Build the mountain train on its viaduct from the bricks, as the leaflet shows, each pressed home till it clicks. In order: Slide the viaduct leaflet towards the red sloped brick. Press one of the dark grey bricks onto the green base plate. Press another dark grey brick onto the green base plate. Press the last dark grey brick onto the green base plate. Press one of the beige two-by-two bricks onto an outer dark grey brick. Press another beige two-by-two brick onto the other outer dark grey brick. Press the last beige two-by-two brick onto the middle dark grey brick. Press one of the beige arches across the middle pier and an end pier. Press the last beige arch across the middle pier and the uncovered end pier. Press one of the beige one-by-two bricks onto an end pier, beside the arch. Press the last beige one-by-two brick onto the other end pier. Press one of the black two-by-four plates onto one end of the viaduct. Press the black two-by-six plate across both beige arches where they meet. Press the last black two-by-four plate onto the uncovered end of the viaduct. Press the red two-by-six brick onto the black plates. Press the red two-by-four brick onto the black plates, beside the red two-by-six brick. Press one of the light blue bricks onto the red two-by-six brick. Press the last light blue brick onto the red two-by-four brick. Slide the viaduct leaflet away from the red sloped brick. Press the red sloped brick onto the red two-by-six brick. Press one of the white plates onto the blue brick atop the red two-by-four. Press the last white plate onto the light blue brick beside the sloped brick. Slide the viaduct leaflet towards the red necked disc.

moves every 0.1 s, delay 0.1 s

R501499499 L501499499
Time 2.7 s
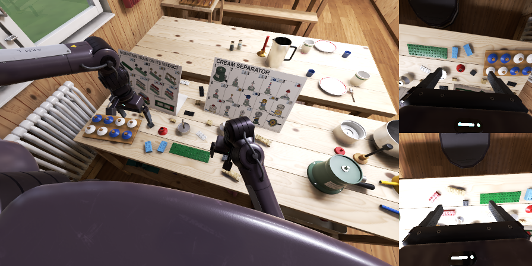C559 R532647309500600500403500526110e560622228 L438636350500600500403500526110e393540298 E515559

B500503497
B501512491
R500500499 B503524482
B505535474
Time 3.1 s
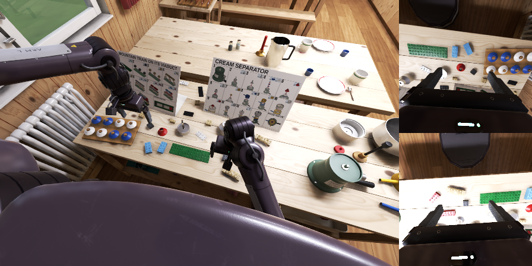C559 R531647309500600500403500526110e559623229 L437636351500600500403500526110e392540298 E515559

B506543469
B507548465
B507548464
B507546465
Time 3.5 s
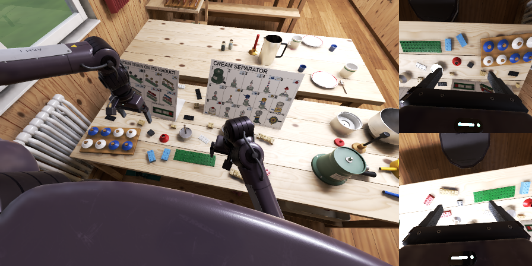C559 R532647309500600500403500526110e563622228 L438637351500600500403500526110e395540296 E515559

B506542468
B505534474
B503523482
L502498497 B502512491
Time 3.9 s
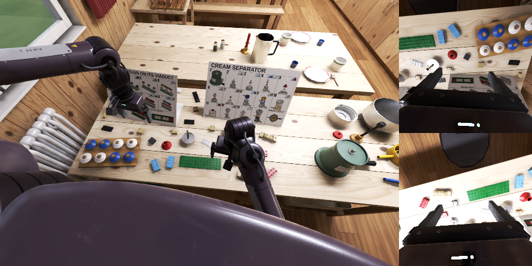C559 R533647308500600500403501526110e561622227 L438636350500600500403500526110e395539298 E515559

B500506495
B499511491
B497523483
B497534475
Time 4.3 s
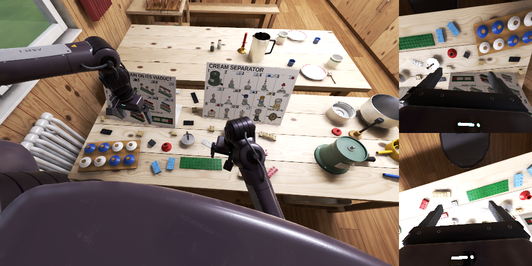C559 R532647309500600500403500526110e559623228 L437635350500600500403500526110e392540298 E515559

B496543469
B496548465
B496549463
B497547464
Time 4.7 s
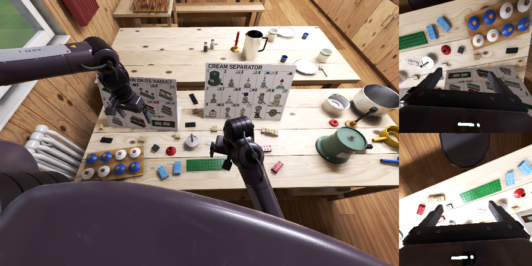C559 R532647309501600500403501526110e563622229 L438636350500600500403500525110e396540296 E515559

B497542467
B497535473
B498525480
B499515489
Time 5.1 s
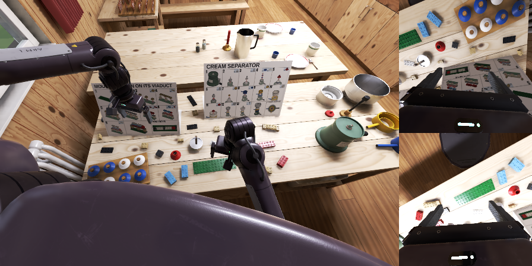C559 R533647309500600500403500526110e562622228 L438636350500600500403500526110e395539297 E515559

hold
hold
hold
hold
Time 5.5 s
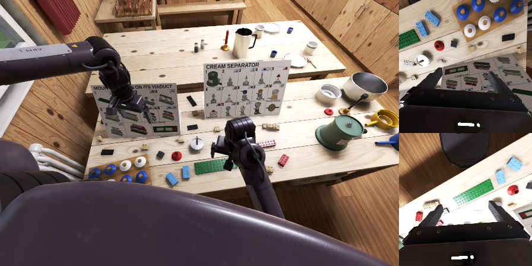C559 R533647309500600500403500526110e560622227 L438636350500600500403500526110e394539298 E515559

hold
hold
hold
hold
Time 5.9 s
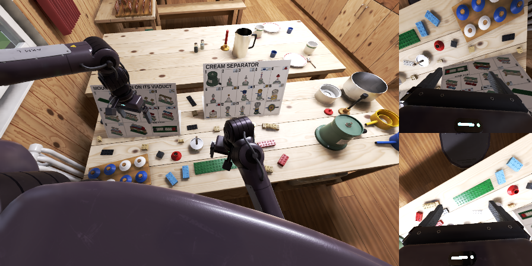C559 R532647309500600500403500526110e560622228 L437636350500600500403500526110e394540298 E515559

hold
hold
L500497499500502500460
L500494499499505500500
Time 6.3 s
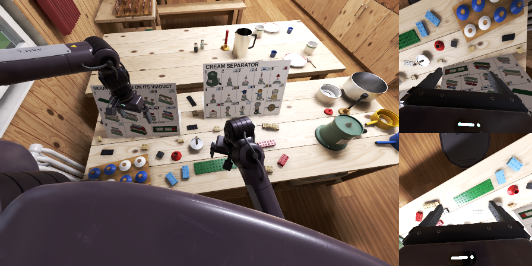C559 R532647309500600500403500526110e560622228 L438636350500600500403500526110e393540298 E515559

L500488500498510501500
L500484501498514501500
L499482503498516501500
L498483505497517502500
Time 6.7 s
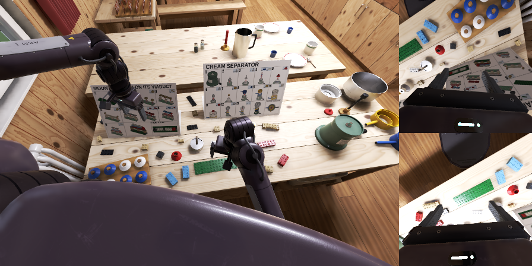C559 R532647309500600500403500526110e560622228 L437631351499600497409500542073e394538299 E515559

L497484508497517502500
L496485510497517502500
L495487511498518502500
L495488512498518503500e515489512
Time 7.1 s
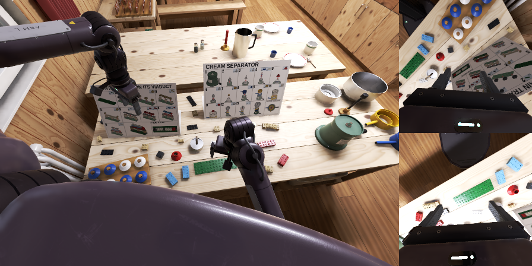C559 R532647309500600500403500526110e560622228 L435624355495600493423501564070e398535302 E515559

L495490514498517503500e517489513
L495491515498517503500e516492512
L494492515498517503500e516494512
L494493515499517503500e516494511
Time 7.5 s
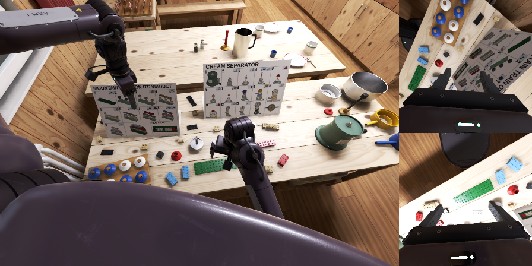C559 R532647309500600500403500526110e560623228 L433621362489599492443500582070e403531306 E515559

L494495516499517503500e517495511
L494495516499518503500e517495511
L495495516499518503500
L494496516500517503500
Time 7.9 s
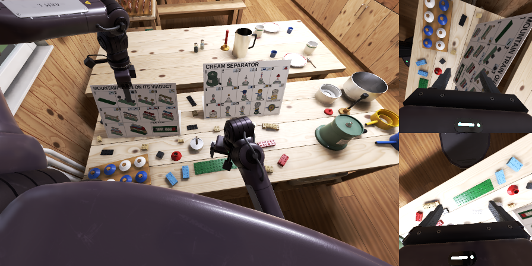C559 R532647309500600500403500526110e560623228 L430619370483598494468501595070e410528310 E515559

L494497517500517504500
L494497517500517504500
L494498517500517503500
L494498517500517503500
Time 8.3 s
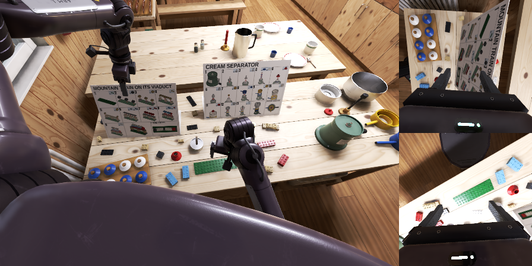C559 R532647308500600500403500526110e560622227 L427618378477597498493500600070e416527314 E515559

L494498517501518504500
L494498517501518504500
L495498517501517503500
L495498518502517503500
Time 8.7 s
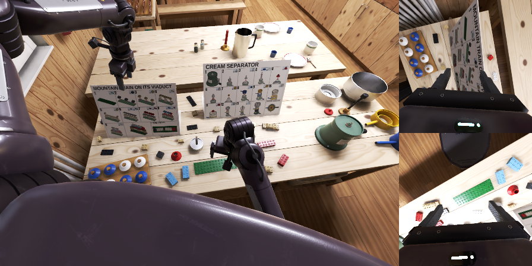C559 R532647308500600500403500526110e560622227 L424618386473596505520501598070e420527316 E515559

L495499518502517503500e505506504
L494499518502517503500e502510504
L494499518502517503500e501510503
L495499517502518503500e500509503
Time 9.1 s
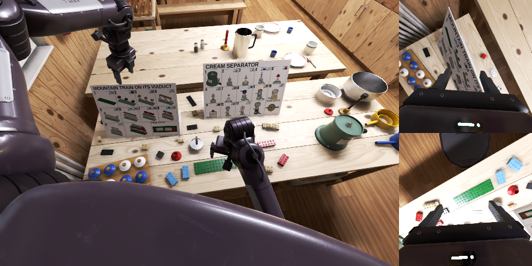C559 R532647308500600500403500526110e560622227 L421617395471595515545500589070e421529317 E515559

L496499517502518503500e499510502
L496499518502517503500e499511501
L496500518503517502500e499510502
L495500517503517502500e497510501
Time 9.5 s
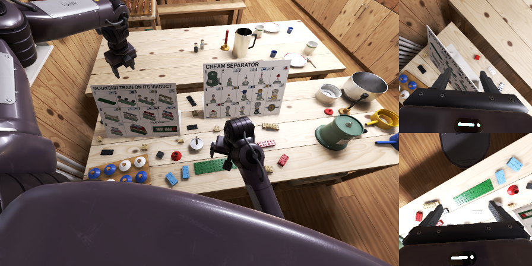C559 R532647308500600500403500526110e560622227 L419618404473593525568500574070e420532317 E515559

L495500517503518502500e497510501
L496500518503518502500e499511502
L496501518503517502500e499511500
L497502517503517501500
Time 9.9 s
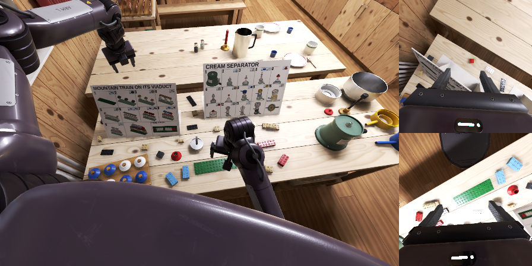C559 R532647308500600500403500526110e560622227 L417618412478591535585500553070e417536317 E515559

L498503516504517501500
L498504515504517501500
L498505512503515501500
L499505509503512501500
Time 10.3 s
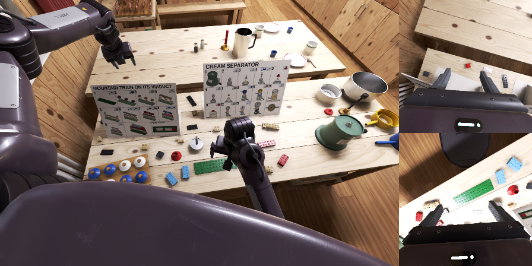C559 R532647308500600500403500526110e560622227 L415621420487589544596500530070e416539317 E515559

L500505504502509500500
L500503501501505500500
hold
hold
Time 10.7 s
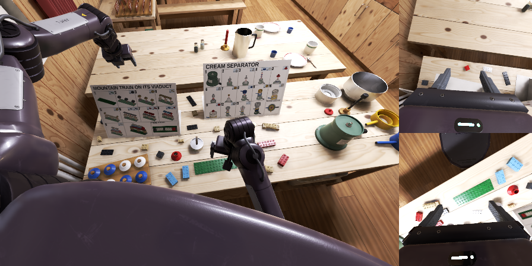C559 R532647308500600500403500526110e560622227 L415623423491588547598500518070e416541317 E515559

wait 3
L501498496
L501497495
hold
L501498498
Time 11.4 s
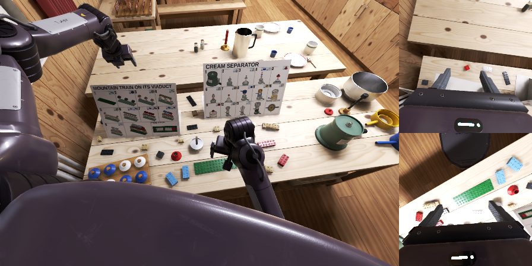C559 R532647308500600500403500526110e560622227 L415623422491588547598500519070e415540316 E515559

L502499498500501500500
R501500499500500500460
R503503498500501500460 L501496495
R508509497499502499460 L503491491499500500500
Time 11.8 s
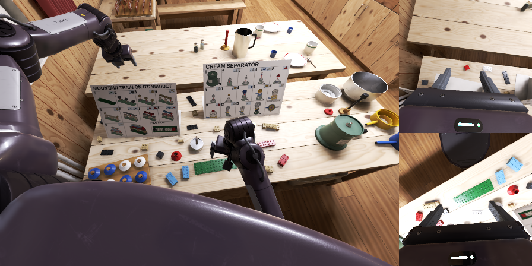C559 R532647308500600500403500526110e560622227 L415623422492588547598500518070e415540316 E515559

R516519493497504498500 L508488479497500500500
R523529489495506497460 L513488466495500499500
R528536486495507496470 L517491456494500499500
R531538485495508495500 L519493451493499499500
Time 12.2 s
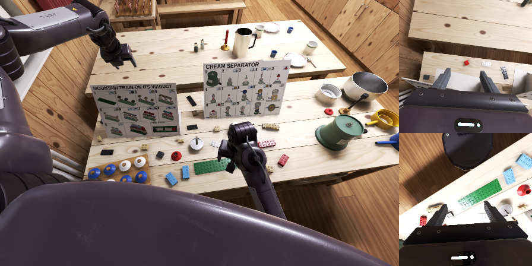C559 R538655306503600495405504531080e562623224 L418619414492590543598500518070e409536312 E515559

R534537484495508495500 L520495449492499498500
R537534484496507495500 L520497449492500498500
R539532483496507494500 L520499449492500499500
R541529483497507494500 L520499449492500499500
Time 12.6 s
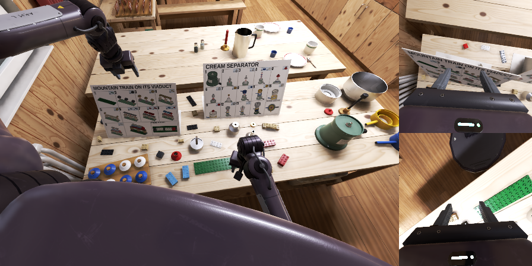C559 R553672300509599487410514541064e568622218 L426617393494594534598499518070e399535304 E515559

R544525486499506495500 L520500449492500498500
R547520489500505495500 L520500449492500498500
R548510497503503496500 L520500449492500499500
R548498508506500498500 L519501449492499499500
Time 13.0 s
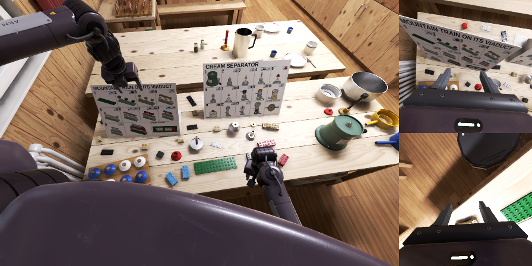C559 R572683294516597482416523549064e573621214 L435617371496597523598499518070e393536298 E515559

R540484519509497500500 L520502449492499499500e494500493
R530472527512494501500 L520504449492500498500e496499494
R521463531513492501500 L519505449492500498500
R516458531513492501500 L519506449492500499500
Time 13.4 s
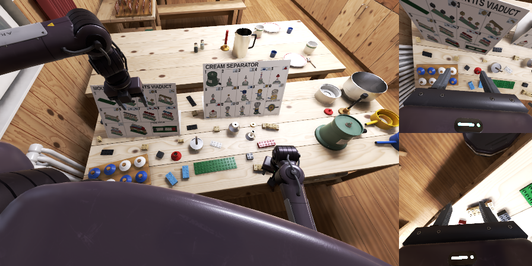C559 R589677302517598496414517549064e572621214 L443618350498599513598500519070e390537293 E515559

R514456528513492501500 L518508454493500499500
R515455524513491500500 L515511462494500499500
R516454521513491498500 L511511473495500499500
R518453517512492496500 L506510485496500499500
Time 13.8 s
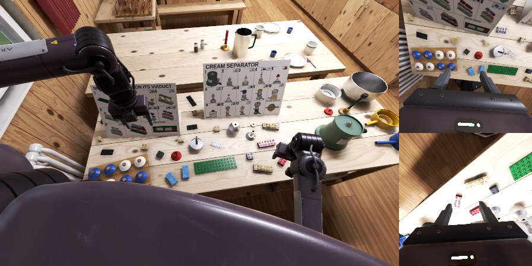C559 R596658315515597517408507539064e566622219 L450622331499600503598500519070e389538292 E515559

R518456512511493496500 L502507493
R517462508510494496500 L501503497
R513472503507496497500
R509482501505497497500
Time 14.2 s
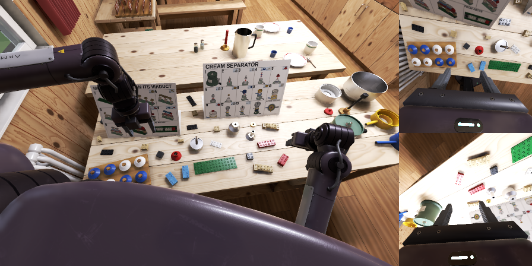C559 R603641320517593533405506531064e561623224 L451625327500600499598500519070e389539293 E515559

R505491500
R502497499
hold
hold
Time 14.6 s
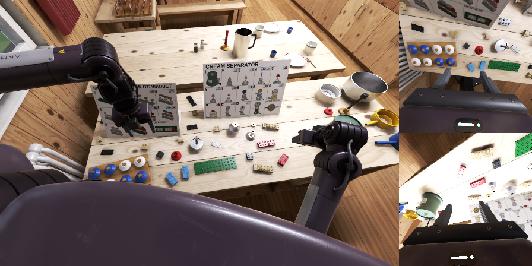C559 R606634321518590539404508527064e559623226 L452625327500600499598500519070e389539293 E515559

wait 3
R501499498
L500500499
hold
R500500498
L501499499
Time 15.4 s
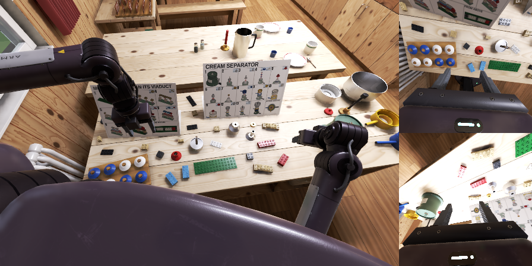C559 R606634321518590539404508527064e559623226 L451625327500600499598500519070e389539293 E515559

hold
B500500504
B500500511
B500500519
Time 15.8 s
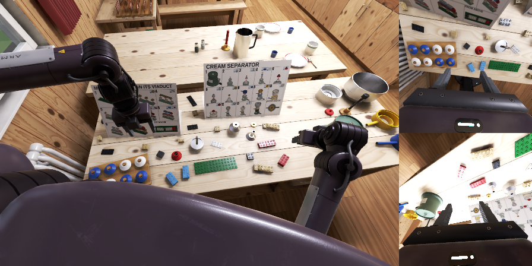C559 R606634321518590539404508527064e559623225 L451625327500600499598500519070e389539293 E515559

R500499499 B500500526
B500500533
B500500539
B500500546
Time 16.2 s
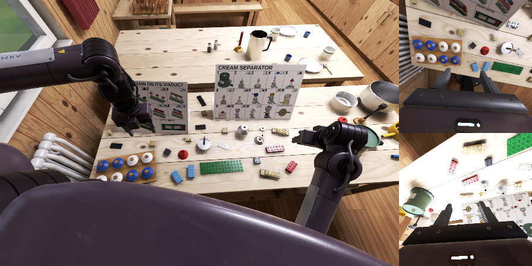C559 R606634321518590539404508527064e559623225 L451625327500600499598500519070e390539295 E515559

B500500552
B501500557
B501500562
B500500567
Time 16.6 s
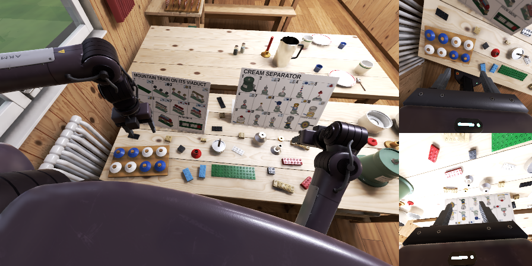C559 R606634321518590539404508527064e559623224 L452625327500600499598500519070e391539296 E515559

B500500571
B500500574
B500500577
B500500580
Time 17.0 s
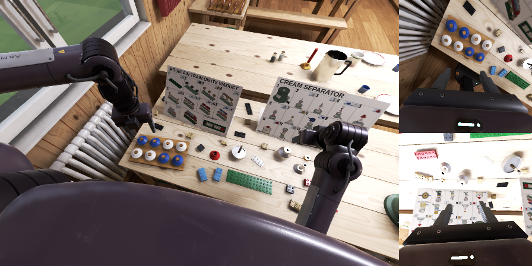C559 R606634321518590539404508527064e559623224 L451625327500600499598500519070e391539296 E515559

B501500581
B501500582
B500500583
B500500582
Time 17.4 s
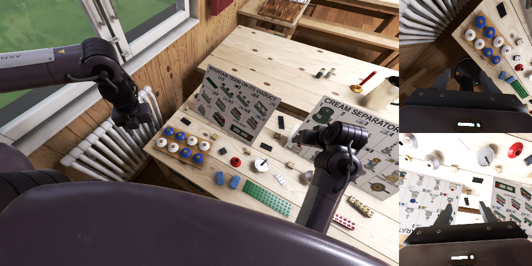C559 R606634321518590539404508527064e559623224 L452625327500600499598500519070e391539296 E515559

B500499582
B500499580
B500500577
B501500574
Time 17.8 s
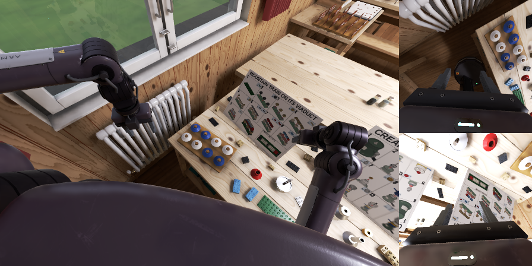C559 R606634321518590539404508528064e559623224 L452625327500600499598500519070e391539296 E515559

B501500571
B500500568
B500500563
B500500557
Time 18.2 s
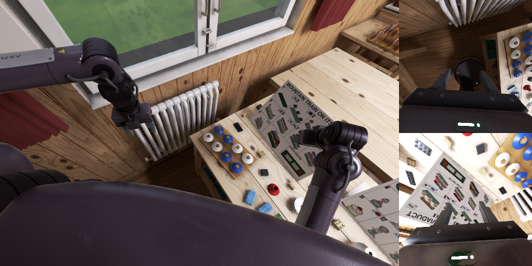C559 R606634321518590539404508528064e559623224 L452625327500600499598500519070e391539295 E515559

B500500551
B500500546
B500500540
B500500533
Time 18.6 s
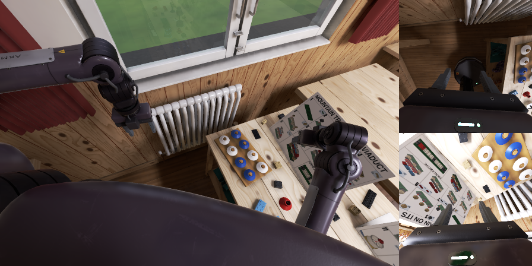C559 R606634321519590539404508528064e559623225 L452625327500600499598500519070e390539295 E515559

B500500526
B501500519
B500500512
hold
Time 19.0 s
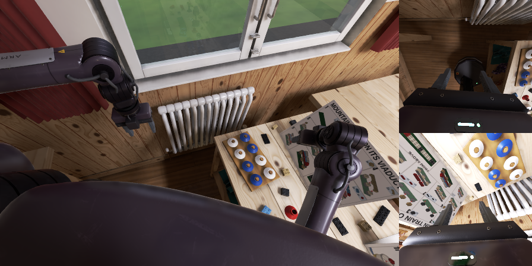C559 R606634321519590539404508528064e559623225 L452625327500600499598500519070e390539294 E515559

hold
hold
hold
hold
hold
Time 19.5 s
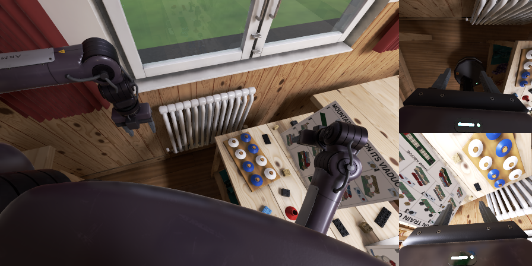C559 R606634321518590539404508528064e559623226 L452625327500600499598500519070e389539293 E515559

Re505500499
Re509500497
Re511500497
Re512500498
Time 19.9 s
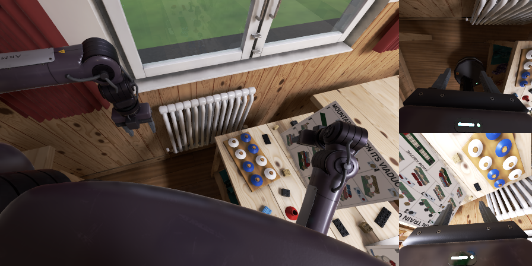C559 R606634321518590539404508528064e561623225 L452625327500600499598500519070e389539293 E515559

Re512499499
Re513499500
Re513499502
Re514499503
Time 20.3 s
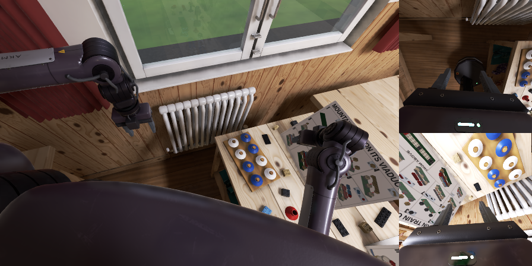C559 R606634321518590539404508527064e565622224 L452625327500600499598500519070e389539293 E515559

R502496500501500500500
R505490502503499500500
R514483505505497501500
R527477507508495501500
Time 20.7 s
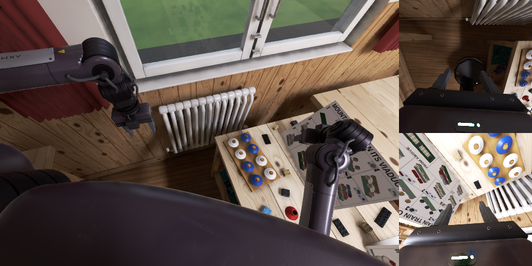C559 R607631322518589542404507526064e568622225 L451625327500600499598500519070e389539293 E515559

R539477507509494500500
R546481505509493499500
R550486502507493499500
R552491498505493499500
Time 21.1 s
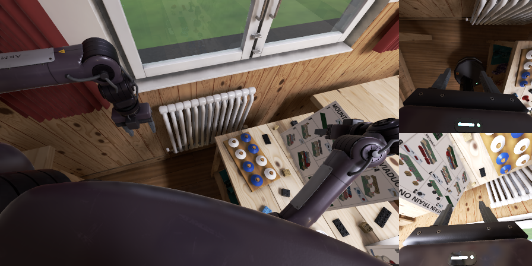C559 R625622325512583555402503517064e556619244 L452625327500600499598500519070e389539293 E515559

R553495494503493499500
R552499490500492501500
R551503487497492503500
R549506483495492506500
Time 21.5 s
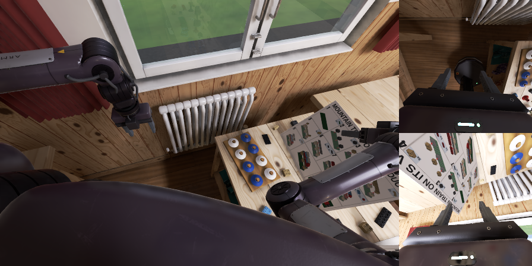C559 R647621322504581558400501505064e563611263 L451625327500600499598500519070e389539293 E515559

R544509481494492509500
R538510479493492512500
R531509479492493513500
R525507480492494514500
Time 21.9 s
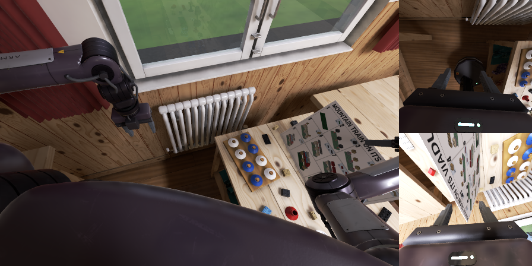C559 R665626315484586549401486493064e586602266 L451625327500600499598500519070e389539292 E515559

R520506482493494515500
R516504483493494515500
R512504484494495514500
R509505486495496512500
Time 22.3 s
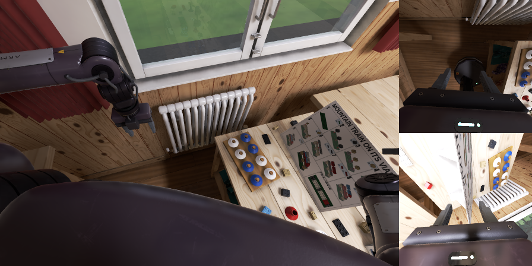C559 R673628308463585538407465487064e607590262 L451625327500600499598500519070e388539293 E515559

R505505490496497509500
R500504494497498506500
R497503497
hold
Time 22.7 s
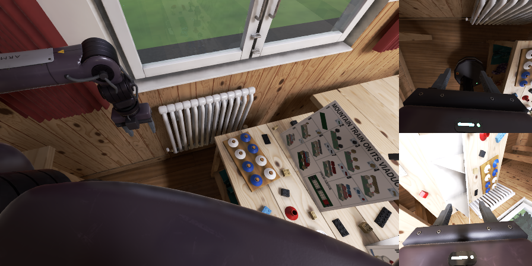C559 R676631304448580530415450485064e619577257 L451625327500600499598500519070e388539293 E515559

R497499499500500500500
hold
hold
R494506501
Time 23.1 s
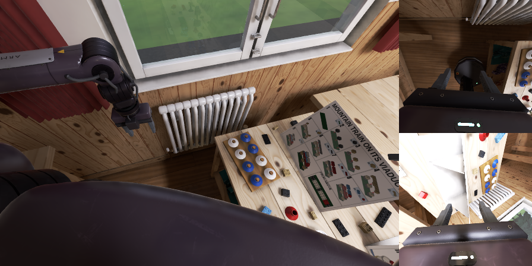C559 R676631304448580530415450485064e620576257 L451625327500600499598500519070e389539293 E515559

R489512504
R486515506
R487515506
R489513504
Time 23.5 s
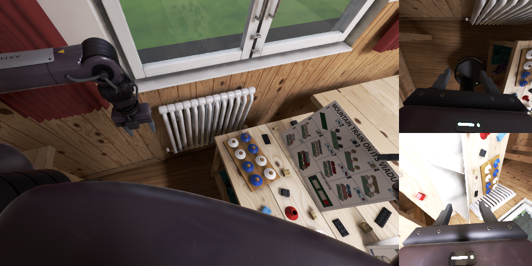C559 R672637306448580530415450485064e617581258 L451625327500600499598500519070e388539293 E515559

R491509502
R494505501
R496502501
hold
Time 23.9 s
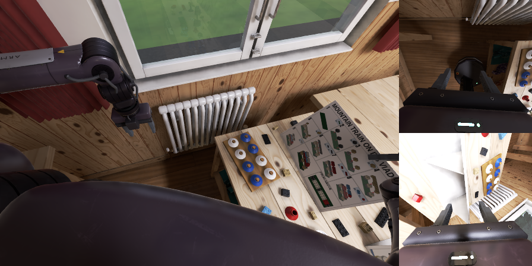C559 R669641307448580530415450485064e614584259 L451625327500600499598500519070e388539293 E515559

R498499499
R498499499500500500460
R498499499500500500460
R499499498500500500460
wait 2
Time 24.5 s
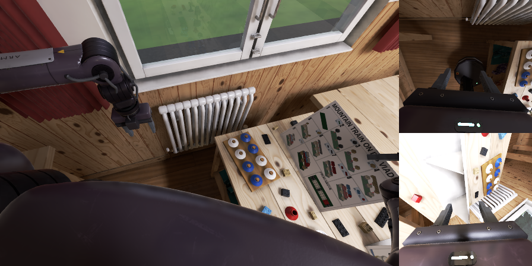C559 R669641307448580530415450485064e614584259 L451625327500600499598500519070e388539293 E515559

R498498499500500500460
R498498500500500500460
R498499499500500500472
hold
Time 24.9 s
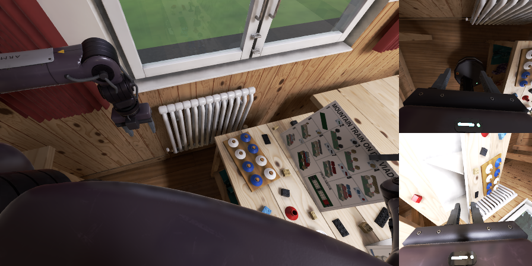C559 R669641308448580530415450485024e614584259 L451625327500600499598500519070e388539293 E515559

hold
hold
hold
R499499499500500500500
hold
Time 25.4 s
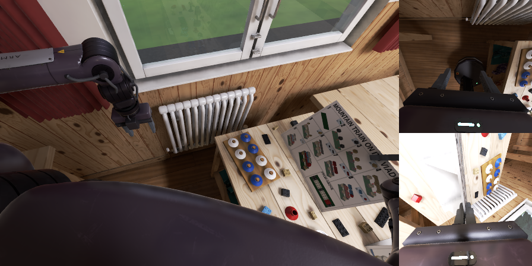C559 R669641308448580530415450485003e614584259 L451625327500600499598500519070e389539293 E515559

hold
R499498499500502500500
R499498499500503500500
R498497498500505500500
R498497497500507500500
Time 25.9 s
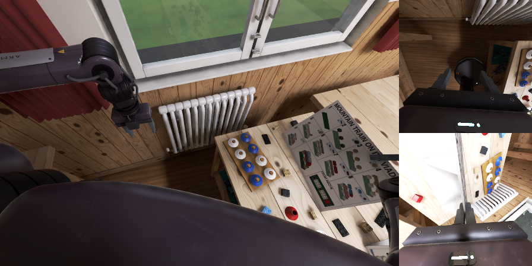C559 R669641307449580532414450487003e613585259 L451625327500600499598500519070e388539293 E515559

R497498496500509500500
R497498496500509500500
R497498496500509500500
R497498496500509500500
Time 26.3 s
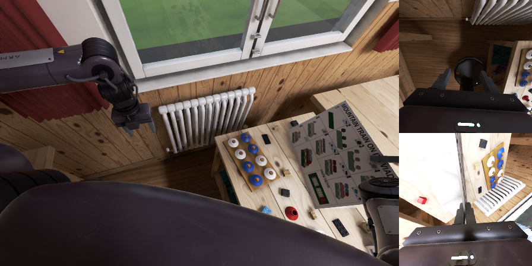C559 R669641306454580538413450499003e608590260 L451625327500600499598500519070e388539293 E515559

R496498496500509500500
R495499495500509500500
R495498495500509500500
R495498494500509501500
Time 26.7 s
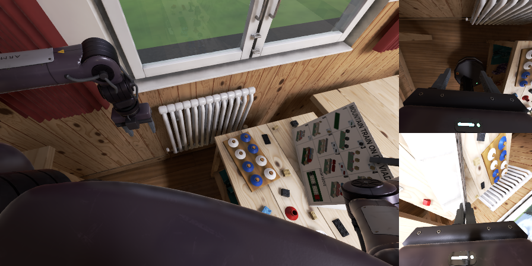C559 R668641305460580545414450512003e602596261 L451625327500600499598500519070e388539293 E515559

R495498494500509500500
R494499493500509500500
R493499493500509500500e490509498
R493499494500508501500
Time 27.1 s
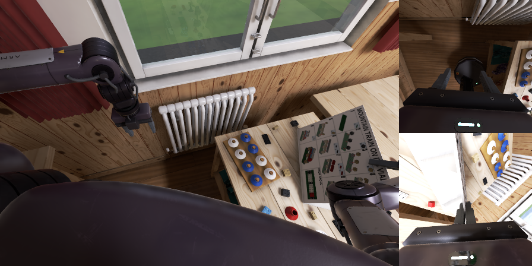C559 R666641302467580550417450524003e596600261 L451625327500600499598500519070e388539293 E515559

R495498501500506500500
R498498508500505500500
R502499515500504500500
R505499519
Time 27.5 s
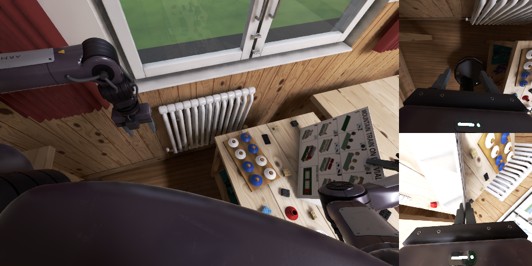C559 R664641304471580553419450532003e593603261 L451625327500600499598500519070e389539293 E515559

R507499519500502500500
R507499519
R507498519500502500500
R507498519500502500500
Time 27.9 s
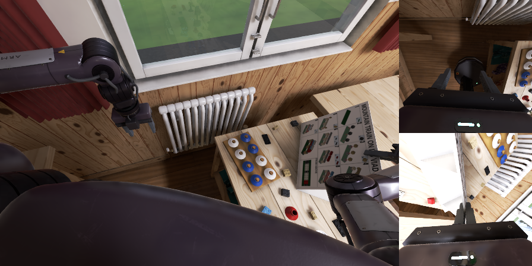C559 R667641313472580554420450533003e595598265 L451625327500600499598500519070e389539293 E515559

R507498518500502500500
R507499518500502500500
R507499518500502500500
R507499517500503500500
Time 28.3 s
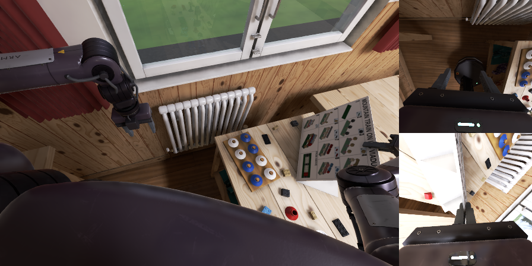C559 R671641322474580554421450535003e599592268 L451625327500600499598500519070e389539293 E515559

R506498515
R505498511500502500500
R502499508
R501500504500501500540
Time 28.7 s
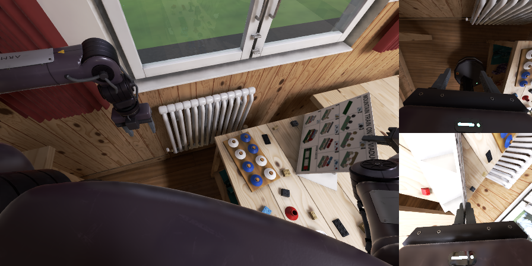C559 R674641328475580555422450538003e603587269 L451625327500600499598500519070e388539292 E515559

R500499501500500500540
R499499499500500500540
R499499499500500500540
R499499499500500500540
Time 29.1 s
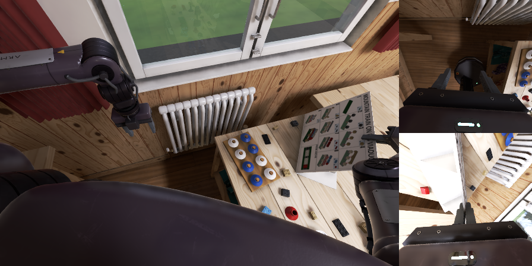C559 R674641329476580555422450538004e604585270 L451625327500600499598500519070e388539293 E515559

R499499499500500500540
R498499498500500500538
hold
hold
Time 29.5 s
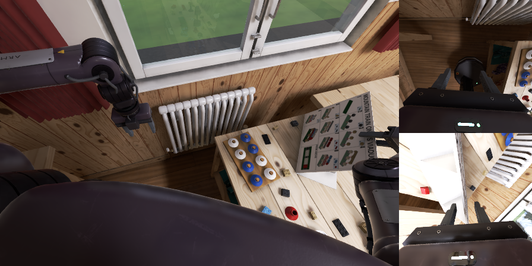C559 R674641329475580555422450538043e604585269 L451625327500600499598500519070e388539293 E515559

R499499499
hold
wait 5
R498498499
hold
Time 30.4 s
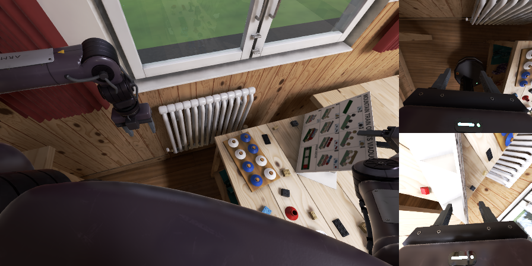C559 R674641329475580555422450538064e604586269 L451625327500600499598500519070e389539293 E515559

hold
hold
R500495496
R501490493
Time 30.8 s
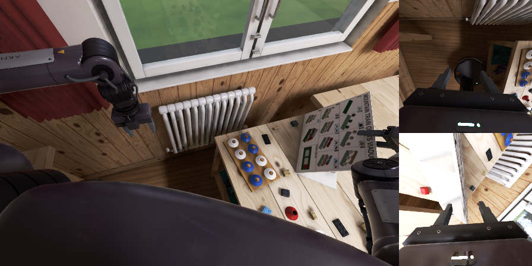C559 R674641329475580555422450538064e604586270 L451625327500600499598500519070e389539293 E515559

R503485489
R504481487
R505481486
R504483488
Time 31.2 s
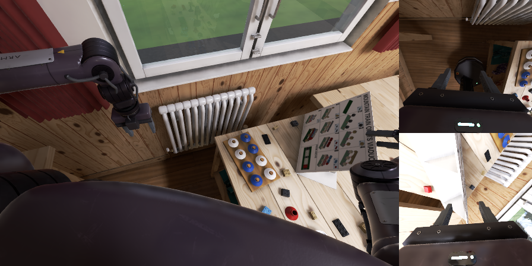C559 R676634325476580555422450538064e604587269 L451625327500600499598500519070e389539293 E515559

R502488491
R501492494
R500496497
hold
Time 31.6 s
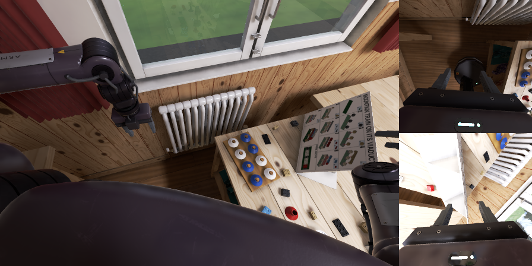C559 R677630322476580555422450538064e604587268 L451625327500600499598500519070e389539293 E515559

hold
R501494496500500498500 L503495498500500500477
R504490492500500495500 L510490496500501500500
R507488482500500490500 L525489493500502500500
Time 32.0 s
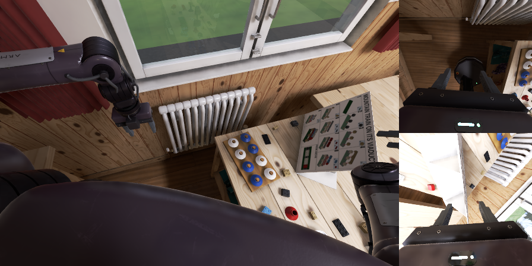C559 R678628321477580555421452538064e604587268 L453624326500600499598500519070e389539293 E515559

R508488471499500486500 L538491490501502500500e527479528
R510491461497500484500 L547495487500502500500e537475534
R510493455496500484500 L549499487500502500500e542481535
R508495451495500486500 L548508486500503500500e545492534
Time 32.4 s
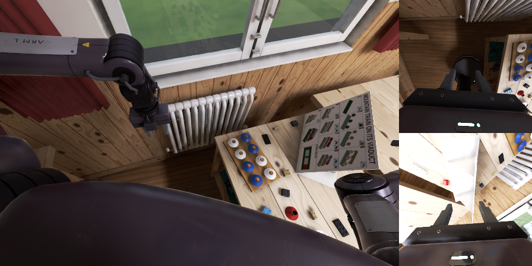C559 R682624307495585553413471539064e600595264 L470621322500600500599500516047e399531304 E515559

R503496449493500488500 L544517488500503499500e545500530
R497498448491501491500 L532524491500502499500
R493500447491501494500 L518527495501502499500
R491501447490501496500 L506523498
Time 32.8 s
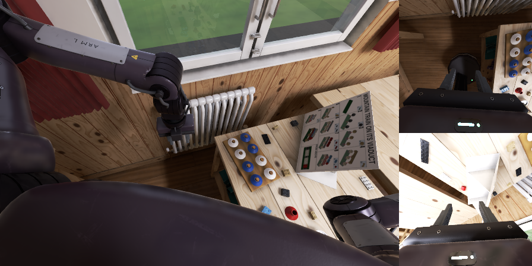C559 R682623285511590543410491542064e595606253 L487629318499600500599501512047e417530317 E515559

R491502447490502496500e496515464 L500515499
R491505447490502496500 L498506499500500500500
R490508447490501497500 L499501499
R488512449490501499500
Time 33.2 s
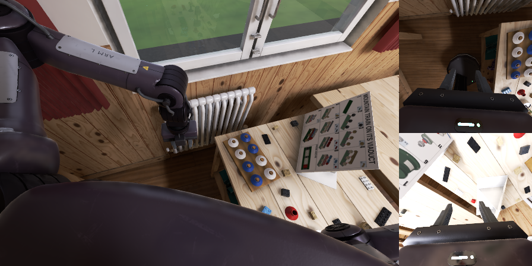C559 R679625262517594529411503545064e592613238 L488635318500600500599500511047e422534319 E515559

R485516452490501500500
R480521456490501503500
R476525460491501505500
R474531466491500507500
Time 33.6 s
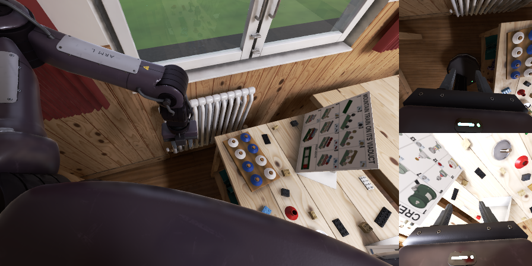C559 R673632244517597516411508545064e585618226 L488635318500600500599500511047e422534320 E515559

R474535473492499508500
R476534482493500508500
R480529490494500507500
R485520495496499505500
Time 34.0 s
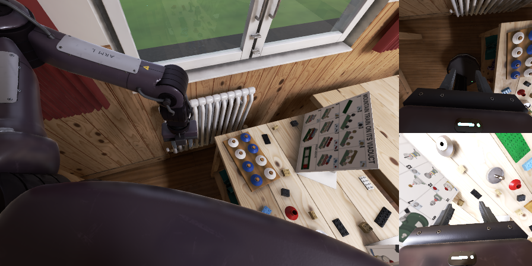C559 R662648232504600503410503544064e576621218 L488635318500600500599500511047e422534320 E515559

R491512497498499503500
R495505498499500502500
hold
hold
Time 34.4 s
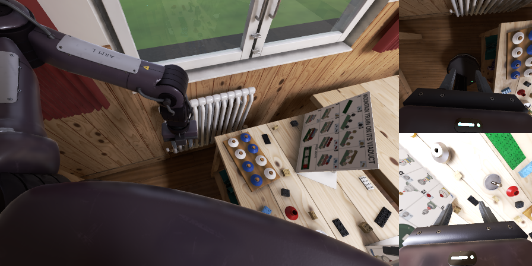C559 R659653231500600500410500544064e574621216 L488635318500600500599500511047e422534320 E515559

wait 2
R499499500
L497500500
R499499500
R499499500
hold
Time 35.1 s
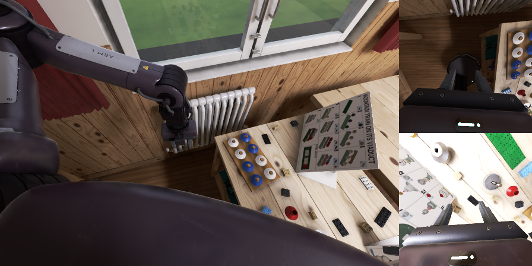C559 R659653231500600500410500544064e574621216 L488635318500600500599500511047e421534319 E515559

hold
B500500497
B500502489
B501504477
B502505464
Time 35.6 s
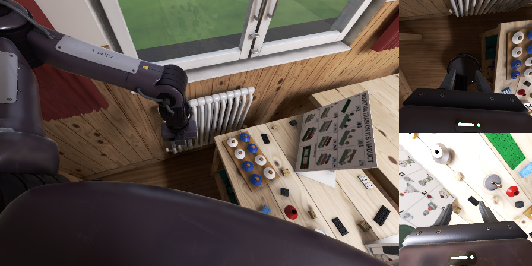C559 R659653231500600500410500544064e574621216 L488635318500600500599500511047e421534319 E515559

B503506453
B503508445
B503509437
B503510431
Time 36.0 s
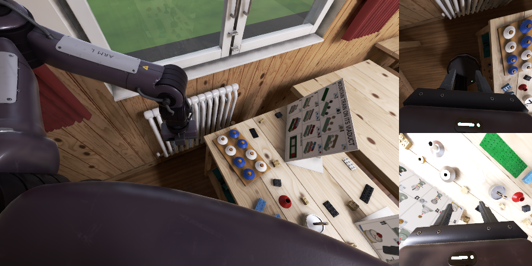C559 R659653231500600500410500544064e574621216 L488635318500600500599500511047e421534319 E515559

B504510426
B504511425
B504511425
B504510427
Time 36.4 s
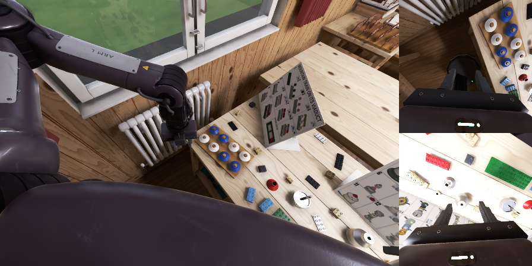C559 R659653231500600500410500544064e574621216 L488635318500600500599500511047e421534320 E515559

B503509431
B503509437
B503508445
B502507455
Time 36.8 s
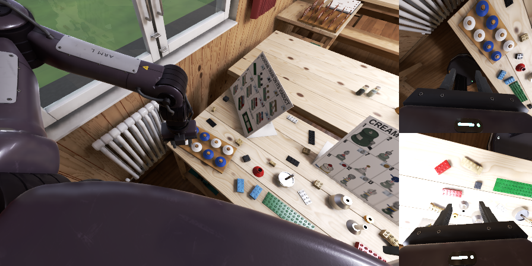C559 R659653231500600500410500544064e574621216 L488635318500600500599500511047e421534319 E515559

B501505466
B501503478
B501501490
B500501493
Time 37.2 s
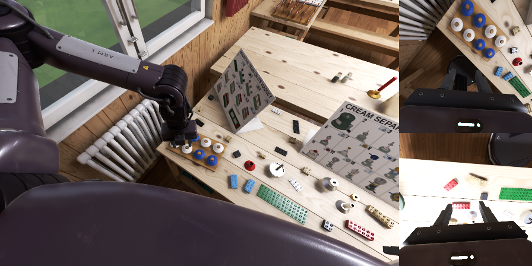C559 R659653231500600500410500544064e574621216 L488635318500600500599500511047e422534319 E515559

B500502486
B501504473
B502505462
B503507451
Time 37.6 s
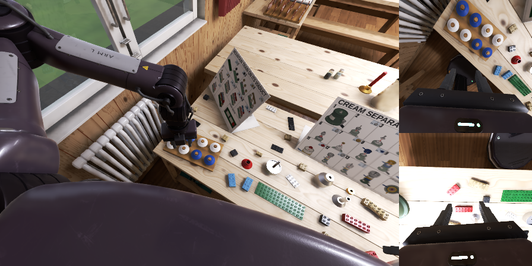C559 R659653231500600500410500544064e574621216 L488635318500600500599500511047e421534320 E515559

B503508442
B503509434
B503510429
B504510425
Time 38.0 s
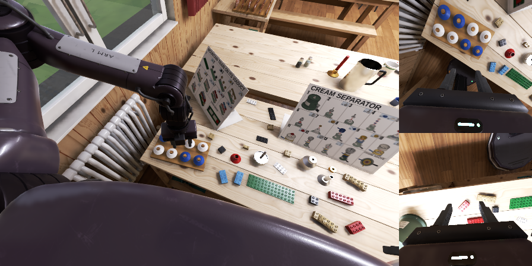C559 R659653231500600500410500544064e574621216 L488635318500600500599500511047e421534319 E515559

B504510424
B504510425
B503510427
B503510432
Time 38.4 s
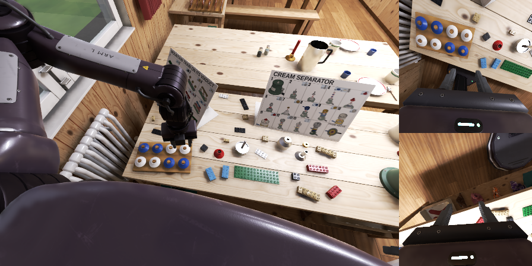C559 R659653231500600500410500544064e574621216 L488635318500600500599500511047e421534319 E515559

B503509438
B503507447
B502506456
B501504467
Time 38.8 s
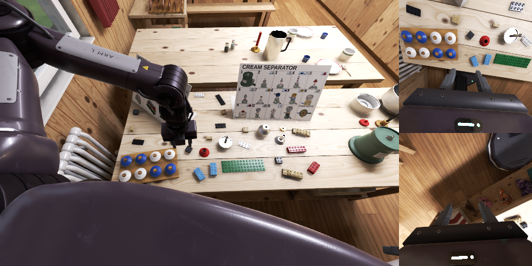C559 R659653231500600500410500544064e574621216 L488635318500600500599500511047e422534320 E515559

B501503479
B501501492
hold
hold
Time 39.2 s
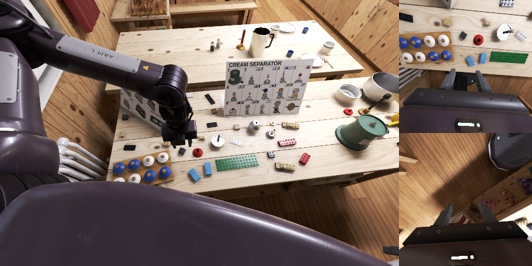C559 R659653231500600500410500544064e574621216 L488635318500600500599500511047e421534320 E515559

hold
hold
R499500499 L499501499
R499504499e501505500 L499504499e501505500
R499510500e501511500 L499510499e501511500
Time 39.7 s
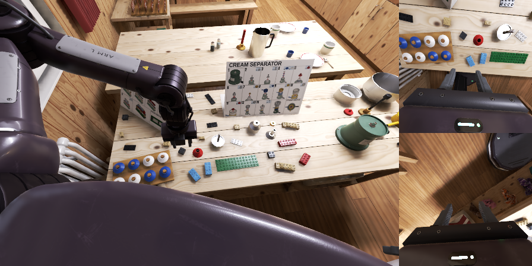C559 R659653231500600500410500544064e574621216 L488635318500600500599500511047e421534319 E515559

R499515500e501516500 L499515499e500516500
R499519499e500519500 L499520500e501520500
R499523499e499521501 L499524500e501523501
R499524499e499521502 L499525499e501524501
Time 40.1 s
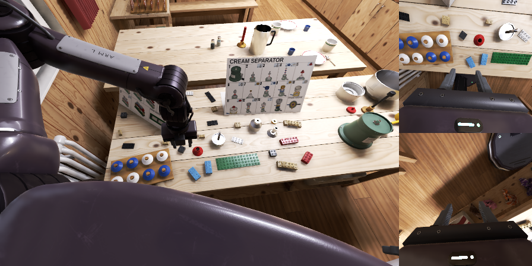C559 R659653231500600500410500544064e574621216 L488635318500600500599500511047e422534320 E515559

R499521500e500520501 L499522499e501522501
R499519500e500520500 L498520499e501520500
R499519499e501520499 L498519499e500520500
R499518499e501520499 L499518499e500520500
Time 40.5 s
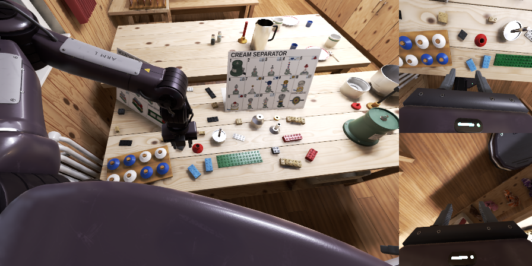C559 R659655231500600500410500544064e573621216 L488637318500600500599500511047e422535320 E515559

R499518499e501520500 L499519499e501520500
R499520499e501520500 L499520499e501521500
R499521499e500520500 L499521499e501521501
R499518499e501520500 L499519500e501520500
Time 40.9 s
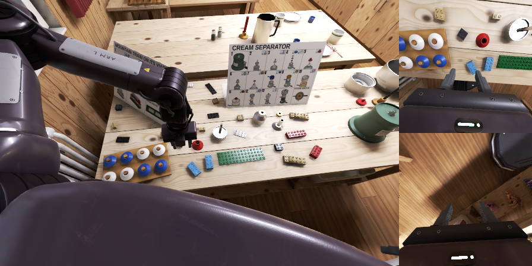C559 R659655231500600500410500544064e573621216 L488637318500600500599500511047e422535320 E515559

R499518500e501520500 L499519500e501520500
R499519500e501520500 L499519499e500520500
R499520499e501520500 L499520499e500521500
R499519499e501520500 L499519499e500521500
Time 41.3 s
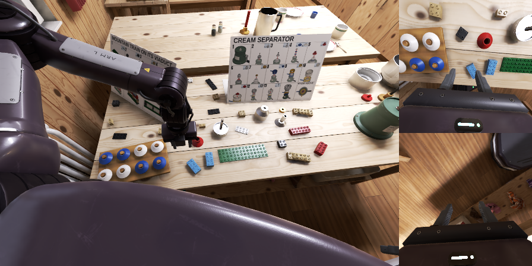C559 R659655231500600500410500544064e573621216 L488637318500600500599500511047e422535320 E515559

R499519499e501520500 L499519499e501520500
R500518499e501520500 L499519499e501520500
R500516499e502520500 L499517499e500519500
R499511500e503518499 L499511499e499515499
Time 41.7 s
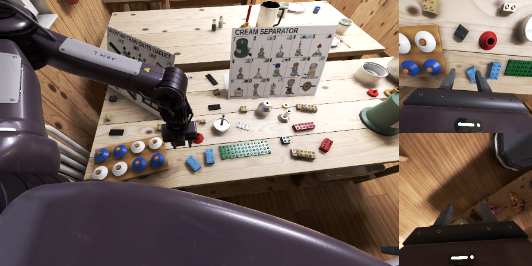C559 R659654231500600500410500544064e573621216 L488636318500600500599500511047e422535320 E515559

R499505500e502510499 L499505500
hold
hold
L499501499
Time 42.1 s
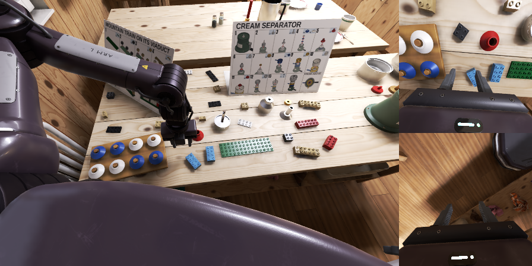C559 R659652231500600500410500544064e574621216 L488634318500600500599500511047e421533319 E515559

hold
hold
L497497501
L493493504501500500500
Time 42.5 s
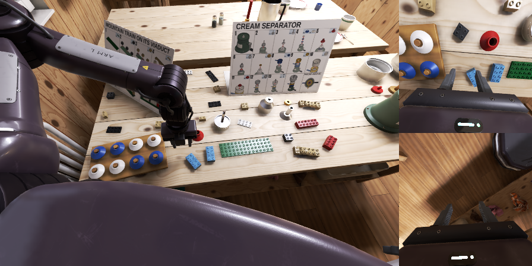C559 R659653231500600500410500544064e574621216 L488635318500600500599500511047e421534319 E515559

L483490512
L471489521502500500500
L462491529503500500500
L458494532503501500500
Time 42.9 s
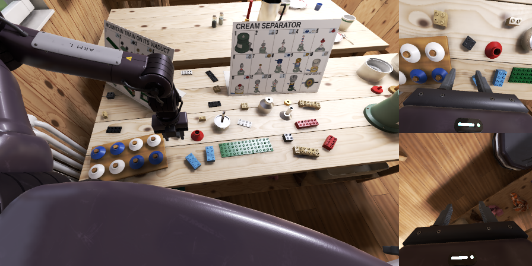C559 R659653231500600500410500544064e574621216 L478630326500600503599500511047e413532315 E515559

L457496533503501501500e474500480
L458497533503500501500
L458498533503500500500
L457499532503500500500
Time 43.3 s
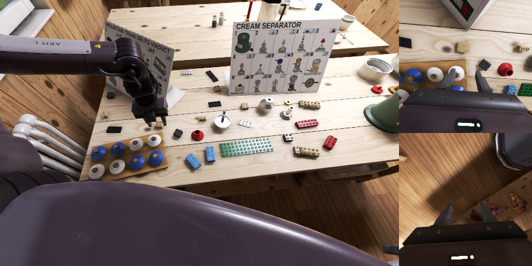C559 R659653231500600500410500544064e574621216 L460629341499600507599500510047e401533306 E515559

L457499533503500501500
L458499533503500501500
L458499533503500501500e493502492
L458499533504501501500
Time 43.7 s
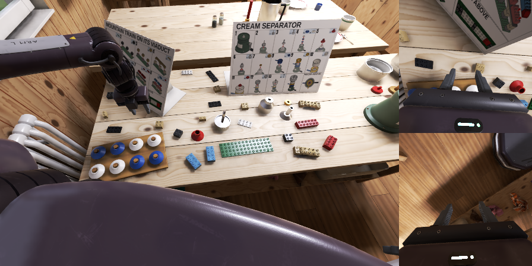C559 R659653231500600500410500544064e574621216 L442629355499599511599500510047e394536299 E515559

L458499533504501500500
L458499533503500500500
L458500533503500501500
L459501533504500501500e503509506
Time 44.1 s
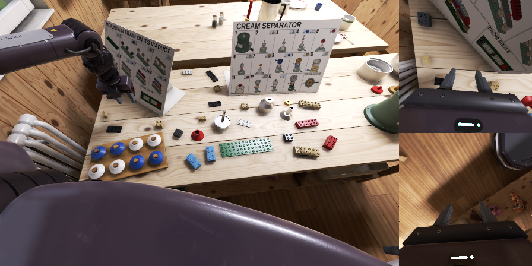C559 R659652231500600500410500544064e575621216 L423628370499599515600500509047e392537297 E515559

L459502532504500500500
L458504531503500500500
L459504533503500501500
L459506533504500501500
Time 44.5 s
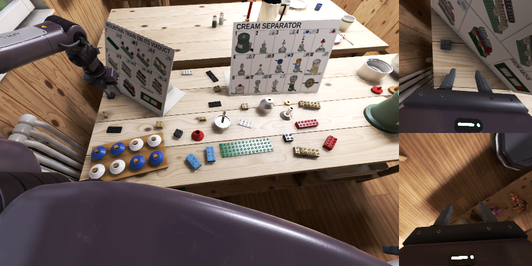C559 R659653231500600500410500544064e575621216 L405630385499598519600499509047e394540300 E515559

L464510529
L471513523503500501500
L481514515
L490512506502500500500
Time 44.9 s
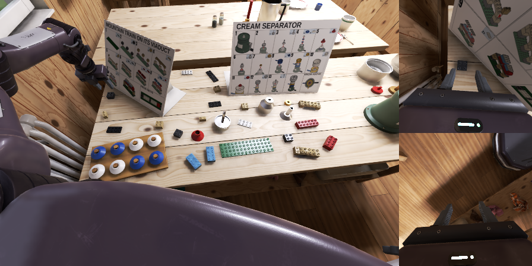C559 R659653231500600500410500544064e574621216 L390635397498597523600500509047e403544309 E515559

L497507501
L500502500
hold
hold
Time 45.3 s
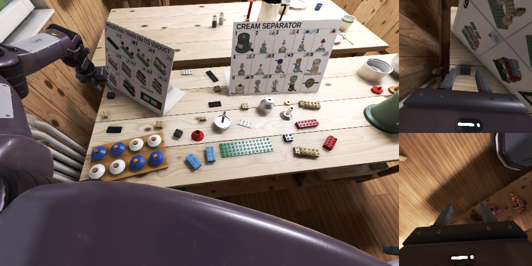C559 R659653231500600500410500544064e574621216 L388638399498597524600500508047e405547311 E515559

hold
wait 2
R500500499 L502498498
hold
hold
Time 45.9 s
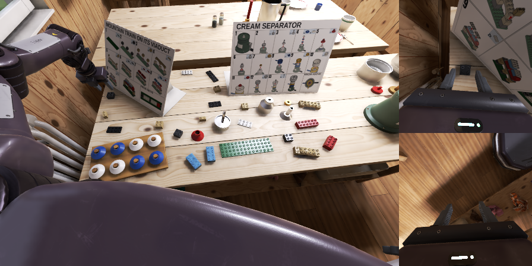C559 R659653231500600500410500544064e574621216 L388638398498597524600500509047e405547311 E515559

L500500498
L500505499
L500511500
L500516500
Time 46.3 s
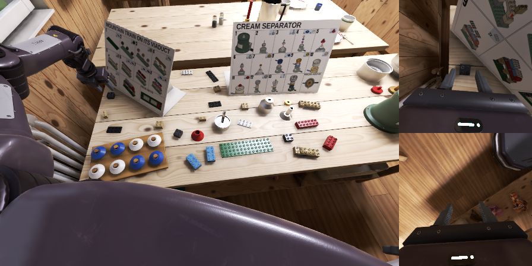C559 R659653231500600500410500544064e574621216 L388640399498597524600500509047e405548311 E515559

L499519499500501501500
L500517499
L501513499500500500500
L501508499
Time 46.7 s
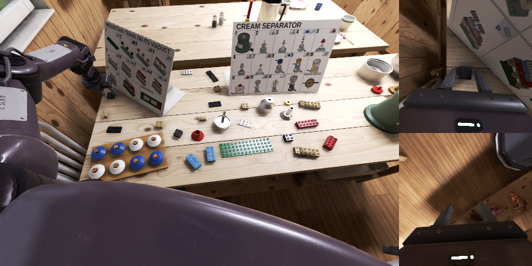C559 R659653231500600500410500544064e574621216 L388648399498597524600500508047e408552313 E515559

L500504499
L500501499
hold
hold
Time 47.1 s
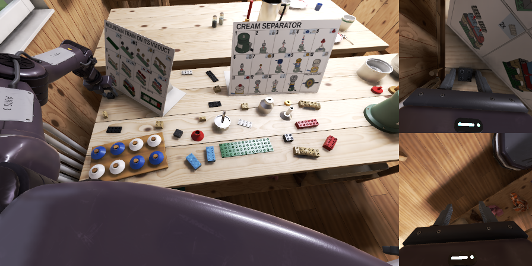C559 R659653231500600500410500544064e574621216 L388650399498597524600500508047e410555314 E515559

L500498498500500500460
L500498499500500500460
L500499499500500500460
L500499498500500500460
L500499498500500500469
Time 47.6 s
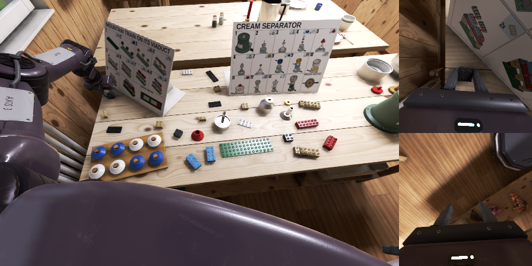C559 R659653231500600500410500544064e574621216 L388650399498597524600500508031e410555314 E515559

hold
L501499499
hold
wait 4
L501494498
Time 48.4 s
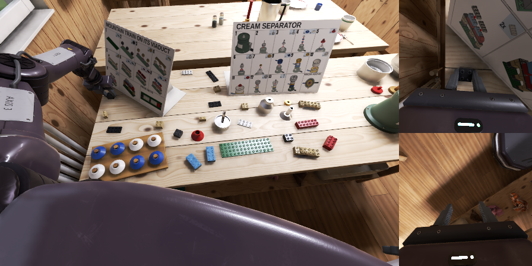C559 R659653231500600500410500544064e574621216 L388650399498597524600500508030e410555314 E515559

L501488498
L500481499
L501477498
L506476496
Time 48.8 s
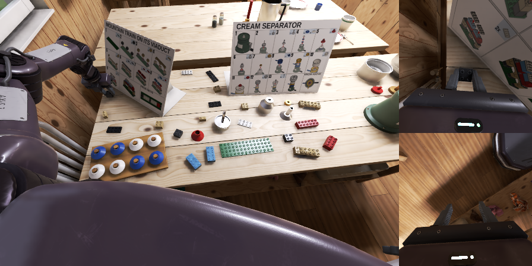C559 R659653231500600500410500544064e574621216 L388646399498597524600500508030e408552313 E515559

L514477491
L528479484500499500500
L540482477
L545486474
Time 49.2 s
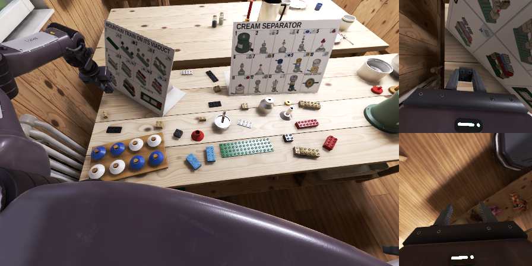C559 R659653231500600500410500544064e574621216 L395636395498597524600500509030e401545307 E515559

L547490474
L547494474
L547496474
L547497474500499500500
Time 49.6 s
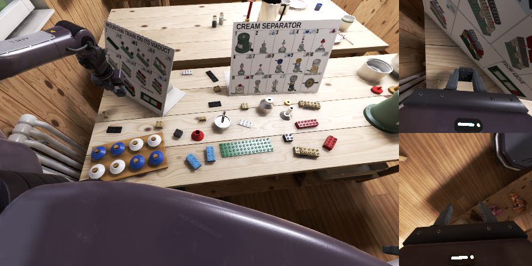C559 R659653231500600500410500544064e574621216 L415632384497597524600500509030e394543300 E515559

L547498473
L547499473
L547499474
L547500474e513496514
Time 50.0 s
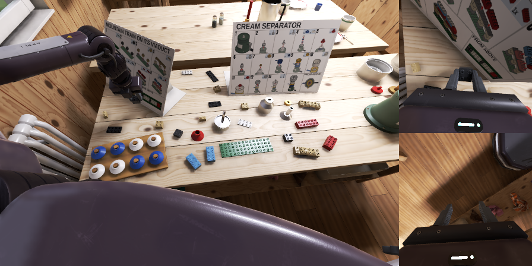C559 R659653231500600500410500544064e574621216 L436631373497597525600501510030e394543300 E515559

L547500473500499499500e516495516
L547499474
L546499474
L547499474
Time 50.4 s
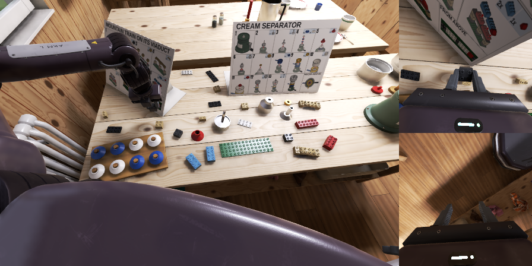C559 R659653231500600500410500544064e574621216 L457631362497597525599500511030e400541306 E515559

L547500473
L546500473500499500500e536493523
L546500474e543487523
L547499474e547487521
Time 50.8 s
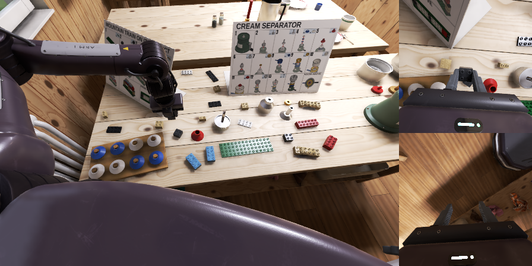C559 R659653231500600500410500544064e574621216 L477631350497597525599500512030e412540316 E515559

L546500474e549485517
L545502474e551491514
L546502474499499500500e553493511
L546504474e554494507
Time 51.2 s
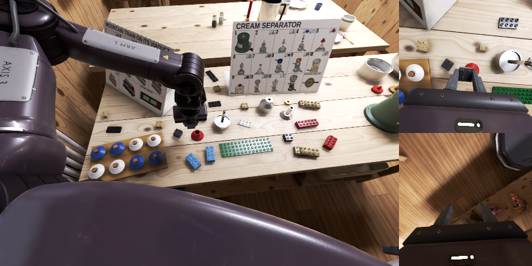C559 R659653231500600500410500544064e574621216 L498631339497597525599500512030e433534324 E515559

L545506475e554498503
L544509474
L543512475e551506496
L535516479e547503492
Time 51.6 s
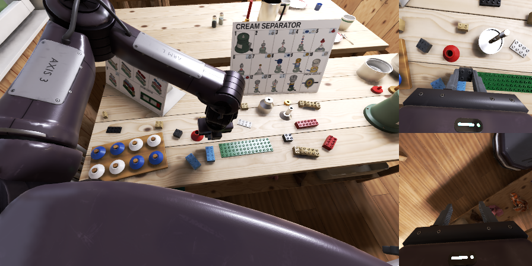C559 R659653231500600500410500544064e574621216 L518635328496597524599501513030e457534325 E515559

L526518485501499499500e535507493
L514516492
L505512496
L500506499
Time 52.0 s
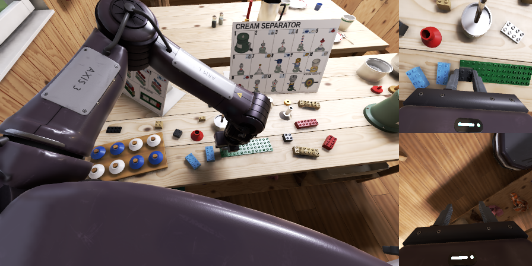C559 R658653231500600500410500544064e573621216 L530642321496597525599500514030e472537323 E515559

hold
hold
hold
hold
hold
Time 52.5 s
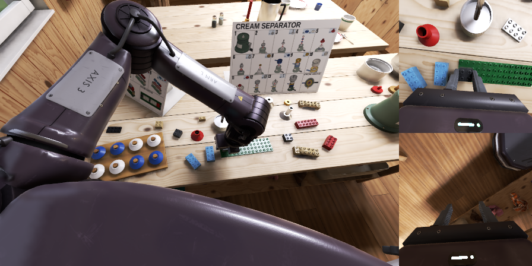C559 R658653231500600500410500544064e573621216 L531644321496597524599500514030e473538323 E515559

L498500500
hold
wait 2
L497503499499500500500
L496507499
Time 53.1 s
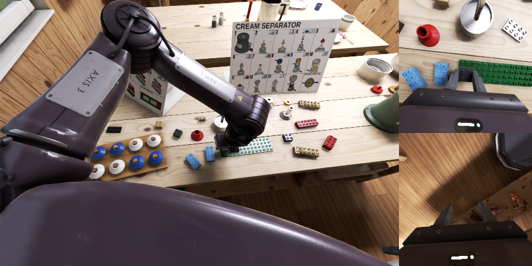C559 R658653231500600500410500544064e573621216 L531644321496597524599500514030e473538323 E515559

L497508500
L499507500500500499500
L499504500
L499501501
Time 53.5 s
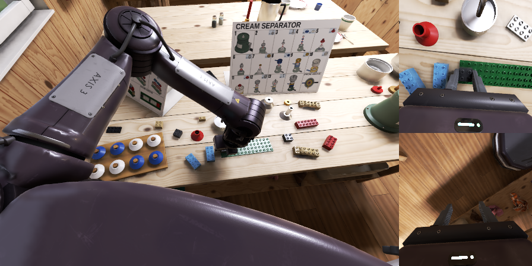C559 R658653231500600500410500544064e573621216 L530648321497597523599500514030e473540323 E515559

L498501500
L497501498
L498501497
L500501497
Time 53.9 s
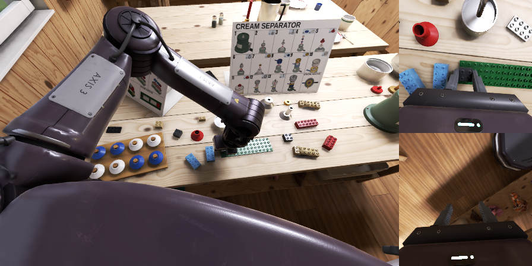C559 R658653231500600500410500544064e573621216 L530648322497597524599500514030e472540323 E515559

L500501498
L499503499
L498507500
L498511501
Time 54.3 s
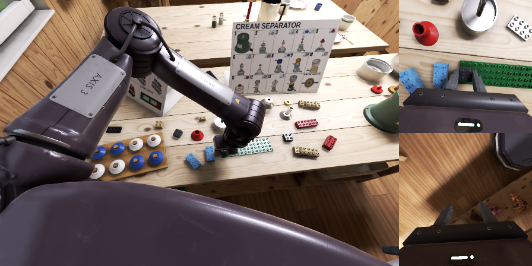C559 R659653231500600500410500544064e574621216 L530648322497597524599500514030e473541323 E515559

hold
L498511501500500500513
L498508500
L498505500
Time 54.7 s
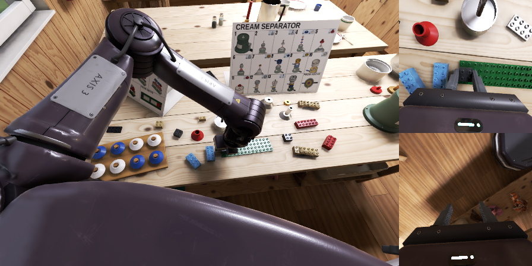C558 R659653232500600500410500544064e574621217 L530648322496597524599500514030e473541324 E515559

L498503500
L499498499500500499500
hold
hold
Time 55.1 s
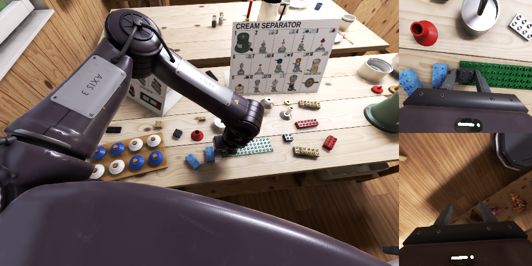C559 R658653231500600500410500544064e573621216 L530649321497597523599500514043e473541323 E515559

hold
hold
L500496500
L501494499501501500460
L500496499501501500460
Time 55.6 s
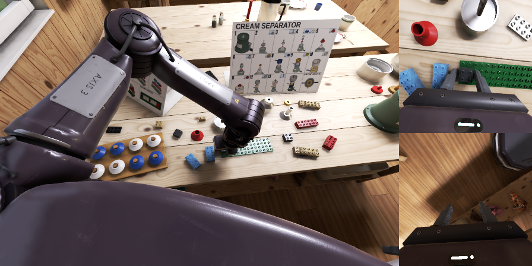C559 R658653231500600500410500544064e573621216 L530648321497597523599500513043e472541323 E515559

L499499499500500500460
hold
hold
L499499500500500500468
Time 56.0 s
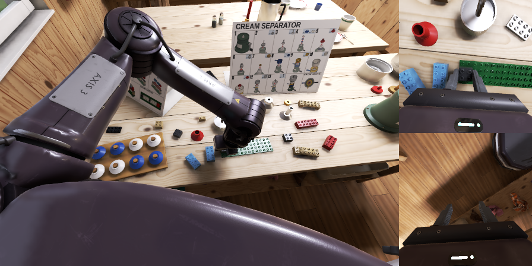C559 R658653231500600500410500544064e573621216 L530647321497597524599500513031e473540323 E515559

hold
L499498499
L499498499
hold
hold
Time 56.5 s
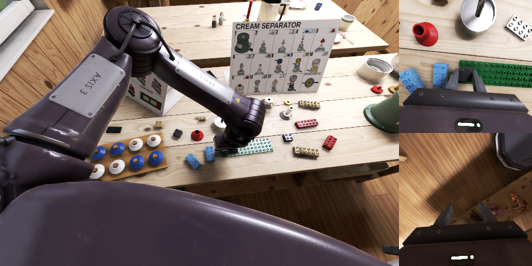C559 R658653231500600500410500544064e573621216 L530647321497597524599500513030e473540323 E515559

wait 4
L498500499
L498501499
L499502500
hold
L498500499
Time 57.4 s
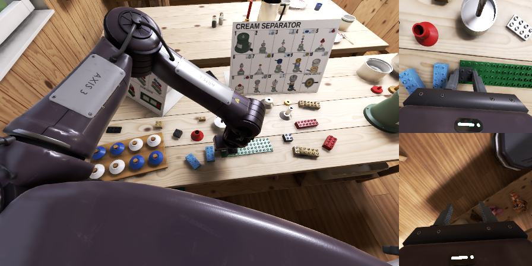C559 R658653231500600500410500544064e573621216 L530648321497597523599500513030e473541323 E515559

L497500498
L498500498
L500500498
hold
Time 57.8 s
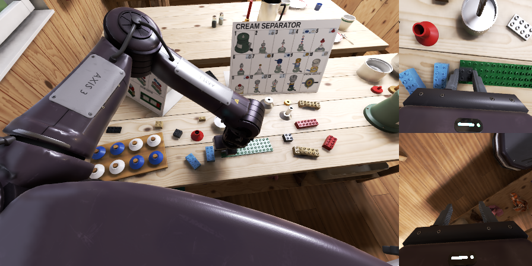C559 R658653231500600500410500544064e573621216 L530648321497597524599500513030e472541323 E515559

L499502500
L499506501
L499509501
L499509501
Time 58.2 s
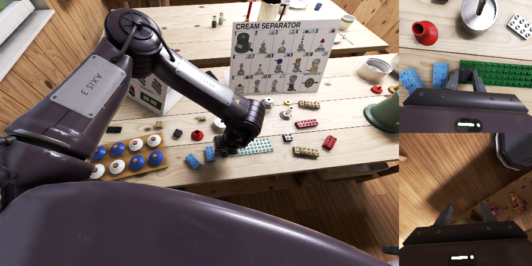C559 R659653231500600500410500544064e574621216 L530648321497597523599500513030e473541323 E515559

L499507501500500499513
L499504501
L499501500
L499500500
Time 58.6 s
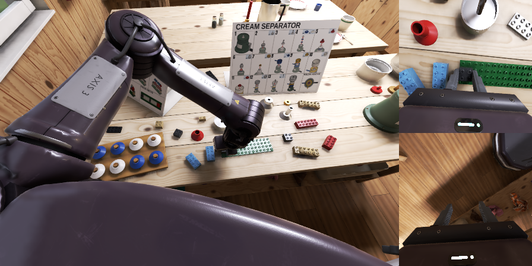C559 R659653232500600500410500544064e574621217 L530649322497597523599500513030e473542324 E515559

hold
hold
hold
hold
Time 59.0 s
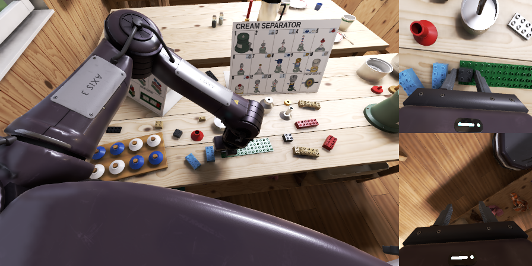C559 R658653231500600500410500544064e573621216 L530649321497597523599500513043e472541323 E515559

L499499500
hold
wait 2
L499494500
L499488500e500491499
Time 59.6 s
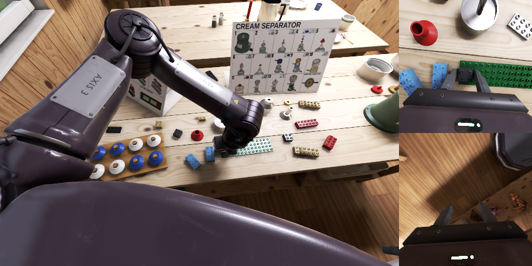C559 R658653231500600500410500544064e573621216 L530649321497597523599499513043e472541323 E515559

L499483499e501487498
L498481499500501500500e497488499
L494479501499503500500
L487478504497506500500
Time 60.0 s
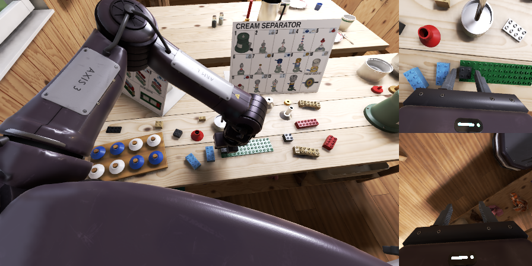C559 R658653231500600500410500544064e573621216 L530643321498597524599499513043e471536323 E515559

L474480510496510500500
L462485514495512500500
L455490516494513500500
L453495517494513500500e447492497
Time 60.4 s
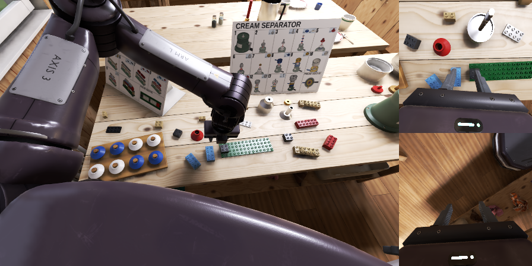C559 R658653231500600500410500544064e573621216 L519633325500598518600500499043e455530325 E515559

L453498518494513501500e452494494
L454500517494513501500e457496491
L454503517495513502500
L455504517495513502500
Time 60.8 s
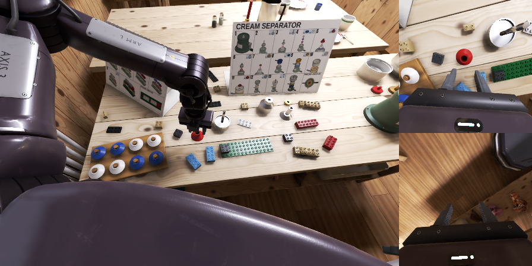C559 R659653231500600500410500544064e574621216 L499633333502600509598500479043e433527322 E515559

L461507514495512501500e470510492
L468511511496510501500e478514495
L479512507498507502500e491510499
L490509503
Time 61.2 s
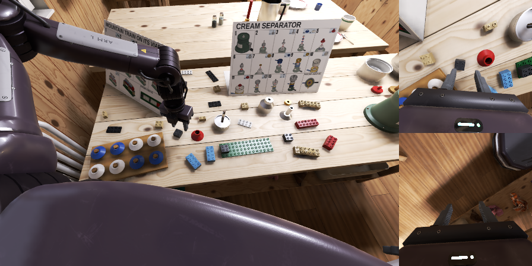C559 R659653231500600500410500544064e574621216 L483636340501600501592499462043e420530318 E515559

L498505500500501501500
hold
hold
hold
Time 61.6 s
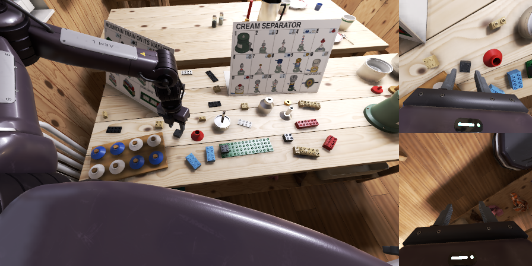C559 R659653231500600500410500544064e574621216 L480639341500600501591500459043e420532318 E515559

L498505499
L498512499
L499517499499500499500e500515503
L499519499e500518503
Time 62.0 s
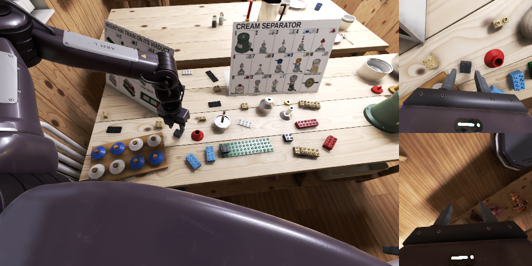C559 R659653231500600500410500544064e574621216 L480641341500600501591501459043e421533319 E515559

L498518499e502515503
L499514499e504511503
L500509499e502508502
L500505499e501508501
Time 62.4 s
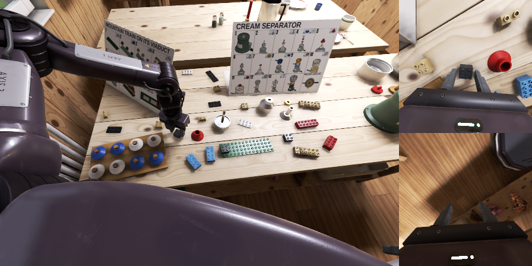C559 R659653231500600500410500544064e574621216 L480649340500600499591499459043e421540320 E515559

Le499506500
hold
L499499500
L499499500501500500460
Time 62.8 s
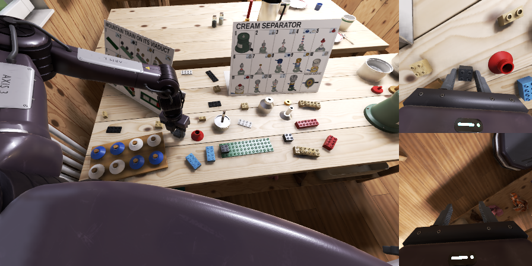C559 R659653231500600500410500544064e574621216 L480650340500600500591499459043e420542320 E515559

L499499499500500500460
L499500499500500500460
hold
L499500499500500500461
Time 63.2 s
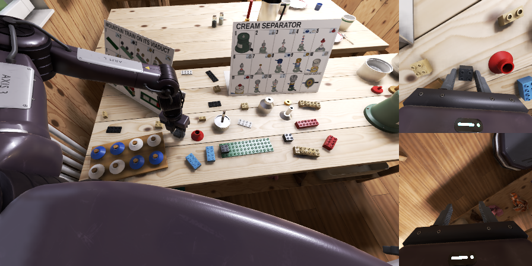C559 R659653231500600500410500544064e574621216 L480650340500600500591500459039e420542320 E515559

hold
hold
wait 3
L499494500
L499488499
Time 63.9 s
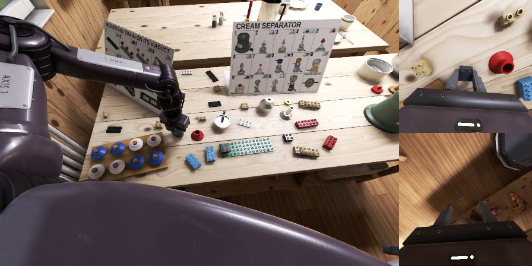C559 R659653231500600500410500544064e574621216 L480650340500600500591500459030e420542320 E515559

L499482499
L499479499
L500480500
L499484499
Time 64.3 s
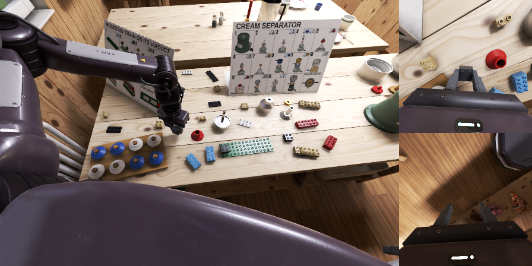C559 R659653231500600500410500544064e574621216 L480642340501600500591500459030e418538319 E515559

L499483499
L499483499
L500486500
L499492499
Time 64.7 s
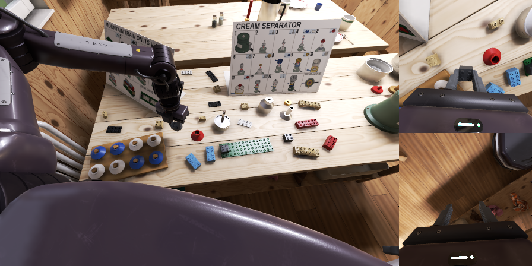C559 R659653231500600500410500544064e574621216 L480635340500600500591500459030e417535317 E515559

L499496499
hold
L500499500
hold
B500499500
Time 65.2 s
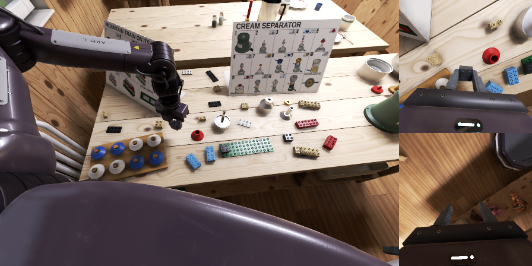C559 R659653231500600500410500544064e574621216 L480634340500600500591500459030e416534317 E515559

L499500499 B501493503
B504482509
B507470515
B509459520
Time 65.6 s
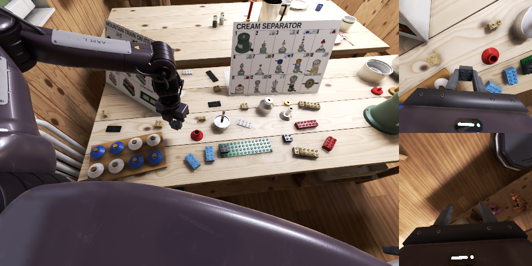C559 R660652231500600500410500544064e576621216 L481634340501600500591499459030e418535317 E515559

B511451524
B512446527
B513444528
B513445528
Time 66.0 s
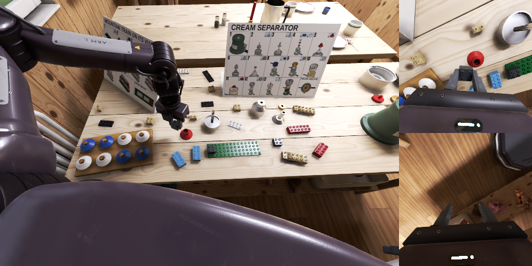C559 R659653231500600500410500544064e574621216 L480634341500600500591500459030e417535317 E515559

B512449526
B510455522
B508465517
B505476512
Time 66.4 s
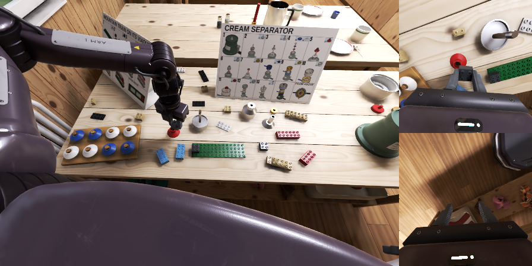C559 R658653231499600500410500544064e573621216 L479634340500600500591500459030e415535317 E515559

B502489506
B501493504
B502487507
B505475513
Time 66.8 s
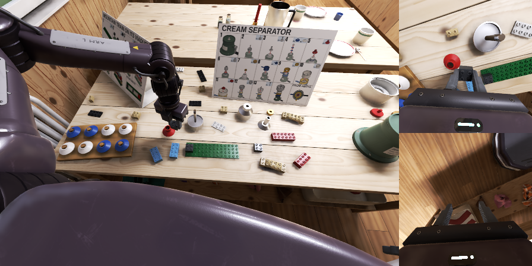C559 R658652231500600500410500544064e573621216 L479634340500600500591500459030e416535317 E515559

B507463518
B509453522
B510447525
B511444527
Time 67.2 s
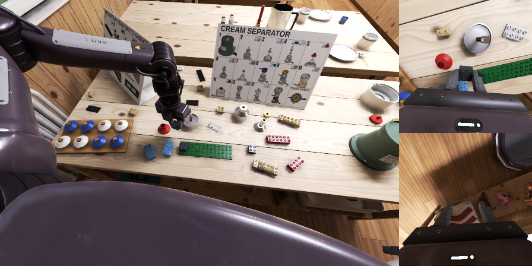C559 R659653231500600500410500544064e575621216 L481634340500600500591500459030e417534317 E515559

B511444527
B511447526
B510453524
B508460520
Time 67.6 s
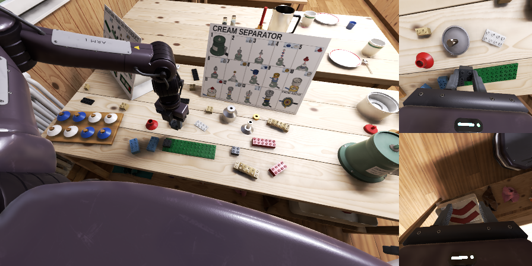C559 R659653231500600500410500544064e574621216 L480634341500600500591500459030e416535317 E515559

B506470515
B503481509
hold
hold
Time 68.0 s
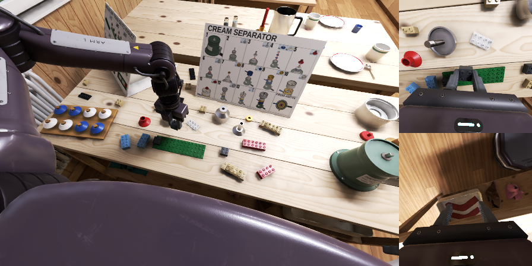C559 R658653231499600500410500544064e572621216 L479634340500600500591500459030e415535317 E515559

hold
hold
hold
hold
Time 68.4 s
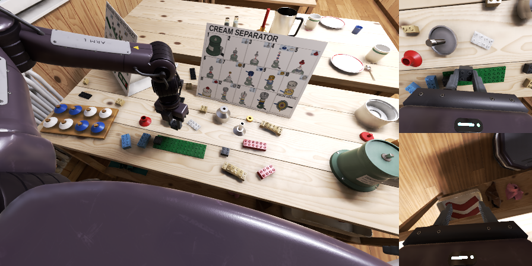C559 R659652231500600500410500544064e575621216 L480634340501600500591499459030e417535317 E515559

hold
hold
L499499498
L500496494500498500500
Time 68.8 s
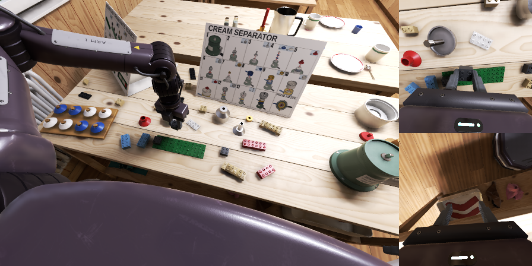C559 R659653231500600500410500544064e574621216 L480634340500600500591500459030e416534317 E515559

L501495487500496500500
L503499473500494500500
L504506463500492500500
L502518469500491500500
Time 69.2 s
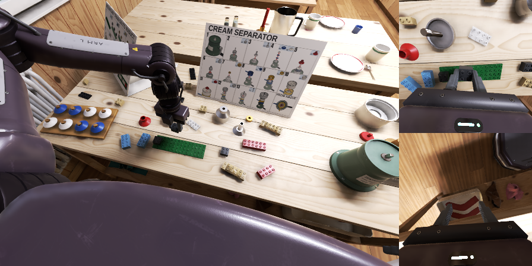C559 R659653231500600500410500544064e574621216 L481633334500600500593500464030e415535316 E515559

L501527482500492500500
L500524492500494500500
L500515497500496500500
L499507499
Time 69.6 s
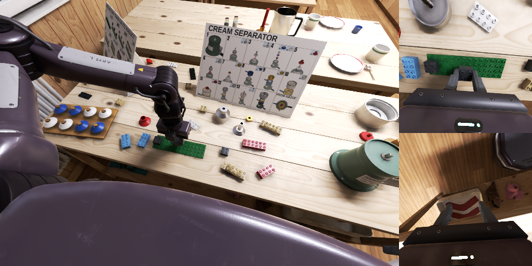C559 R659653231500600500410500544064e574621216 L482642325500600500597500476030e416540318 E515559

hold
hold
hold
L501503499500500499500
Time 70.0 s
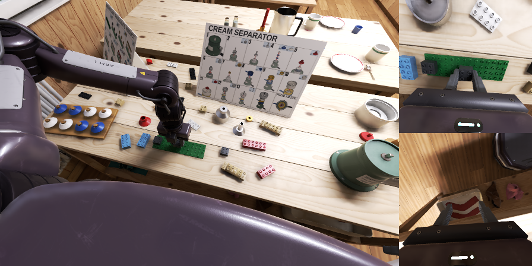C559 R659653231500600500410500544064e574621216 L482644325500600500597500477030e417541318 E515559

L502507499
L500508499e503500502
L499506499
L500504500
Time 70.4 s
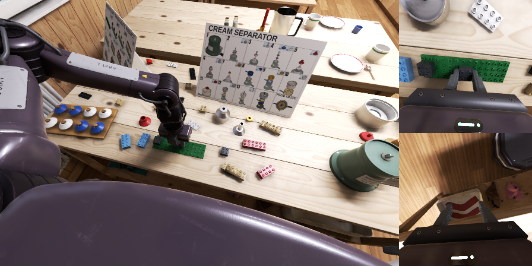C559 R659653231500600500410500544064e574621216 L482647325501600500597499477030e418542319 E515559

L500502501
L499500500
L497500499
L498500497
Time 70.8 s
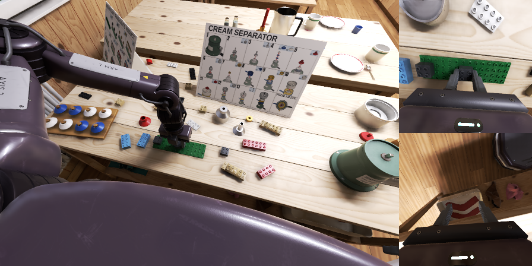C559 R659653231500600500410500544064e574621216 L482648325501600500597499477030e418542319 E515559

L500500497
hold
L500502500
L499506501
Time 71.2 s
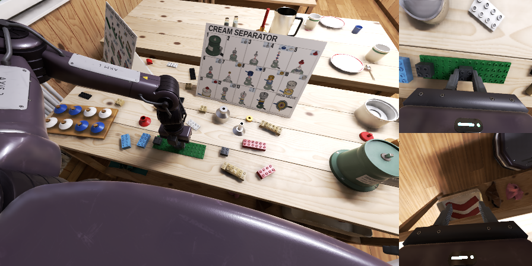C559 R659653231500600500410500544064e574621216 L482648325500600500597500477030e418542319 E515559

L499509501
L499509501
L499507501500500500513
L499504501
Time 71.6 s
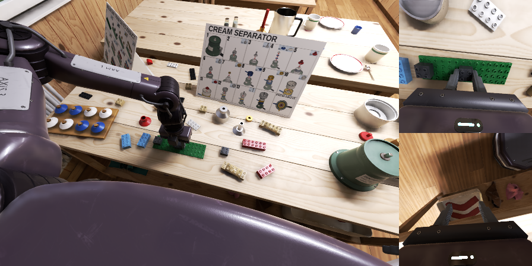C558 R659653232500600500410500544064e574621217 L483649326500600500597500477030e418543320 E515559

L499501501
L499500500
hold
hold
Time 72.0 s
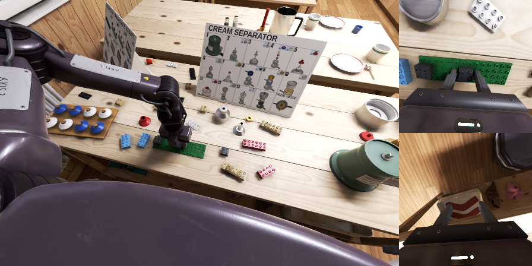C559 R659653231500600500410500544064e574621216 L482649325500600500597500477043e418543319 E515559

hold
hold
L499499500
hold
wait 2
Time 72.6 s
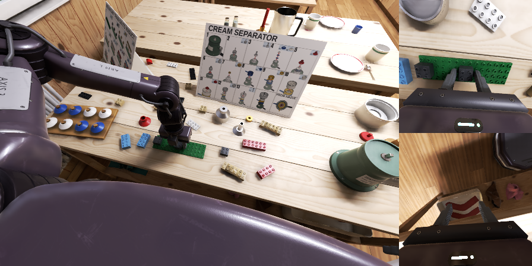C559 R659653231500600500410500544064e574621216 L482649325500600500597500477043e418543319 E515559

L499494499
L499488500
L499483500
L500481499
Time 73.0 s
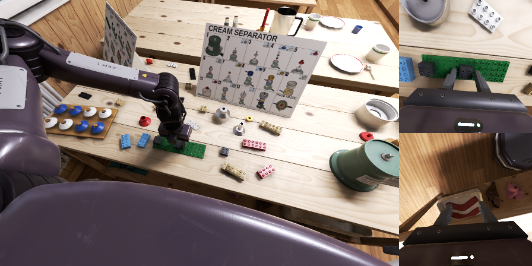C559 R659653231500600500410500544064e574621216 L482646325500600500597500477043e417542319 E515559

L504479498
L511479498500501500500
L523481496
L536484494500501500500e534490513
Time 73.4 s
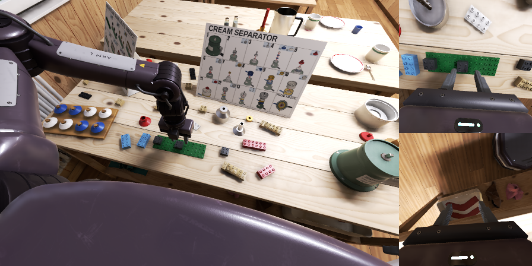C559 R659653231500600500410500544064e574621216 L486637325501600500597499476043e418538319 E515559

L542489493500502500500
L544494493
L544498493500501500500
L544500493
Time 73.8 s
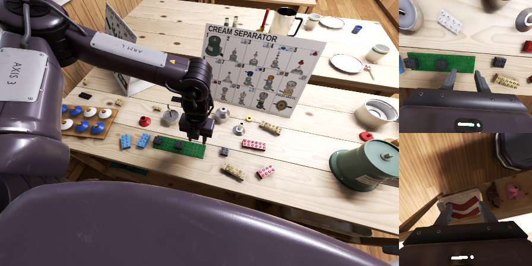C559 R659653231500600500410500544064e574621216 L505633322500600500597500474043e434536324 E515559

L544502493501502499500
L542504493
L536507494500501500500e538503499
L528510495500501500500
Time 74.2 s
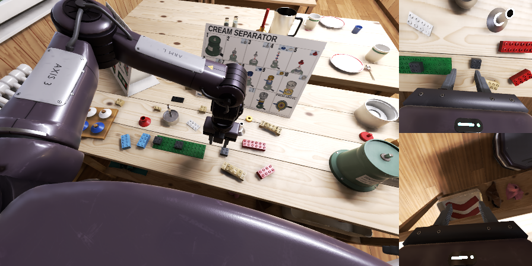C559 R659653231500600500410500544064e574621216 L524635319500600500596500472043e453538326 E515559

L516510498
L506508499
L501504499
hold
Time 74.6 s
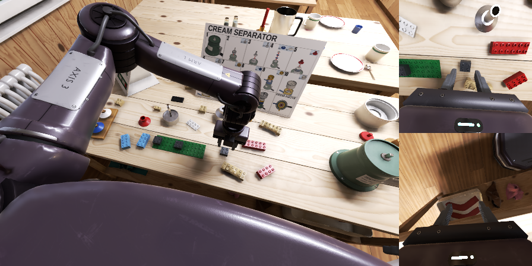C559 R658653231500600500410500544064e573621216 L530638318500600500596500472043e463539325 E515559

hold
hold
L499506500
L498513500
L498517499
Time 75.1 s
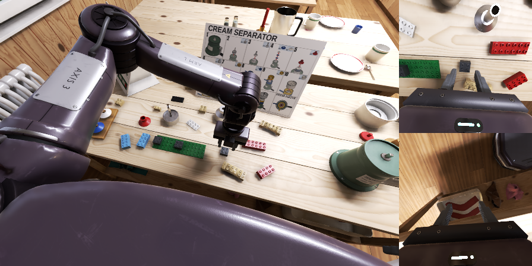C559 R658653231500600500410500544064e574621216 L531639318500600501596500472043e463540325 E515559

L498519499500501500500
L499518499
L499514499
L499509500
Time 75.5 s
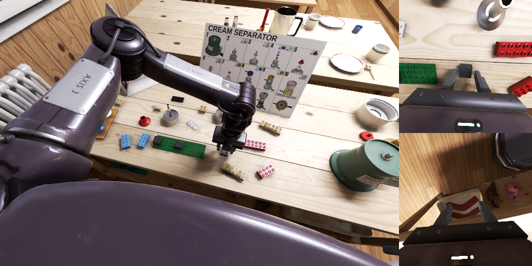C559 R658653231500600500410500544064e574621216 L530648318500600500596500471043e465545325 E515559

L499504500
L499502499
hold
hold
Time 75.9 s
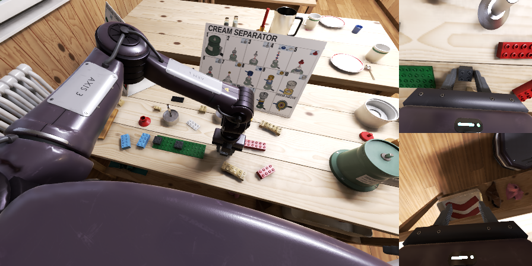C559 R658653231500600500410500544064e574621216 L530651318500600500596500471043e465547325 E515559

L499499499500500500460
L499499499500500500460
L499499500500500500460
hold
L499499499500500500465
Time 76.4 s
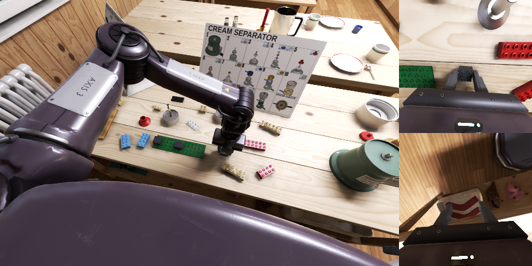C559 R658653231500600500410500544064e574621216 L530651318500600500596500471031e465547325 E515559

hold
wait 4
L499494500
L499488500
L499482499
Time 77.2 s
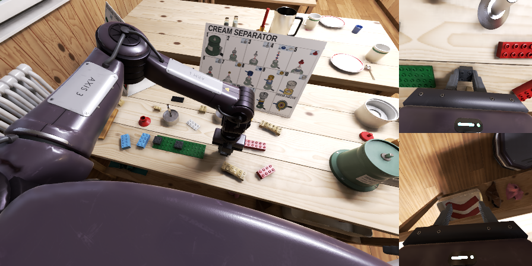C559 R658653231500600500410500544064e573621216 L530650318500600500596500471030e465546325 E515559

L498479499
L489482500500499500500
L478487501500498499500
L464492502500497499500
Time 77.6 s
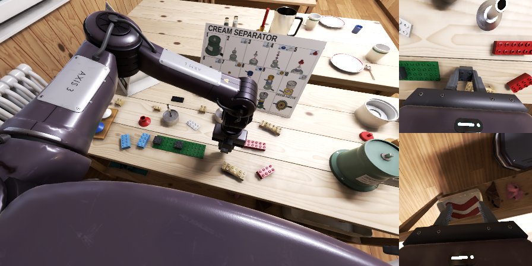C559 R658653231500600500410500544064e573621216 L528642318500600500596500471030e462542326 E515559

L454497502499497500500e459494501
L456503501500497500500e462497499
L465507501500497500500e470501498
L478510500
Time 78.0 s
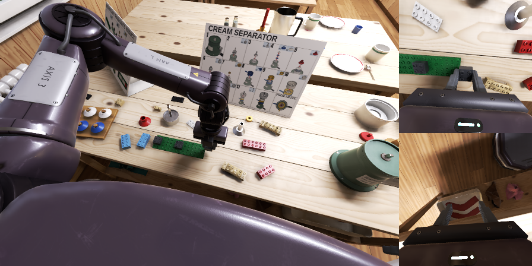C559 R659653231500600500410500544064e574621216 L512641319501600500597499476030e445540326 E515559

L490509500
L496506499
hold
hold
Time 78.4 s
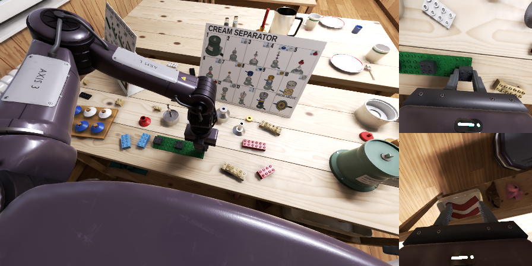C559 R659653231500600500410500544064e574621216 L506644319500600500597500477030e440542326 E515559

hold
L499503500
L499507500
L499508500
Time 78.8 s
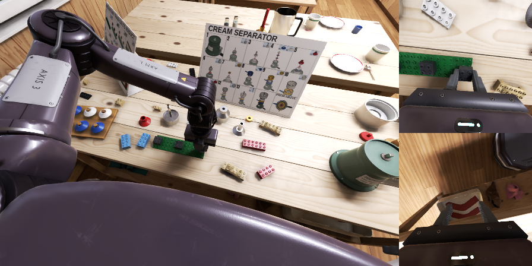C559 R659653231500600500410500544064e574621216 L506645320501600500597499477030e440542326 E515559

L499507500500499500500
L499504500
L500502500
L499500500
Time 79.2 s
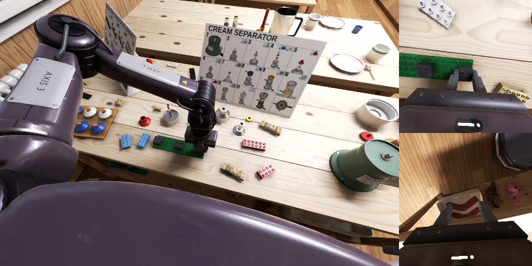C559 R659653231500600500410500544064e574621216 L506648320500600500598500478030e441544326 E515559

L497500499
L498501497
L500501497
L500501498
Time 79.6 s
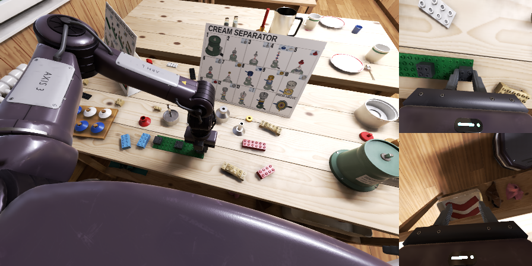C559 R659653231500600500410500544064e574621216 L506648320501600500598499478030e440544326 E515559

L499502500
L499506500
L499511500
L499512500
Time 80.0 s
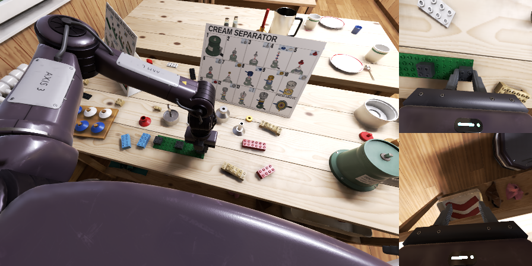C559 R659653231500600500410500544064e574621217 L506648320501600500597499478030e441544327 E515559

L499511500500500500513
L499508500
L499505500
L499504500
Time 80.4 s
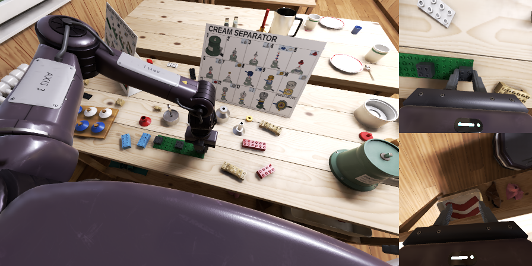C559 R659653232500600500410500544064e574621217 L506648320501600500597499478031e441544327 E515559

hold
hold
hold
hold
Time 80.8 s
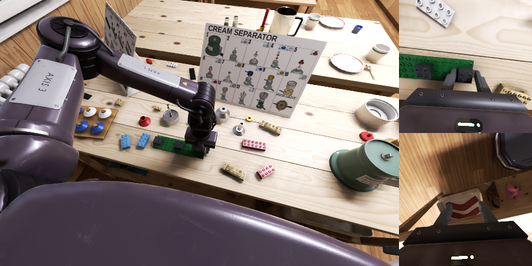C559 R659653231500600500410500544064e574621216 L506649320501600500597499478043e441545326 E515559

hold
L499497499
L499495499500499500460
L499496499500499500460
L499498499500500500460
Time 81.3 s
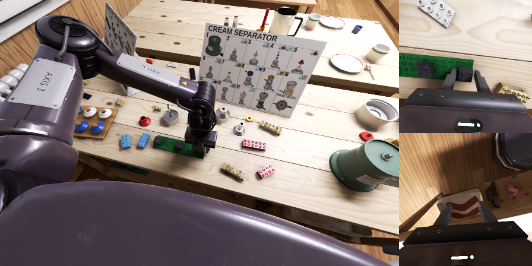C559 R659653231500600500410500544064e574621216 L506648320500600500598500478043e440544326 E515559

hold
hold
L499500500501500500467
hold
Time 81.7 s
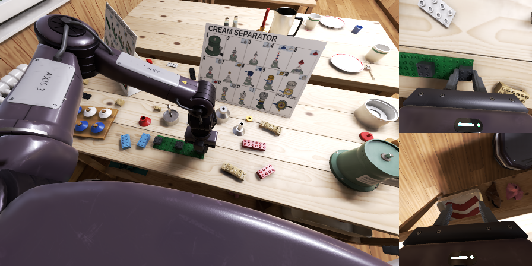C559 R659653231500600500410500544064e574621216 L506648320500600500598500478030e440544326 E515559

L499499499500500500500
L499498499
hold
hold
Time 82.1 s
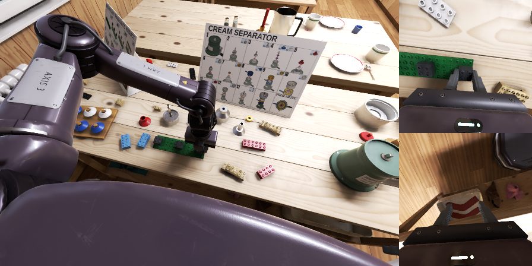C559 R659653231500600500410500544064e574621216 L506648320500600500598500478030e441544326 E515559

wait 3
L499500499500501500500
L500501499500502500500
L501501500
L500501501
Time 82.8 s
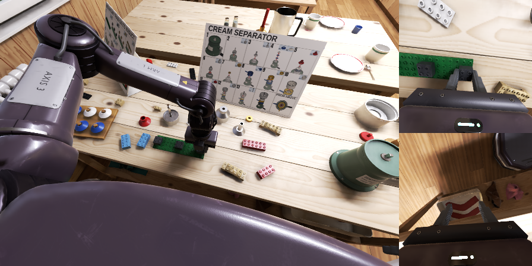C559 R659653231500600500410500544064e574621216 L506648319500600500597500477030e441544326 E515559

L498500500
L497500499
L498500497
L500501497
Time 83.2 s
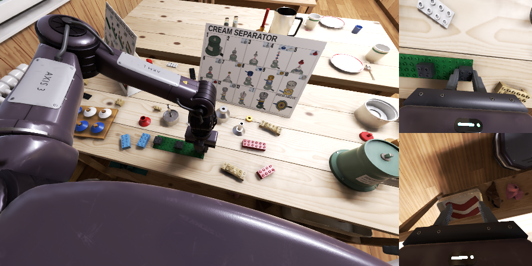C559 R659653231500600500410500544064e574621216 L506648320500600500597500477030e441544326 E515559

hold
L500502500
L499506501
L499510501
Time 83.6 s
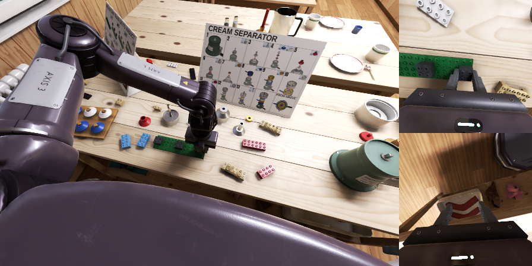C559 R659653231500600500410500544064e574621216 L506648319500600500597500477030e441544326 E515559

L499511500
L499511500500500500513
L499508500
L499504500
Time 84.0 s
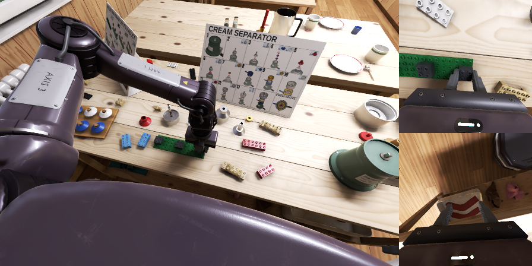C558 R659653232500600500410500544064e574621217 L506648320501600500597499476030e441544327 E515559

hold
hold
hold
L499498499
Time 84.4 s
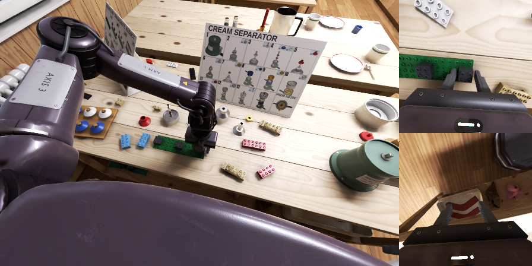C559 R659653231500600500410500544064e574621216 L506649319500600499597499476043e441545326 E515559

hold
hold
hold
L499498499
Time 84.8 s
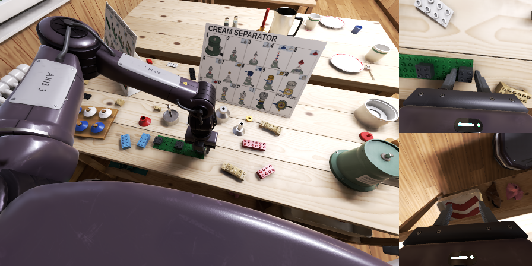C559 R659653231500600500410500544064e574621216 L506649319500600500597500476043e441545326 E515559

L499497499500500500460
L499497499500500500460
L499498499500500500460
hold
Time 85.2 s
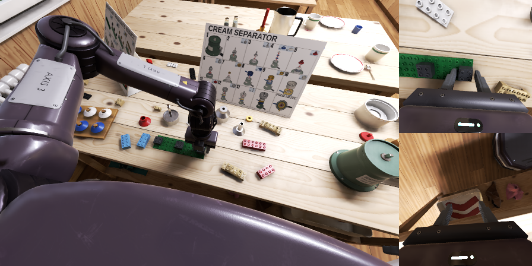C559 R659653231500600500410500544064e574621216 L506648319500600500597500476043e441544326 E515559

L499500500
hold
L499500499500500500465
hold
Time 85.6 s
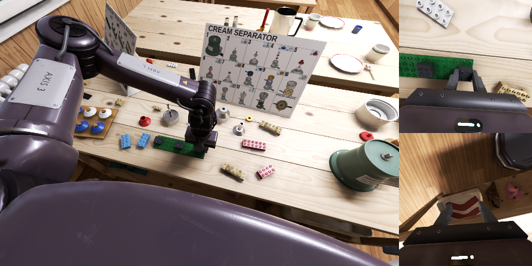C559 R659653231500600500410500544064e574621216 L506648319500600500597500476031e441544326 E515559

hold
L499499499
L499498499
L499498500
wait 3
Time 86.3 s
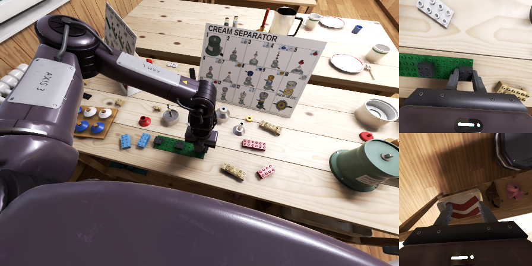C559 R659653231500600500410500544064e574621216 L506647319500600500597500476030e441544326 E515559

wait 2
L500501500
L501501500501500500500
L501501500
L498500500
L497500499
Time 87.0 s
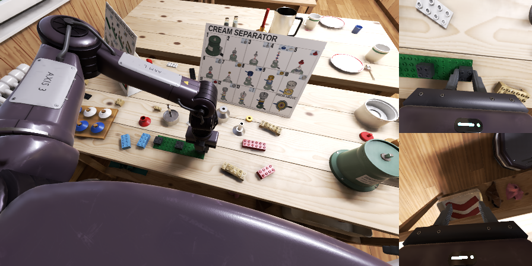C559 R659653231500600500410500544064e574621216 L506648320500600500597500476030e442544326 E515559

L498500498
L500501497
L500501498
L499502499
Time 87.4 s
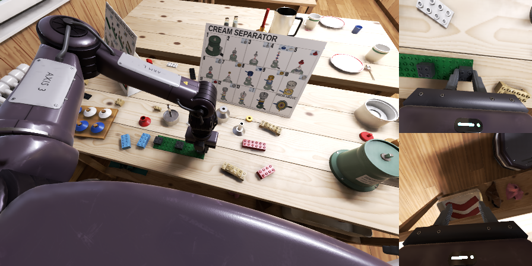C559 R659653231500600500410500544064e574621216 L506648319500600500597500476030e441544326 E515559

L499506500e504502500
Re501501500 L499510500e504503501
L499511500
L499511500500500500513
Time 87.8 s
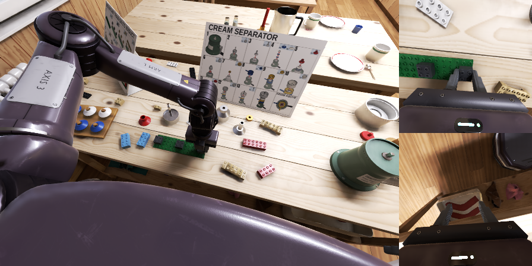C559 R659652231500600500410500544064e574621217 L506647320500600500597500476030e442543327 E515559

L499508500
L499504500
L499501500
hold
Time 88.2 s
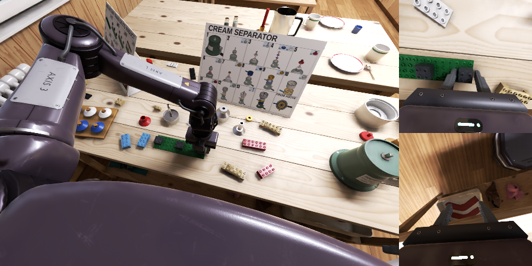C559 R659653231500600500410500544064e574621216 L506649319500600500597500476043e442544326 E515559

hold
hold
hold
hold
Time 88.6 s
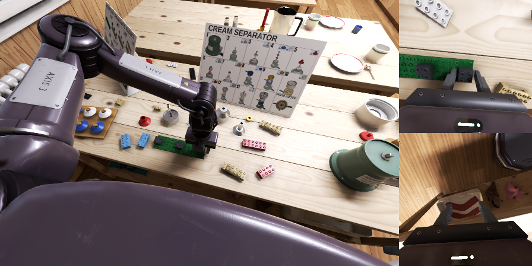C559 R659653231500600500410500544064e574621216 L506649319500600500597500476043e442544326 E515559

L499497499
L499496498500500499460
L499497498500500499460
L499499499500500500460
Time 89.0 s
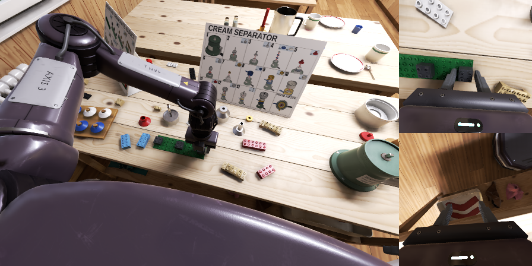C559 R659653231500600500410500544064e574621216 L506648319500600500597500476043e441544326 E515559

L499499500
hold
L499500499500501500465
L499500499
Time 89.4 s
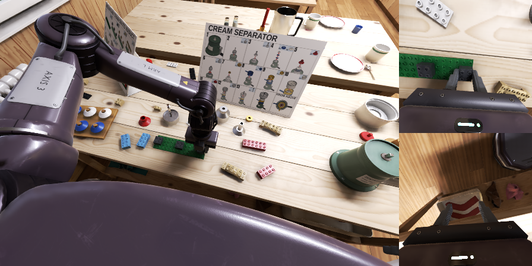C559 R659653231500600500410500544064e574621216 L506648319500600500597500476031e441543326 E515559

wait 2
L499499499
L499498499
L499498500
hold
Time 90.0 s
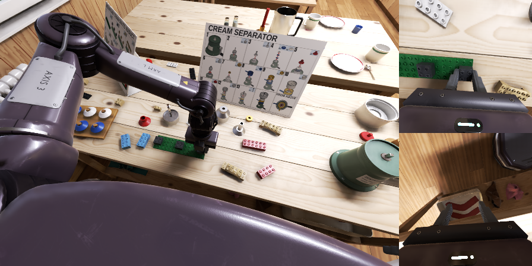C559 R659653231500600500410500544064e574621216 L506647319500600500597500475030e441543326 E515559

hold
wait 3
L499500499500499500500
L500501499500498500500
L501501500
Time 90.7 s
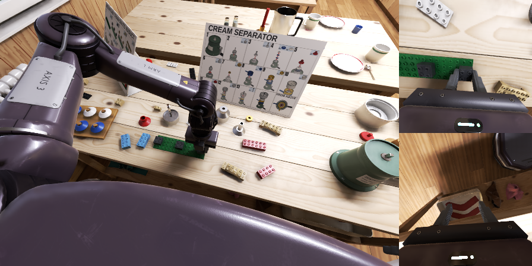C559 R659653231500600500410500544064e574621216 L506647319500600500597500477030e441543326 E515559

L500501501
L498500500
L497500498
L498500497
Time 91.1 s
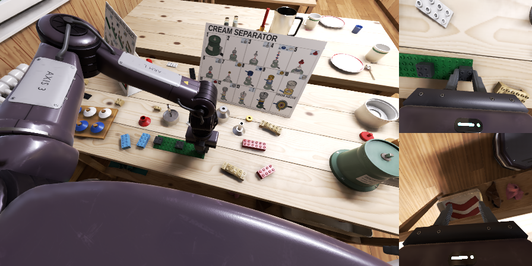C559 R659653231500600500410500544064e574621216 L506648319500600500597500477030e441544326 E515559

L500500497
hold
L500502501
L499506501
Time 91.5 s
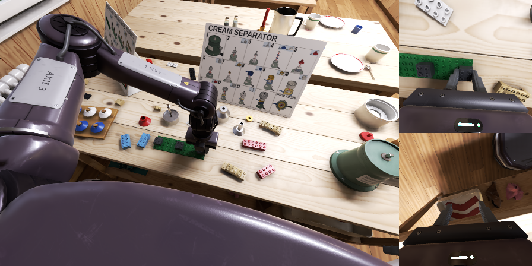C559 R659653231500600500410500544064e574621216 L506648319500600500597500477030e442544326 E515559

L498509501
L498509500
L498507500500500500513
L498504500
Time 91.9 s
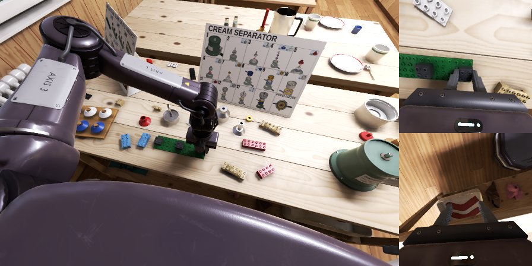C559 R659653231500600500410500544064e574621217 L507649320500600500597500477030e442545327 E515559

L498501500
L498500500
hold
hold
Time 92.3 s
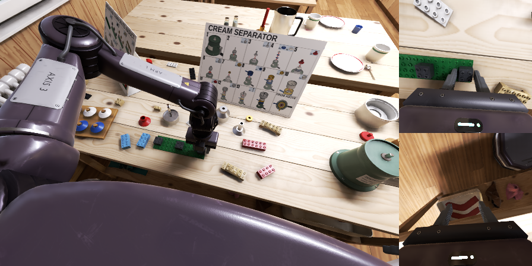C559 R659653231500600500410500544064e574621216 L506649319500600500597500477043e442544326 E515559

hold
hold
hold
L499494500
L499488500
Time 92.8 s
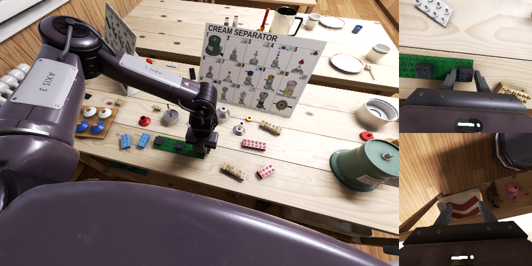C559 R659653231500600500410500544064e574621216 L506649319500600500597500477043e442544326 E515559

L499483499
L499480500
L499478505
L499478513e497485498
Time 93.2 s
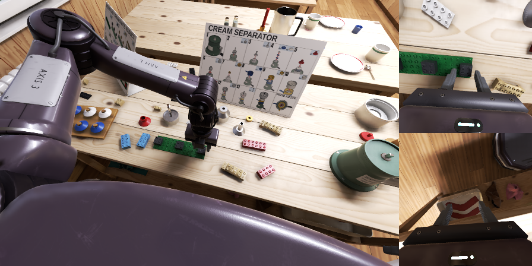C559 R659653231500600500410500544064e574621216 L506642319500600500597500477043e440541326 E515559

L500480528500501500500e499485498
L501484542500502500500e502490499
L502490549500502500500e506494500
L501494551501502500500
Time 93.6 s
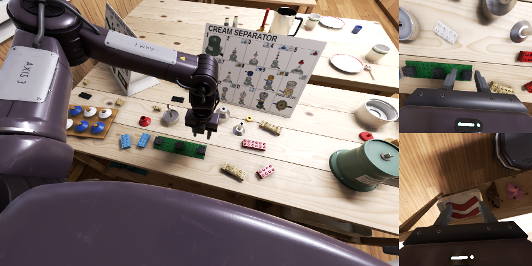C559 R659653231500600500410500544064e574621216 L507634331500600500597500476043e439535325 E515559

L501497551501502500500
L501499550
L501502550500502500500
L501504549
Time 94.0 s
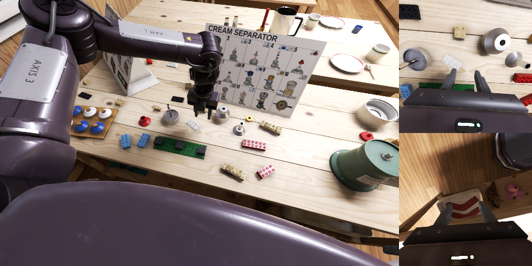C559 R659653231500600500410500544064e574621216 L508632354500600500596500473043e445535325 E515559

L501508542501502499500
L501510533
L499511520
L499509508
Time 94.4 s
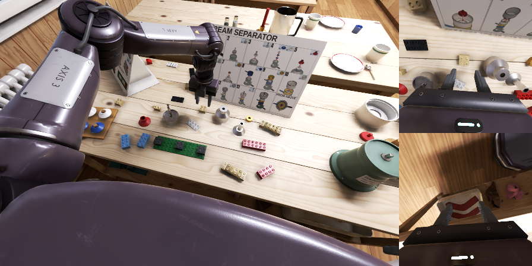C559 R659653231500600500410500544064e574621216 L509636372500600500596499470043e456539326 E515559

L499505502
L499501500
hold
hold
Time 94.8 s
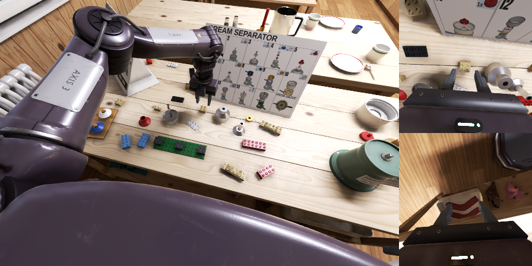C559 R659653231500600500410500544064e574621216 L509638375501600500596500470043e458541326 E515559

L499506499
L498512499500501501500
L498517499
L499520498
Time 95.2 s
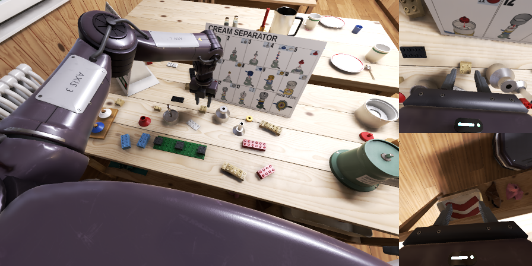C559 R659653231500600500410500544064e574621216 L509642375500600500595500470043e459543326 E515559

L498518498
L498514499
L499508500
L499505499
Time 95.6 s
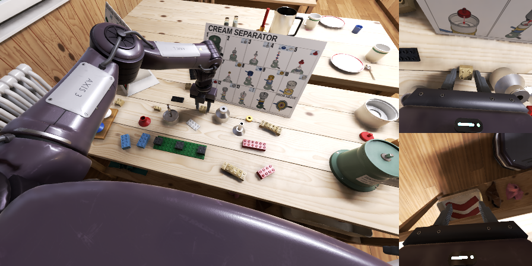C559 R659653231500600500410500544064e574621216 L508650375499600500595501470043e461548326 E515559

hold
L499500499
L499499499500500500460
L499499499500500500460
L499499499500500500460
hold
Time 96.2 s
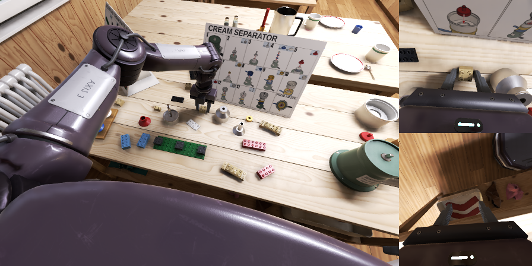C559 R659653231500600500410500544064e574621216 L508651375499600500595501470043e461549326 E515559

L499499499500500499462
hold
hold
hold
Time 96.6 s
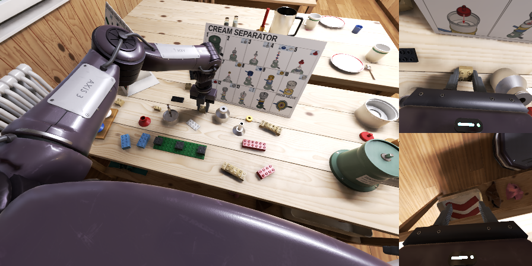C559 R659653231500600500410500544064e574621216 L508650375500600500595500470030e461549326 E515559

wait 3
L499494499
L499488499
L499482499
L497479498
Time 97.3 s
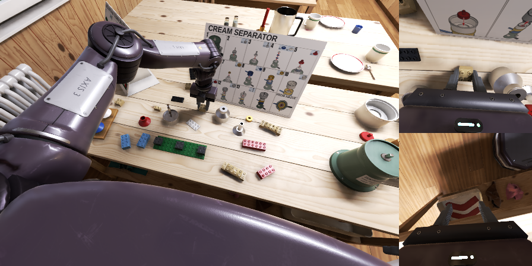C559 R659653231500600500410500544064e574621216 L509647375500600500595500470030e460547326 E515559

L494477495500499500500e492483500
L489477489
L478480480500499500500
L468484471500498500500
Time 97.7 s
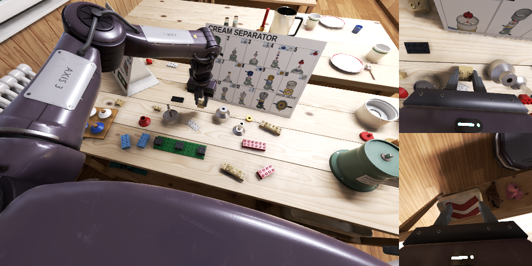C559 R658653231500600500410500544064e573621216 L505637372500600501596500471030e454540326 E515559

L463489466
L462493465499499500500
L462496465499498501500
L463498465
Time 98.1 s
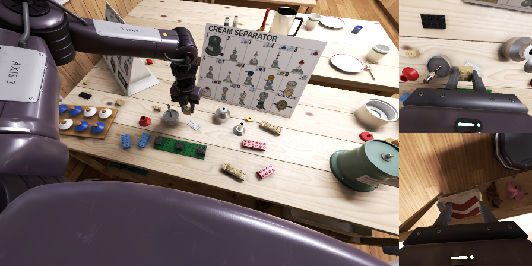C559 R659653231500600500410500544064e574621216 L490633358500600501596500473030e433535323 E515559

L463500465500499500500e459497483
L462502465500498500500e459499480
L462503465e461503478
L463505466499498500500e465505477
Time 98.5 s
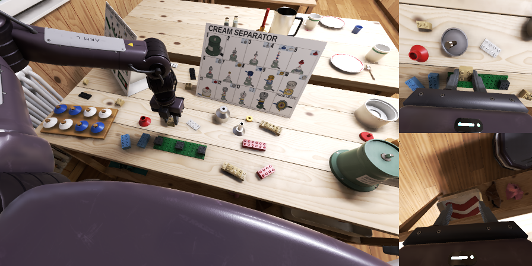C559 R659653231500600500410500544064e574621216 L473634342500600501597501475030e414534316 E515559

L469508471e470508479
L476510477500499500500e476509482
L484510485
L492509493
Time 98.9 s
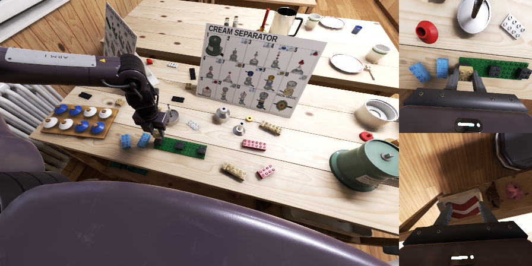C559 R659653231500600500410500544064e574621216 L461637331500600501597500477030e400537306 E515559

L497505497
hold
L500500499
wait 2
L500503500499500500500
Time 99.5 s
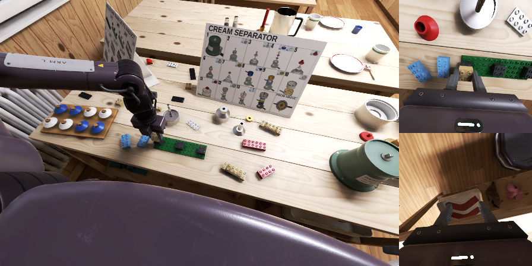C559 R659653231500600500410500544064e574621216 L460640330500600501597500477030e398538305 E515559

L500507500
L500508499e499510501
L499507499
L499505499
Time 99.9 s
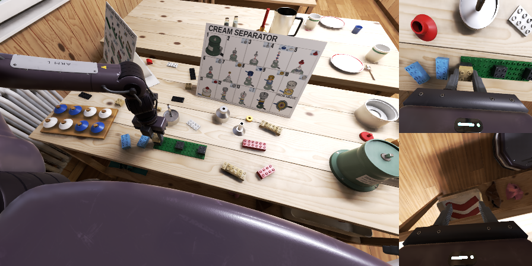C559 R659653231500600500410500544064e574621216 L460642330500600500597500477030e399540305 E515559

hold
L500500500
hold
L499500500
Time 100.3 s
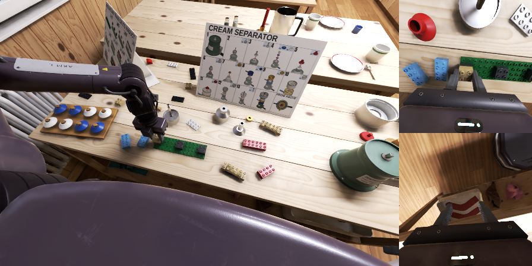C559 R659652231500600500410500544064e574621216 L460643330500600500597500477030e399541306 E515559

L498500499
L498500497
L500500497
L500501498
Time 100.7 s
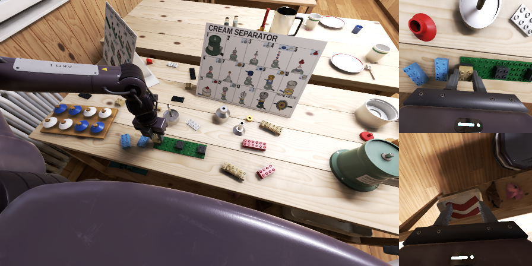C559 R659652231500600500410500544064e574621216 L460643330500600500597500477030e399541305 E515559

L500502500
L500506500
L499510500
L499509500
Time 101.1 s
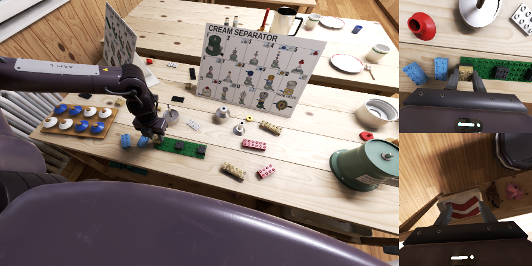C559 R659652231500600500410500544064e574621216 L460644330499600500597500477030e399541306 E515559

L499507500500499499513
L499504500
L499501500
L499500500
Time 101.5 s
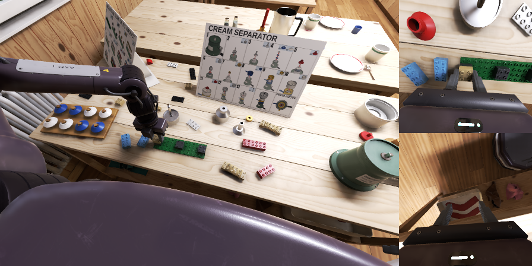C559 R659653232500600500410500544064e574621217 L460644330500600500598500478033e399542306 E515559

L500497499
hold
hold
hold
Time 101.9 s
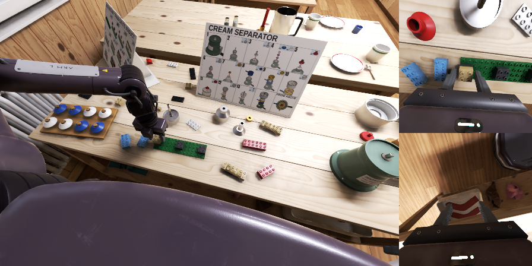C559 R659652231500600500410500544064e574621216 L460644330500600500598500478043e399542306 E515559

hold
L499494499
L499488499
L500483499
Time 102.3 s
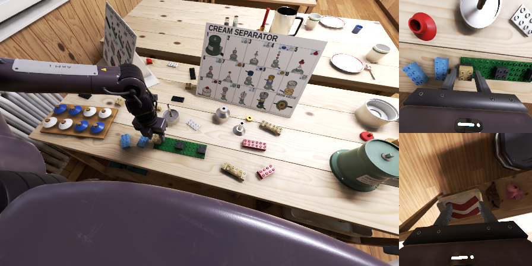C559 R659652231500600500410500544064e574621216 L460642330500600500598500478043e398541305 E515559

L500480500
L500476502501499500500
L502473506503498500500
L506469518505498499500
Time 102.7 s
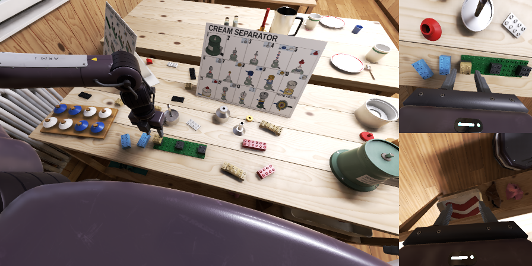C559 R659652231500600500410500544064e574621216 L460633331500600501598500479043e397539303 E515559

L510467530505498499500e508484506
L513472540506498499500e516483512
L516480545506498499500
L517486547506498499500
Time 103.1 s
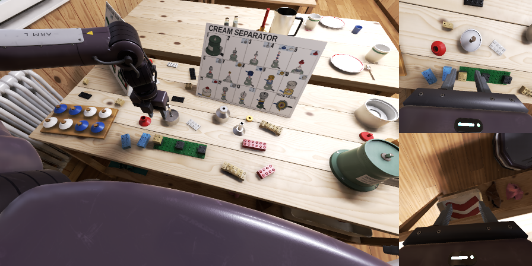C559 R659653231500600500410500544064e574621216 L465620345502599510598500482043e400533305 E515559

L516490549507498499500
L516494549507497499500
L516497549507497499500e529496518
L516498550507498499500
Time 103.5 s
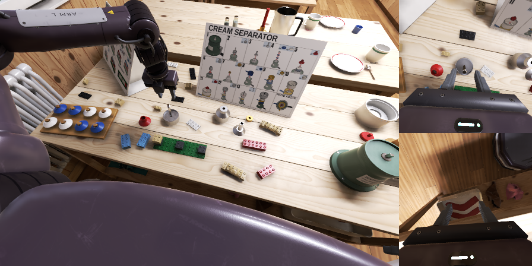C559 R659652231500600500410500544064e574621216 L473617367503598519599500486043e410531313 E515559

L516500549507498499500
L516503549507498499500
L516505549507498499500
L516509549507498499500
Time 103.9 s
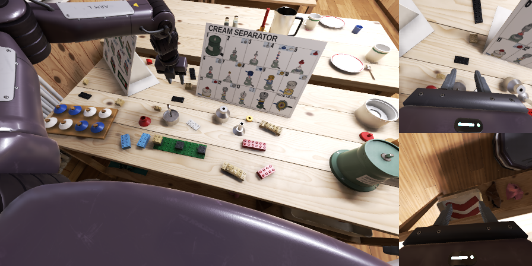C559 R659653231500600500410500544064e574621216 L480618389503596528599500489043e424532320 E515559

L515513547507497499500
L514521543507497499500
L512527538507498500500
L508531528507498500500
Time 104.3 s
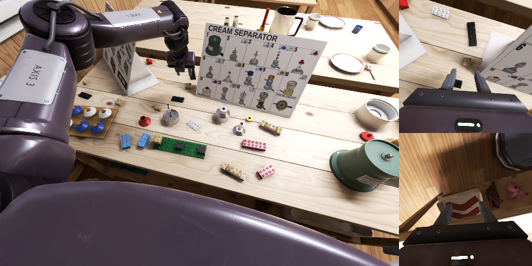C559 R659653231500600500410500544064e574621216 L487625409503593537600499493043e440538325 E515559

L504530517506498500500
L500523507504499500500
L499514502503500499500
L498507500
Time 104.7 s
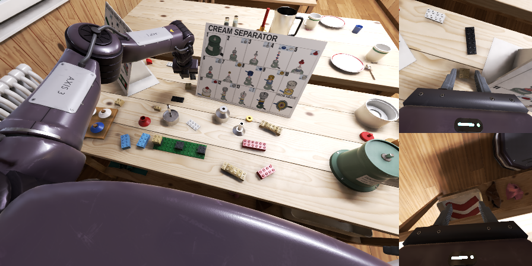C559 R659653231500600500410500544064e574621216 L489636416502590543600500495043e450548326 E515559

hold
hold
hold
hold
L498506498
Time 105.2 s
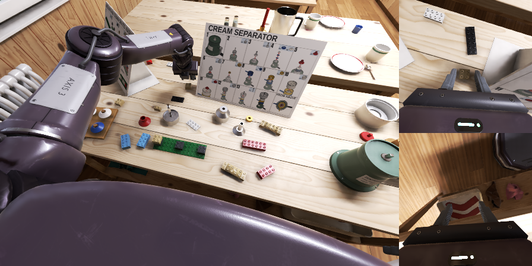C559 R659653231500600500410500544064e574621216 L489637417503590544600499495043e449549326 E515559

L498512498
L499517498500500501500
L499519498
L499518498
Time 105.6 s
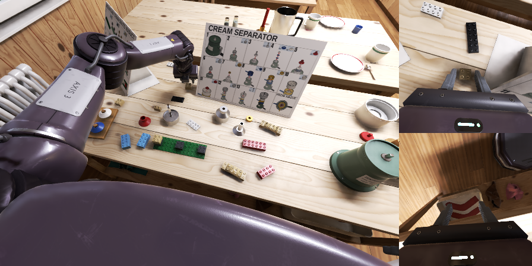C559 R659653231500600500410500544064e574621216 L489643416502590544600500495043e451552326 E515559

L498513499
L499508499
L499504499
hold
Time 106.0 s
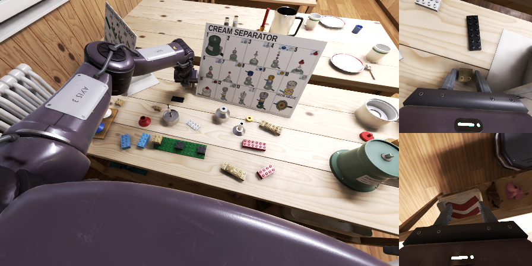C559 R659653231500600500410500544064e574621216 L489649416502590544600500495043e453556326 E515559

hold
L499499499500500500460
L499499499500500500460
L499500498500500500460
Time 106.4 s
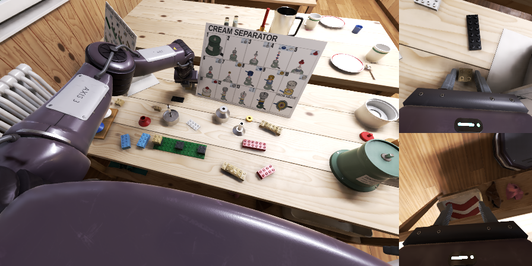C559 R659653231500600500410500544064e574621216 L489649416502590544600501495043e453556326 E515559

hold
L499499499500500499461
hold
hold
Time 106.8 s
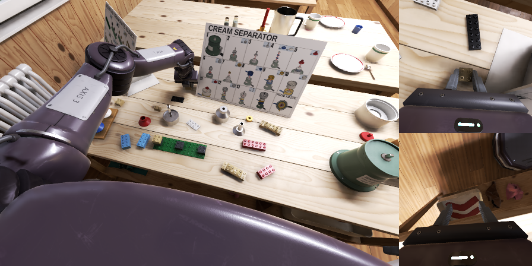C559 R659653231500600500410500544064e574621216 L489649416502590544600500495030e453556326 E515559

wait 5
L498499498
hold
hold
hold
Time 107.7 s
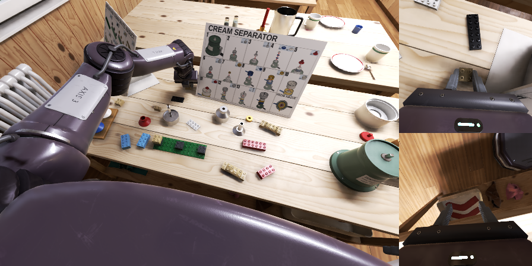C559 R659653231500600500410500544064e574621216 L489649416502590544600500495030e452556326 E515559

L499494498
L499488498
L498482499
L498478498e498484502
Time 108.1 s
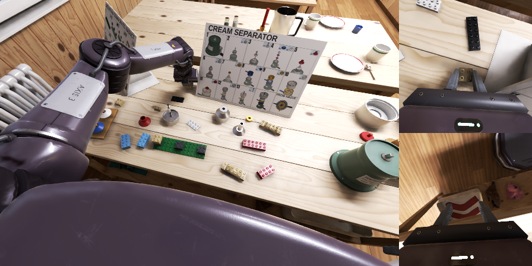C559 R659653231500600500410500544064e574621216 L489646416502590544600500495030e451555326 E515559

L500478492e493481500
L502479484500501500500e485483500
L504482471500502500500
L506485459500502500500
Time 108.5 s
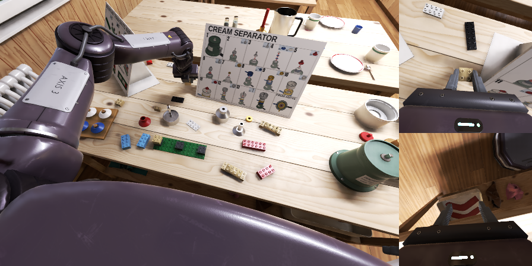C559 R659653231500600500410500544064e574621216 L490638411503590544600500494030e446547326 E515559

L507489453500502500500
L508492452500502500500
L509496451499502500500
L509497451499502500500e489493496
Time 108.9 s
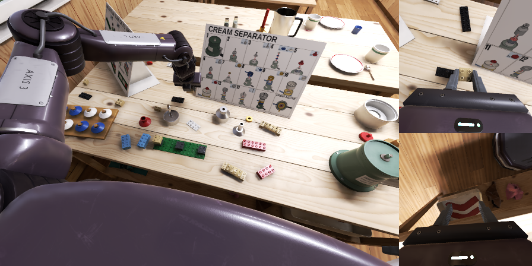C559 R659653231500600500410500544064e574621216 L494633391504589544600500491030e433541324 E515559

L508498451500503500500
L508499451
L508499452500502500500
L508500452499502500500
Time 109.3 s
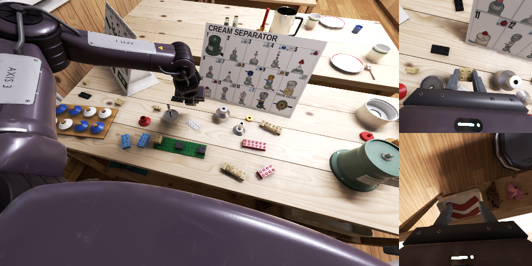C559 R659652231500600500410500544064e574621216 L498632370506589544599500487030e428538323 E515559

L509501451499503500500e504498501
L509501451e511497503
L508501452500502500500
L508503452500502500500
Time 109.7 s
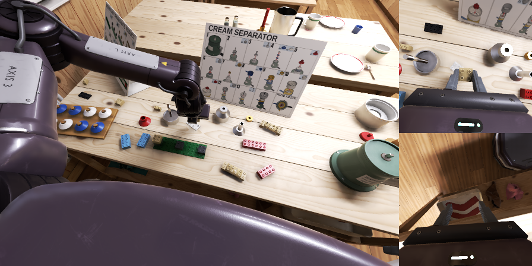C559 R659653231500600500410500544064e574621216 L502632348507590544599500484030e429537323 E515559

L508504451500502500500
L508505453500503500500e528503506
L507507459e533493504
L505509468e532494503
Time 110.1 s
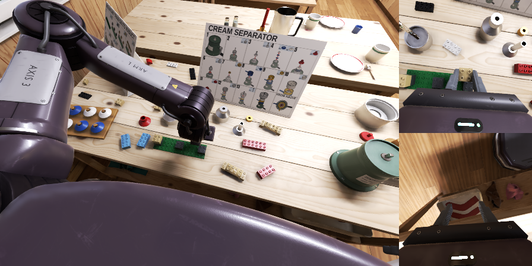C559 R659653231500600500410500544064e574621216 L505634328509590544598500480030e438538325 E515559

L503509480500501500500e521501502
L500508489
L498505495499501500500
hold
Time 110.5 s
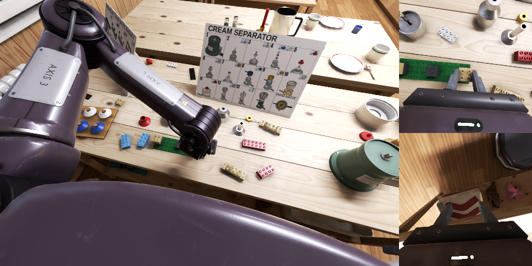C559 R659653231500600500410500544064e574621216 L507638320509590543598500479030e448538326 E515559

L500500499500500500500
L500499500
L500500500
L499504500
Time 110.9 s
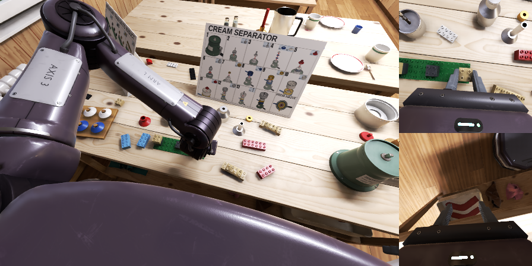C559 R659653231500600500410500544064e574621216 L507638320509590543598500479030e448538326 E515559

L499508500
L499508500
L499507499
L499504499
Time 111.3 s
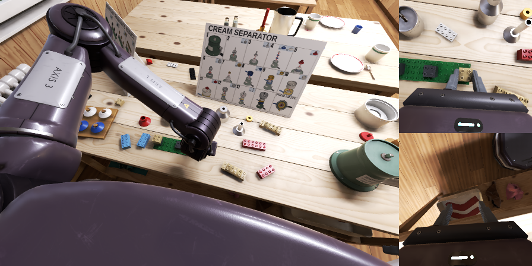C559 R659653231500600500410500544064e574621216 L507641320509590543598500479030e448540326 E515559

hold
L500500500
L500501501
L499501500
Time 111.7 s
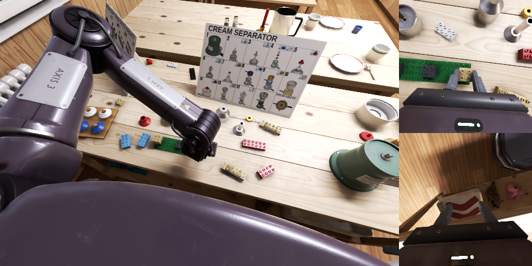C559 R659653231500600500410500544064e574621216 L507642320509590543598500479030e449541327 E515559

L497500499
L498500498
L499501497
L500501498
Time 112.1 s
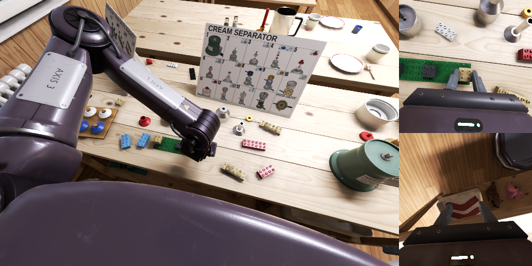C559 R659653231500600500410500544064e574621216 L507642320510590543598500479030e448541327 E515559

L499502500
L499506501
L499509501
L499509502
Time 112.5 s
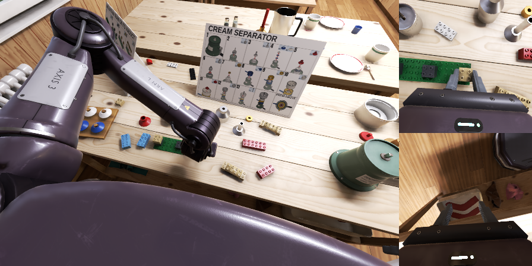C559 R659653231500600500410500544064e574621217 L507643321510590543598500478030e449542327 E515559

L499507501499500500513
L499504501
L499501500
L499500500
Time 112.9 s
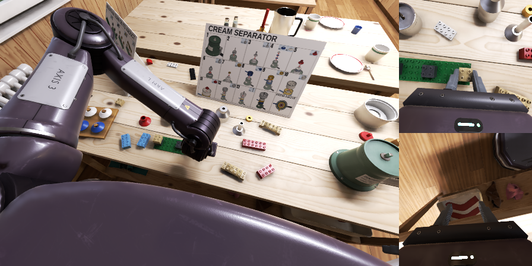C559 R659653232500600500410500544064e574621217 L507643321509590543598500478030e449542327 E515559

hold
hold
hold
hold
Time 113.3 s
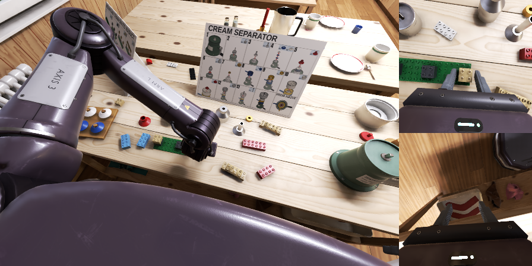C559 R659653231500600500410500544064e574621216 L507643320509590543598500478043e448542327 E515559

hold
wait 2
L499494499
L499488499
L500484500
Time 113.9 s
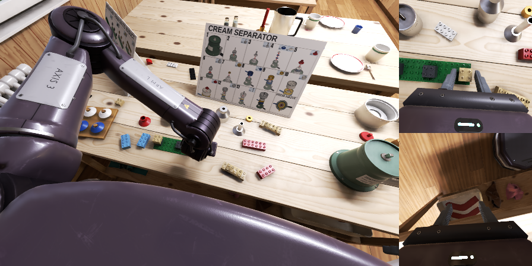C559 R659653231500600500410500544064e574621216 L507642320509590543598500478043e448541326 E515559

L498482500500499500500
L491482504499496501500e494479497
L481485510498492501500e486474495
L469488518497488500500e468482493
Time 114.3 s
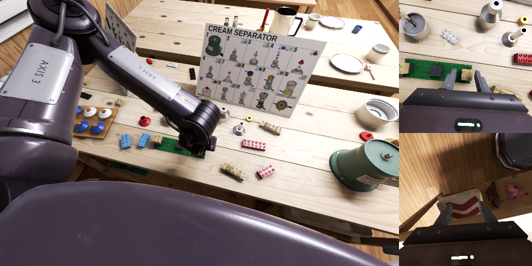C559 R659653231500600500410500544064e574621216 L506635321508590542598500481043e446535326 E515559

L460491523495486500500e455491490
L455494526495485500500e452496487
L455496527495484500500e454499485
L456497527495484500500e457506484
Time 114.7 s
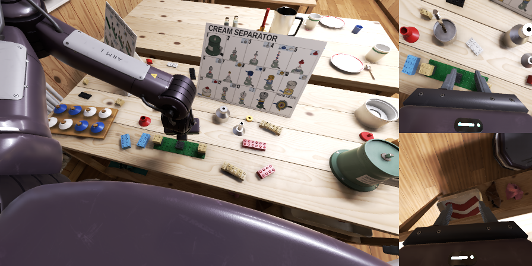C559 R659653231500600500410500544064e574621216 L488631332499593536600500504043e429529321 E515559

L457498526495484500500e459508483
L456499525495484499500
L456499526496484499500
L456500526496484499500
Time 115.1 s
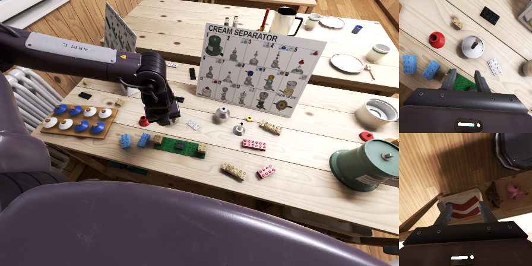C559 R659653231500600500410500544064e574621216 L469630344492596527596500529043e411532313 E515559

L457500526495484498500
L457500526495484498500
L457499526496484498500e489503491
L458500526496484498500e493501494
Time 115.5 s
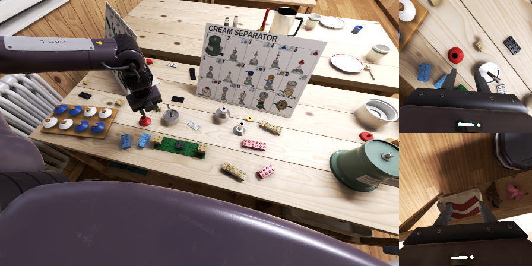C559 R659653231500600500410500544064e574621216 L450630356489598517586501551043e401535307 E515559

L458500526497484497500e497501497
L458500526497484497500
L458501526497484497500
L459502526497484496500
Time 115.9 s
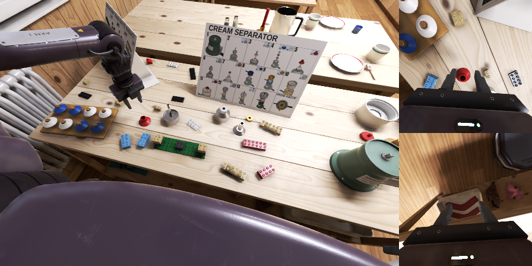C559 R659652231500600500410500544064e574621216 L431631368490599509571500571043e399536304 E515559

L459503526497485496500
L459505526497485496500
L461506525498484497500
L466508522499486497500
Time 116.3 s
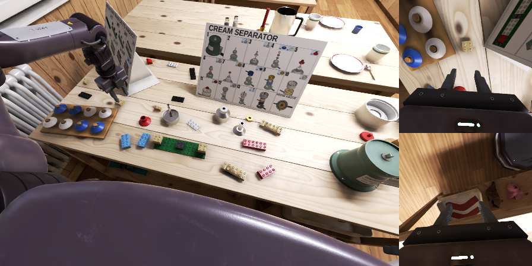C559 R659652231500600500410500544064e574621216 L413633380496600502552500585043e403538308 E515559

L472511517499489497500
L483511510499492498500
L493508505500495499500
L498503501
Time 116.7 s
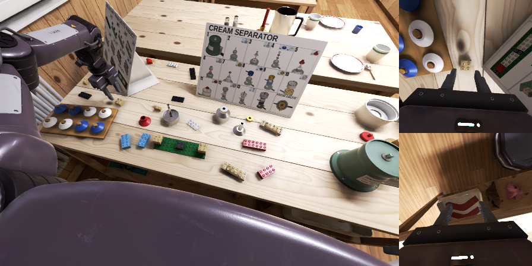C559 R659652231500600500410500544064e574621216 L403638386500600499538501592043e412544315 E515559

L499500499
hold
hold
hold
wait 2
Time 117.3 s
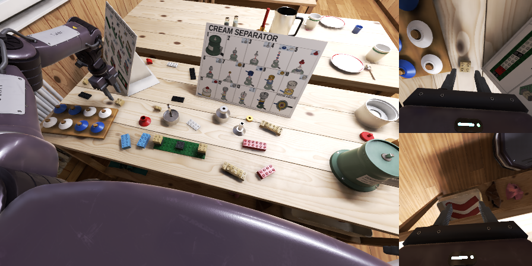C559 R659652231500600500410500544064e574621216 L403638387500600500538500593043e412545316 E515559

L501499499
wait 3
L501505498
L501512497
L500517498500499500500
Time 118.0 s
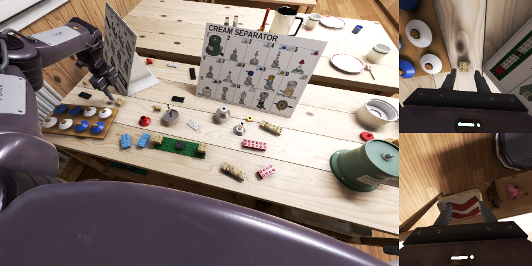C559 R659652231500600500410500544064e574621216 L403639387500600500538500593043e413546316 E515559

L499519498
L500517498
L500513499
L500509499
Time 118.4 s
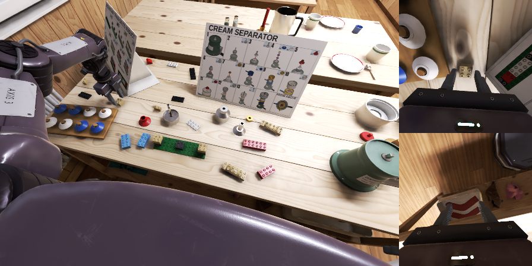C559 R659652231500600500410500544064e574621216 L403647386500600500537501593043e414551317 E515559

L500505499
hold
hold
L500498498501500500460
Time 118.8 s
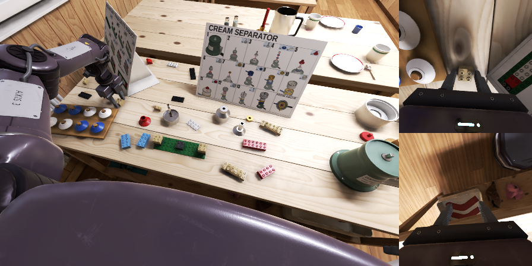C559 R659652231500600500410500544064e574621216 L403650386500600500537500593043e415553317 E515559

L500499498500500500460
L501499499500500500460
hold
hold
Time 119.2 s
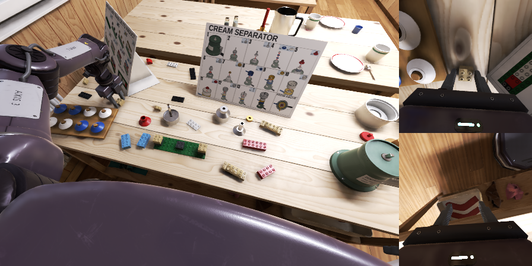C559 R659652231500600500410500544064e574621216 L403650387500600500537500593043e415553317 E515559

L500499498500500500469
hold
hold
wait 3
L500494498
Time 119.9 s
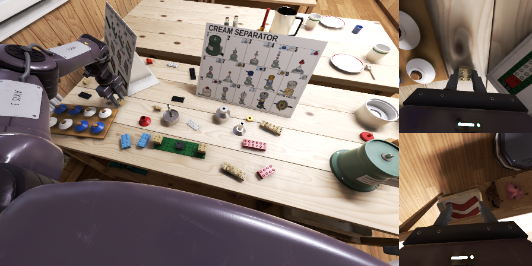C559 R659652231500600500410500544064e574621216 L403650387500600500537500593030e415552317 E515559

L500488498
L500482499
L502478498
L506477494
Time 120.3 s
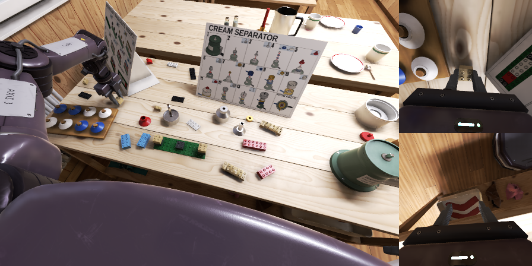C559 R659652231500600500410500544064e574621216 L403646387500600500537500593030e414550317 E515559

L513478489500499500500
L524482480500498500500
L534485472500498500500
L539488468500498500500
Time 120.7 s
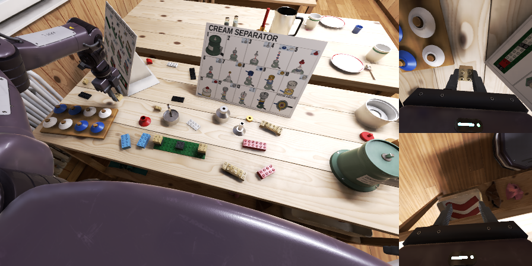C559 R659652231500600500410500544064e574621216 L409637382499600500536500593030e406543311 E515559

L541492468499498499500
L541495468499498499500
L541497468499497499500
L540498468e496498496
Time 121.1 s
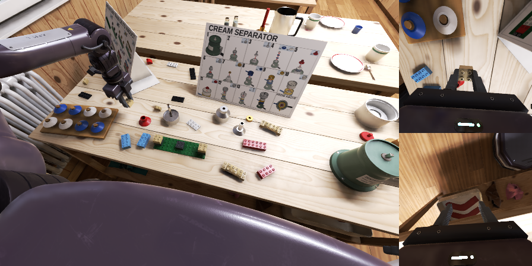C559 R659652231500600500410500544064e574621216 L427633369499600500533500595030e398542304 E515559

L540499468500498500500e500497500
L541498468500498500500
L541499468500498500500
L540500468500498499500
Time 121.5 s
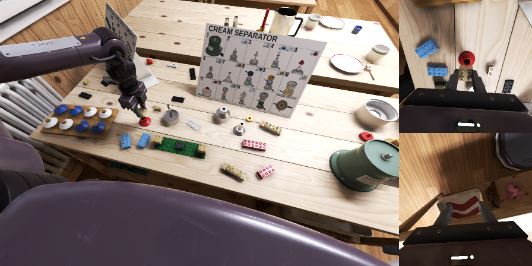C559 R659653231500600500410500544064e574621216 L445633355499600500529500596030e397542304 E515559

L540501468499498499500e512495511
L540501468499498500500e517491515
L540502468500498500500e519493516
L539504469500497500500
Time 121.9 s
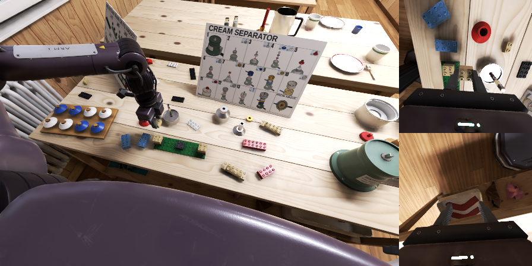C559 R659653231500600500410500544064e574621216 L463633341500600500526500597030e402540308 E515559

L538505469
L533507473500498499500
L527508478
L517509486
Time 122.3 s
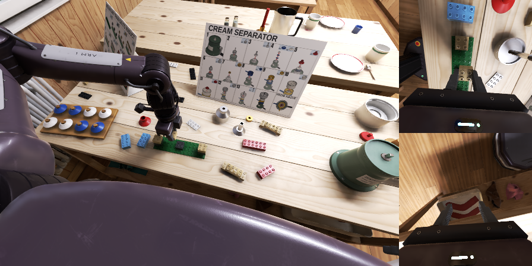C559 R659653231500600500410500544064e574621216 L479636328499600501523500597030e411541315 E515559

L508508493500499500500
L502505497
hold
hold
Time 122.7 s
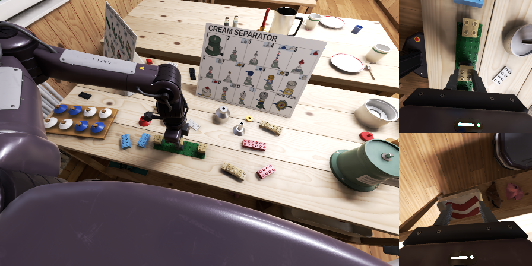C559 R659653231500600500410500544064e574621216 L484639324499600501521500598030e416543318 E515559

hold
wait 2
L498499501
hold
hold
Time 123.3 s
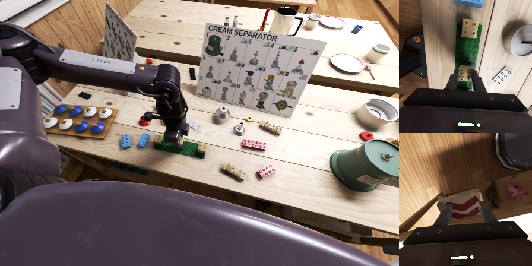C559 R659653231500600500410500544064e574621216 L484639325500600501521500598030e416543318 E515559

hold
L500504499
L500508499
L500509499
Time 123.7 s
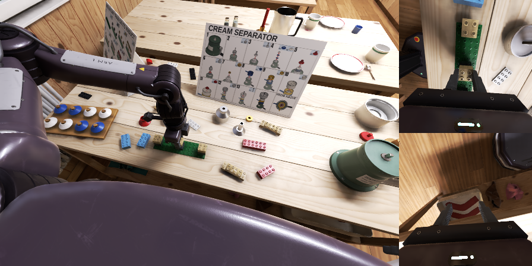C559 R659653231500600500410500544064e574621216 L484640325500600501521500598030e416543318 E515559

L499507499
L499504499
L499502499
L499501500
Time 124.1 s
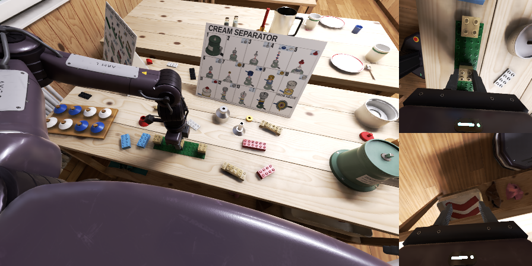C559 R659653231500600500410500544064e574621216 L484643324500600501521500598030e417545319 E515559

L498500500
L498500499
L500500497
L501500498e504497502
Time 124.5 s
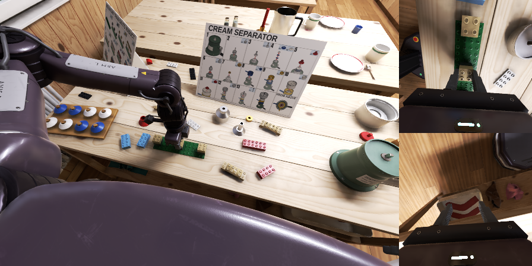C559 R659653231500600500410500544064e574621216 L484643324500600501521499598030e416545319 E515559

L502500500
L500501501
L498502500
L498506499
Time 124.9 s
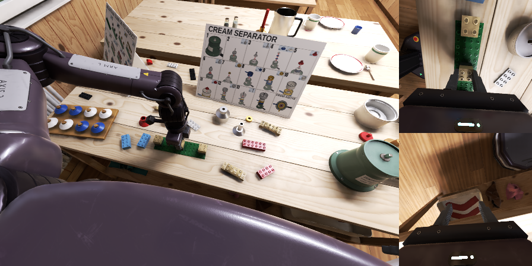C559 R659654231500600500410500544064e574621216 L484644325500600500521500598030e418545319 E515559

L498509499
L498509499
L498507499499500500513
L497504499
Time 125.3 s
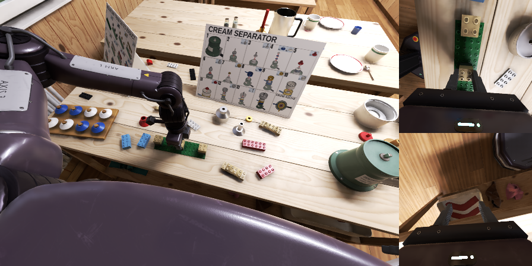C559 R659654231500600500410500544064e574621217 L484645325500600500521500598030e418545320 E515559

L497500499
hold
hold
L499499499
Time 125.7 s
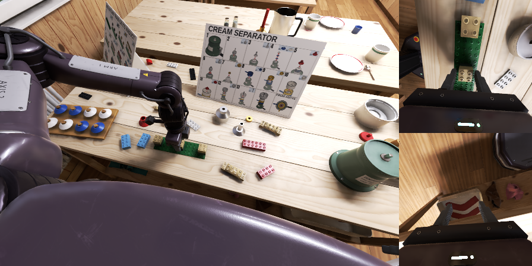C559 R659653231500600500410500544064e574621216 L484645324500600500521500598043e417545319 E515559

hold
hold
hold
L499494499
L499488499
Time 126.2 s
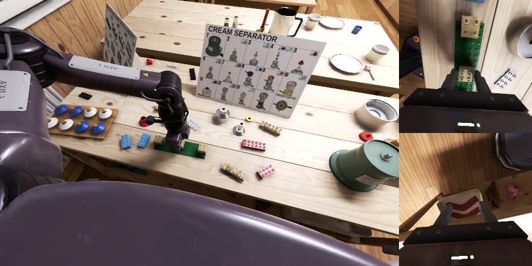C559 R659653231500600500410500544064e574621216 L484645324500600500521500598043e417545319 E515559

L499483499
L501481499
L507481495500502500500
L517482491500504500500e516482506
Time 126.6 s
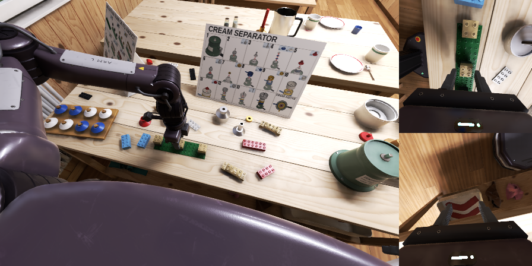C559 R659653231500600500410500544064e574621216 L484638324500600500521500598043e416543318 E515559

L531486484500505500500e533481512
L542490478500507500500e544487515
L547494475500507500500e553484513
L548497475500507500500e557486509
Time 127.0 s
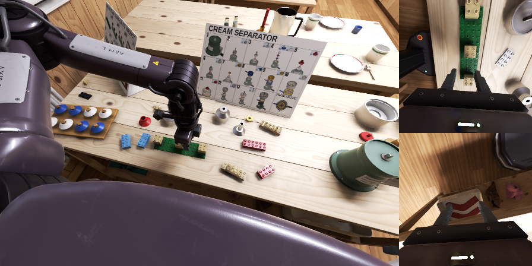C559 R659653231500600500410500544064e574621216 L497632318500600500529500596043e429536323 E515559

L547499475500507500500e554496506
L547500476500507499500e553503502
L546503476500507499500e551506499
L545506476500507499500e551508495
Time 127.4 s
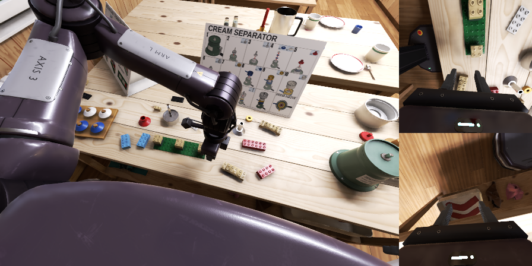C559 R659653231500600500410500544064e574621216 L518631307500600500539500592043e453532325 E515559

L538510479500507499500e544509493
L530513484500506499500
L517513491
L506511496500502500500
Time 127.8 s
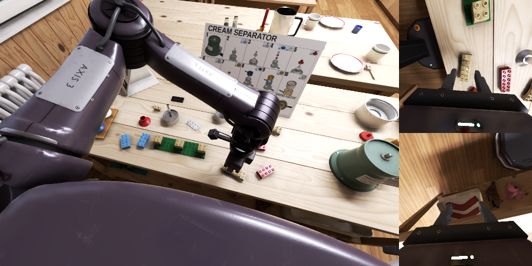C559 R658653231500600500410500544064e573621216 L535636299500600500548500588043e472536323 E515559

L501506498
hold
L499499499500500499500
hold
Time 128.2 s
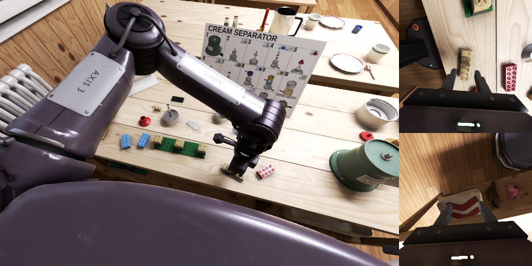C559 R658653231500600500410500544064e573621216 L537639297500600500550500587043e475538322 E515559

hold
L499506500
L499512501
L499517501501499500500
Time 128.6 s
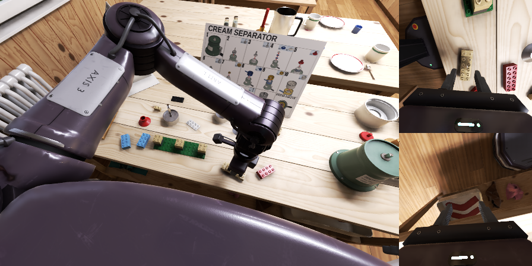C559 R658653231500600500410500544064e573621216 L537640297500600500550500587043e475539322 E515559

L499519500
L499517499500500500500
L498514499
L498509499
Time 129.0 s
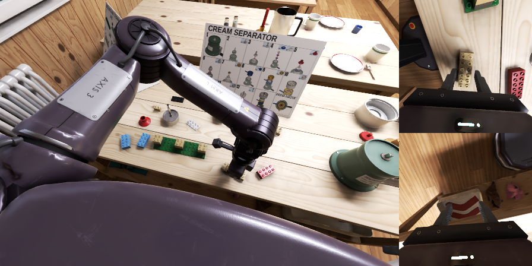C559 R658653231500600500410500544064e573621216 L537648298500600500549500587043e477544322 E515559

L499505499
hold
hold
L499499500500500500460
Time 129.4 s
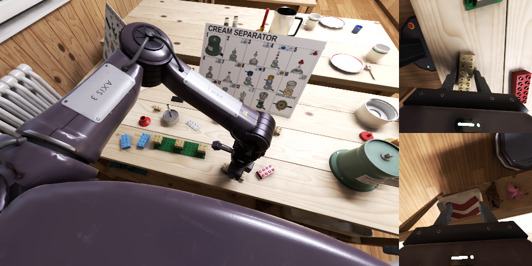C559 R658653231500600500410500544064e573621216 L537651298500600500549500587043e477546322 E515559

L499499500500500500460
L499500500500500500460
L499500499500500500460
hold
hold
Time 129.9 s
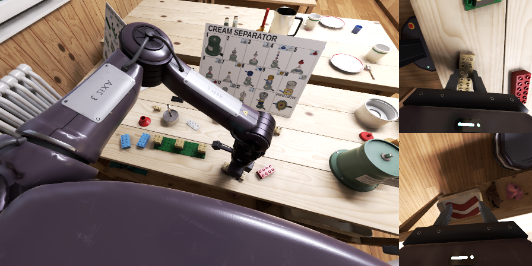C559 R658653231500600500410500544064e573621216 L537650298500600500549500587030e477546322 E515559

hold
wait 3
L499494500
L499488500
L499482500e498488500
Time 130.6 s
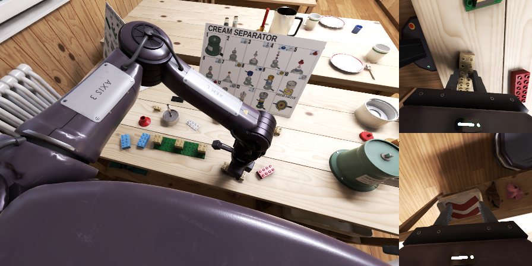C559 R658653231500600500410500544064e573621216 L537649298500600500549500587030e477545322 E515559

L499479499e496485501
L496476501500499500500e495485500
L491475503500497500500
L479474508500496500500
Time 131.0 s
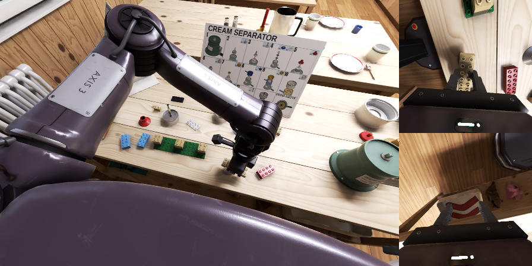C559 R658653231500600500410500544064e573621216 L536639298500600500548500588030e475539322 E515559

L468474513500495500500
L460480517500495500500
L456487518500495500500
L455493519500495500500e452493501
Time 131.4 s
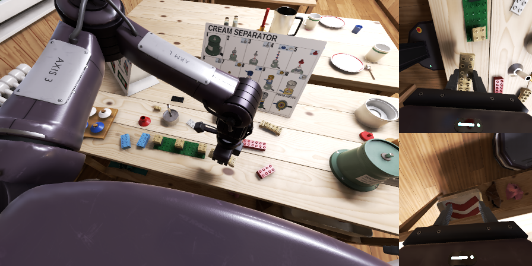C559 R658652231500600500410500544064e574621216 L522630305500600500542500591030e460533325 E515559

L455496519500495500500e453494497
L456498519500494500500e454496494
L455499519500494500500
L455500519500495501500
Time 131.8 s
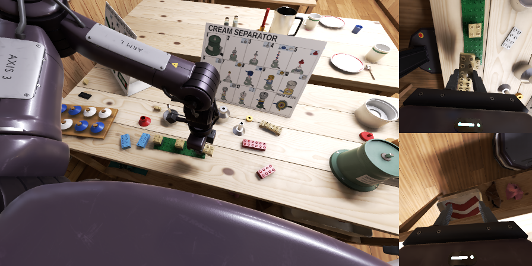C559 R659653231500600500410500544064e574621216 L503628313501600500534500594030e438530324 E515559

L454502519500495501500
L455503519500495500500
L457505518500495500500e462505482
L462508516501496500500e470504483
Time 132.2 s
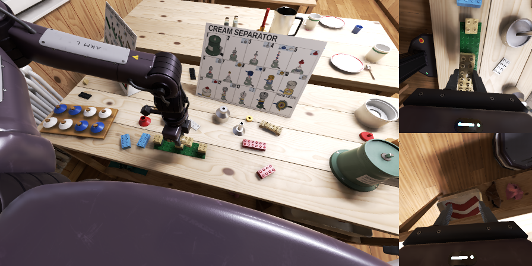C559 R659653231500600500410500544064e574621216 L483629322501600500526500596030e417532317 E515559

L470510513501496500500
L482509508
L491508504500498501500
L496505500
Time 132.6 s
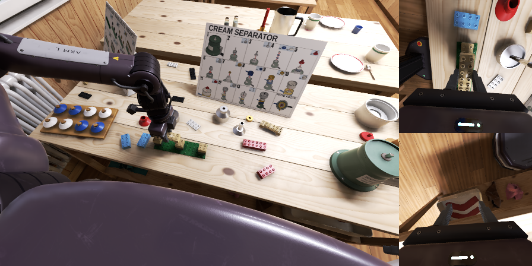C559 R659652231500600500410500544064e574621216 L473633327501600500522499598030e407534311 E515559

hold
hold
hold
L499503500
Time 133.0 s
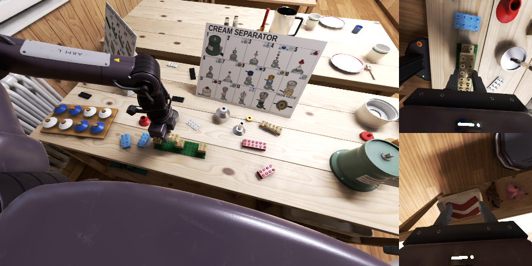C559 R659652231500600500410500544064e574621216 L472634327500600500521500598030e407535311 E515559

L500507500
L500508499
L500507499
L499504499
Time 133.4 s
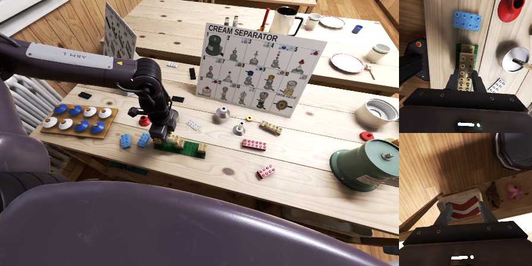C559 R659652231500600500410500544064e574621216 L472637327500600500521500598030e407536312 E515559

L499501500
L498500500
L498500500
L499500499
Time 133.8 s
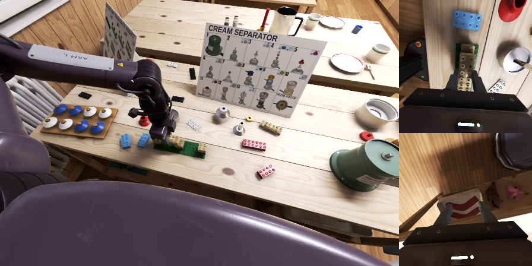C559 R659652231500600500410500544064e574621216 L472638327500600500521500598030e407537312 E515559

L500500498
L501500498
L502500500
L500501500
L499502500
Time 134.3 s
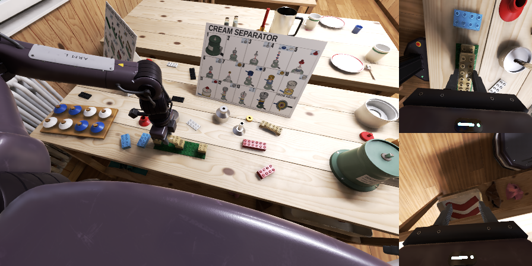C559 R659652231500600500410500544064e574621216 L472638327500600500521500598030e408537312 E515559

L498506499
L498510499
L498509499
L498507499500501500513
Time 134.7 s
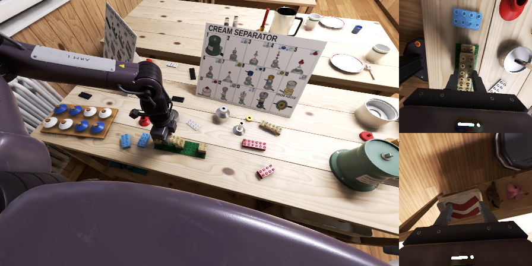C559 R659653231500600500410500544064e574621216 L472639328500600500521500598030e408537313 E515559

L498504499
L498501499
L498500499
hold
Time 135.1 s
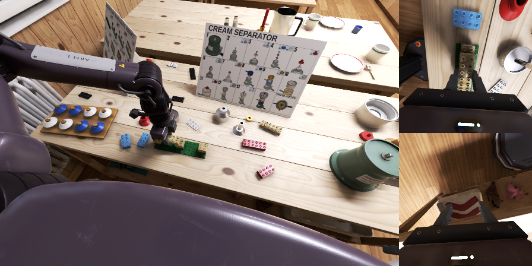C559 R659653231500600500410500544064e574621216 L472639327500600500521500598033e408537313 E515559

hold
hold
hold
hold
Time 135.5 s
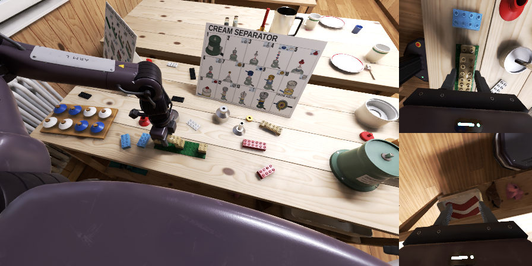C559 R659652231500600500410500544064e574621216 L472639327500600500522500598043e408537312 E515559

L499494500
L499488499
L499483499
L500481499e498490497
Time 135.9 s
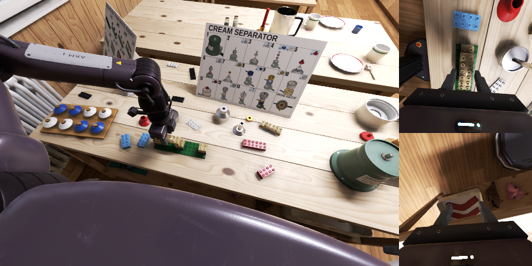C559 R659652231500600500410500544064e574621216 L472636327500600500522500598043e407536312 E515559

L501478500e498488497
L504475502e502488499
L513470508500499500500e510486504
L523468514e522478509
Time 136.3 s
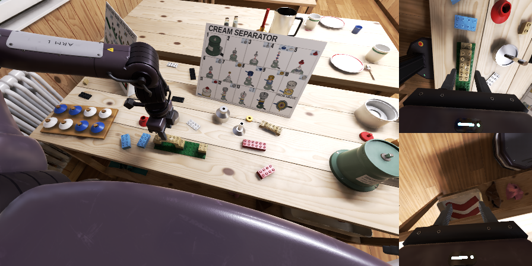C559 R659653231500600500410500544064e574621216 L474626328500600501522499598043e406532310 E515559

L532474519500499500500e533475513
L537482521500499500500e539481515
L539490523500499500500e542490516
L539495524500498500500
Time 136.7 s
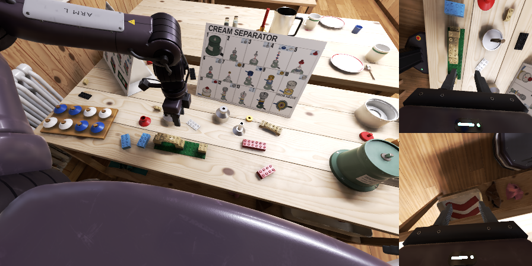C559 R659653231500600500410500544064e574621216 L488615337500600500520500598043e419523315 E515559

L539498524
L540500524500499499500
L540502523
L538505522500499500500
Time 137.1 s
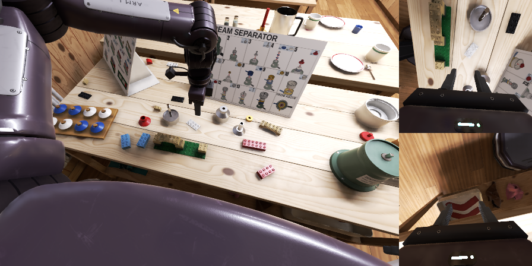C559 R659652231500600500410500544064e574621216 L506615348500600500518500598043e438522321 E515559

L532508520501499500500
L525510516501499499500
L515510509
L506509504
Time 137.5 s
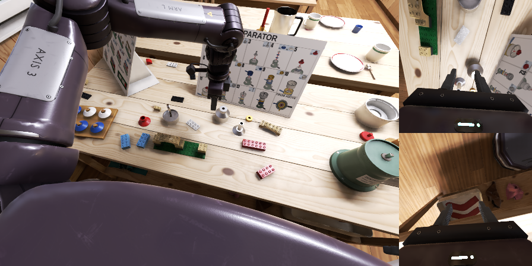C559 R658653231500600500410500544064e573621216 L520619356500600500516500599043e455526323 E515559

hold
hold
hold
hold
B500500499
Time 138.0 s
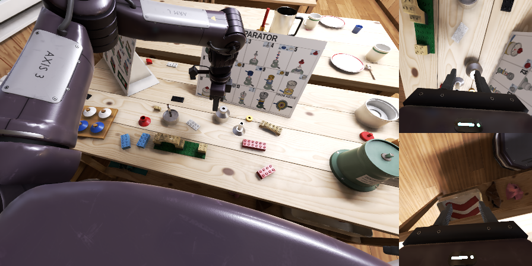C559 R659653231500600500410500544064e574621216 L521621357500600500516500599043e457528324 E515559

B500500491
B500500477
B501500461
B501500447
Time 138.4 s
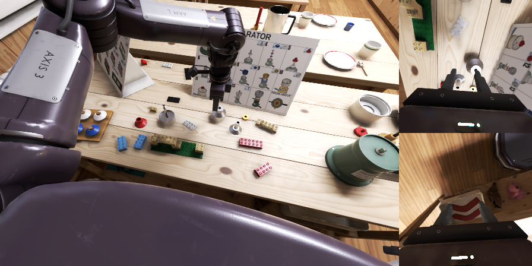C559 R659652231500600500410500544064e574621217 L521621357501600500516500599043e456528323 E515559

L500500499 B501500438
B501500434
B501500434
B500500438
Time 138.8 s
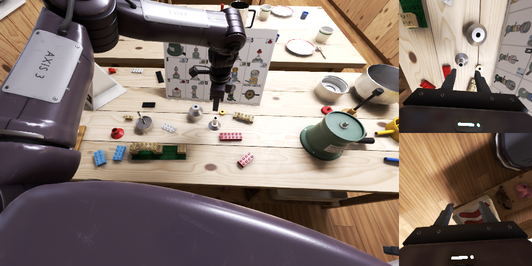C559 R659653231500600500410500544064e574621218 L521621356500600500516500599043e455528322 E515559

B500500448
B500500460
B500500476
hold
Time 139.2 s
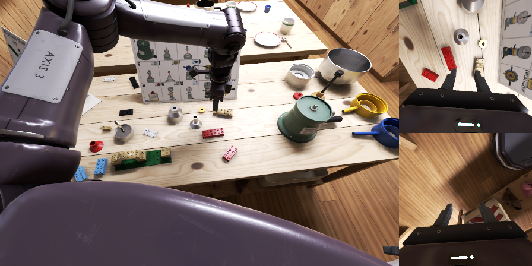C559 R658653231500600500410500544064e573621217 L521621357500600500516500599043e456528323 E515559

hold
hold
hold
hold
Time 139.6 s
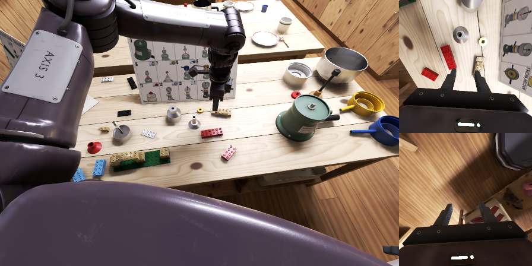C559 R659652231500600500410500544064e574621216 L521621357500600500516500599043e457528324 E515559

L502496503
L506494509
L513496519
L519503526
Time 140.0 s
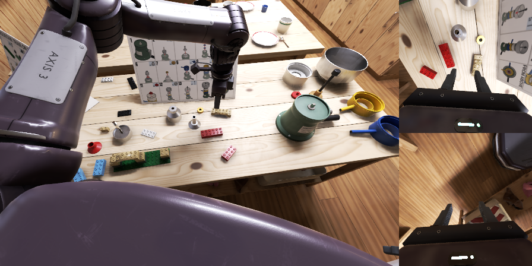C559 R659652231500600500410500544064e574621216 L523619360500600500516500599043e460528324 E515559

L519518524
L513532517
L506536509
L501532503501500500500
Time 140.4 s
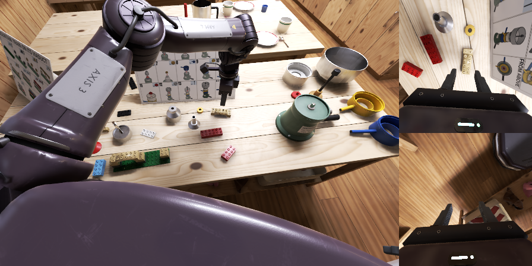C559 R658653231500600500410500544064e573621216 L530629369500600499516500599043e474536322 E515559

L499523500
L499513500
L499505499
hold
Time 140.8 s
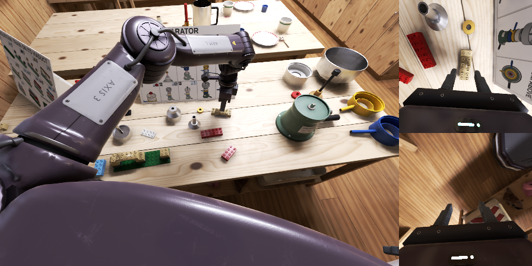C559 R658653231500600500410500544064e573621216 L531638370500600500516500599043e478543321 E515559

hold
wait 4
L498499498
hold
hold
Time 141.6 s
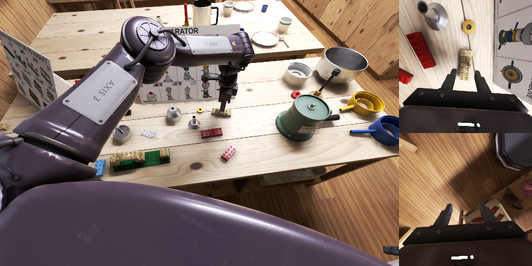C559 R658653231500600500410500544064e573621216 L531638370500600500516500599043e478543321 E515559

hold
L499506499
L499513499
L498517499
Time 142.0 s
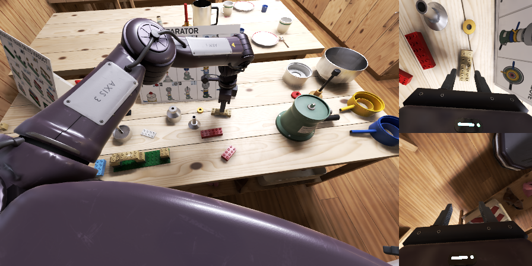C559 R658653231500600500410500544064e574621216 L531640370500600500516500599043e478544321 E515559

L498519499
L498517499
L499514498
L499509499
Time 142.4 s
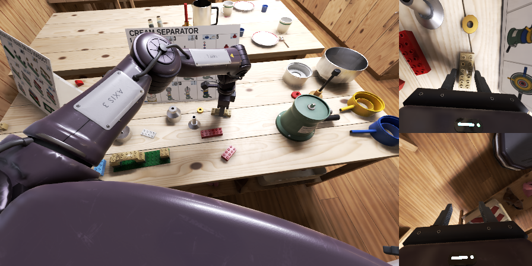C559 R658652231500600500410500544064e573621216 L530648370500600500516500599043e480549320 E515559

L498505498
L498501499
hold
L499499499500500500460
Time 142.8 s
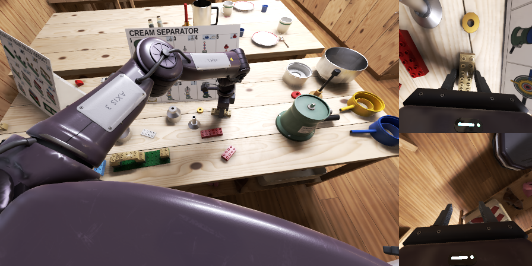C559 R658653231500600500410500544064e573621216 L530650370500600500516500599043e481551320 E515559

L499499499500500500460
L498499499500500500460
hold
L498499498500500500468
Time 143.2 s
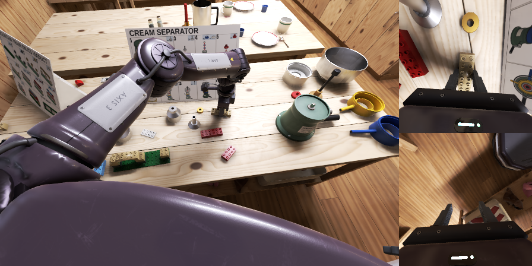C559 R658653231500600500410500544064e573621216 L530650370500600500516500599031e481552320 E515559

hold
L499499499
hold
hold
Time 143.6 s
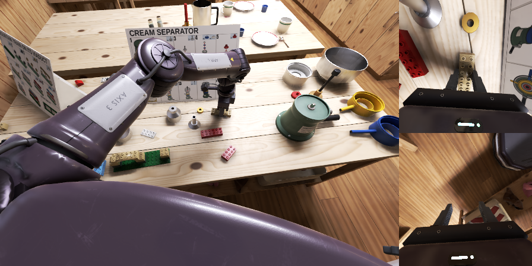C559 R658653231500600500410500544064e573621216 L530650370500600500516500599030e481552320 E515559

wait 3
L498494498
L499488498
L499482499
L498478499
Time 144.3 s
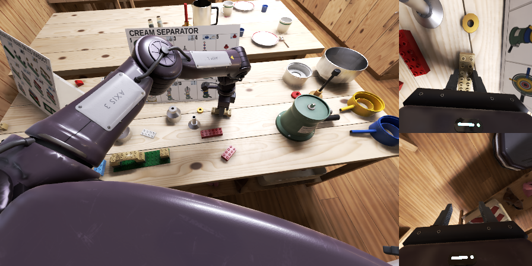C559 R658653231500600500410500544064e573621216 L531648370500600500516500599030e480550320 E515559

L498473498500498500500
L499470495499496500500
L500462489499494500500
L502455481500492500500
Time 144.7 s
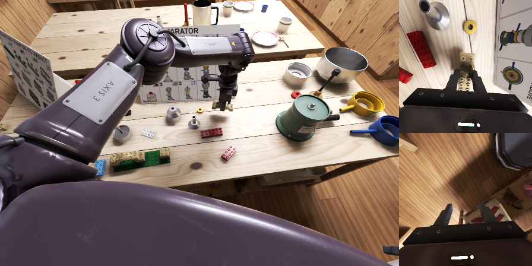C559 R658653231500600500410500544064e573621216 L531637369500600500513500599030e477543321 E515559

L504459470500492500500e484469500
L506469459500492500500e486470498
L507481452499492500500e490474496
L508491448499492500500e493486498
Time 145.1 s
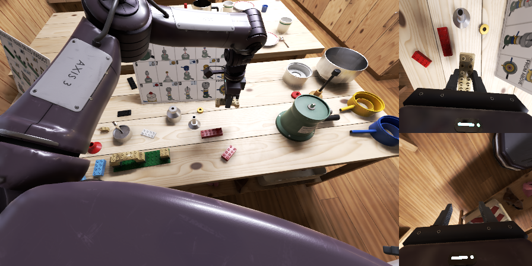C559 R658653231500600500410500544064e574621216 L533620357500600501501499600030e470530322 E515559

R499499500 L508499447499491500500e498495499
L508503449499492500500e502493497
L507506456499493500500e505498498
L506509464500494500500e506504500
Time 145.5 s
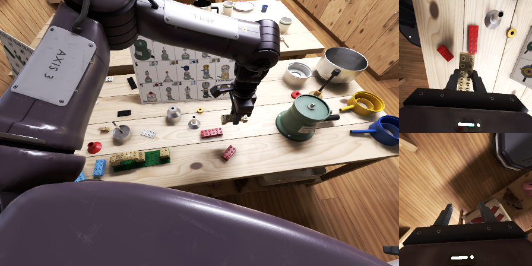C559 R658652231500600500410500544064e574621216 L537619335500600500489500599030e468524321 E515559

L503511477500496500500
L501510489500498499500
L499505496
hold
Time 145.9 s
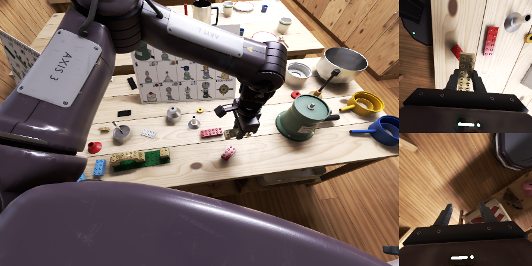C559 R658653231500600500410500544064e573621216 L539623324500600500482500598030e469527321 E515559

L499499499
hold
hold
hold
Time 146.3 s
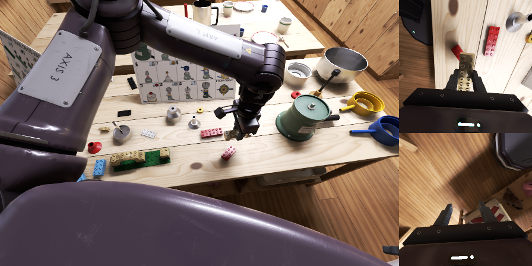C559 R658653231500600500410500544064e573621216 L539623324500600500482500598030e469527321 E515559

hold
L499500500
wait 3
B499502500
B496509500
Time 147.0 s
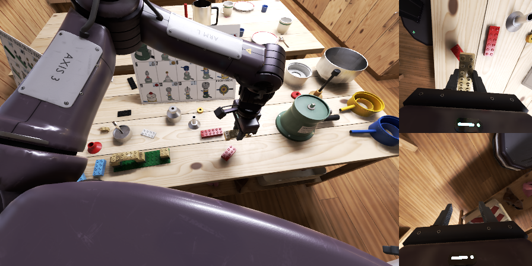C559 R658653231500600500410500544064e573621216 L539624324500600500482500598030e469527321 E515559

B492520499
B488531499
B484539499
B480547500
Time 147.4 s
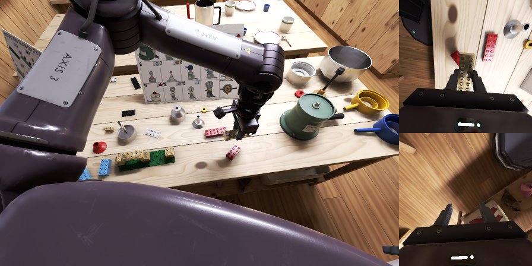C559 R657653231499600500410500544064e571621216 L538624324500600500482500598030e467527321 E515559

L499499499 B478553499
B476557499
B475559499
B475560499
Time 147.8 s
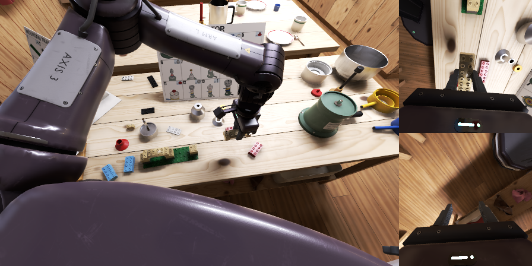C559 R658653231500600500410500544064e573621216 L539624324500600500482500598030e469527321 E515559

B476559499
B477556499
B479551499
B481545499
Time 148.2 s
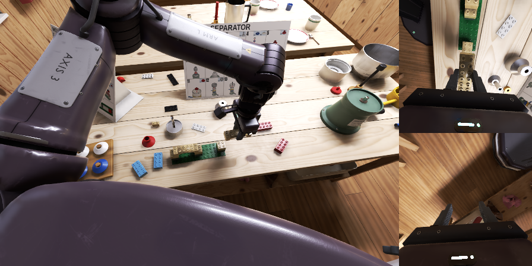C559 R659652231500600500410500544064e571621216 L539624324501600500482500598030e467527321 E515559

B484537499
B488528499
B492518500
B497508500
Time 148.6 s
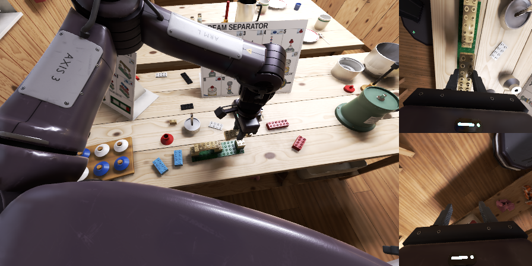C559 R659652231500600500410500544064e575621216 L540623324501600500482500598030e471527322 E515559

hold
L501500500500500501500
hold
hold
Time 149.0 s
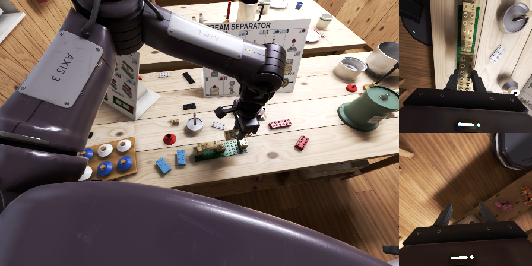C559 R658653231500600500410500544064e573621216 L539624324500600500482500598030e470527321 E515559

hold
L498499499
hold
hold
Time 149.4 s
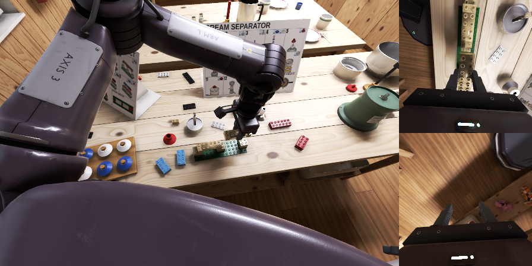C559 R658653231500600500410500544064e574621216 L539624324500600500482500598030e470527321 E515559

hold
L496501498
L493503496
L494511497
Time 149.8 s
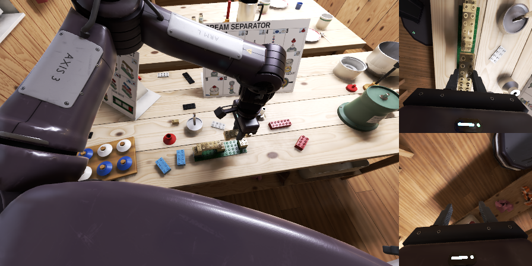C559 R658653231500600500410500544064e573621216 L539624324500600500482500598030e469527321 E515559

L496517498
L498515498
L499509499
L499504499
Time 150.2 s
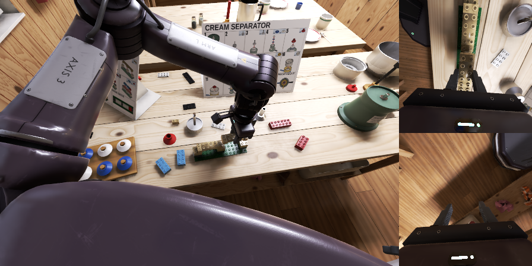C559 R658653231500600500410500544064e573621216 L537630323500600500482500598030e469531322 E515559

hold
hold
hold
L500503500500499500500
L500506501
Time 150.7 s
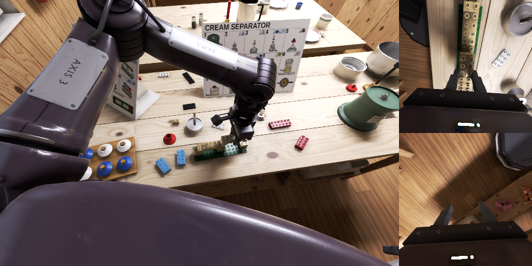C559 R658653231500600500410500544064e573621216 L537631323500600500482500598030e469531323 E515559

L500509500
L499510499
L498509499
L498507499
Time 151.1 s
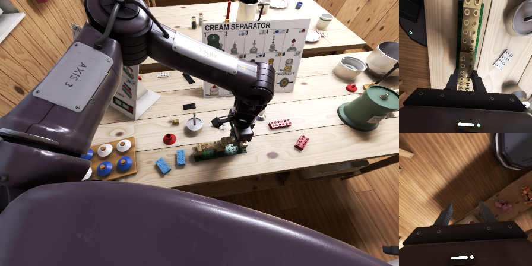C559 R658653231500600500410500544064e573621216 L537635323499600500481500598030e470534323 E515559

L498506499
L499505499
L499503499
hold
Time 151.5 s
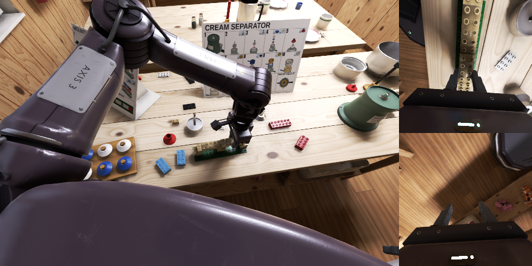C559 R658653231500600500410500544064e573621216 L537638323500600500481500598030e471536323 E515559

L498500500
L497500500
L498500499
L500500498
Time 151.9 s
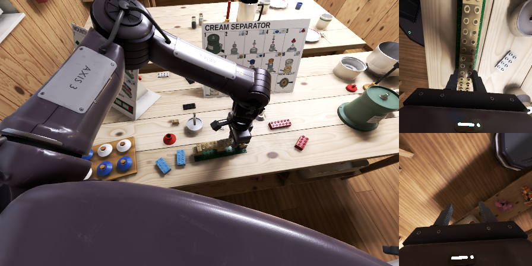C559 R658653231500600500410500544064e573621216 L537638323500600500481500598030e470536323 E515559

L501500499
L501500501
L499501501
L498502499
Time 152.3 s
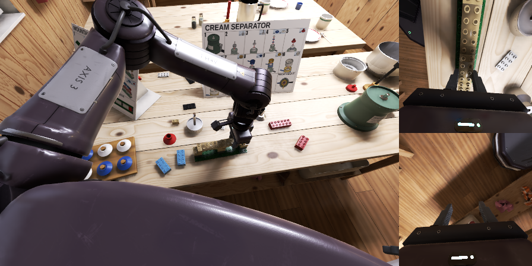C559 R658653231500600500410500544064e574621216 L538638323500600500481500598030e471536323 E515559

L498506499
L498510499
L498509499
L497507499500500500513
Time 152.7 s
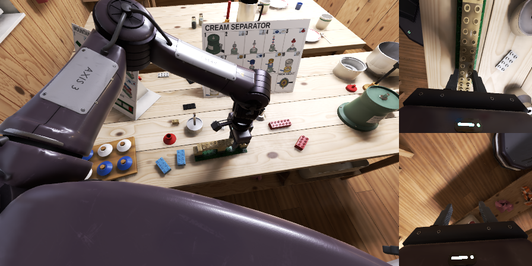C559 R658653231500600500410500544064e574621216 L538639324500600500481500598030e471537323 E515559

L497504499e502498499
L497501499e502497499
L497500499
hold
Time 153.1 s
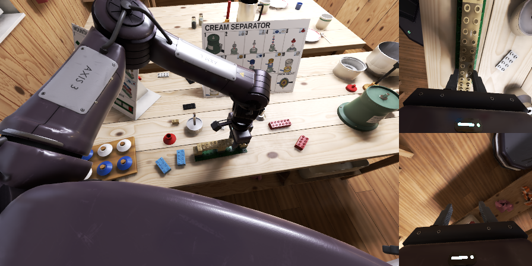C559 R658653231500600500410500544064e573621216 L537639324500600500481500598030e471536323 E515559

hold
hold
hold
L500499499
hold
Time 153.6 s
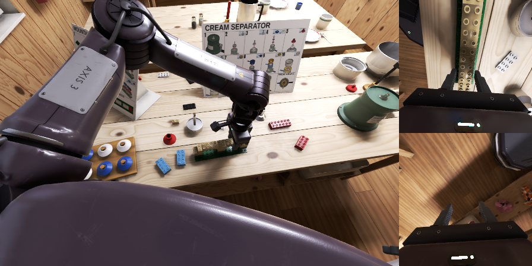C559 R658653231500600500410500544064e573621216 L537640323500600500481500598043e471536323 E515559

hold
hold
L499494499
L499488499
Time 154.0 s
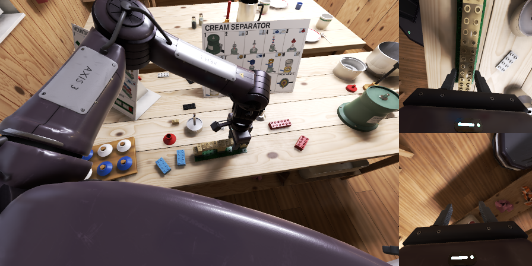C559 R658653231500600500410500544064e573621216 L537640323500600500481500598043e471536323 E515559

L499483500500499500500
L498481500500500500500
L498480500500504500500
L497480500500508500500
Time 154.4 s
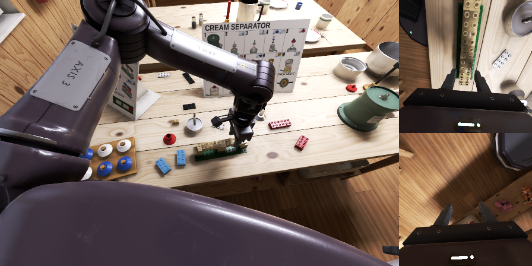C559 R658653231500600500410500544064e573621216 L537632323500600500482500598043e470532323 E515559

L492476503500512500500
L487472505500516500500
L481473509500517499500e482478496
L477477511500517500500
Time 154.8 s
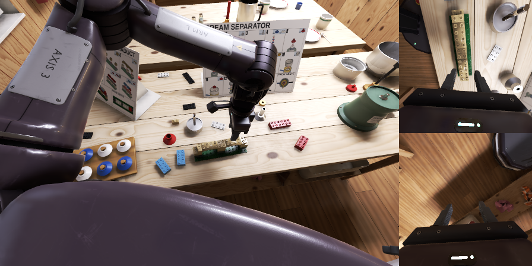C559 R658653231500600500410500544064e573621216 L533621325500600500502500600043e465525322 E515559

L473482513500517500500
L471487514500517500500
L470491514500517500500
L470493515500517500500
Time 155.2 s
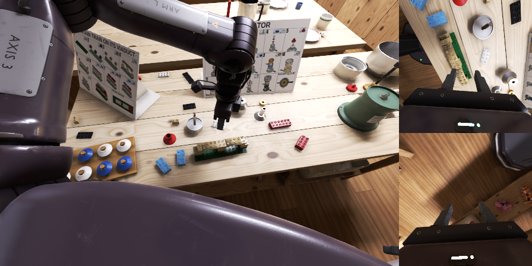C559 R658652231500600500410500544064e574621216 L522614331501600500528500596043e454518321 E515559

L469495515500517500500
L469497515500517500500e479492495
L469499515500517500500
L469500515500517500500
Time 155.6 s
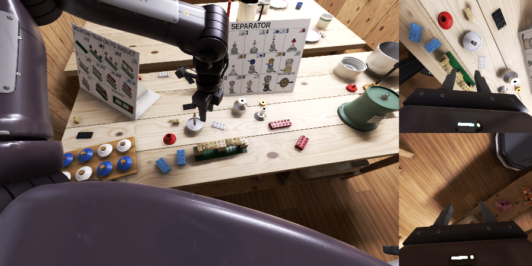C559 R659653231500600500410500544064e574621216 L509612338501600500552500585043e443515319 E515559

L469501515500517500500
L468503515501517500500
L469506515501517500500e481506498
L470509515500517501500e482511500
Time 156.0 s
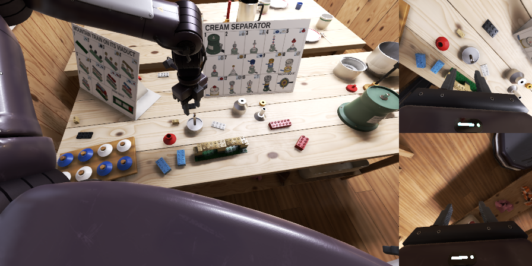C559 R659653231500600500410500544064e574621216 L496613345501600500573499569043e433514316 E515559

L471512514500517501500e483516502
L473515514500517500500e483517502
L475520512500517500500e486520503
L478524510501517500500e489520503
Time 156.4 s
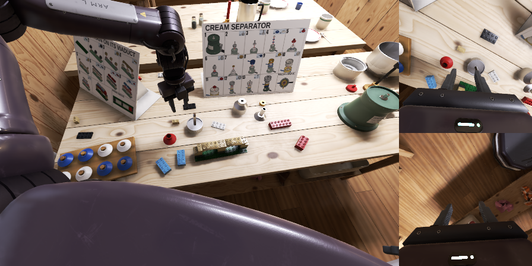C559 R659653231500600500410500544064e574621216 L484620352500600499588500548043e425520317 E515559

L483527507501517500500e492522504
L488529505500517500500e496522505
L492527503500515500500e499520505
L495523502501512500500e499517504
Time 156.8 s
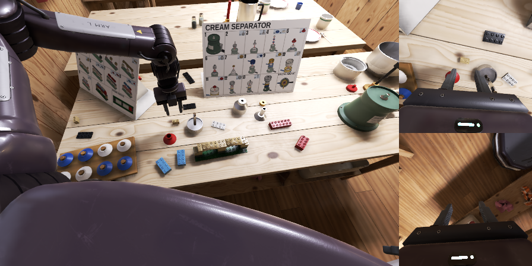C559 R659652231500600500410500544064e574621216 L477632355500600499597500524043e421529318 E515559

L498516500501508500500e500512503
L499509499500505500500
L500504499
hold
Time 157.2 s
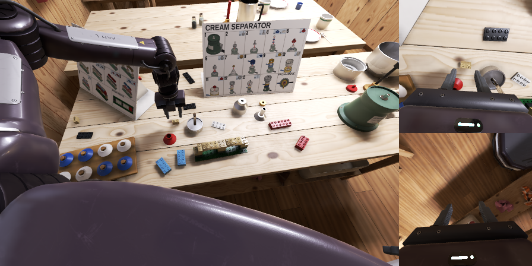C559 R659653231500600500410500544064e574621216 L476638355500600500599500512043e421534319 E515559

hold
hold
L499505499
L499512499
L499518499
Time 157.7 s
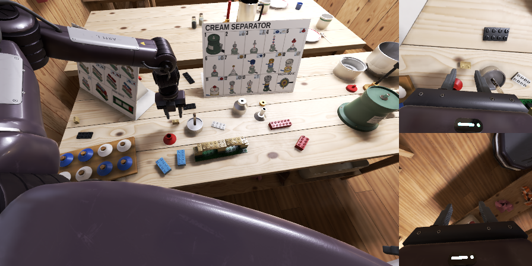C559 R659653231500600500410500544064e574621216 L477639355500600500599500512043e421535320 E515559

L499519499501501499500
L499517499
L499514499
L499509499
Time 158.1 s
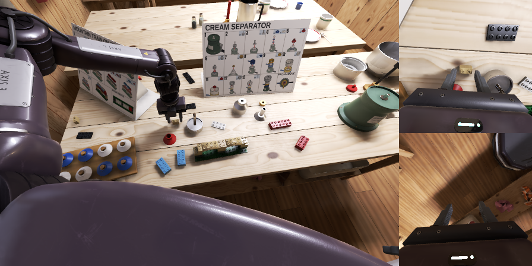C559 R659653231500600500410500544064e574621216 L476647355501600500599499512043e422539321 E515559

L500505500
hold
L499500499
L499499499500500500460
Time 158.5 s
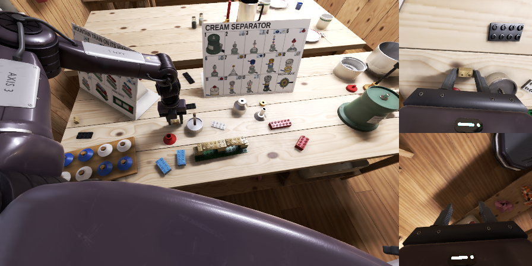C559 R659653231500600500410500544064e574621216 L477650355501600500599499512043e423541321 E515559

L499499499500500500460
L499499499500500500460
hold
hold
L500500499500500500467
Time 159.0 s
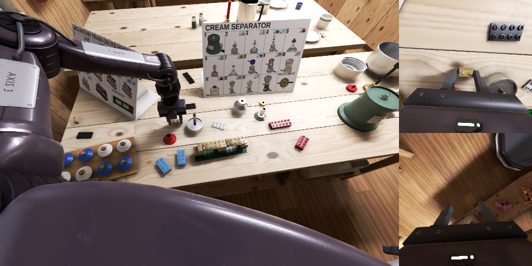C559 R659653231500600500410500544064e574621216 L476650355500600500599500512033e423541321 E515559

hold
hold
hold
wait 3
L499494499
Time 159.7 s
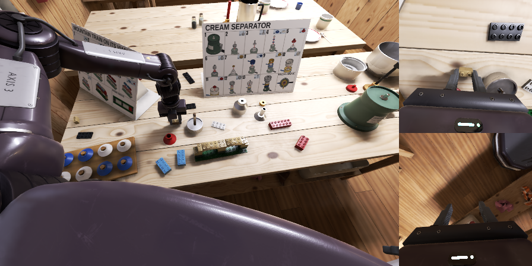C559 R659653231500600500410500544064e574621216 L477650355500600500599500512030e423541321 E515559

L499488499
L499482500
L499479500
L500481499500504500500
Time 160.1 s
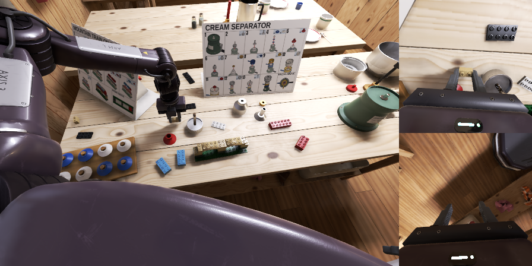C559 R659653231500600500410500544064e574621216 L476645355500600500599499512030e422539320 E515559

L500483498500509500500
L501482496500513500500e501487498
L502478494500517500500e501484497
L505478490500519500500
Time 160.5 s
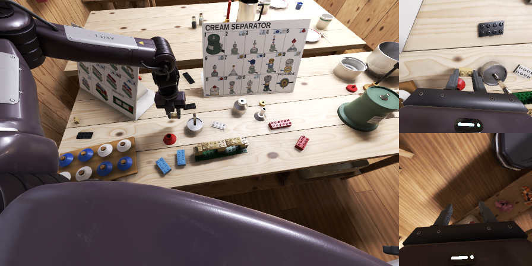C559 R659653231500600500410500544064e574621216 L477636354501600500600499496030e421534319 E515559

L506481486500518500500
L509484483500518500500
L510487481500519500500
L511490480500519500500
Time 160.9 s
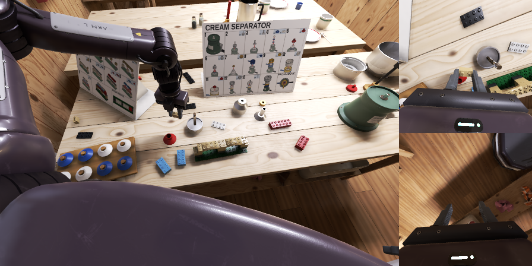C559 R659652231500600500410500544064e574621216 L481629348501600500595500468030e420528317 E515559

L511493480500518500500
L511495479499518500500
L511497478499518500500
L512498478500519500500e509493502
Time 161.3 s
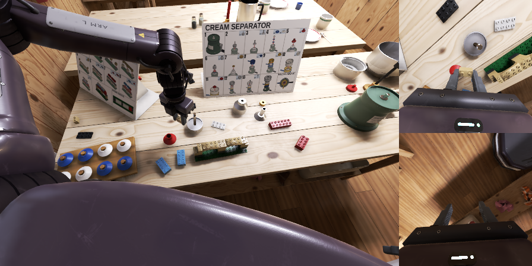C559 R659653231500600500410500544064e574621216 L486626339500600500582500442030e421525317 E515559

L512499478500519500500e511493502
L511500478500518500500e510495502
L512501478500518499500
L512501479500518499500
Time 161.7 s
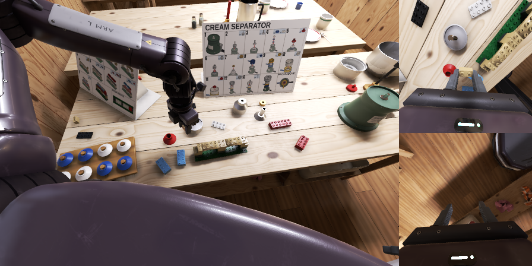C559 R659653231500600500410500544064e574621216 L491626330500600500562500422030e425523318 E515559

L511502478500519500500
L511504478500519500500
L511505479500518500500
L509507483500515500500
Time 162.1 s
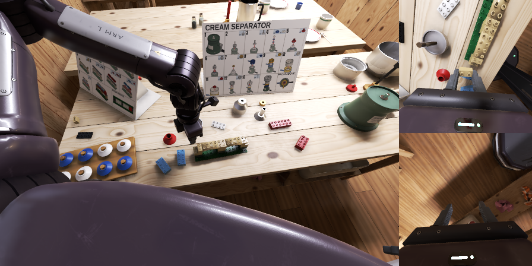C559 R659653231500600500410500544064e574621216 L497627321500600500537500407030e431522319 E515559

L506508488500513499500
L502507492500509499500
L500506496500505500500
hold
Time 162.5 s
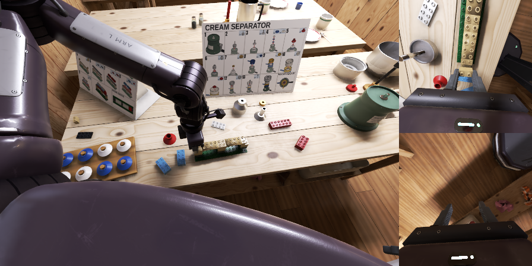C559 R659653231500600500410500544064e574621216 L499630316501600500522500402030e435523321 E515559

L500500499500501500500
hold
hold
L498503500
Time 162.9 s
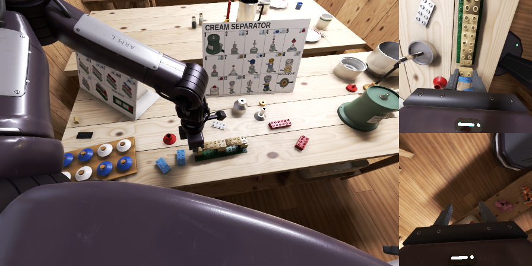C559 R659653231500600500410500544064e574621216 L499631316500600500519500402030e436523321 E515559

L497506500
L497508499
L498509499
L499509499
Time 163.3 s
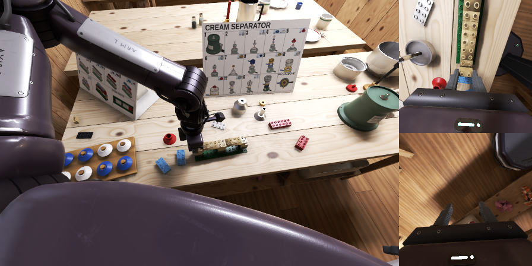C559 R659653231500600500410500544064e574621216 L499634316500600500519500402030e436525322 E515559

L500508500e507502502
L500507500500500500500
L500505500
L499503499
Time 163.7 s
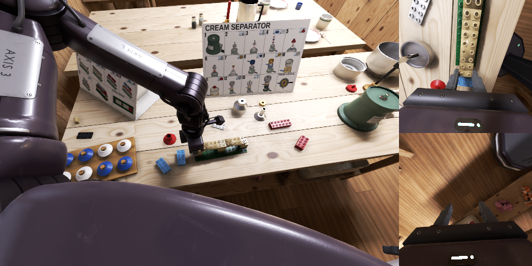C559 R659653231500600500410500544064e574621216 L499638316500600500519500402030e438526323 E515559

L499501499
hold
L500500499
L499500500
L498500501
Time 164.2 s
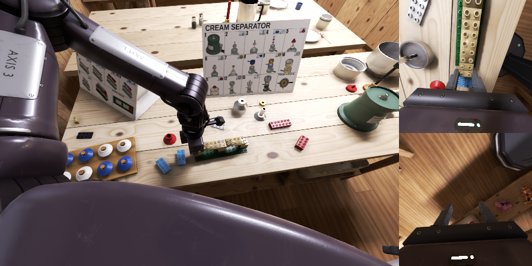C559 R659653231500600500410500544064e574621216 L500638316500600500519500402030e439527323 E515559

L497500500
L497500498
L498501498
L500502499
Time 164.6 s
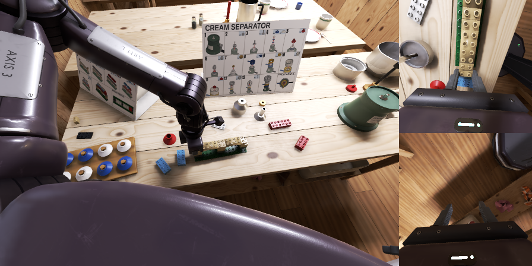C559 R659653231500600500410500544064e574621216 L499638316500600500519500402030e438527323 E515559

L500505499
L500507499
L500506499
L500505499500500500513
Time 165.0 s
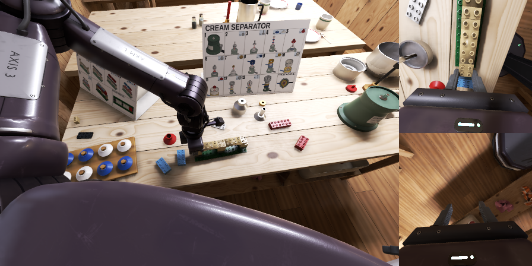C559 R659653231500600500410500544064e574621216 L499639316500600500519500402030e439528323 E515559

L500503499
L500501499
L499500499
hold
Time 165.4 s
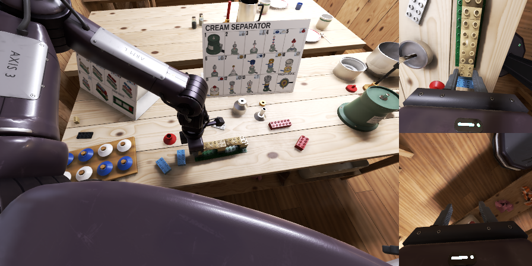C559 R659653231500600500410500544064e574621216 L499639316500600500519500402040e439528323 E515559

hold
hold
hold
L499494500
L499489500
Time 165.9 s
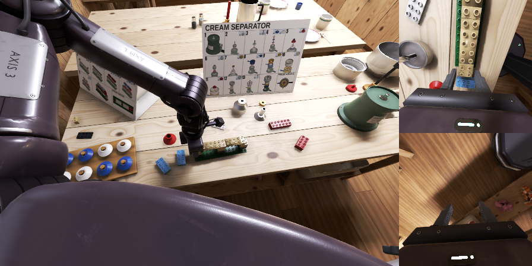C559 R659653231500600500410500544064e574621216 L499639316500600500519500402043e438528323 E515559

L499484499
L498481499
L492480504
L482483511500499500500
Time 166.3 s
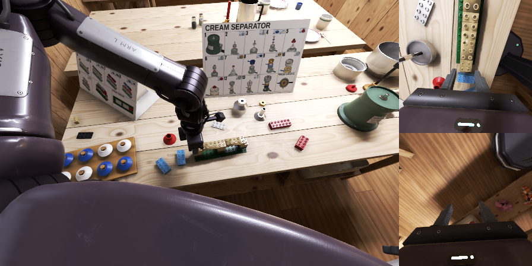C559 R659653231500600500410500544064e574621216 L499632316500600500519500402043e436524322 E515559

L470486519500498500500
L460490526500498500500
L455494529500498500500e458508484
L455497530500498500500e461512484
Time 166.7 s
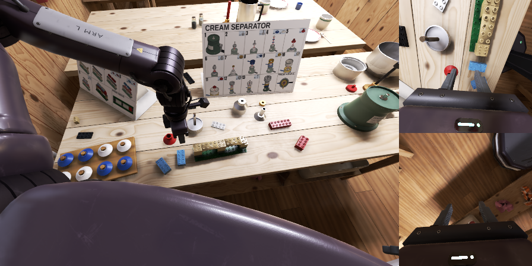C559 R659653231500600500410500544064e574621216 L485626326500600500522500402043e422522316 E515559

L455499530500498500500e466511483
L455499529500497500500e471515484
L455499529e473514484
L454500528501498501500
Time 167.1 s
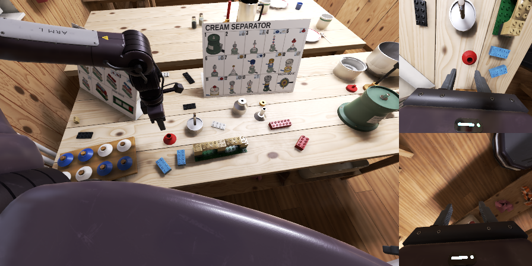C559 R659653231500600500410500544064e574621216 L465626339501600499525499403043e406527308 E515559

L453500526501498501500
L452500524500497500500
L451499522500497500500
L451499519
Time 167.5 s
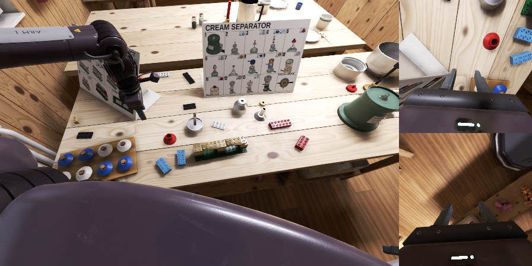C559 R659653231500600500410500544064e574621216 L447626349501600500528499404043e397531301 E515559

L450499516501498501500
L448500513501497501500
L447500509
L447499506500498500500
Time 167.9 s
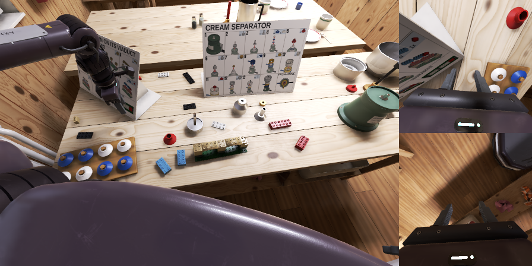C559 R659653231500600500410500544064e574621216 L422626358500600500532500405043e391535295 E515559

L447499504500497500500
L447499502
L447499501500498501500
L447500499500498501500
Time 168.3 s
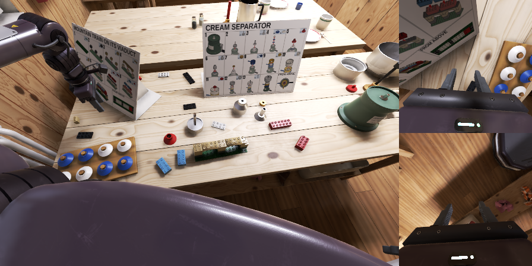C559 R659652231500600500410500544064e574621216 L398626360501600500534499406043e387538290 E515559

L447502499500498501500
L448504499501497501500
L449507500
L451512499500498500500
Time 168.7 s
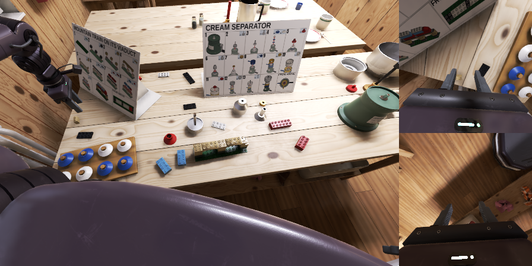C559 R659652231500600500410500544064e575621216 L375628360500600500538500408043e386540289 E515559

L461518500500498500500
L474522500
L486519499501499501500e505512508
L495512499
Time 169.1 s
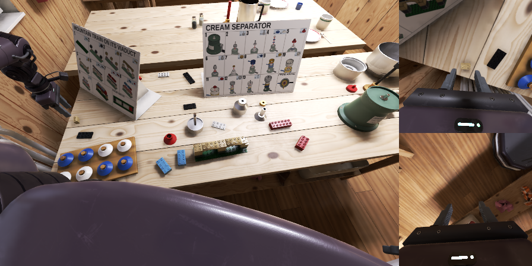C559 R659652231500600500410500544064e575621216 L360636360501600500540499408043e391543295 E515559

L499505498
hold
hold
hold
hold
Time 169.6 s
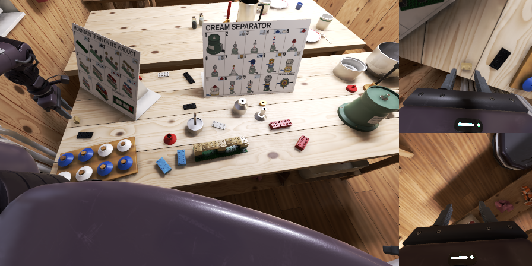C559 R659652231500600500410500544064e575621216 L359638360500600500540500409043e391545296 E515559

hold
hold
L502498498
hold
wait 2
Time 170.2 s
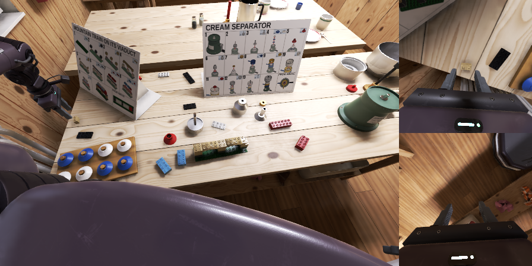C559 R659652231500600500410500544064e575621216 L359638359500600500540500409043e390545295 E515559

L502505499500499500500
L502512499
L502517498
L502518498
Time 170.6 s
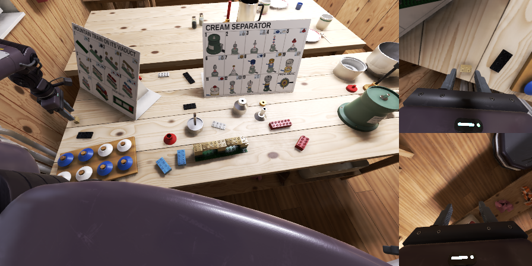C559 R659652231500600500410500544064e575621216 L360642360500600500541500409043e391546296 E515559

L501516498500499500500
L501513499
L501508499500500500500
L501504499
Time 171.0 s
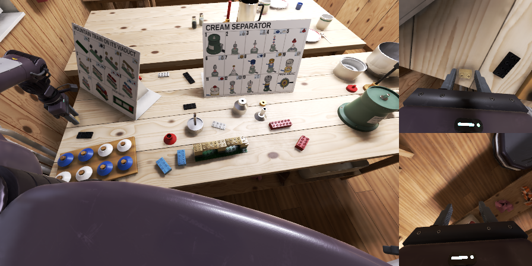C559 R659652231500600500410500544064e575621216 L360649359500600500542500409043e392549298 E515559

hold
hold
L500499499500500500460
L500499499500500500460
L501499499500500500460
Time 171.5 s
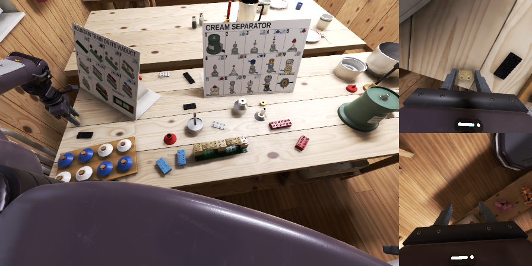C559 R659652231500600500410500544064e575621216 L360650359500600500542500409043e393549298 E515559

hold
hold
L500498499500500500469
hold
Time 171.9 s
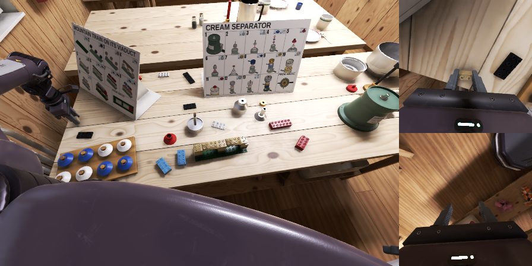C559 R659652231500600500410500544064e575621216 L360650359500600500542499409030e393549299 E515559

hold
hold
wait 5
L501494499
L501487499
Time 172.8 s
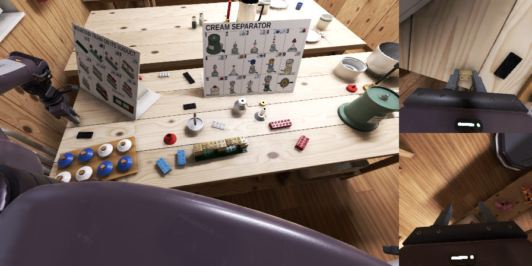C559 R659652231500600500410500544064e575621216 L360650359500600499542499409030e393550299 E515559

L500481499
L500478498
L504475498500501500500
L511472497
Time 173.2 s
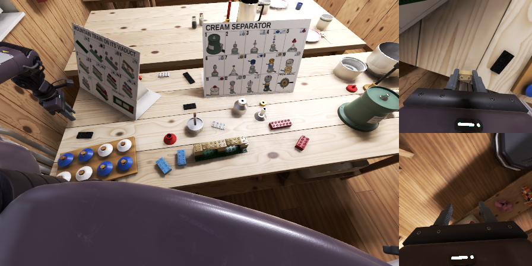C559 R659652231500600500410500544064e575621216 L360642359500600500542500409030e391547297 E515559

L524470494500501500500
L538471492500501500500
L546477491500502500500
L550483491500502500500
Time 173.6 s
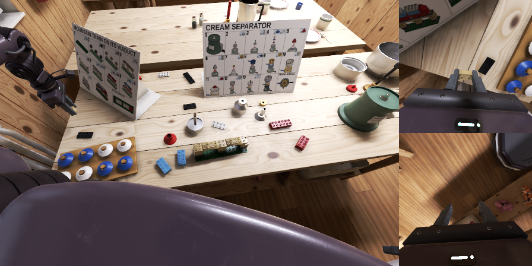C559 R659652231500600500410500544064e575621216 L370631358500600500540500408030e386543288 E515559

L551489491499502500500
L552492490
L553494490500501499500
L553496489500502499500
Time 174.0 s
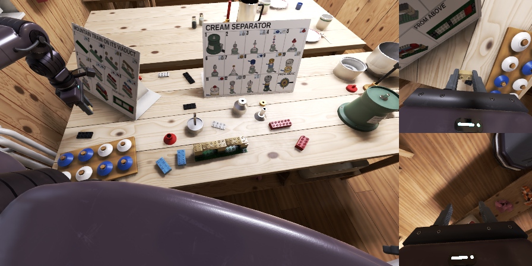C559 R659652231500600500410500544064e575621216 L395625353499600500537500407030e383544283 E515559

L553498489500502499500
L553498490500502500500
L552499491500502500500e509491516
L552500491500502499500e511488518
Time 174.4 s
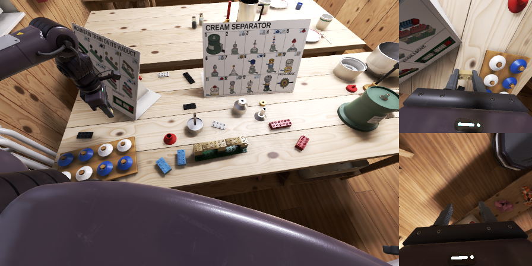C559 R659652231500600500410500544064e575621216 L418625349499600500535500406030e384543285 E515559

L552499490
L552499489500502499500
L552499490
L552500490500502500500
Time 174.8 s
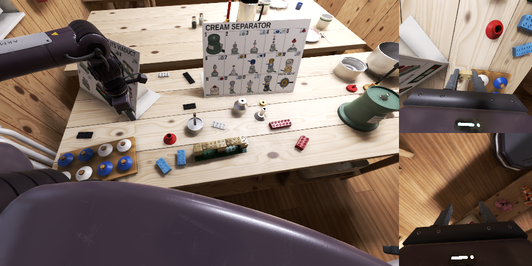C559 R659652231500600500410500544064e574621216 L441625345500600500532500405030e389539294 E515559

L552499491500502500500e527488529
L552499490e529489528
L552499490500502499500e532492527
L551500490e538493527
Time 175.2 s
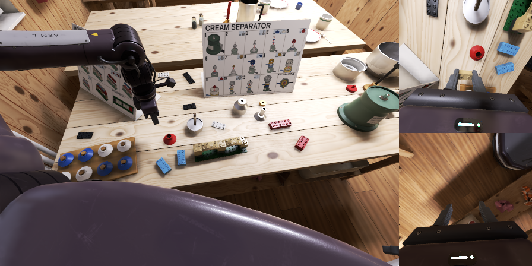C559 R659653231500600500410500544064e574621216 L464625341499600500530500405030e401534306 E515559

L552499490500502500500e542486525
L551499490500502500500e544486522
L551499491500502499500e544492519
L551500491500502499500
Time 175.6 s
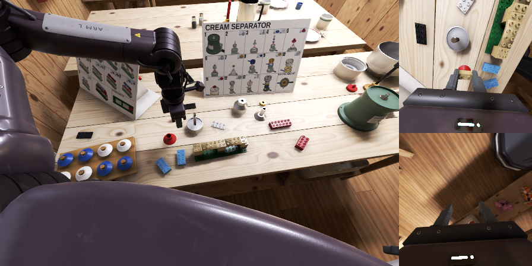C559 R659652231500600500410500544064e574621216 L487624337499600500527500404030e419529317 E515559

L551500490
L551500490501502500500
L551500490
L551500491500502499500
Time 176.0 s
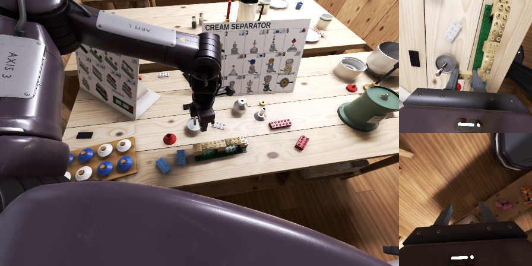C559 R659653231500600500410500544064e574621216 L510625333499600500524501403030e439529323 E515559

L551501491500502499500
L550502491
L550503490501502499500
L549504490
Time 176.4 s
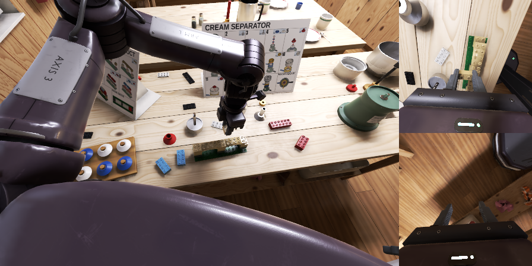C559 R659653231500600500410500544064e574621216 L530626330499600500523500403030e461531324 E515559

L543506492500502500500
L534508493
L521509496
L509508498
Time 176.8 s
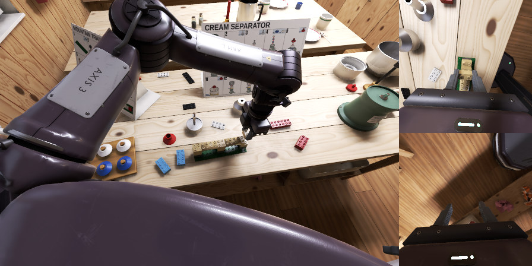C559 R658653231500600500410500544064e573621216 L550629326499600500520500402030e480535320 E515559

L502504499
L500500499501501499500
hold
L499499499500500500500
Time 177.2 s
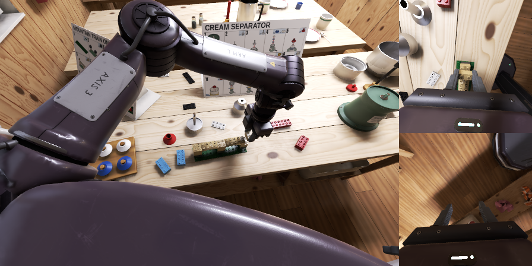C559 R658653231500600500410500544064e573621216 L552631326500600501519501402030e483536319 E515559

hold
hold
L499502500499500500500
L499506501498499500500
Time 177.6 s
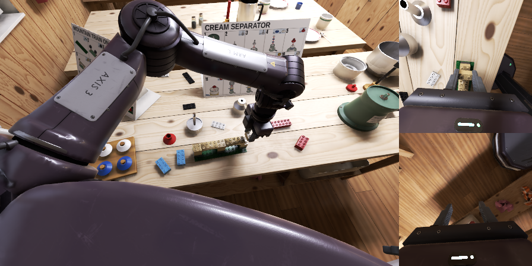C559 R658653231500600500410500544064e573621216 L552631326500600500519501402030e483536318 E515559

L499508500
L499509500
L498509499
L498508499
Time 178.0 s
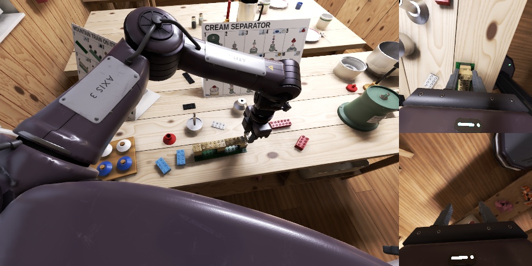C559 R658653231500600500410500544064e573621216 L552635326499600499520499402030e483539318 E515559

L498506499
L498505499
L499503499
hold
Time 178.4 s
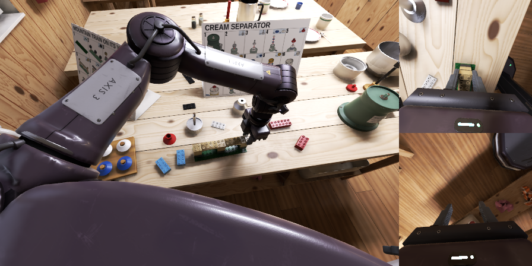C559 R658653231500600500410500544064e573621216 L552638326499600499520499402030e484540319 E515559

L500500499
hold
L499499500
L497499501
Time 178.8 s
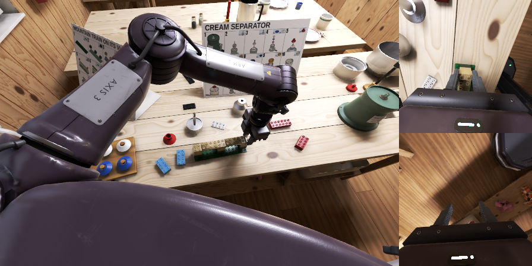C559 R658653231500600500410500544064e573621216 L552638326499600499520499402030e484541318 E515559

L497500500
L497500498
L498500498
L500501499
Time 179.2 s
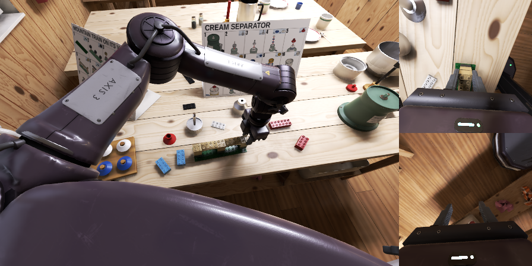C559 R658653231500600500410500544064e573621216 L552638326499600499520499402030e483541319 E515559

L500504500
L499506499
L499506499
L499504499500500500513
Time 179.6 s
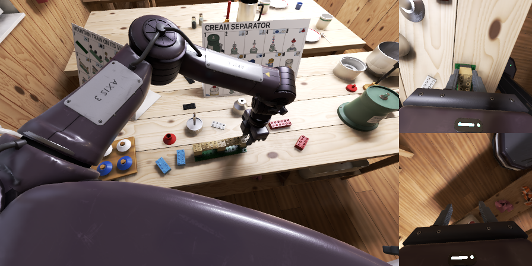C559 R658653231500600500410500544064e573621216 L552639327499600499520499402030e484542319 E515559

L499501499
L499499499
hold
L499498499
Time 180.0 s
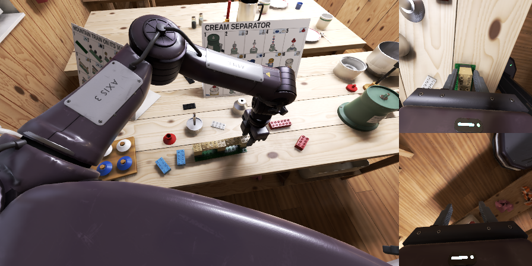C559 R658653231500600500410500544064e573621216 L552639326499600499520499402043e484541318 E515559

hold
hold
hold
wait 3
L497500500e500498500
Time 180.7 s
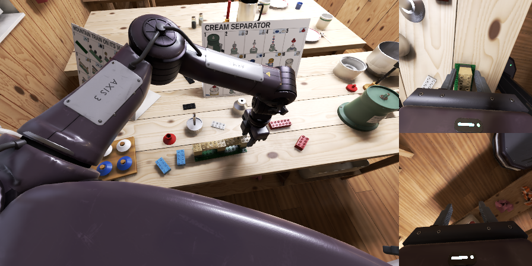C559 R658653231500600500410500544064e573621216 L552639326499600499520499402043e484541318 E515559

Le500497500
hold
hold
L498494499
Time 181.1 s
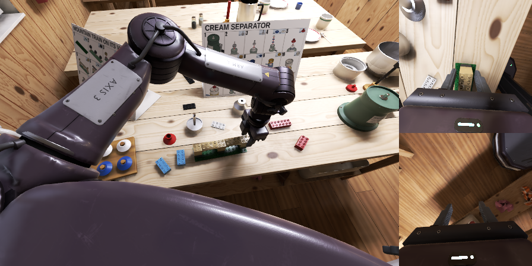C559 R658653231500600500410500544064e573621216 L551639327499600499520499402043e484541319 E515559

L497489500
L498484500
L497481501
L491480506
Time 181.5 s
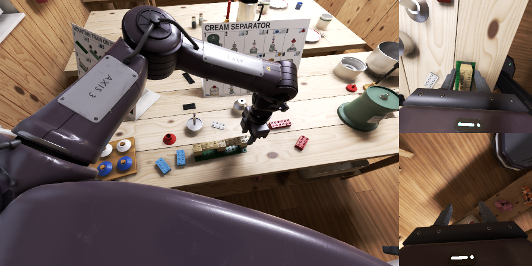C559 R658653231500600500410500544064e573621216 L551635327499600499520499402043e483538319 E515559

L484483513
L472487523
L463490531
L459493536
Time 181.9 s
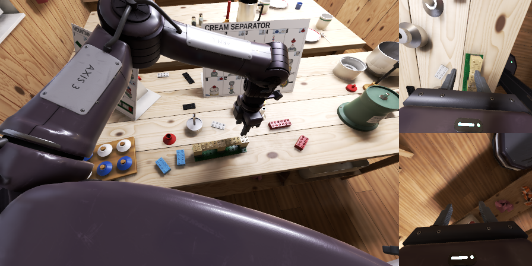C559 R658653231500600500410500544064e573621216 L542628335499600499520499402043e475534321 E515559

L459496536
L459498535
L459498535
L459499535
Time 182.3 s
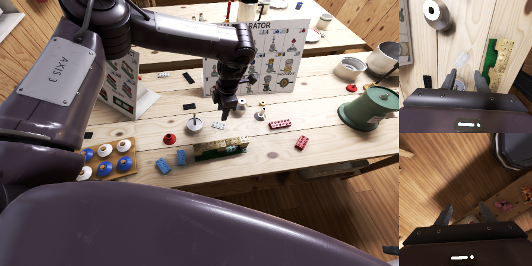C559 R658653231500600500410500544064e573621216 L525626351499600499520499402043e462531324 E515559

L459501536501501500500
L459503535
L460506534e488500500
L461511534e492506501
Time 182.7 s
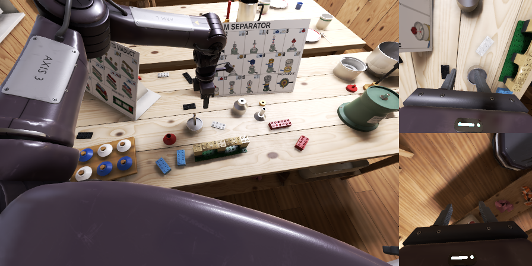C559 R659653231500600500410500544064e574621216 L507627367500600499519499402043e452531325 E515559

L463515533e495511502
L470521525e498517503
L479523518e500521503
L488519509e500519503
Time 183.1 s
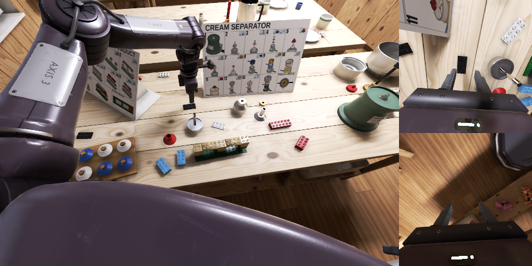C559 R659653231500600500410500544064e574621216 L494634379500600499519499402043e449535326 E515559

L495513503
hold
L499502498
L500499499501500499500
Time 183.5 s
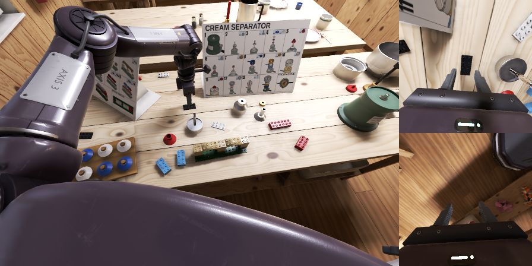C559 R659653231500600500410500544064e574621216 L491640381499600499519500402043e450541326 E515559

hold
hold
L499506499
L498513498500501500500
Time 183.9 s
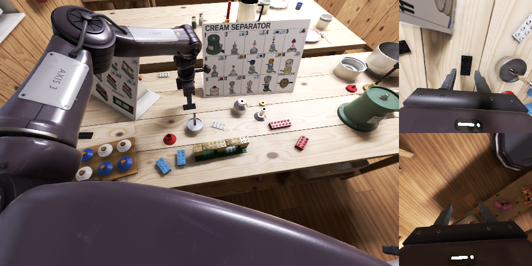C559 R659653231500600500410500544064e574621216 L491641381500600500519500402043e449541326 E515559

L498517498
L499519499
L499518499
L499514499
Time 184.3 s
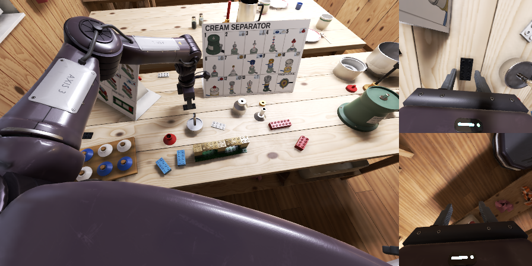C559 R659653231500600500410500544064e574621216 L491649381500600500518500402043e450545327 E515559

L499508499
L499504499
L499502499
hold
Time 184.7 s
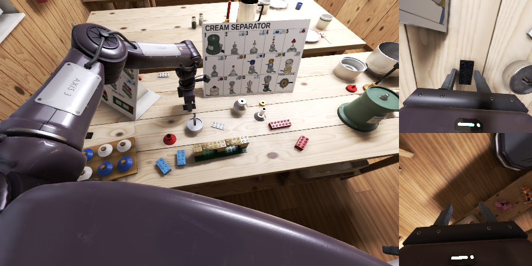C559 R659653231500600500410500544064e574621216 L491652381500600500518500402043e451548327 E515559

hold
L498499499500500500460
L498499499500500500460
L499499499500500500460
hold
L499499499500500500467
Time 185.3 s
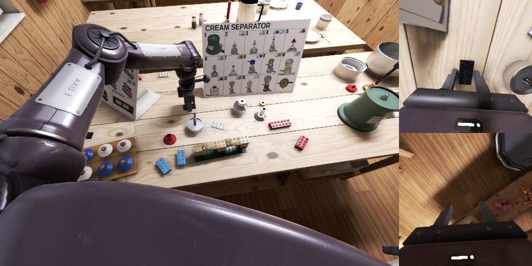C559 R659653231500600500410500544064e574621216 L491652381500600500518500402033e452548327 E515559

hold
hold
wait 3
L499494499
L499488499
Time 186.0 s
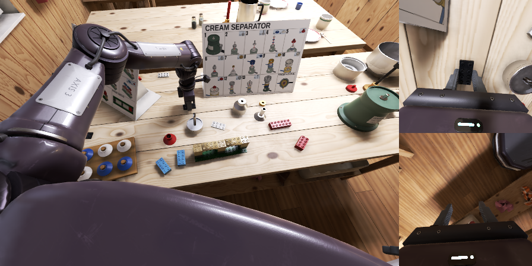C559 R659653231500600500410500544064e574621216 L491652381500600500518500402030e452548327 E515559

L498483499
L498479499
L501474497
L505471494
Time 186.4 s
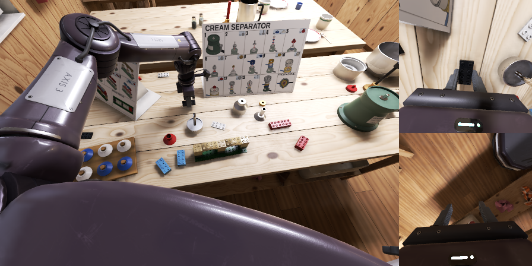C559 R659653231500600500410500544064e574621216 L491644381500600500518500402030e450544326 E515559

L513467484
L522466475
L529472468
L533481463
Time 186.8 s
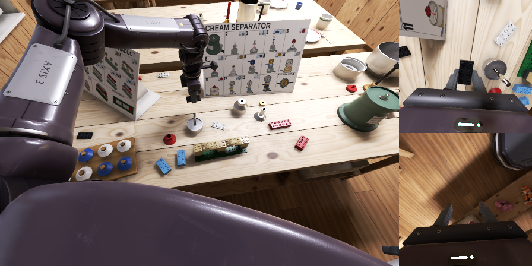C559 R659653231500600500410500544064e574621216 L499630373500600500518500402030e447536326 E515559

L535488461500499500500
L536493461
L537496461
L537498460
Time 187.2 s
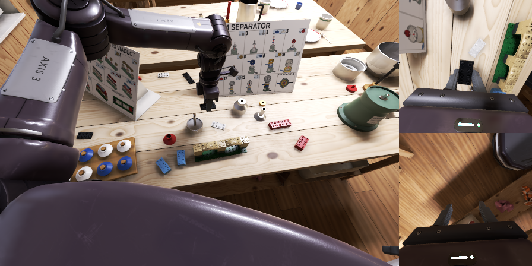C559 R659653231500600500410500544064e574621216 L515625357500600501519501402030e451532325 E515559

L536500460e524500498
L536502460499500499500e529494495
L536503460e532493493
L535504462e533500493
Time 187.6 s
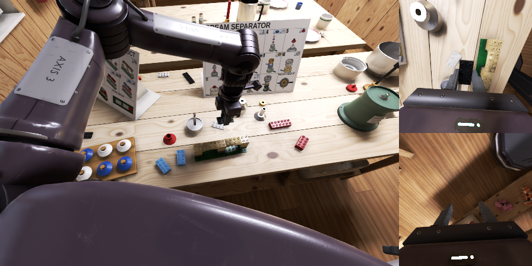C559 R658653231500600500410500544064e574621216 L531626339500600500519500402030e461531324 E515559

L531507467e530507494
L524509473e525510495
L515510483
L506509492
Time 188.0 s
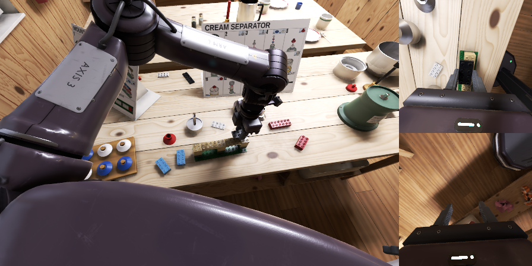C559 R658653231500600500410500544064e573621216 L544629326500600500519500402030e473533322 E515559

L501505497
hold
L499499499501499500500
hold
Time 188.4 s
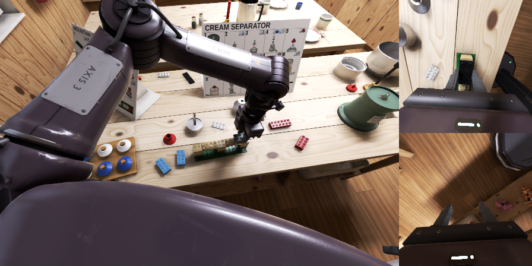C559 R658653231500600500410500544064e573621216 L545631325500600500520500402030e476534321 E515559

hold
L498503499
L497507499499501500500
L498508500
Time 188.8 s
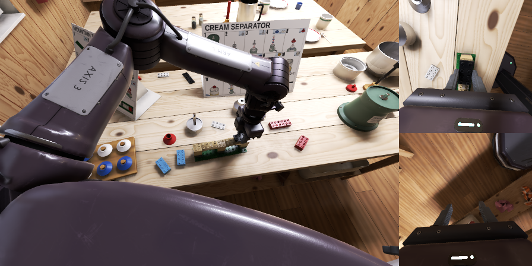C559 R658653231500600500410500544064e573621216 L545632325500600500520500402030e476535321 E515559

L499506500
L499505499
L499504499
L499508499
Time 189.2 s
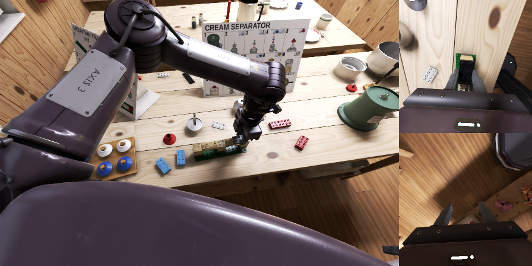C559 R658653231500600500410500544064e573621216 L545635325500600499519499402030e476537321 E515559

L499513499
L499514499
L499511499500500500513
L499506499
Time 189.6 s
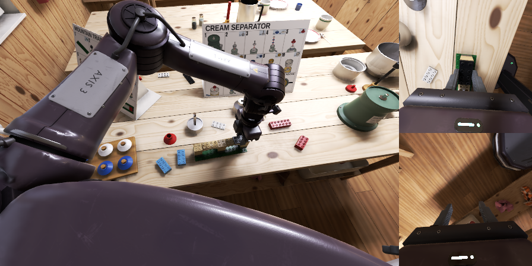C558 R659653232500600500410500544064e574621217 L545636326500600500519500402031e477538322 E515559

L499501499
L499500499
L498500499
hold
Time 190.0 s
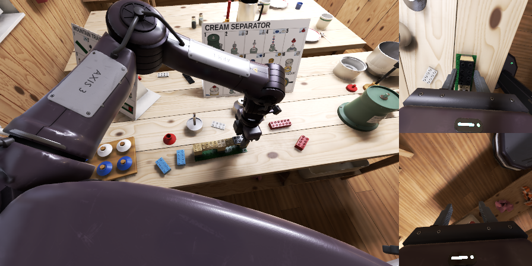C559 R658653231500600500410500544064e573621216 L545636325500600500519500402043e476537321 E515559

hold
hold
hold
R499496500501502499483 L499494499
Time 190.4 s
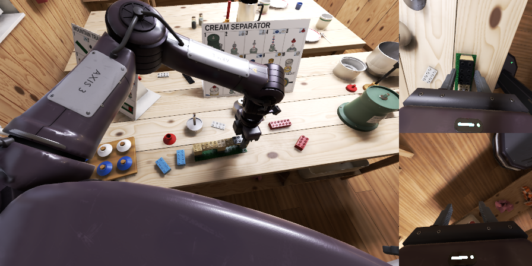C559 R658653231500600500410500544064e573621216 L545636325500600500519500402043e476537321 E515559

R500490500501504497500 L499488499
R500482499502507495500 L498483499
R500477498503509493500 L498480499
R500473497504511491500 L493477498
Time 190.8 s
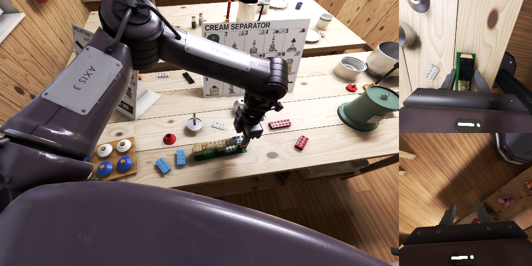C559 R659647231505600502414504551047e573621215 L544631325500600500519500402043e475535321 E515559

R499472496503512491500 L486476496
R498472493503513491500 L470479493e474477501
R496473489502513491500 L456484490e462476502
R493477484501512491500 L449490487
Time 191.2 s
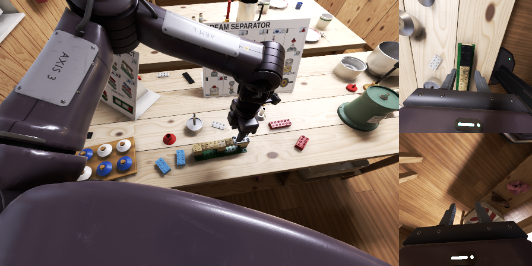C559 R658635229520598504426512566047e570621213 L535621323500600500519500402043e467527322 E515559

R492483480501512490500 L447495487
R491492477501512490500 L448500488
R490498475500512491500 L449503488
R490501477500511492500 L456507489
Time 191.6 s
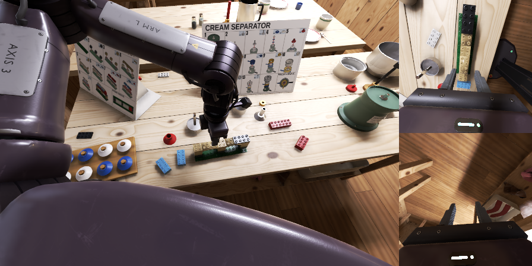C559 R655630220535594501442521579047e562621208 L513620318501600500519500402043e447523323 E515559

R492503480500509493500 L465510491
R495504487499506495500 L478511494
R498504494499503497500 L489509497
R499503498 L496505498e500500500
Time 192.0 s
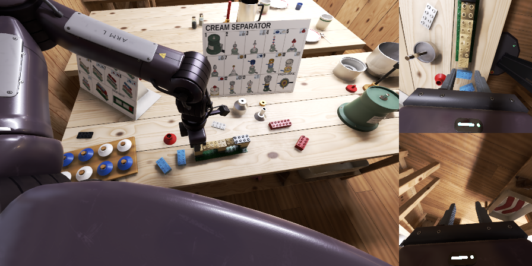C559 R653631213543590495454526585047e552621209 L501624315501600500519500402043e433526322 E515559

R500501499500501500500
hold
hold
hold
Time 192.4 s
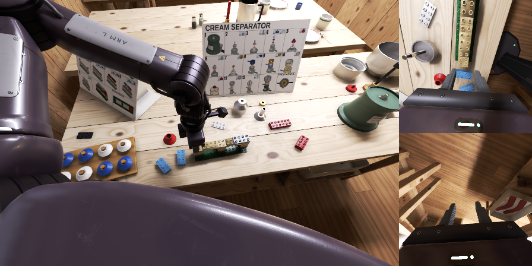C559 R653632213543590495455527585047e551621209 L500625314500600500519500402043e433526321 E515559

hold
L500500500
hold
L500500500
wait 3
B500500506
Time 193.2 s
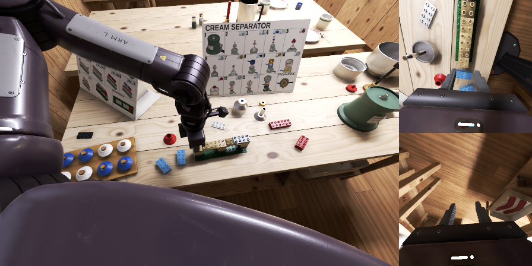C559 R653632213543590495455527585047e551621208 L500625315500600500519500402043e433526322 E515559

B499501516
B498501528
R498499499 B498501539
B498502549
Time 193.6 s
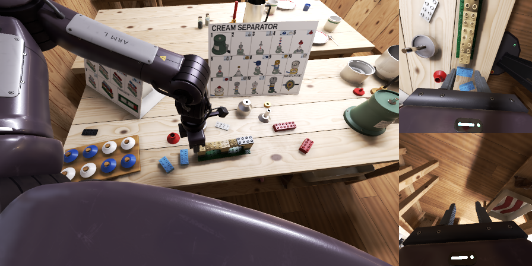C559 R653632213543590495455526585047e551621209 L500625314500600500519500402043e433526321 E515559

B497502557
B496502564
B496502570
B496503574
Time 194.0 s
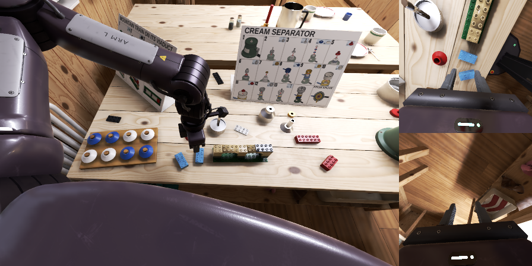C559 R653632213543590495455527585047e551621208 L500626314500600500520500402043e433526321 E515559

B496503576
B496502577
B496502576
B496502573
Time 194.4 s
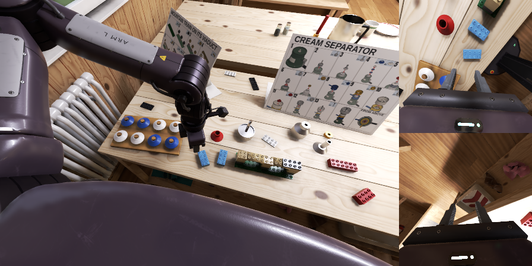C559 R653632213543590495455527585047e551621208 L500625314500600500519500402043e433526321 E515559

B496502568
B497502561
B497502553
B498502544
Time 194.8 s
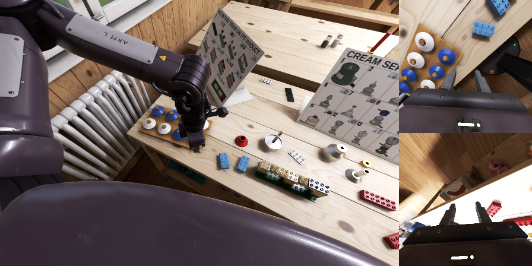C559 R653632213543590495455527585047e551621209 L500625315500600500519500402043e433526322 E515559

B498501534
B499501523
B499500512
B500500507
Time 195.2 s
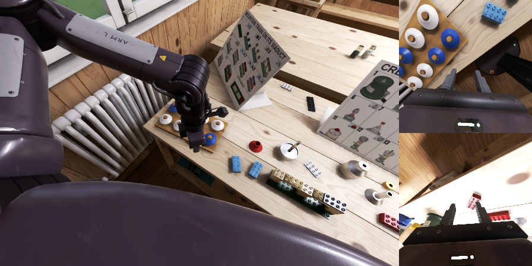C559 R653632213543590495455527585047e551621208 L500625315500600500519500402043e433526322 E515559

B501500511
B502500522
B502499534
B503499545
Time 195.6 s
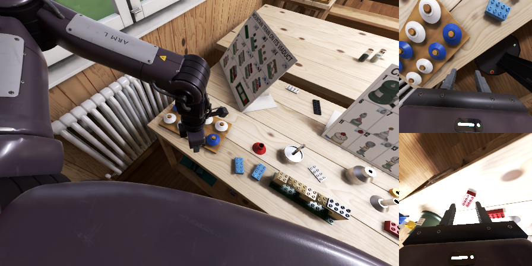C559 R653632213543590495455526585047e551621209 L500625315500600500519500402043e433526322 E515559

B504500554
B505500562
B505499568
B505499573
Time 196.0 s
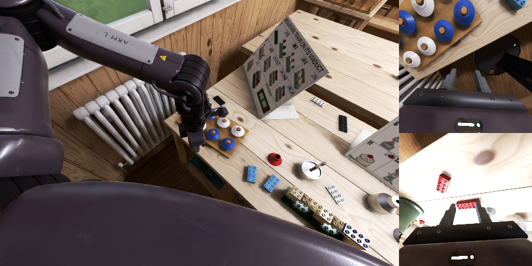C559 R653632213543590495455526585047e551621209 L500625315500600500519500402043e433526322 E515559

B505500576
B505500577
B505499576
B505499574
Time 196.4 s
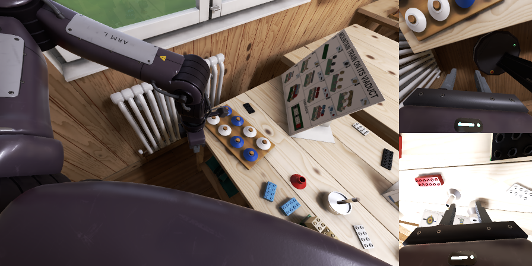C559 R653632213543590495455527585047e551621209 L500625315500600500519500402043e433526322 E515559

B505499570
B505500563
B504500556
B503500547
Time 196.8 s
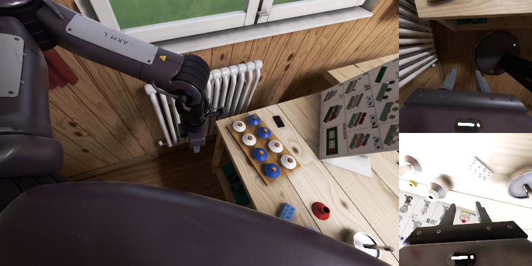C559 R653632213543590495455527585047e551621208 L500625315500600500519500402043e433526322 E515559

B502499538
B502499527
B501500515
hold
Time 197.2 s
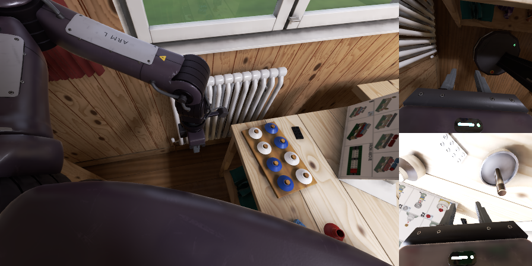C559 R653632213543590495455527585047e551621208 L500625314500600500519500402043e433526321 E515559

hold
hold
hold
hold
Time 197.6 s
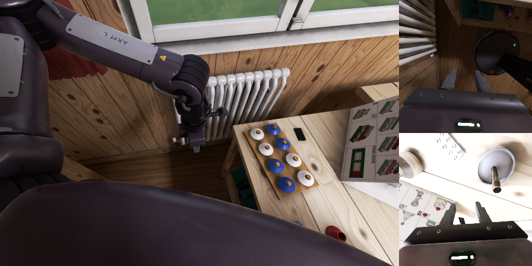C559 R653632213543590495455527585047e551621209 L500625315500600500519500402043e433526322 E515559

hold
E490498
E468493
E439486
E408478
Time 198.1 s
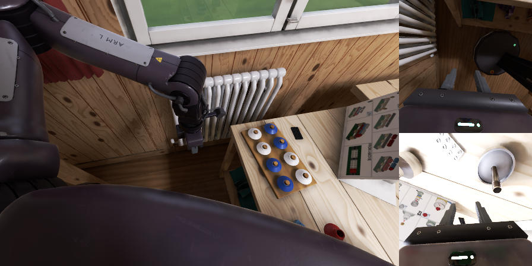C558 R654632219543590497451527583047e552621210 L497626314500600500524500403043e429526318 E512558

E381472
E360467
E347464
E343463
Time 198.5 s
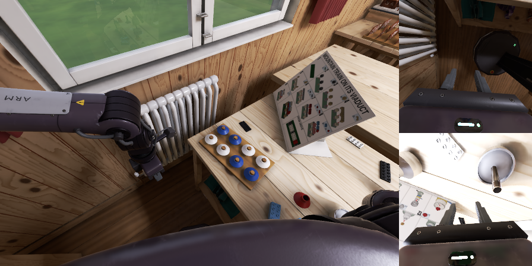C552 R644634286540590517419527552047e557623233 L461628300500600500565500424043e399528273 E485552

E347464
E360467
E380472
E408479
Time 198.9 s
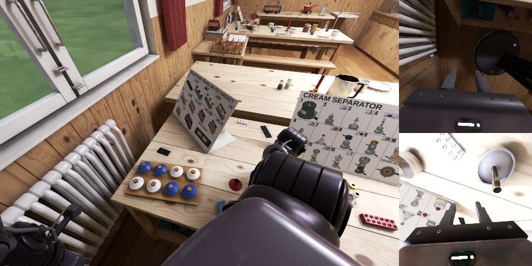C543 R579637359521590538404527490047e545626263 L427631256500600500598500481043e396531196 E447543

E441486
hold
hold
hold
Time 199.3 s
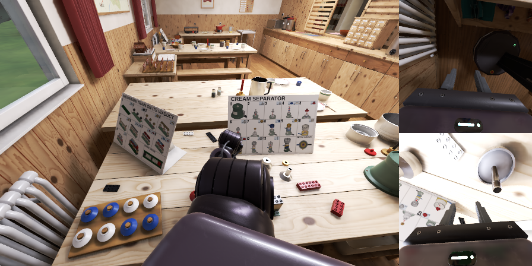C538 R534639375508590543412527460047e532628273 L423632229500600500599500513043e412533163 E428539

hold
hold
hold
R501498500
R500493503501500500500
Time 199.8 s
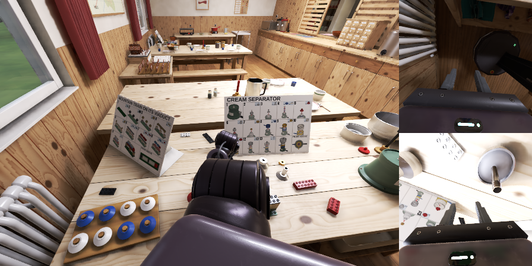C538 R532639376507590543413526459047e531628273 L423632228500600500599500515043e413533161 E428538

R498488509502500500500
R491483521504500500500
R484481531505500500500
R478482538505500501500
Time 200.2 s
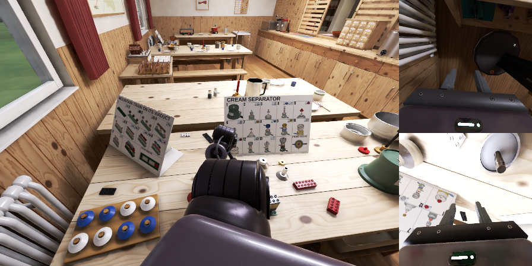C538 R529633383508588546413528460047e534628279 L423632228500600500599500515043e413533162 E428538

R474485542505499502500
R472489543505499503500
R470492542504500503500
R472494542502500503500
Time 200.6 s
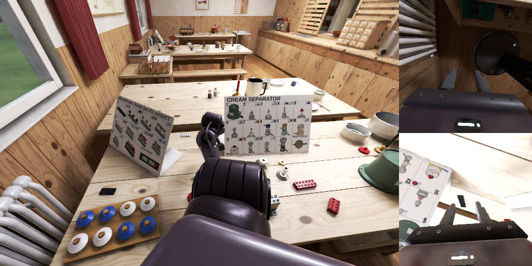C538 R517628401505585552412528462047e532627297 L423632228500600500599500515043e413533161 E428538

R476496544500499503500
R482499546497499503500
R490502547494499502500
R503505546491499501500
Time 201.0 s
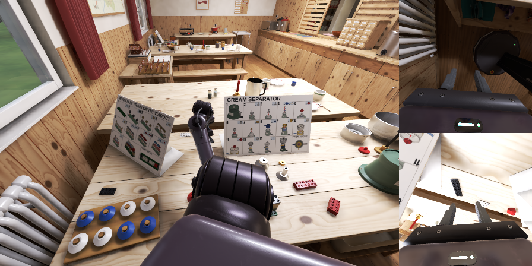C538 R508627421502587549411524461047e523622315 L423632228500600500599500515043e413533161 E428538

R513507543489499500500
R519511535486499500500
R520515525483499500500
R518521514483500501500
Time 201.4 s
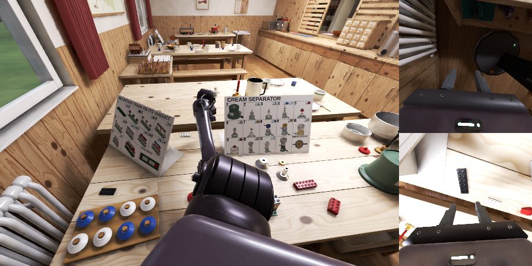C538 R514632439501595531412516456047e516609334 L423632228500600500599500515043e413533161 E428538

R514525505483500501500
R509527497485500501500
R505524492488500501500
R502517490492500500500
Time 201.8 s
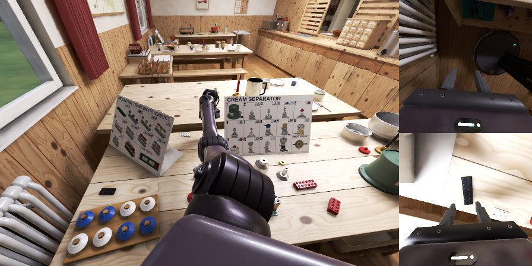C538 R519643441500600507412503453047e516594346 L423632227500600500599500515043e413533160 E428538

R501509492495500500500
R500504494
hold
hold
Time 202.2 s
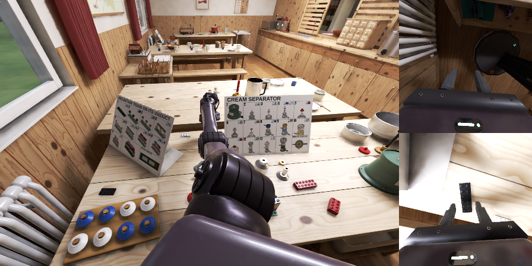C538 R519647438500600500412500453047e516591348 L423632227500600500599500515043e413533160 E428538

hold
R500505499
R500512498
R500516498
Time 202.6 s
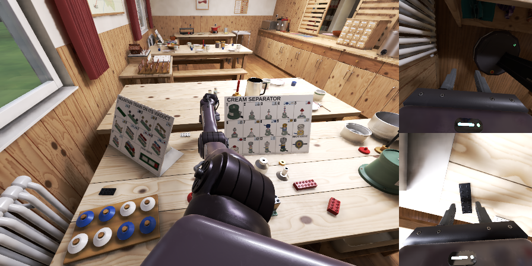C538 R519649438500600500412500453047e516591348 L423632228500600500599500515043e413533160 E428538

R500518498
R500515498
R500512498
R500508498
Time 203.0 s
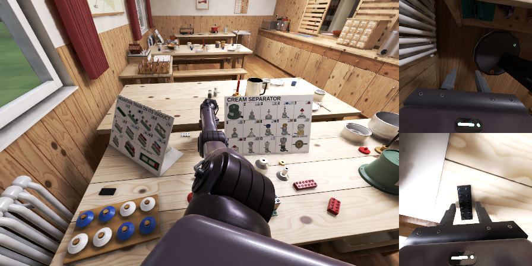C538 R519657438500600500412500453047e516590348 L423632227500600500599500515043e413533160 E428538

R501504498
hold
hold
R500499498500500500460
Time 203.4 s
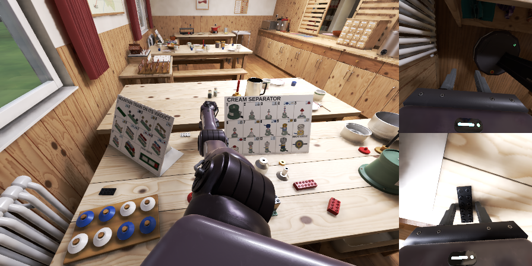C538 R519659438500600500412500453047e516589349 L423632228500600500599500515043e413533160 E428538

R500499498500500500460
R500498498500500500460
hold
R501499498500500500460
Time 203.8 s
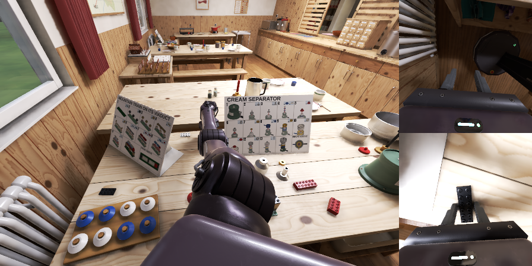C538 R519659438500600500411500453034e516589349 L423632228500600500599500515043e413533160 E428538

hold
hold
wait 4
R500493498
R500487498
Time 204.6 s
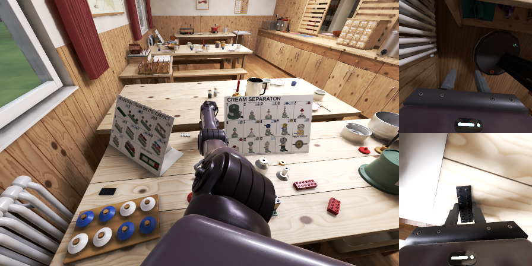C538 R519659438500600500411500453031e516588349 L423632228500600500599500515043e413533160 E428538

R501482498
R501478498501500501500
R500477503505500501500
R500477508509500500500
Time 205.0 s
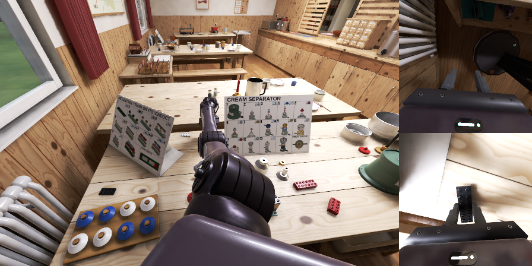C538 R519652438500600501412500453031e516591348 L423632227500600500599500515043e413533160 E428538

R499471511513500500500
R498463511517500501500
R495460503518500501500
R493461494518499501500
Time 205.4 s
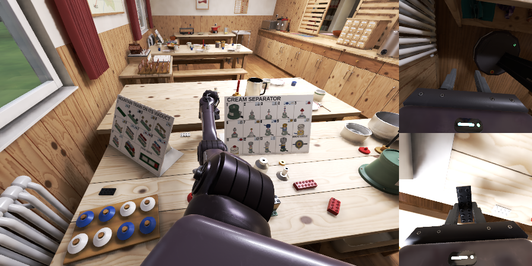C538 R518640443499598520412508454031e515598343 L423632227500600500599500515043e413533160 E428538

R490466481518499502500
R487471469516500502500
R486480458513500502500
R485489452509499502500
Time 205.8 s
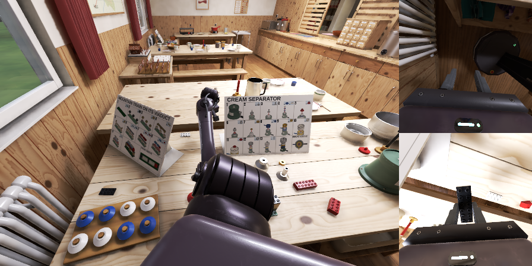C538 R514624436497589545411518457031e514613330 L423632228500600500599500515043e413533160 E428538

R487498449504500502500
R488504448501500502500e515518463
R489509448499499502500e519515464
R490513448497500501500e521512463
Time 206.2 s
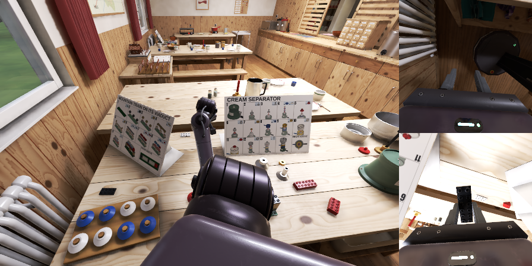C538 R508622415494584553411520459031e518624312 L423632228500600500599500515043e413533161 E428538

R491518449495500500500
R493521451494500500500
R495524460494500500500
R497525470495500500500
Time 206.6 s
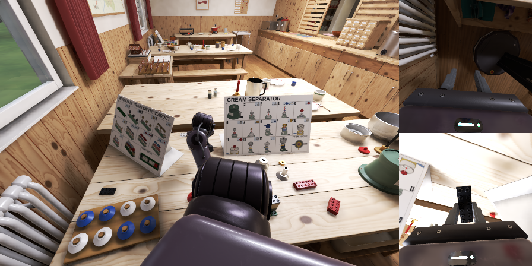C538 R504629393494587549411517458031e527628295 L423632228500600500599500515043e413533161 E428538

R499521481496500500500
R500514489
R501506495499500500500
R501501498
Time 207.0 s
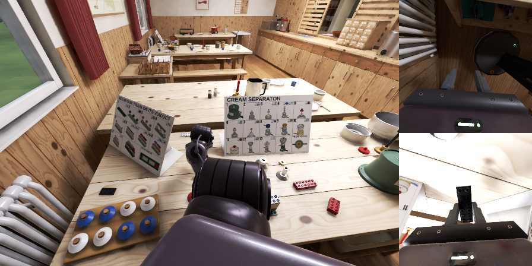C538 R503638384494590544411515457031e529629285 L423632228500600500599500515043e413533161 E428538

hold
hold
R501498499 L501498499
R500494499e502494502 L501494499e500495500
R501488499e501487502 L500488499e500489500
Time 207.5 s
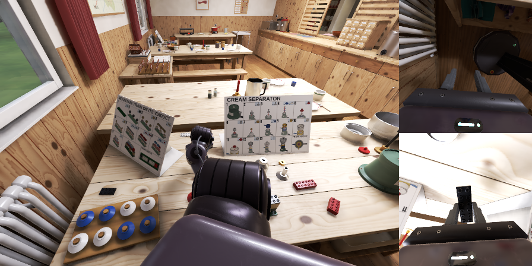C538 R503638384494590544411515457031e529629285 L423632228500600500599500515043e413533161 E428538

R501483499e500482501 L500483499e500483501
R501478499e501480502 L501478499e500480500
R500473499e504479505 L501474499e501477499
R501475499e503479504 L501476499e501478499
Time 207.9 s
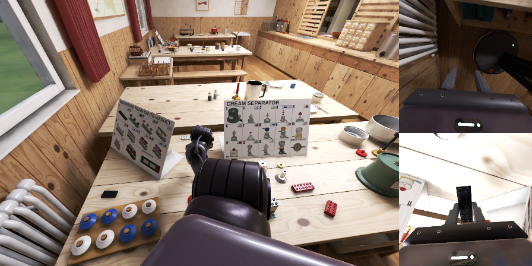C538 R503638384494590544411515457031e529629285 L423632228500600500599500515043e413533161 E428538

R501478499e502479502 L501478499e500480500
R500479499e500479502 L501479499e500480500
R500480499e500480501 L500480499e500481501
R501480499e500480501 L500480499e500481500
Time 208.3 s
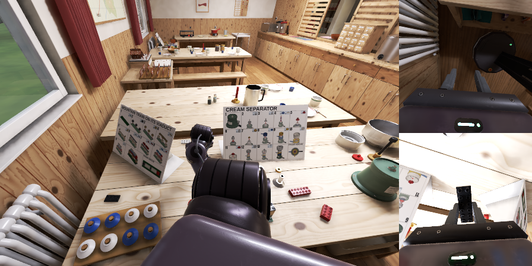C538 R503637384494590544411515457031e530628286 L423630228500600500599500515043e413532161 E428538

R501480499e500480500 L501481499e500481501
R501479499e500480501 L501480499e500480501
R501479499e501480502 L501480499e500480500
R501479499e501480502 L501479499e500481500
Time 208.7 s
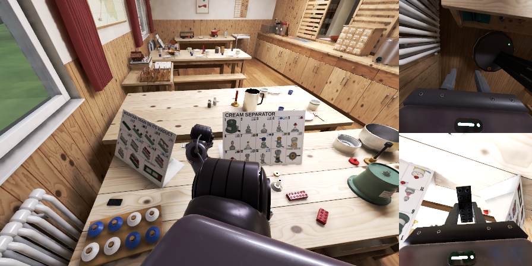C538 R503637384494590544411515457031e530628286 L423631228500600500599500515043e413532161 E428538

R501480499e500480501 L501480498e500481500
R501480499e500480500 L501481498e499481500
R500479499e500480501 L500480499e500481501
R500479499e501480501 L500480499e500481501
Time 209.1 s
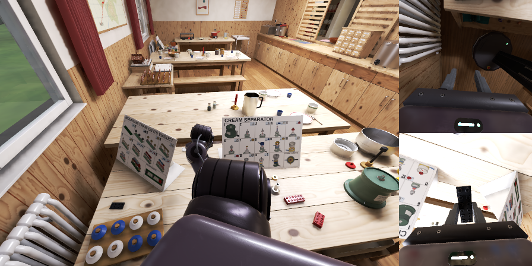C538 R503637384494590544411515457031e530628286 L423631228500600500599500515043e413532161 E428538

R501480499e500480501 L501481499e500481501
R501483499e499480499 L501483499e499482501
R501487499e497481497 L501487499e498484502
R501492499e498489498 L501493499
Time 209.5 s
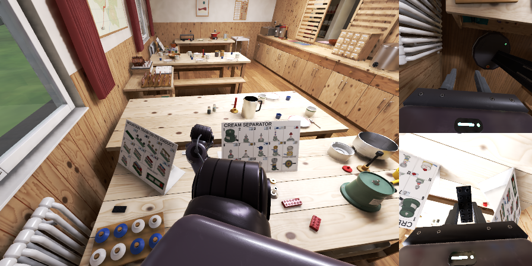C538 R503637384494590544411515457031e530629286 L423631228500600500599500515043e413532161 E428538

hold
hold
hold
hold
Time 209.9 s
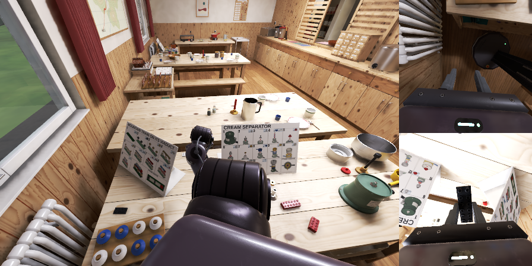C538 R503639384494590544411515457031e529629285 L423633228500600500599500515043e413533161 E428538

hold
B500500498
B500500492
B499499484
R501500499 L501499499 B499499475
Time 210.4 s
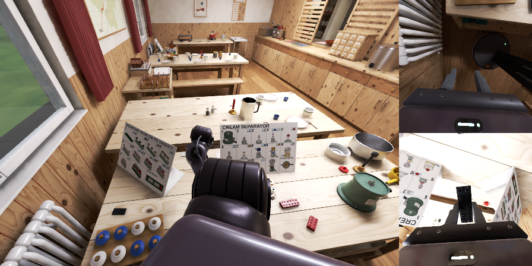C538 R503639384494590544411515457031e529629285 L423633228500600500599500515043e413533161 E428538

B499499466
B499499458
B498498451
B498498444
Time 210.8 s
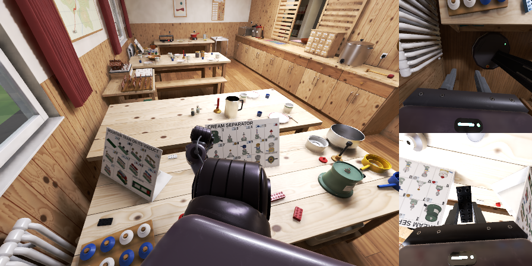C538 R503639384494590544411515457031e528629285 L423632228500600500599500515043e414533159 E428538

B498498438
B498498432
B498498428
B498498425
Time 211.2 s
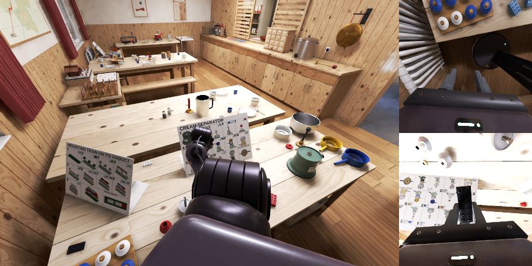C538 R503639384494590544411515457031e527629285 L423632228500600500599500515043e415533158 E428538

B497498422
B497497420
B497497419
B497498419
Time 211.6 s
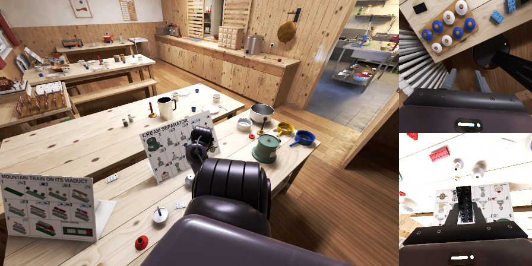C538 R503639384494590544411515457031e527629285 L423632228500600500599500515043e415533158 E428538

B497498420
B498498423
B498498426
B498498429
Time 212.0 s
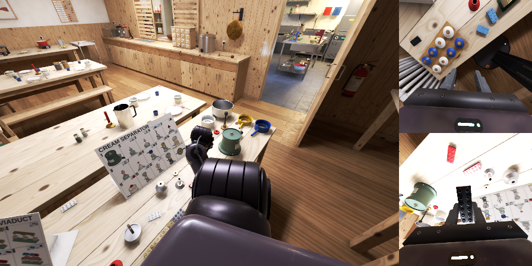C538 R503639384494590544411515457031e527629285 L423632228500600500599500515043e414533158 E428538

B498497434
B498498440
B498498446
B498499453
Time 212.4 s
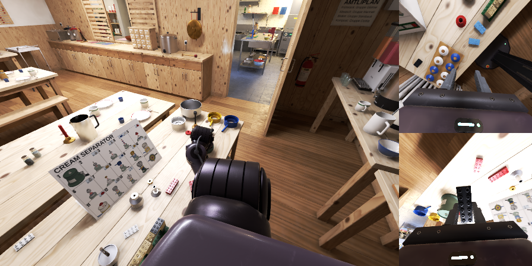C538 R503639384494590544411515457031e527629285 L423632228500600500599500515043e414533159 E428538

B499499461
B499499469
B499499477
B499499486
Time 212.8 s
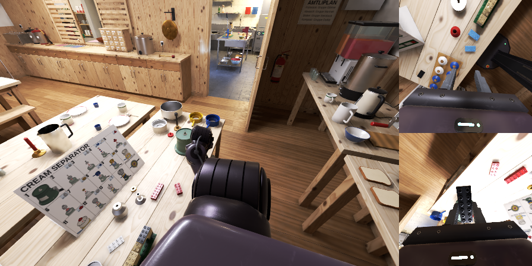C538 R503639384494590544411515457031e528629285 L423632228500600500599500515043e413533160 E428538

hold
hold
hold
hold
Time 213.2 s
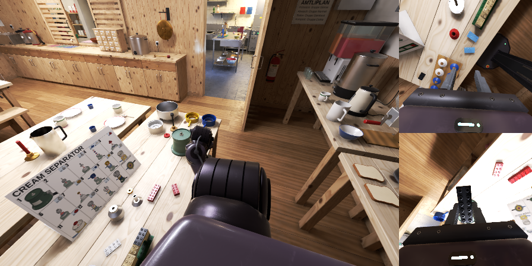C538 R503639384494590544411515457031e529629285 L423632228500600500599500515043e413533161 E428538

hold
hold
E502501
E516507
E543517
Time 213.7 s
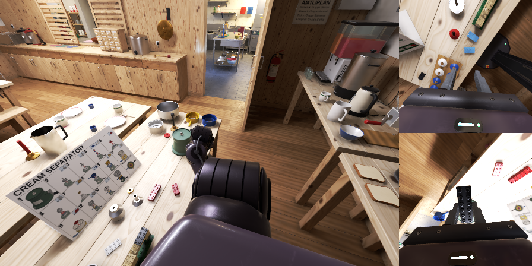C538 R504639384494590544411515457031e529629285 L423632228500600500599500514043e412533162 E428538

E576531
E608543
E630552
E641556
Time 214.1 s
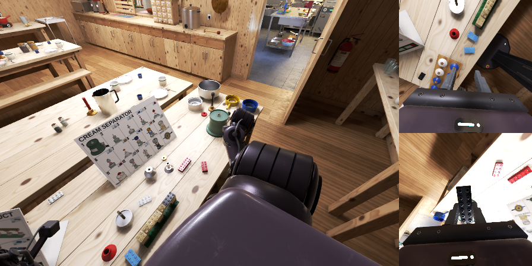C546 R556636377509590543402515490031e547626275 L428629257500600500598500480043e395530198 E447546

E639555
E624549
E598539
E563525
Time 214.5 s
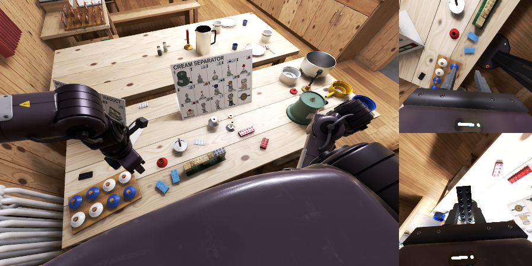C560 R629632327531590531412515546031e565621247 L456625299500600500571500429043e396526267 E481560

hold
hold
hold
hold
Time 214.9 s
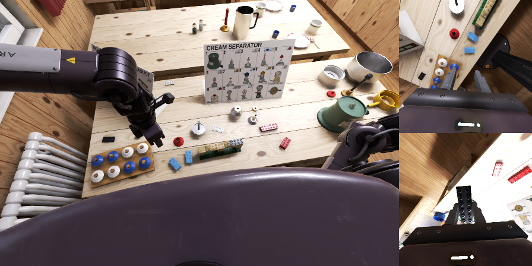C563 R642631307536590526421515559031e566620239 L467624307500600500558500419043e403525285 E490563

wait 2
R498493502501501499500
R494486506503502497500
R484480514505505495500
R473476521508507494500
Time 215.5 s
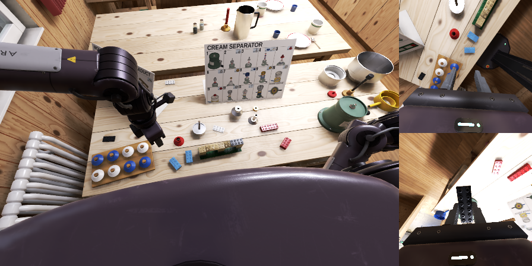C563 R642629308537589526422515561031e568620237 L467624307500600500558500419043e403525285 E490563

R463479525510507497500
R457484526511507500500
R452491524510506504500
R448496520508505507500
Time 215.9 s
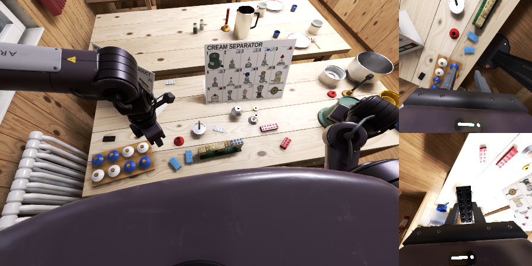C563 R627619320546582533431510571031e586612225 L467624307500600500558500419043e403525286 E490563

R446499517505505510500
R445502513503505511500
R444503511502505512500e521494530
R444503510501505512500e513499534
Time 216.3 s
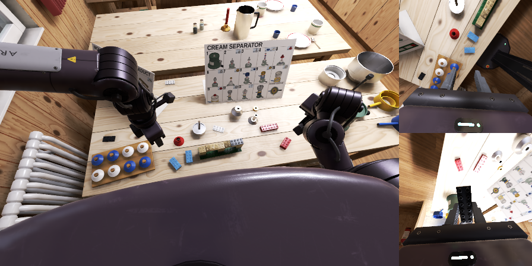C563 R604619327539585537436496577031e602605229 L467624307500600500558500419043e403525286 E490563

R444504509500504512500
R444505509500504512500
R444507508500504512500
R444509508500504512500
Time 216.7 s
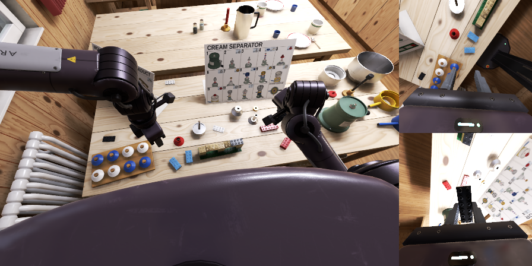C563 R579622332526590534444485581031e605605243 L467624307500600500558500419043e403525285 E490563

R445512507499505512500
R446516506499505511500
R448520506499505511500
R450524506499505511500
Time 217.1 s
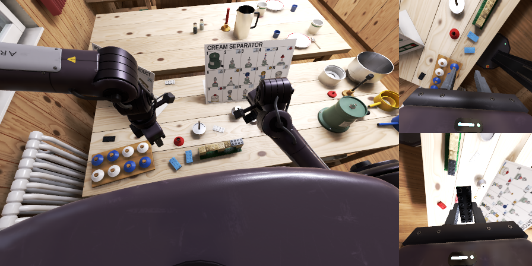C563 R559627334515594532452479585031e597611253 L467624307500600500558500419043e403525285 E490563

R454531503498505510500
R460537500497505509500
R469543494494506507500
R479547488492506505500
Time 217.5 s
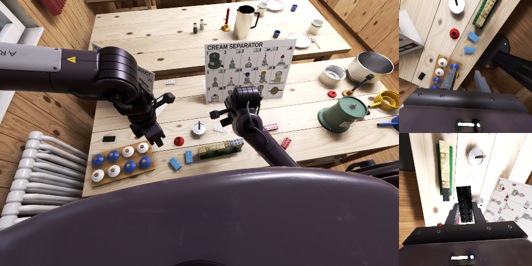C563 R537642336503596527464476590031e584617255 L467624307500600500558500419043e403525285 E490563

R488549483490506503500
R495547479488506502500
R501541479489506501500
R503534481491505500500
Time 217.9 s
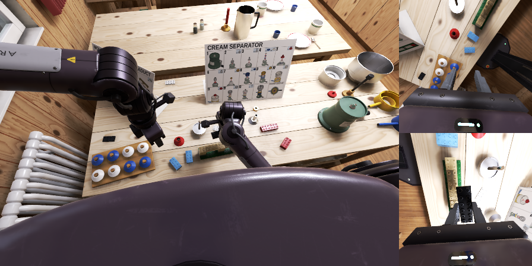C563 R531663329499599511474489596031e572620247 L467624307500600500558500419043e403525285 E490563

R503523486494503499500
R503513491496502499500
R502505496498501500500
hold
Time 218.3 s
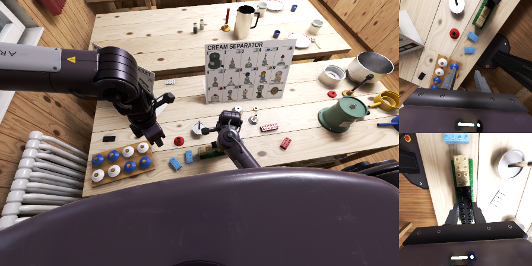C563 R532675323500600501479499598031e567621244 L467624307500600500558500419043e403525285 E490563

hold
R500499499
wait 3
R501500499
hold
hold
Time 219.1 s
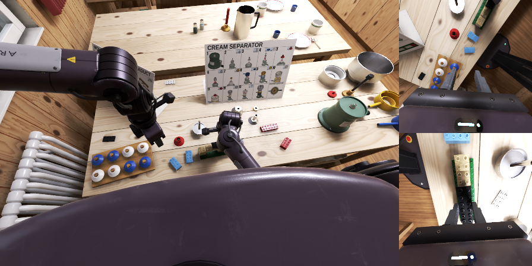C563 R532675323500600500479500598031e567621243 L467624307500600500558500419043e403525285 E490563

hold
R501503500500501500500
R501506500
R501506499500501501500
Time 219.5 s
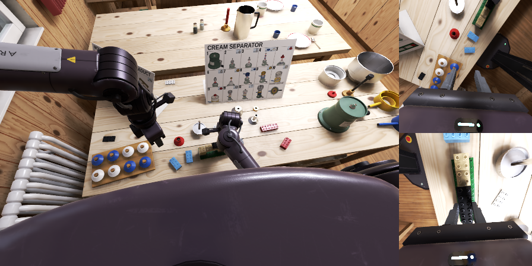C563 R532676323500600500480500598031e566621243 L467624307500600500558500419043e403525285 E490563

R501505499
R500504499
R500503499
R501502499
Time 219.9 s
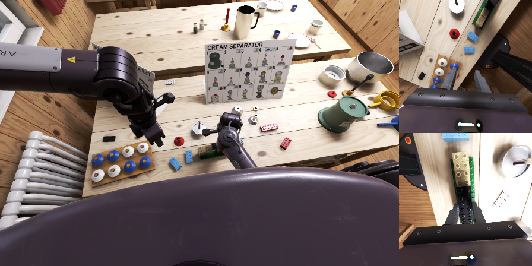C563 R532679323499600500481500598031e564621242 L467624307500600500558500419043e403525285 E490563

R501504499
R500510499
R500517499
R501519499
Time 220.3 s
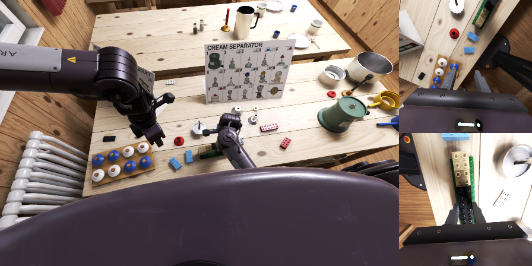C563 R532680324499600501481499598031e563621243 L467624307500600500558500419043e403525286 E490563

R501515499499500499513
R501508499
R501502499
R501500498
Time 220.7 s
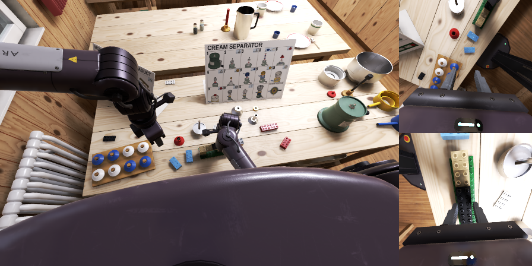C563 R532681324500600499480501598043e563621243 L467624307500600500558500419043e404525286 E490563

hold
hold
hold
R500499499
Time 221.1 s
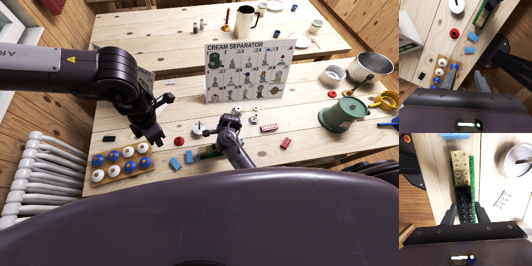C563 R532680323500600500481500598044e563621242 L467624307500600500558500419043e403525285 E490563

hold
hold
hold
hold
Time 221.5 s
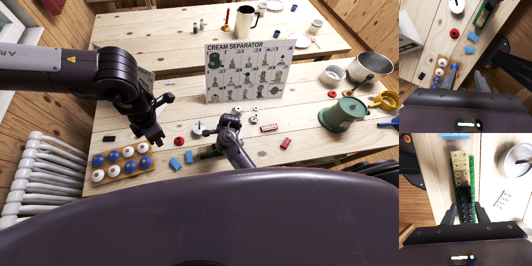C563 R532680323500600500481500598044e563621242 L467624307500600500558500419043e403525285 E490563

R500494499 L498496499500498500500
R501488499 L494492501500494500500
R501484500 L485490505500489500500
R501481498 L476490508500486500500
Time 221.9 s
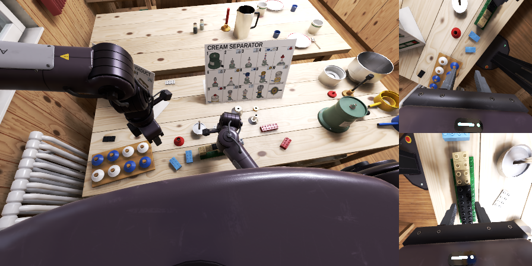C563 R532677323500600500481500598044e565621243 L465622307500600500563500422043e402524284 E490563

R505482489500501499500 L470492510500483500500
R511485479 L468494510500482500500
R519486471502501497500 L467496511500482501500
R524488467503501494500 L468497511500482501500
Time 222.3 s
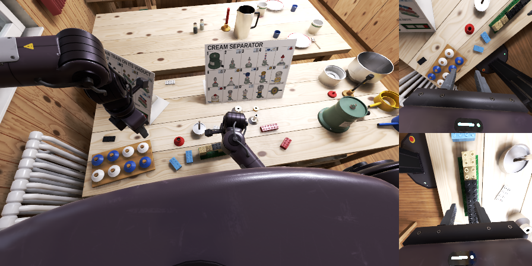C563 R536669317502600500482500598044e574620241 L452619312501600500581499441043e394524276 E490563

R522497474504500494500 L468497511500482500500
R516506485504500495500 L468498511500482500500e489500485
R511511488504500497500 L467499512500481501500e491501488
R508512486503500499500 L467499513501481501500e492504490
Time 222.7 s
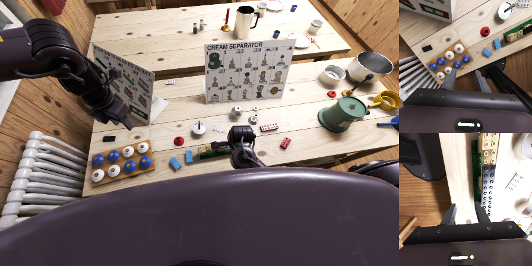C563 R544669308510599507482495598044e588614236 L437618318500600500594499466043e388526269 E490563

R505513480502499500500 L467499511501482500500e493504490
R504513474501499502500 L467499510500482500500
R503513467498499504500 L468500510500482500500
R503511462496499505500 L468501511500482501500
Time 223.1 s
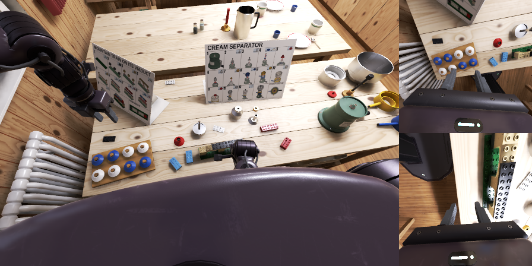C563 R546675298508599509481493598044e587611223 L422618323501600500600499494043e384528264 E490563

R504509462496500504500 L468503512500482501500
R504507464495500504500 L469506512500482500500
R504504474496500503500 L469509511500482500500
R503502484497500501500 L470511511501482501500
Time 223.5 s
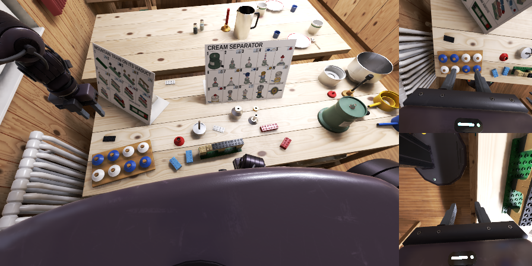C563 R547679283501600501481499598044e572604202 L408621329501600500598499522043e383530263 E490563

R502500492 L472514511501482501500
R502500497 L474517510500482501500
L476520509500482501500
L477522508501481500500
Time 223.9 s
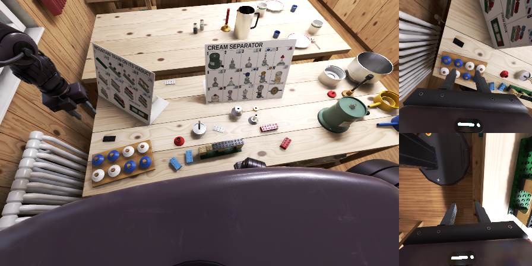C563 R548679280501600500481500598044e570602199 L395628334500600500588500548043e383534265 E490563

L479525506501481500500
L482527505500482501500e505512511
L486529505500482501500e506513512
L489530505500482500500e507517513
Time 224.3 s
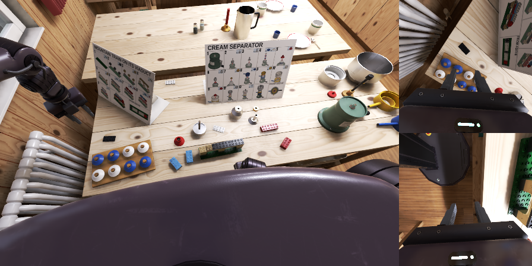C563 R548679280501600500481500598044e570602199 L386640337500600500571500571043e385539269 E490563

L491532503500482500500e508519512
L492532503501482501500
L494533501501482501500
L496533501501482500500
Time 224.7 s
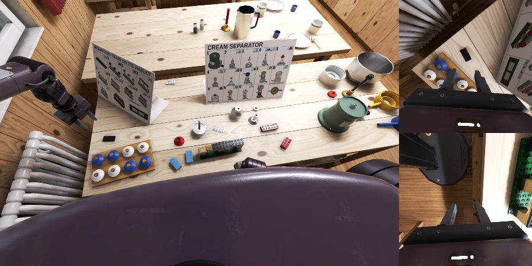C563 R548679280501600500481501598044e570602199 L382654339500600500548500588043e388547273 E490563

L497534501500482500500
L499533501500482500500
L500533499500482500500
L500532499501482501500
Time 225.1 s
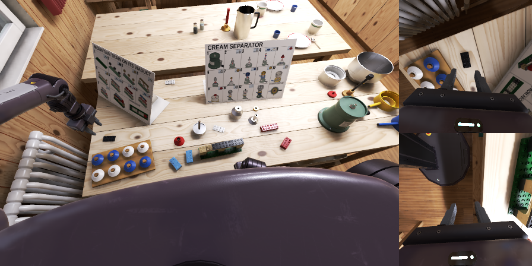C563 R548679280501600500481501598044e570602199 L380670339501600499522501598043e392558278 E490563

L501529499501484501500
L501523499501487500500
L501516499500491500500
L501509499500495501500
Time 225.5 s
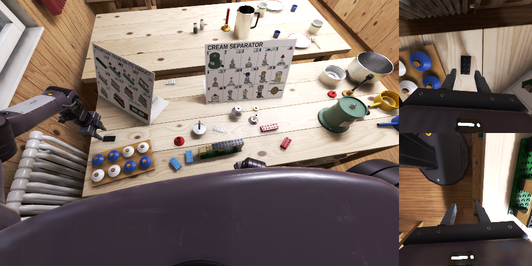C563 R548679280501600500481500598044e570602199 L380682339500600500499500600043e398568280 E490563

L501503499
hold
hold
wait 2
L502498499
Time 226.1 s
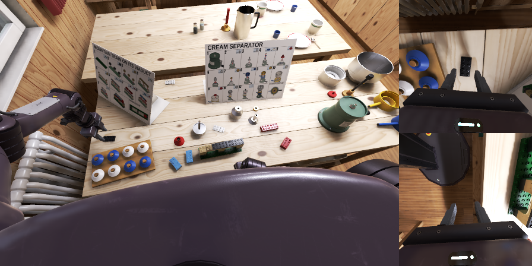C563 R548679280501600500481501598044e570602199 L380684339500600500497500600043e400570281 E490563

R502501500500500501500 L503498499
L502498499
hold
hold
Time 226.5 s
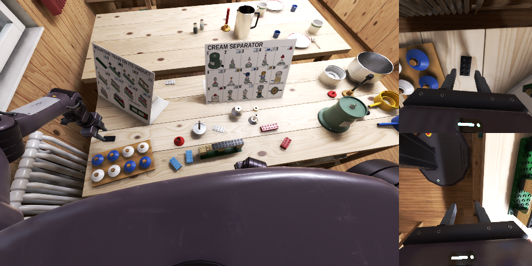C563 R548679280500600499481500598044e568602198 L380684339500600500497500600043e399570281 E490563

hold
L502504499
L502511499
L502517498
L502519499501500499500
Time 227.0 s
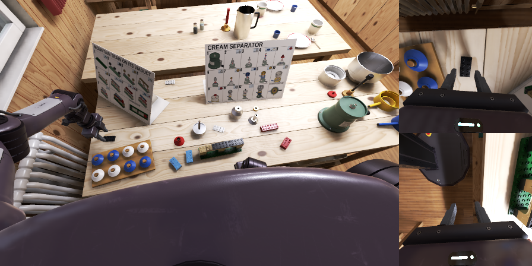C563 R548679280500600500481500598044e568602198 L380686339500600500497500600043e401572282 E490563

L502517499
L502513499
L502508499
L501504499
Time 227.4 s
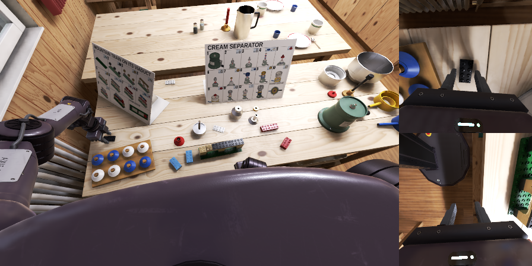C563 R548679280500600500481500598044e568602198 L381694339501600500497500600043e409580284 E490563

hold
hold
hold
L502498499500500501460
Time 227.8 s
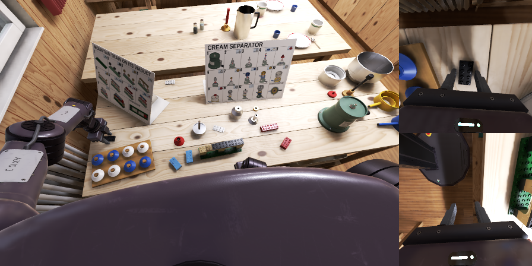C563 R548679280500600500481500598044e568602198 L381696339501600500497500600043e412582284 E490563

L502498499500500501460
L501498498500500500460
hold
L501499498500500500460
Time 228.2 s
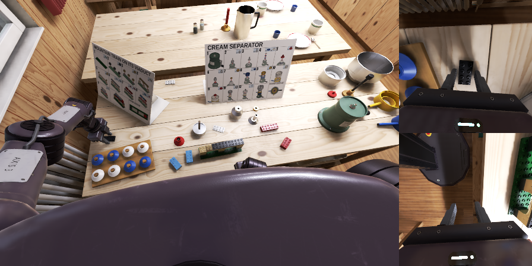C563 R548679280500600499481500598044e568602198 L381695339500600500497500600035e412582285 E490563

L502499498500500500469
hold
hold
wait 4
L501494498
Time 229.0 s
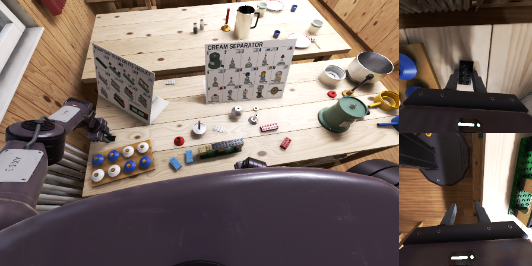C563 R548679280500600500481500598044e568602198 L381695339500600500497500600030e412582285 E490563

L501488498
L500480499
L501476499
L504473498500499500500
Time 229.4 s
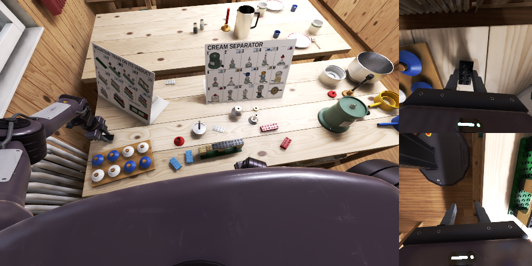C563 R548679280500600500481500598044e568602198 L381690339500600500497500600030e406577283 E490563

L510472497
L523469496500499500500
L535469494500498500500
L544474492
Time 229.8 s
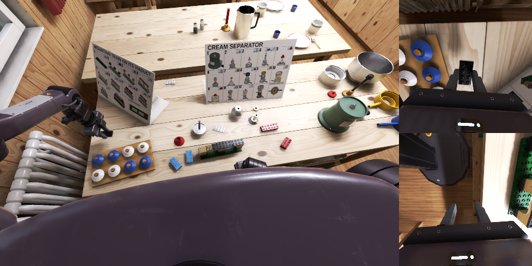C563 R548679280500600499481501598044e568602198 L388677338500600501495499600030e395567277 E490563

L549481491499498499500e495489498
L551487492
L552491492500499500500
L552494491500498500500
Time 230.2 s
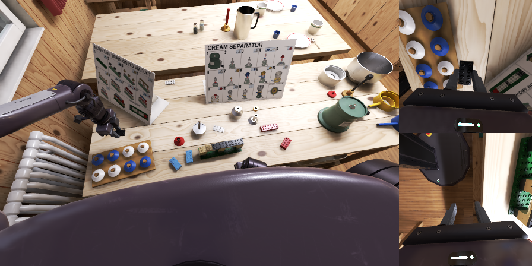C563 R548679280500600499481501598044e567602198 L408670335500600500492500600030e390562274 E490563

L552495491
L552497492500498500500
L552498492
L552499491499499500500e518505517
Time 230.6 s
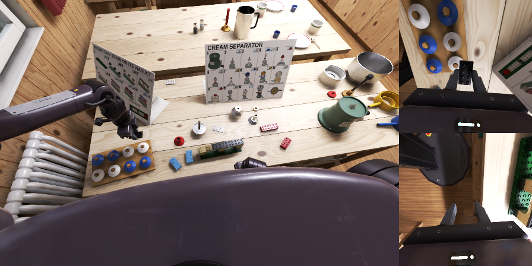C563 R548679280500600500481500598044e568602198 L431669332500600501489499599030e393564277 E490563

L552499492499498500500e520505518
L552499492500498500500e522509517
R500499499 L552499491e524509517
L552499491500499500500e528508518
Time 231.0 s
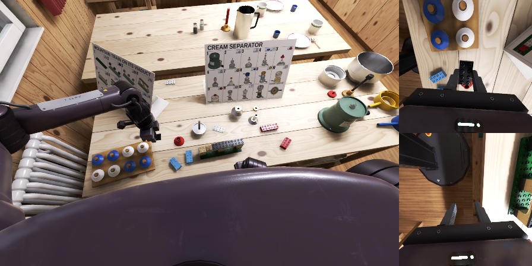C563 R548679280500600500481500598044e568602198 L454668328500600500487500599030e401567284 E490563

L551500491500498500500e530509517
L551501491500498500500
L551501492500498500500
L552501492
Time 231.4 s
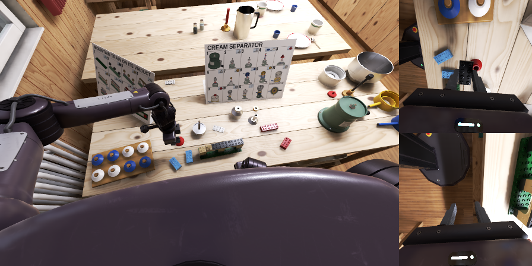C563 R548679280500600499481500598044e568602198 L476669325500600500484500599030e414571292 E490563

L551502491500498500500
L551503491
R500500499 L549504492501498500500
L543506493
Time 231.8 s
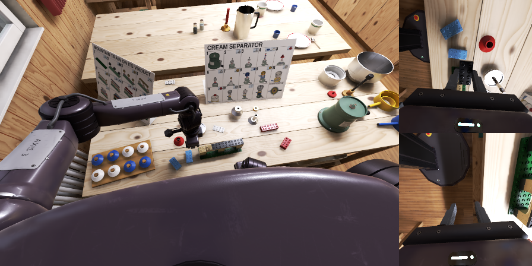C563 R548679280500600500481500598044e568602198 L498670321500600500482500598030e432575297 E490563

L534508493500499499500
L521508496
L510508498e513501500
L503505498
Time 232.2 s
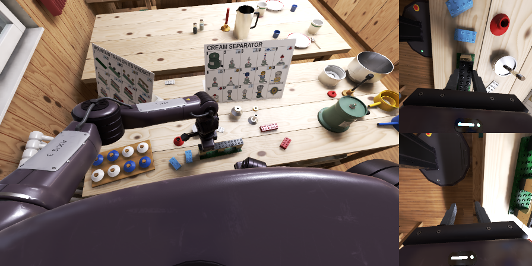C563 R548679280500600499481500598044e567602198 L511674319500600500480500598030e445579297 E490563

hold
hold
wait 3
L498500499
hold
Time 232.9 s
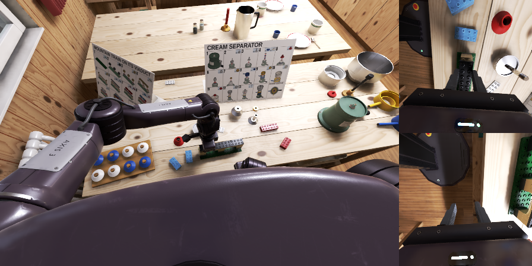C563 R548679280500600499481500598044e567602198 L512675319500600500480500598030e447579297 E490563

hold
hold
L499503499500500501500
L498506499
L499506498
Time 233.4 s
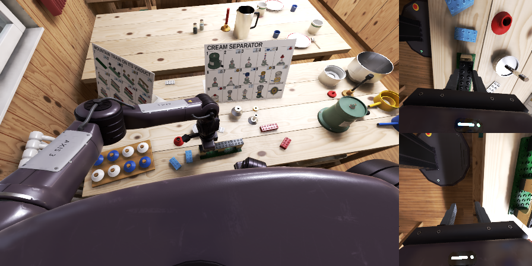C563 R548679280500600499481500598044e567602198 L512676319500600500480500598030e447579297 E490563

L499505499501500500500
L500503499
L500502499
L500502499
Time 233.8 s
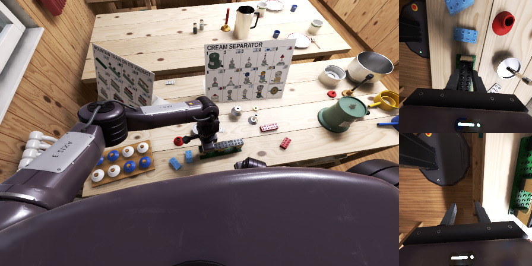C563 R548679280500600499481500598044e567602198 L511678319499600500480499598030e448580296 E490563

L500504499
L500508499
L500514499
L499514499
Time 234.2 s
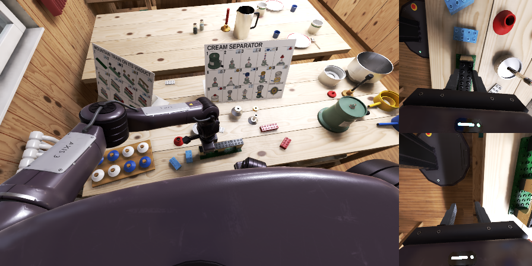C563 R548679280500600500481500598044e567602199 L512679320499600501480499598030e449581297 E490563

L499511499500500500513
L499506499
L499501499
L499500499
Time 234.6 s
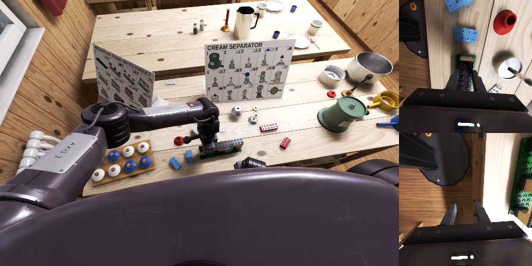C563 R548680281500600500481500598044e567602199 L512680320499600501480499598030e449581297 E490563

hold
hold
hold
hold
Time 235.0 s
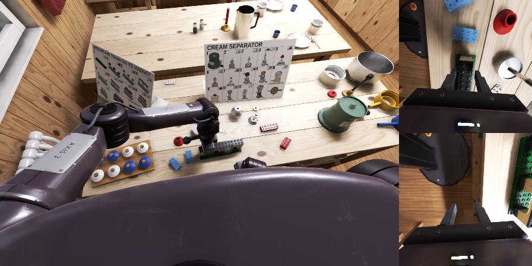C563 R548679280500600499481500598044e567602198 L512680319499600501480499598044e448581296 E490563

hold
R502495503 L499494499
R506490508 L500488498
R514489518 L500483499
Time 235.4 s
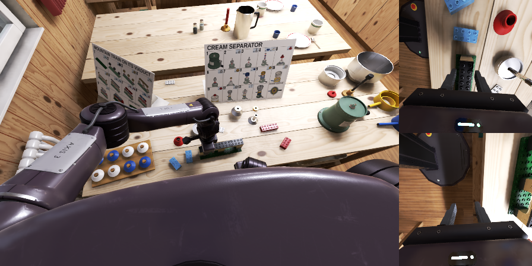C563 R548679281500600499481500598044e568602199 L511679319499600501480499598044e448581296 E490563

R521490528 L500480499
R525492535 L499477499e497484507
R527494538 L498473499e498477510
R528496539 L498464499e497466513
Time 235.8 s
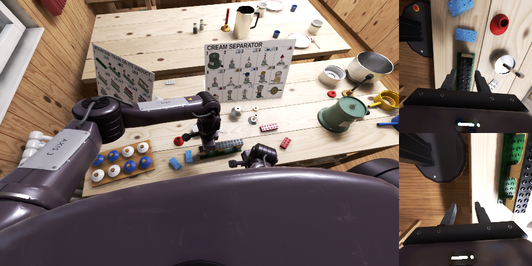C563 R557674292500600499481500598044e565608206 L512671319499600501480499598044e446576298 E490563

R529497538 L497456498e495457513
R529498538 L496451498e495450511
R528498538 L494451497e497446508
R528499538e501508525 L491452496e494444503
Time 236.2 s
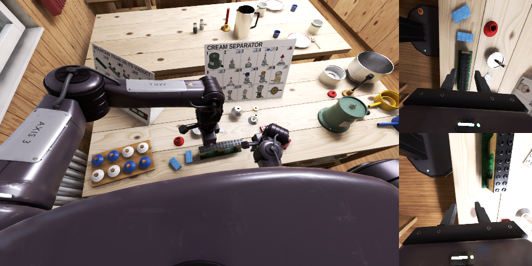C563 R570673309499600499481501598044e561617222 L511653319499600501480499598044e444558303 E490563

R528499538e503510544 L488453495e492444499
R528500539 L483455494e488448494
R529500540 L479457493e480459491
R528502538 L472462492e471468488
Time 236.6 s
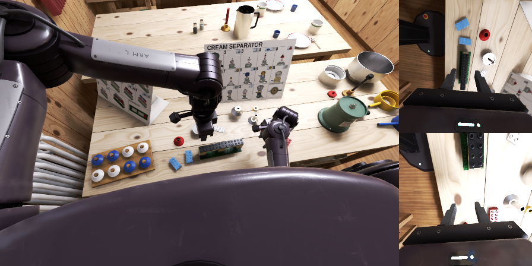C563 R582673327499600499481501598044e561621241 L505632317499600501480499598044e440534303 E490563

R527503538 L465470489e468469484
R527505538 L459481487e464478483
R527507536501499499500 L455491486499500500500e460489482
R523511530 L453499486e459497481
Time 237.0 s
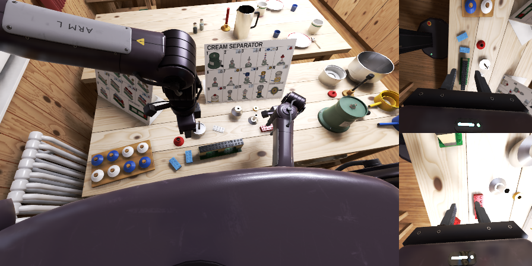C563 R595675344499600499481501598044e564620261 L491619313499600501480499598044e425521296 E490563

R517514523 L454504487e460501480
R510513513 L461507488e466503482
R504510505 L469509490
L481510493
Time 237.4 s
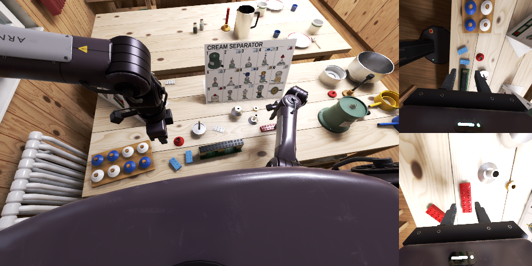C563 R603681355500600499480501598044e567616274 L472620307500600500480500598044e408520287 E490563

R500501499 L491509496
L497505498
L499501499
hold
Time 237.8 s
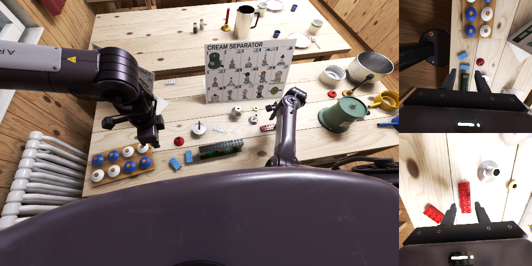C563 R604683356500600500480500598044e567616275 L467624306499600500480500598044e404523285 E490563

hold
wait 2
R499498498
hold
hold
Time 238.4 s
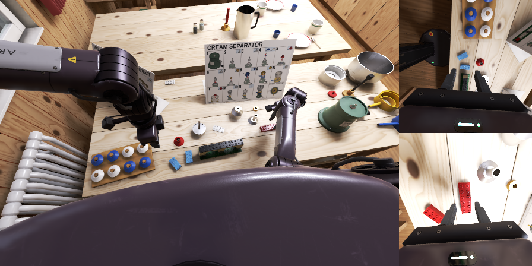C563 R603683355500600500480500598044e567616274 L467624306499600500480500598044e404523285 E490563

hold
R498505499
R498511499501500500500
R498516499
R499518499
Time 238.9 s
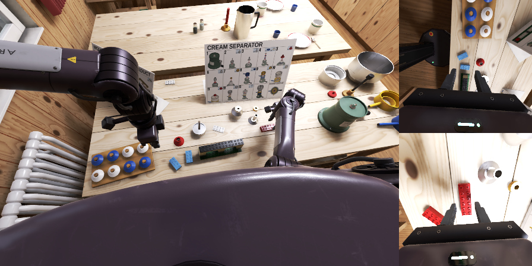C563 R603685355500600500480500598044e566616274 L467624306499600500480500598044e404523285 E490563

R499516499
R499512499
R500508499
R500505499
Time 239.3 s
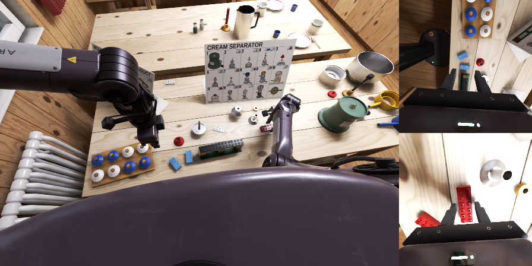C563 R603693355500600500480500598044e565615276 L467624306499600500480500598044e404523285 E490563

hold
hold
R500498499500500500460
R500499498500500500460
R499499499500500500460
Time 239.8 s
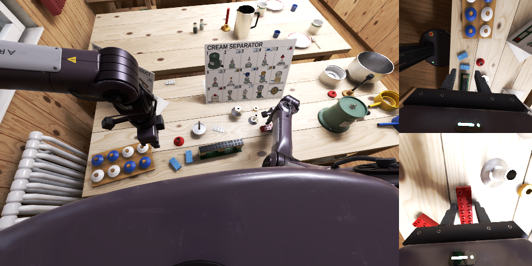C563 R603694355500600500480500598044e565615277 L467624306499600500480500598044e404523285 E490563

R499499499
hold
R500499499500500500468
hold
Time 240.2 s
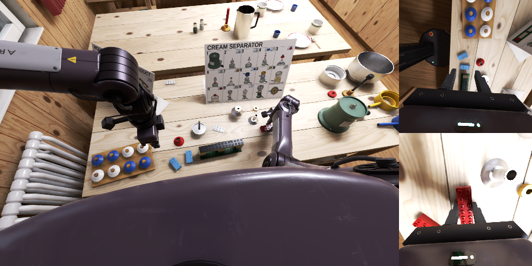C563 R603694355500600500480500598030e565615277 L467624306499600500480500598044e404523285 E490563

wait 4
R499493499
R499487499
R499482499
R499478498
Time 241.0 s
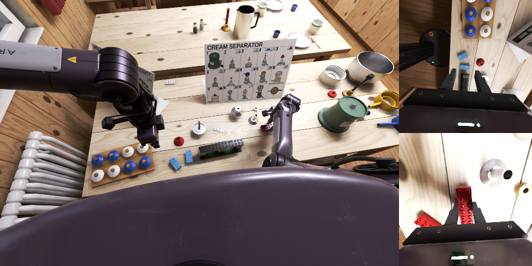C563 R603692355500600500480500598030e565615276 L467624306499600500480500598044e404523285 E490563

R498475498
R496473497
R488468492
R479464488
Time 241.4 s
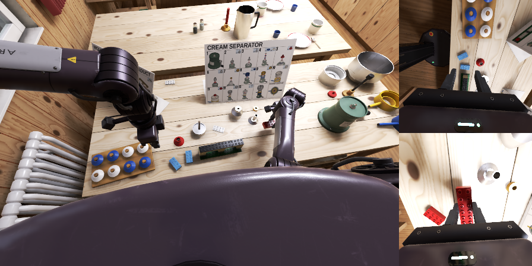C563 R602681355500600500480500598030e566617273 L467624306499600500480500598044e404523285 E490563

R469469483
R462477480
R458485478
R457491478
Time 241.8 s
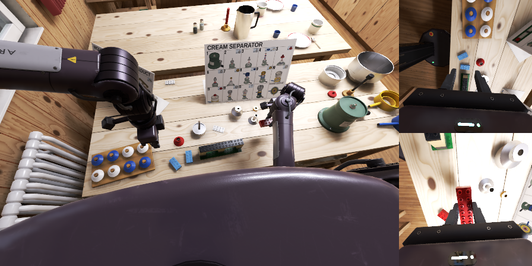C563 R590668349500600501480499598030e566620262 L467624306499600500480500598044e404523285 E490563

R457495478
R457498477
R457500477
R457501477
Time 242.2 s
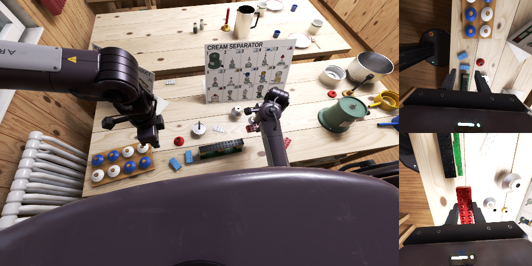C563 R571666339500600500480500598030e567621251 L467624306499600500480500598044e404523285 E490563

R457503477
R459505478
R465508481
R472510485
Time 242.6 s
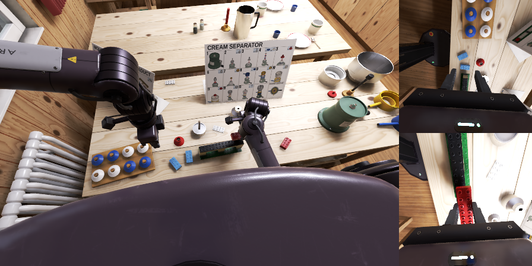C563 R552667330500600500480500598030e569621244 L467624306499600500480500598044e404523285 E490563

R482510490
R491508495
R497504498
hold
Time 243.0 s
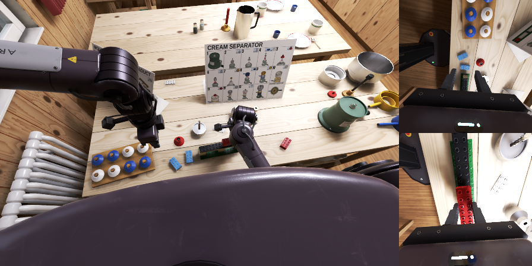C563 R544672325500600500480500598030e568621241 L467624306499600500480500598044e404523285 E490563

hold
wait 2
R501500499
hold
hold
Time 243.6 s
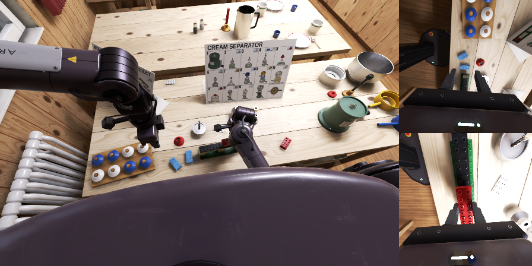C563 R544672325500600500480500598030e568621241 L467624306499600500480500598044e404523285 E490563

hold
R500503500
R500507500501501500500
R500507499
R500506498
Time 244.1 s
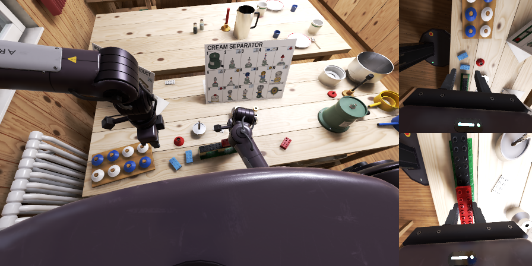C563 R543674326500600501481499598030e567621241 L467624306499600500480500598044e404523285 E490563

R500505499
R500505499
R500510499
R501517499
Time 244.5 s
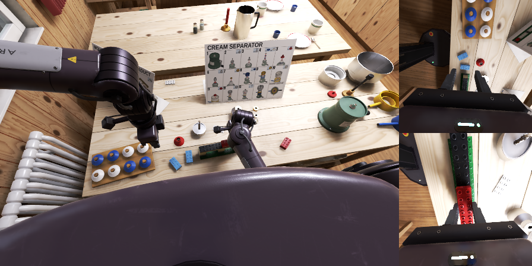C563 R543676326500600501481499598030e565621240 L467624306499600500480500598044e404523286 E490563

R501519499
R501515499499500500513
R501508499
R501502499
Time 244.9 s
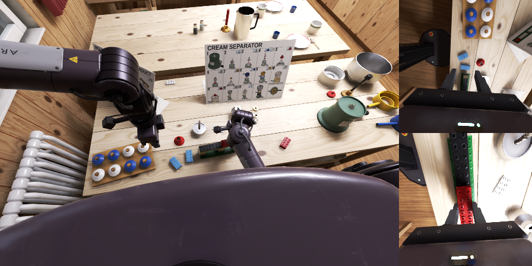C563 R544677327500600501481499598030e564621242 L467624307499600500480499598044e405523287 E490563

R501500499
hold
hold
hold
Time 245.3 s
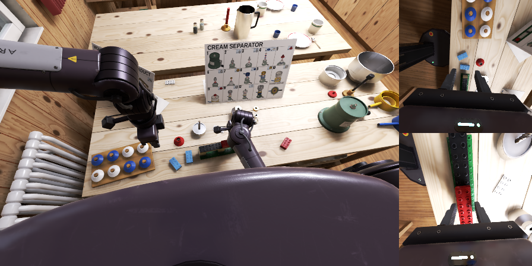C563 R544677325500600500481500598044e564621240 L467624306499600500480500598044e404523285 E490563

hold
hold
hold
hold
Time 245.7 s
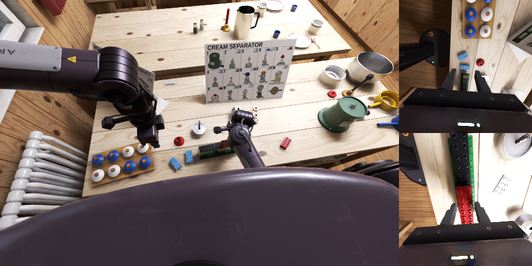C563 R544677326500600501481499598044e564621240 L467624306499600500480500598044e404523286 E490563

R500494499
R500488499
R500483499
R502481500501500500500
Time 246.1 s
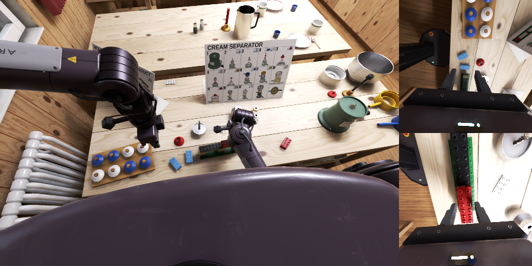C563 R543674325500600501481499598044e566621240 L467624306499600500480500598044e404523285 E490563

R507482507504498500500
R515483514507495501500
R528485522510492500500
R540488526513491499500
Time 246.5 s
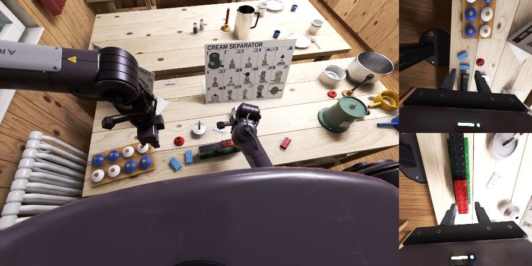C563 R547667329499600506477494597044e568620241 L467624306499600500480500598044e404523285 E490563

R548490525512491497500
R551492522510491494500
R552494518508491493500
R553496513506491492500
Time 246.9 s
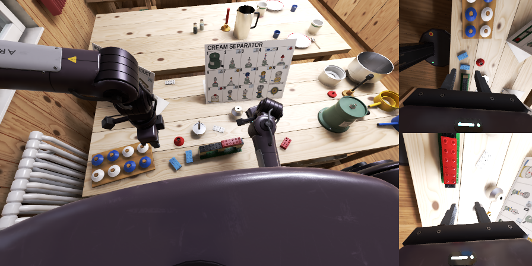C563 R567662340501597523463479591044e559621240 L467624306499600500480500598044e404523286 E490563

R554497508503491492500
R555499504500491492500
R555501501498491493500
R554504497496490494500
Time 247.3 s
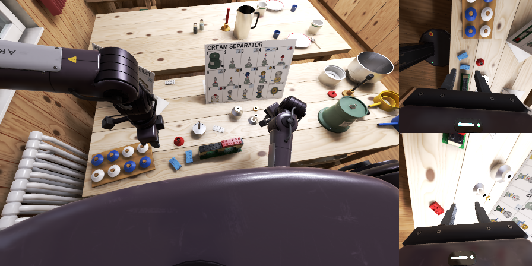C563 R587661344507596528450479584044e556621245 L467624306499600500480500598044e404523285 E490563

R552509492493490496500
R549515487491489498500
R540523482489489501500
R530529480487490503500
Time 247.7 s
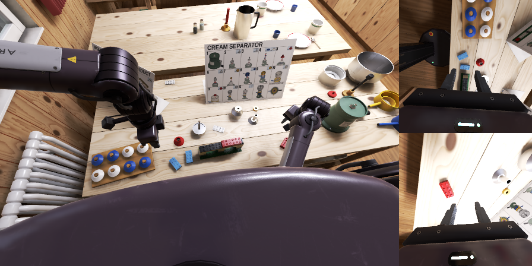C563 R613666341510598520435491575044e560621254 L467624306499600500480500598044e404523285 E490563

R516530481488491504500
R505528483491492505500
R498521487494495504500
R496512492497498502500
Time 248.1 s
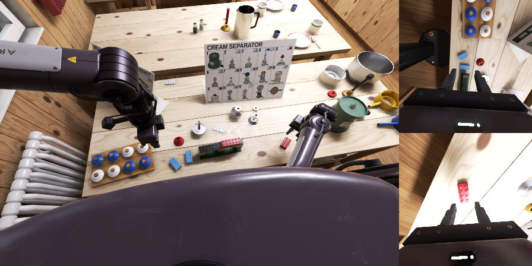C563 R621679333501600503425499566044e566620259 L467624306499600500480500598044e404523285 E490563

hold
hold
R500499499500500500500
hold
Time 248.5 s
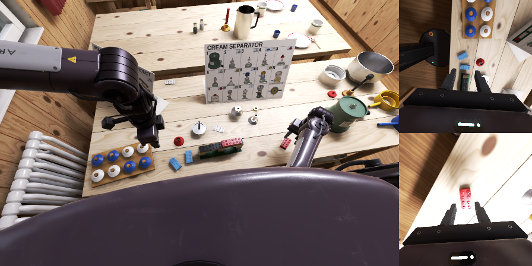C563 R621682332500600501423499564044e566620259 L467624306499600500480500598044e404523285 E490563

R499500499
R499505499
R498512499499499499500
R499516500
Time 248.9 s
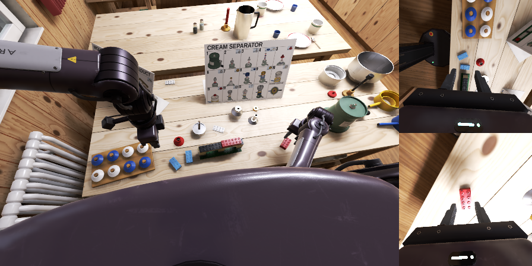C563 R621684332499600500423499564044e566620259 L467624306499600500480500598044e404523285 E490563

R499518499
R499516499
R499513499
R500508499
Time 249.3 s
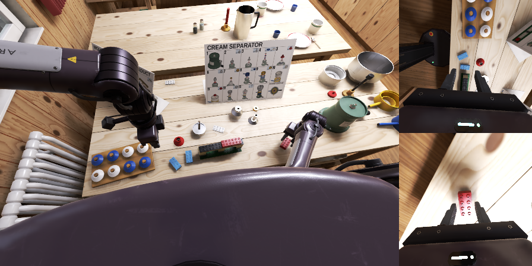C563 R620691332500600499423500564044e567620260 L467624306499600500480500598044e404523285 E490563

R499505498
hold
R499500499
R500499499500500500460
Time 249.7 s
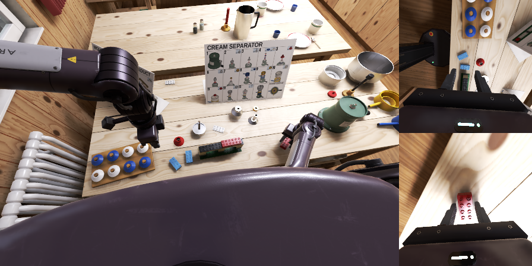C563 R620694332500600500423500564044e567620260 L467624306499600500480500598044e404523285 E490563

R500499499500500500460
R499499499500500500460
R499499499501500500461
hold
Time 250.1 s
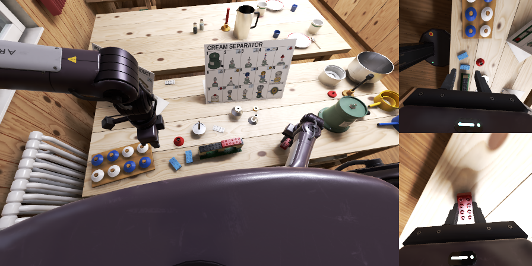C563 R620694332500600499423500564031e568620260 L467624306499600500480500598044e404523285 E490563

R499499499500500500500
hold
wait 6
R499498499
hold
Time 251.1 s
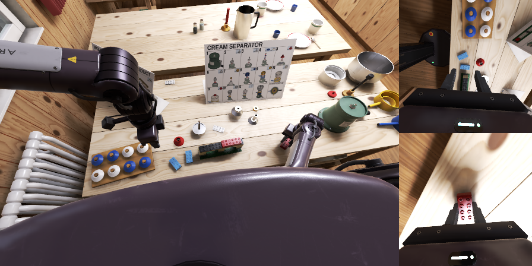C563 R620694332500600500423500564030e567620260 L467624306499600500480500598044e404523285 E490563

R499499499
hold
hold
R499494499
R499488499
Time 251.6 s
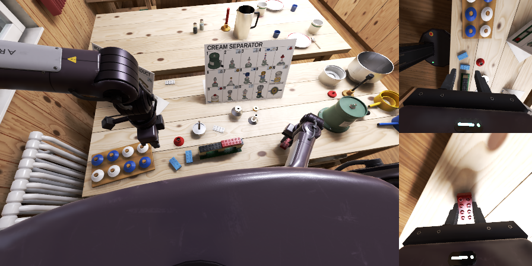C563 R620694332500600500423500564030e567620260 L467624306499600500480500598044e404523285 E490563

R499482499
R499477499
R497474499500502500500
R492471498500505500500
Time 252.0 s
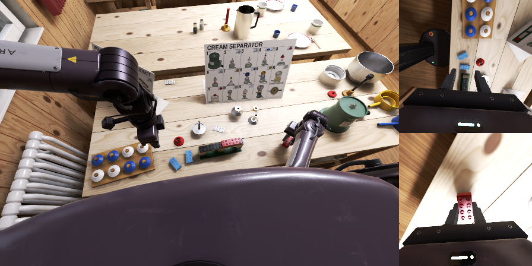C563 R620687332500600500423500564030e566620259 L467624306499600500480500598044e404523285 E490563

R479468497500507500500
R466466496500509500500
R456471494500510500500
R451479493500509501500e488501479
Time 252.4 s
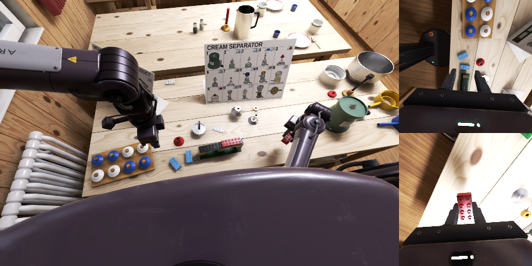C563 R613676331500600500428500570030e563621253 L467624306499600500480500598044e404523285 E490563

R448486493499509501500e489500480
R447491494499510501500
R447494494500510500500
R447496493500509500500
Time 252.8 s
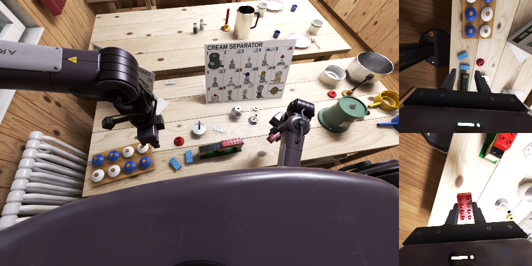C563 R590667329500600500441500581030e559621244 L467624306499600500480500598044e404523286 E490563

R446498493500509501500
R446499493500509501500
R447499494500509500500
R447500494500510500500
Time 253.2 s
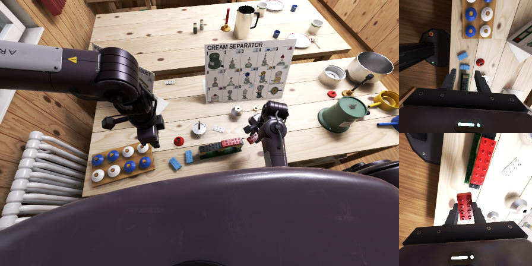C563 R566666326500600500453500588030e562620236 L467624306499600500480500598044e404523286 E490563

R447502494500510501500
R447502493501509501500
R448503494501509500500
R449505494500509500500
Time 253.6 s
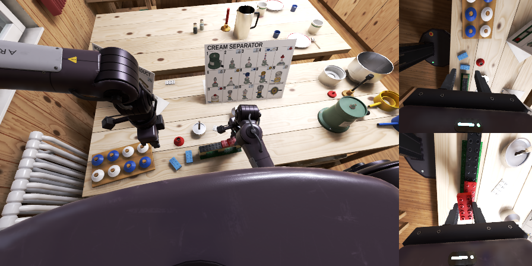C563 R542667323500600500466500594030e568620238 L467624306499600500480500598044e404523285 E490563

R455507495500508501500
R464508495500506501500
R477508496500504501500
R489507498500503501500
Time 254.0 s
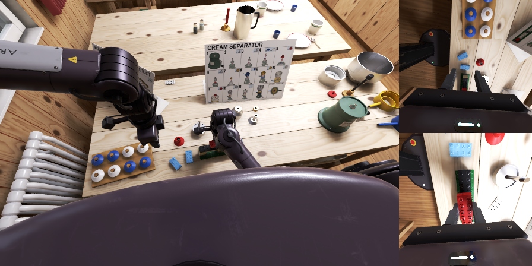C563 R523670321501600500478500597030e568621244 L467624306499600500480500598044e405523285 E490563

R496504499
hold
R501500499
hold
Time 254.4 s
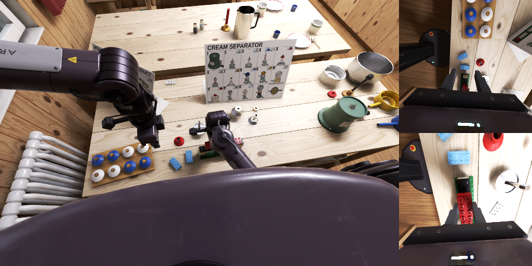C563 R520672321500600500480500598030e566621245 L467624306499600500480500598044e404523285 E490563

hold
hold
hold
R501500499
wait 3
R501503499
R501507499
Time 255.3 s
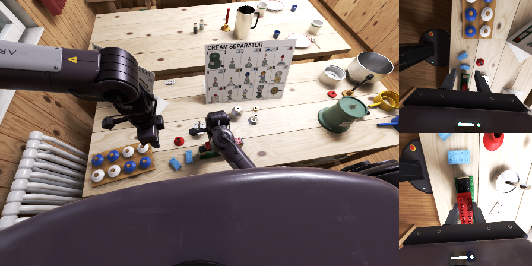C563 R520672321500600500480500598030e566621244 L467624306499600500480500598044e404523285 E490563

R501508499
R501507499
R500505499501501500500
R500504499
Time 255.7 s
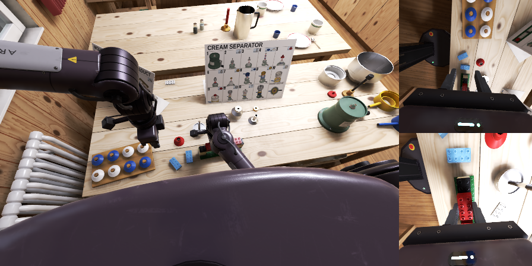C563 R520676321500600500480500598030e565621243 L467624306499600500480500598044e404523285 E490563

R500508499500500500500
R500513499
R501514499
R501511499500500500513
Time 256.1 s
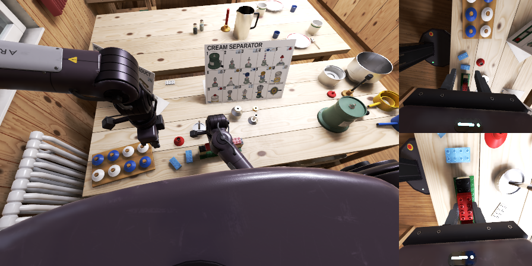C563 R520677322500600500481500598030e564621244 L467624307499600500480500598044e404523287 E490563

R501506499
R501501499
R501500498
hold
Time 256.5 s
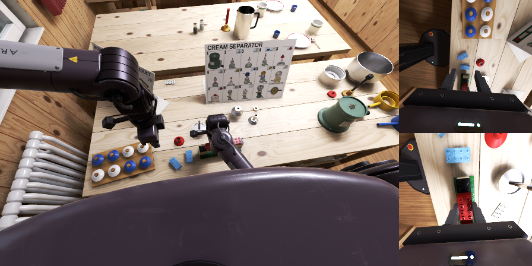C563 R520677321500600500481500598030e564621244 L467624307499600500480500598044e405523286 E490563

hold
hold
hold
R500499500
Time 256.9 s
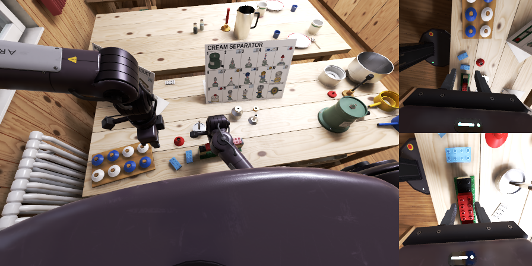C563 R520677321500600500481500598044e564621243 L467624306499600500480500598044e404523286 E490563

hold
hold
hold
R500494499 L497496498
R500488499 L492492498
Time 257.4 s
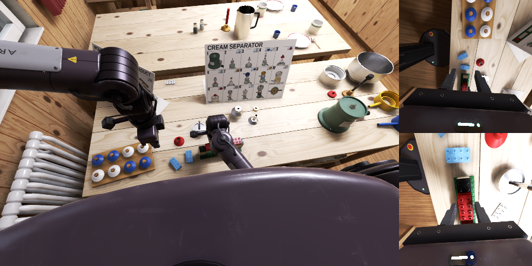C563 R520677321500600500481500598044e564621243 L467624306499600500480500598044e404523285 E490563

R500483499 L481492496
R500482499 L470494494
R499485499500496499500 L463497493500499499500
R496490498500492500500 L462500493e475503470
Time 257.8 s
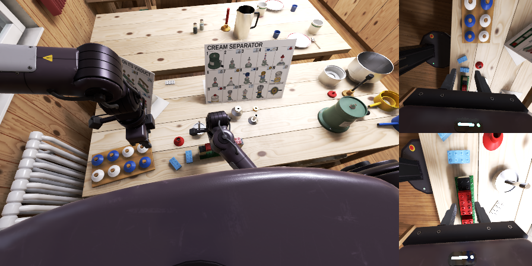C563 R520671321500600501481499598044e567621245 L459621305499600500480500598044e397522279 E490563

R491493497500487500500 L466503493
R488494495500484500500 L474504495
R487496495500483500500 L484506497
R486497495500483500500 L493506499500500501500
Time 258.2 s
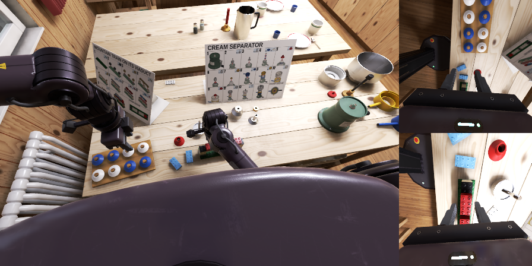C563 R517667320500600501463500593044e568621246 L444622303501600500479500598044e387524266 E490563

R485498495500483500500
R485499495500483501500 L501501499
R485499495500483501500
R485499495500483500500
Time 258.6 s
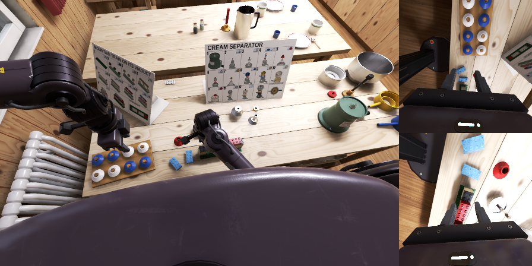C563 R510667318500600500440500580044e565621247 L442624303500600500479500598044e386525265 E490563

R485500495500483500500
R486501495500483500500
R486502495500483501500
R486503495500483501500
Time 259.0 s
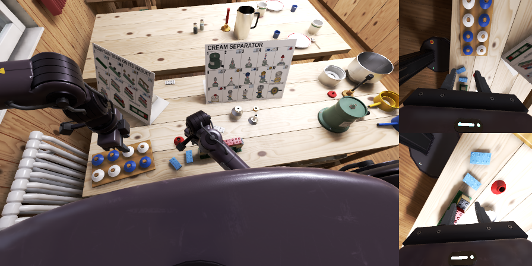C563 R503667316500600500422500562044e563621249 L442624303500600500479500598044e386525265 E490563

R487506495500483500500
R488508496500483500500
R489510496500483500500 L501499499
R491511496501483501500
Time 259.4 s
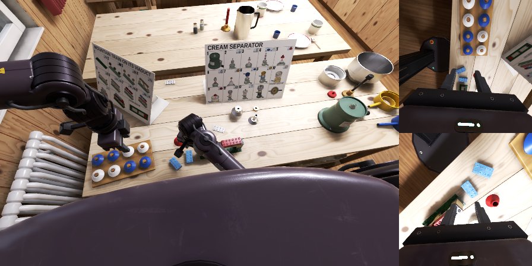C563 R496670314500600500408500539044e560621250 L442624303500600500479500598044e386525265 E490563

R493513496500483501500
R495514497500483500500
R496514498500483500500
R498514499500483500500
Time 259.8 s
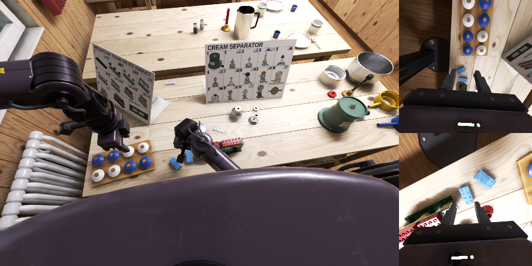C563 R493675313500600500401500514044e558621250 L442624303500600500479500598044e386525265 E490563

R499513499500485500500
R500511499500488501500
R501507499500492501500
R501504499501495500500
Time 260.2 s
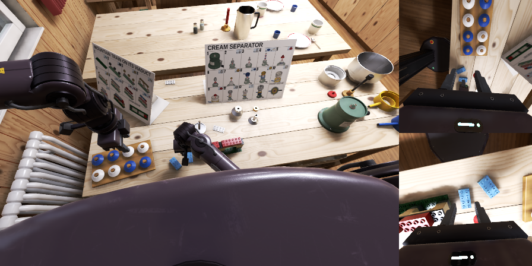C563 R492681313500600500400500491044e557621250 L442624303500600500479500598044e386525265 E490563

hold
R502500499500500500500
hold
hold
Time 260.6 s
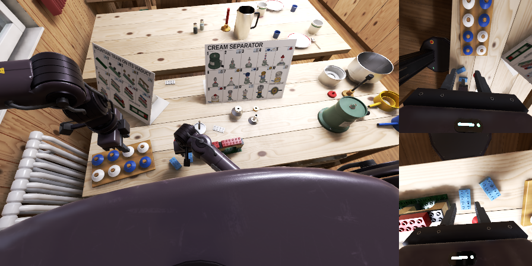C563 R492683313500600500401500487044e558621250 L442624303500600500479500598044e386525265 E490563

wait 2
L502499499
L503499499
L503499499
hold
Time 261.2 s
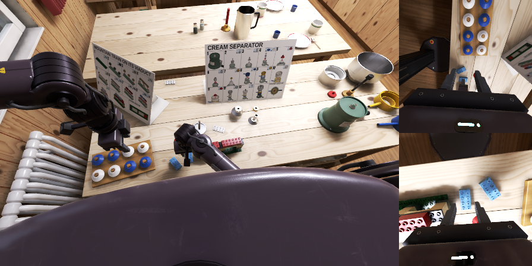C563 R492682313500600500401500487044e558621250 L442624303500600500479500598044e386525266 E490563

hold
hold
R500506500
R500512500
R501517500
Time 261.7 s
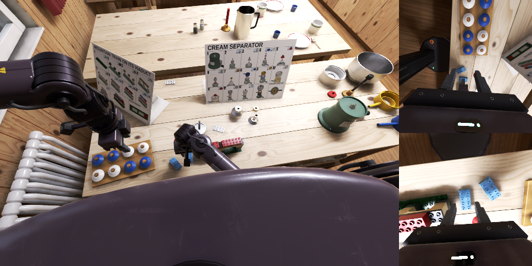C563 R492684313500600500401500487044e557621250 L443624303500600500479500598044e386525266 E490563

R501519500
R501517500
R501513499
R501509499
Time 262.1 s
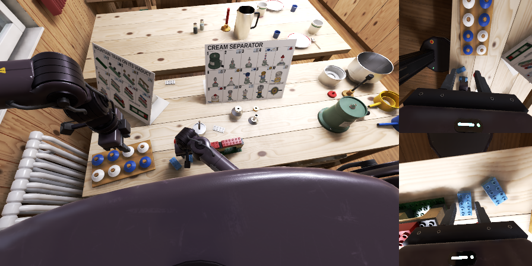C563 R492692313500600500401500487044e557621252 L443624303500600500479500598044e386525266 E490563

R501505499
hold
hold
R501500499500500500460
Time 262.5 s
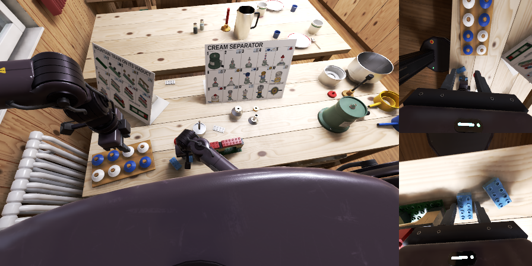C563 R492694313500600500401500487044e557621252 L443624303500600500479500598044e386525266 E490563

R501500499500500500460
R500499500500500500460
hold
R501499499500500500465
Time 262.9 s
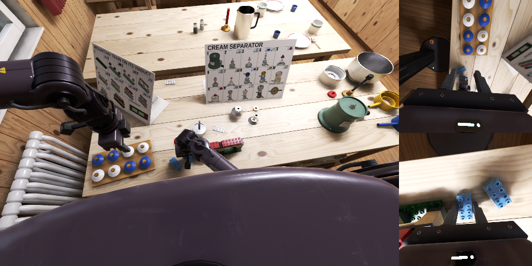C563 R492694313500600500401500487031e557621252 L443624303500600500479500598044e386525266 E490563

hold
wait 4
R501494499
R501488499
R501483499
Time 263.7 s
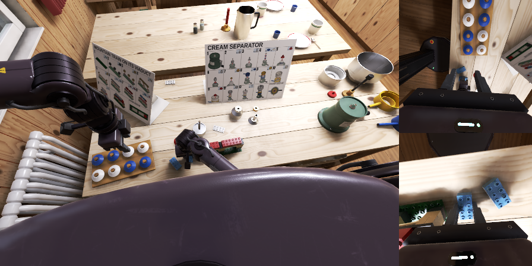C563 R492693313500600500401500487030e557621252 L443624303500600500479500598044e386525266 E490563

R501480500
R501480500500504500500
R501482500500508500500
R502480500500512500500
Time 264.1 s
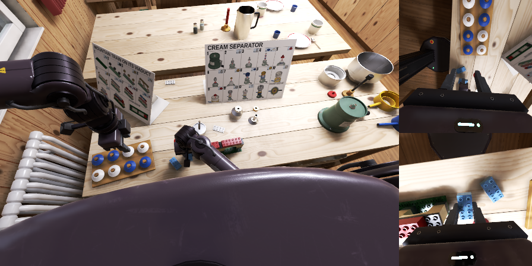C563 R492686313500600500401500489030e557621251 L443624303500600500479500598044e386525266 E490563

R505476500500516500500
R508474500500517500500
R510475501500517500500
R512477502500517500500
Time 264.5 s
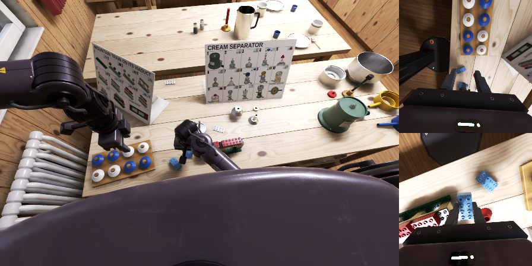C563 R493676313500600500401500511030e558621249 L443624303500600500479500598044e386525266 E490563

R515478503500517500500
R519481504500517500500
R522484504500517500500
R523488505500517500500
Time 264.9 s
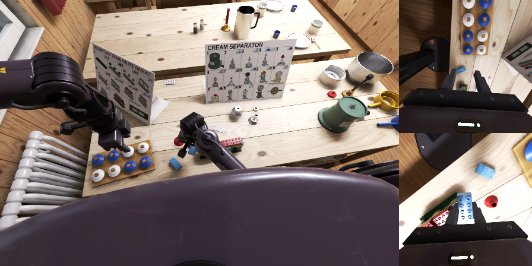C563 R498667315499600501406499534030e561621249 L443624303500600500479500598044e386525266 E490563

R525491505500517499500e505500496
R526493505500517499500e505500495
R526495506500517500500e506500496
R527498506500517500500
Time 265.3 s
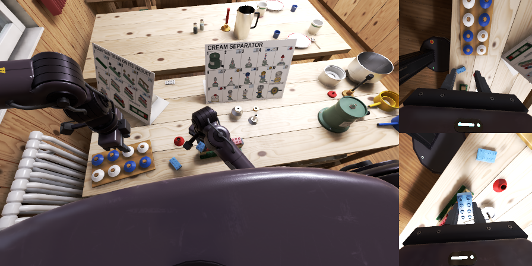C563 R510662318500600501420500560030e564621246 L442624303500600500479500598044e386525266 E490563

R527499506500517500500
R527500505500517500500
R526501505500517500500
R526502506500517500500
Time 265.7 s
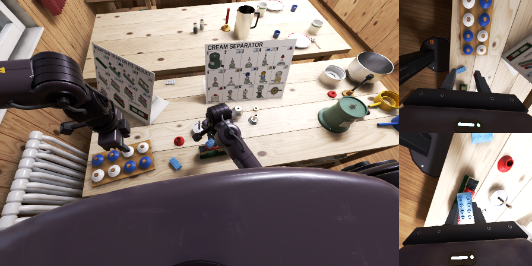C563 R521661320500600500438500579030e567621244 L442624303500600500479500598044e386525266 E490563

R526503506500517500500
R526504505500517500500
R525505505500516499500
R521507504500514499500
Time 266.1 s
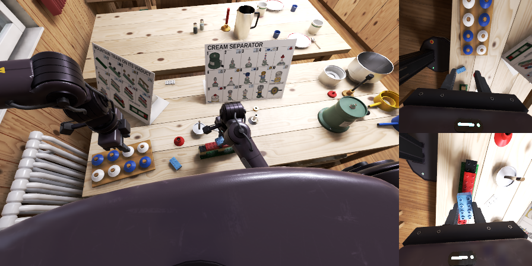C563 R533663323499600500461500592030e568621241 L442624303500600500479500598044e386525266 E490563

R516509503500512500500
R509508501500509500500
R504506500501505500500
R501503500501502500500
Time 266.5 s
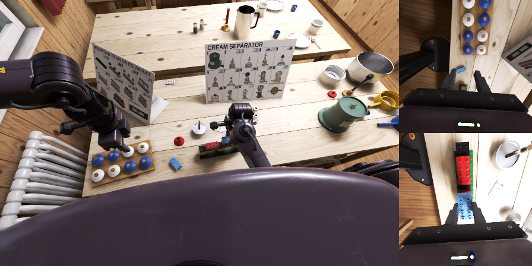C563 R539666325500600500479500598030e568621240 L442624303500600500479500598044e386525266 E490563

hold
hold
hold
R501503499
R502507499
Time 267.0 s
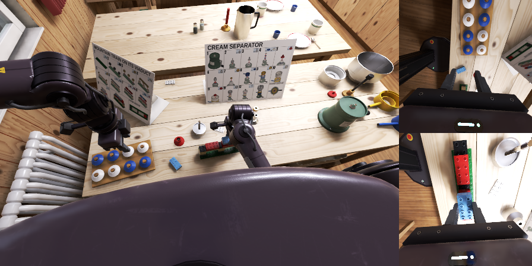C563 R539667325500600500481500598030e568621240 L442624303500600500479500598044e386525266 E490563

R501508499
R501506499
R501505499
R500504499
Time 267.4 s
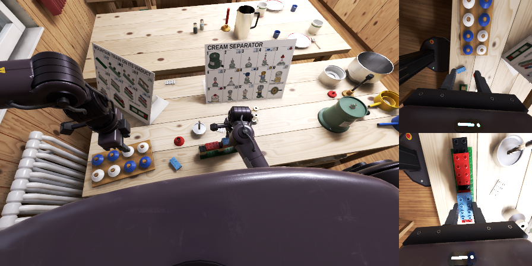C563 R540670325500600500480500598030e567621239 L442624303500600500479500598044e386525266 E490563

R500508499
R500514499
R500514499499500500500
R501511499499500500513
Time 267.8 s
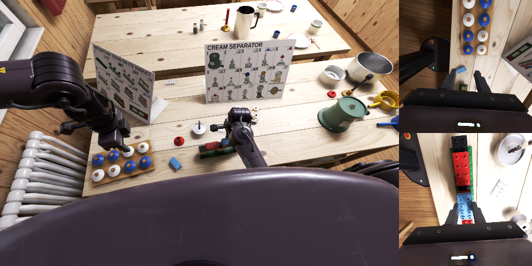C563 R540672326500600501481499598030e566621240 L442624303500600500479500598044e386525267 E490563

R501507499 L501500502
R501502498
R501501498
hold
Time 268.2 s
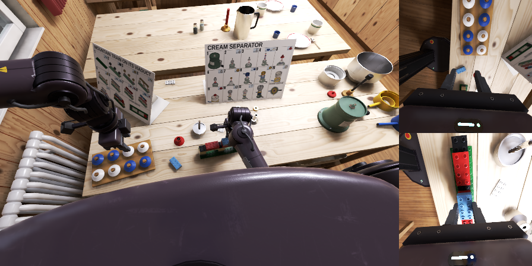C563 R540672326500600500481500598030e566621240 L442624303500600500479500598044e386525267 E490563

hold
hold
R500500499
hold
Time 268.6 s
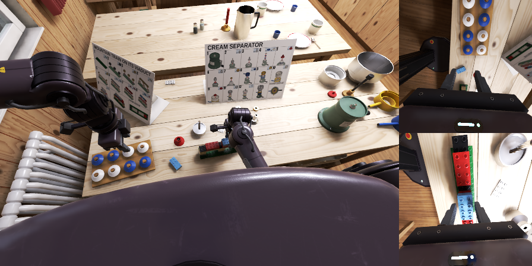C563 R540672325500600500481500598043e566621239 L442624303500600500479500598044e386525266 E490563

hold
hold
R501494499 L505495499500502500500
R501488499 L512491500500505499500
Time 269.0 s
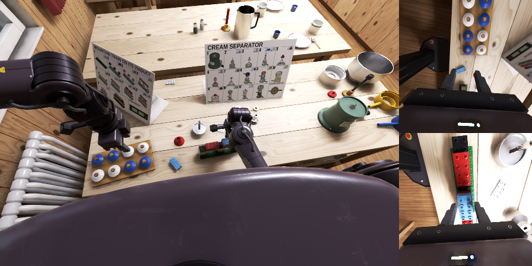C563 R540672325500600500481500598043e566621239 L443624303500600500480500598044e386525266 E490563

R501484499 L525491501500510498500
R502481499 L537493502501513497500e518492522
R509481497 L544500502500515496500e523494528
R519483494 L545508502500517496500e526500531
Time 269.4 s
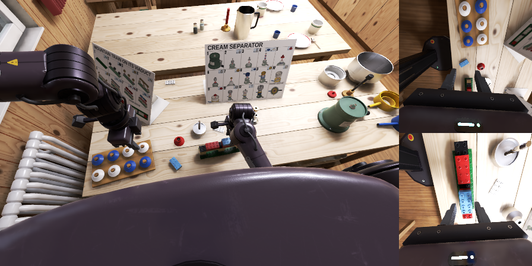C563 R540665325500600500481500598043e568621240 L455621304503600500496500600044e391523271 E490563

R533488489 L538522502500517496500e523510529
R544492486 L529533501500517495500e519518525
R549495484 L520541499500517495500
R549497483 L513544499500516496500
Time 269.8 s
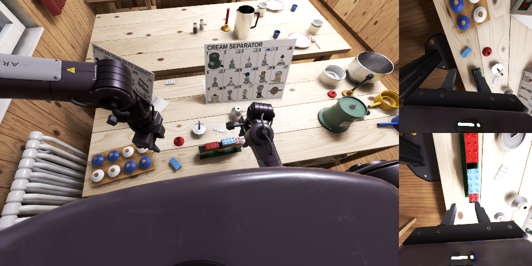C563 R556660320500600500481500598043e569619234 L470632305509600498522500598044e401526284 E490563

R546499479 L509546499499516496500
R541500474 L506546499499517496500
R522500464 L504546499499517496500e509535509
R500500456 L503546498499516496500e505541505
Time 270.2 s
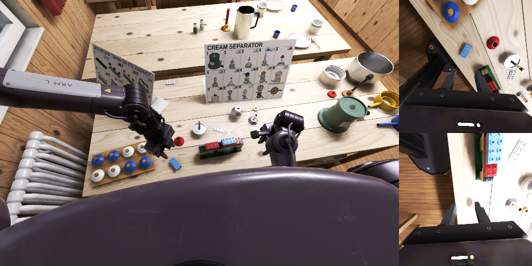C563 R574660310500600500481500598043e564617223 L474653304514599493546500589044e406538291 E490563

R480500457e501478457 L502546497498516496500e506541503
R466501462e514474461 L500544497498516497500e509538502
R461505467e526474469 L500539498499514498500e510533501
R461510469e534478478 L501533499499512498500
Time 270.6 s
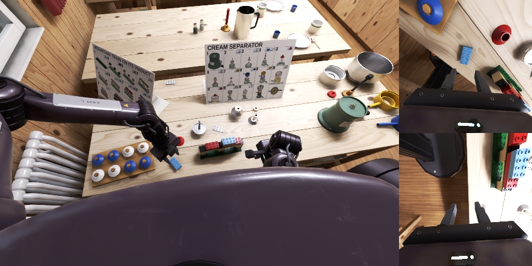C563 R565660293500600500480500598043e564608205 L475673304516598485566501575044e410556293 E490563

R464519472e531483487 L501522500499508498500
R469529475e522490495 L500512499500505499500
R479533483e505497499 L500505499
R488532490e489502499
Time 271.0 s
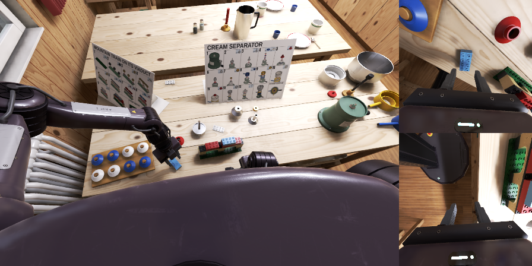C563 R551668282500600500480500598043e578599198 L475681304516597482574500567044e413563294 E490563

R494523496e484503499
R497514498 L499499499
R500507499
R501502499500500500500
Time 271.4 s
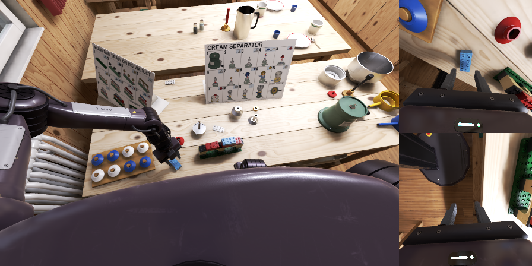C563 R548679280500600500481500598043e574600198 L475682304516597483574500567044e414563294 E490563

hold
hold
hold
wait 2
L499500499
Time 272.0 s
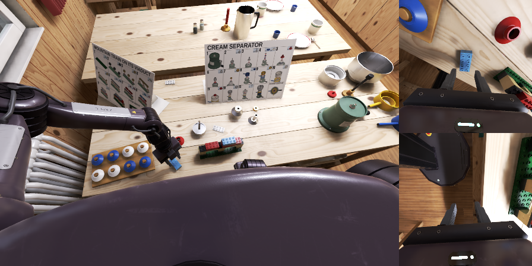C563 R548679280500600500481501598043e573600198 L475681304516597483574500567044e413563294 E490563

hold
hold
hold
L500506499
L500512499499501500500
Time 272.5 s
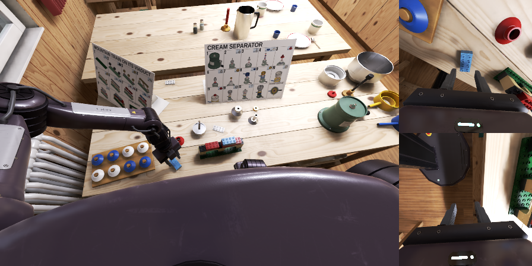C563 R548679280500600500481500598043e573600198 L474682304516597483574500567044e413563294 E490563

L500517499
L500519499
L500517499
L500514499
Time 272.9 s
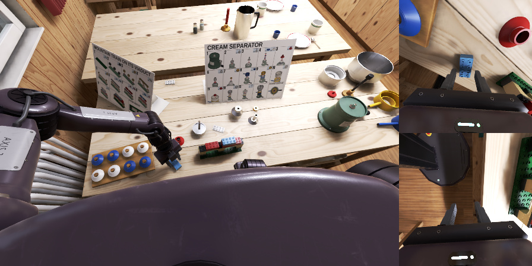C563 R548679280500600500481501598043e573600198 L474689304516597481575500566044e416568294 E490563

L500509499
L500505499
Le500505498
hold
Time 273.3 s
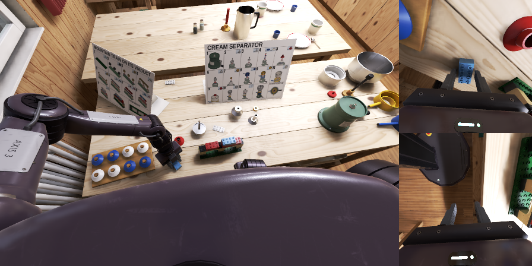C563 R548679280500600500480500598043e573600198 L474693304516597481575500566044e418571294 E490563

hold
L500499500500500500460
L500499500500500500460
L500500499500500500460
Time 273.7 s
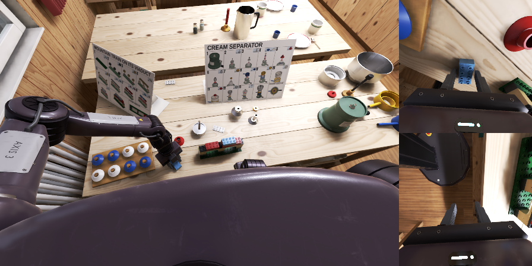C563 R548679280500600500481500598043e573600198 L474694304516597481575500566044e418572293 E490563

L500500499
hold
L500499499500500500465
hold
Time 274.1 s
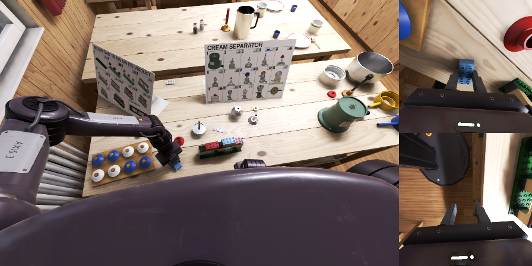C563 R548679280500600500481500598043e573600198 L474694304516597481575500566030e418572293 E490563

hold
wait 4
L500494500
L500488500
L500482499
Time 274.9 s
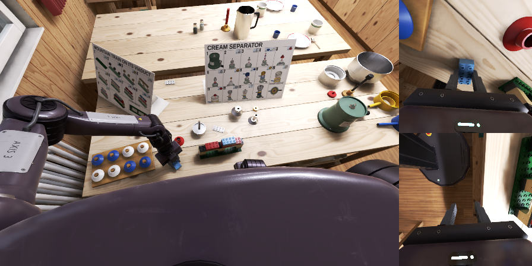C563 R548679280500600500480501598043e573600198 L474692304516597481575500566030e417571293 E490563

L500479499500499500500
L501478500500496500500
L502477500500491500500
L505470501500486500500
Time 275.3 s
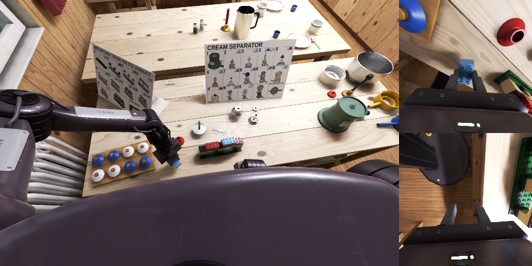C563 R548679280500600500481501598043e573600198 L475683304517597482572500570030e413567293 E490563

L509465502500484500500
L515465505500483500500
L522468507500482500500e501490503
L528474510500482501500e510493508
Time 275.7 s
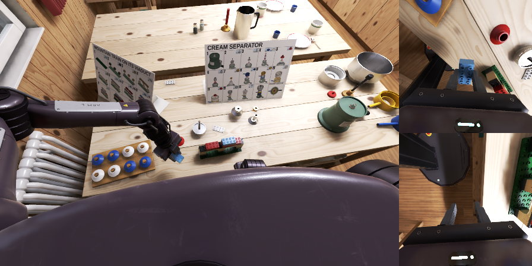C563 R548679280500600500481500598043e573600198 L480669306521597487552500585030e408562291 E490563

L533481512500482501500e516500510
L537488513500482500500e521505511
L537494513500482500500e525508511
L537498513501482500500e527510510
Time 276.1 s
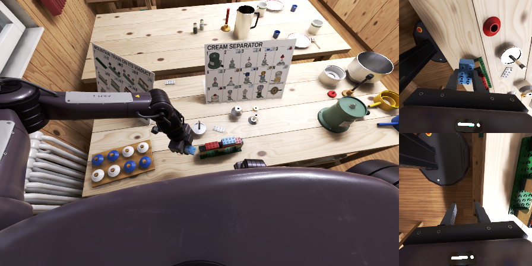C563 R548679280500600500481501598043e573600198 L494661312523597493527500596030e414561295 E490563

L537500513501482500500e529511509
L537502513501481500500e531512508
L536504513500482500500
L531507511500485499500
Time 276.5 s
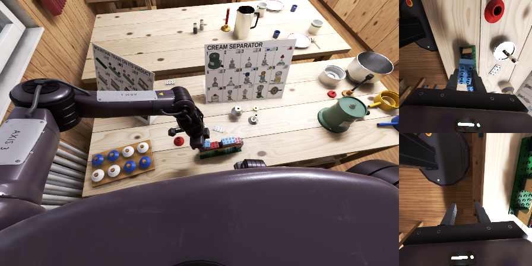C563 R548679280500600500480500598043e573600198 L511662318523597500498500600030e427565299 E490563

L524509508501487499500
L513509504501491500500
L505507502501495500500
L501504500500498500500
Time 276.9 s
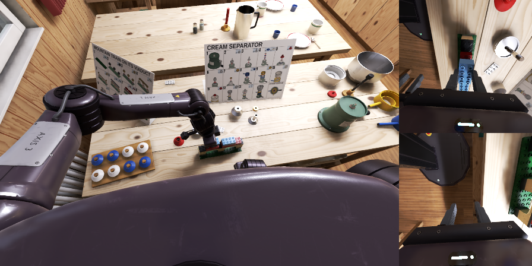C563 R547679280500600500480500598043e573600198 L520666321523597504482500598030e437571300 E490563

L499501499500499500500
L499499499
hold
hold
hold
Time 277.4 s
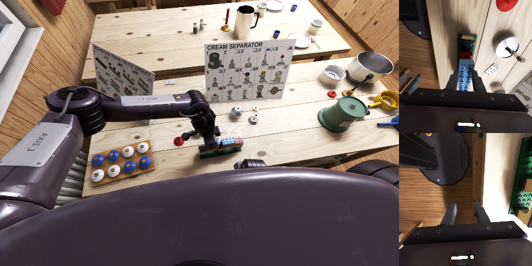C563 R548679280500600500481500598043e573600198 L520666322523597505480500598030e437571299 E490563

L499503499
L500507498500500499500
L500508498
L499507499
L499505499
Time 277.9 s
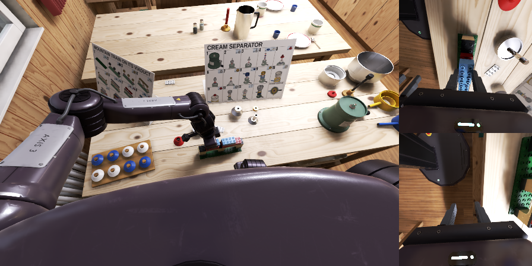C563 R548679280500600500481500598043e573600198 L520669321524597505480500598030e438573299 E490563

L500504499
L500508499
L501514499
L501515499
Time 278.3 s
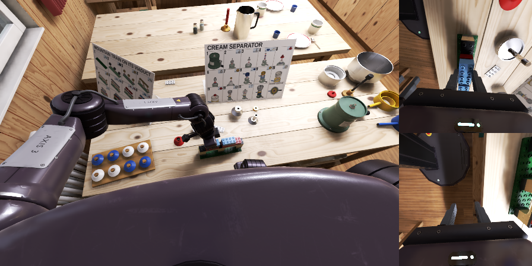C563 R548679280500600500481500598043e573600198 L520670322524597504480500598030e438574299 E490563

R500500501 L500515499500500501513
L500510499
L499505498
L499504498
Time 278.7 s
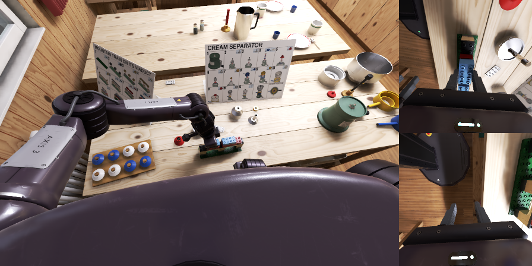C563 R548679281500600500480500598043e574601199 L520670323524597505480500598031e439574300 E490563

hold
hold
hold
hold
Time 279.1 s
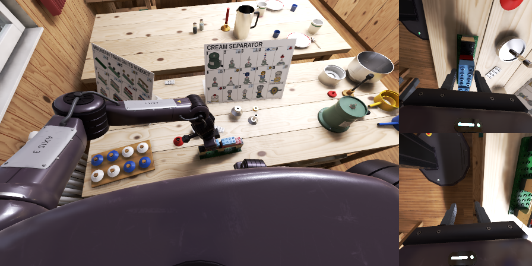C563 R547679280500600499480501598043e573600198 L520672321523597504480500598043e438574298 E490563

hold
R500500500
hold
hold
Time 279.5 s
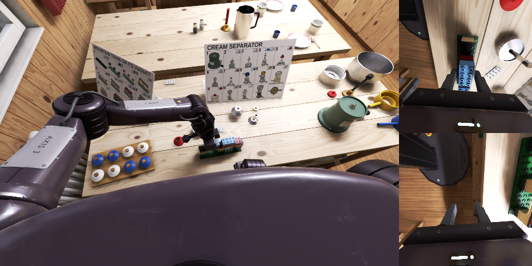C563 R547679280500600499481501598043e573600198 L520672321523597504480500598043e438574298 E490563

hold
hold
hold
L499499499
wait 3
L500497499500500499500
L500495500500500499460
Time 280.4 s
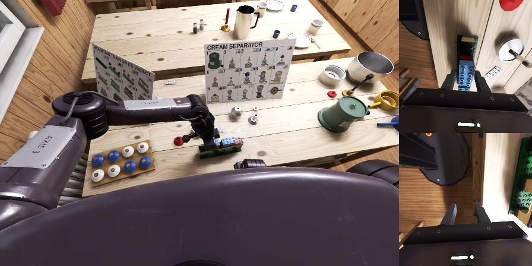C563 R547679280500600500481500598043e573600198 L520671321523597504480500598043e438574298 E490563

L500496500500500500460
L500498499500500500460
L500499499
L499500499500500500460
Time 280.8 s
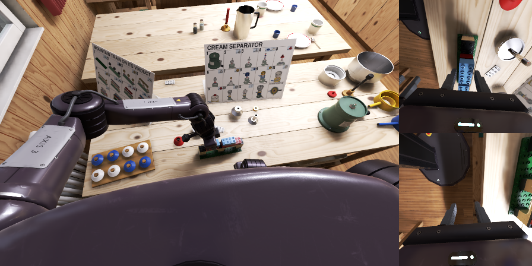C563 R547679280500600500481500598043e573600198 L520670322524597504480501598035e438574299 E490563

L499500499500500500469e501497501
hold
L499499499
L499498499
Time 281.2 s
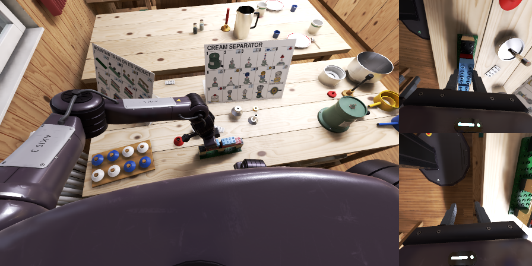C563 R547679280500600500481500598043e573600198 L520670322524597504480501598030e438573299 E490563

L500498499
hold
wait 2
L499500498501500500500
hold
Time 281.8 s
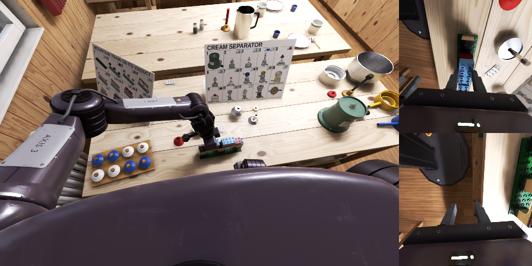C563 R547679280500600500481500598043e573600198 L520670322524597504480501598030e438573299 E490563

L499501498
L499501499
hold
L498500499
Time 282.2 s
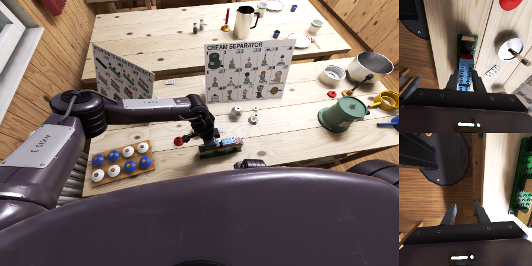C563 R547679280500600500481500598043e573600198 L520670321524597505480500598030e438573299 E490563

hold
L500500498
L501500499
L501500500
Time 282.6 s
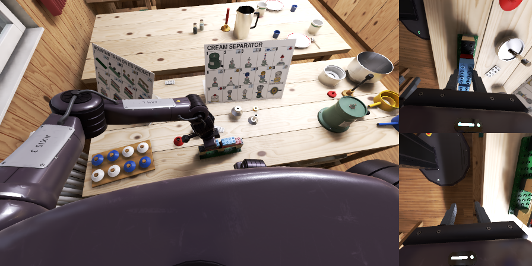C563 R547679280500600500480501598043e573600198 L520670321524597505480500598030e438573299 E490563

hold
L500502499
L500508499
L500513499
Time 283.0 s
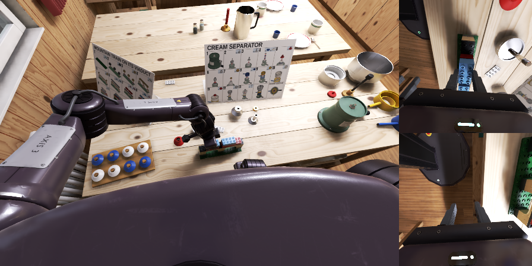C563 R548679280500600500481500598043e573600198 L520671322524597505480500598030e438573299 E490563

L500513499
L500511499500500501513
L500506499
L499501499
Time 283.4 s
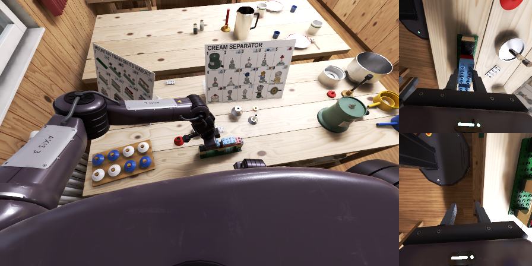C563 R548679281500600500481500598043e573601199 L521672322524597505480500598030e439574300 E490563

L499500499
hold
hold
hold
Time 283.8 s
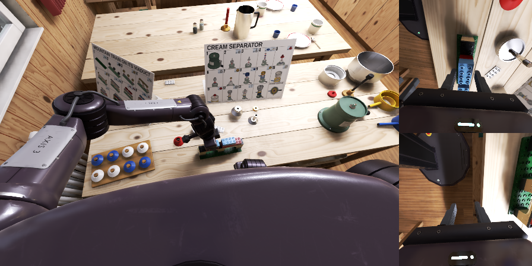C563 R547679280500600499480501598043e573600198 L520672321523597505480500598043e438574298 E490563

hold
hold
L500494499
L500488498
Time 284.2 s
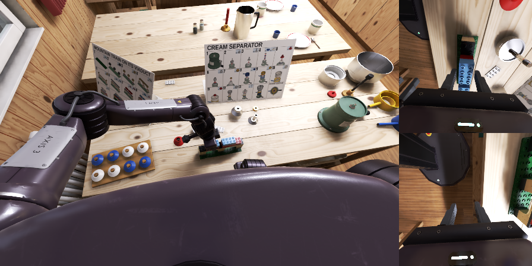C563 R547679280500600500480501598043e573600198 L520671321523597505480500598043e438574299 E490563

L499483498
L499480499500501500500
L498479499500504501500e499485505
L495478501500508503521
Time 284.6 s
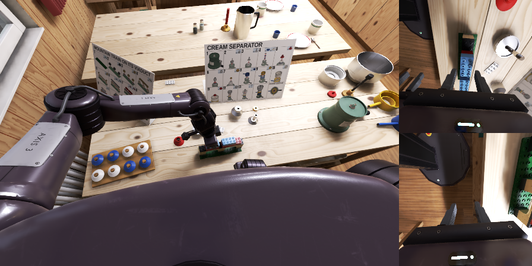C563 R547679280500600500481500598043e573600198 L520663321523597505482500598043e437571300 E490563

L489474504500513504500
L482471508499516505500
L474476513500518506500
L469484516500518506500
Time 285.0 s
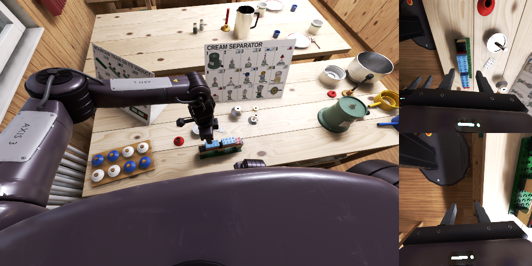C563 R547679280500600500481501598043e573600198 L514652324517599500502499600057e436562302 E490563

L465491518500517506500
L464496519501517506500
L464500520502518506500
L466503519502517505500
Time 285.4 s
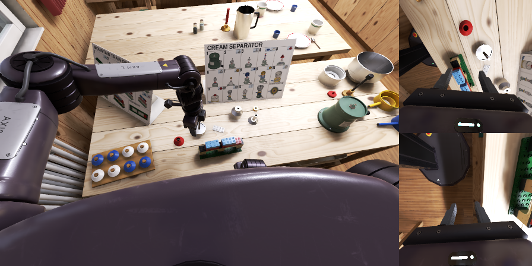C563 R548679280500600500481500598043e573600198 L499649333508600498529500596064e433554303 E490563

L470505516502515504500
L476508513502512504500
L485508508502509503500e503497501
L493506503501505502500
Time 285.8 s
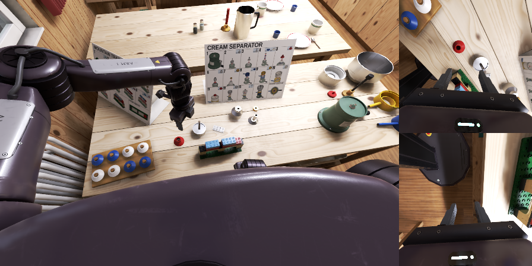C563 R548679280500600500481500598043e573600198 L488652340501600499549500587064e431551302 E490563

L498503500501502501500
hold
hold
hold
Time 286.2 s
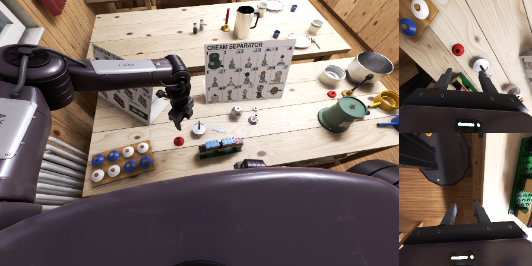C563 R548679280500600500481500598043e573600198 L486654340500600500552500586064e432551303 E490563

B500497500
B500487500
B501474499
L504500500 B502463498
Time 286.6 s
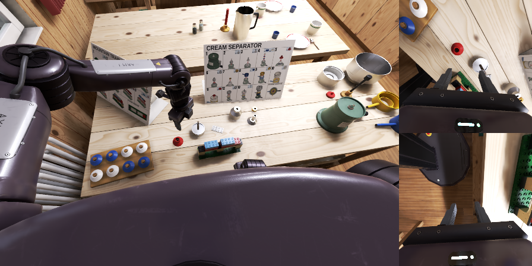C563 R549679280501600500481501598043e574600198 L487654340501600500552499586064e433551303 E490563

B502454498
B502449498
B502449498
B502454498
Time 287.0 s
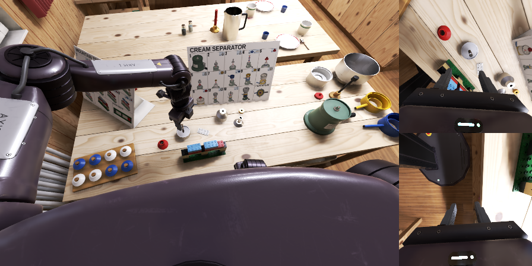C563 R547679280500600499481501598043e569600197 L487654340500600500552500586064e429551302 E490563

B502461499
B501471499
B500483499
hold
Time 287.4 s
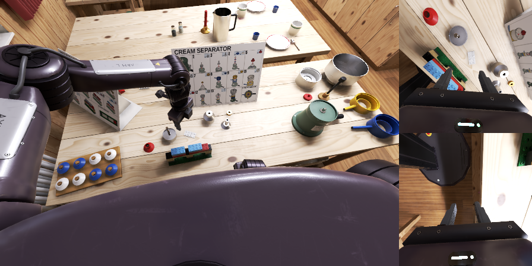C563 R546680279500600499480501598043e571600197 L485654340500600500551500586064e429551302 E490563

hold
hold
hold
hold
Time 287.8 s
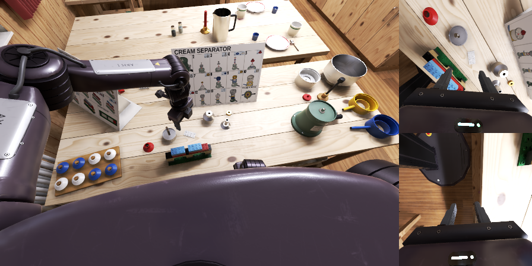C563 R548679280500600500480500598043e575600198 L486654340500600500551499586064e433551303 E490563

hold
hold
hold
hold
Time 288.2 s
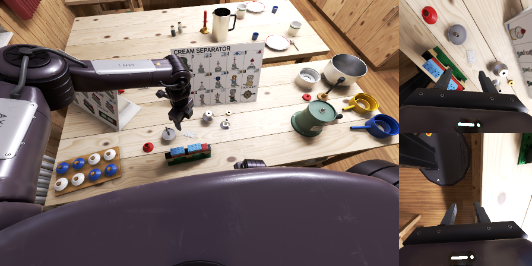C563 R547679280500600500481500598043e572600197 L486654340500600500552500586064e432551303 E490563

L495495500501501502500
L490490502501501505500
L478488506502502510500
L465489509502504514500
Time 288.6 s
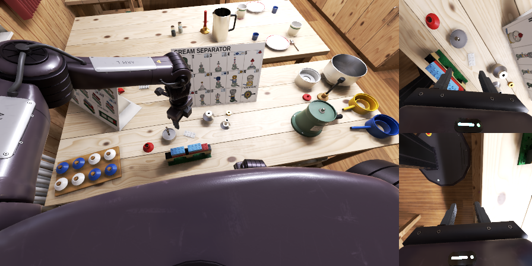C563 R548679280500600500481501598043e573600198 L483651341495600501553502585064e433549303 E490563

L457491512503504517500
L454493513503504518500
L453494513503505518500
L453495514503505518500
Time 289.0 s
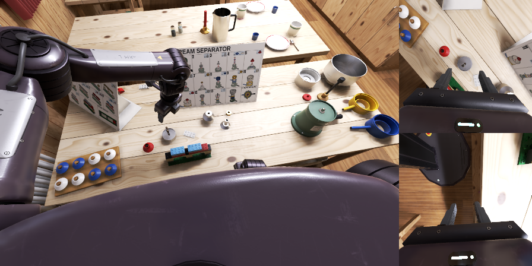C563 R548679280500600500481501598043e573600198 L464648347470595507556512582064e435545303 E490563

L453496514503504518500
L454496513503504518500e511499501
L455497513504505518500
L454498514504505518500
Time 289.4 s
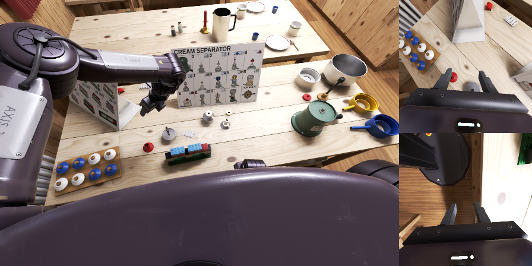C563 R548679280500600500480500598043e573600198 L444646354446583514557524579064e439544304 E490563

L454500513503504518500
L455502513503504518500
L457505514503505518500
L458509513504505517500e502535497
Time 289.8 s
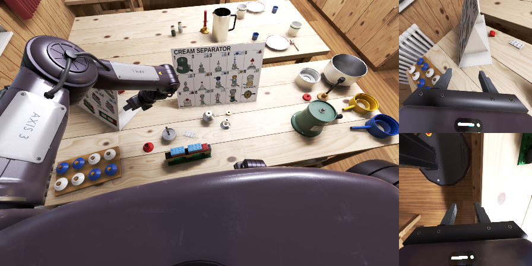C563 R548679280500600500481500598043e573600198 L424647360427565521554536576064e443549304 E490563

L461516512504505517500e501549493
L465522509503504517500e509557488
L476525506503504516500e517558482
L486524503503504513500e523555477
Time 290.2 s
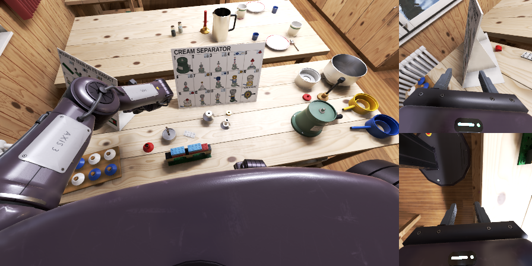C563 R548679280500600500481500598043e573600197 L408654366414543529548546575064e446568301 E490563

L494518501502503509500e523543478
L498511498501502506500e518529482
L499506497e510515490
Le503505496
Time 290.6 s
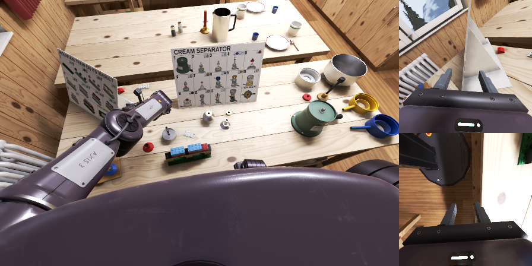C563 R547679280500600500481500598043e573600198 L405662367411532532545550574064e454586293 E490563

hold
hold
L493502501e499504498
L486504504e496506496
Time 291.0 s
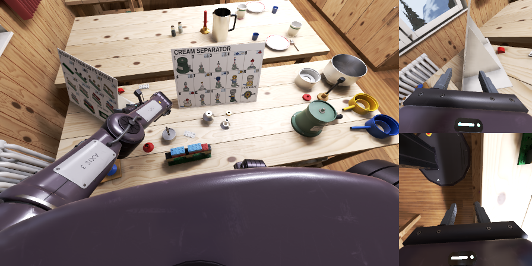C563 R548679280500600500481500598043e573600198 L405662367411532533545550574064e455587292 E490563

L481506505e494506496
L480506505e492505497
L483505504e492504499
L488503502e492502499
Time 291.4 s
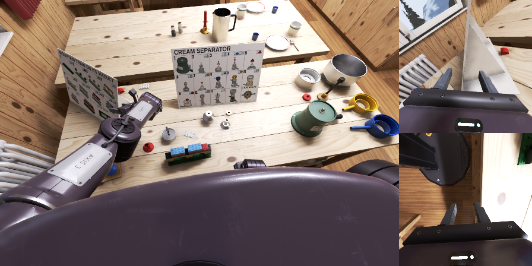C563 R548679280500600500481500598043e573600198 L397665370411531532545550574064e453590290 E490563

L493501501e492500500
L497499500e493499501
L498499499e496499501
L499499499e498500500
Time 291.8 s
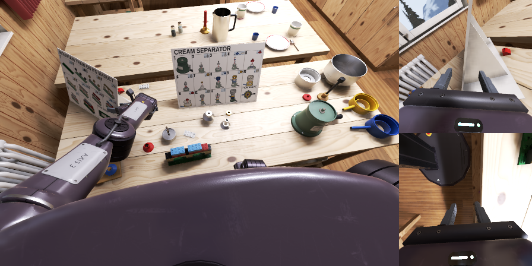C563 R548679280500600500481500598043e573600198 L394666371411531533545550574064e450590291 E490563

hold
L500499498500500500460
L500498498501500500460
L500498498501500500460
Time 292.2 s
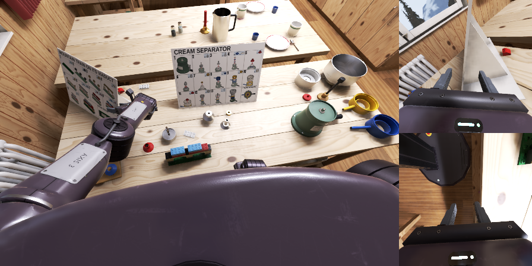C563 R548679280500600500481501598043e573600198 L394666371411532533545550574064e449590291 E490563

L500498498500500500460
L500498498500500500460
L500499498500500500467
hold
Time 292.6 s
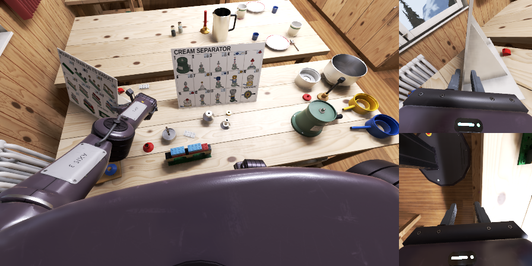C563 R548679280500600500481500598043e573600198 L394666371411531533545550574017e449590291 E490563

hold
hold
hold
L500499498500501499500e493497502
L497498495500502499500e483492505
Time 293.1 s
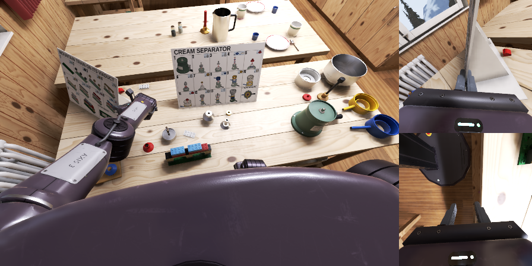C563 R548679280500600500480500598043e573600198 L394666371411531533545550574003e449590291 E490563

L491498491500504500500e469486507
L485498488500505500500e458481507
L482498486500506500500e456481503
L482498485500506500500e460483499
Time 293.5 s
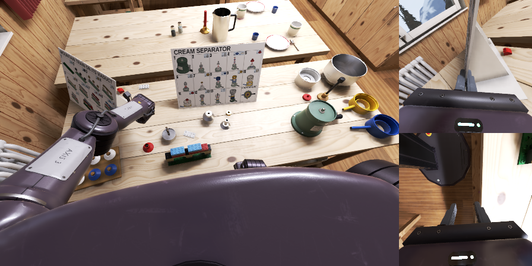C563 R548679280500600500481500598043e573600197 L391666368413531538549550572003e436584293 E490563

L482498485500505499500e463484496
L482498486500505500500e467487493
L483498487500505500500e470488492
L483498487500505500500e473488492
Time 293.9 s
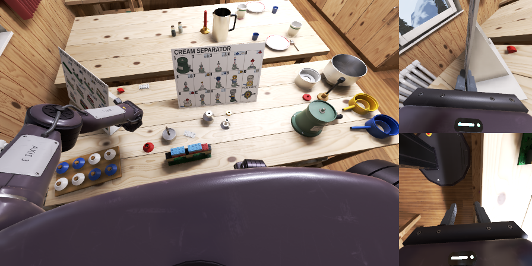C563 R548679280500600499481501598043e573600197 L384666362417531546556550566003e420577292 E490563

L483498487500505500500e475488491
L483498487500505500500e478488491
L482498487500505500500e481488492
L482499487500505500500e484488493
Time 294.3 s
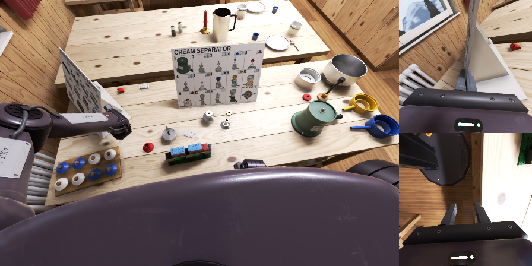C563 R548679280500600500481501598043e573600198 L376665357422531554562550561003e408571288 E490563

L483499487500505500500e485490492
L483499488500505500500e481492487
L483500488500505499500e475496479
L482499488500505499500e472501471
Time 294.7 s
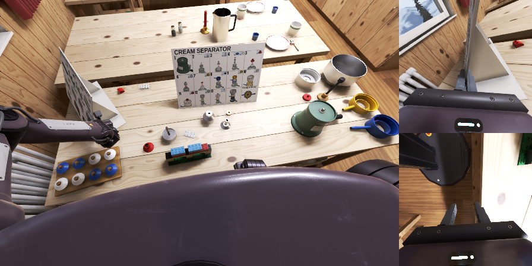C563 R548679280500600500481501598043e573600198 L368665352428531562568550554003e400566284 E490563

L482499487499504500500e476504471
L481499488499504500500e481505473
L482499489500505499500e485505477
L482499488500505499500e488503480
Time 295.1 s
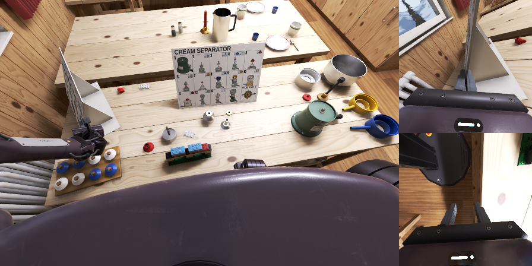C563 R548679280500600500481500598043e574600198 L361665347434531568572550548003e391566273 E490563

L482499489499504500500e490504482
L481499489499504500500e491504483
L481499489500505500500e493503485
L482498489500505500500e493502485
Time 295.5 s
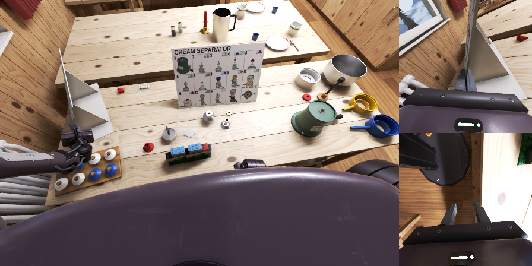C563 R548679280500600500481501598043e573600198 L352666343440531574577550541003e386568265 E490563

L483498490500505500500e494503485
L482498490500505500500e495505486
L482498490500504500500e496505486
L482499491500504500500e497506487
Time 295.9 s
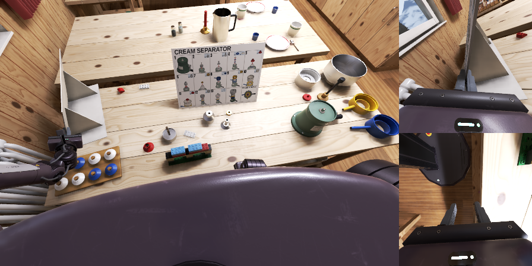C563 R548679280500600500481500598043e574600198 L344665339448531580580550533003e383570259 E490563

L481499491500505500500e498508487
L482498491500505500500e499508489
L482498491500505500500e500508490
L482499491500504500500e502511491
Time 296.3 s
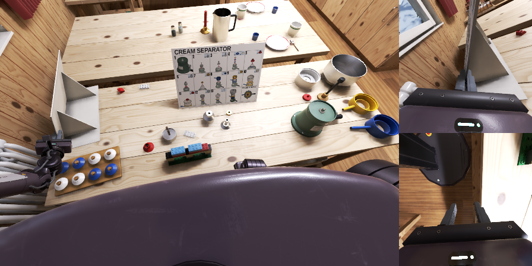C563 R548679280500600500481501598043e573600198 L336665335456531584583549525003e382573253 E490563

L484499492500504500500e503512492
L488499494500503501500e504510493
L492499496500501500500e502510495
L495500497500500500540
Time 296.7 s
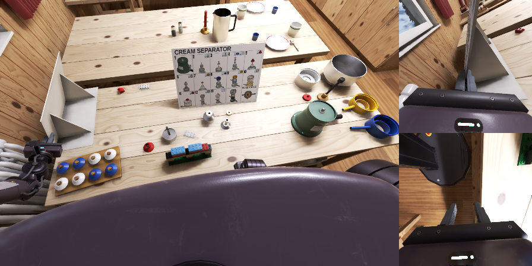C563 R548679280500600500481500598043e573600198 L329666332463531587585550518003e384578249 E490563

L498500498500500500540
L500500498500500500540
L501500498500499500540
L501499499500499500540
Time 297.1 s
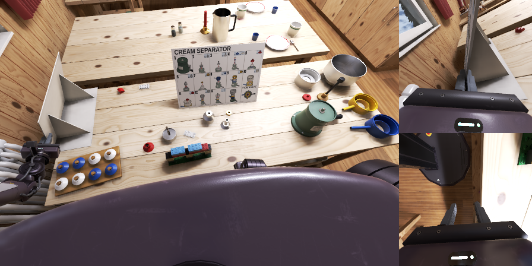C563 R548679280500600500481500598043e573600198 L327666332464531588585550517010e384580249 E490563

L501498500500500500540
hold
hold
hold
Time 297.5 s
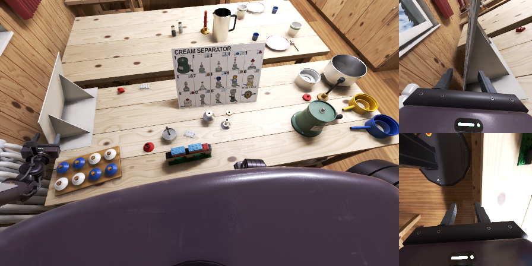C563 R548679280500600500481501598043e573600198 L327666332463532588585550518064e384580249 E490563

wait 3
L502498499
hold
L502498500
hold
hold
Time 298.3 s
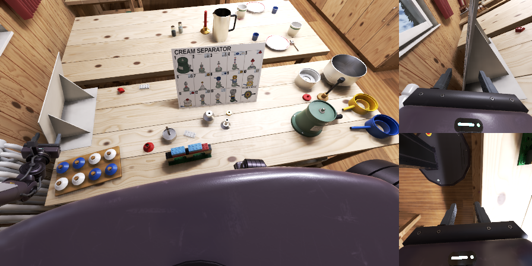C563 R548679280500600500481500598043e573600198 L327666332463532588585550518064e384579249 E490563

L503497494
L505495489
L507492484e491489485
L509491480e490488480
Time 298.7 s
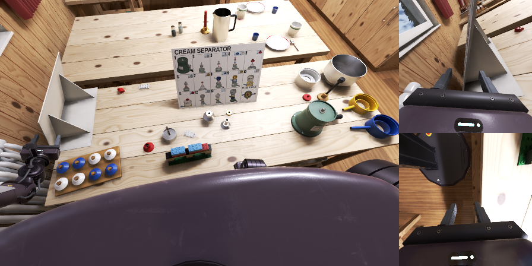C563 R548679280500600500481501598043e573600198 L328665329463532587585550518064e383577247 E490563

L509491479e492488482
L509492482e494490486
L507494488
L505496493
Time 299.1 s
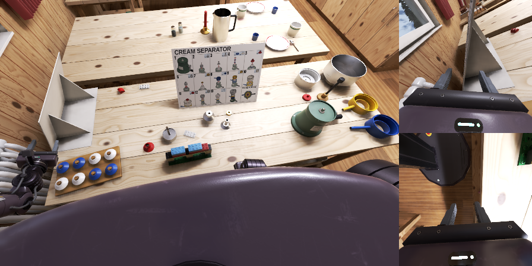C563 R548679280500600500480500598043e573600198 L331662322463532587585550518064e379572240 E490563

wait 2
L501499499
hold
L501498499500500500483
L501496499498499499500
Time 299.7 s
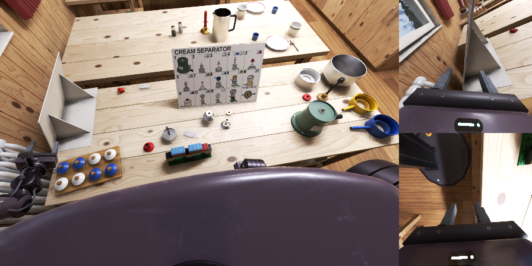C563 R548679280500600500481501598043e573600198 L332661320463532588585550518064e378571238 E490563

L501494499495498497500
L500489498492497495500
L501485497489497493500
L502483497486496491500
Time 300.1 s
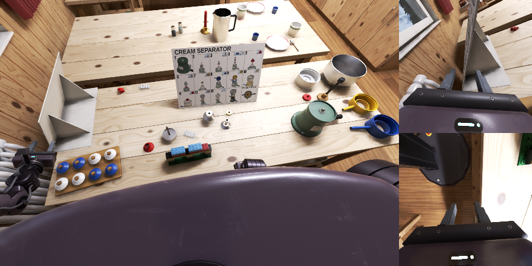C563 R548679280500600500481501598043e573600198 L332659319462539584587547517047e376564235 E490563

L502482497485496490500
L502481497485496489500
L502482496484496489500
L503482496484496490500
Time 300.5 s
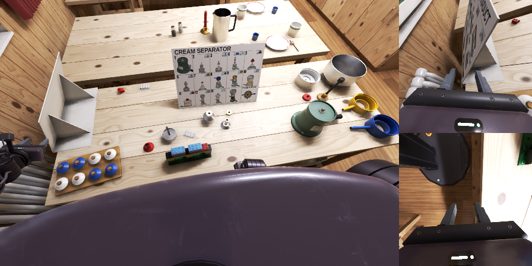C563 R548679280500600500481500598043e573600198 L332652319465561571592537513047e374551223 E490563

L502481496484496490500
L502481496484495490500
L502481495484495490500
L502481495484495490500
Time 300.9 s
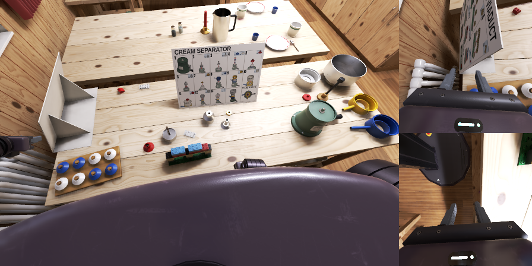C563 R548679280500600500481501598043e573600198 L333644317472581552596526512047e374548220 E490563

L502481495484495490500
L503481496484495490500
L503480496485495490500
L503480496485495490500
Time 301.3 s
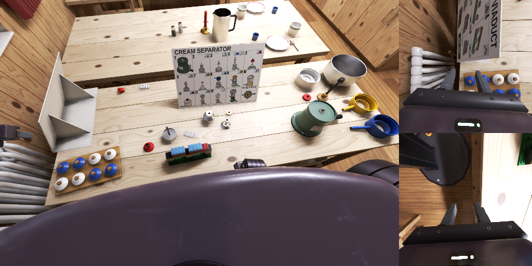C563 R548679280500600500480500598043e573600198 L334635315482594530598514514047e374548228 E490563

L503481495484496491500
L504482496486496492500
L504485497488496493500e510490543
L503490497491498495500e510488536
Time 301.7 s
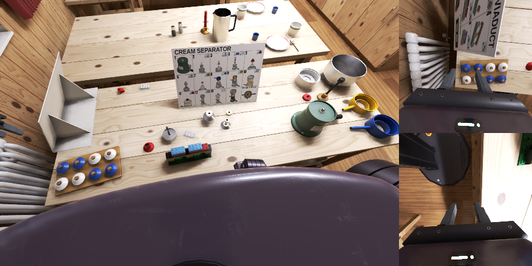C563 R548679280500600500481501598043e573600198 L335627313495599509598503519047e375547245 E490563

L501492499495499498500e508492524
L501496498498499499500e504497512
Le503499506
hold
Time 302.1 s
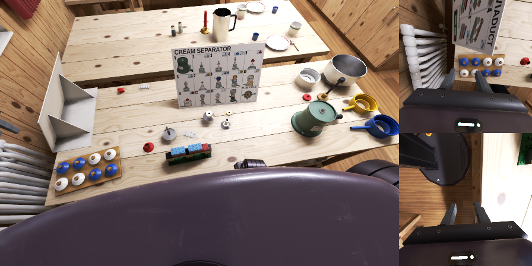C563 R548679280500600500481500598043e573600198 L335624313500600500598500521047e378544254 E490563

hold
hold
hold
hold
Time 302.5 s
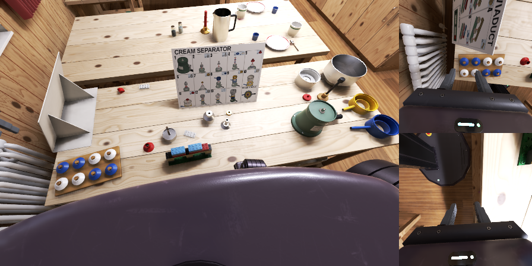C563 R548679280500600500481501598043e573600198 L335624313500600500598500521047e378543255 E490563

L502499498
hold
hold
hold
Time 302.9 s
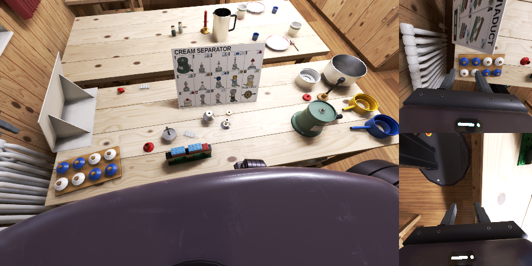C563 R548679280500600500481500598043e573600198 L335624313500600500598500521047e378543254 E490563

B499502496
B497507484
B494515468
B491522454
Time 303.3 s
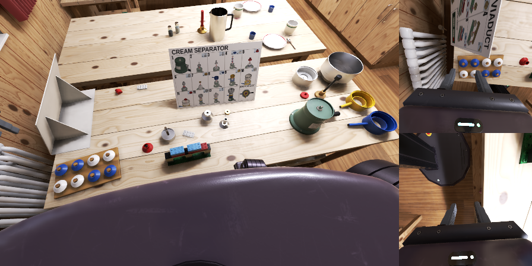C563 R548679280500600499481501598043e574600199 L335624313500600500598500521047e377543253 E490563

B488527443
L500500498 B487530436
B487532433
B488531435
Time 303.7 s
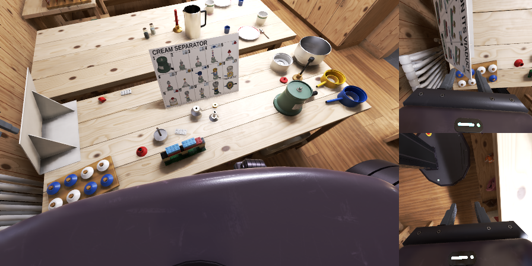C563 R548679280500600500480500598043e576600201 L335624313500600500598499521047e379543252 E490563

B490527442
B492521453
B494515468
B497507484
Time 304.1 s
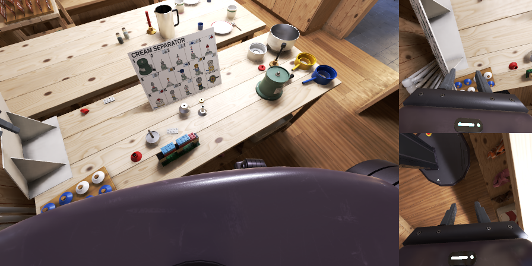C563 R549679280500600500480500598043e575600199 L336624313501600500598499521047e379543254 E490563

B498504491
B495507482
B491515465
B487522451
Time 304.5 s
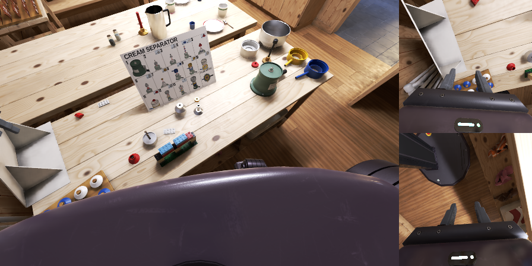C563 R548679280500600499481501598043e573600199 L335624313500600500598500521047e377543252 E490563

B485526441
B484529434
B484530433
B484528437
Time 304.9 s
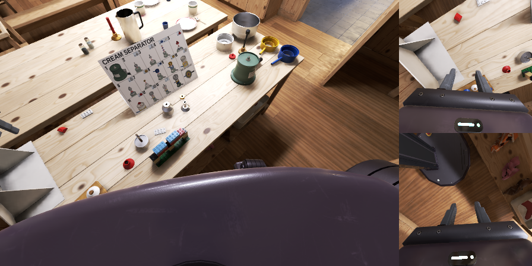C563 R548679280500600500480500598043e576600201 L335624313500600500598499521047e379543253 E490563

B486524444
B489519456
B493512471
B497505487
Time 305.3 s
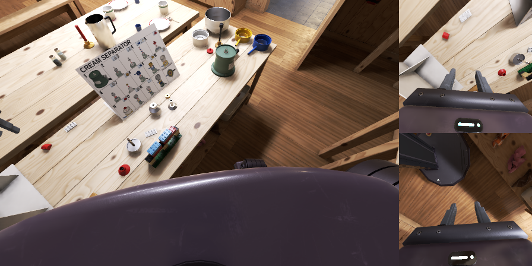C563 R548679280500600500480500598043e574600200 L336624313500600500598500521047e379543254 E490563

B497503490
B493507479
B487513462
B482518448
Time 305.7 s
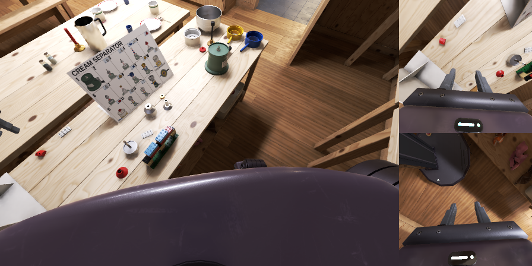C563 R548679279500600499481501598043e573600198 L335624312500600500598500521047e377543252 E490563

B478522439
B477524434
B477524433
B479523436
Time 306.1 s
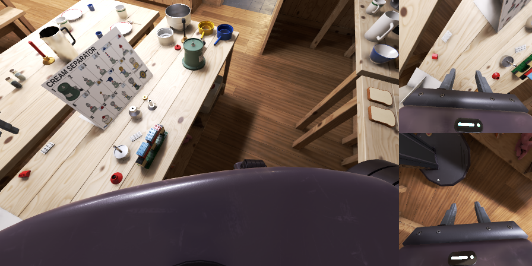C563 R548679280500600500480500598043e575600202 L335624313500600500598499521047e378543253 E490563

B481520445
B486515457
B491509473
B496503489
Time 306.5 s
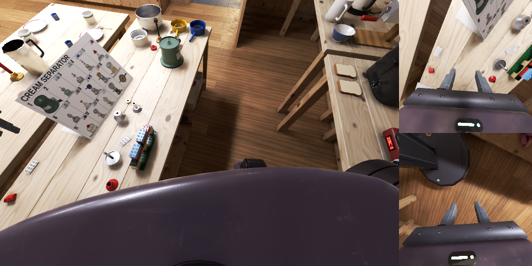C563 R548679280500600500481500598043e574600198 L336624313500600500598500521047e379543255 E490563

hold
hold
hold
hold
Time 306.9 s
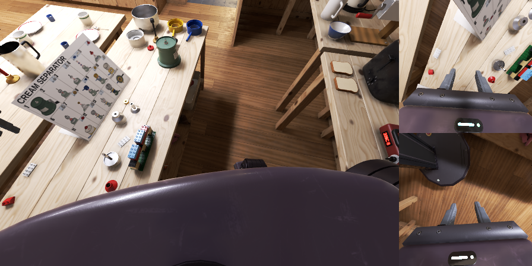C563 R548679280500600499481501598043e573600198 L335624313500600500598500521047e378543254 E490563

hold
R501501499 L501500498
R501505500e501507501 L502504500e501506503
R501511500e502513502 L503510500e501512503
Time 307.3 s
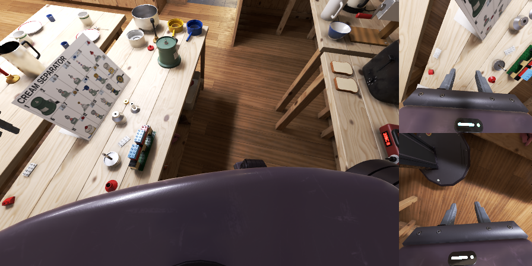C563 R548679280500600500480500598043e573600198 L335624313500600500598500521047e378543255 E490563

R502517500e502518501 L502515499e501517502
R501521499e500521501 L501520499e501521502
R501525499e497522501 L501524499e501523502
R501524499e498521501 L502522499e501522502
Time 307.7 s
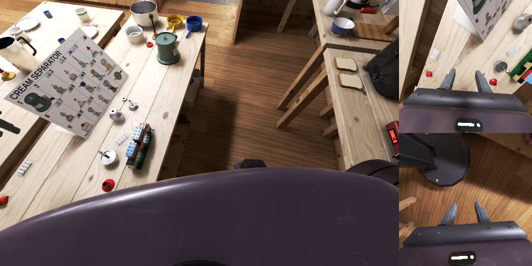C563 R548680280500600500480501598043e573599198 L335625313500600500598500521047e378542255 E490563

R501520499e501521501 L502519499e501520502
R501521499e501522501 L502520499e501521502
R501521500e501522501 L501520499e501522502
R501519500e502521502 L501518499e501521502
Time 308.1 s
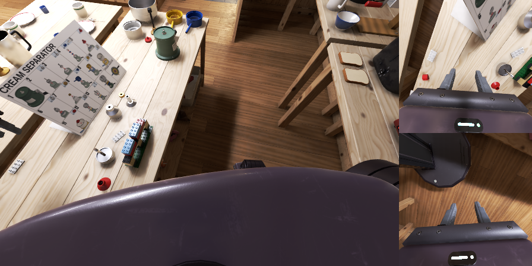C563 R548681280500600499480501598043e572601198 L336626313500600500598500521047e378544255 E490563

R501519500e502521501 L501518499e501520502
R501520499e501521501 L502519499e501520502
R501520499e501521501 L502519499e501521502
R501520499e502521501 L501519499e501521502
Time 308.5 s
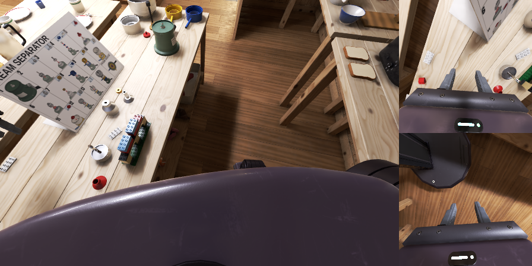C563 R548681280500600500481500598043e572600198 L336626313500600500598500521047e378543255 E490563

R501519500e503521501 L501518499e501520502
R501519500e502521501 L502518499e501520502
R501519500e501521501 L502518499e501520502
R501520499e501521501 L501519499e501521502
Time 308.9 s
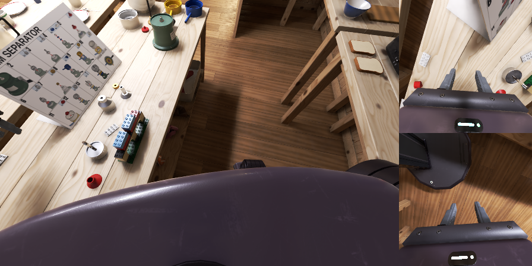C563 R548681280500600500480500598043e572600198 L335626313500600500598500521047e378543255 E490563

R501520499e502521501 L501518499e501521502
R501517499e505521501 L501515499e501519501
R501510500e507517502 L501510499e501515501
R501504499e504509502
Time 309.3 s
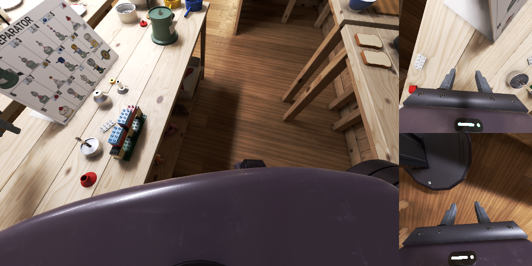C563 R548680280500600500481500598043e573599198 L335625313500600500598500521047e378542255 E490563

Re501502501
hold
R501501500
hold
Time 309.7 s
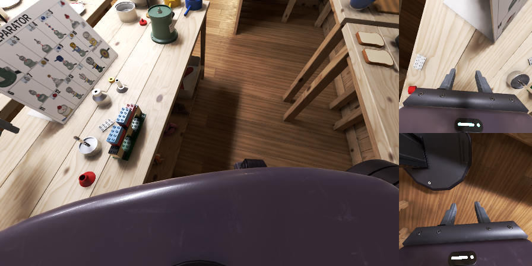C563 R548679280500600500480500598043e573600198 L335624313500600500598500521047e378543255 E490563

hold
L499501496501499499500
L496504493503497498500
L490508486506495496500
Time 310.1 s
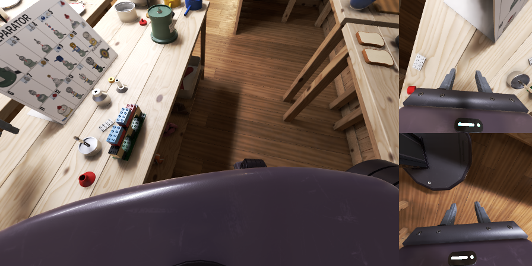C563 R548679280500600500481501598043e573600198 L335625312501600501597498522047e378543254 E490563

L483511478509492493500
L475511470511490493500
L470508466512490495500
L469504464512490497500
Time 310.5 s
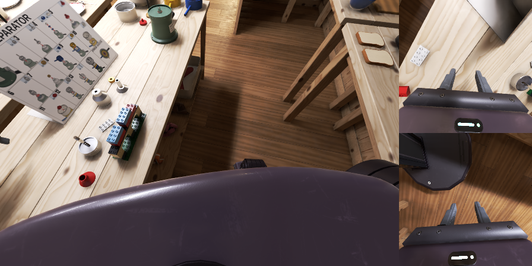C563 R548679280500600500480500598043e573600198 L325630302509598516593486533047e376546247 E490563

L468500463512490499500
L467498462511491502500
L466498462510493504500
L466498462508495506500
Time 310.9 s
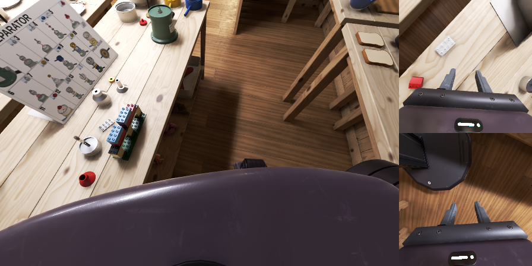C563 R548679280500600500481500598043e573600198 L311630286506594533588479543047e374548235 E490563

L465499462507496508500
L465502462505499511500
L466505462503503513500
L474509470500506512500
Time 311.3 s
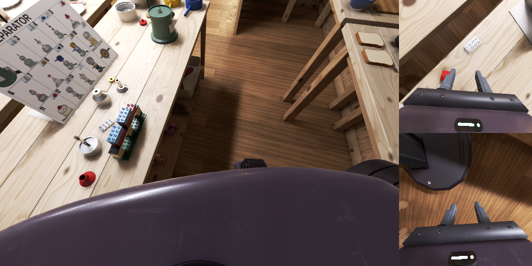C563 R548679280500600500481501598043e573601199 L295631270493590542589487544047e374549227 E490563

L483512480498507510500
L492511490498506507500
L497507494499504504500
L500503497
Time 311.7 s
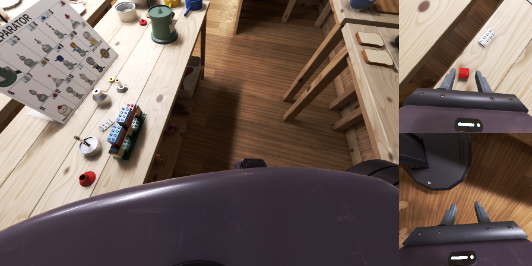C563 R548679280500600500481501598043e573601199 L288636262486590541594499535047e374550224 E490563

L501500499500501501500
hold
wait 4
L501498500
hold
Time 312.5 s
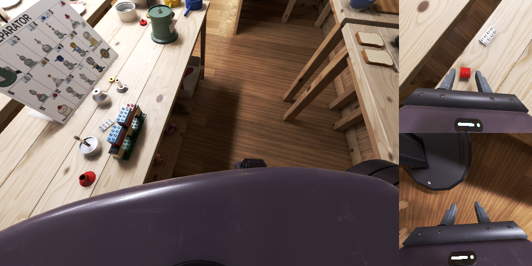C563 R548679280500600500481500598043e573601199 L287637262485590541594500534047e374551224 E490563

L502498500
hold
hold
L502504499
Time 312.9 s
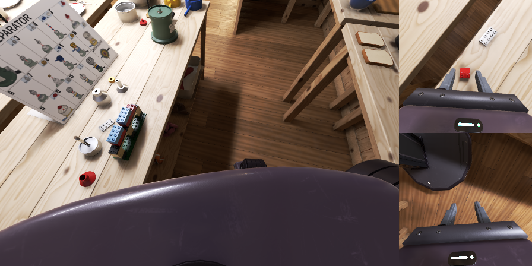C563 R548679280500600500481501598043e573601199 L287637262485590541594500534047e374551224 E490563

L502511499
L501516499
L501518500500499500500
L502516500
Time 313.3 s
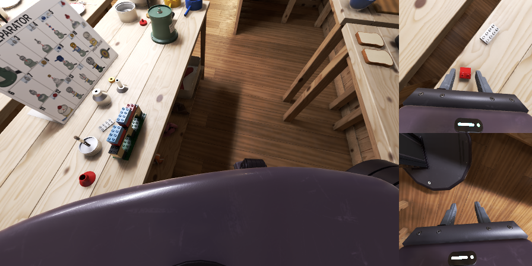C563 R548679280500600500481500598043e573601199 L287640262485590541594500534047e374552225 E490563

L502512500
L502507499
L503504499
L502501499
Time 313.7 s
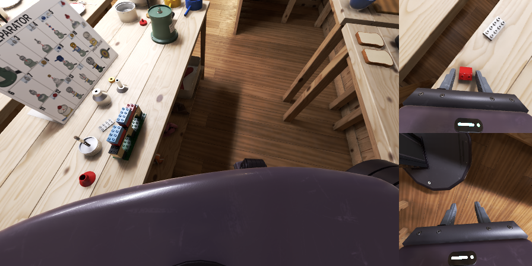C563 R548679280500600500481500598043e573601199 L287648262485590541594500534047e374556226 E490563

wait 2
L502498500500500500460
L502498499500500500460
L502498499500500500460
hold
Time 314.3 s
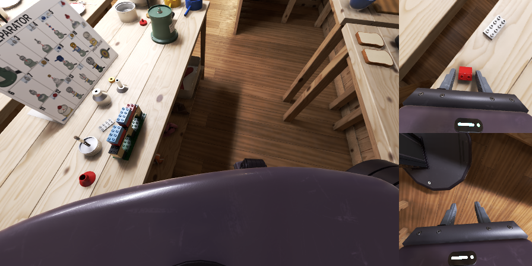C563 R548679280500600500481501598043e573601199 L288649262485590541594500534047e374556226 E490563

hold
L501498500500500500460
hold
hold
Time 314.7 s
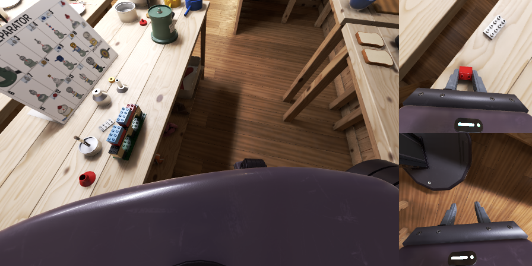C563 R548679280500600500481500598043e573601199 L287649262485590541594500534030e374556226 E490563

L502498499
hold
hold
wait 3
L501493500500500501500
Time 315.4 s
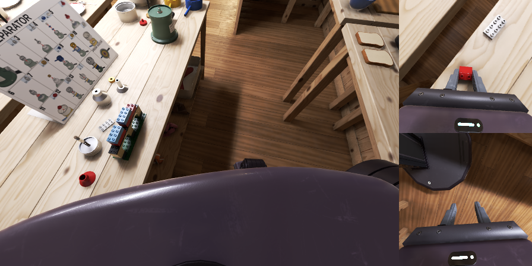C563 R548679280500600500481501598043e573601199 L287649262485590541594500534030e374556226 E490563

L501487500
L501480499
L503478501
L507485508502498497500
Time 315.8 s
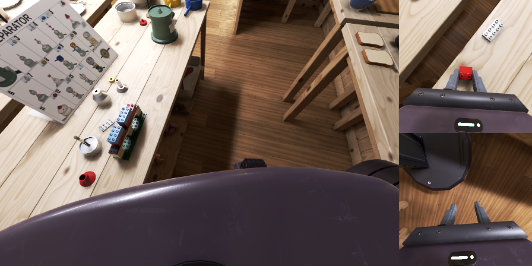C563 R548679280500600500481500598043e573601199 L287644262484590541594501534030e374553224 E490563

L512493517503494494500
L519496529505491491500
L524493536506490489500
L528489539506489488500
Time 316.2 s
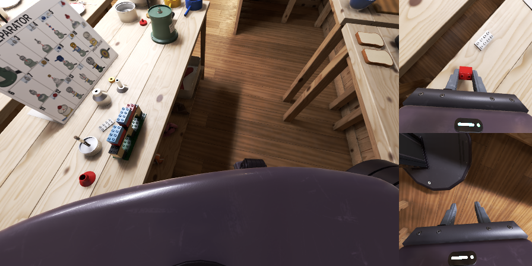C563 R548679280500600500481501598043e573601199 L292640269488589544590491542030e374550224 E490563

L530487540506490487500
L531485540505491487500
L532484540504493488500
L534484539503495490500
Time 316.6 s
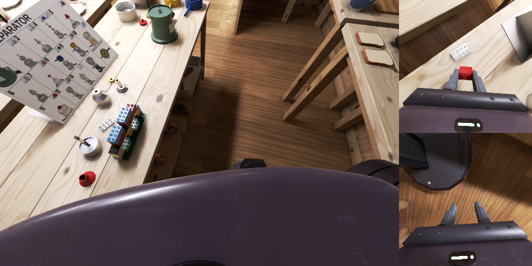C563 R548679280500600500481500598043e573601199 L304635287498586550579471554030e374549223 E490563

L535485538502498492500
L535486537501500494500
L535487537500502496500
L536487536499504497500
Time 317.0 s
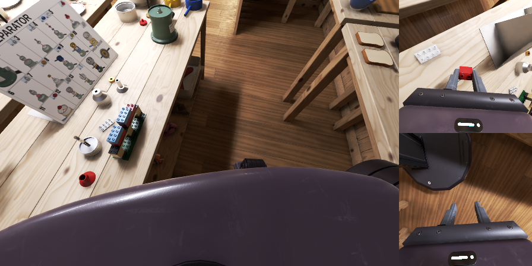C563 R548679280500600500481500598043e573601199 L319629304506585553572460556030e374548223 E490563

L537487535498505499500
L539488534498506500500
L540488532498507501500
L540488531498507503500
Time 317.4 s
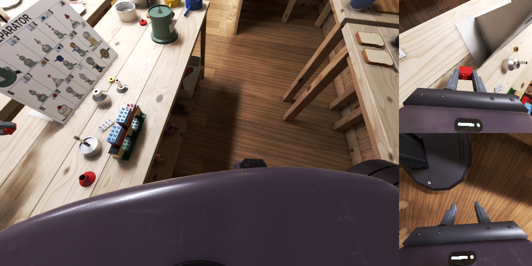C563 R548679280500600500481501598043e573601198 L335624320512586550575459552030e374548228 E490563

L541490529499508504500
L543491528499509504500
L544492526498509505500e501497516
L545493524499509506500
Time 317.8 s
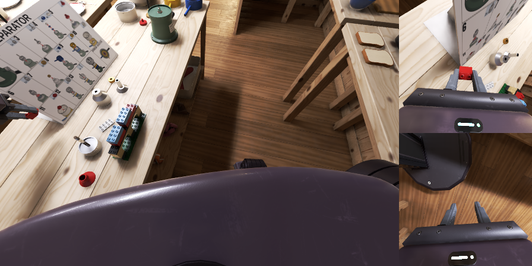C563 R548679280500600500481500598043e573601198 L353620333513588546583465543030e374549233 E490563

L547494522499510506500
L549496518499511506500
L549497516500511507500
L549497514500511507500
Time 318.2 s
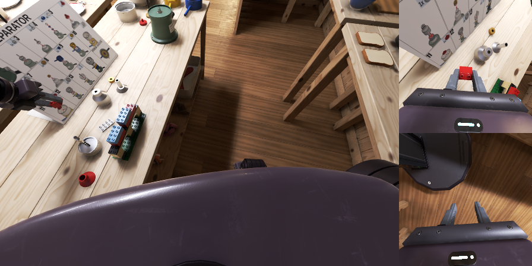C563 R548679280500600500480501598043e573601198 L373618343512590543592474530030e374548240 E490563

L550497511500511507500
L552497508501511506500
L552498505501511506500e504498517
L552499502501511506500e504496517
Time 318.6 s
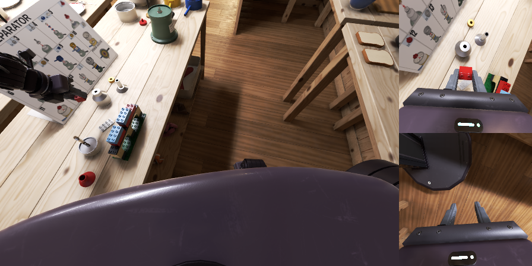C563 R548679280500600500480501598043e573600198 L395617348509590542598484514030e375548247 E490563

L552499499502512506500
L552500495502512506500
L551500492502511506500
L544500490502510505500
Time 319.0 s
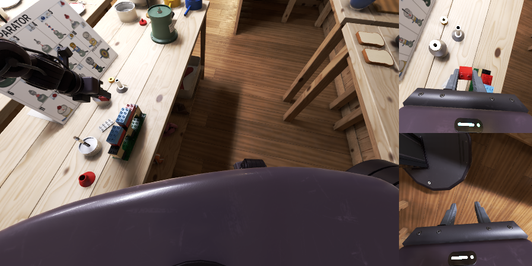C563 R548679280500600500480500598043e573600198 L417617348508590542600493496030e377548254 E490563

L536500490502509504500
L525500492501506503500
L515500494500503502500
L507500497
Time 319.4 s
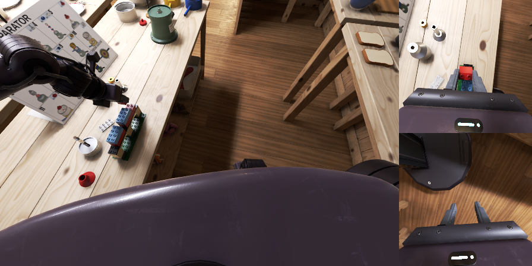C563 R548679280500600500480501598043e573600198 L433618345507590544599500484030e379548259 E490563

L502499499500501500500
hold
hold
hold
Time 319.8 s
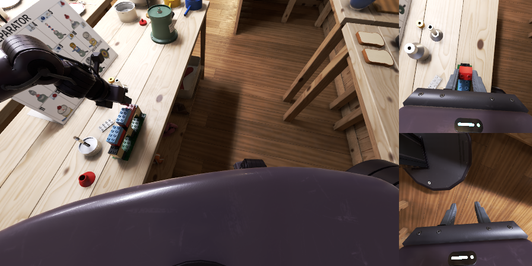C563 R548679280500600500480501598043e573601198 L434618344508590543598500482030e380548260 E490563

hold
L501500499
hold
L500500498
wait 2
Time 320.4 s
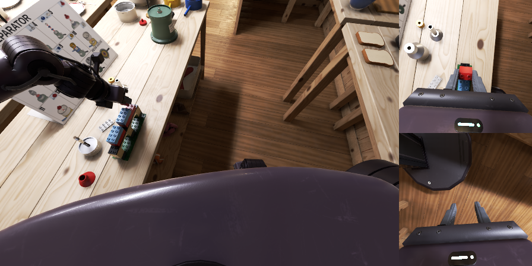C563 R548679280500600500481501598043e573600198 L434618344508590543598500482030e380549260 E490563

hold
L501503500500499500500
L501506500500499499500
L501509499
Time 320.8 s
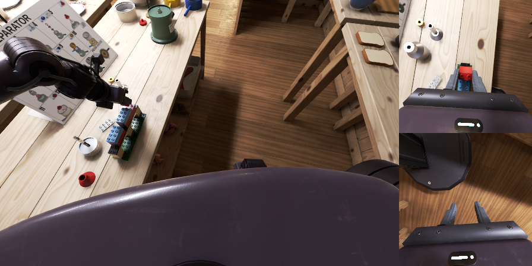C563 R548679280500600500481500598043e573600198 L434619344508590543598500483030e380549260 E490563

L500510499
L500509499
L501507499
L501505499
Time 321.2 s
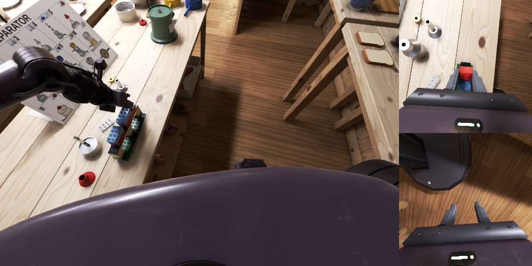C563 R548679280500600500481500598043e573600198 L434624344508590543599499483030e380550259 E490563

L501504499
L501503499
hold
L501500500
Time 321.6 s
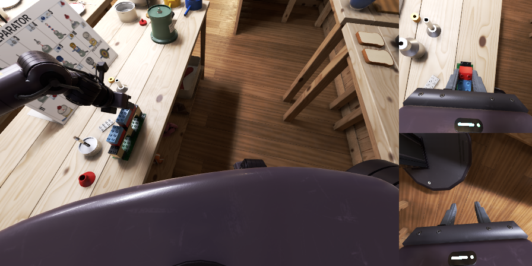C563 R548679280500600500481500598043e573601198 L434626344508590543598499483030e380551260 E490563

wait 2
L499500499
L500500498
L501500497
L502501498
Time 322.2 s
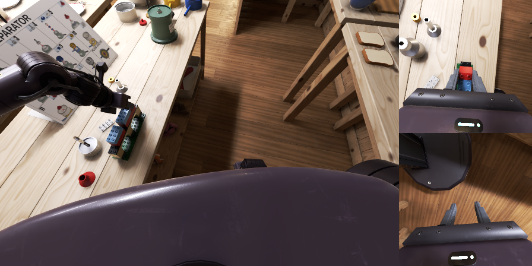C563 R548679280500600500481501598043e573601198 L434626344508590544598499483030e379551259 E490563

L501502500
L501505501
L501509501
L501509501
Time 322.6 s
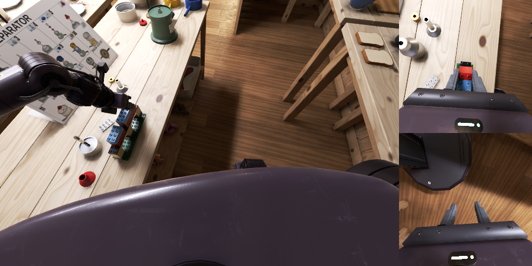C563 R548679280500600500480500598043e573601199 L434626344508590544598500483030e379552260 E490563

L501507501499500500513
L501504500
L501501499
L499500499
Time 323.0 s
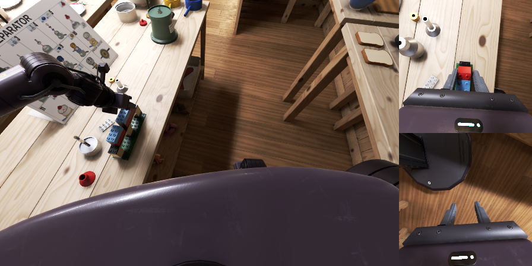C563 R548679280500600500481500598043e573601199 L434627344508590543598499483043e380552260 E490563

hold
hold
hold
hold
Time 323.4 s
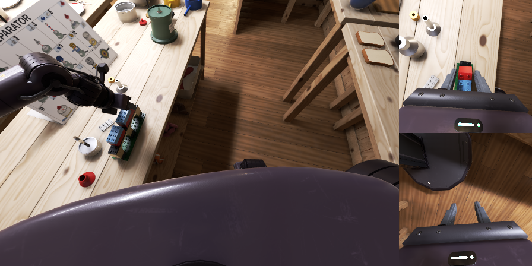C563 R548679280500600500481500598043e573600198 L434627344508590543598499483043e380552260 E490563

hold
L501494500
L501488499
L501483499
L500481498500499500500
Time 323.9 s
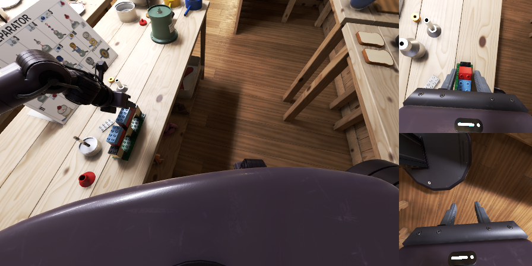C563 R548679280500600500480501598043e573600198 L434624344508590543599499483043e380551259 E490563

L491481496500496500500
L480484493500493500535e494491487
L465488488499490500500
L454491485499487501500
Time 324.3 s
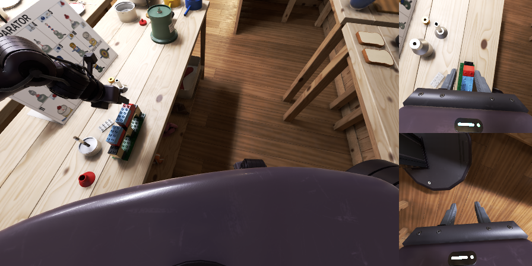C563 R548679280500600500481501598043e573600198 L429617342506590543599499489043e378548256 E490563

L448494483499486501500
L448495484500486500500
L448497483499486500500
L449498483499486500500
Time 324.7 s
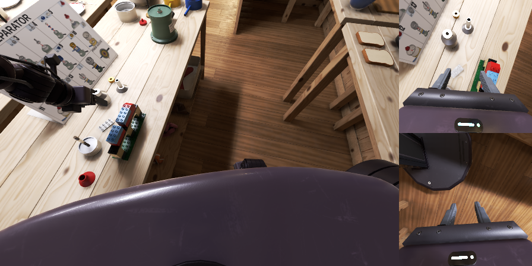C563 R548679280500600500481501598043e573600198 L408613336497590543600499509076e374547242 E490563

L449498483499486500500
L449498483499486501500
L449498483500485501500
L448499483500485500500
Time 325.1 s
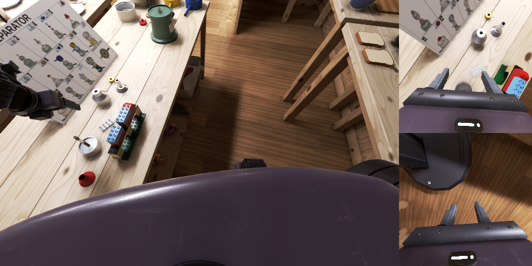C563 R548679280500600500481501598043e573601198 L384613329488591540595500530078e373547230 E490563

L448499483499486500500
L449499483499486500500
L450499482500486500500
L449499482500486500500
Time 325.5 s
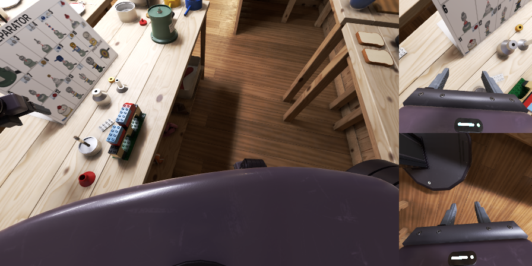C563 R548679280500600500481500598043e573601198 L361613321480591535586499550078e374546224 E490563

L449499482499485501500
L450500483499485501500
L450501483499486500500
L449502482500486500500
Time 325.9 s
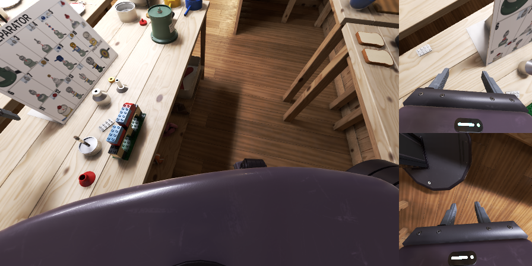C563 R548679280500600500481500598043e573601198 L338613314473592529573500568078e374546222 E490563

L449505482500486500500
L450508482500486500500
L452511483500486500500e499500521
Re501500501 L454516483499486501500e500500527
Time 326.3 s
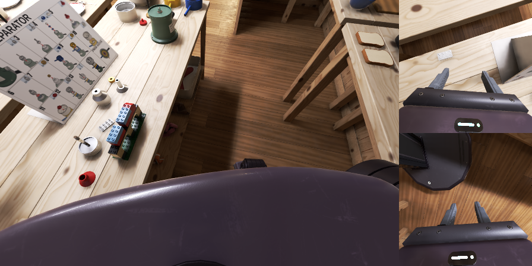C563 R548679280500600500481500598043e573601198 L315616306469592522557499582078e374547227 E490563

L457523485499486501500
L462528488500486501500
L474532490500487500500
L485531493500490500500
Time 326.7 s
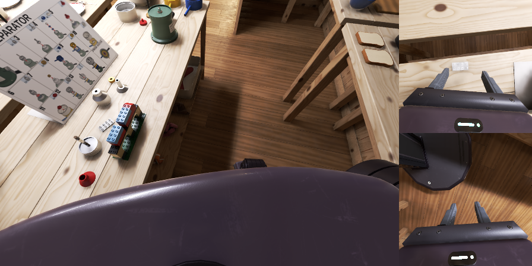C563 R548679280500600500481500598043e573601198 L298625300466593515541500591078e375549241 E490563

L493523497500493501500
L499514498500496501500
L502506498
hold
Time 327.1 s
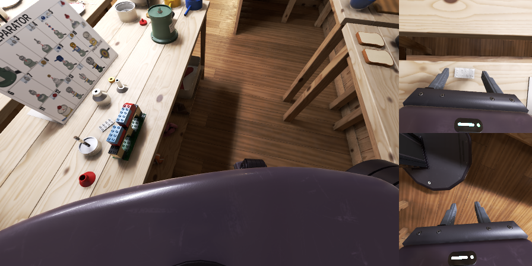C563 R548679280500600500481501598043e573600198 L291638297464593510527500596078e377555251 E490563

hold
hold
hold
L502498500
hold
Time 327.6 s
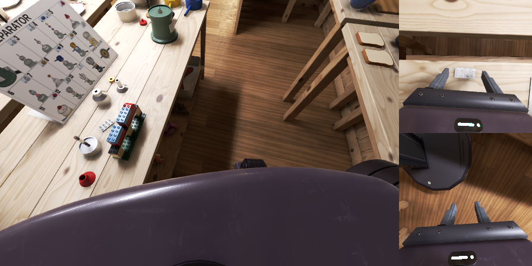C563 R548679280500600500481501598043e573600198 L291638298464593510527500596078e377555251 E490563

L502498500500499500500
hold
L502498499
hold
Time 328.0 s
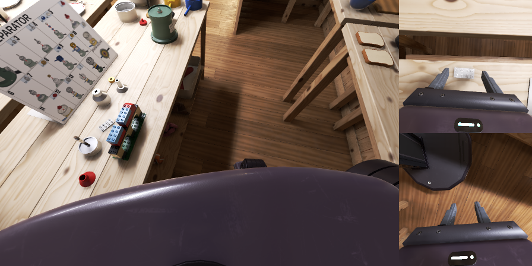C563 R548679280500600500481501598043e573600198 L291638298464593509526500596078e378555252 E490563

L502499498
L502505498
L501511498501501500500
L501516498
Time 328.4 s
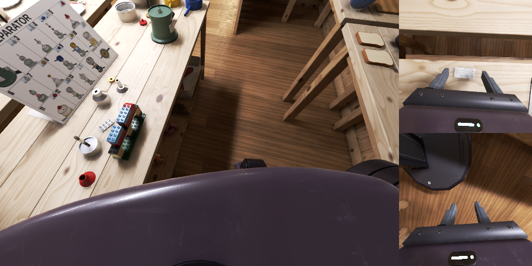C563 R548679280500600500481500598043e573601198 L291639298464593509526500596078e378556252 E490563

L501518498
L502517499
L502512499
L502507499e505507507
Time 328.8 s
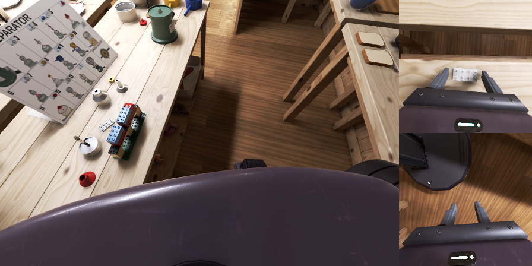C563 R548679280500600500480501598043e573600198 L291648297464593511527500596078e381561257 E490563

L502503499e502503502
R501500499 Le501502501
L502499498
hold
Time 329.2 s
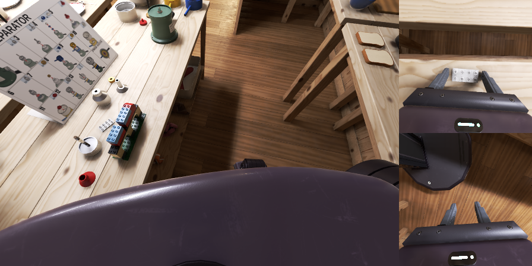C563 R548679280500600500481500598043e573600198 L291650298464593511527499596078e382563259 E490563

L502499499500500500460
L502498499500500500460
L503498499500500500460
L503498498500500501460
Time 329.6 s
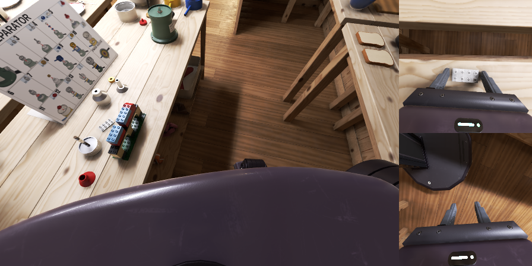C563 R548679280500600500481501598043e573600198 L291650298464593510527500596068e382564260 E490563

L502498498500500501460
L502498499500500500490
L503499500500500500490
L502499499500500500490
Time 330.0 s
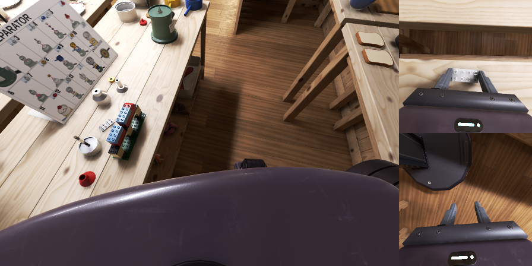C563 R548679280500600500481500598043e573600198 L291650298464593510527500596062e381563259 E490563

hold
L502498499
hold
hold
hold
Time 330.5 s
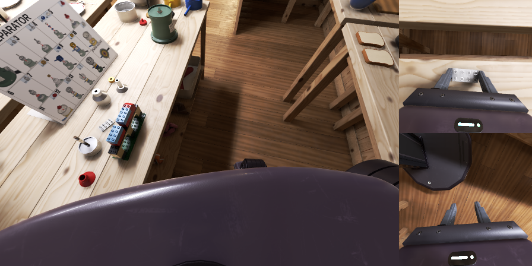C563 R548679280500600500480500598043e573600198 L291650298464593510527500596062e382563259 E490563

hold
hold
L502498498
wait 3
L502493498
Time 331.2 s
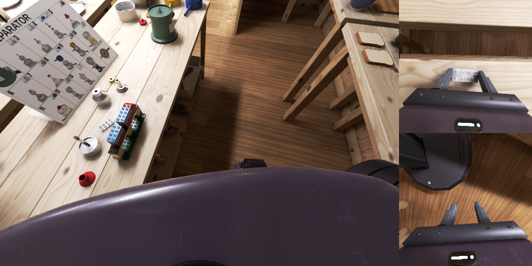C563 R548679280500600500481501598043e573600198 L291650297464593510527500596062e382563259 E490563

L502487498
L503481498
L503477498
L503473499
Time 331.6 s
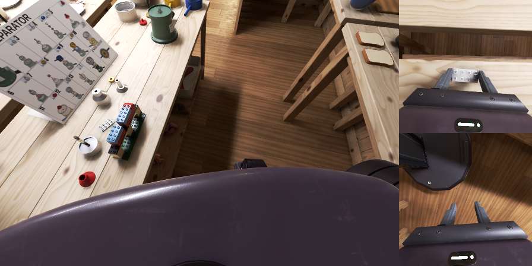C563 R548679280500600500481500598043e573600198 L291644297464593510527500596062e379559254 E490563

L504470500
L509462502
L515455505500499500500
L522456508
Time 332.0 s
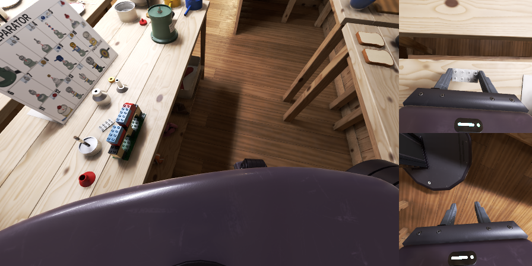C563 R548679280500600499481501598043e573600198 L294629298464593510527500596062e376551246 E490563

L530461512500499500500
L537470516
L542478519500499499500
L545487520
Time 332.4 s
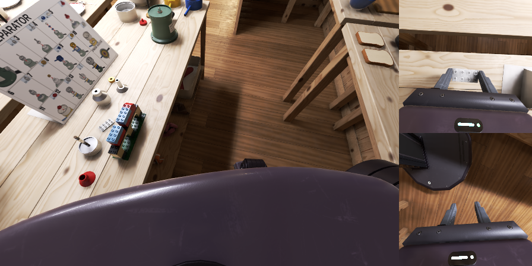C563 R548679280500600500481501598043e573600198 L307614304463592510526500597062e374546237 E490563

L547493521499499500500
L548497520499499500500
L548499520500499499500
L548500518500499499500e502497512
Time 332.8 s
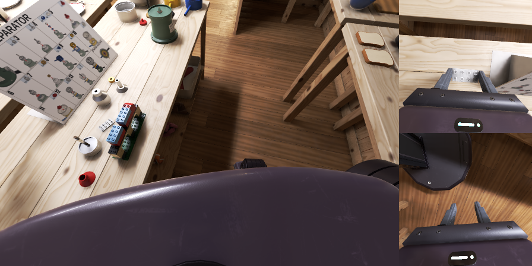C563 R548679280500600499481501598043e573601198 L327611313463592509524500597062e374546237 E490563

Re501500501 L549499517e502490513
Re500501501 L550498515500499500500e503483514
L550499511e504480514
L551499507e505479515
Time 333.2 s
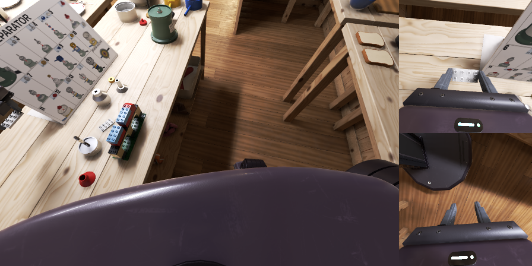C563 R548679280500600500481501598043e573600198 L348611321463592509523500597062e375542242 E490563

L551499504500499499500e506479516
L551499501e507480516
L551499499500499500500e508481517
L551499496500499500500e509482518
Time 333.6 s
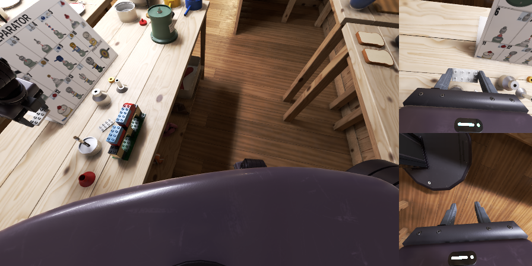C563 R548679280500600500481501598043e573600198 L371611322463593508522500598062e377532248 E490563

L551499493e511482519
L551500491499499499500e512482519
L551500490e514484522
L551500489500499500500e517483524
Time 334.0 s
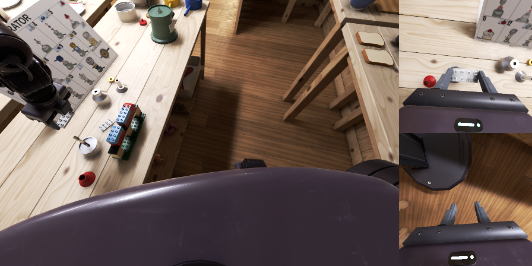C563 R548679280500600500481500598043e573601198 L393612320463593508520500598062e381524255 E490563

L551500489e523477526
L550502489500499499500e530473528
L549504490e533474528
L543507491500499499500e531482526
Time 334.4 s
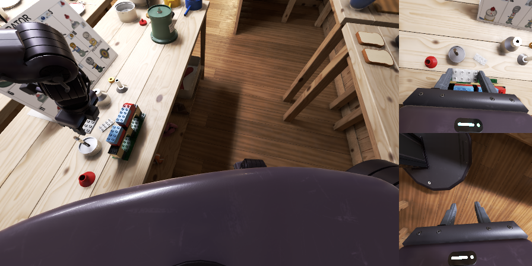C563 R548679280500600500481501598043e573601198 L414613315463592507519500598062e391514266 E490563

L534510492e525493523
L521510495e514502516
L510509497
L503505499
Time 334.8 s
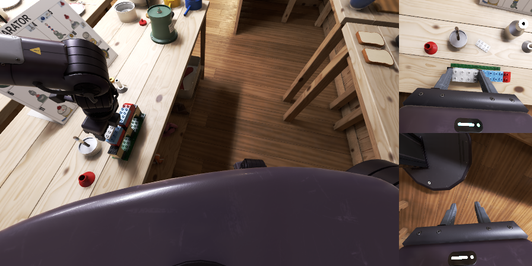C563 R548679280500600500480500598043e572601198 L426617312463593507518500598062e401510276 E490563

L501501499500500500500
hold
hold
hold
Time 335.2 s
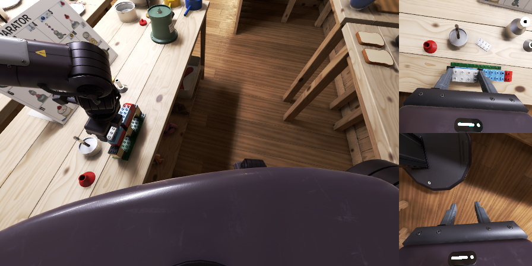C563 R548679280500600500481500598043e573601198 L427618312463593507518500598062e402511277 E490563

hold
L499500500
L498500500
L499500500
hold
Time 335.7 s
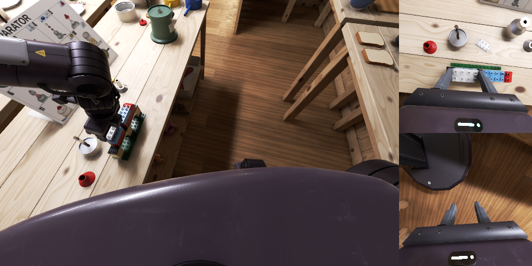C563 R548679280500600500481501598043e573601198 L426618312463593507518500598062e402511277 E490563

hold
L500503499
L500507499
L500508499
L500507499
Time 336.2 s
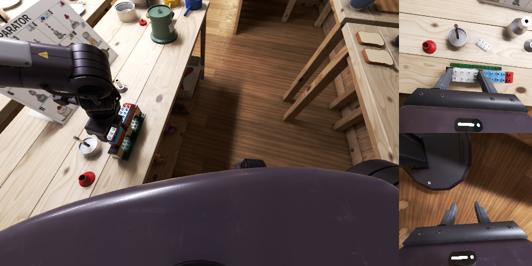C563 R548679280500600500481500598043e573601198 L426620313463593507518500598062e402512278 E490563

L500504499
L500502500
L500501500500499499500
L499501500
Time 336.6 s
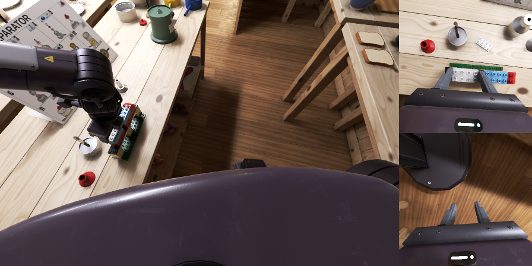C563 R548679280500600500481500598043e573601198 L426622313463593507518500598062e402513279 E490563

L499500499500500500500
L501500497
L502500498
L503500500
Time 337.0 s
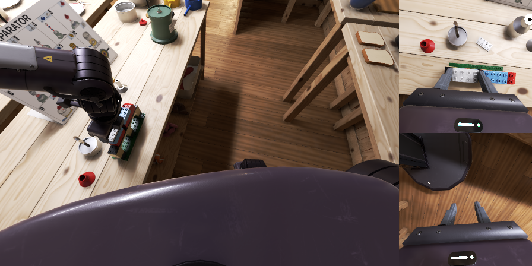C563 R548679280500600500481501598043e573601198 L426622312463593507518500598062e401513278 E490563

L501501500
L500502499
L498508499
L497513499
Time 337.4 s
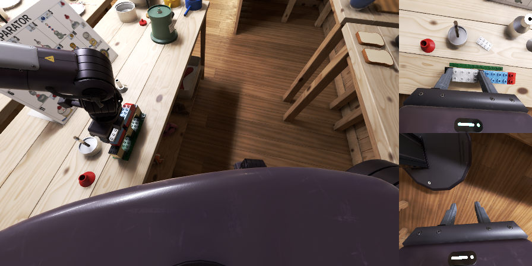C563 R548679280500600500481500598043e572601198 L426622313463593507517500598062e402514279 E490563

L497513500
L497510500500500500513
L498506499
L499501499
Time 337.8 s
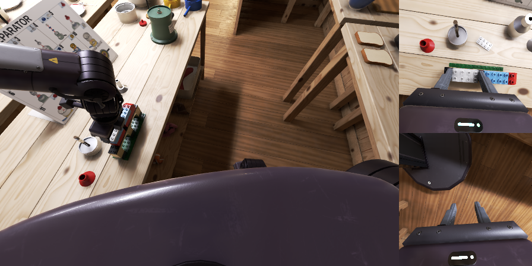C563 R547680281500600500481500598043e572601199 L426623314463592507517500598062e401515281 E490563

L499500499
hold
hold
hold
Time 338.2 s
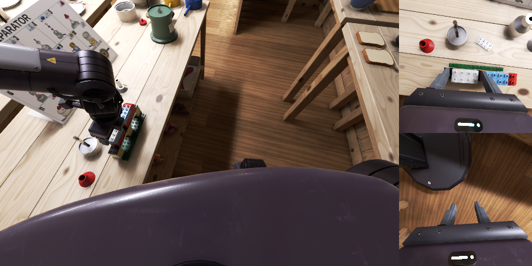C563 R548679280500600499481501598043e573601198 L426623313463593507517500598075e402514279 E490563

L501499499
hold
hold
L500494499
L501488498
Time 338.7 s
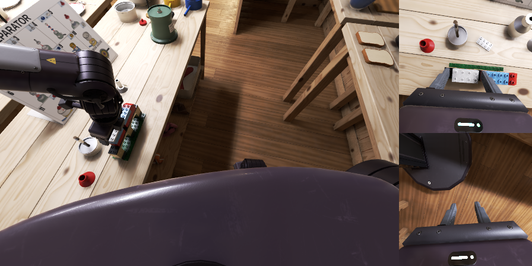C563 R548679280500600500481501598043e573601198 L426623313463593507517500598075e402514279 E490563

L501483498e501489493
L500481500500499500500
L497483502500496499500
L493487505500492497471
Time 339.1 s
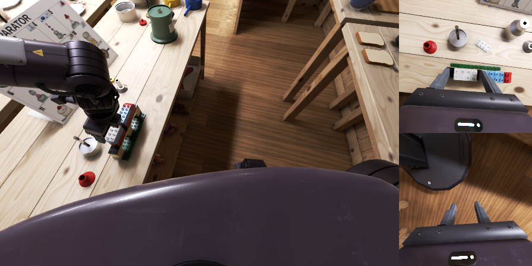C563 R548679280500600500481500598043e573601198 L426616312463593507517500599075e401510276 E490563

L487491510500488496500
L482493515499485495500
L479496517500484494500
L479498518501484494500
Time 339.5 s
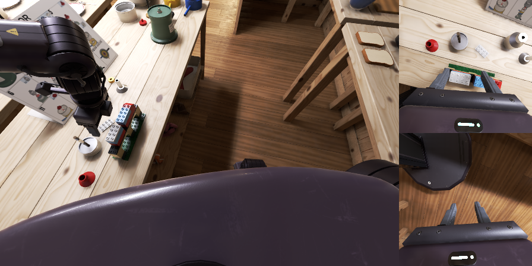C563 R548679280500600500481500598043e573601198 L421612317468595500500500600075e398511272 E490563

L479500518501484494500
L480501517501484495500
L481505517502484495500
L482511517502484495500
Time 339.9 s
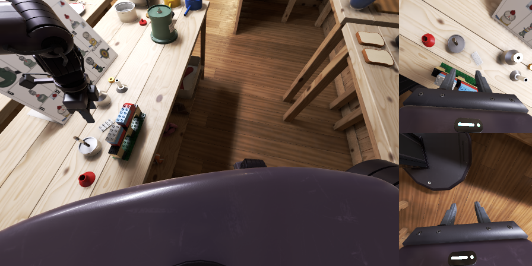C563 R548679280500600500481500598043e573601198 L413612324477597495478500598046e394514271 E490563

L484516515502484495500e498511505
L487521512503484495500
L491524510504484495500
L493526507504484495500e490526501
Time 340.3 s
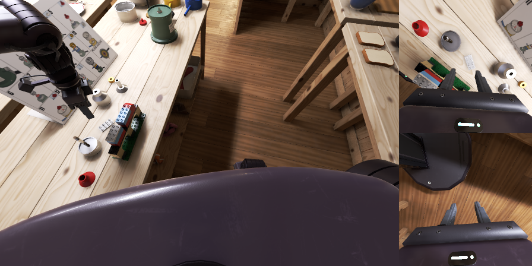C563 R548679280500600500481500598043e573601198 L404619332487599493452500588046e393520273 E490563

L496527505504484495500e489529499
L498528503504484496500e490528498
L499525502504486497500e492523497
L500520501503489497500
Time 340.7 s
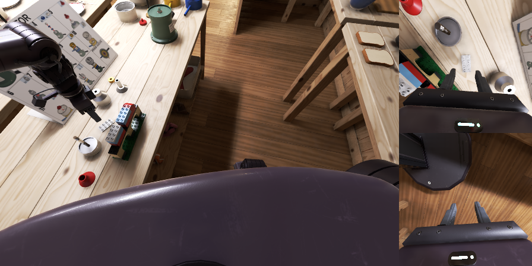C563 R548679280500600500481500598043e573600198 L402632335496600496432500573046e388531272 E490563

L501513500502492498500
L502507500502495499500
L502503500
hold
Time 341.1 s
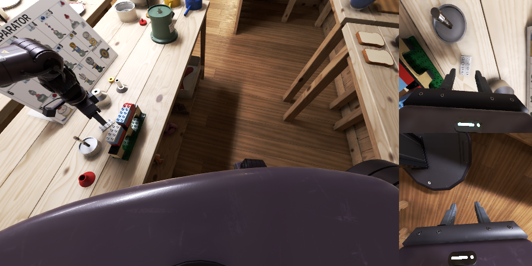C563 R548679280500600500481500598043e573601198 L402639335500600499423500564046e387536271 E490563

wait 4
L502498499
hold
hold
hold
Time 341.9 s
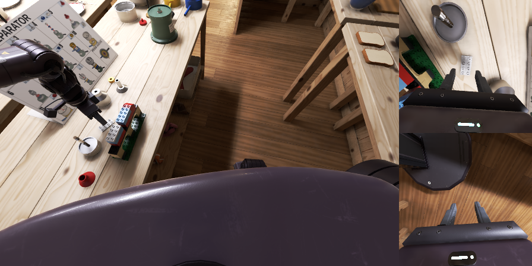C563 R548679280500600500481500598043e573601198 L402639335500600500423500564046e386536271 E490563

L500506499
L500512499
L500517499e500515503
L501519499
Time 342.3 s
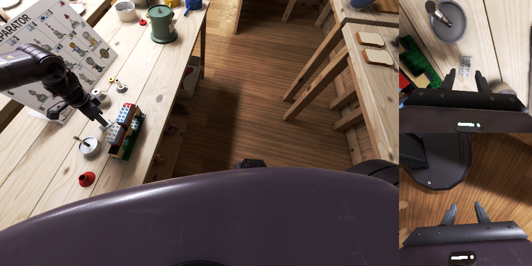C563 R548679280500600500481500598043e573601198 L402642335500600500423500564046e387538272 E490563

L500518499
L501513500
L501508500
L501504500
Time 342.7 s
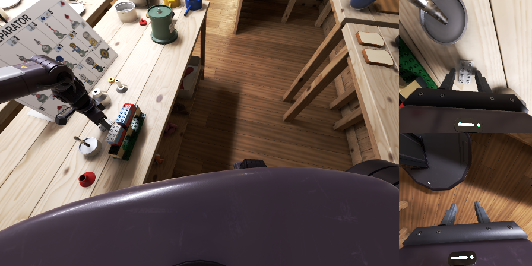C563 R548679280500600500481500598043e573601198 L402650335500600499423500564046e387543273 E490563

hold
L501500499
L501499499501500500460
L501499499500500500460
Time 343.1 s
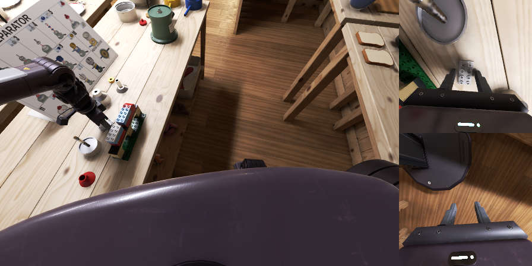C563 R548679280500600500481500598043e573601198 L402651335500600500423500564046e387544273 E490563

L501499499500500500460
hold
L501499499500500500462
hold
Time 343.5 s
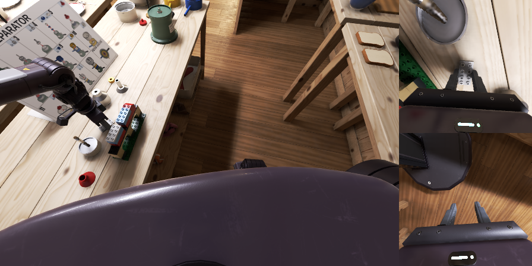C563 R548679280500600500481501598043e573601198 L402651335500600500423500564031e387544273 E490563

hold
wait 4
L501493499
L501487499
L501482499
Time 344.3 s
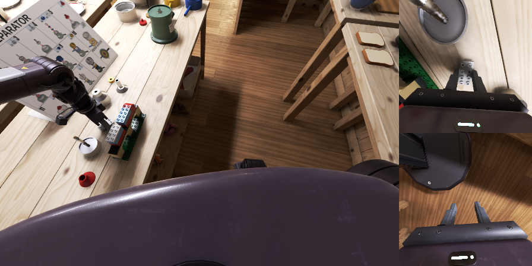C563 R548679280500600500481501598043e573601198 L402649335500600500423500564030e387543273 E490563

L501478499
L501474499500496500500
L502470499500492500500
L506461499500489500500e499484495
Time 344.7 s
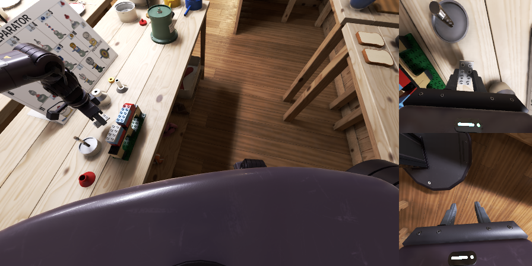C563 R548679280500600500481501598043e573601198 L402639335500600500420500560030e386540270 E490563

L511453498500487500500
L521452497500485500500e503479498
L530459496499485501500e508476504
L541475495499485501500e512476509
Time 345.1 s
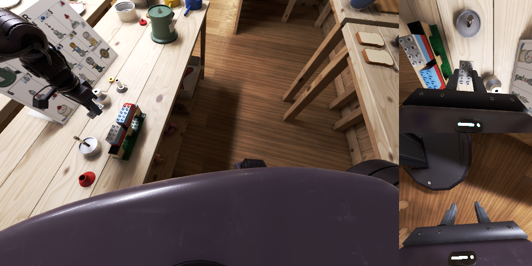C563 R548679280500600500481501598043e573601198 L409620335500600501409500542030e385532267 E490563

L548489494500485500500e513486513
L545499494500487500500e511497514
L536505495500490499500e509501513
L523508497500493499500e506504510
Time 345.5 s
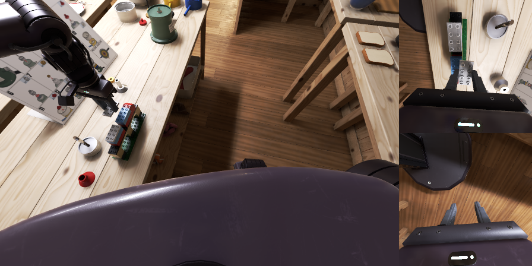C563 R548679280500600500480500598043e573601198 L427616332499600500403499523030e390525272 E490563

L512507498500495499500
L505504498
L502501499
hold
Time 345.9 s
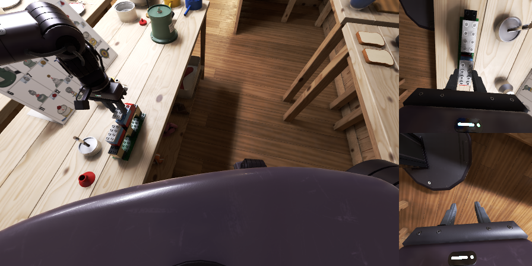C563 R548679280500600500481501598043e573601198 L432619332500600500401500517030e391527275 E490563

hold
L500503499
L500507499
L500508500
L501507500
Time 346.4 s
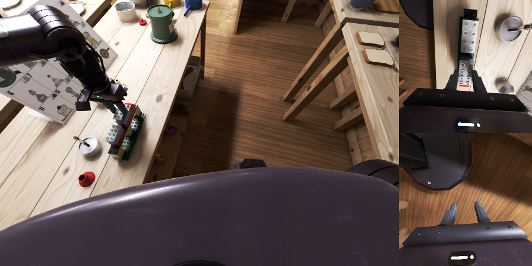C563 R548679280500600500481500598043e573601198 L432620332500600500401500517030e391528275 E490563

L501504499
L501502498
L500500498
hold
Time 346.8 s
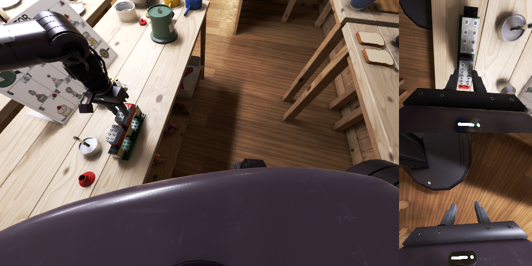C563 R548679280500600500481500598043e573601198 L432623332500600500401500517030e391529275 E490563

L501500498
L502500499
L501500501
L500500502
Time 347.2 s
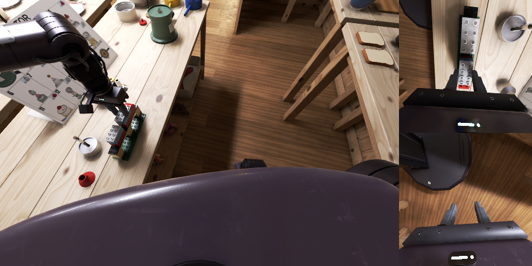C563 R548679280500600500481500598043e573601198 L432623332500600500401500517030e391529275 E490563

L500500500
L500502498
L501508498
L501513498
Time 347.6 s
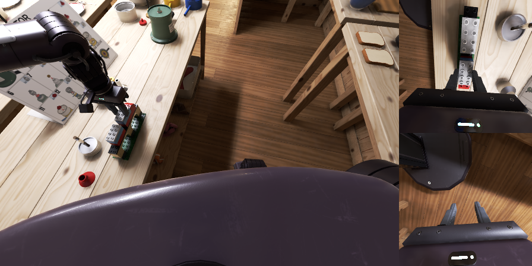C563 R548679280500600500481501598043e573601198 L432623332500600500401500517030e391529276 E490563

L500514498
L500511498499500500513
L500506498
L500501498
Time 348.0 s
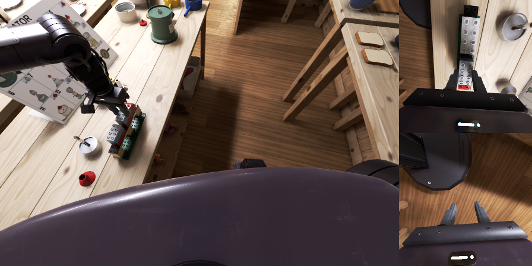C563 R547679281500600500481500598043e572601199 L431624333500600501401500517030e391530277 E490563

L500500498
hold
hold
hold
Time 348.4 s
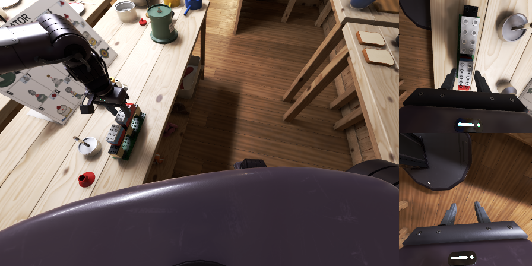C563 R548679280500600499481501598043e573601198 L432624332500600500401500517044e392530276 E490563

hold
hold
L501499499
R501500500500500500521 L501498499
R501501503501498500500 L501494499
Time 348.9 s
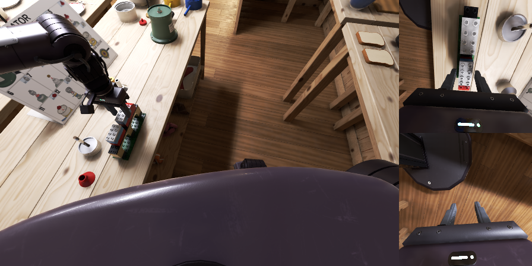C563 R548679280500600500481501598043e573601198 L432624332500600500401500517044e391530276 E490563

R500502508501495500500 L500488499
R499503514502490500500 L500483499e502489498
R499503520503486500500 L501480500
R498502523504483500500 L502479499e503487498
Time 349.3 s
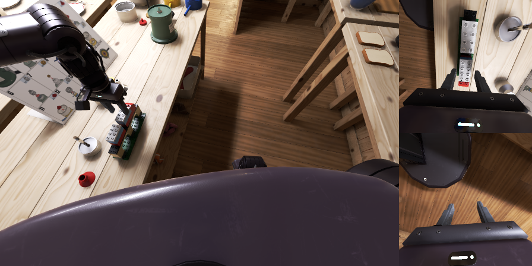C563 R548680285500600502470498595062e572603200 L432618332500600500401500517044e392527275 E490563

R498502524504482499500 L502479497e504484497
R498501526505482498500 L506477491e504481494
R498501526504482499500 L512477484e503479491
R498500525504482499500 L514485480e502486493
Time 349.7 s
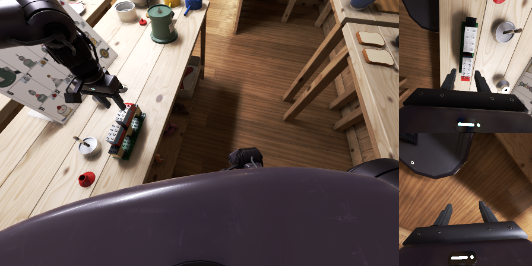C563 R546681296501600508445494583064e574607207 L434609330500600500401500517044e392520272 E490563

R497499525504483498500 L514496480
R497498526504483497500 L510502485
R497498527504482497500 L506504492
R497497527504482498500
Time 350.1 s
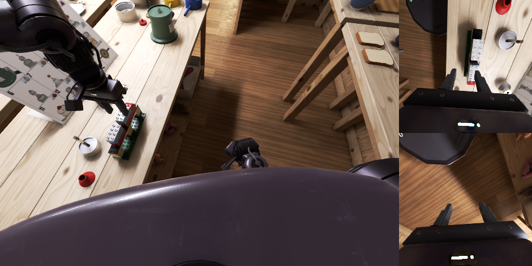C563 R545681308502599514424492565064e574612215 L438607323500600500401500517044e392517270 E490563

R498497526504483497500
R497496526504483497500
R498495527504482497500
R497494527505482496500
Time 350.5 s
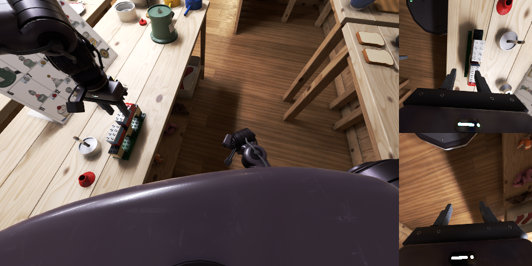C563 R544680320501598520409493542064e575615223 L439608322500600500401500517044e392517270 E490563

R498493527505483496500
R498492527504483496500
R497492527504483495500
R497491527504483495500
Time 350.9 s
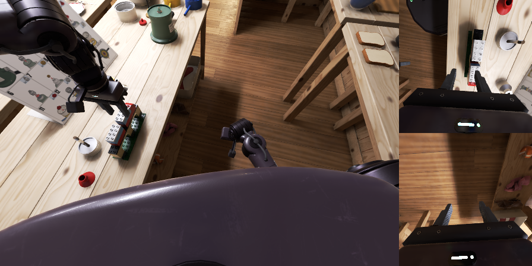C563 R543677332502596527401497516064e576618232 L439608322500600500401500517044e392517269 E490563

R497491527504483495500
R497490527504483495500
R497489527504483494500
R498488526504484494500e505499527
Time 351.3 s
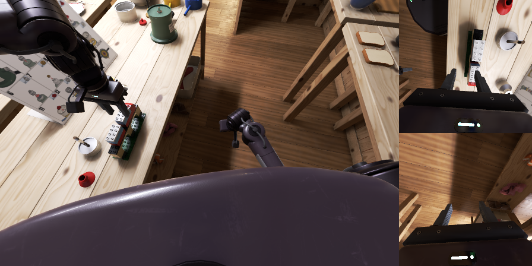C563 R541673344502594533401506489064e577619243 L439608322500600500401500517044e392517269 E490563

R498487526504484494500
R498487526504483493500
R497486526504483493500
R497485526504484493500
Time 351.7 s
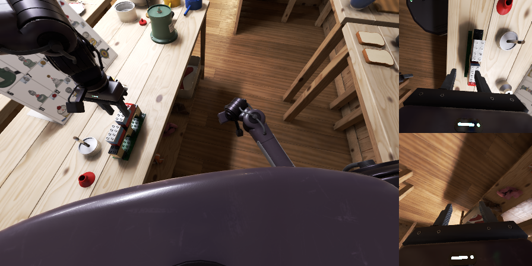C563 R540668356503592539408517465064e580618254 L439608322500600500401500517044e392517269 E490563

R497484526503484493500
R497484526503484493500
R497483525504484492500
R498482525504484492500
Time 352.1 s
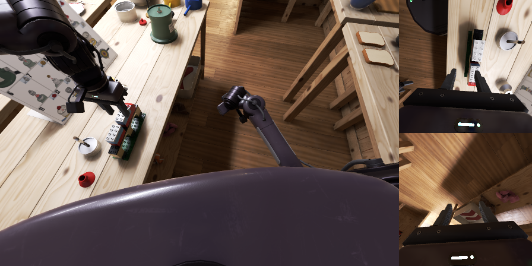C563 R538661368503590544422529445064e580617265 L439608322500600500401500517044e392517269 E490563

R498481525504484492500
R497481524504484491500
R497480524504484491500
R497479524504485491500
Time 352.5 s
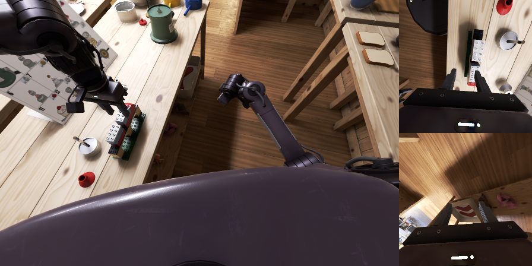C563 R537653379503587550442542430064e581613275 L439608322500600500401500517044e392517269 E490563

R498479523504485491500
R498478523504485491500
R498477522503485490500
R498476522503485490500
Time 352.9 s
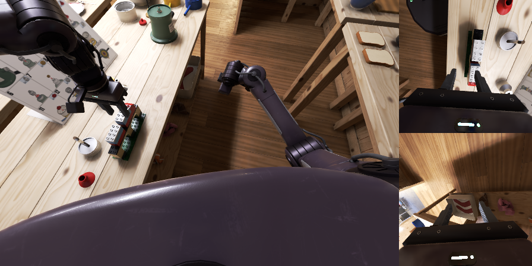C563 R536644390503583555467553422064e582607285 L439608322500600500401500517044e392517269 E490563

R497476521504485490500
R498475521504486490500
R498475520504486489500
R497474520504486489500
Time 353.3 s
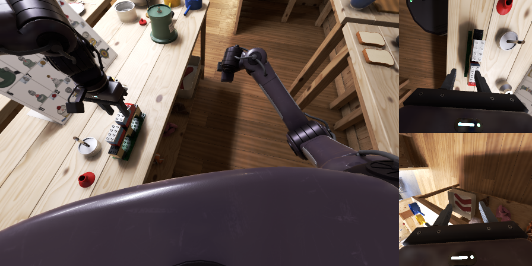C563 R535634400503580560493560421064e582601294 L439608322500600500401500517044e392517269 E490563

R498473520504486489500
R499472519503486489500
R498472518503486489500
R498472517504487488500
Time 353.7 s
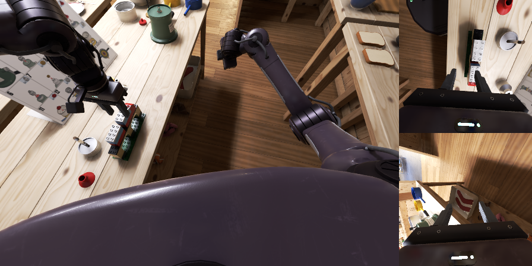C563 R534622409503576565521563425064e582592302 L439608322500600500401500517044e392517269 E490563

R498471517504487488500
R498470516504487488500
R498470516504487488500
R498470515503487488500
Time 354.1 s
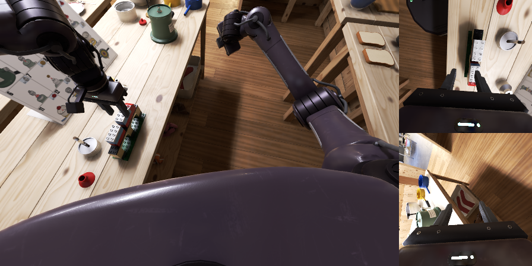C563 R533610417503571570547560436064e581584309 L439608322500600500401500517044e392517269 E490563

R499469514503488487500
R499472511503490489500
R499477508503492491500
R499484505502494494500
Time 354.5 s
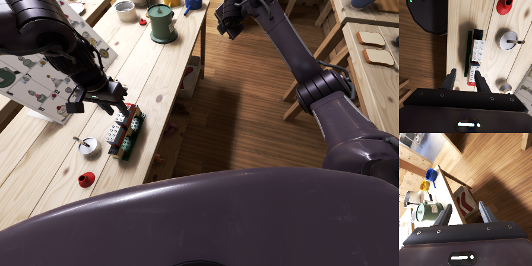C563 R532598423504568573567553448064e580574314 L439608322500600500401500517044e392517268 E490563

R500490503501496496500
R500495501
hold
hold
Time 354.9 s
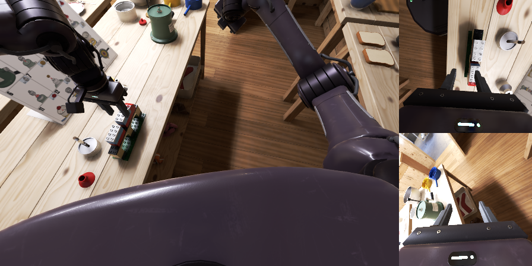C563 R532594425503567574573550452064e580571315 L439608322500600500401500517044e392517268 E490563

hold
hold
hold
L500500498
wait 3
R501497499 L500497499
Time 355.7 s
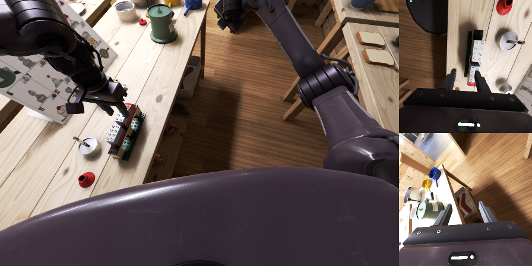C563 R532594425503567575573550452064e580571315 L439608321500600500401500517044e391517268 E490563

R501490499e499490501 L500490499e502490503
R500481498e499481500 L500482499e502481503
R500477498e499477500 L501478499e502478504
R500481498e498480501 L501481498e502482504
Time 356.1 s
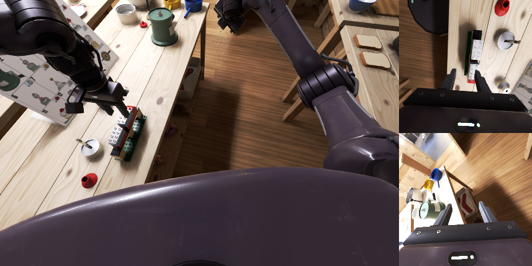C563 R532594424503566575573550452064e580573315 L439608321500600500401500517044e391518268 E490563

R500487499e498486501 L500487499e502487503
R500494499
hold
L500499499
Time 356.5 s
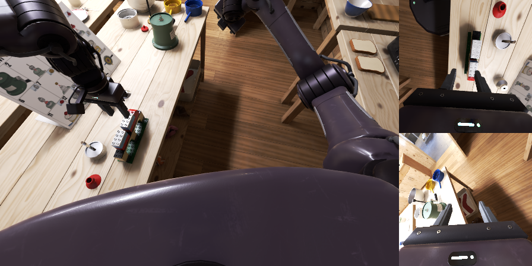C563 R532595425503567574573550452064e580572315 L439608321500600500401500517044e391517269 E490563

hold
hold
B500500501
B501499508
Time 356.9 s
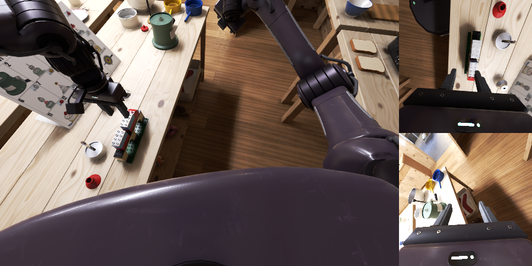C563 R532594425503567575573550452064e580572315 L439608321500600500401500517044e391517268 E490563

B502497520
B503495534
B503494545
B504493554
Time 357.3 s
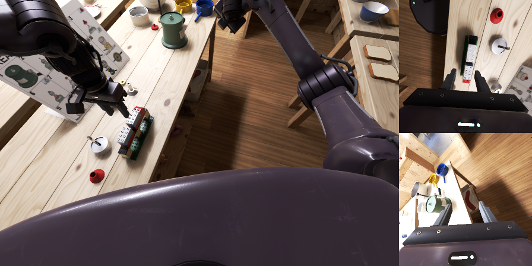C563 R532594425503567574572550452064e581572313 L439608321500600500401500517044e392517270 E490563

L500499498 B505492562
B506492569
B506491573
B506491575
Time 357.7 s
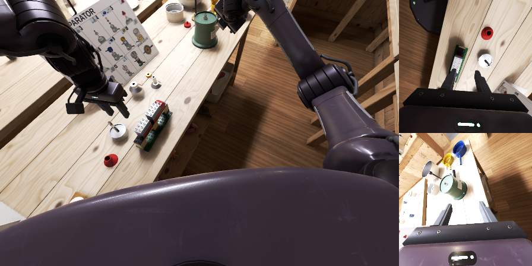C563 R532594425503567574572550452064e582572313 L439608321500600500401500517044e392517271 E490563

B506491575
B506491573
B505491567
B505492561
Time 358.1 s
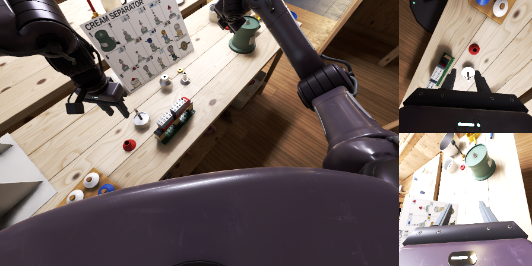C563 R532594425504567574573550452064e582571313 L439608321500600500401500517044e392517271 E490563

B504493552
B503495542
B502496530
B502498518
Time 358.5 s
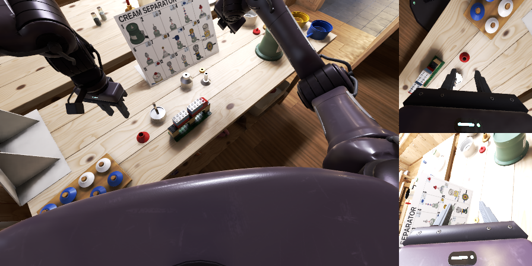C563 R532594424504567574573550452064e581571314 L439608321500600500401500517044e392517269 E490563

B501499508
B500499509
B500497520
B501495533
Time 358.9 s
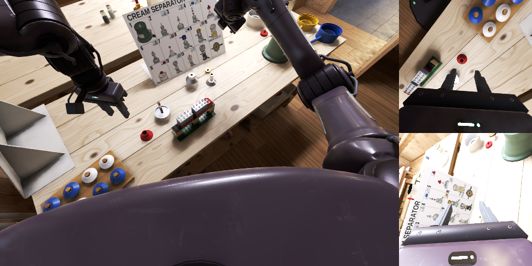C563 R532594424503567574572550452064e580571314 L439608321500600500401500517044e391517269 E490563

B502494545
B502493555
B502491563
B503490569
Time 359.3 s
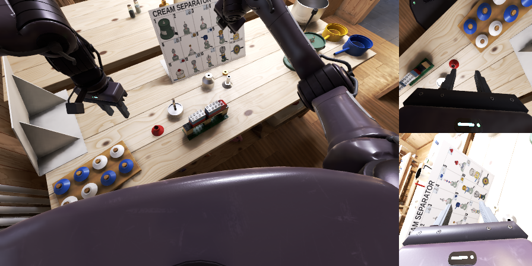C563 R532594425503567574572550452064e582572313 L439608321500600500401500517044e392517271 E490563

B503490573
B503490575
B503490575
B503490572
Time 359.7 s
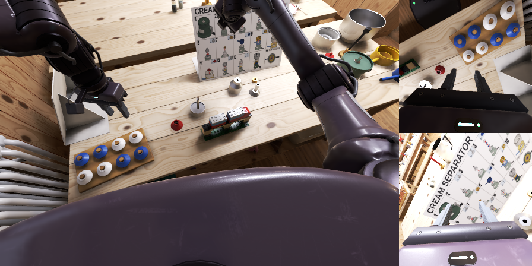C563 R532594425503567574572550452064e582572313 L439608321500600500401500517044e392517271 E490563

B502491566
B502492558
B502494549
B501495539
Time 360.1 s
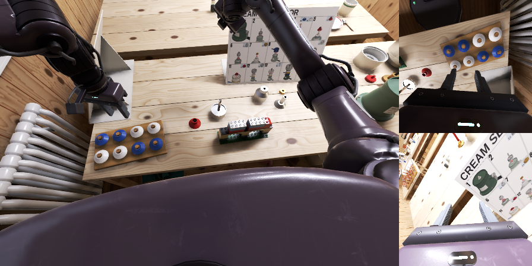C563 R532594425504567575573550452064e581572314 L439608321500600500401500517044e392517270 E490563

B501496528
B500498515
B500499507
B500498511
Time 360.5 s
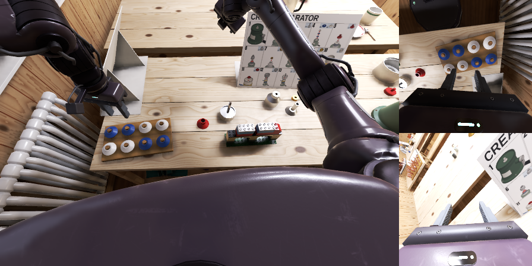C563 R532594424504567574573550452064e580571315 L439608321500600500401500517044e392517268 E490563

B500496524
B500494537
B500492548
B500491558
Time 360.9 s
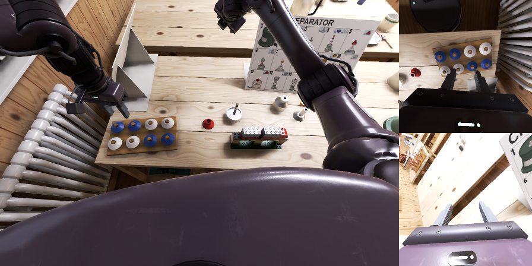C563 R532594425503567575572550452064e581572314 L439608321500600500401500517044e392517270 E490563

B501489565
B501488571
B500488574
B500488574
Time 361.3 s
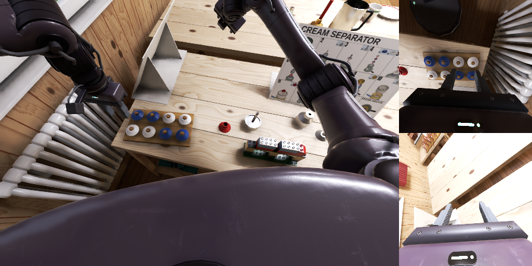C563 R532594425503567574572550452064e582571313 L439608321500600500401500517044e392517271 E490563

B501488573
B501489569
B500490563
B500491554
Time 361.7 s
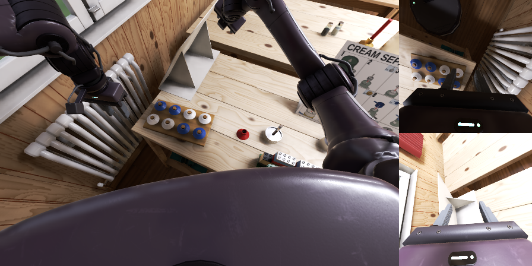C563 R532594425504567574573550452064e581572313 L439608321500600500401500517044e392517271 E490563

B500493545
B500495534
B500497521
B500498508
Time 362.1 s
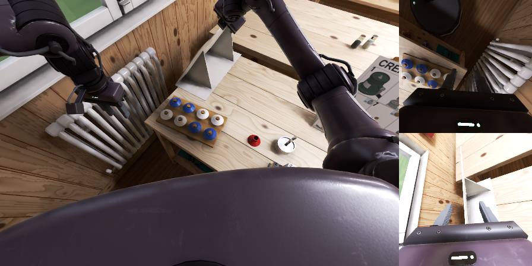C563 R532594425504567575573550452064e580572315 L439608321500600500401500517044e392517269 E490563

hold
hold
hold
hold
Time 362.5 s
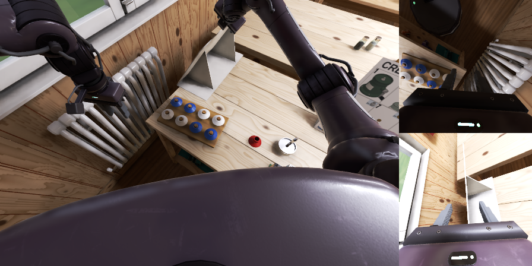C563 R532594425503567574572550452064e580572315 L439608321500600500401500517044e391517268 E490563

hold
R500498498
R501497498
R500496497
R500496495
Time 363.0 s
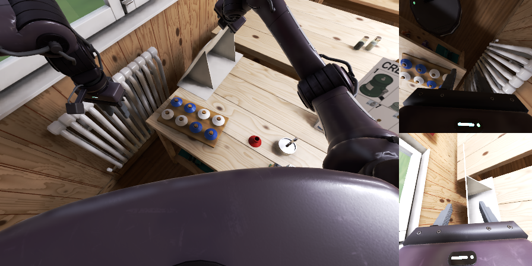C563 R532594424503567575573550452064e580571315 L439608321500600500401500517044e391517268 E490563

R499498495501499500500
R500499496
hold
hold
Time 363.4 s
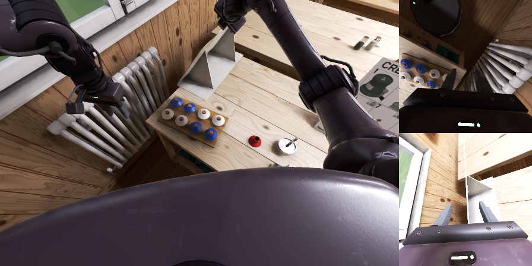C563 R532593423503566575573550453064e581572315 L439608321500600500401500517044e391517268 E490563

hold
R501505505
R501510511
R501513514
R501513515
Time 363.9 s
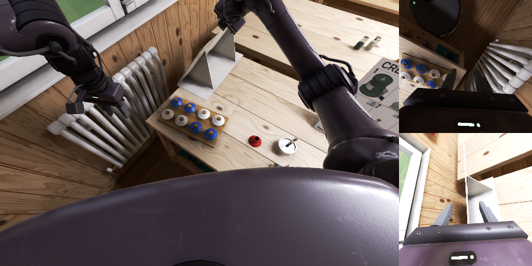C563 R532596426503566575573550453064e580571315 L439608321500600500401500517044e391517268 E490563

R500510512
R500506507
R501504503
R501502502
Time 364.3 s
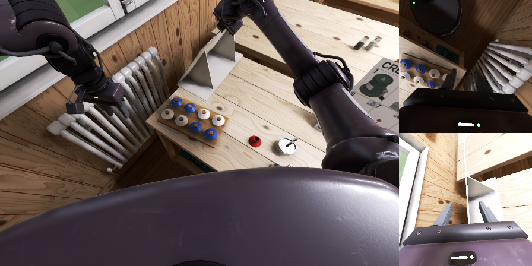C563 R532601431503566575573550453064e577570316 L439608321500600500401500517044e391517268 E490563

hold
hold
R500499498500500500460
R500499498500500500460
R500499498500500500460
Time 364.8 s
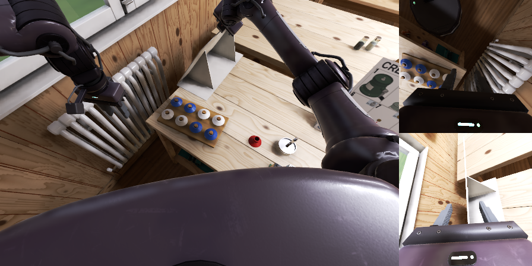C563 R532601432503566575573550453064e576570316 L439608321500600500401500517044e391517268 E490563

hold
R500499498500500500460
R500499499500500500460
R501499499500500500472
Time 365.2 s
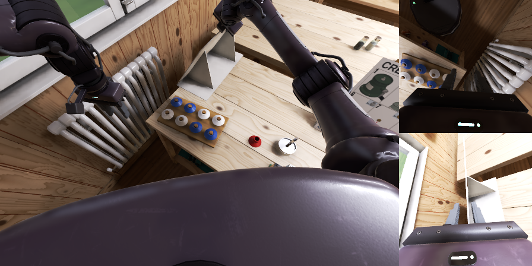C563 R532601432503566575573550453025e576570317 L439608321500600500401500517044e391517268 E490563

hold
hold
hold
R500499498
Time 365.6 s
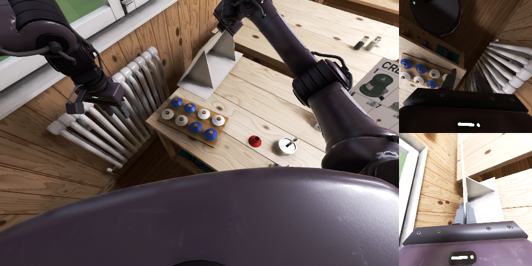C563 R533602432503566575573550453003e576570317 L439608321500600500401500517044e391517268 E490563

hold
hold
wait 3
R500497498
hold
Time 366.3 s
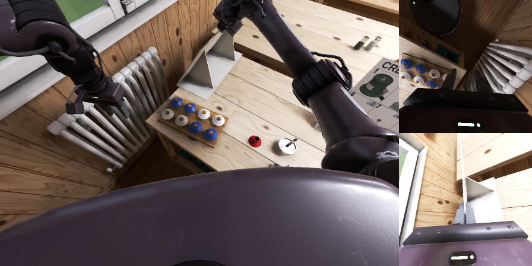C563 R532602432503567575573550453003e576570316 L439608321500600500401500517044e391517268 E490563

hold
R500498498
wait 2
R501497498
R503496498501498501500
R506496497501496501500
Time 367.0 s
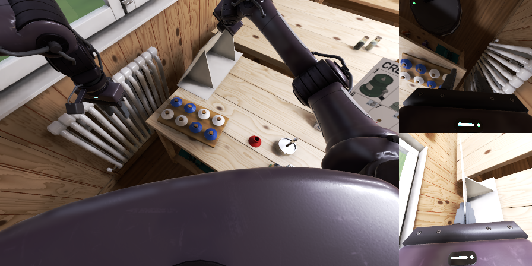C563 R533601432503566575573549453003e576570316 L439608321500600500401500517044e391517268 E490563

R509498496500495500500
R510498496500494500500
R510498496501494501500
R510497497501494501500
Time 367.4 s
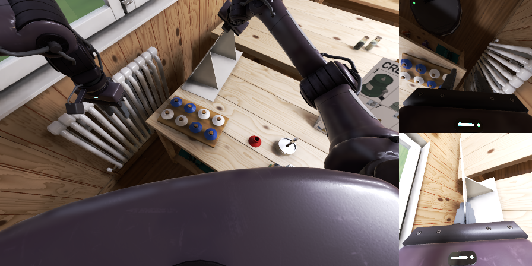C563 R536601431496566575577550460003e581570315 L439608321500600500401500517044e391517268 E490563

R509498497500494500500
R509498496500494500500
R509498496501494500500
R509498496501494500500
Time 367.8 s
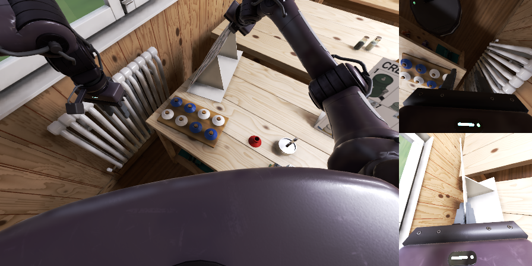C563 R540601430489566574580550467003e586570313 L439608321500600500401500517044e391517268 E490563

R509498496501494501500
R509498496500494501500
R509498496500494500500
R508498496501494500500
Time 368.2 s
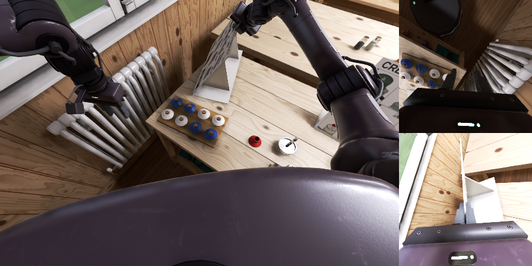C563 R544601429482566572583550475003e590570311 L439608321500600500401500517044e391517268 E490563

R508498496501494501500
R508498496500493501500
R508498496500493500500
R508498496501494500500
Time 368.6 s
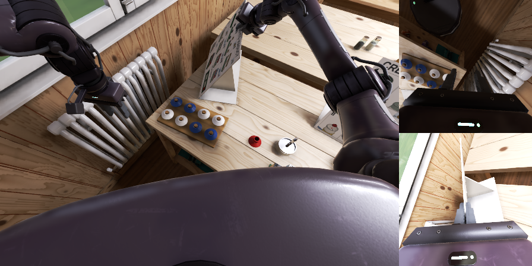C563 R548601428474566570585550484003e593569310 L439608321500600500401500517044e391517268 E490563

R507498496501494500500
R507498495500494500500
R507497495500494501500
R506498495500494501500
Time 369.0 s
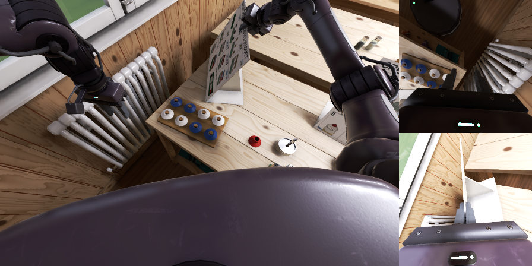C563 R551601427467566567586550493003e596568309 L439608321500600500401500517044e391517268 E490563

R506498495500493500500
R506498495501493500500
R506498495501494500500
R506498495500494501500
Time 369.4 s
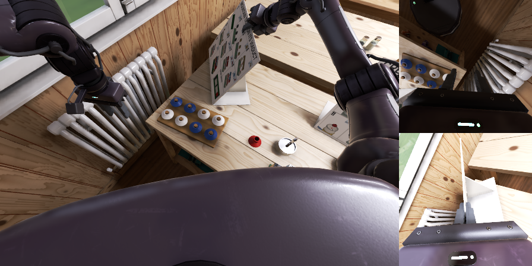C563 R554601426460566564586550502003e597566309 L439608321500600500401500517044e391517268 E490563

R506497495500494501500
R506499494500494500500
R506499494500493500500
R505498494500493500500
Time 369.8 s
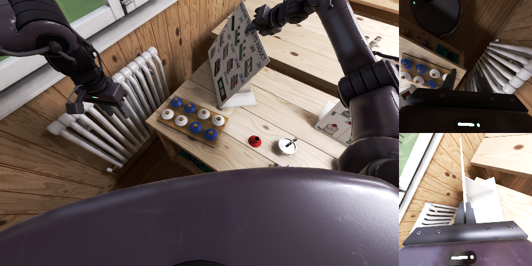C563 R557601424454566559586550511003e598565309 L439608321500600500401500517044e391517268 E490563

R504498494500494500500
R504498494500494500500
R505497494500493501500
R505498493500493501500
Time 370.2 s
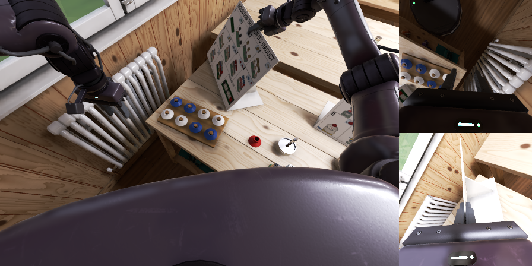C563 R559601423449566555585550518003e597562310 L439608321500600500401500517044e391517268 E490563

R504498493500494500500
R504498493500494500500
R504498492500494500500
R503499492500494500500
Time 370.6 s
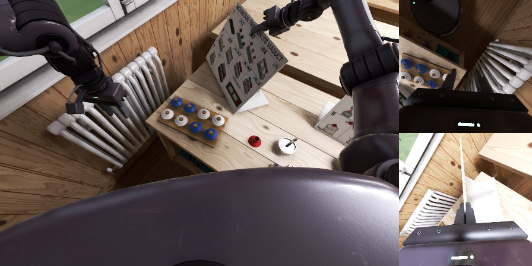C563 R561601420443566548582550528003e595558312 L439608321500600500401500517044e391517268 E490563

R503499492500493501500
R501500491500493501500e476480513
R502497492500494500500e480481509
R504496491500495499500
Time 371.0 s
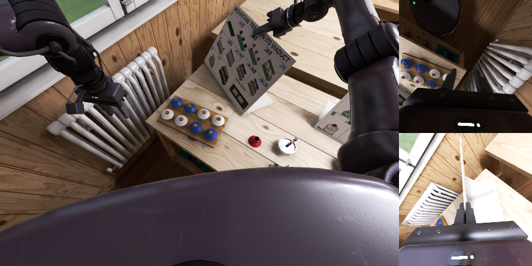C563 R563601419438566543578551536003e588551316 L439608321500600500401500517044e391517268 E490563

R505495490501494499500
R503498489500493500500
R502499489499493500500
R502499489500494500500
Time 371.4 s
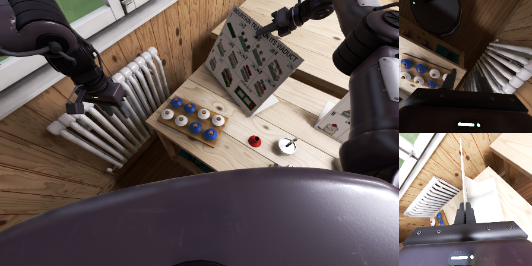C563 R565600416434566536574550544003e585546318 L439608321500600500401500517044e391517268 E490563

R502499490500494500500
R502498490500494500500
R502498489500493500500
R503499489500493501500
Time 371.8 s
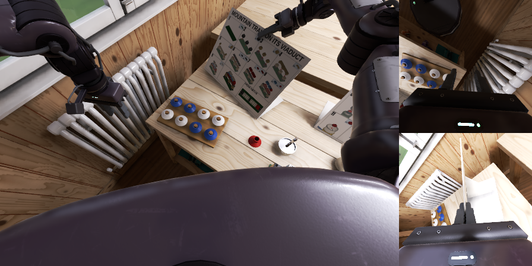C563 R567601413431566529570550552003e586545317 L439608321500600500401500517044e391517268 E490563

R502499489500494501500
R502498490500494500500
R502498490500494500500
R502498489500494500500
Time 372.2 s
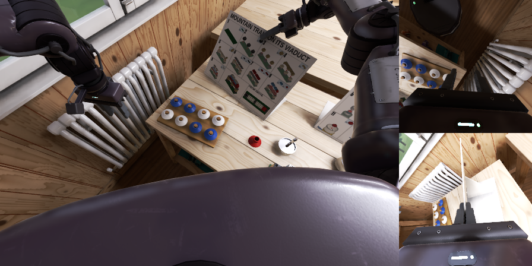C563 R569601410428566522564550559003e586544317 L439608321500600500401500517044e391517268 E490563

R502498489500494500500
R501498490499495500500
R500498491499496501500
R500499493500497501500
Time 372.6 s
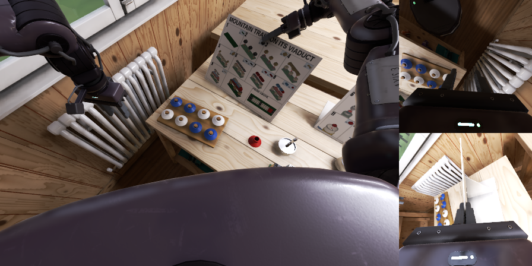C563 R570601407427566515558550564003e587544317 L439608321500600500401500517044e391517268 E490563

R500501494501498500540
R499500495501499500540
R499498496500500500540
R499498497500500500540
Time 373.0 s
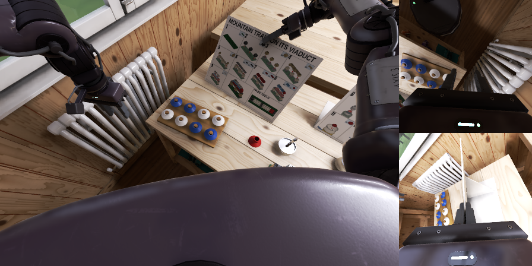C563 R570601406426566513557550566003e587544317 L439608321500600500401500517044e391517268 E490563

R499498497500500500540
R499499497500500500540
R498499497500500500531
hold
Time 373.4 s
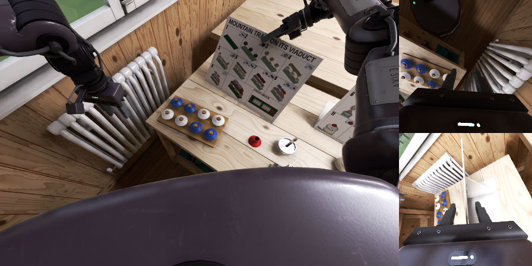C563 R570601406426566513557550566054e587544317 L439608321500600500401500517044e391517268 E490563

R499499497
hold
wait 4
R498499496
R497499496
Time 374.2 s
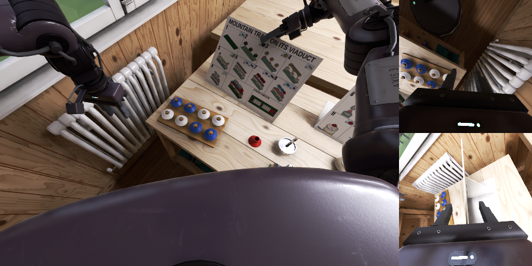C563 R570601406426566513557550565064e587544317 L439608321500600500401500517044e391517268 E490563

hold
hold
hold
R503496496
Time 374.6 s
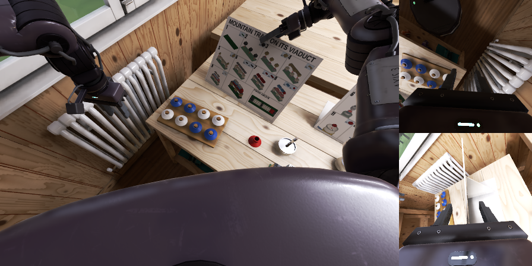C563 R570601406426566513557550565064e587544317 L439608321500600500401500517044e391517268 E490563

R507492495
R512487495
R516484494
R516484494
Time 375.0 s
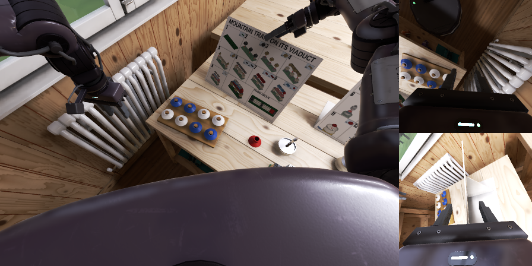C563 R574598405426566513557550566064e588543316 L439608321500600500401500517044e391517268 E490563

R514485494
R509489495
R505493496
R501496497
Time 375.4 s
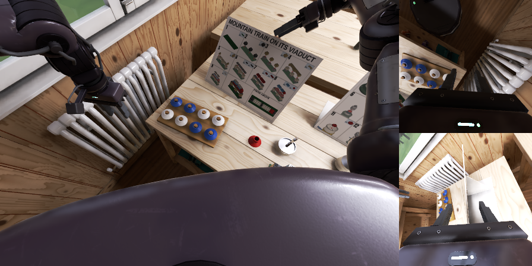C563 R580593404426566513557550565064e590541316 L439608321500600500401500517044e391517268 E490563

hold
hold
hold
hold
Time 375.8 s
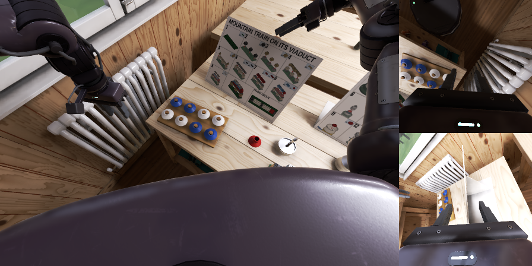C563 R580592404426566513557550565064e590540315 L439608321500600500401500517044e391517268 E490563

hold
hold
hold
hold
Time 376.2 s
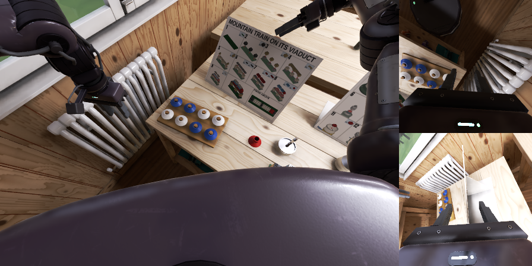C563 R580592404426566513557550565064e590540315 L439608321500600500401500517044e391517268 E490563

done
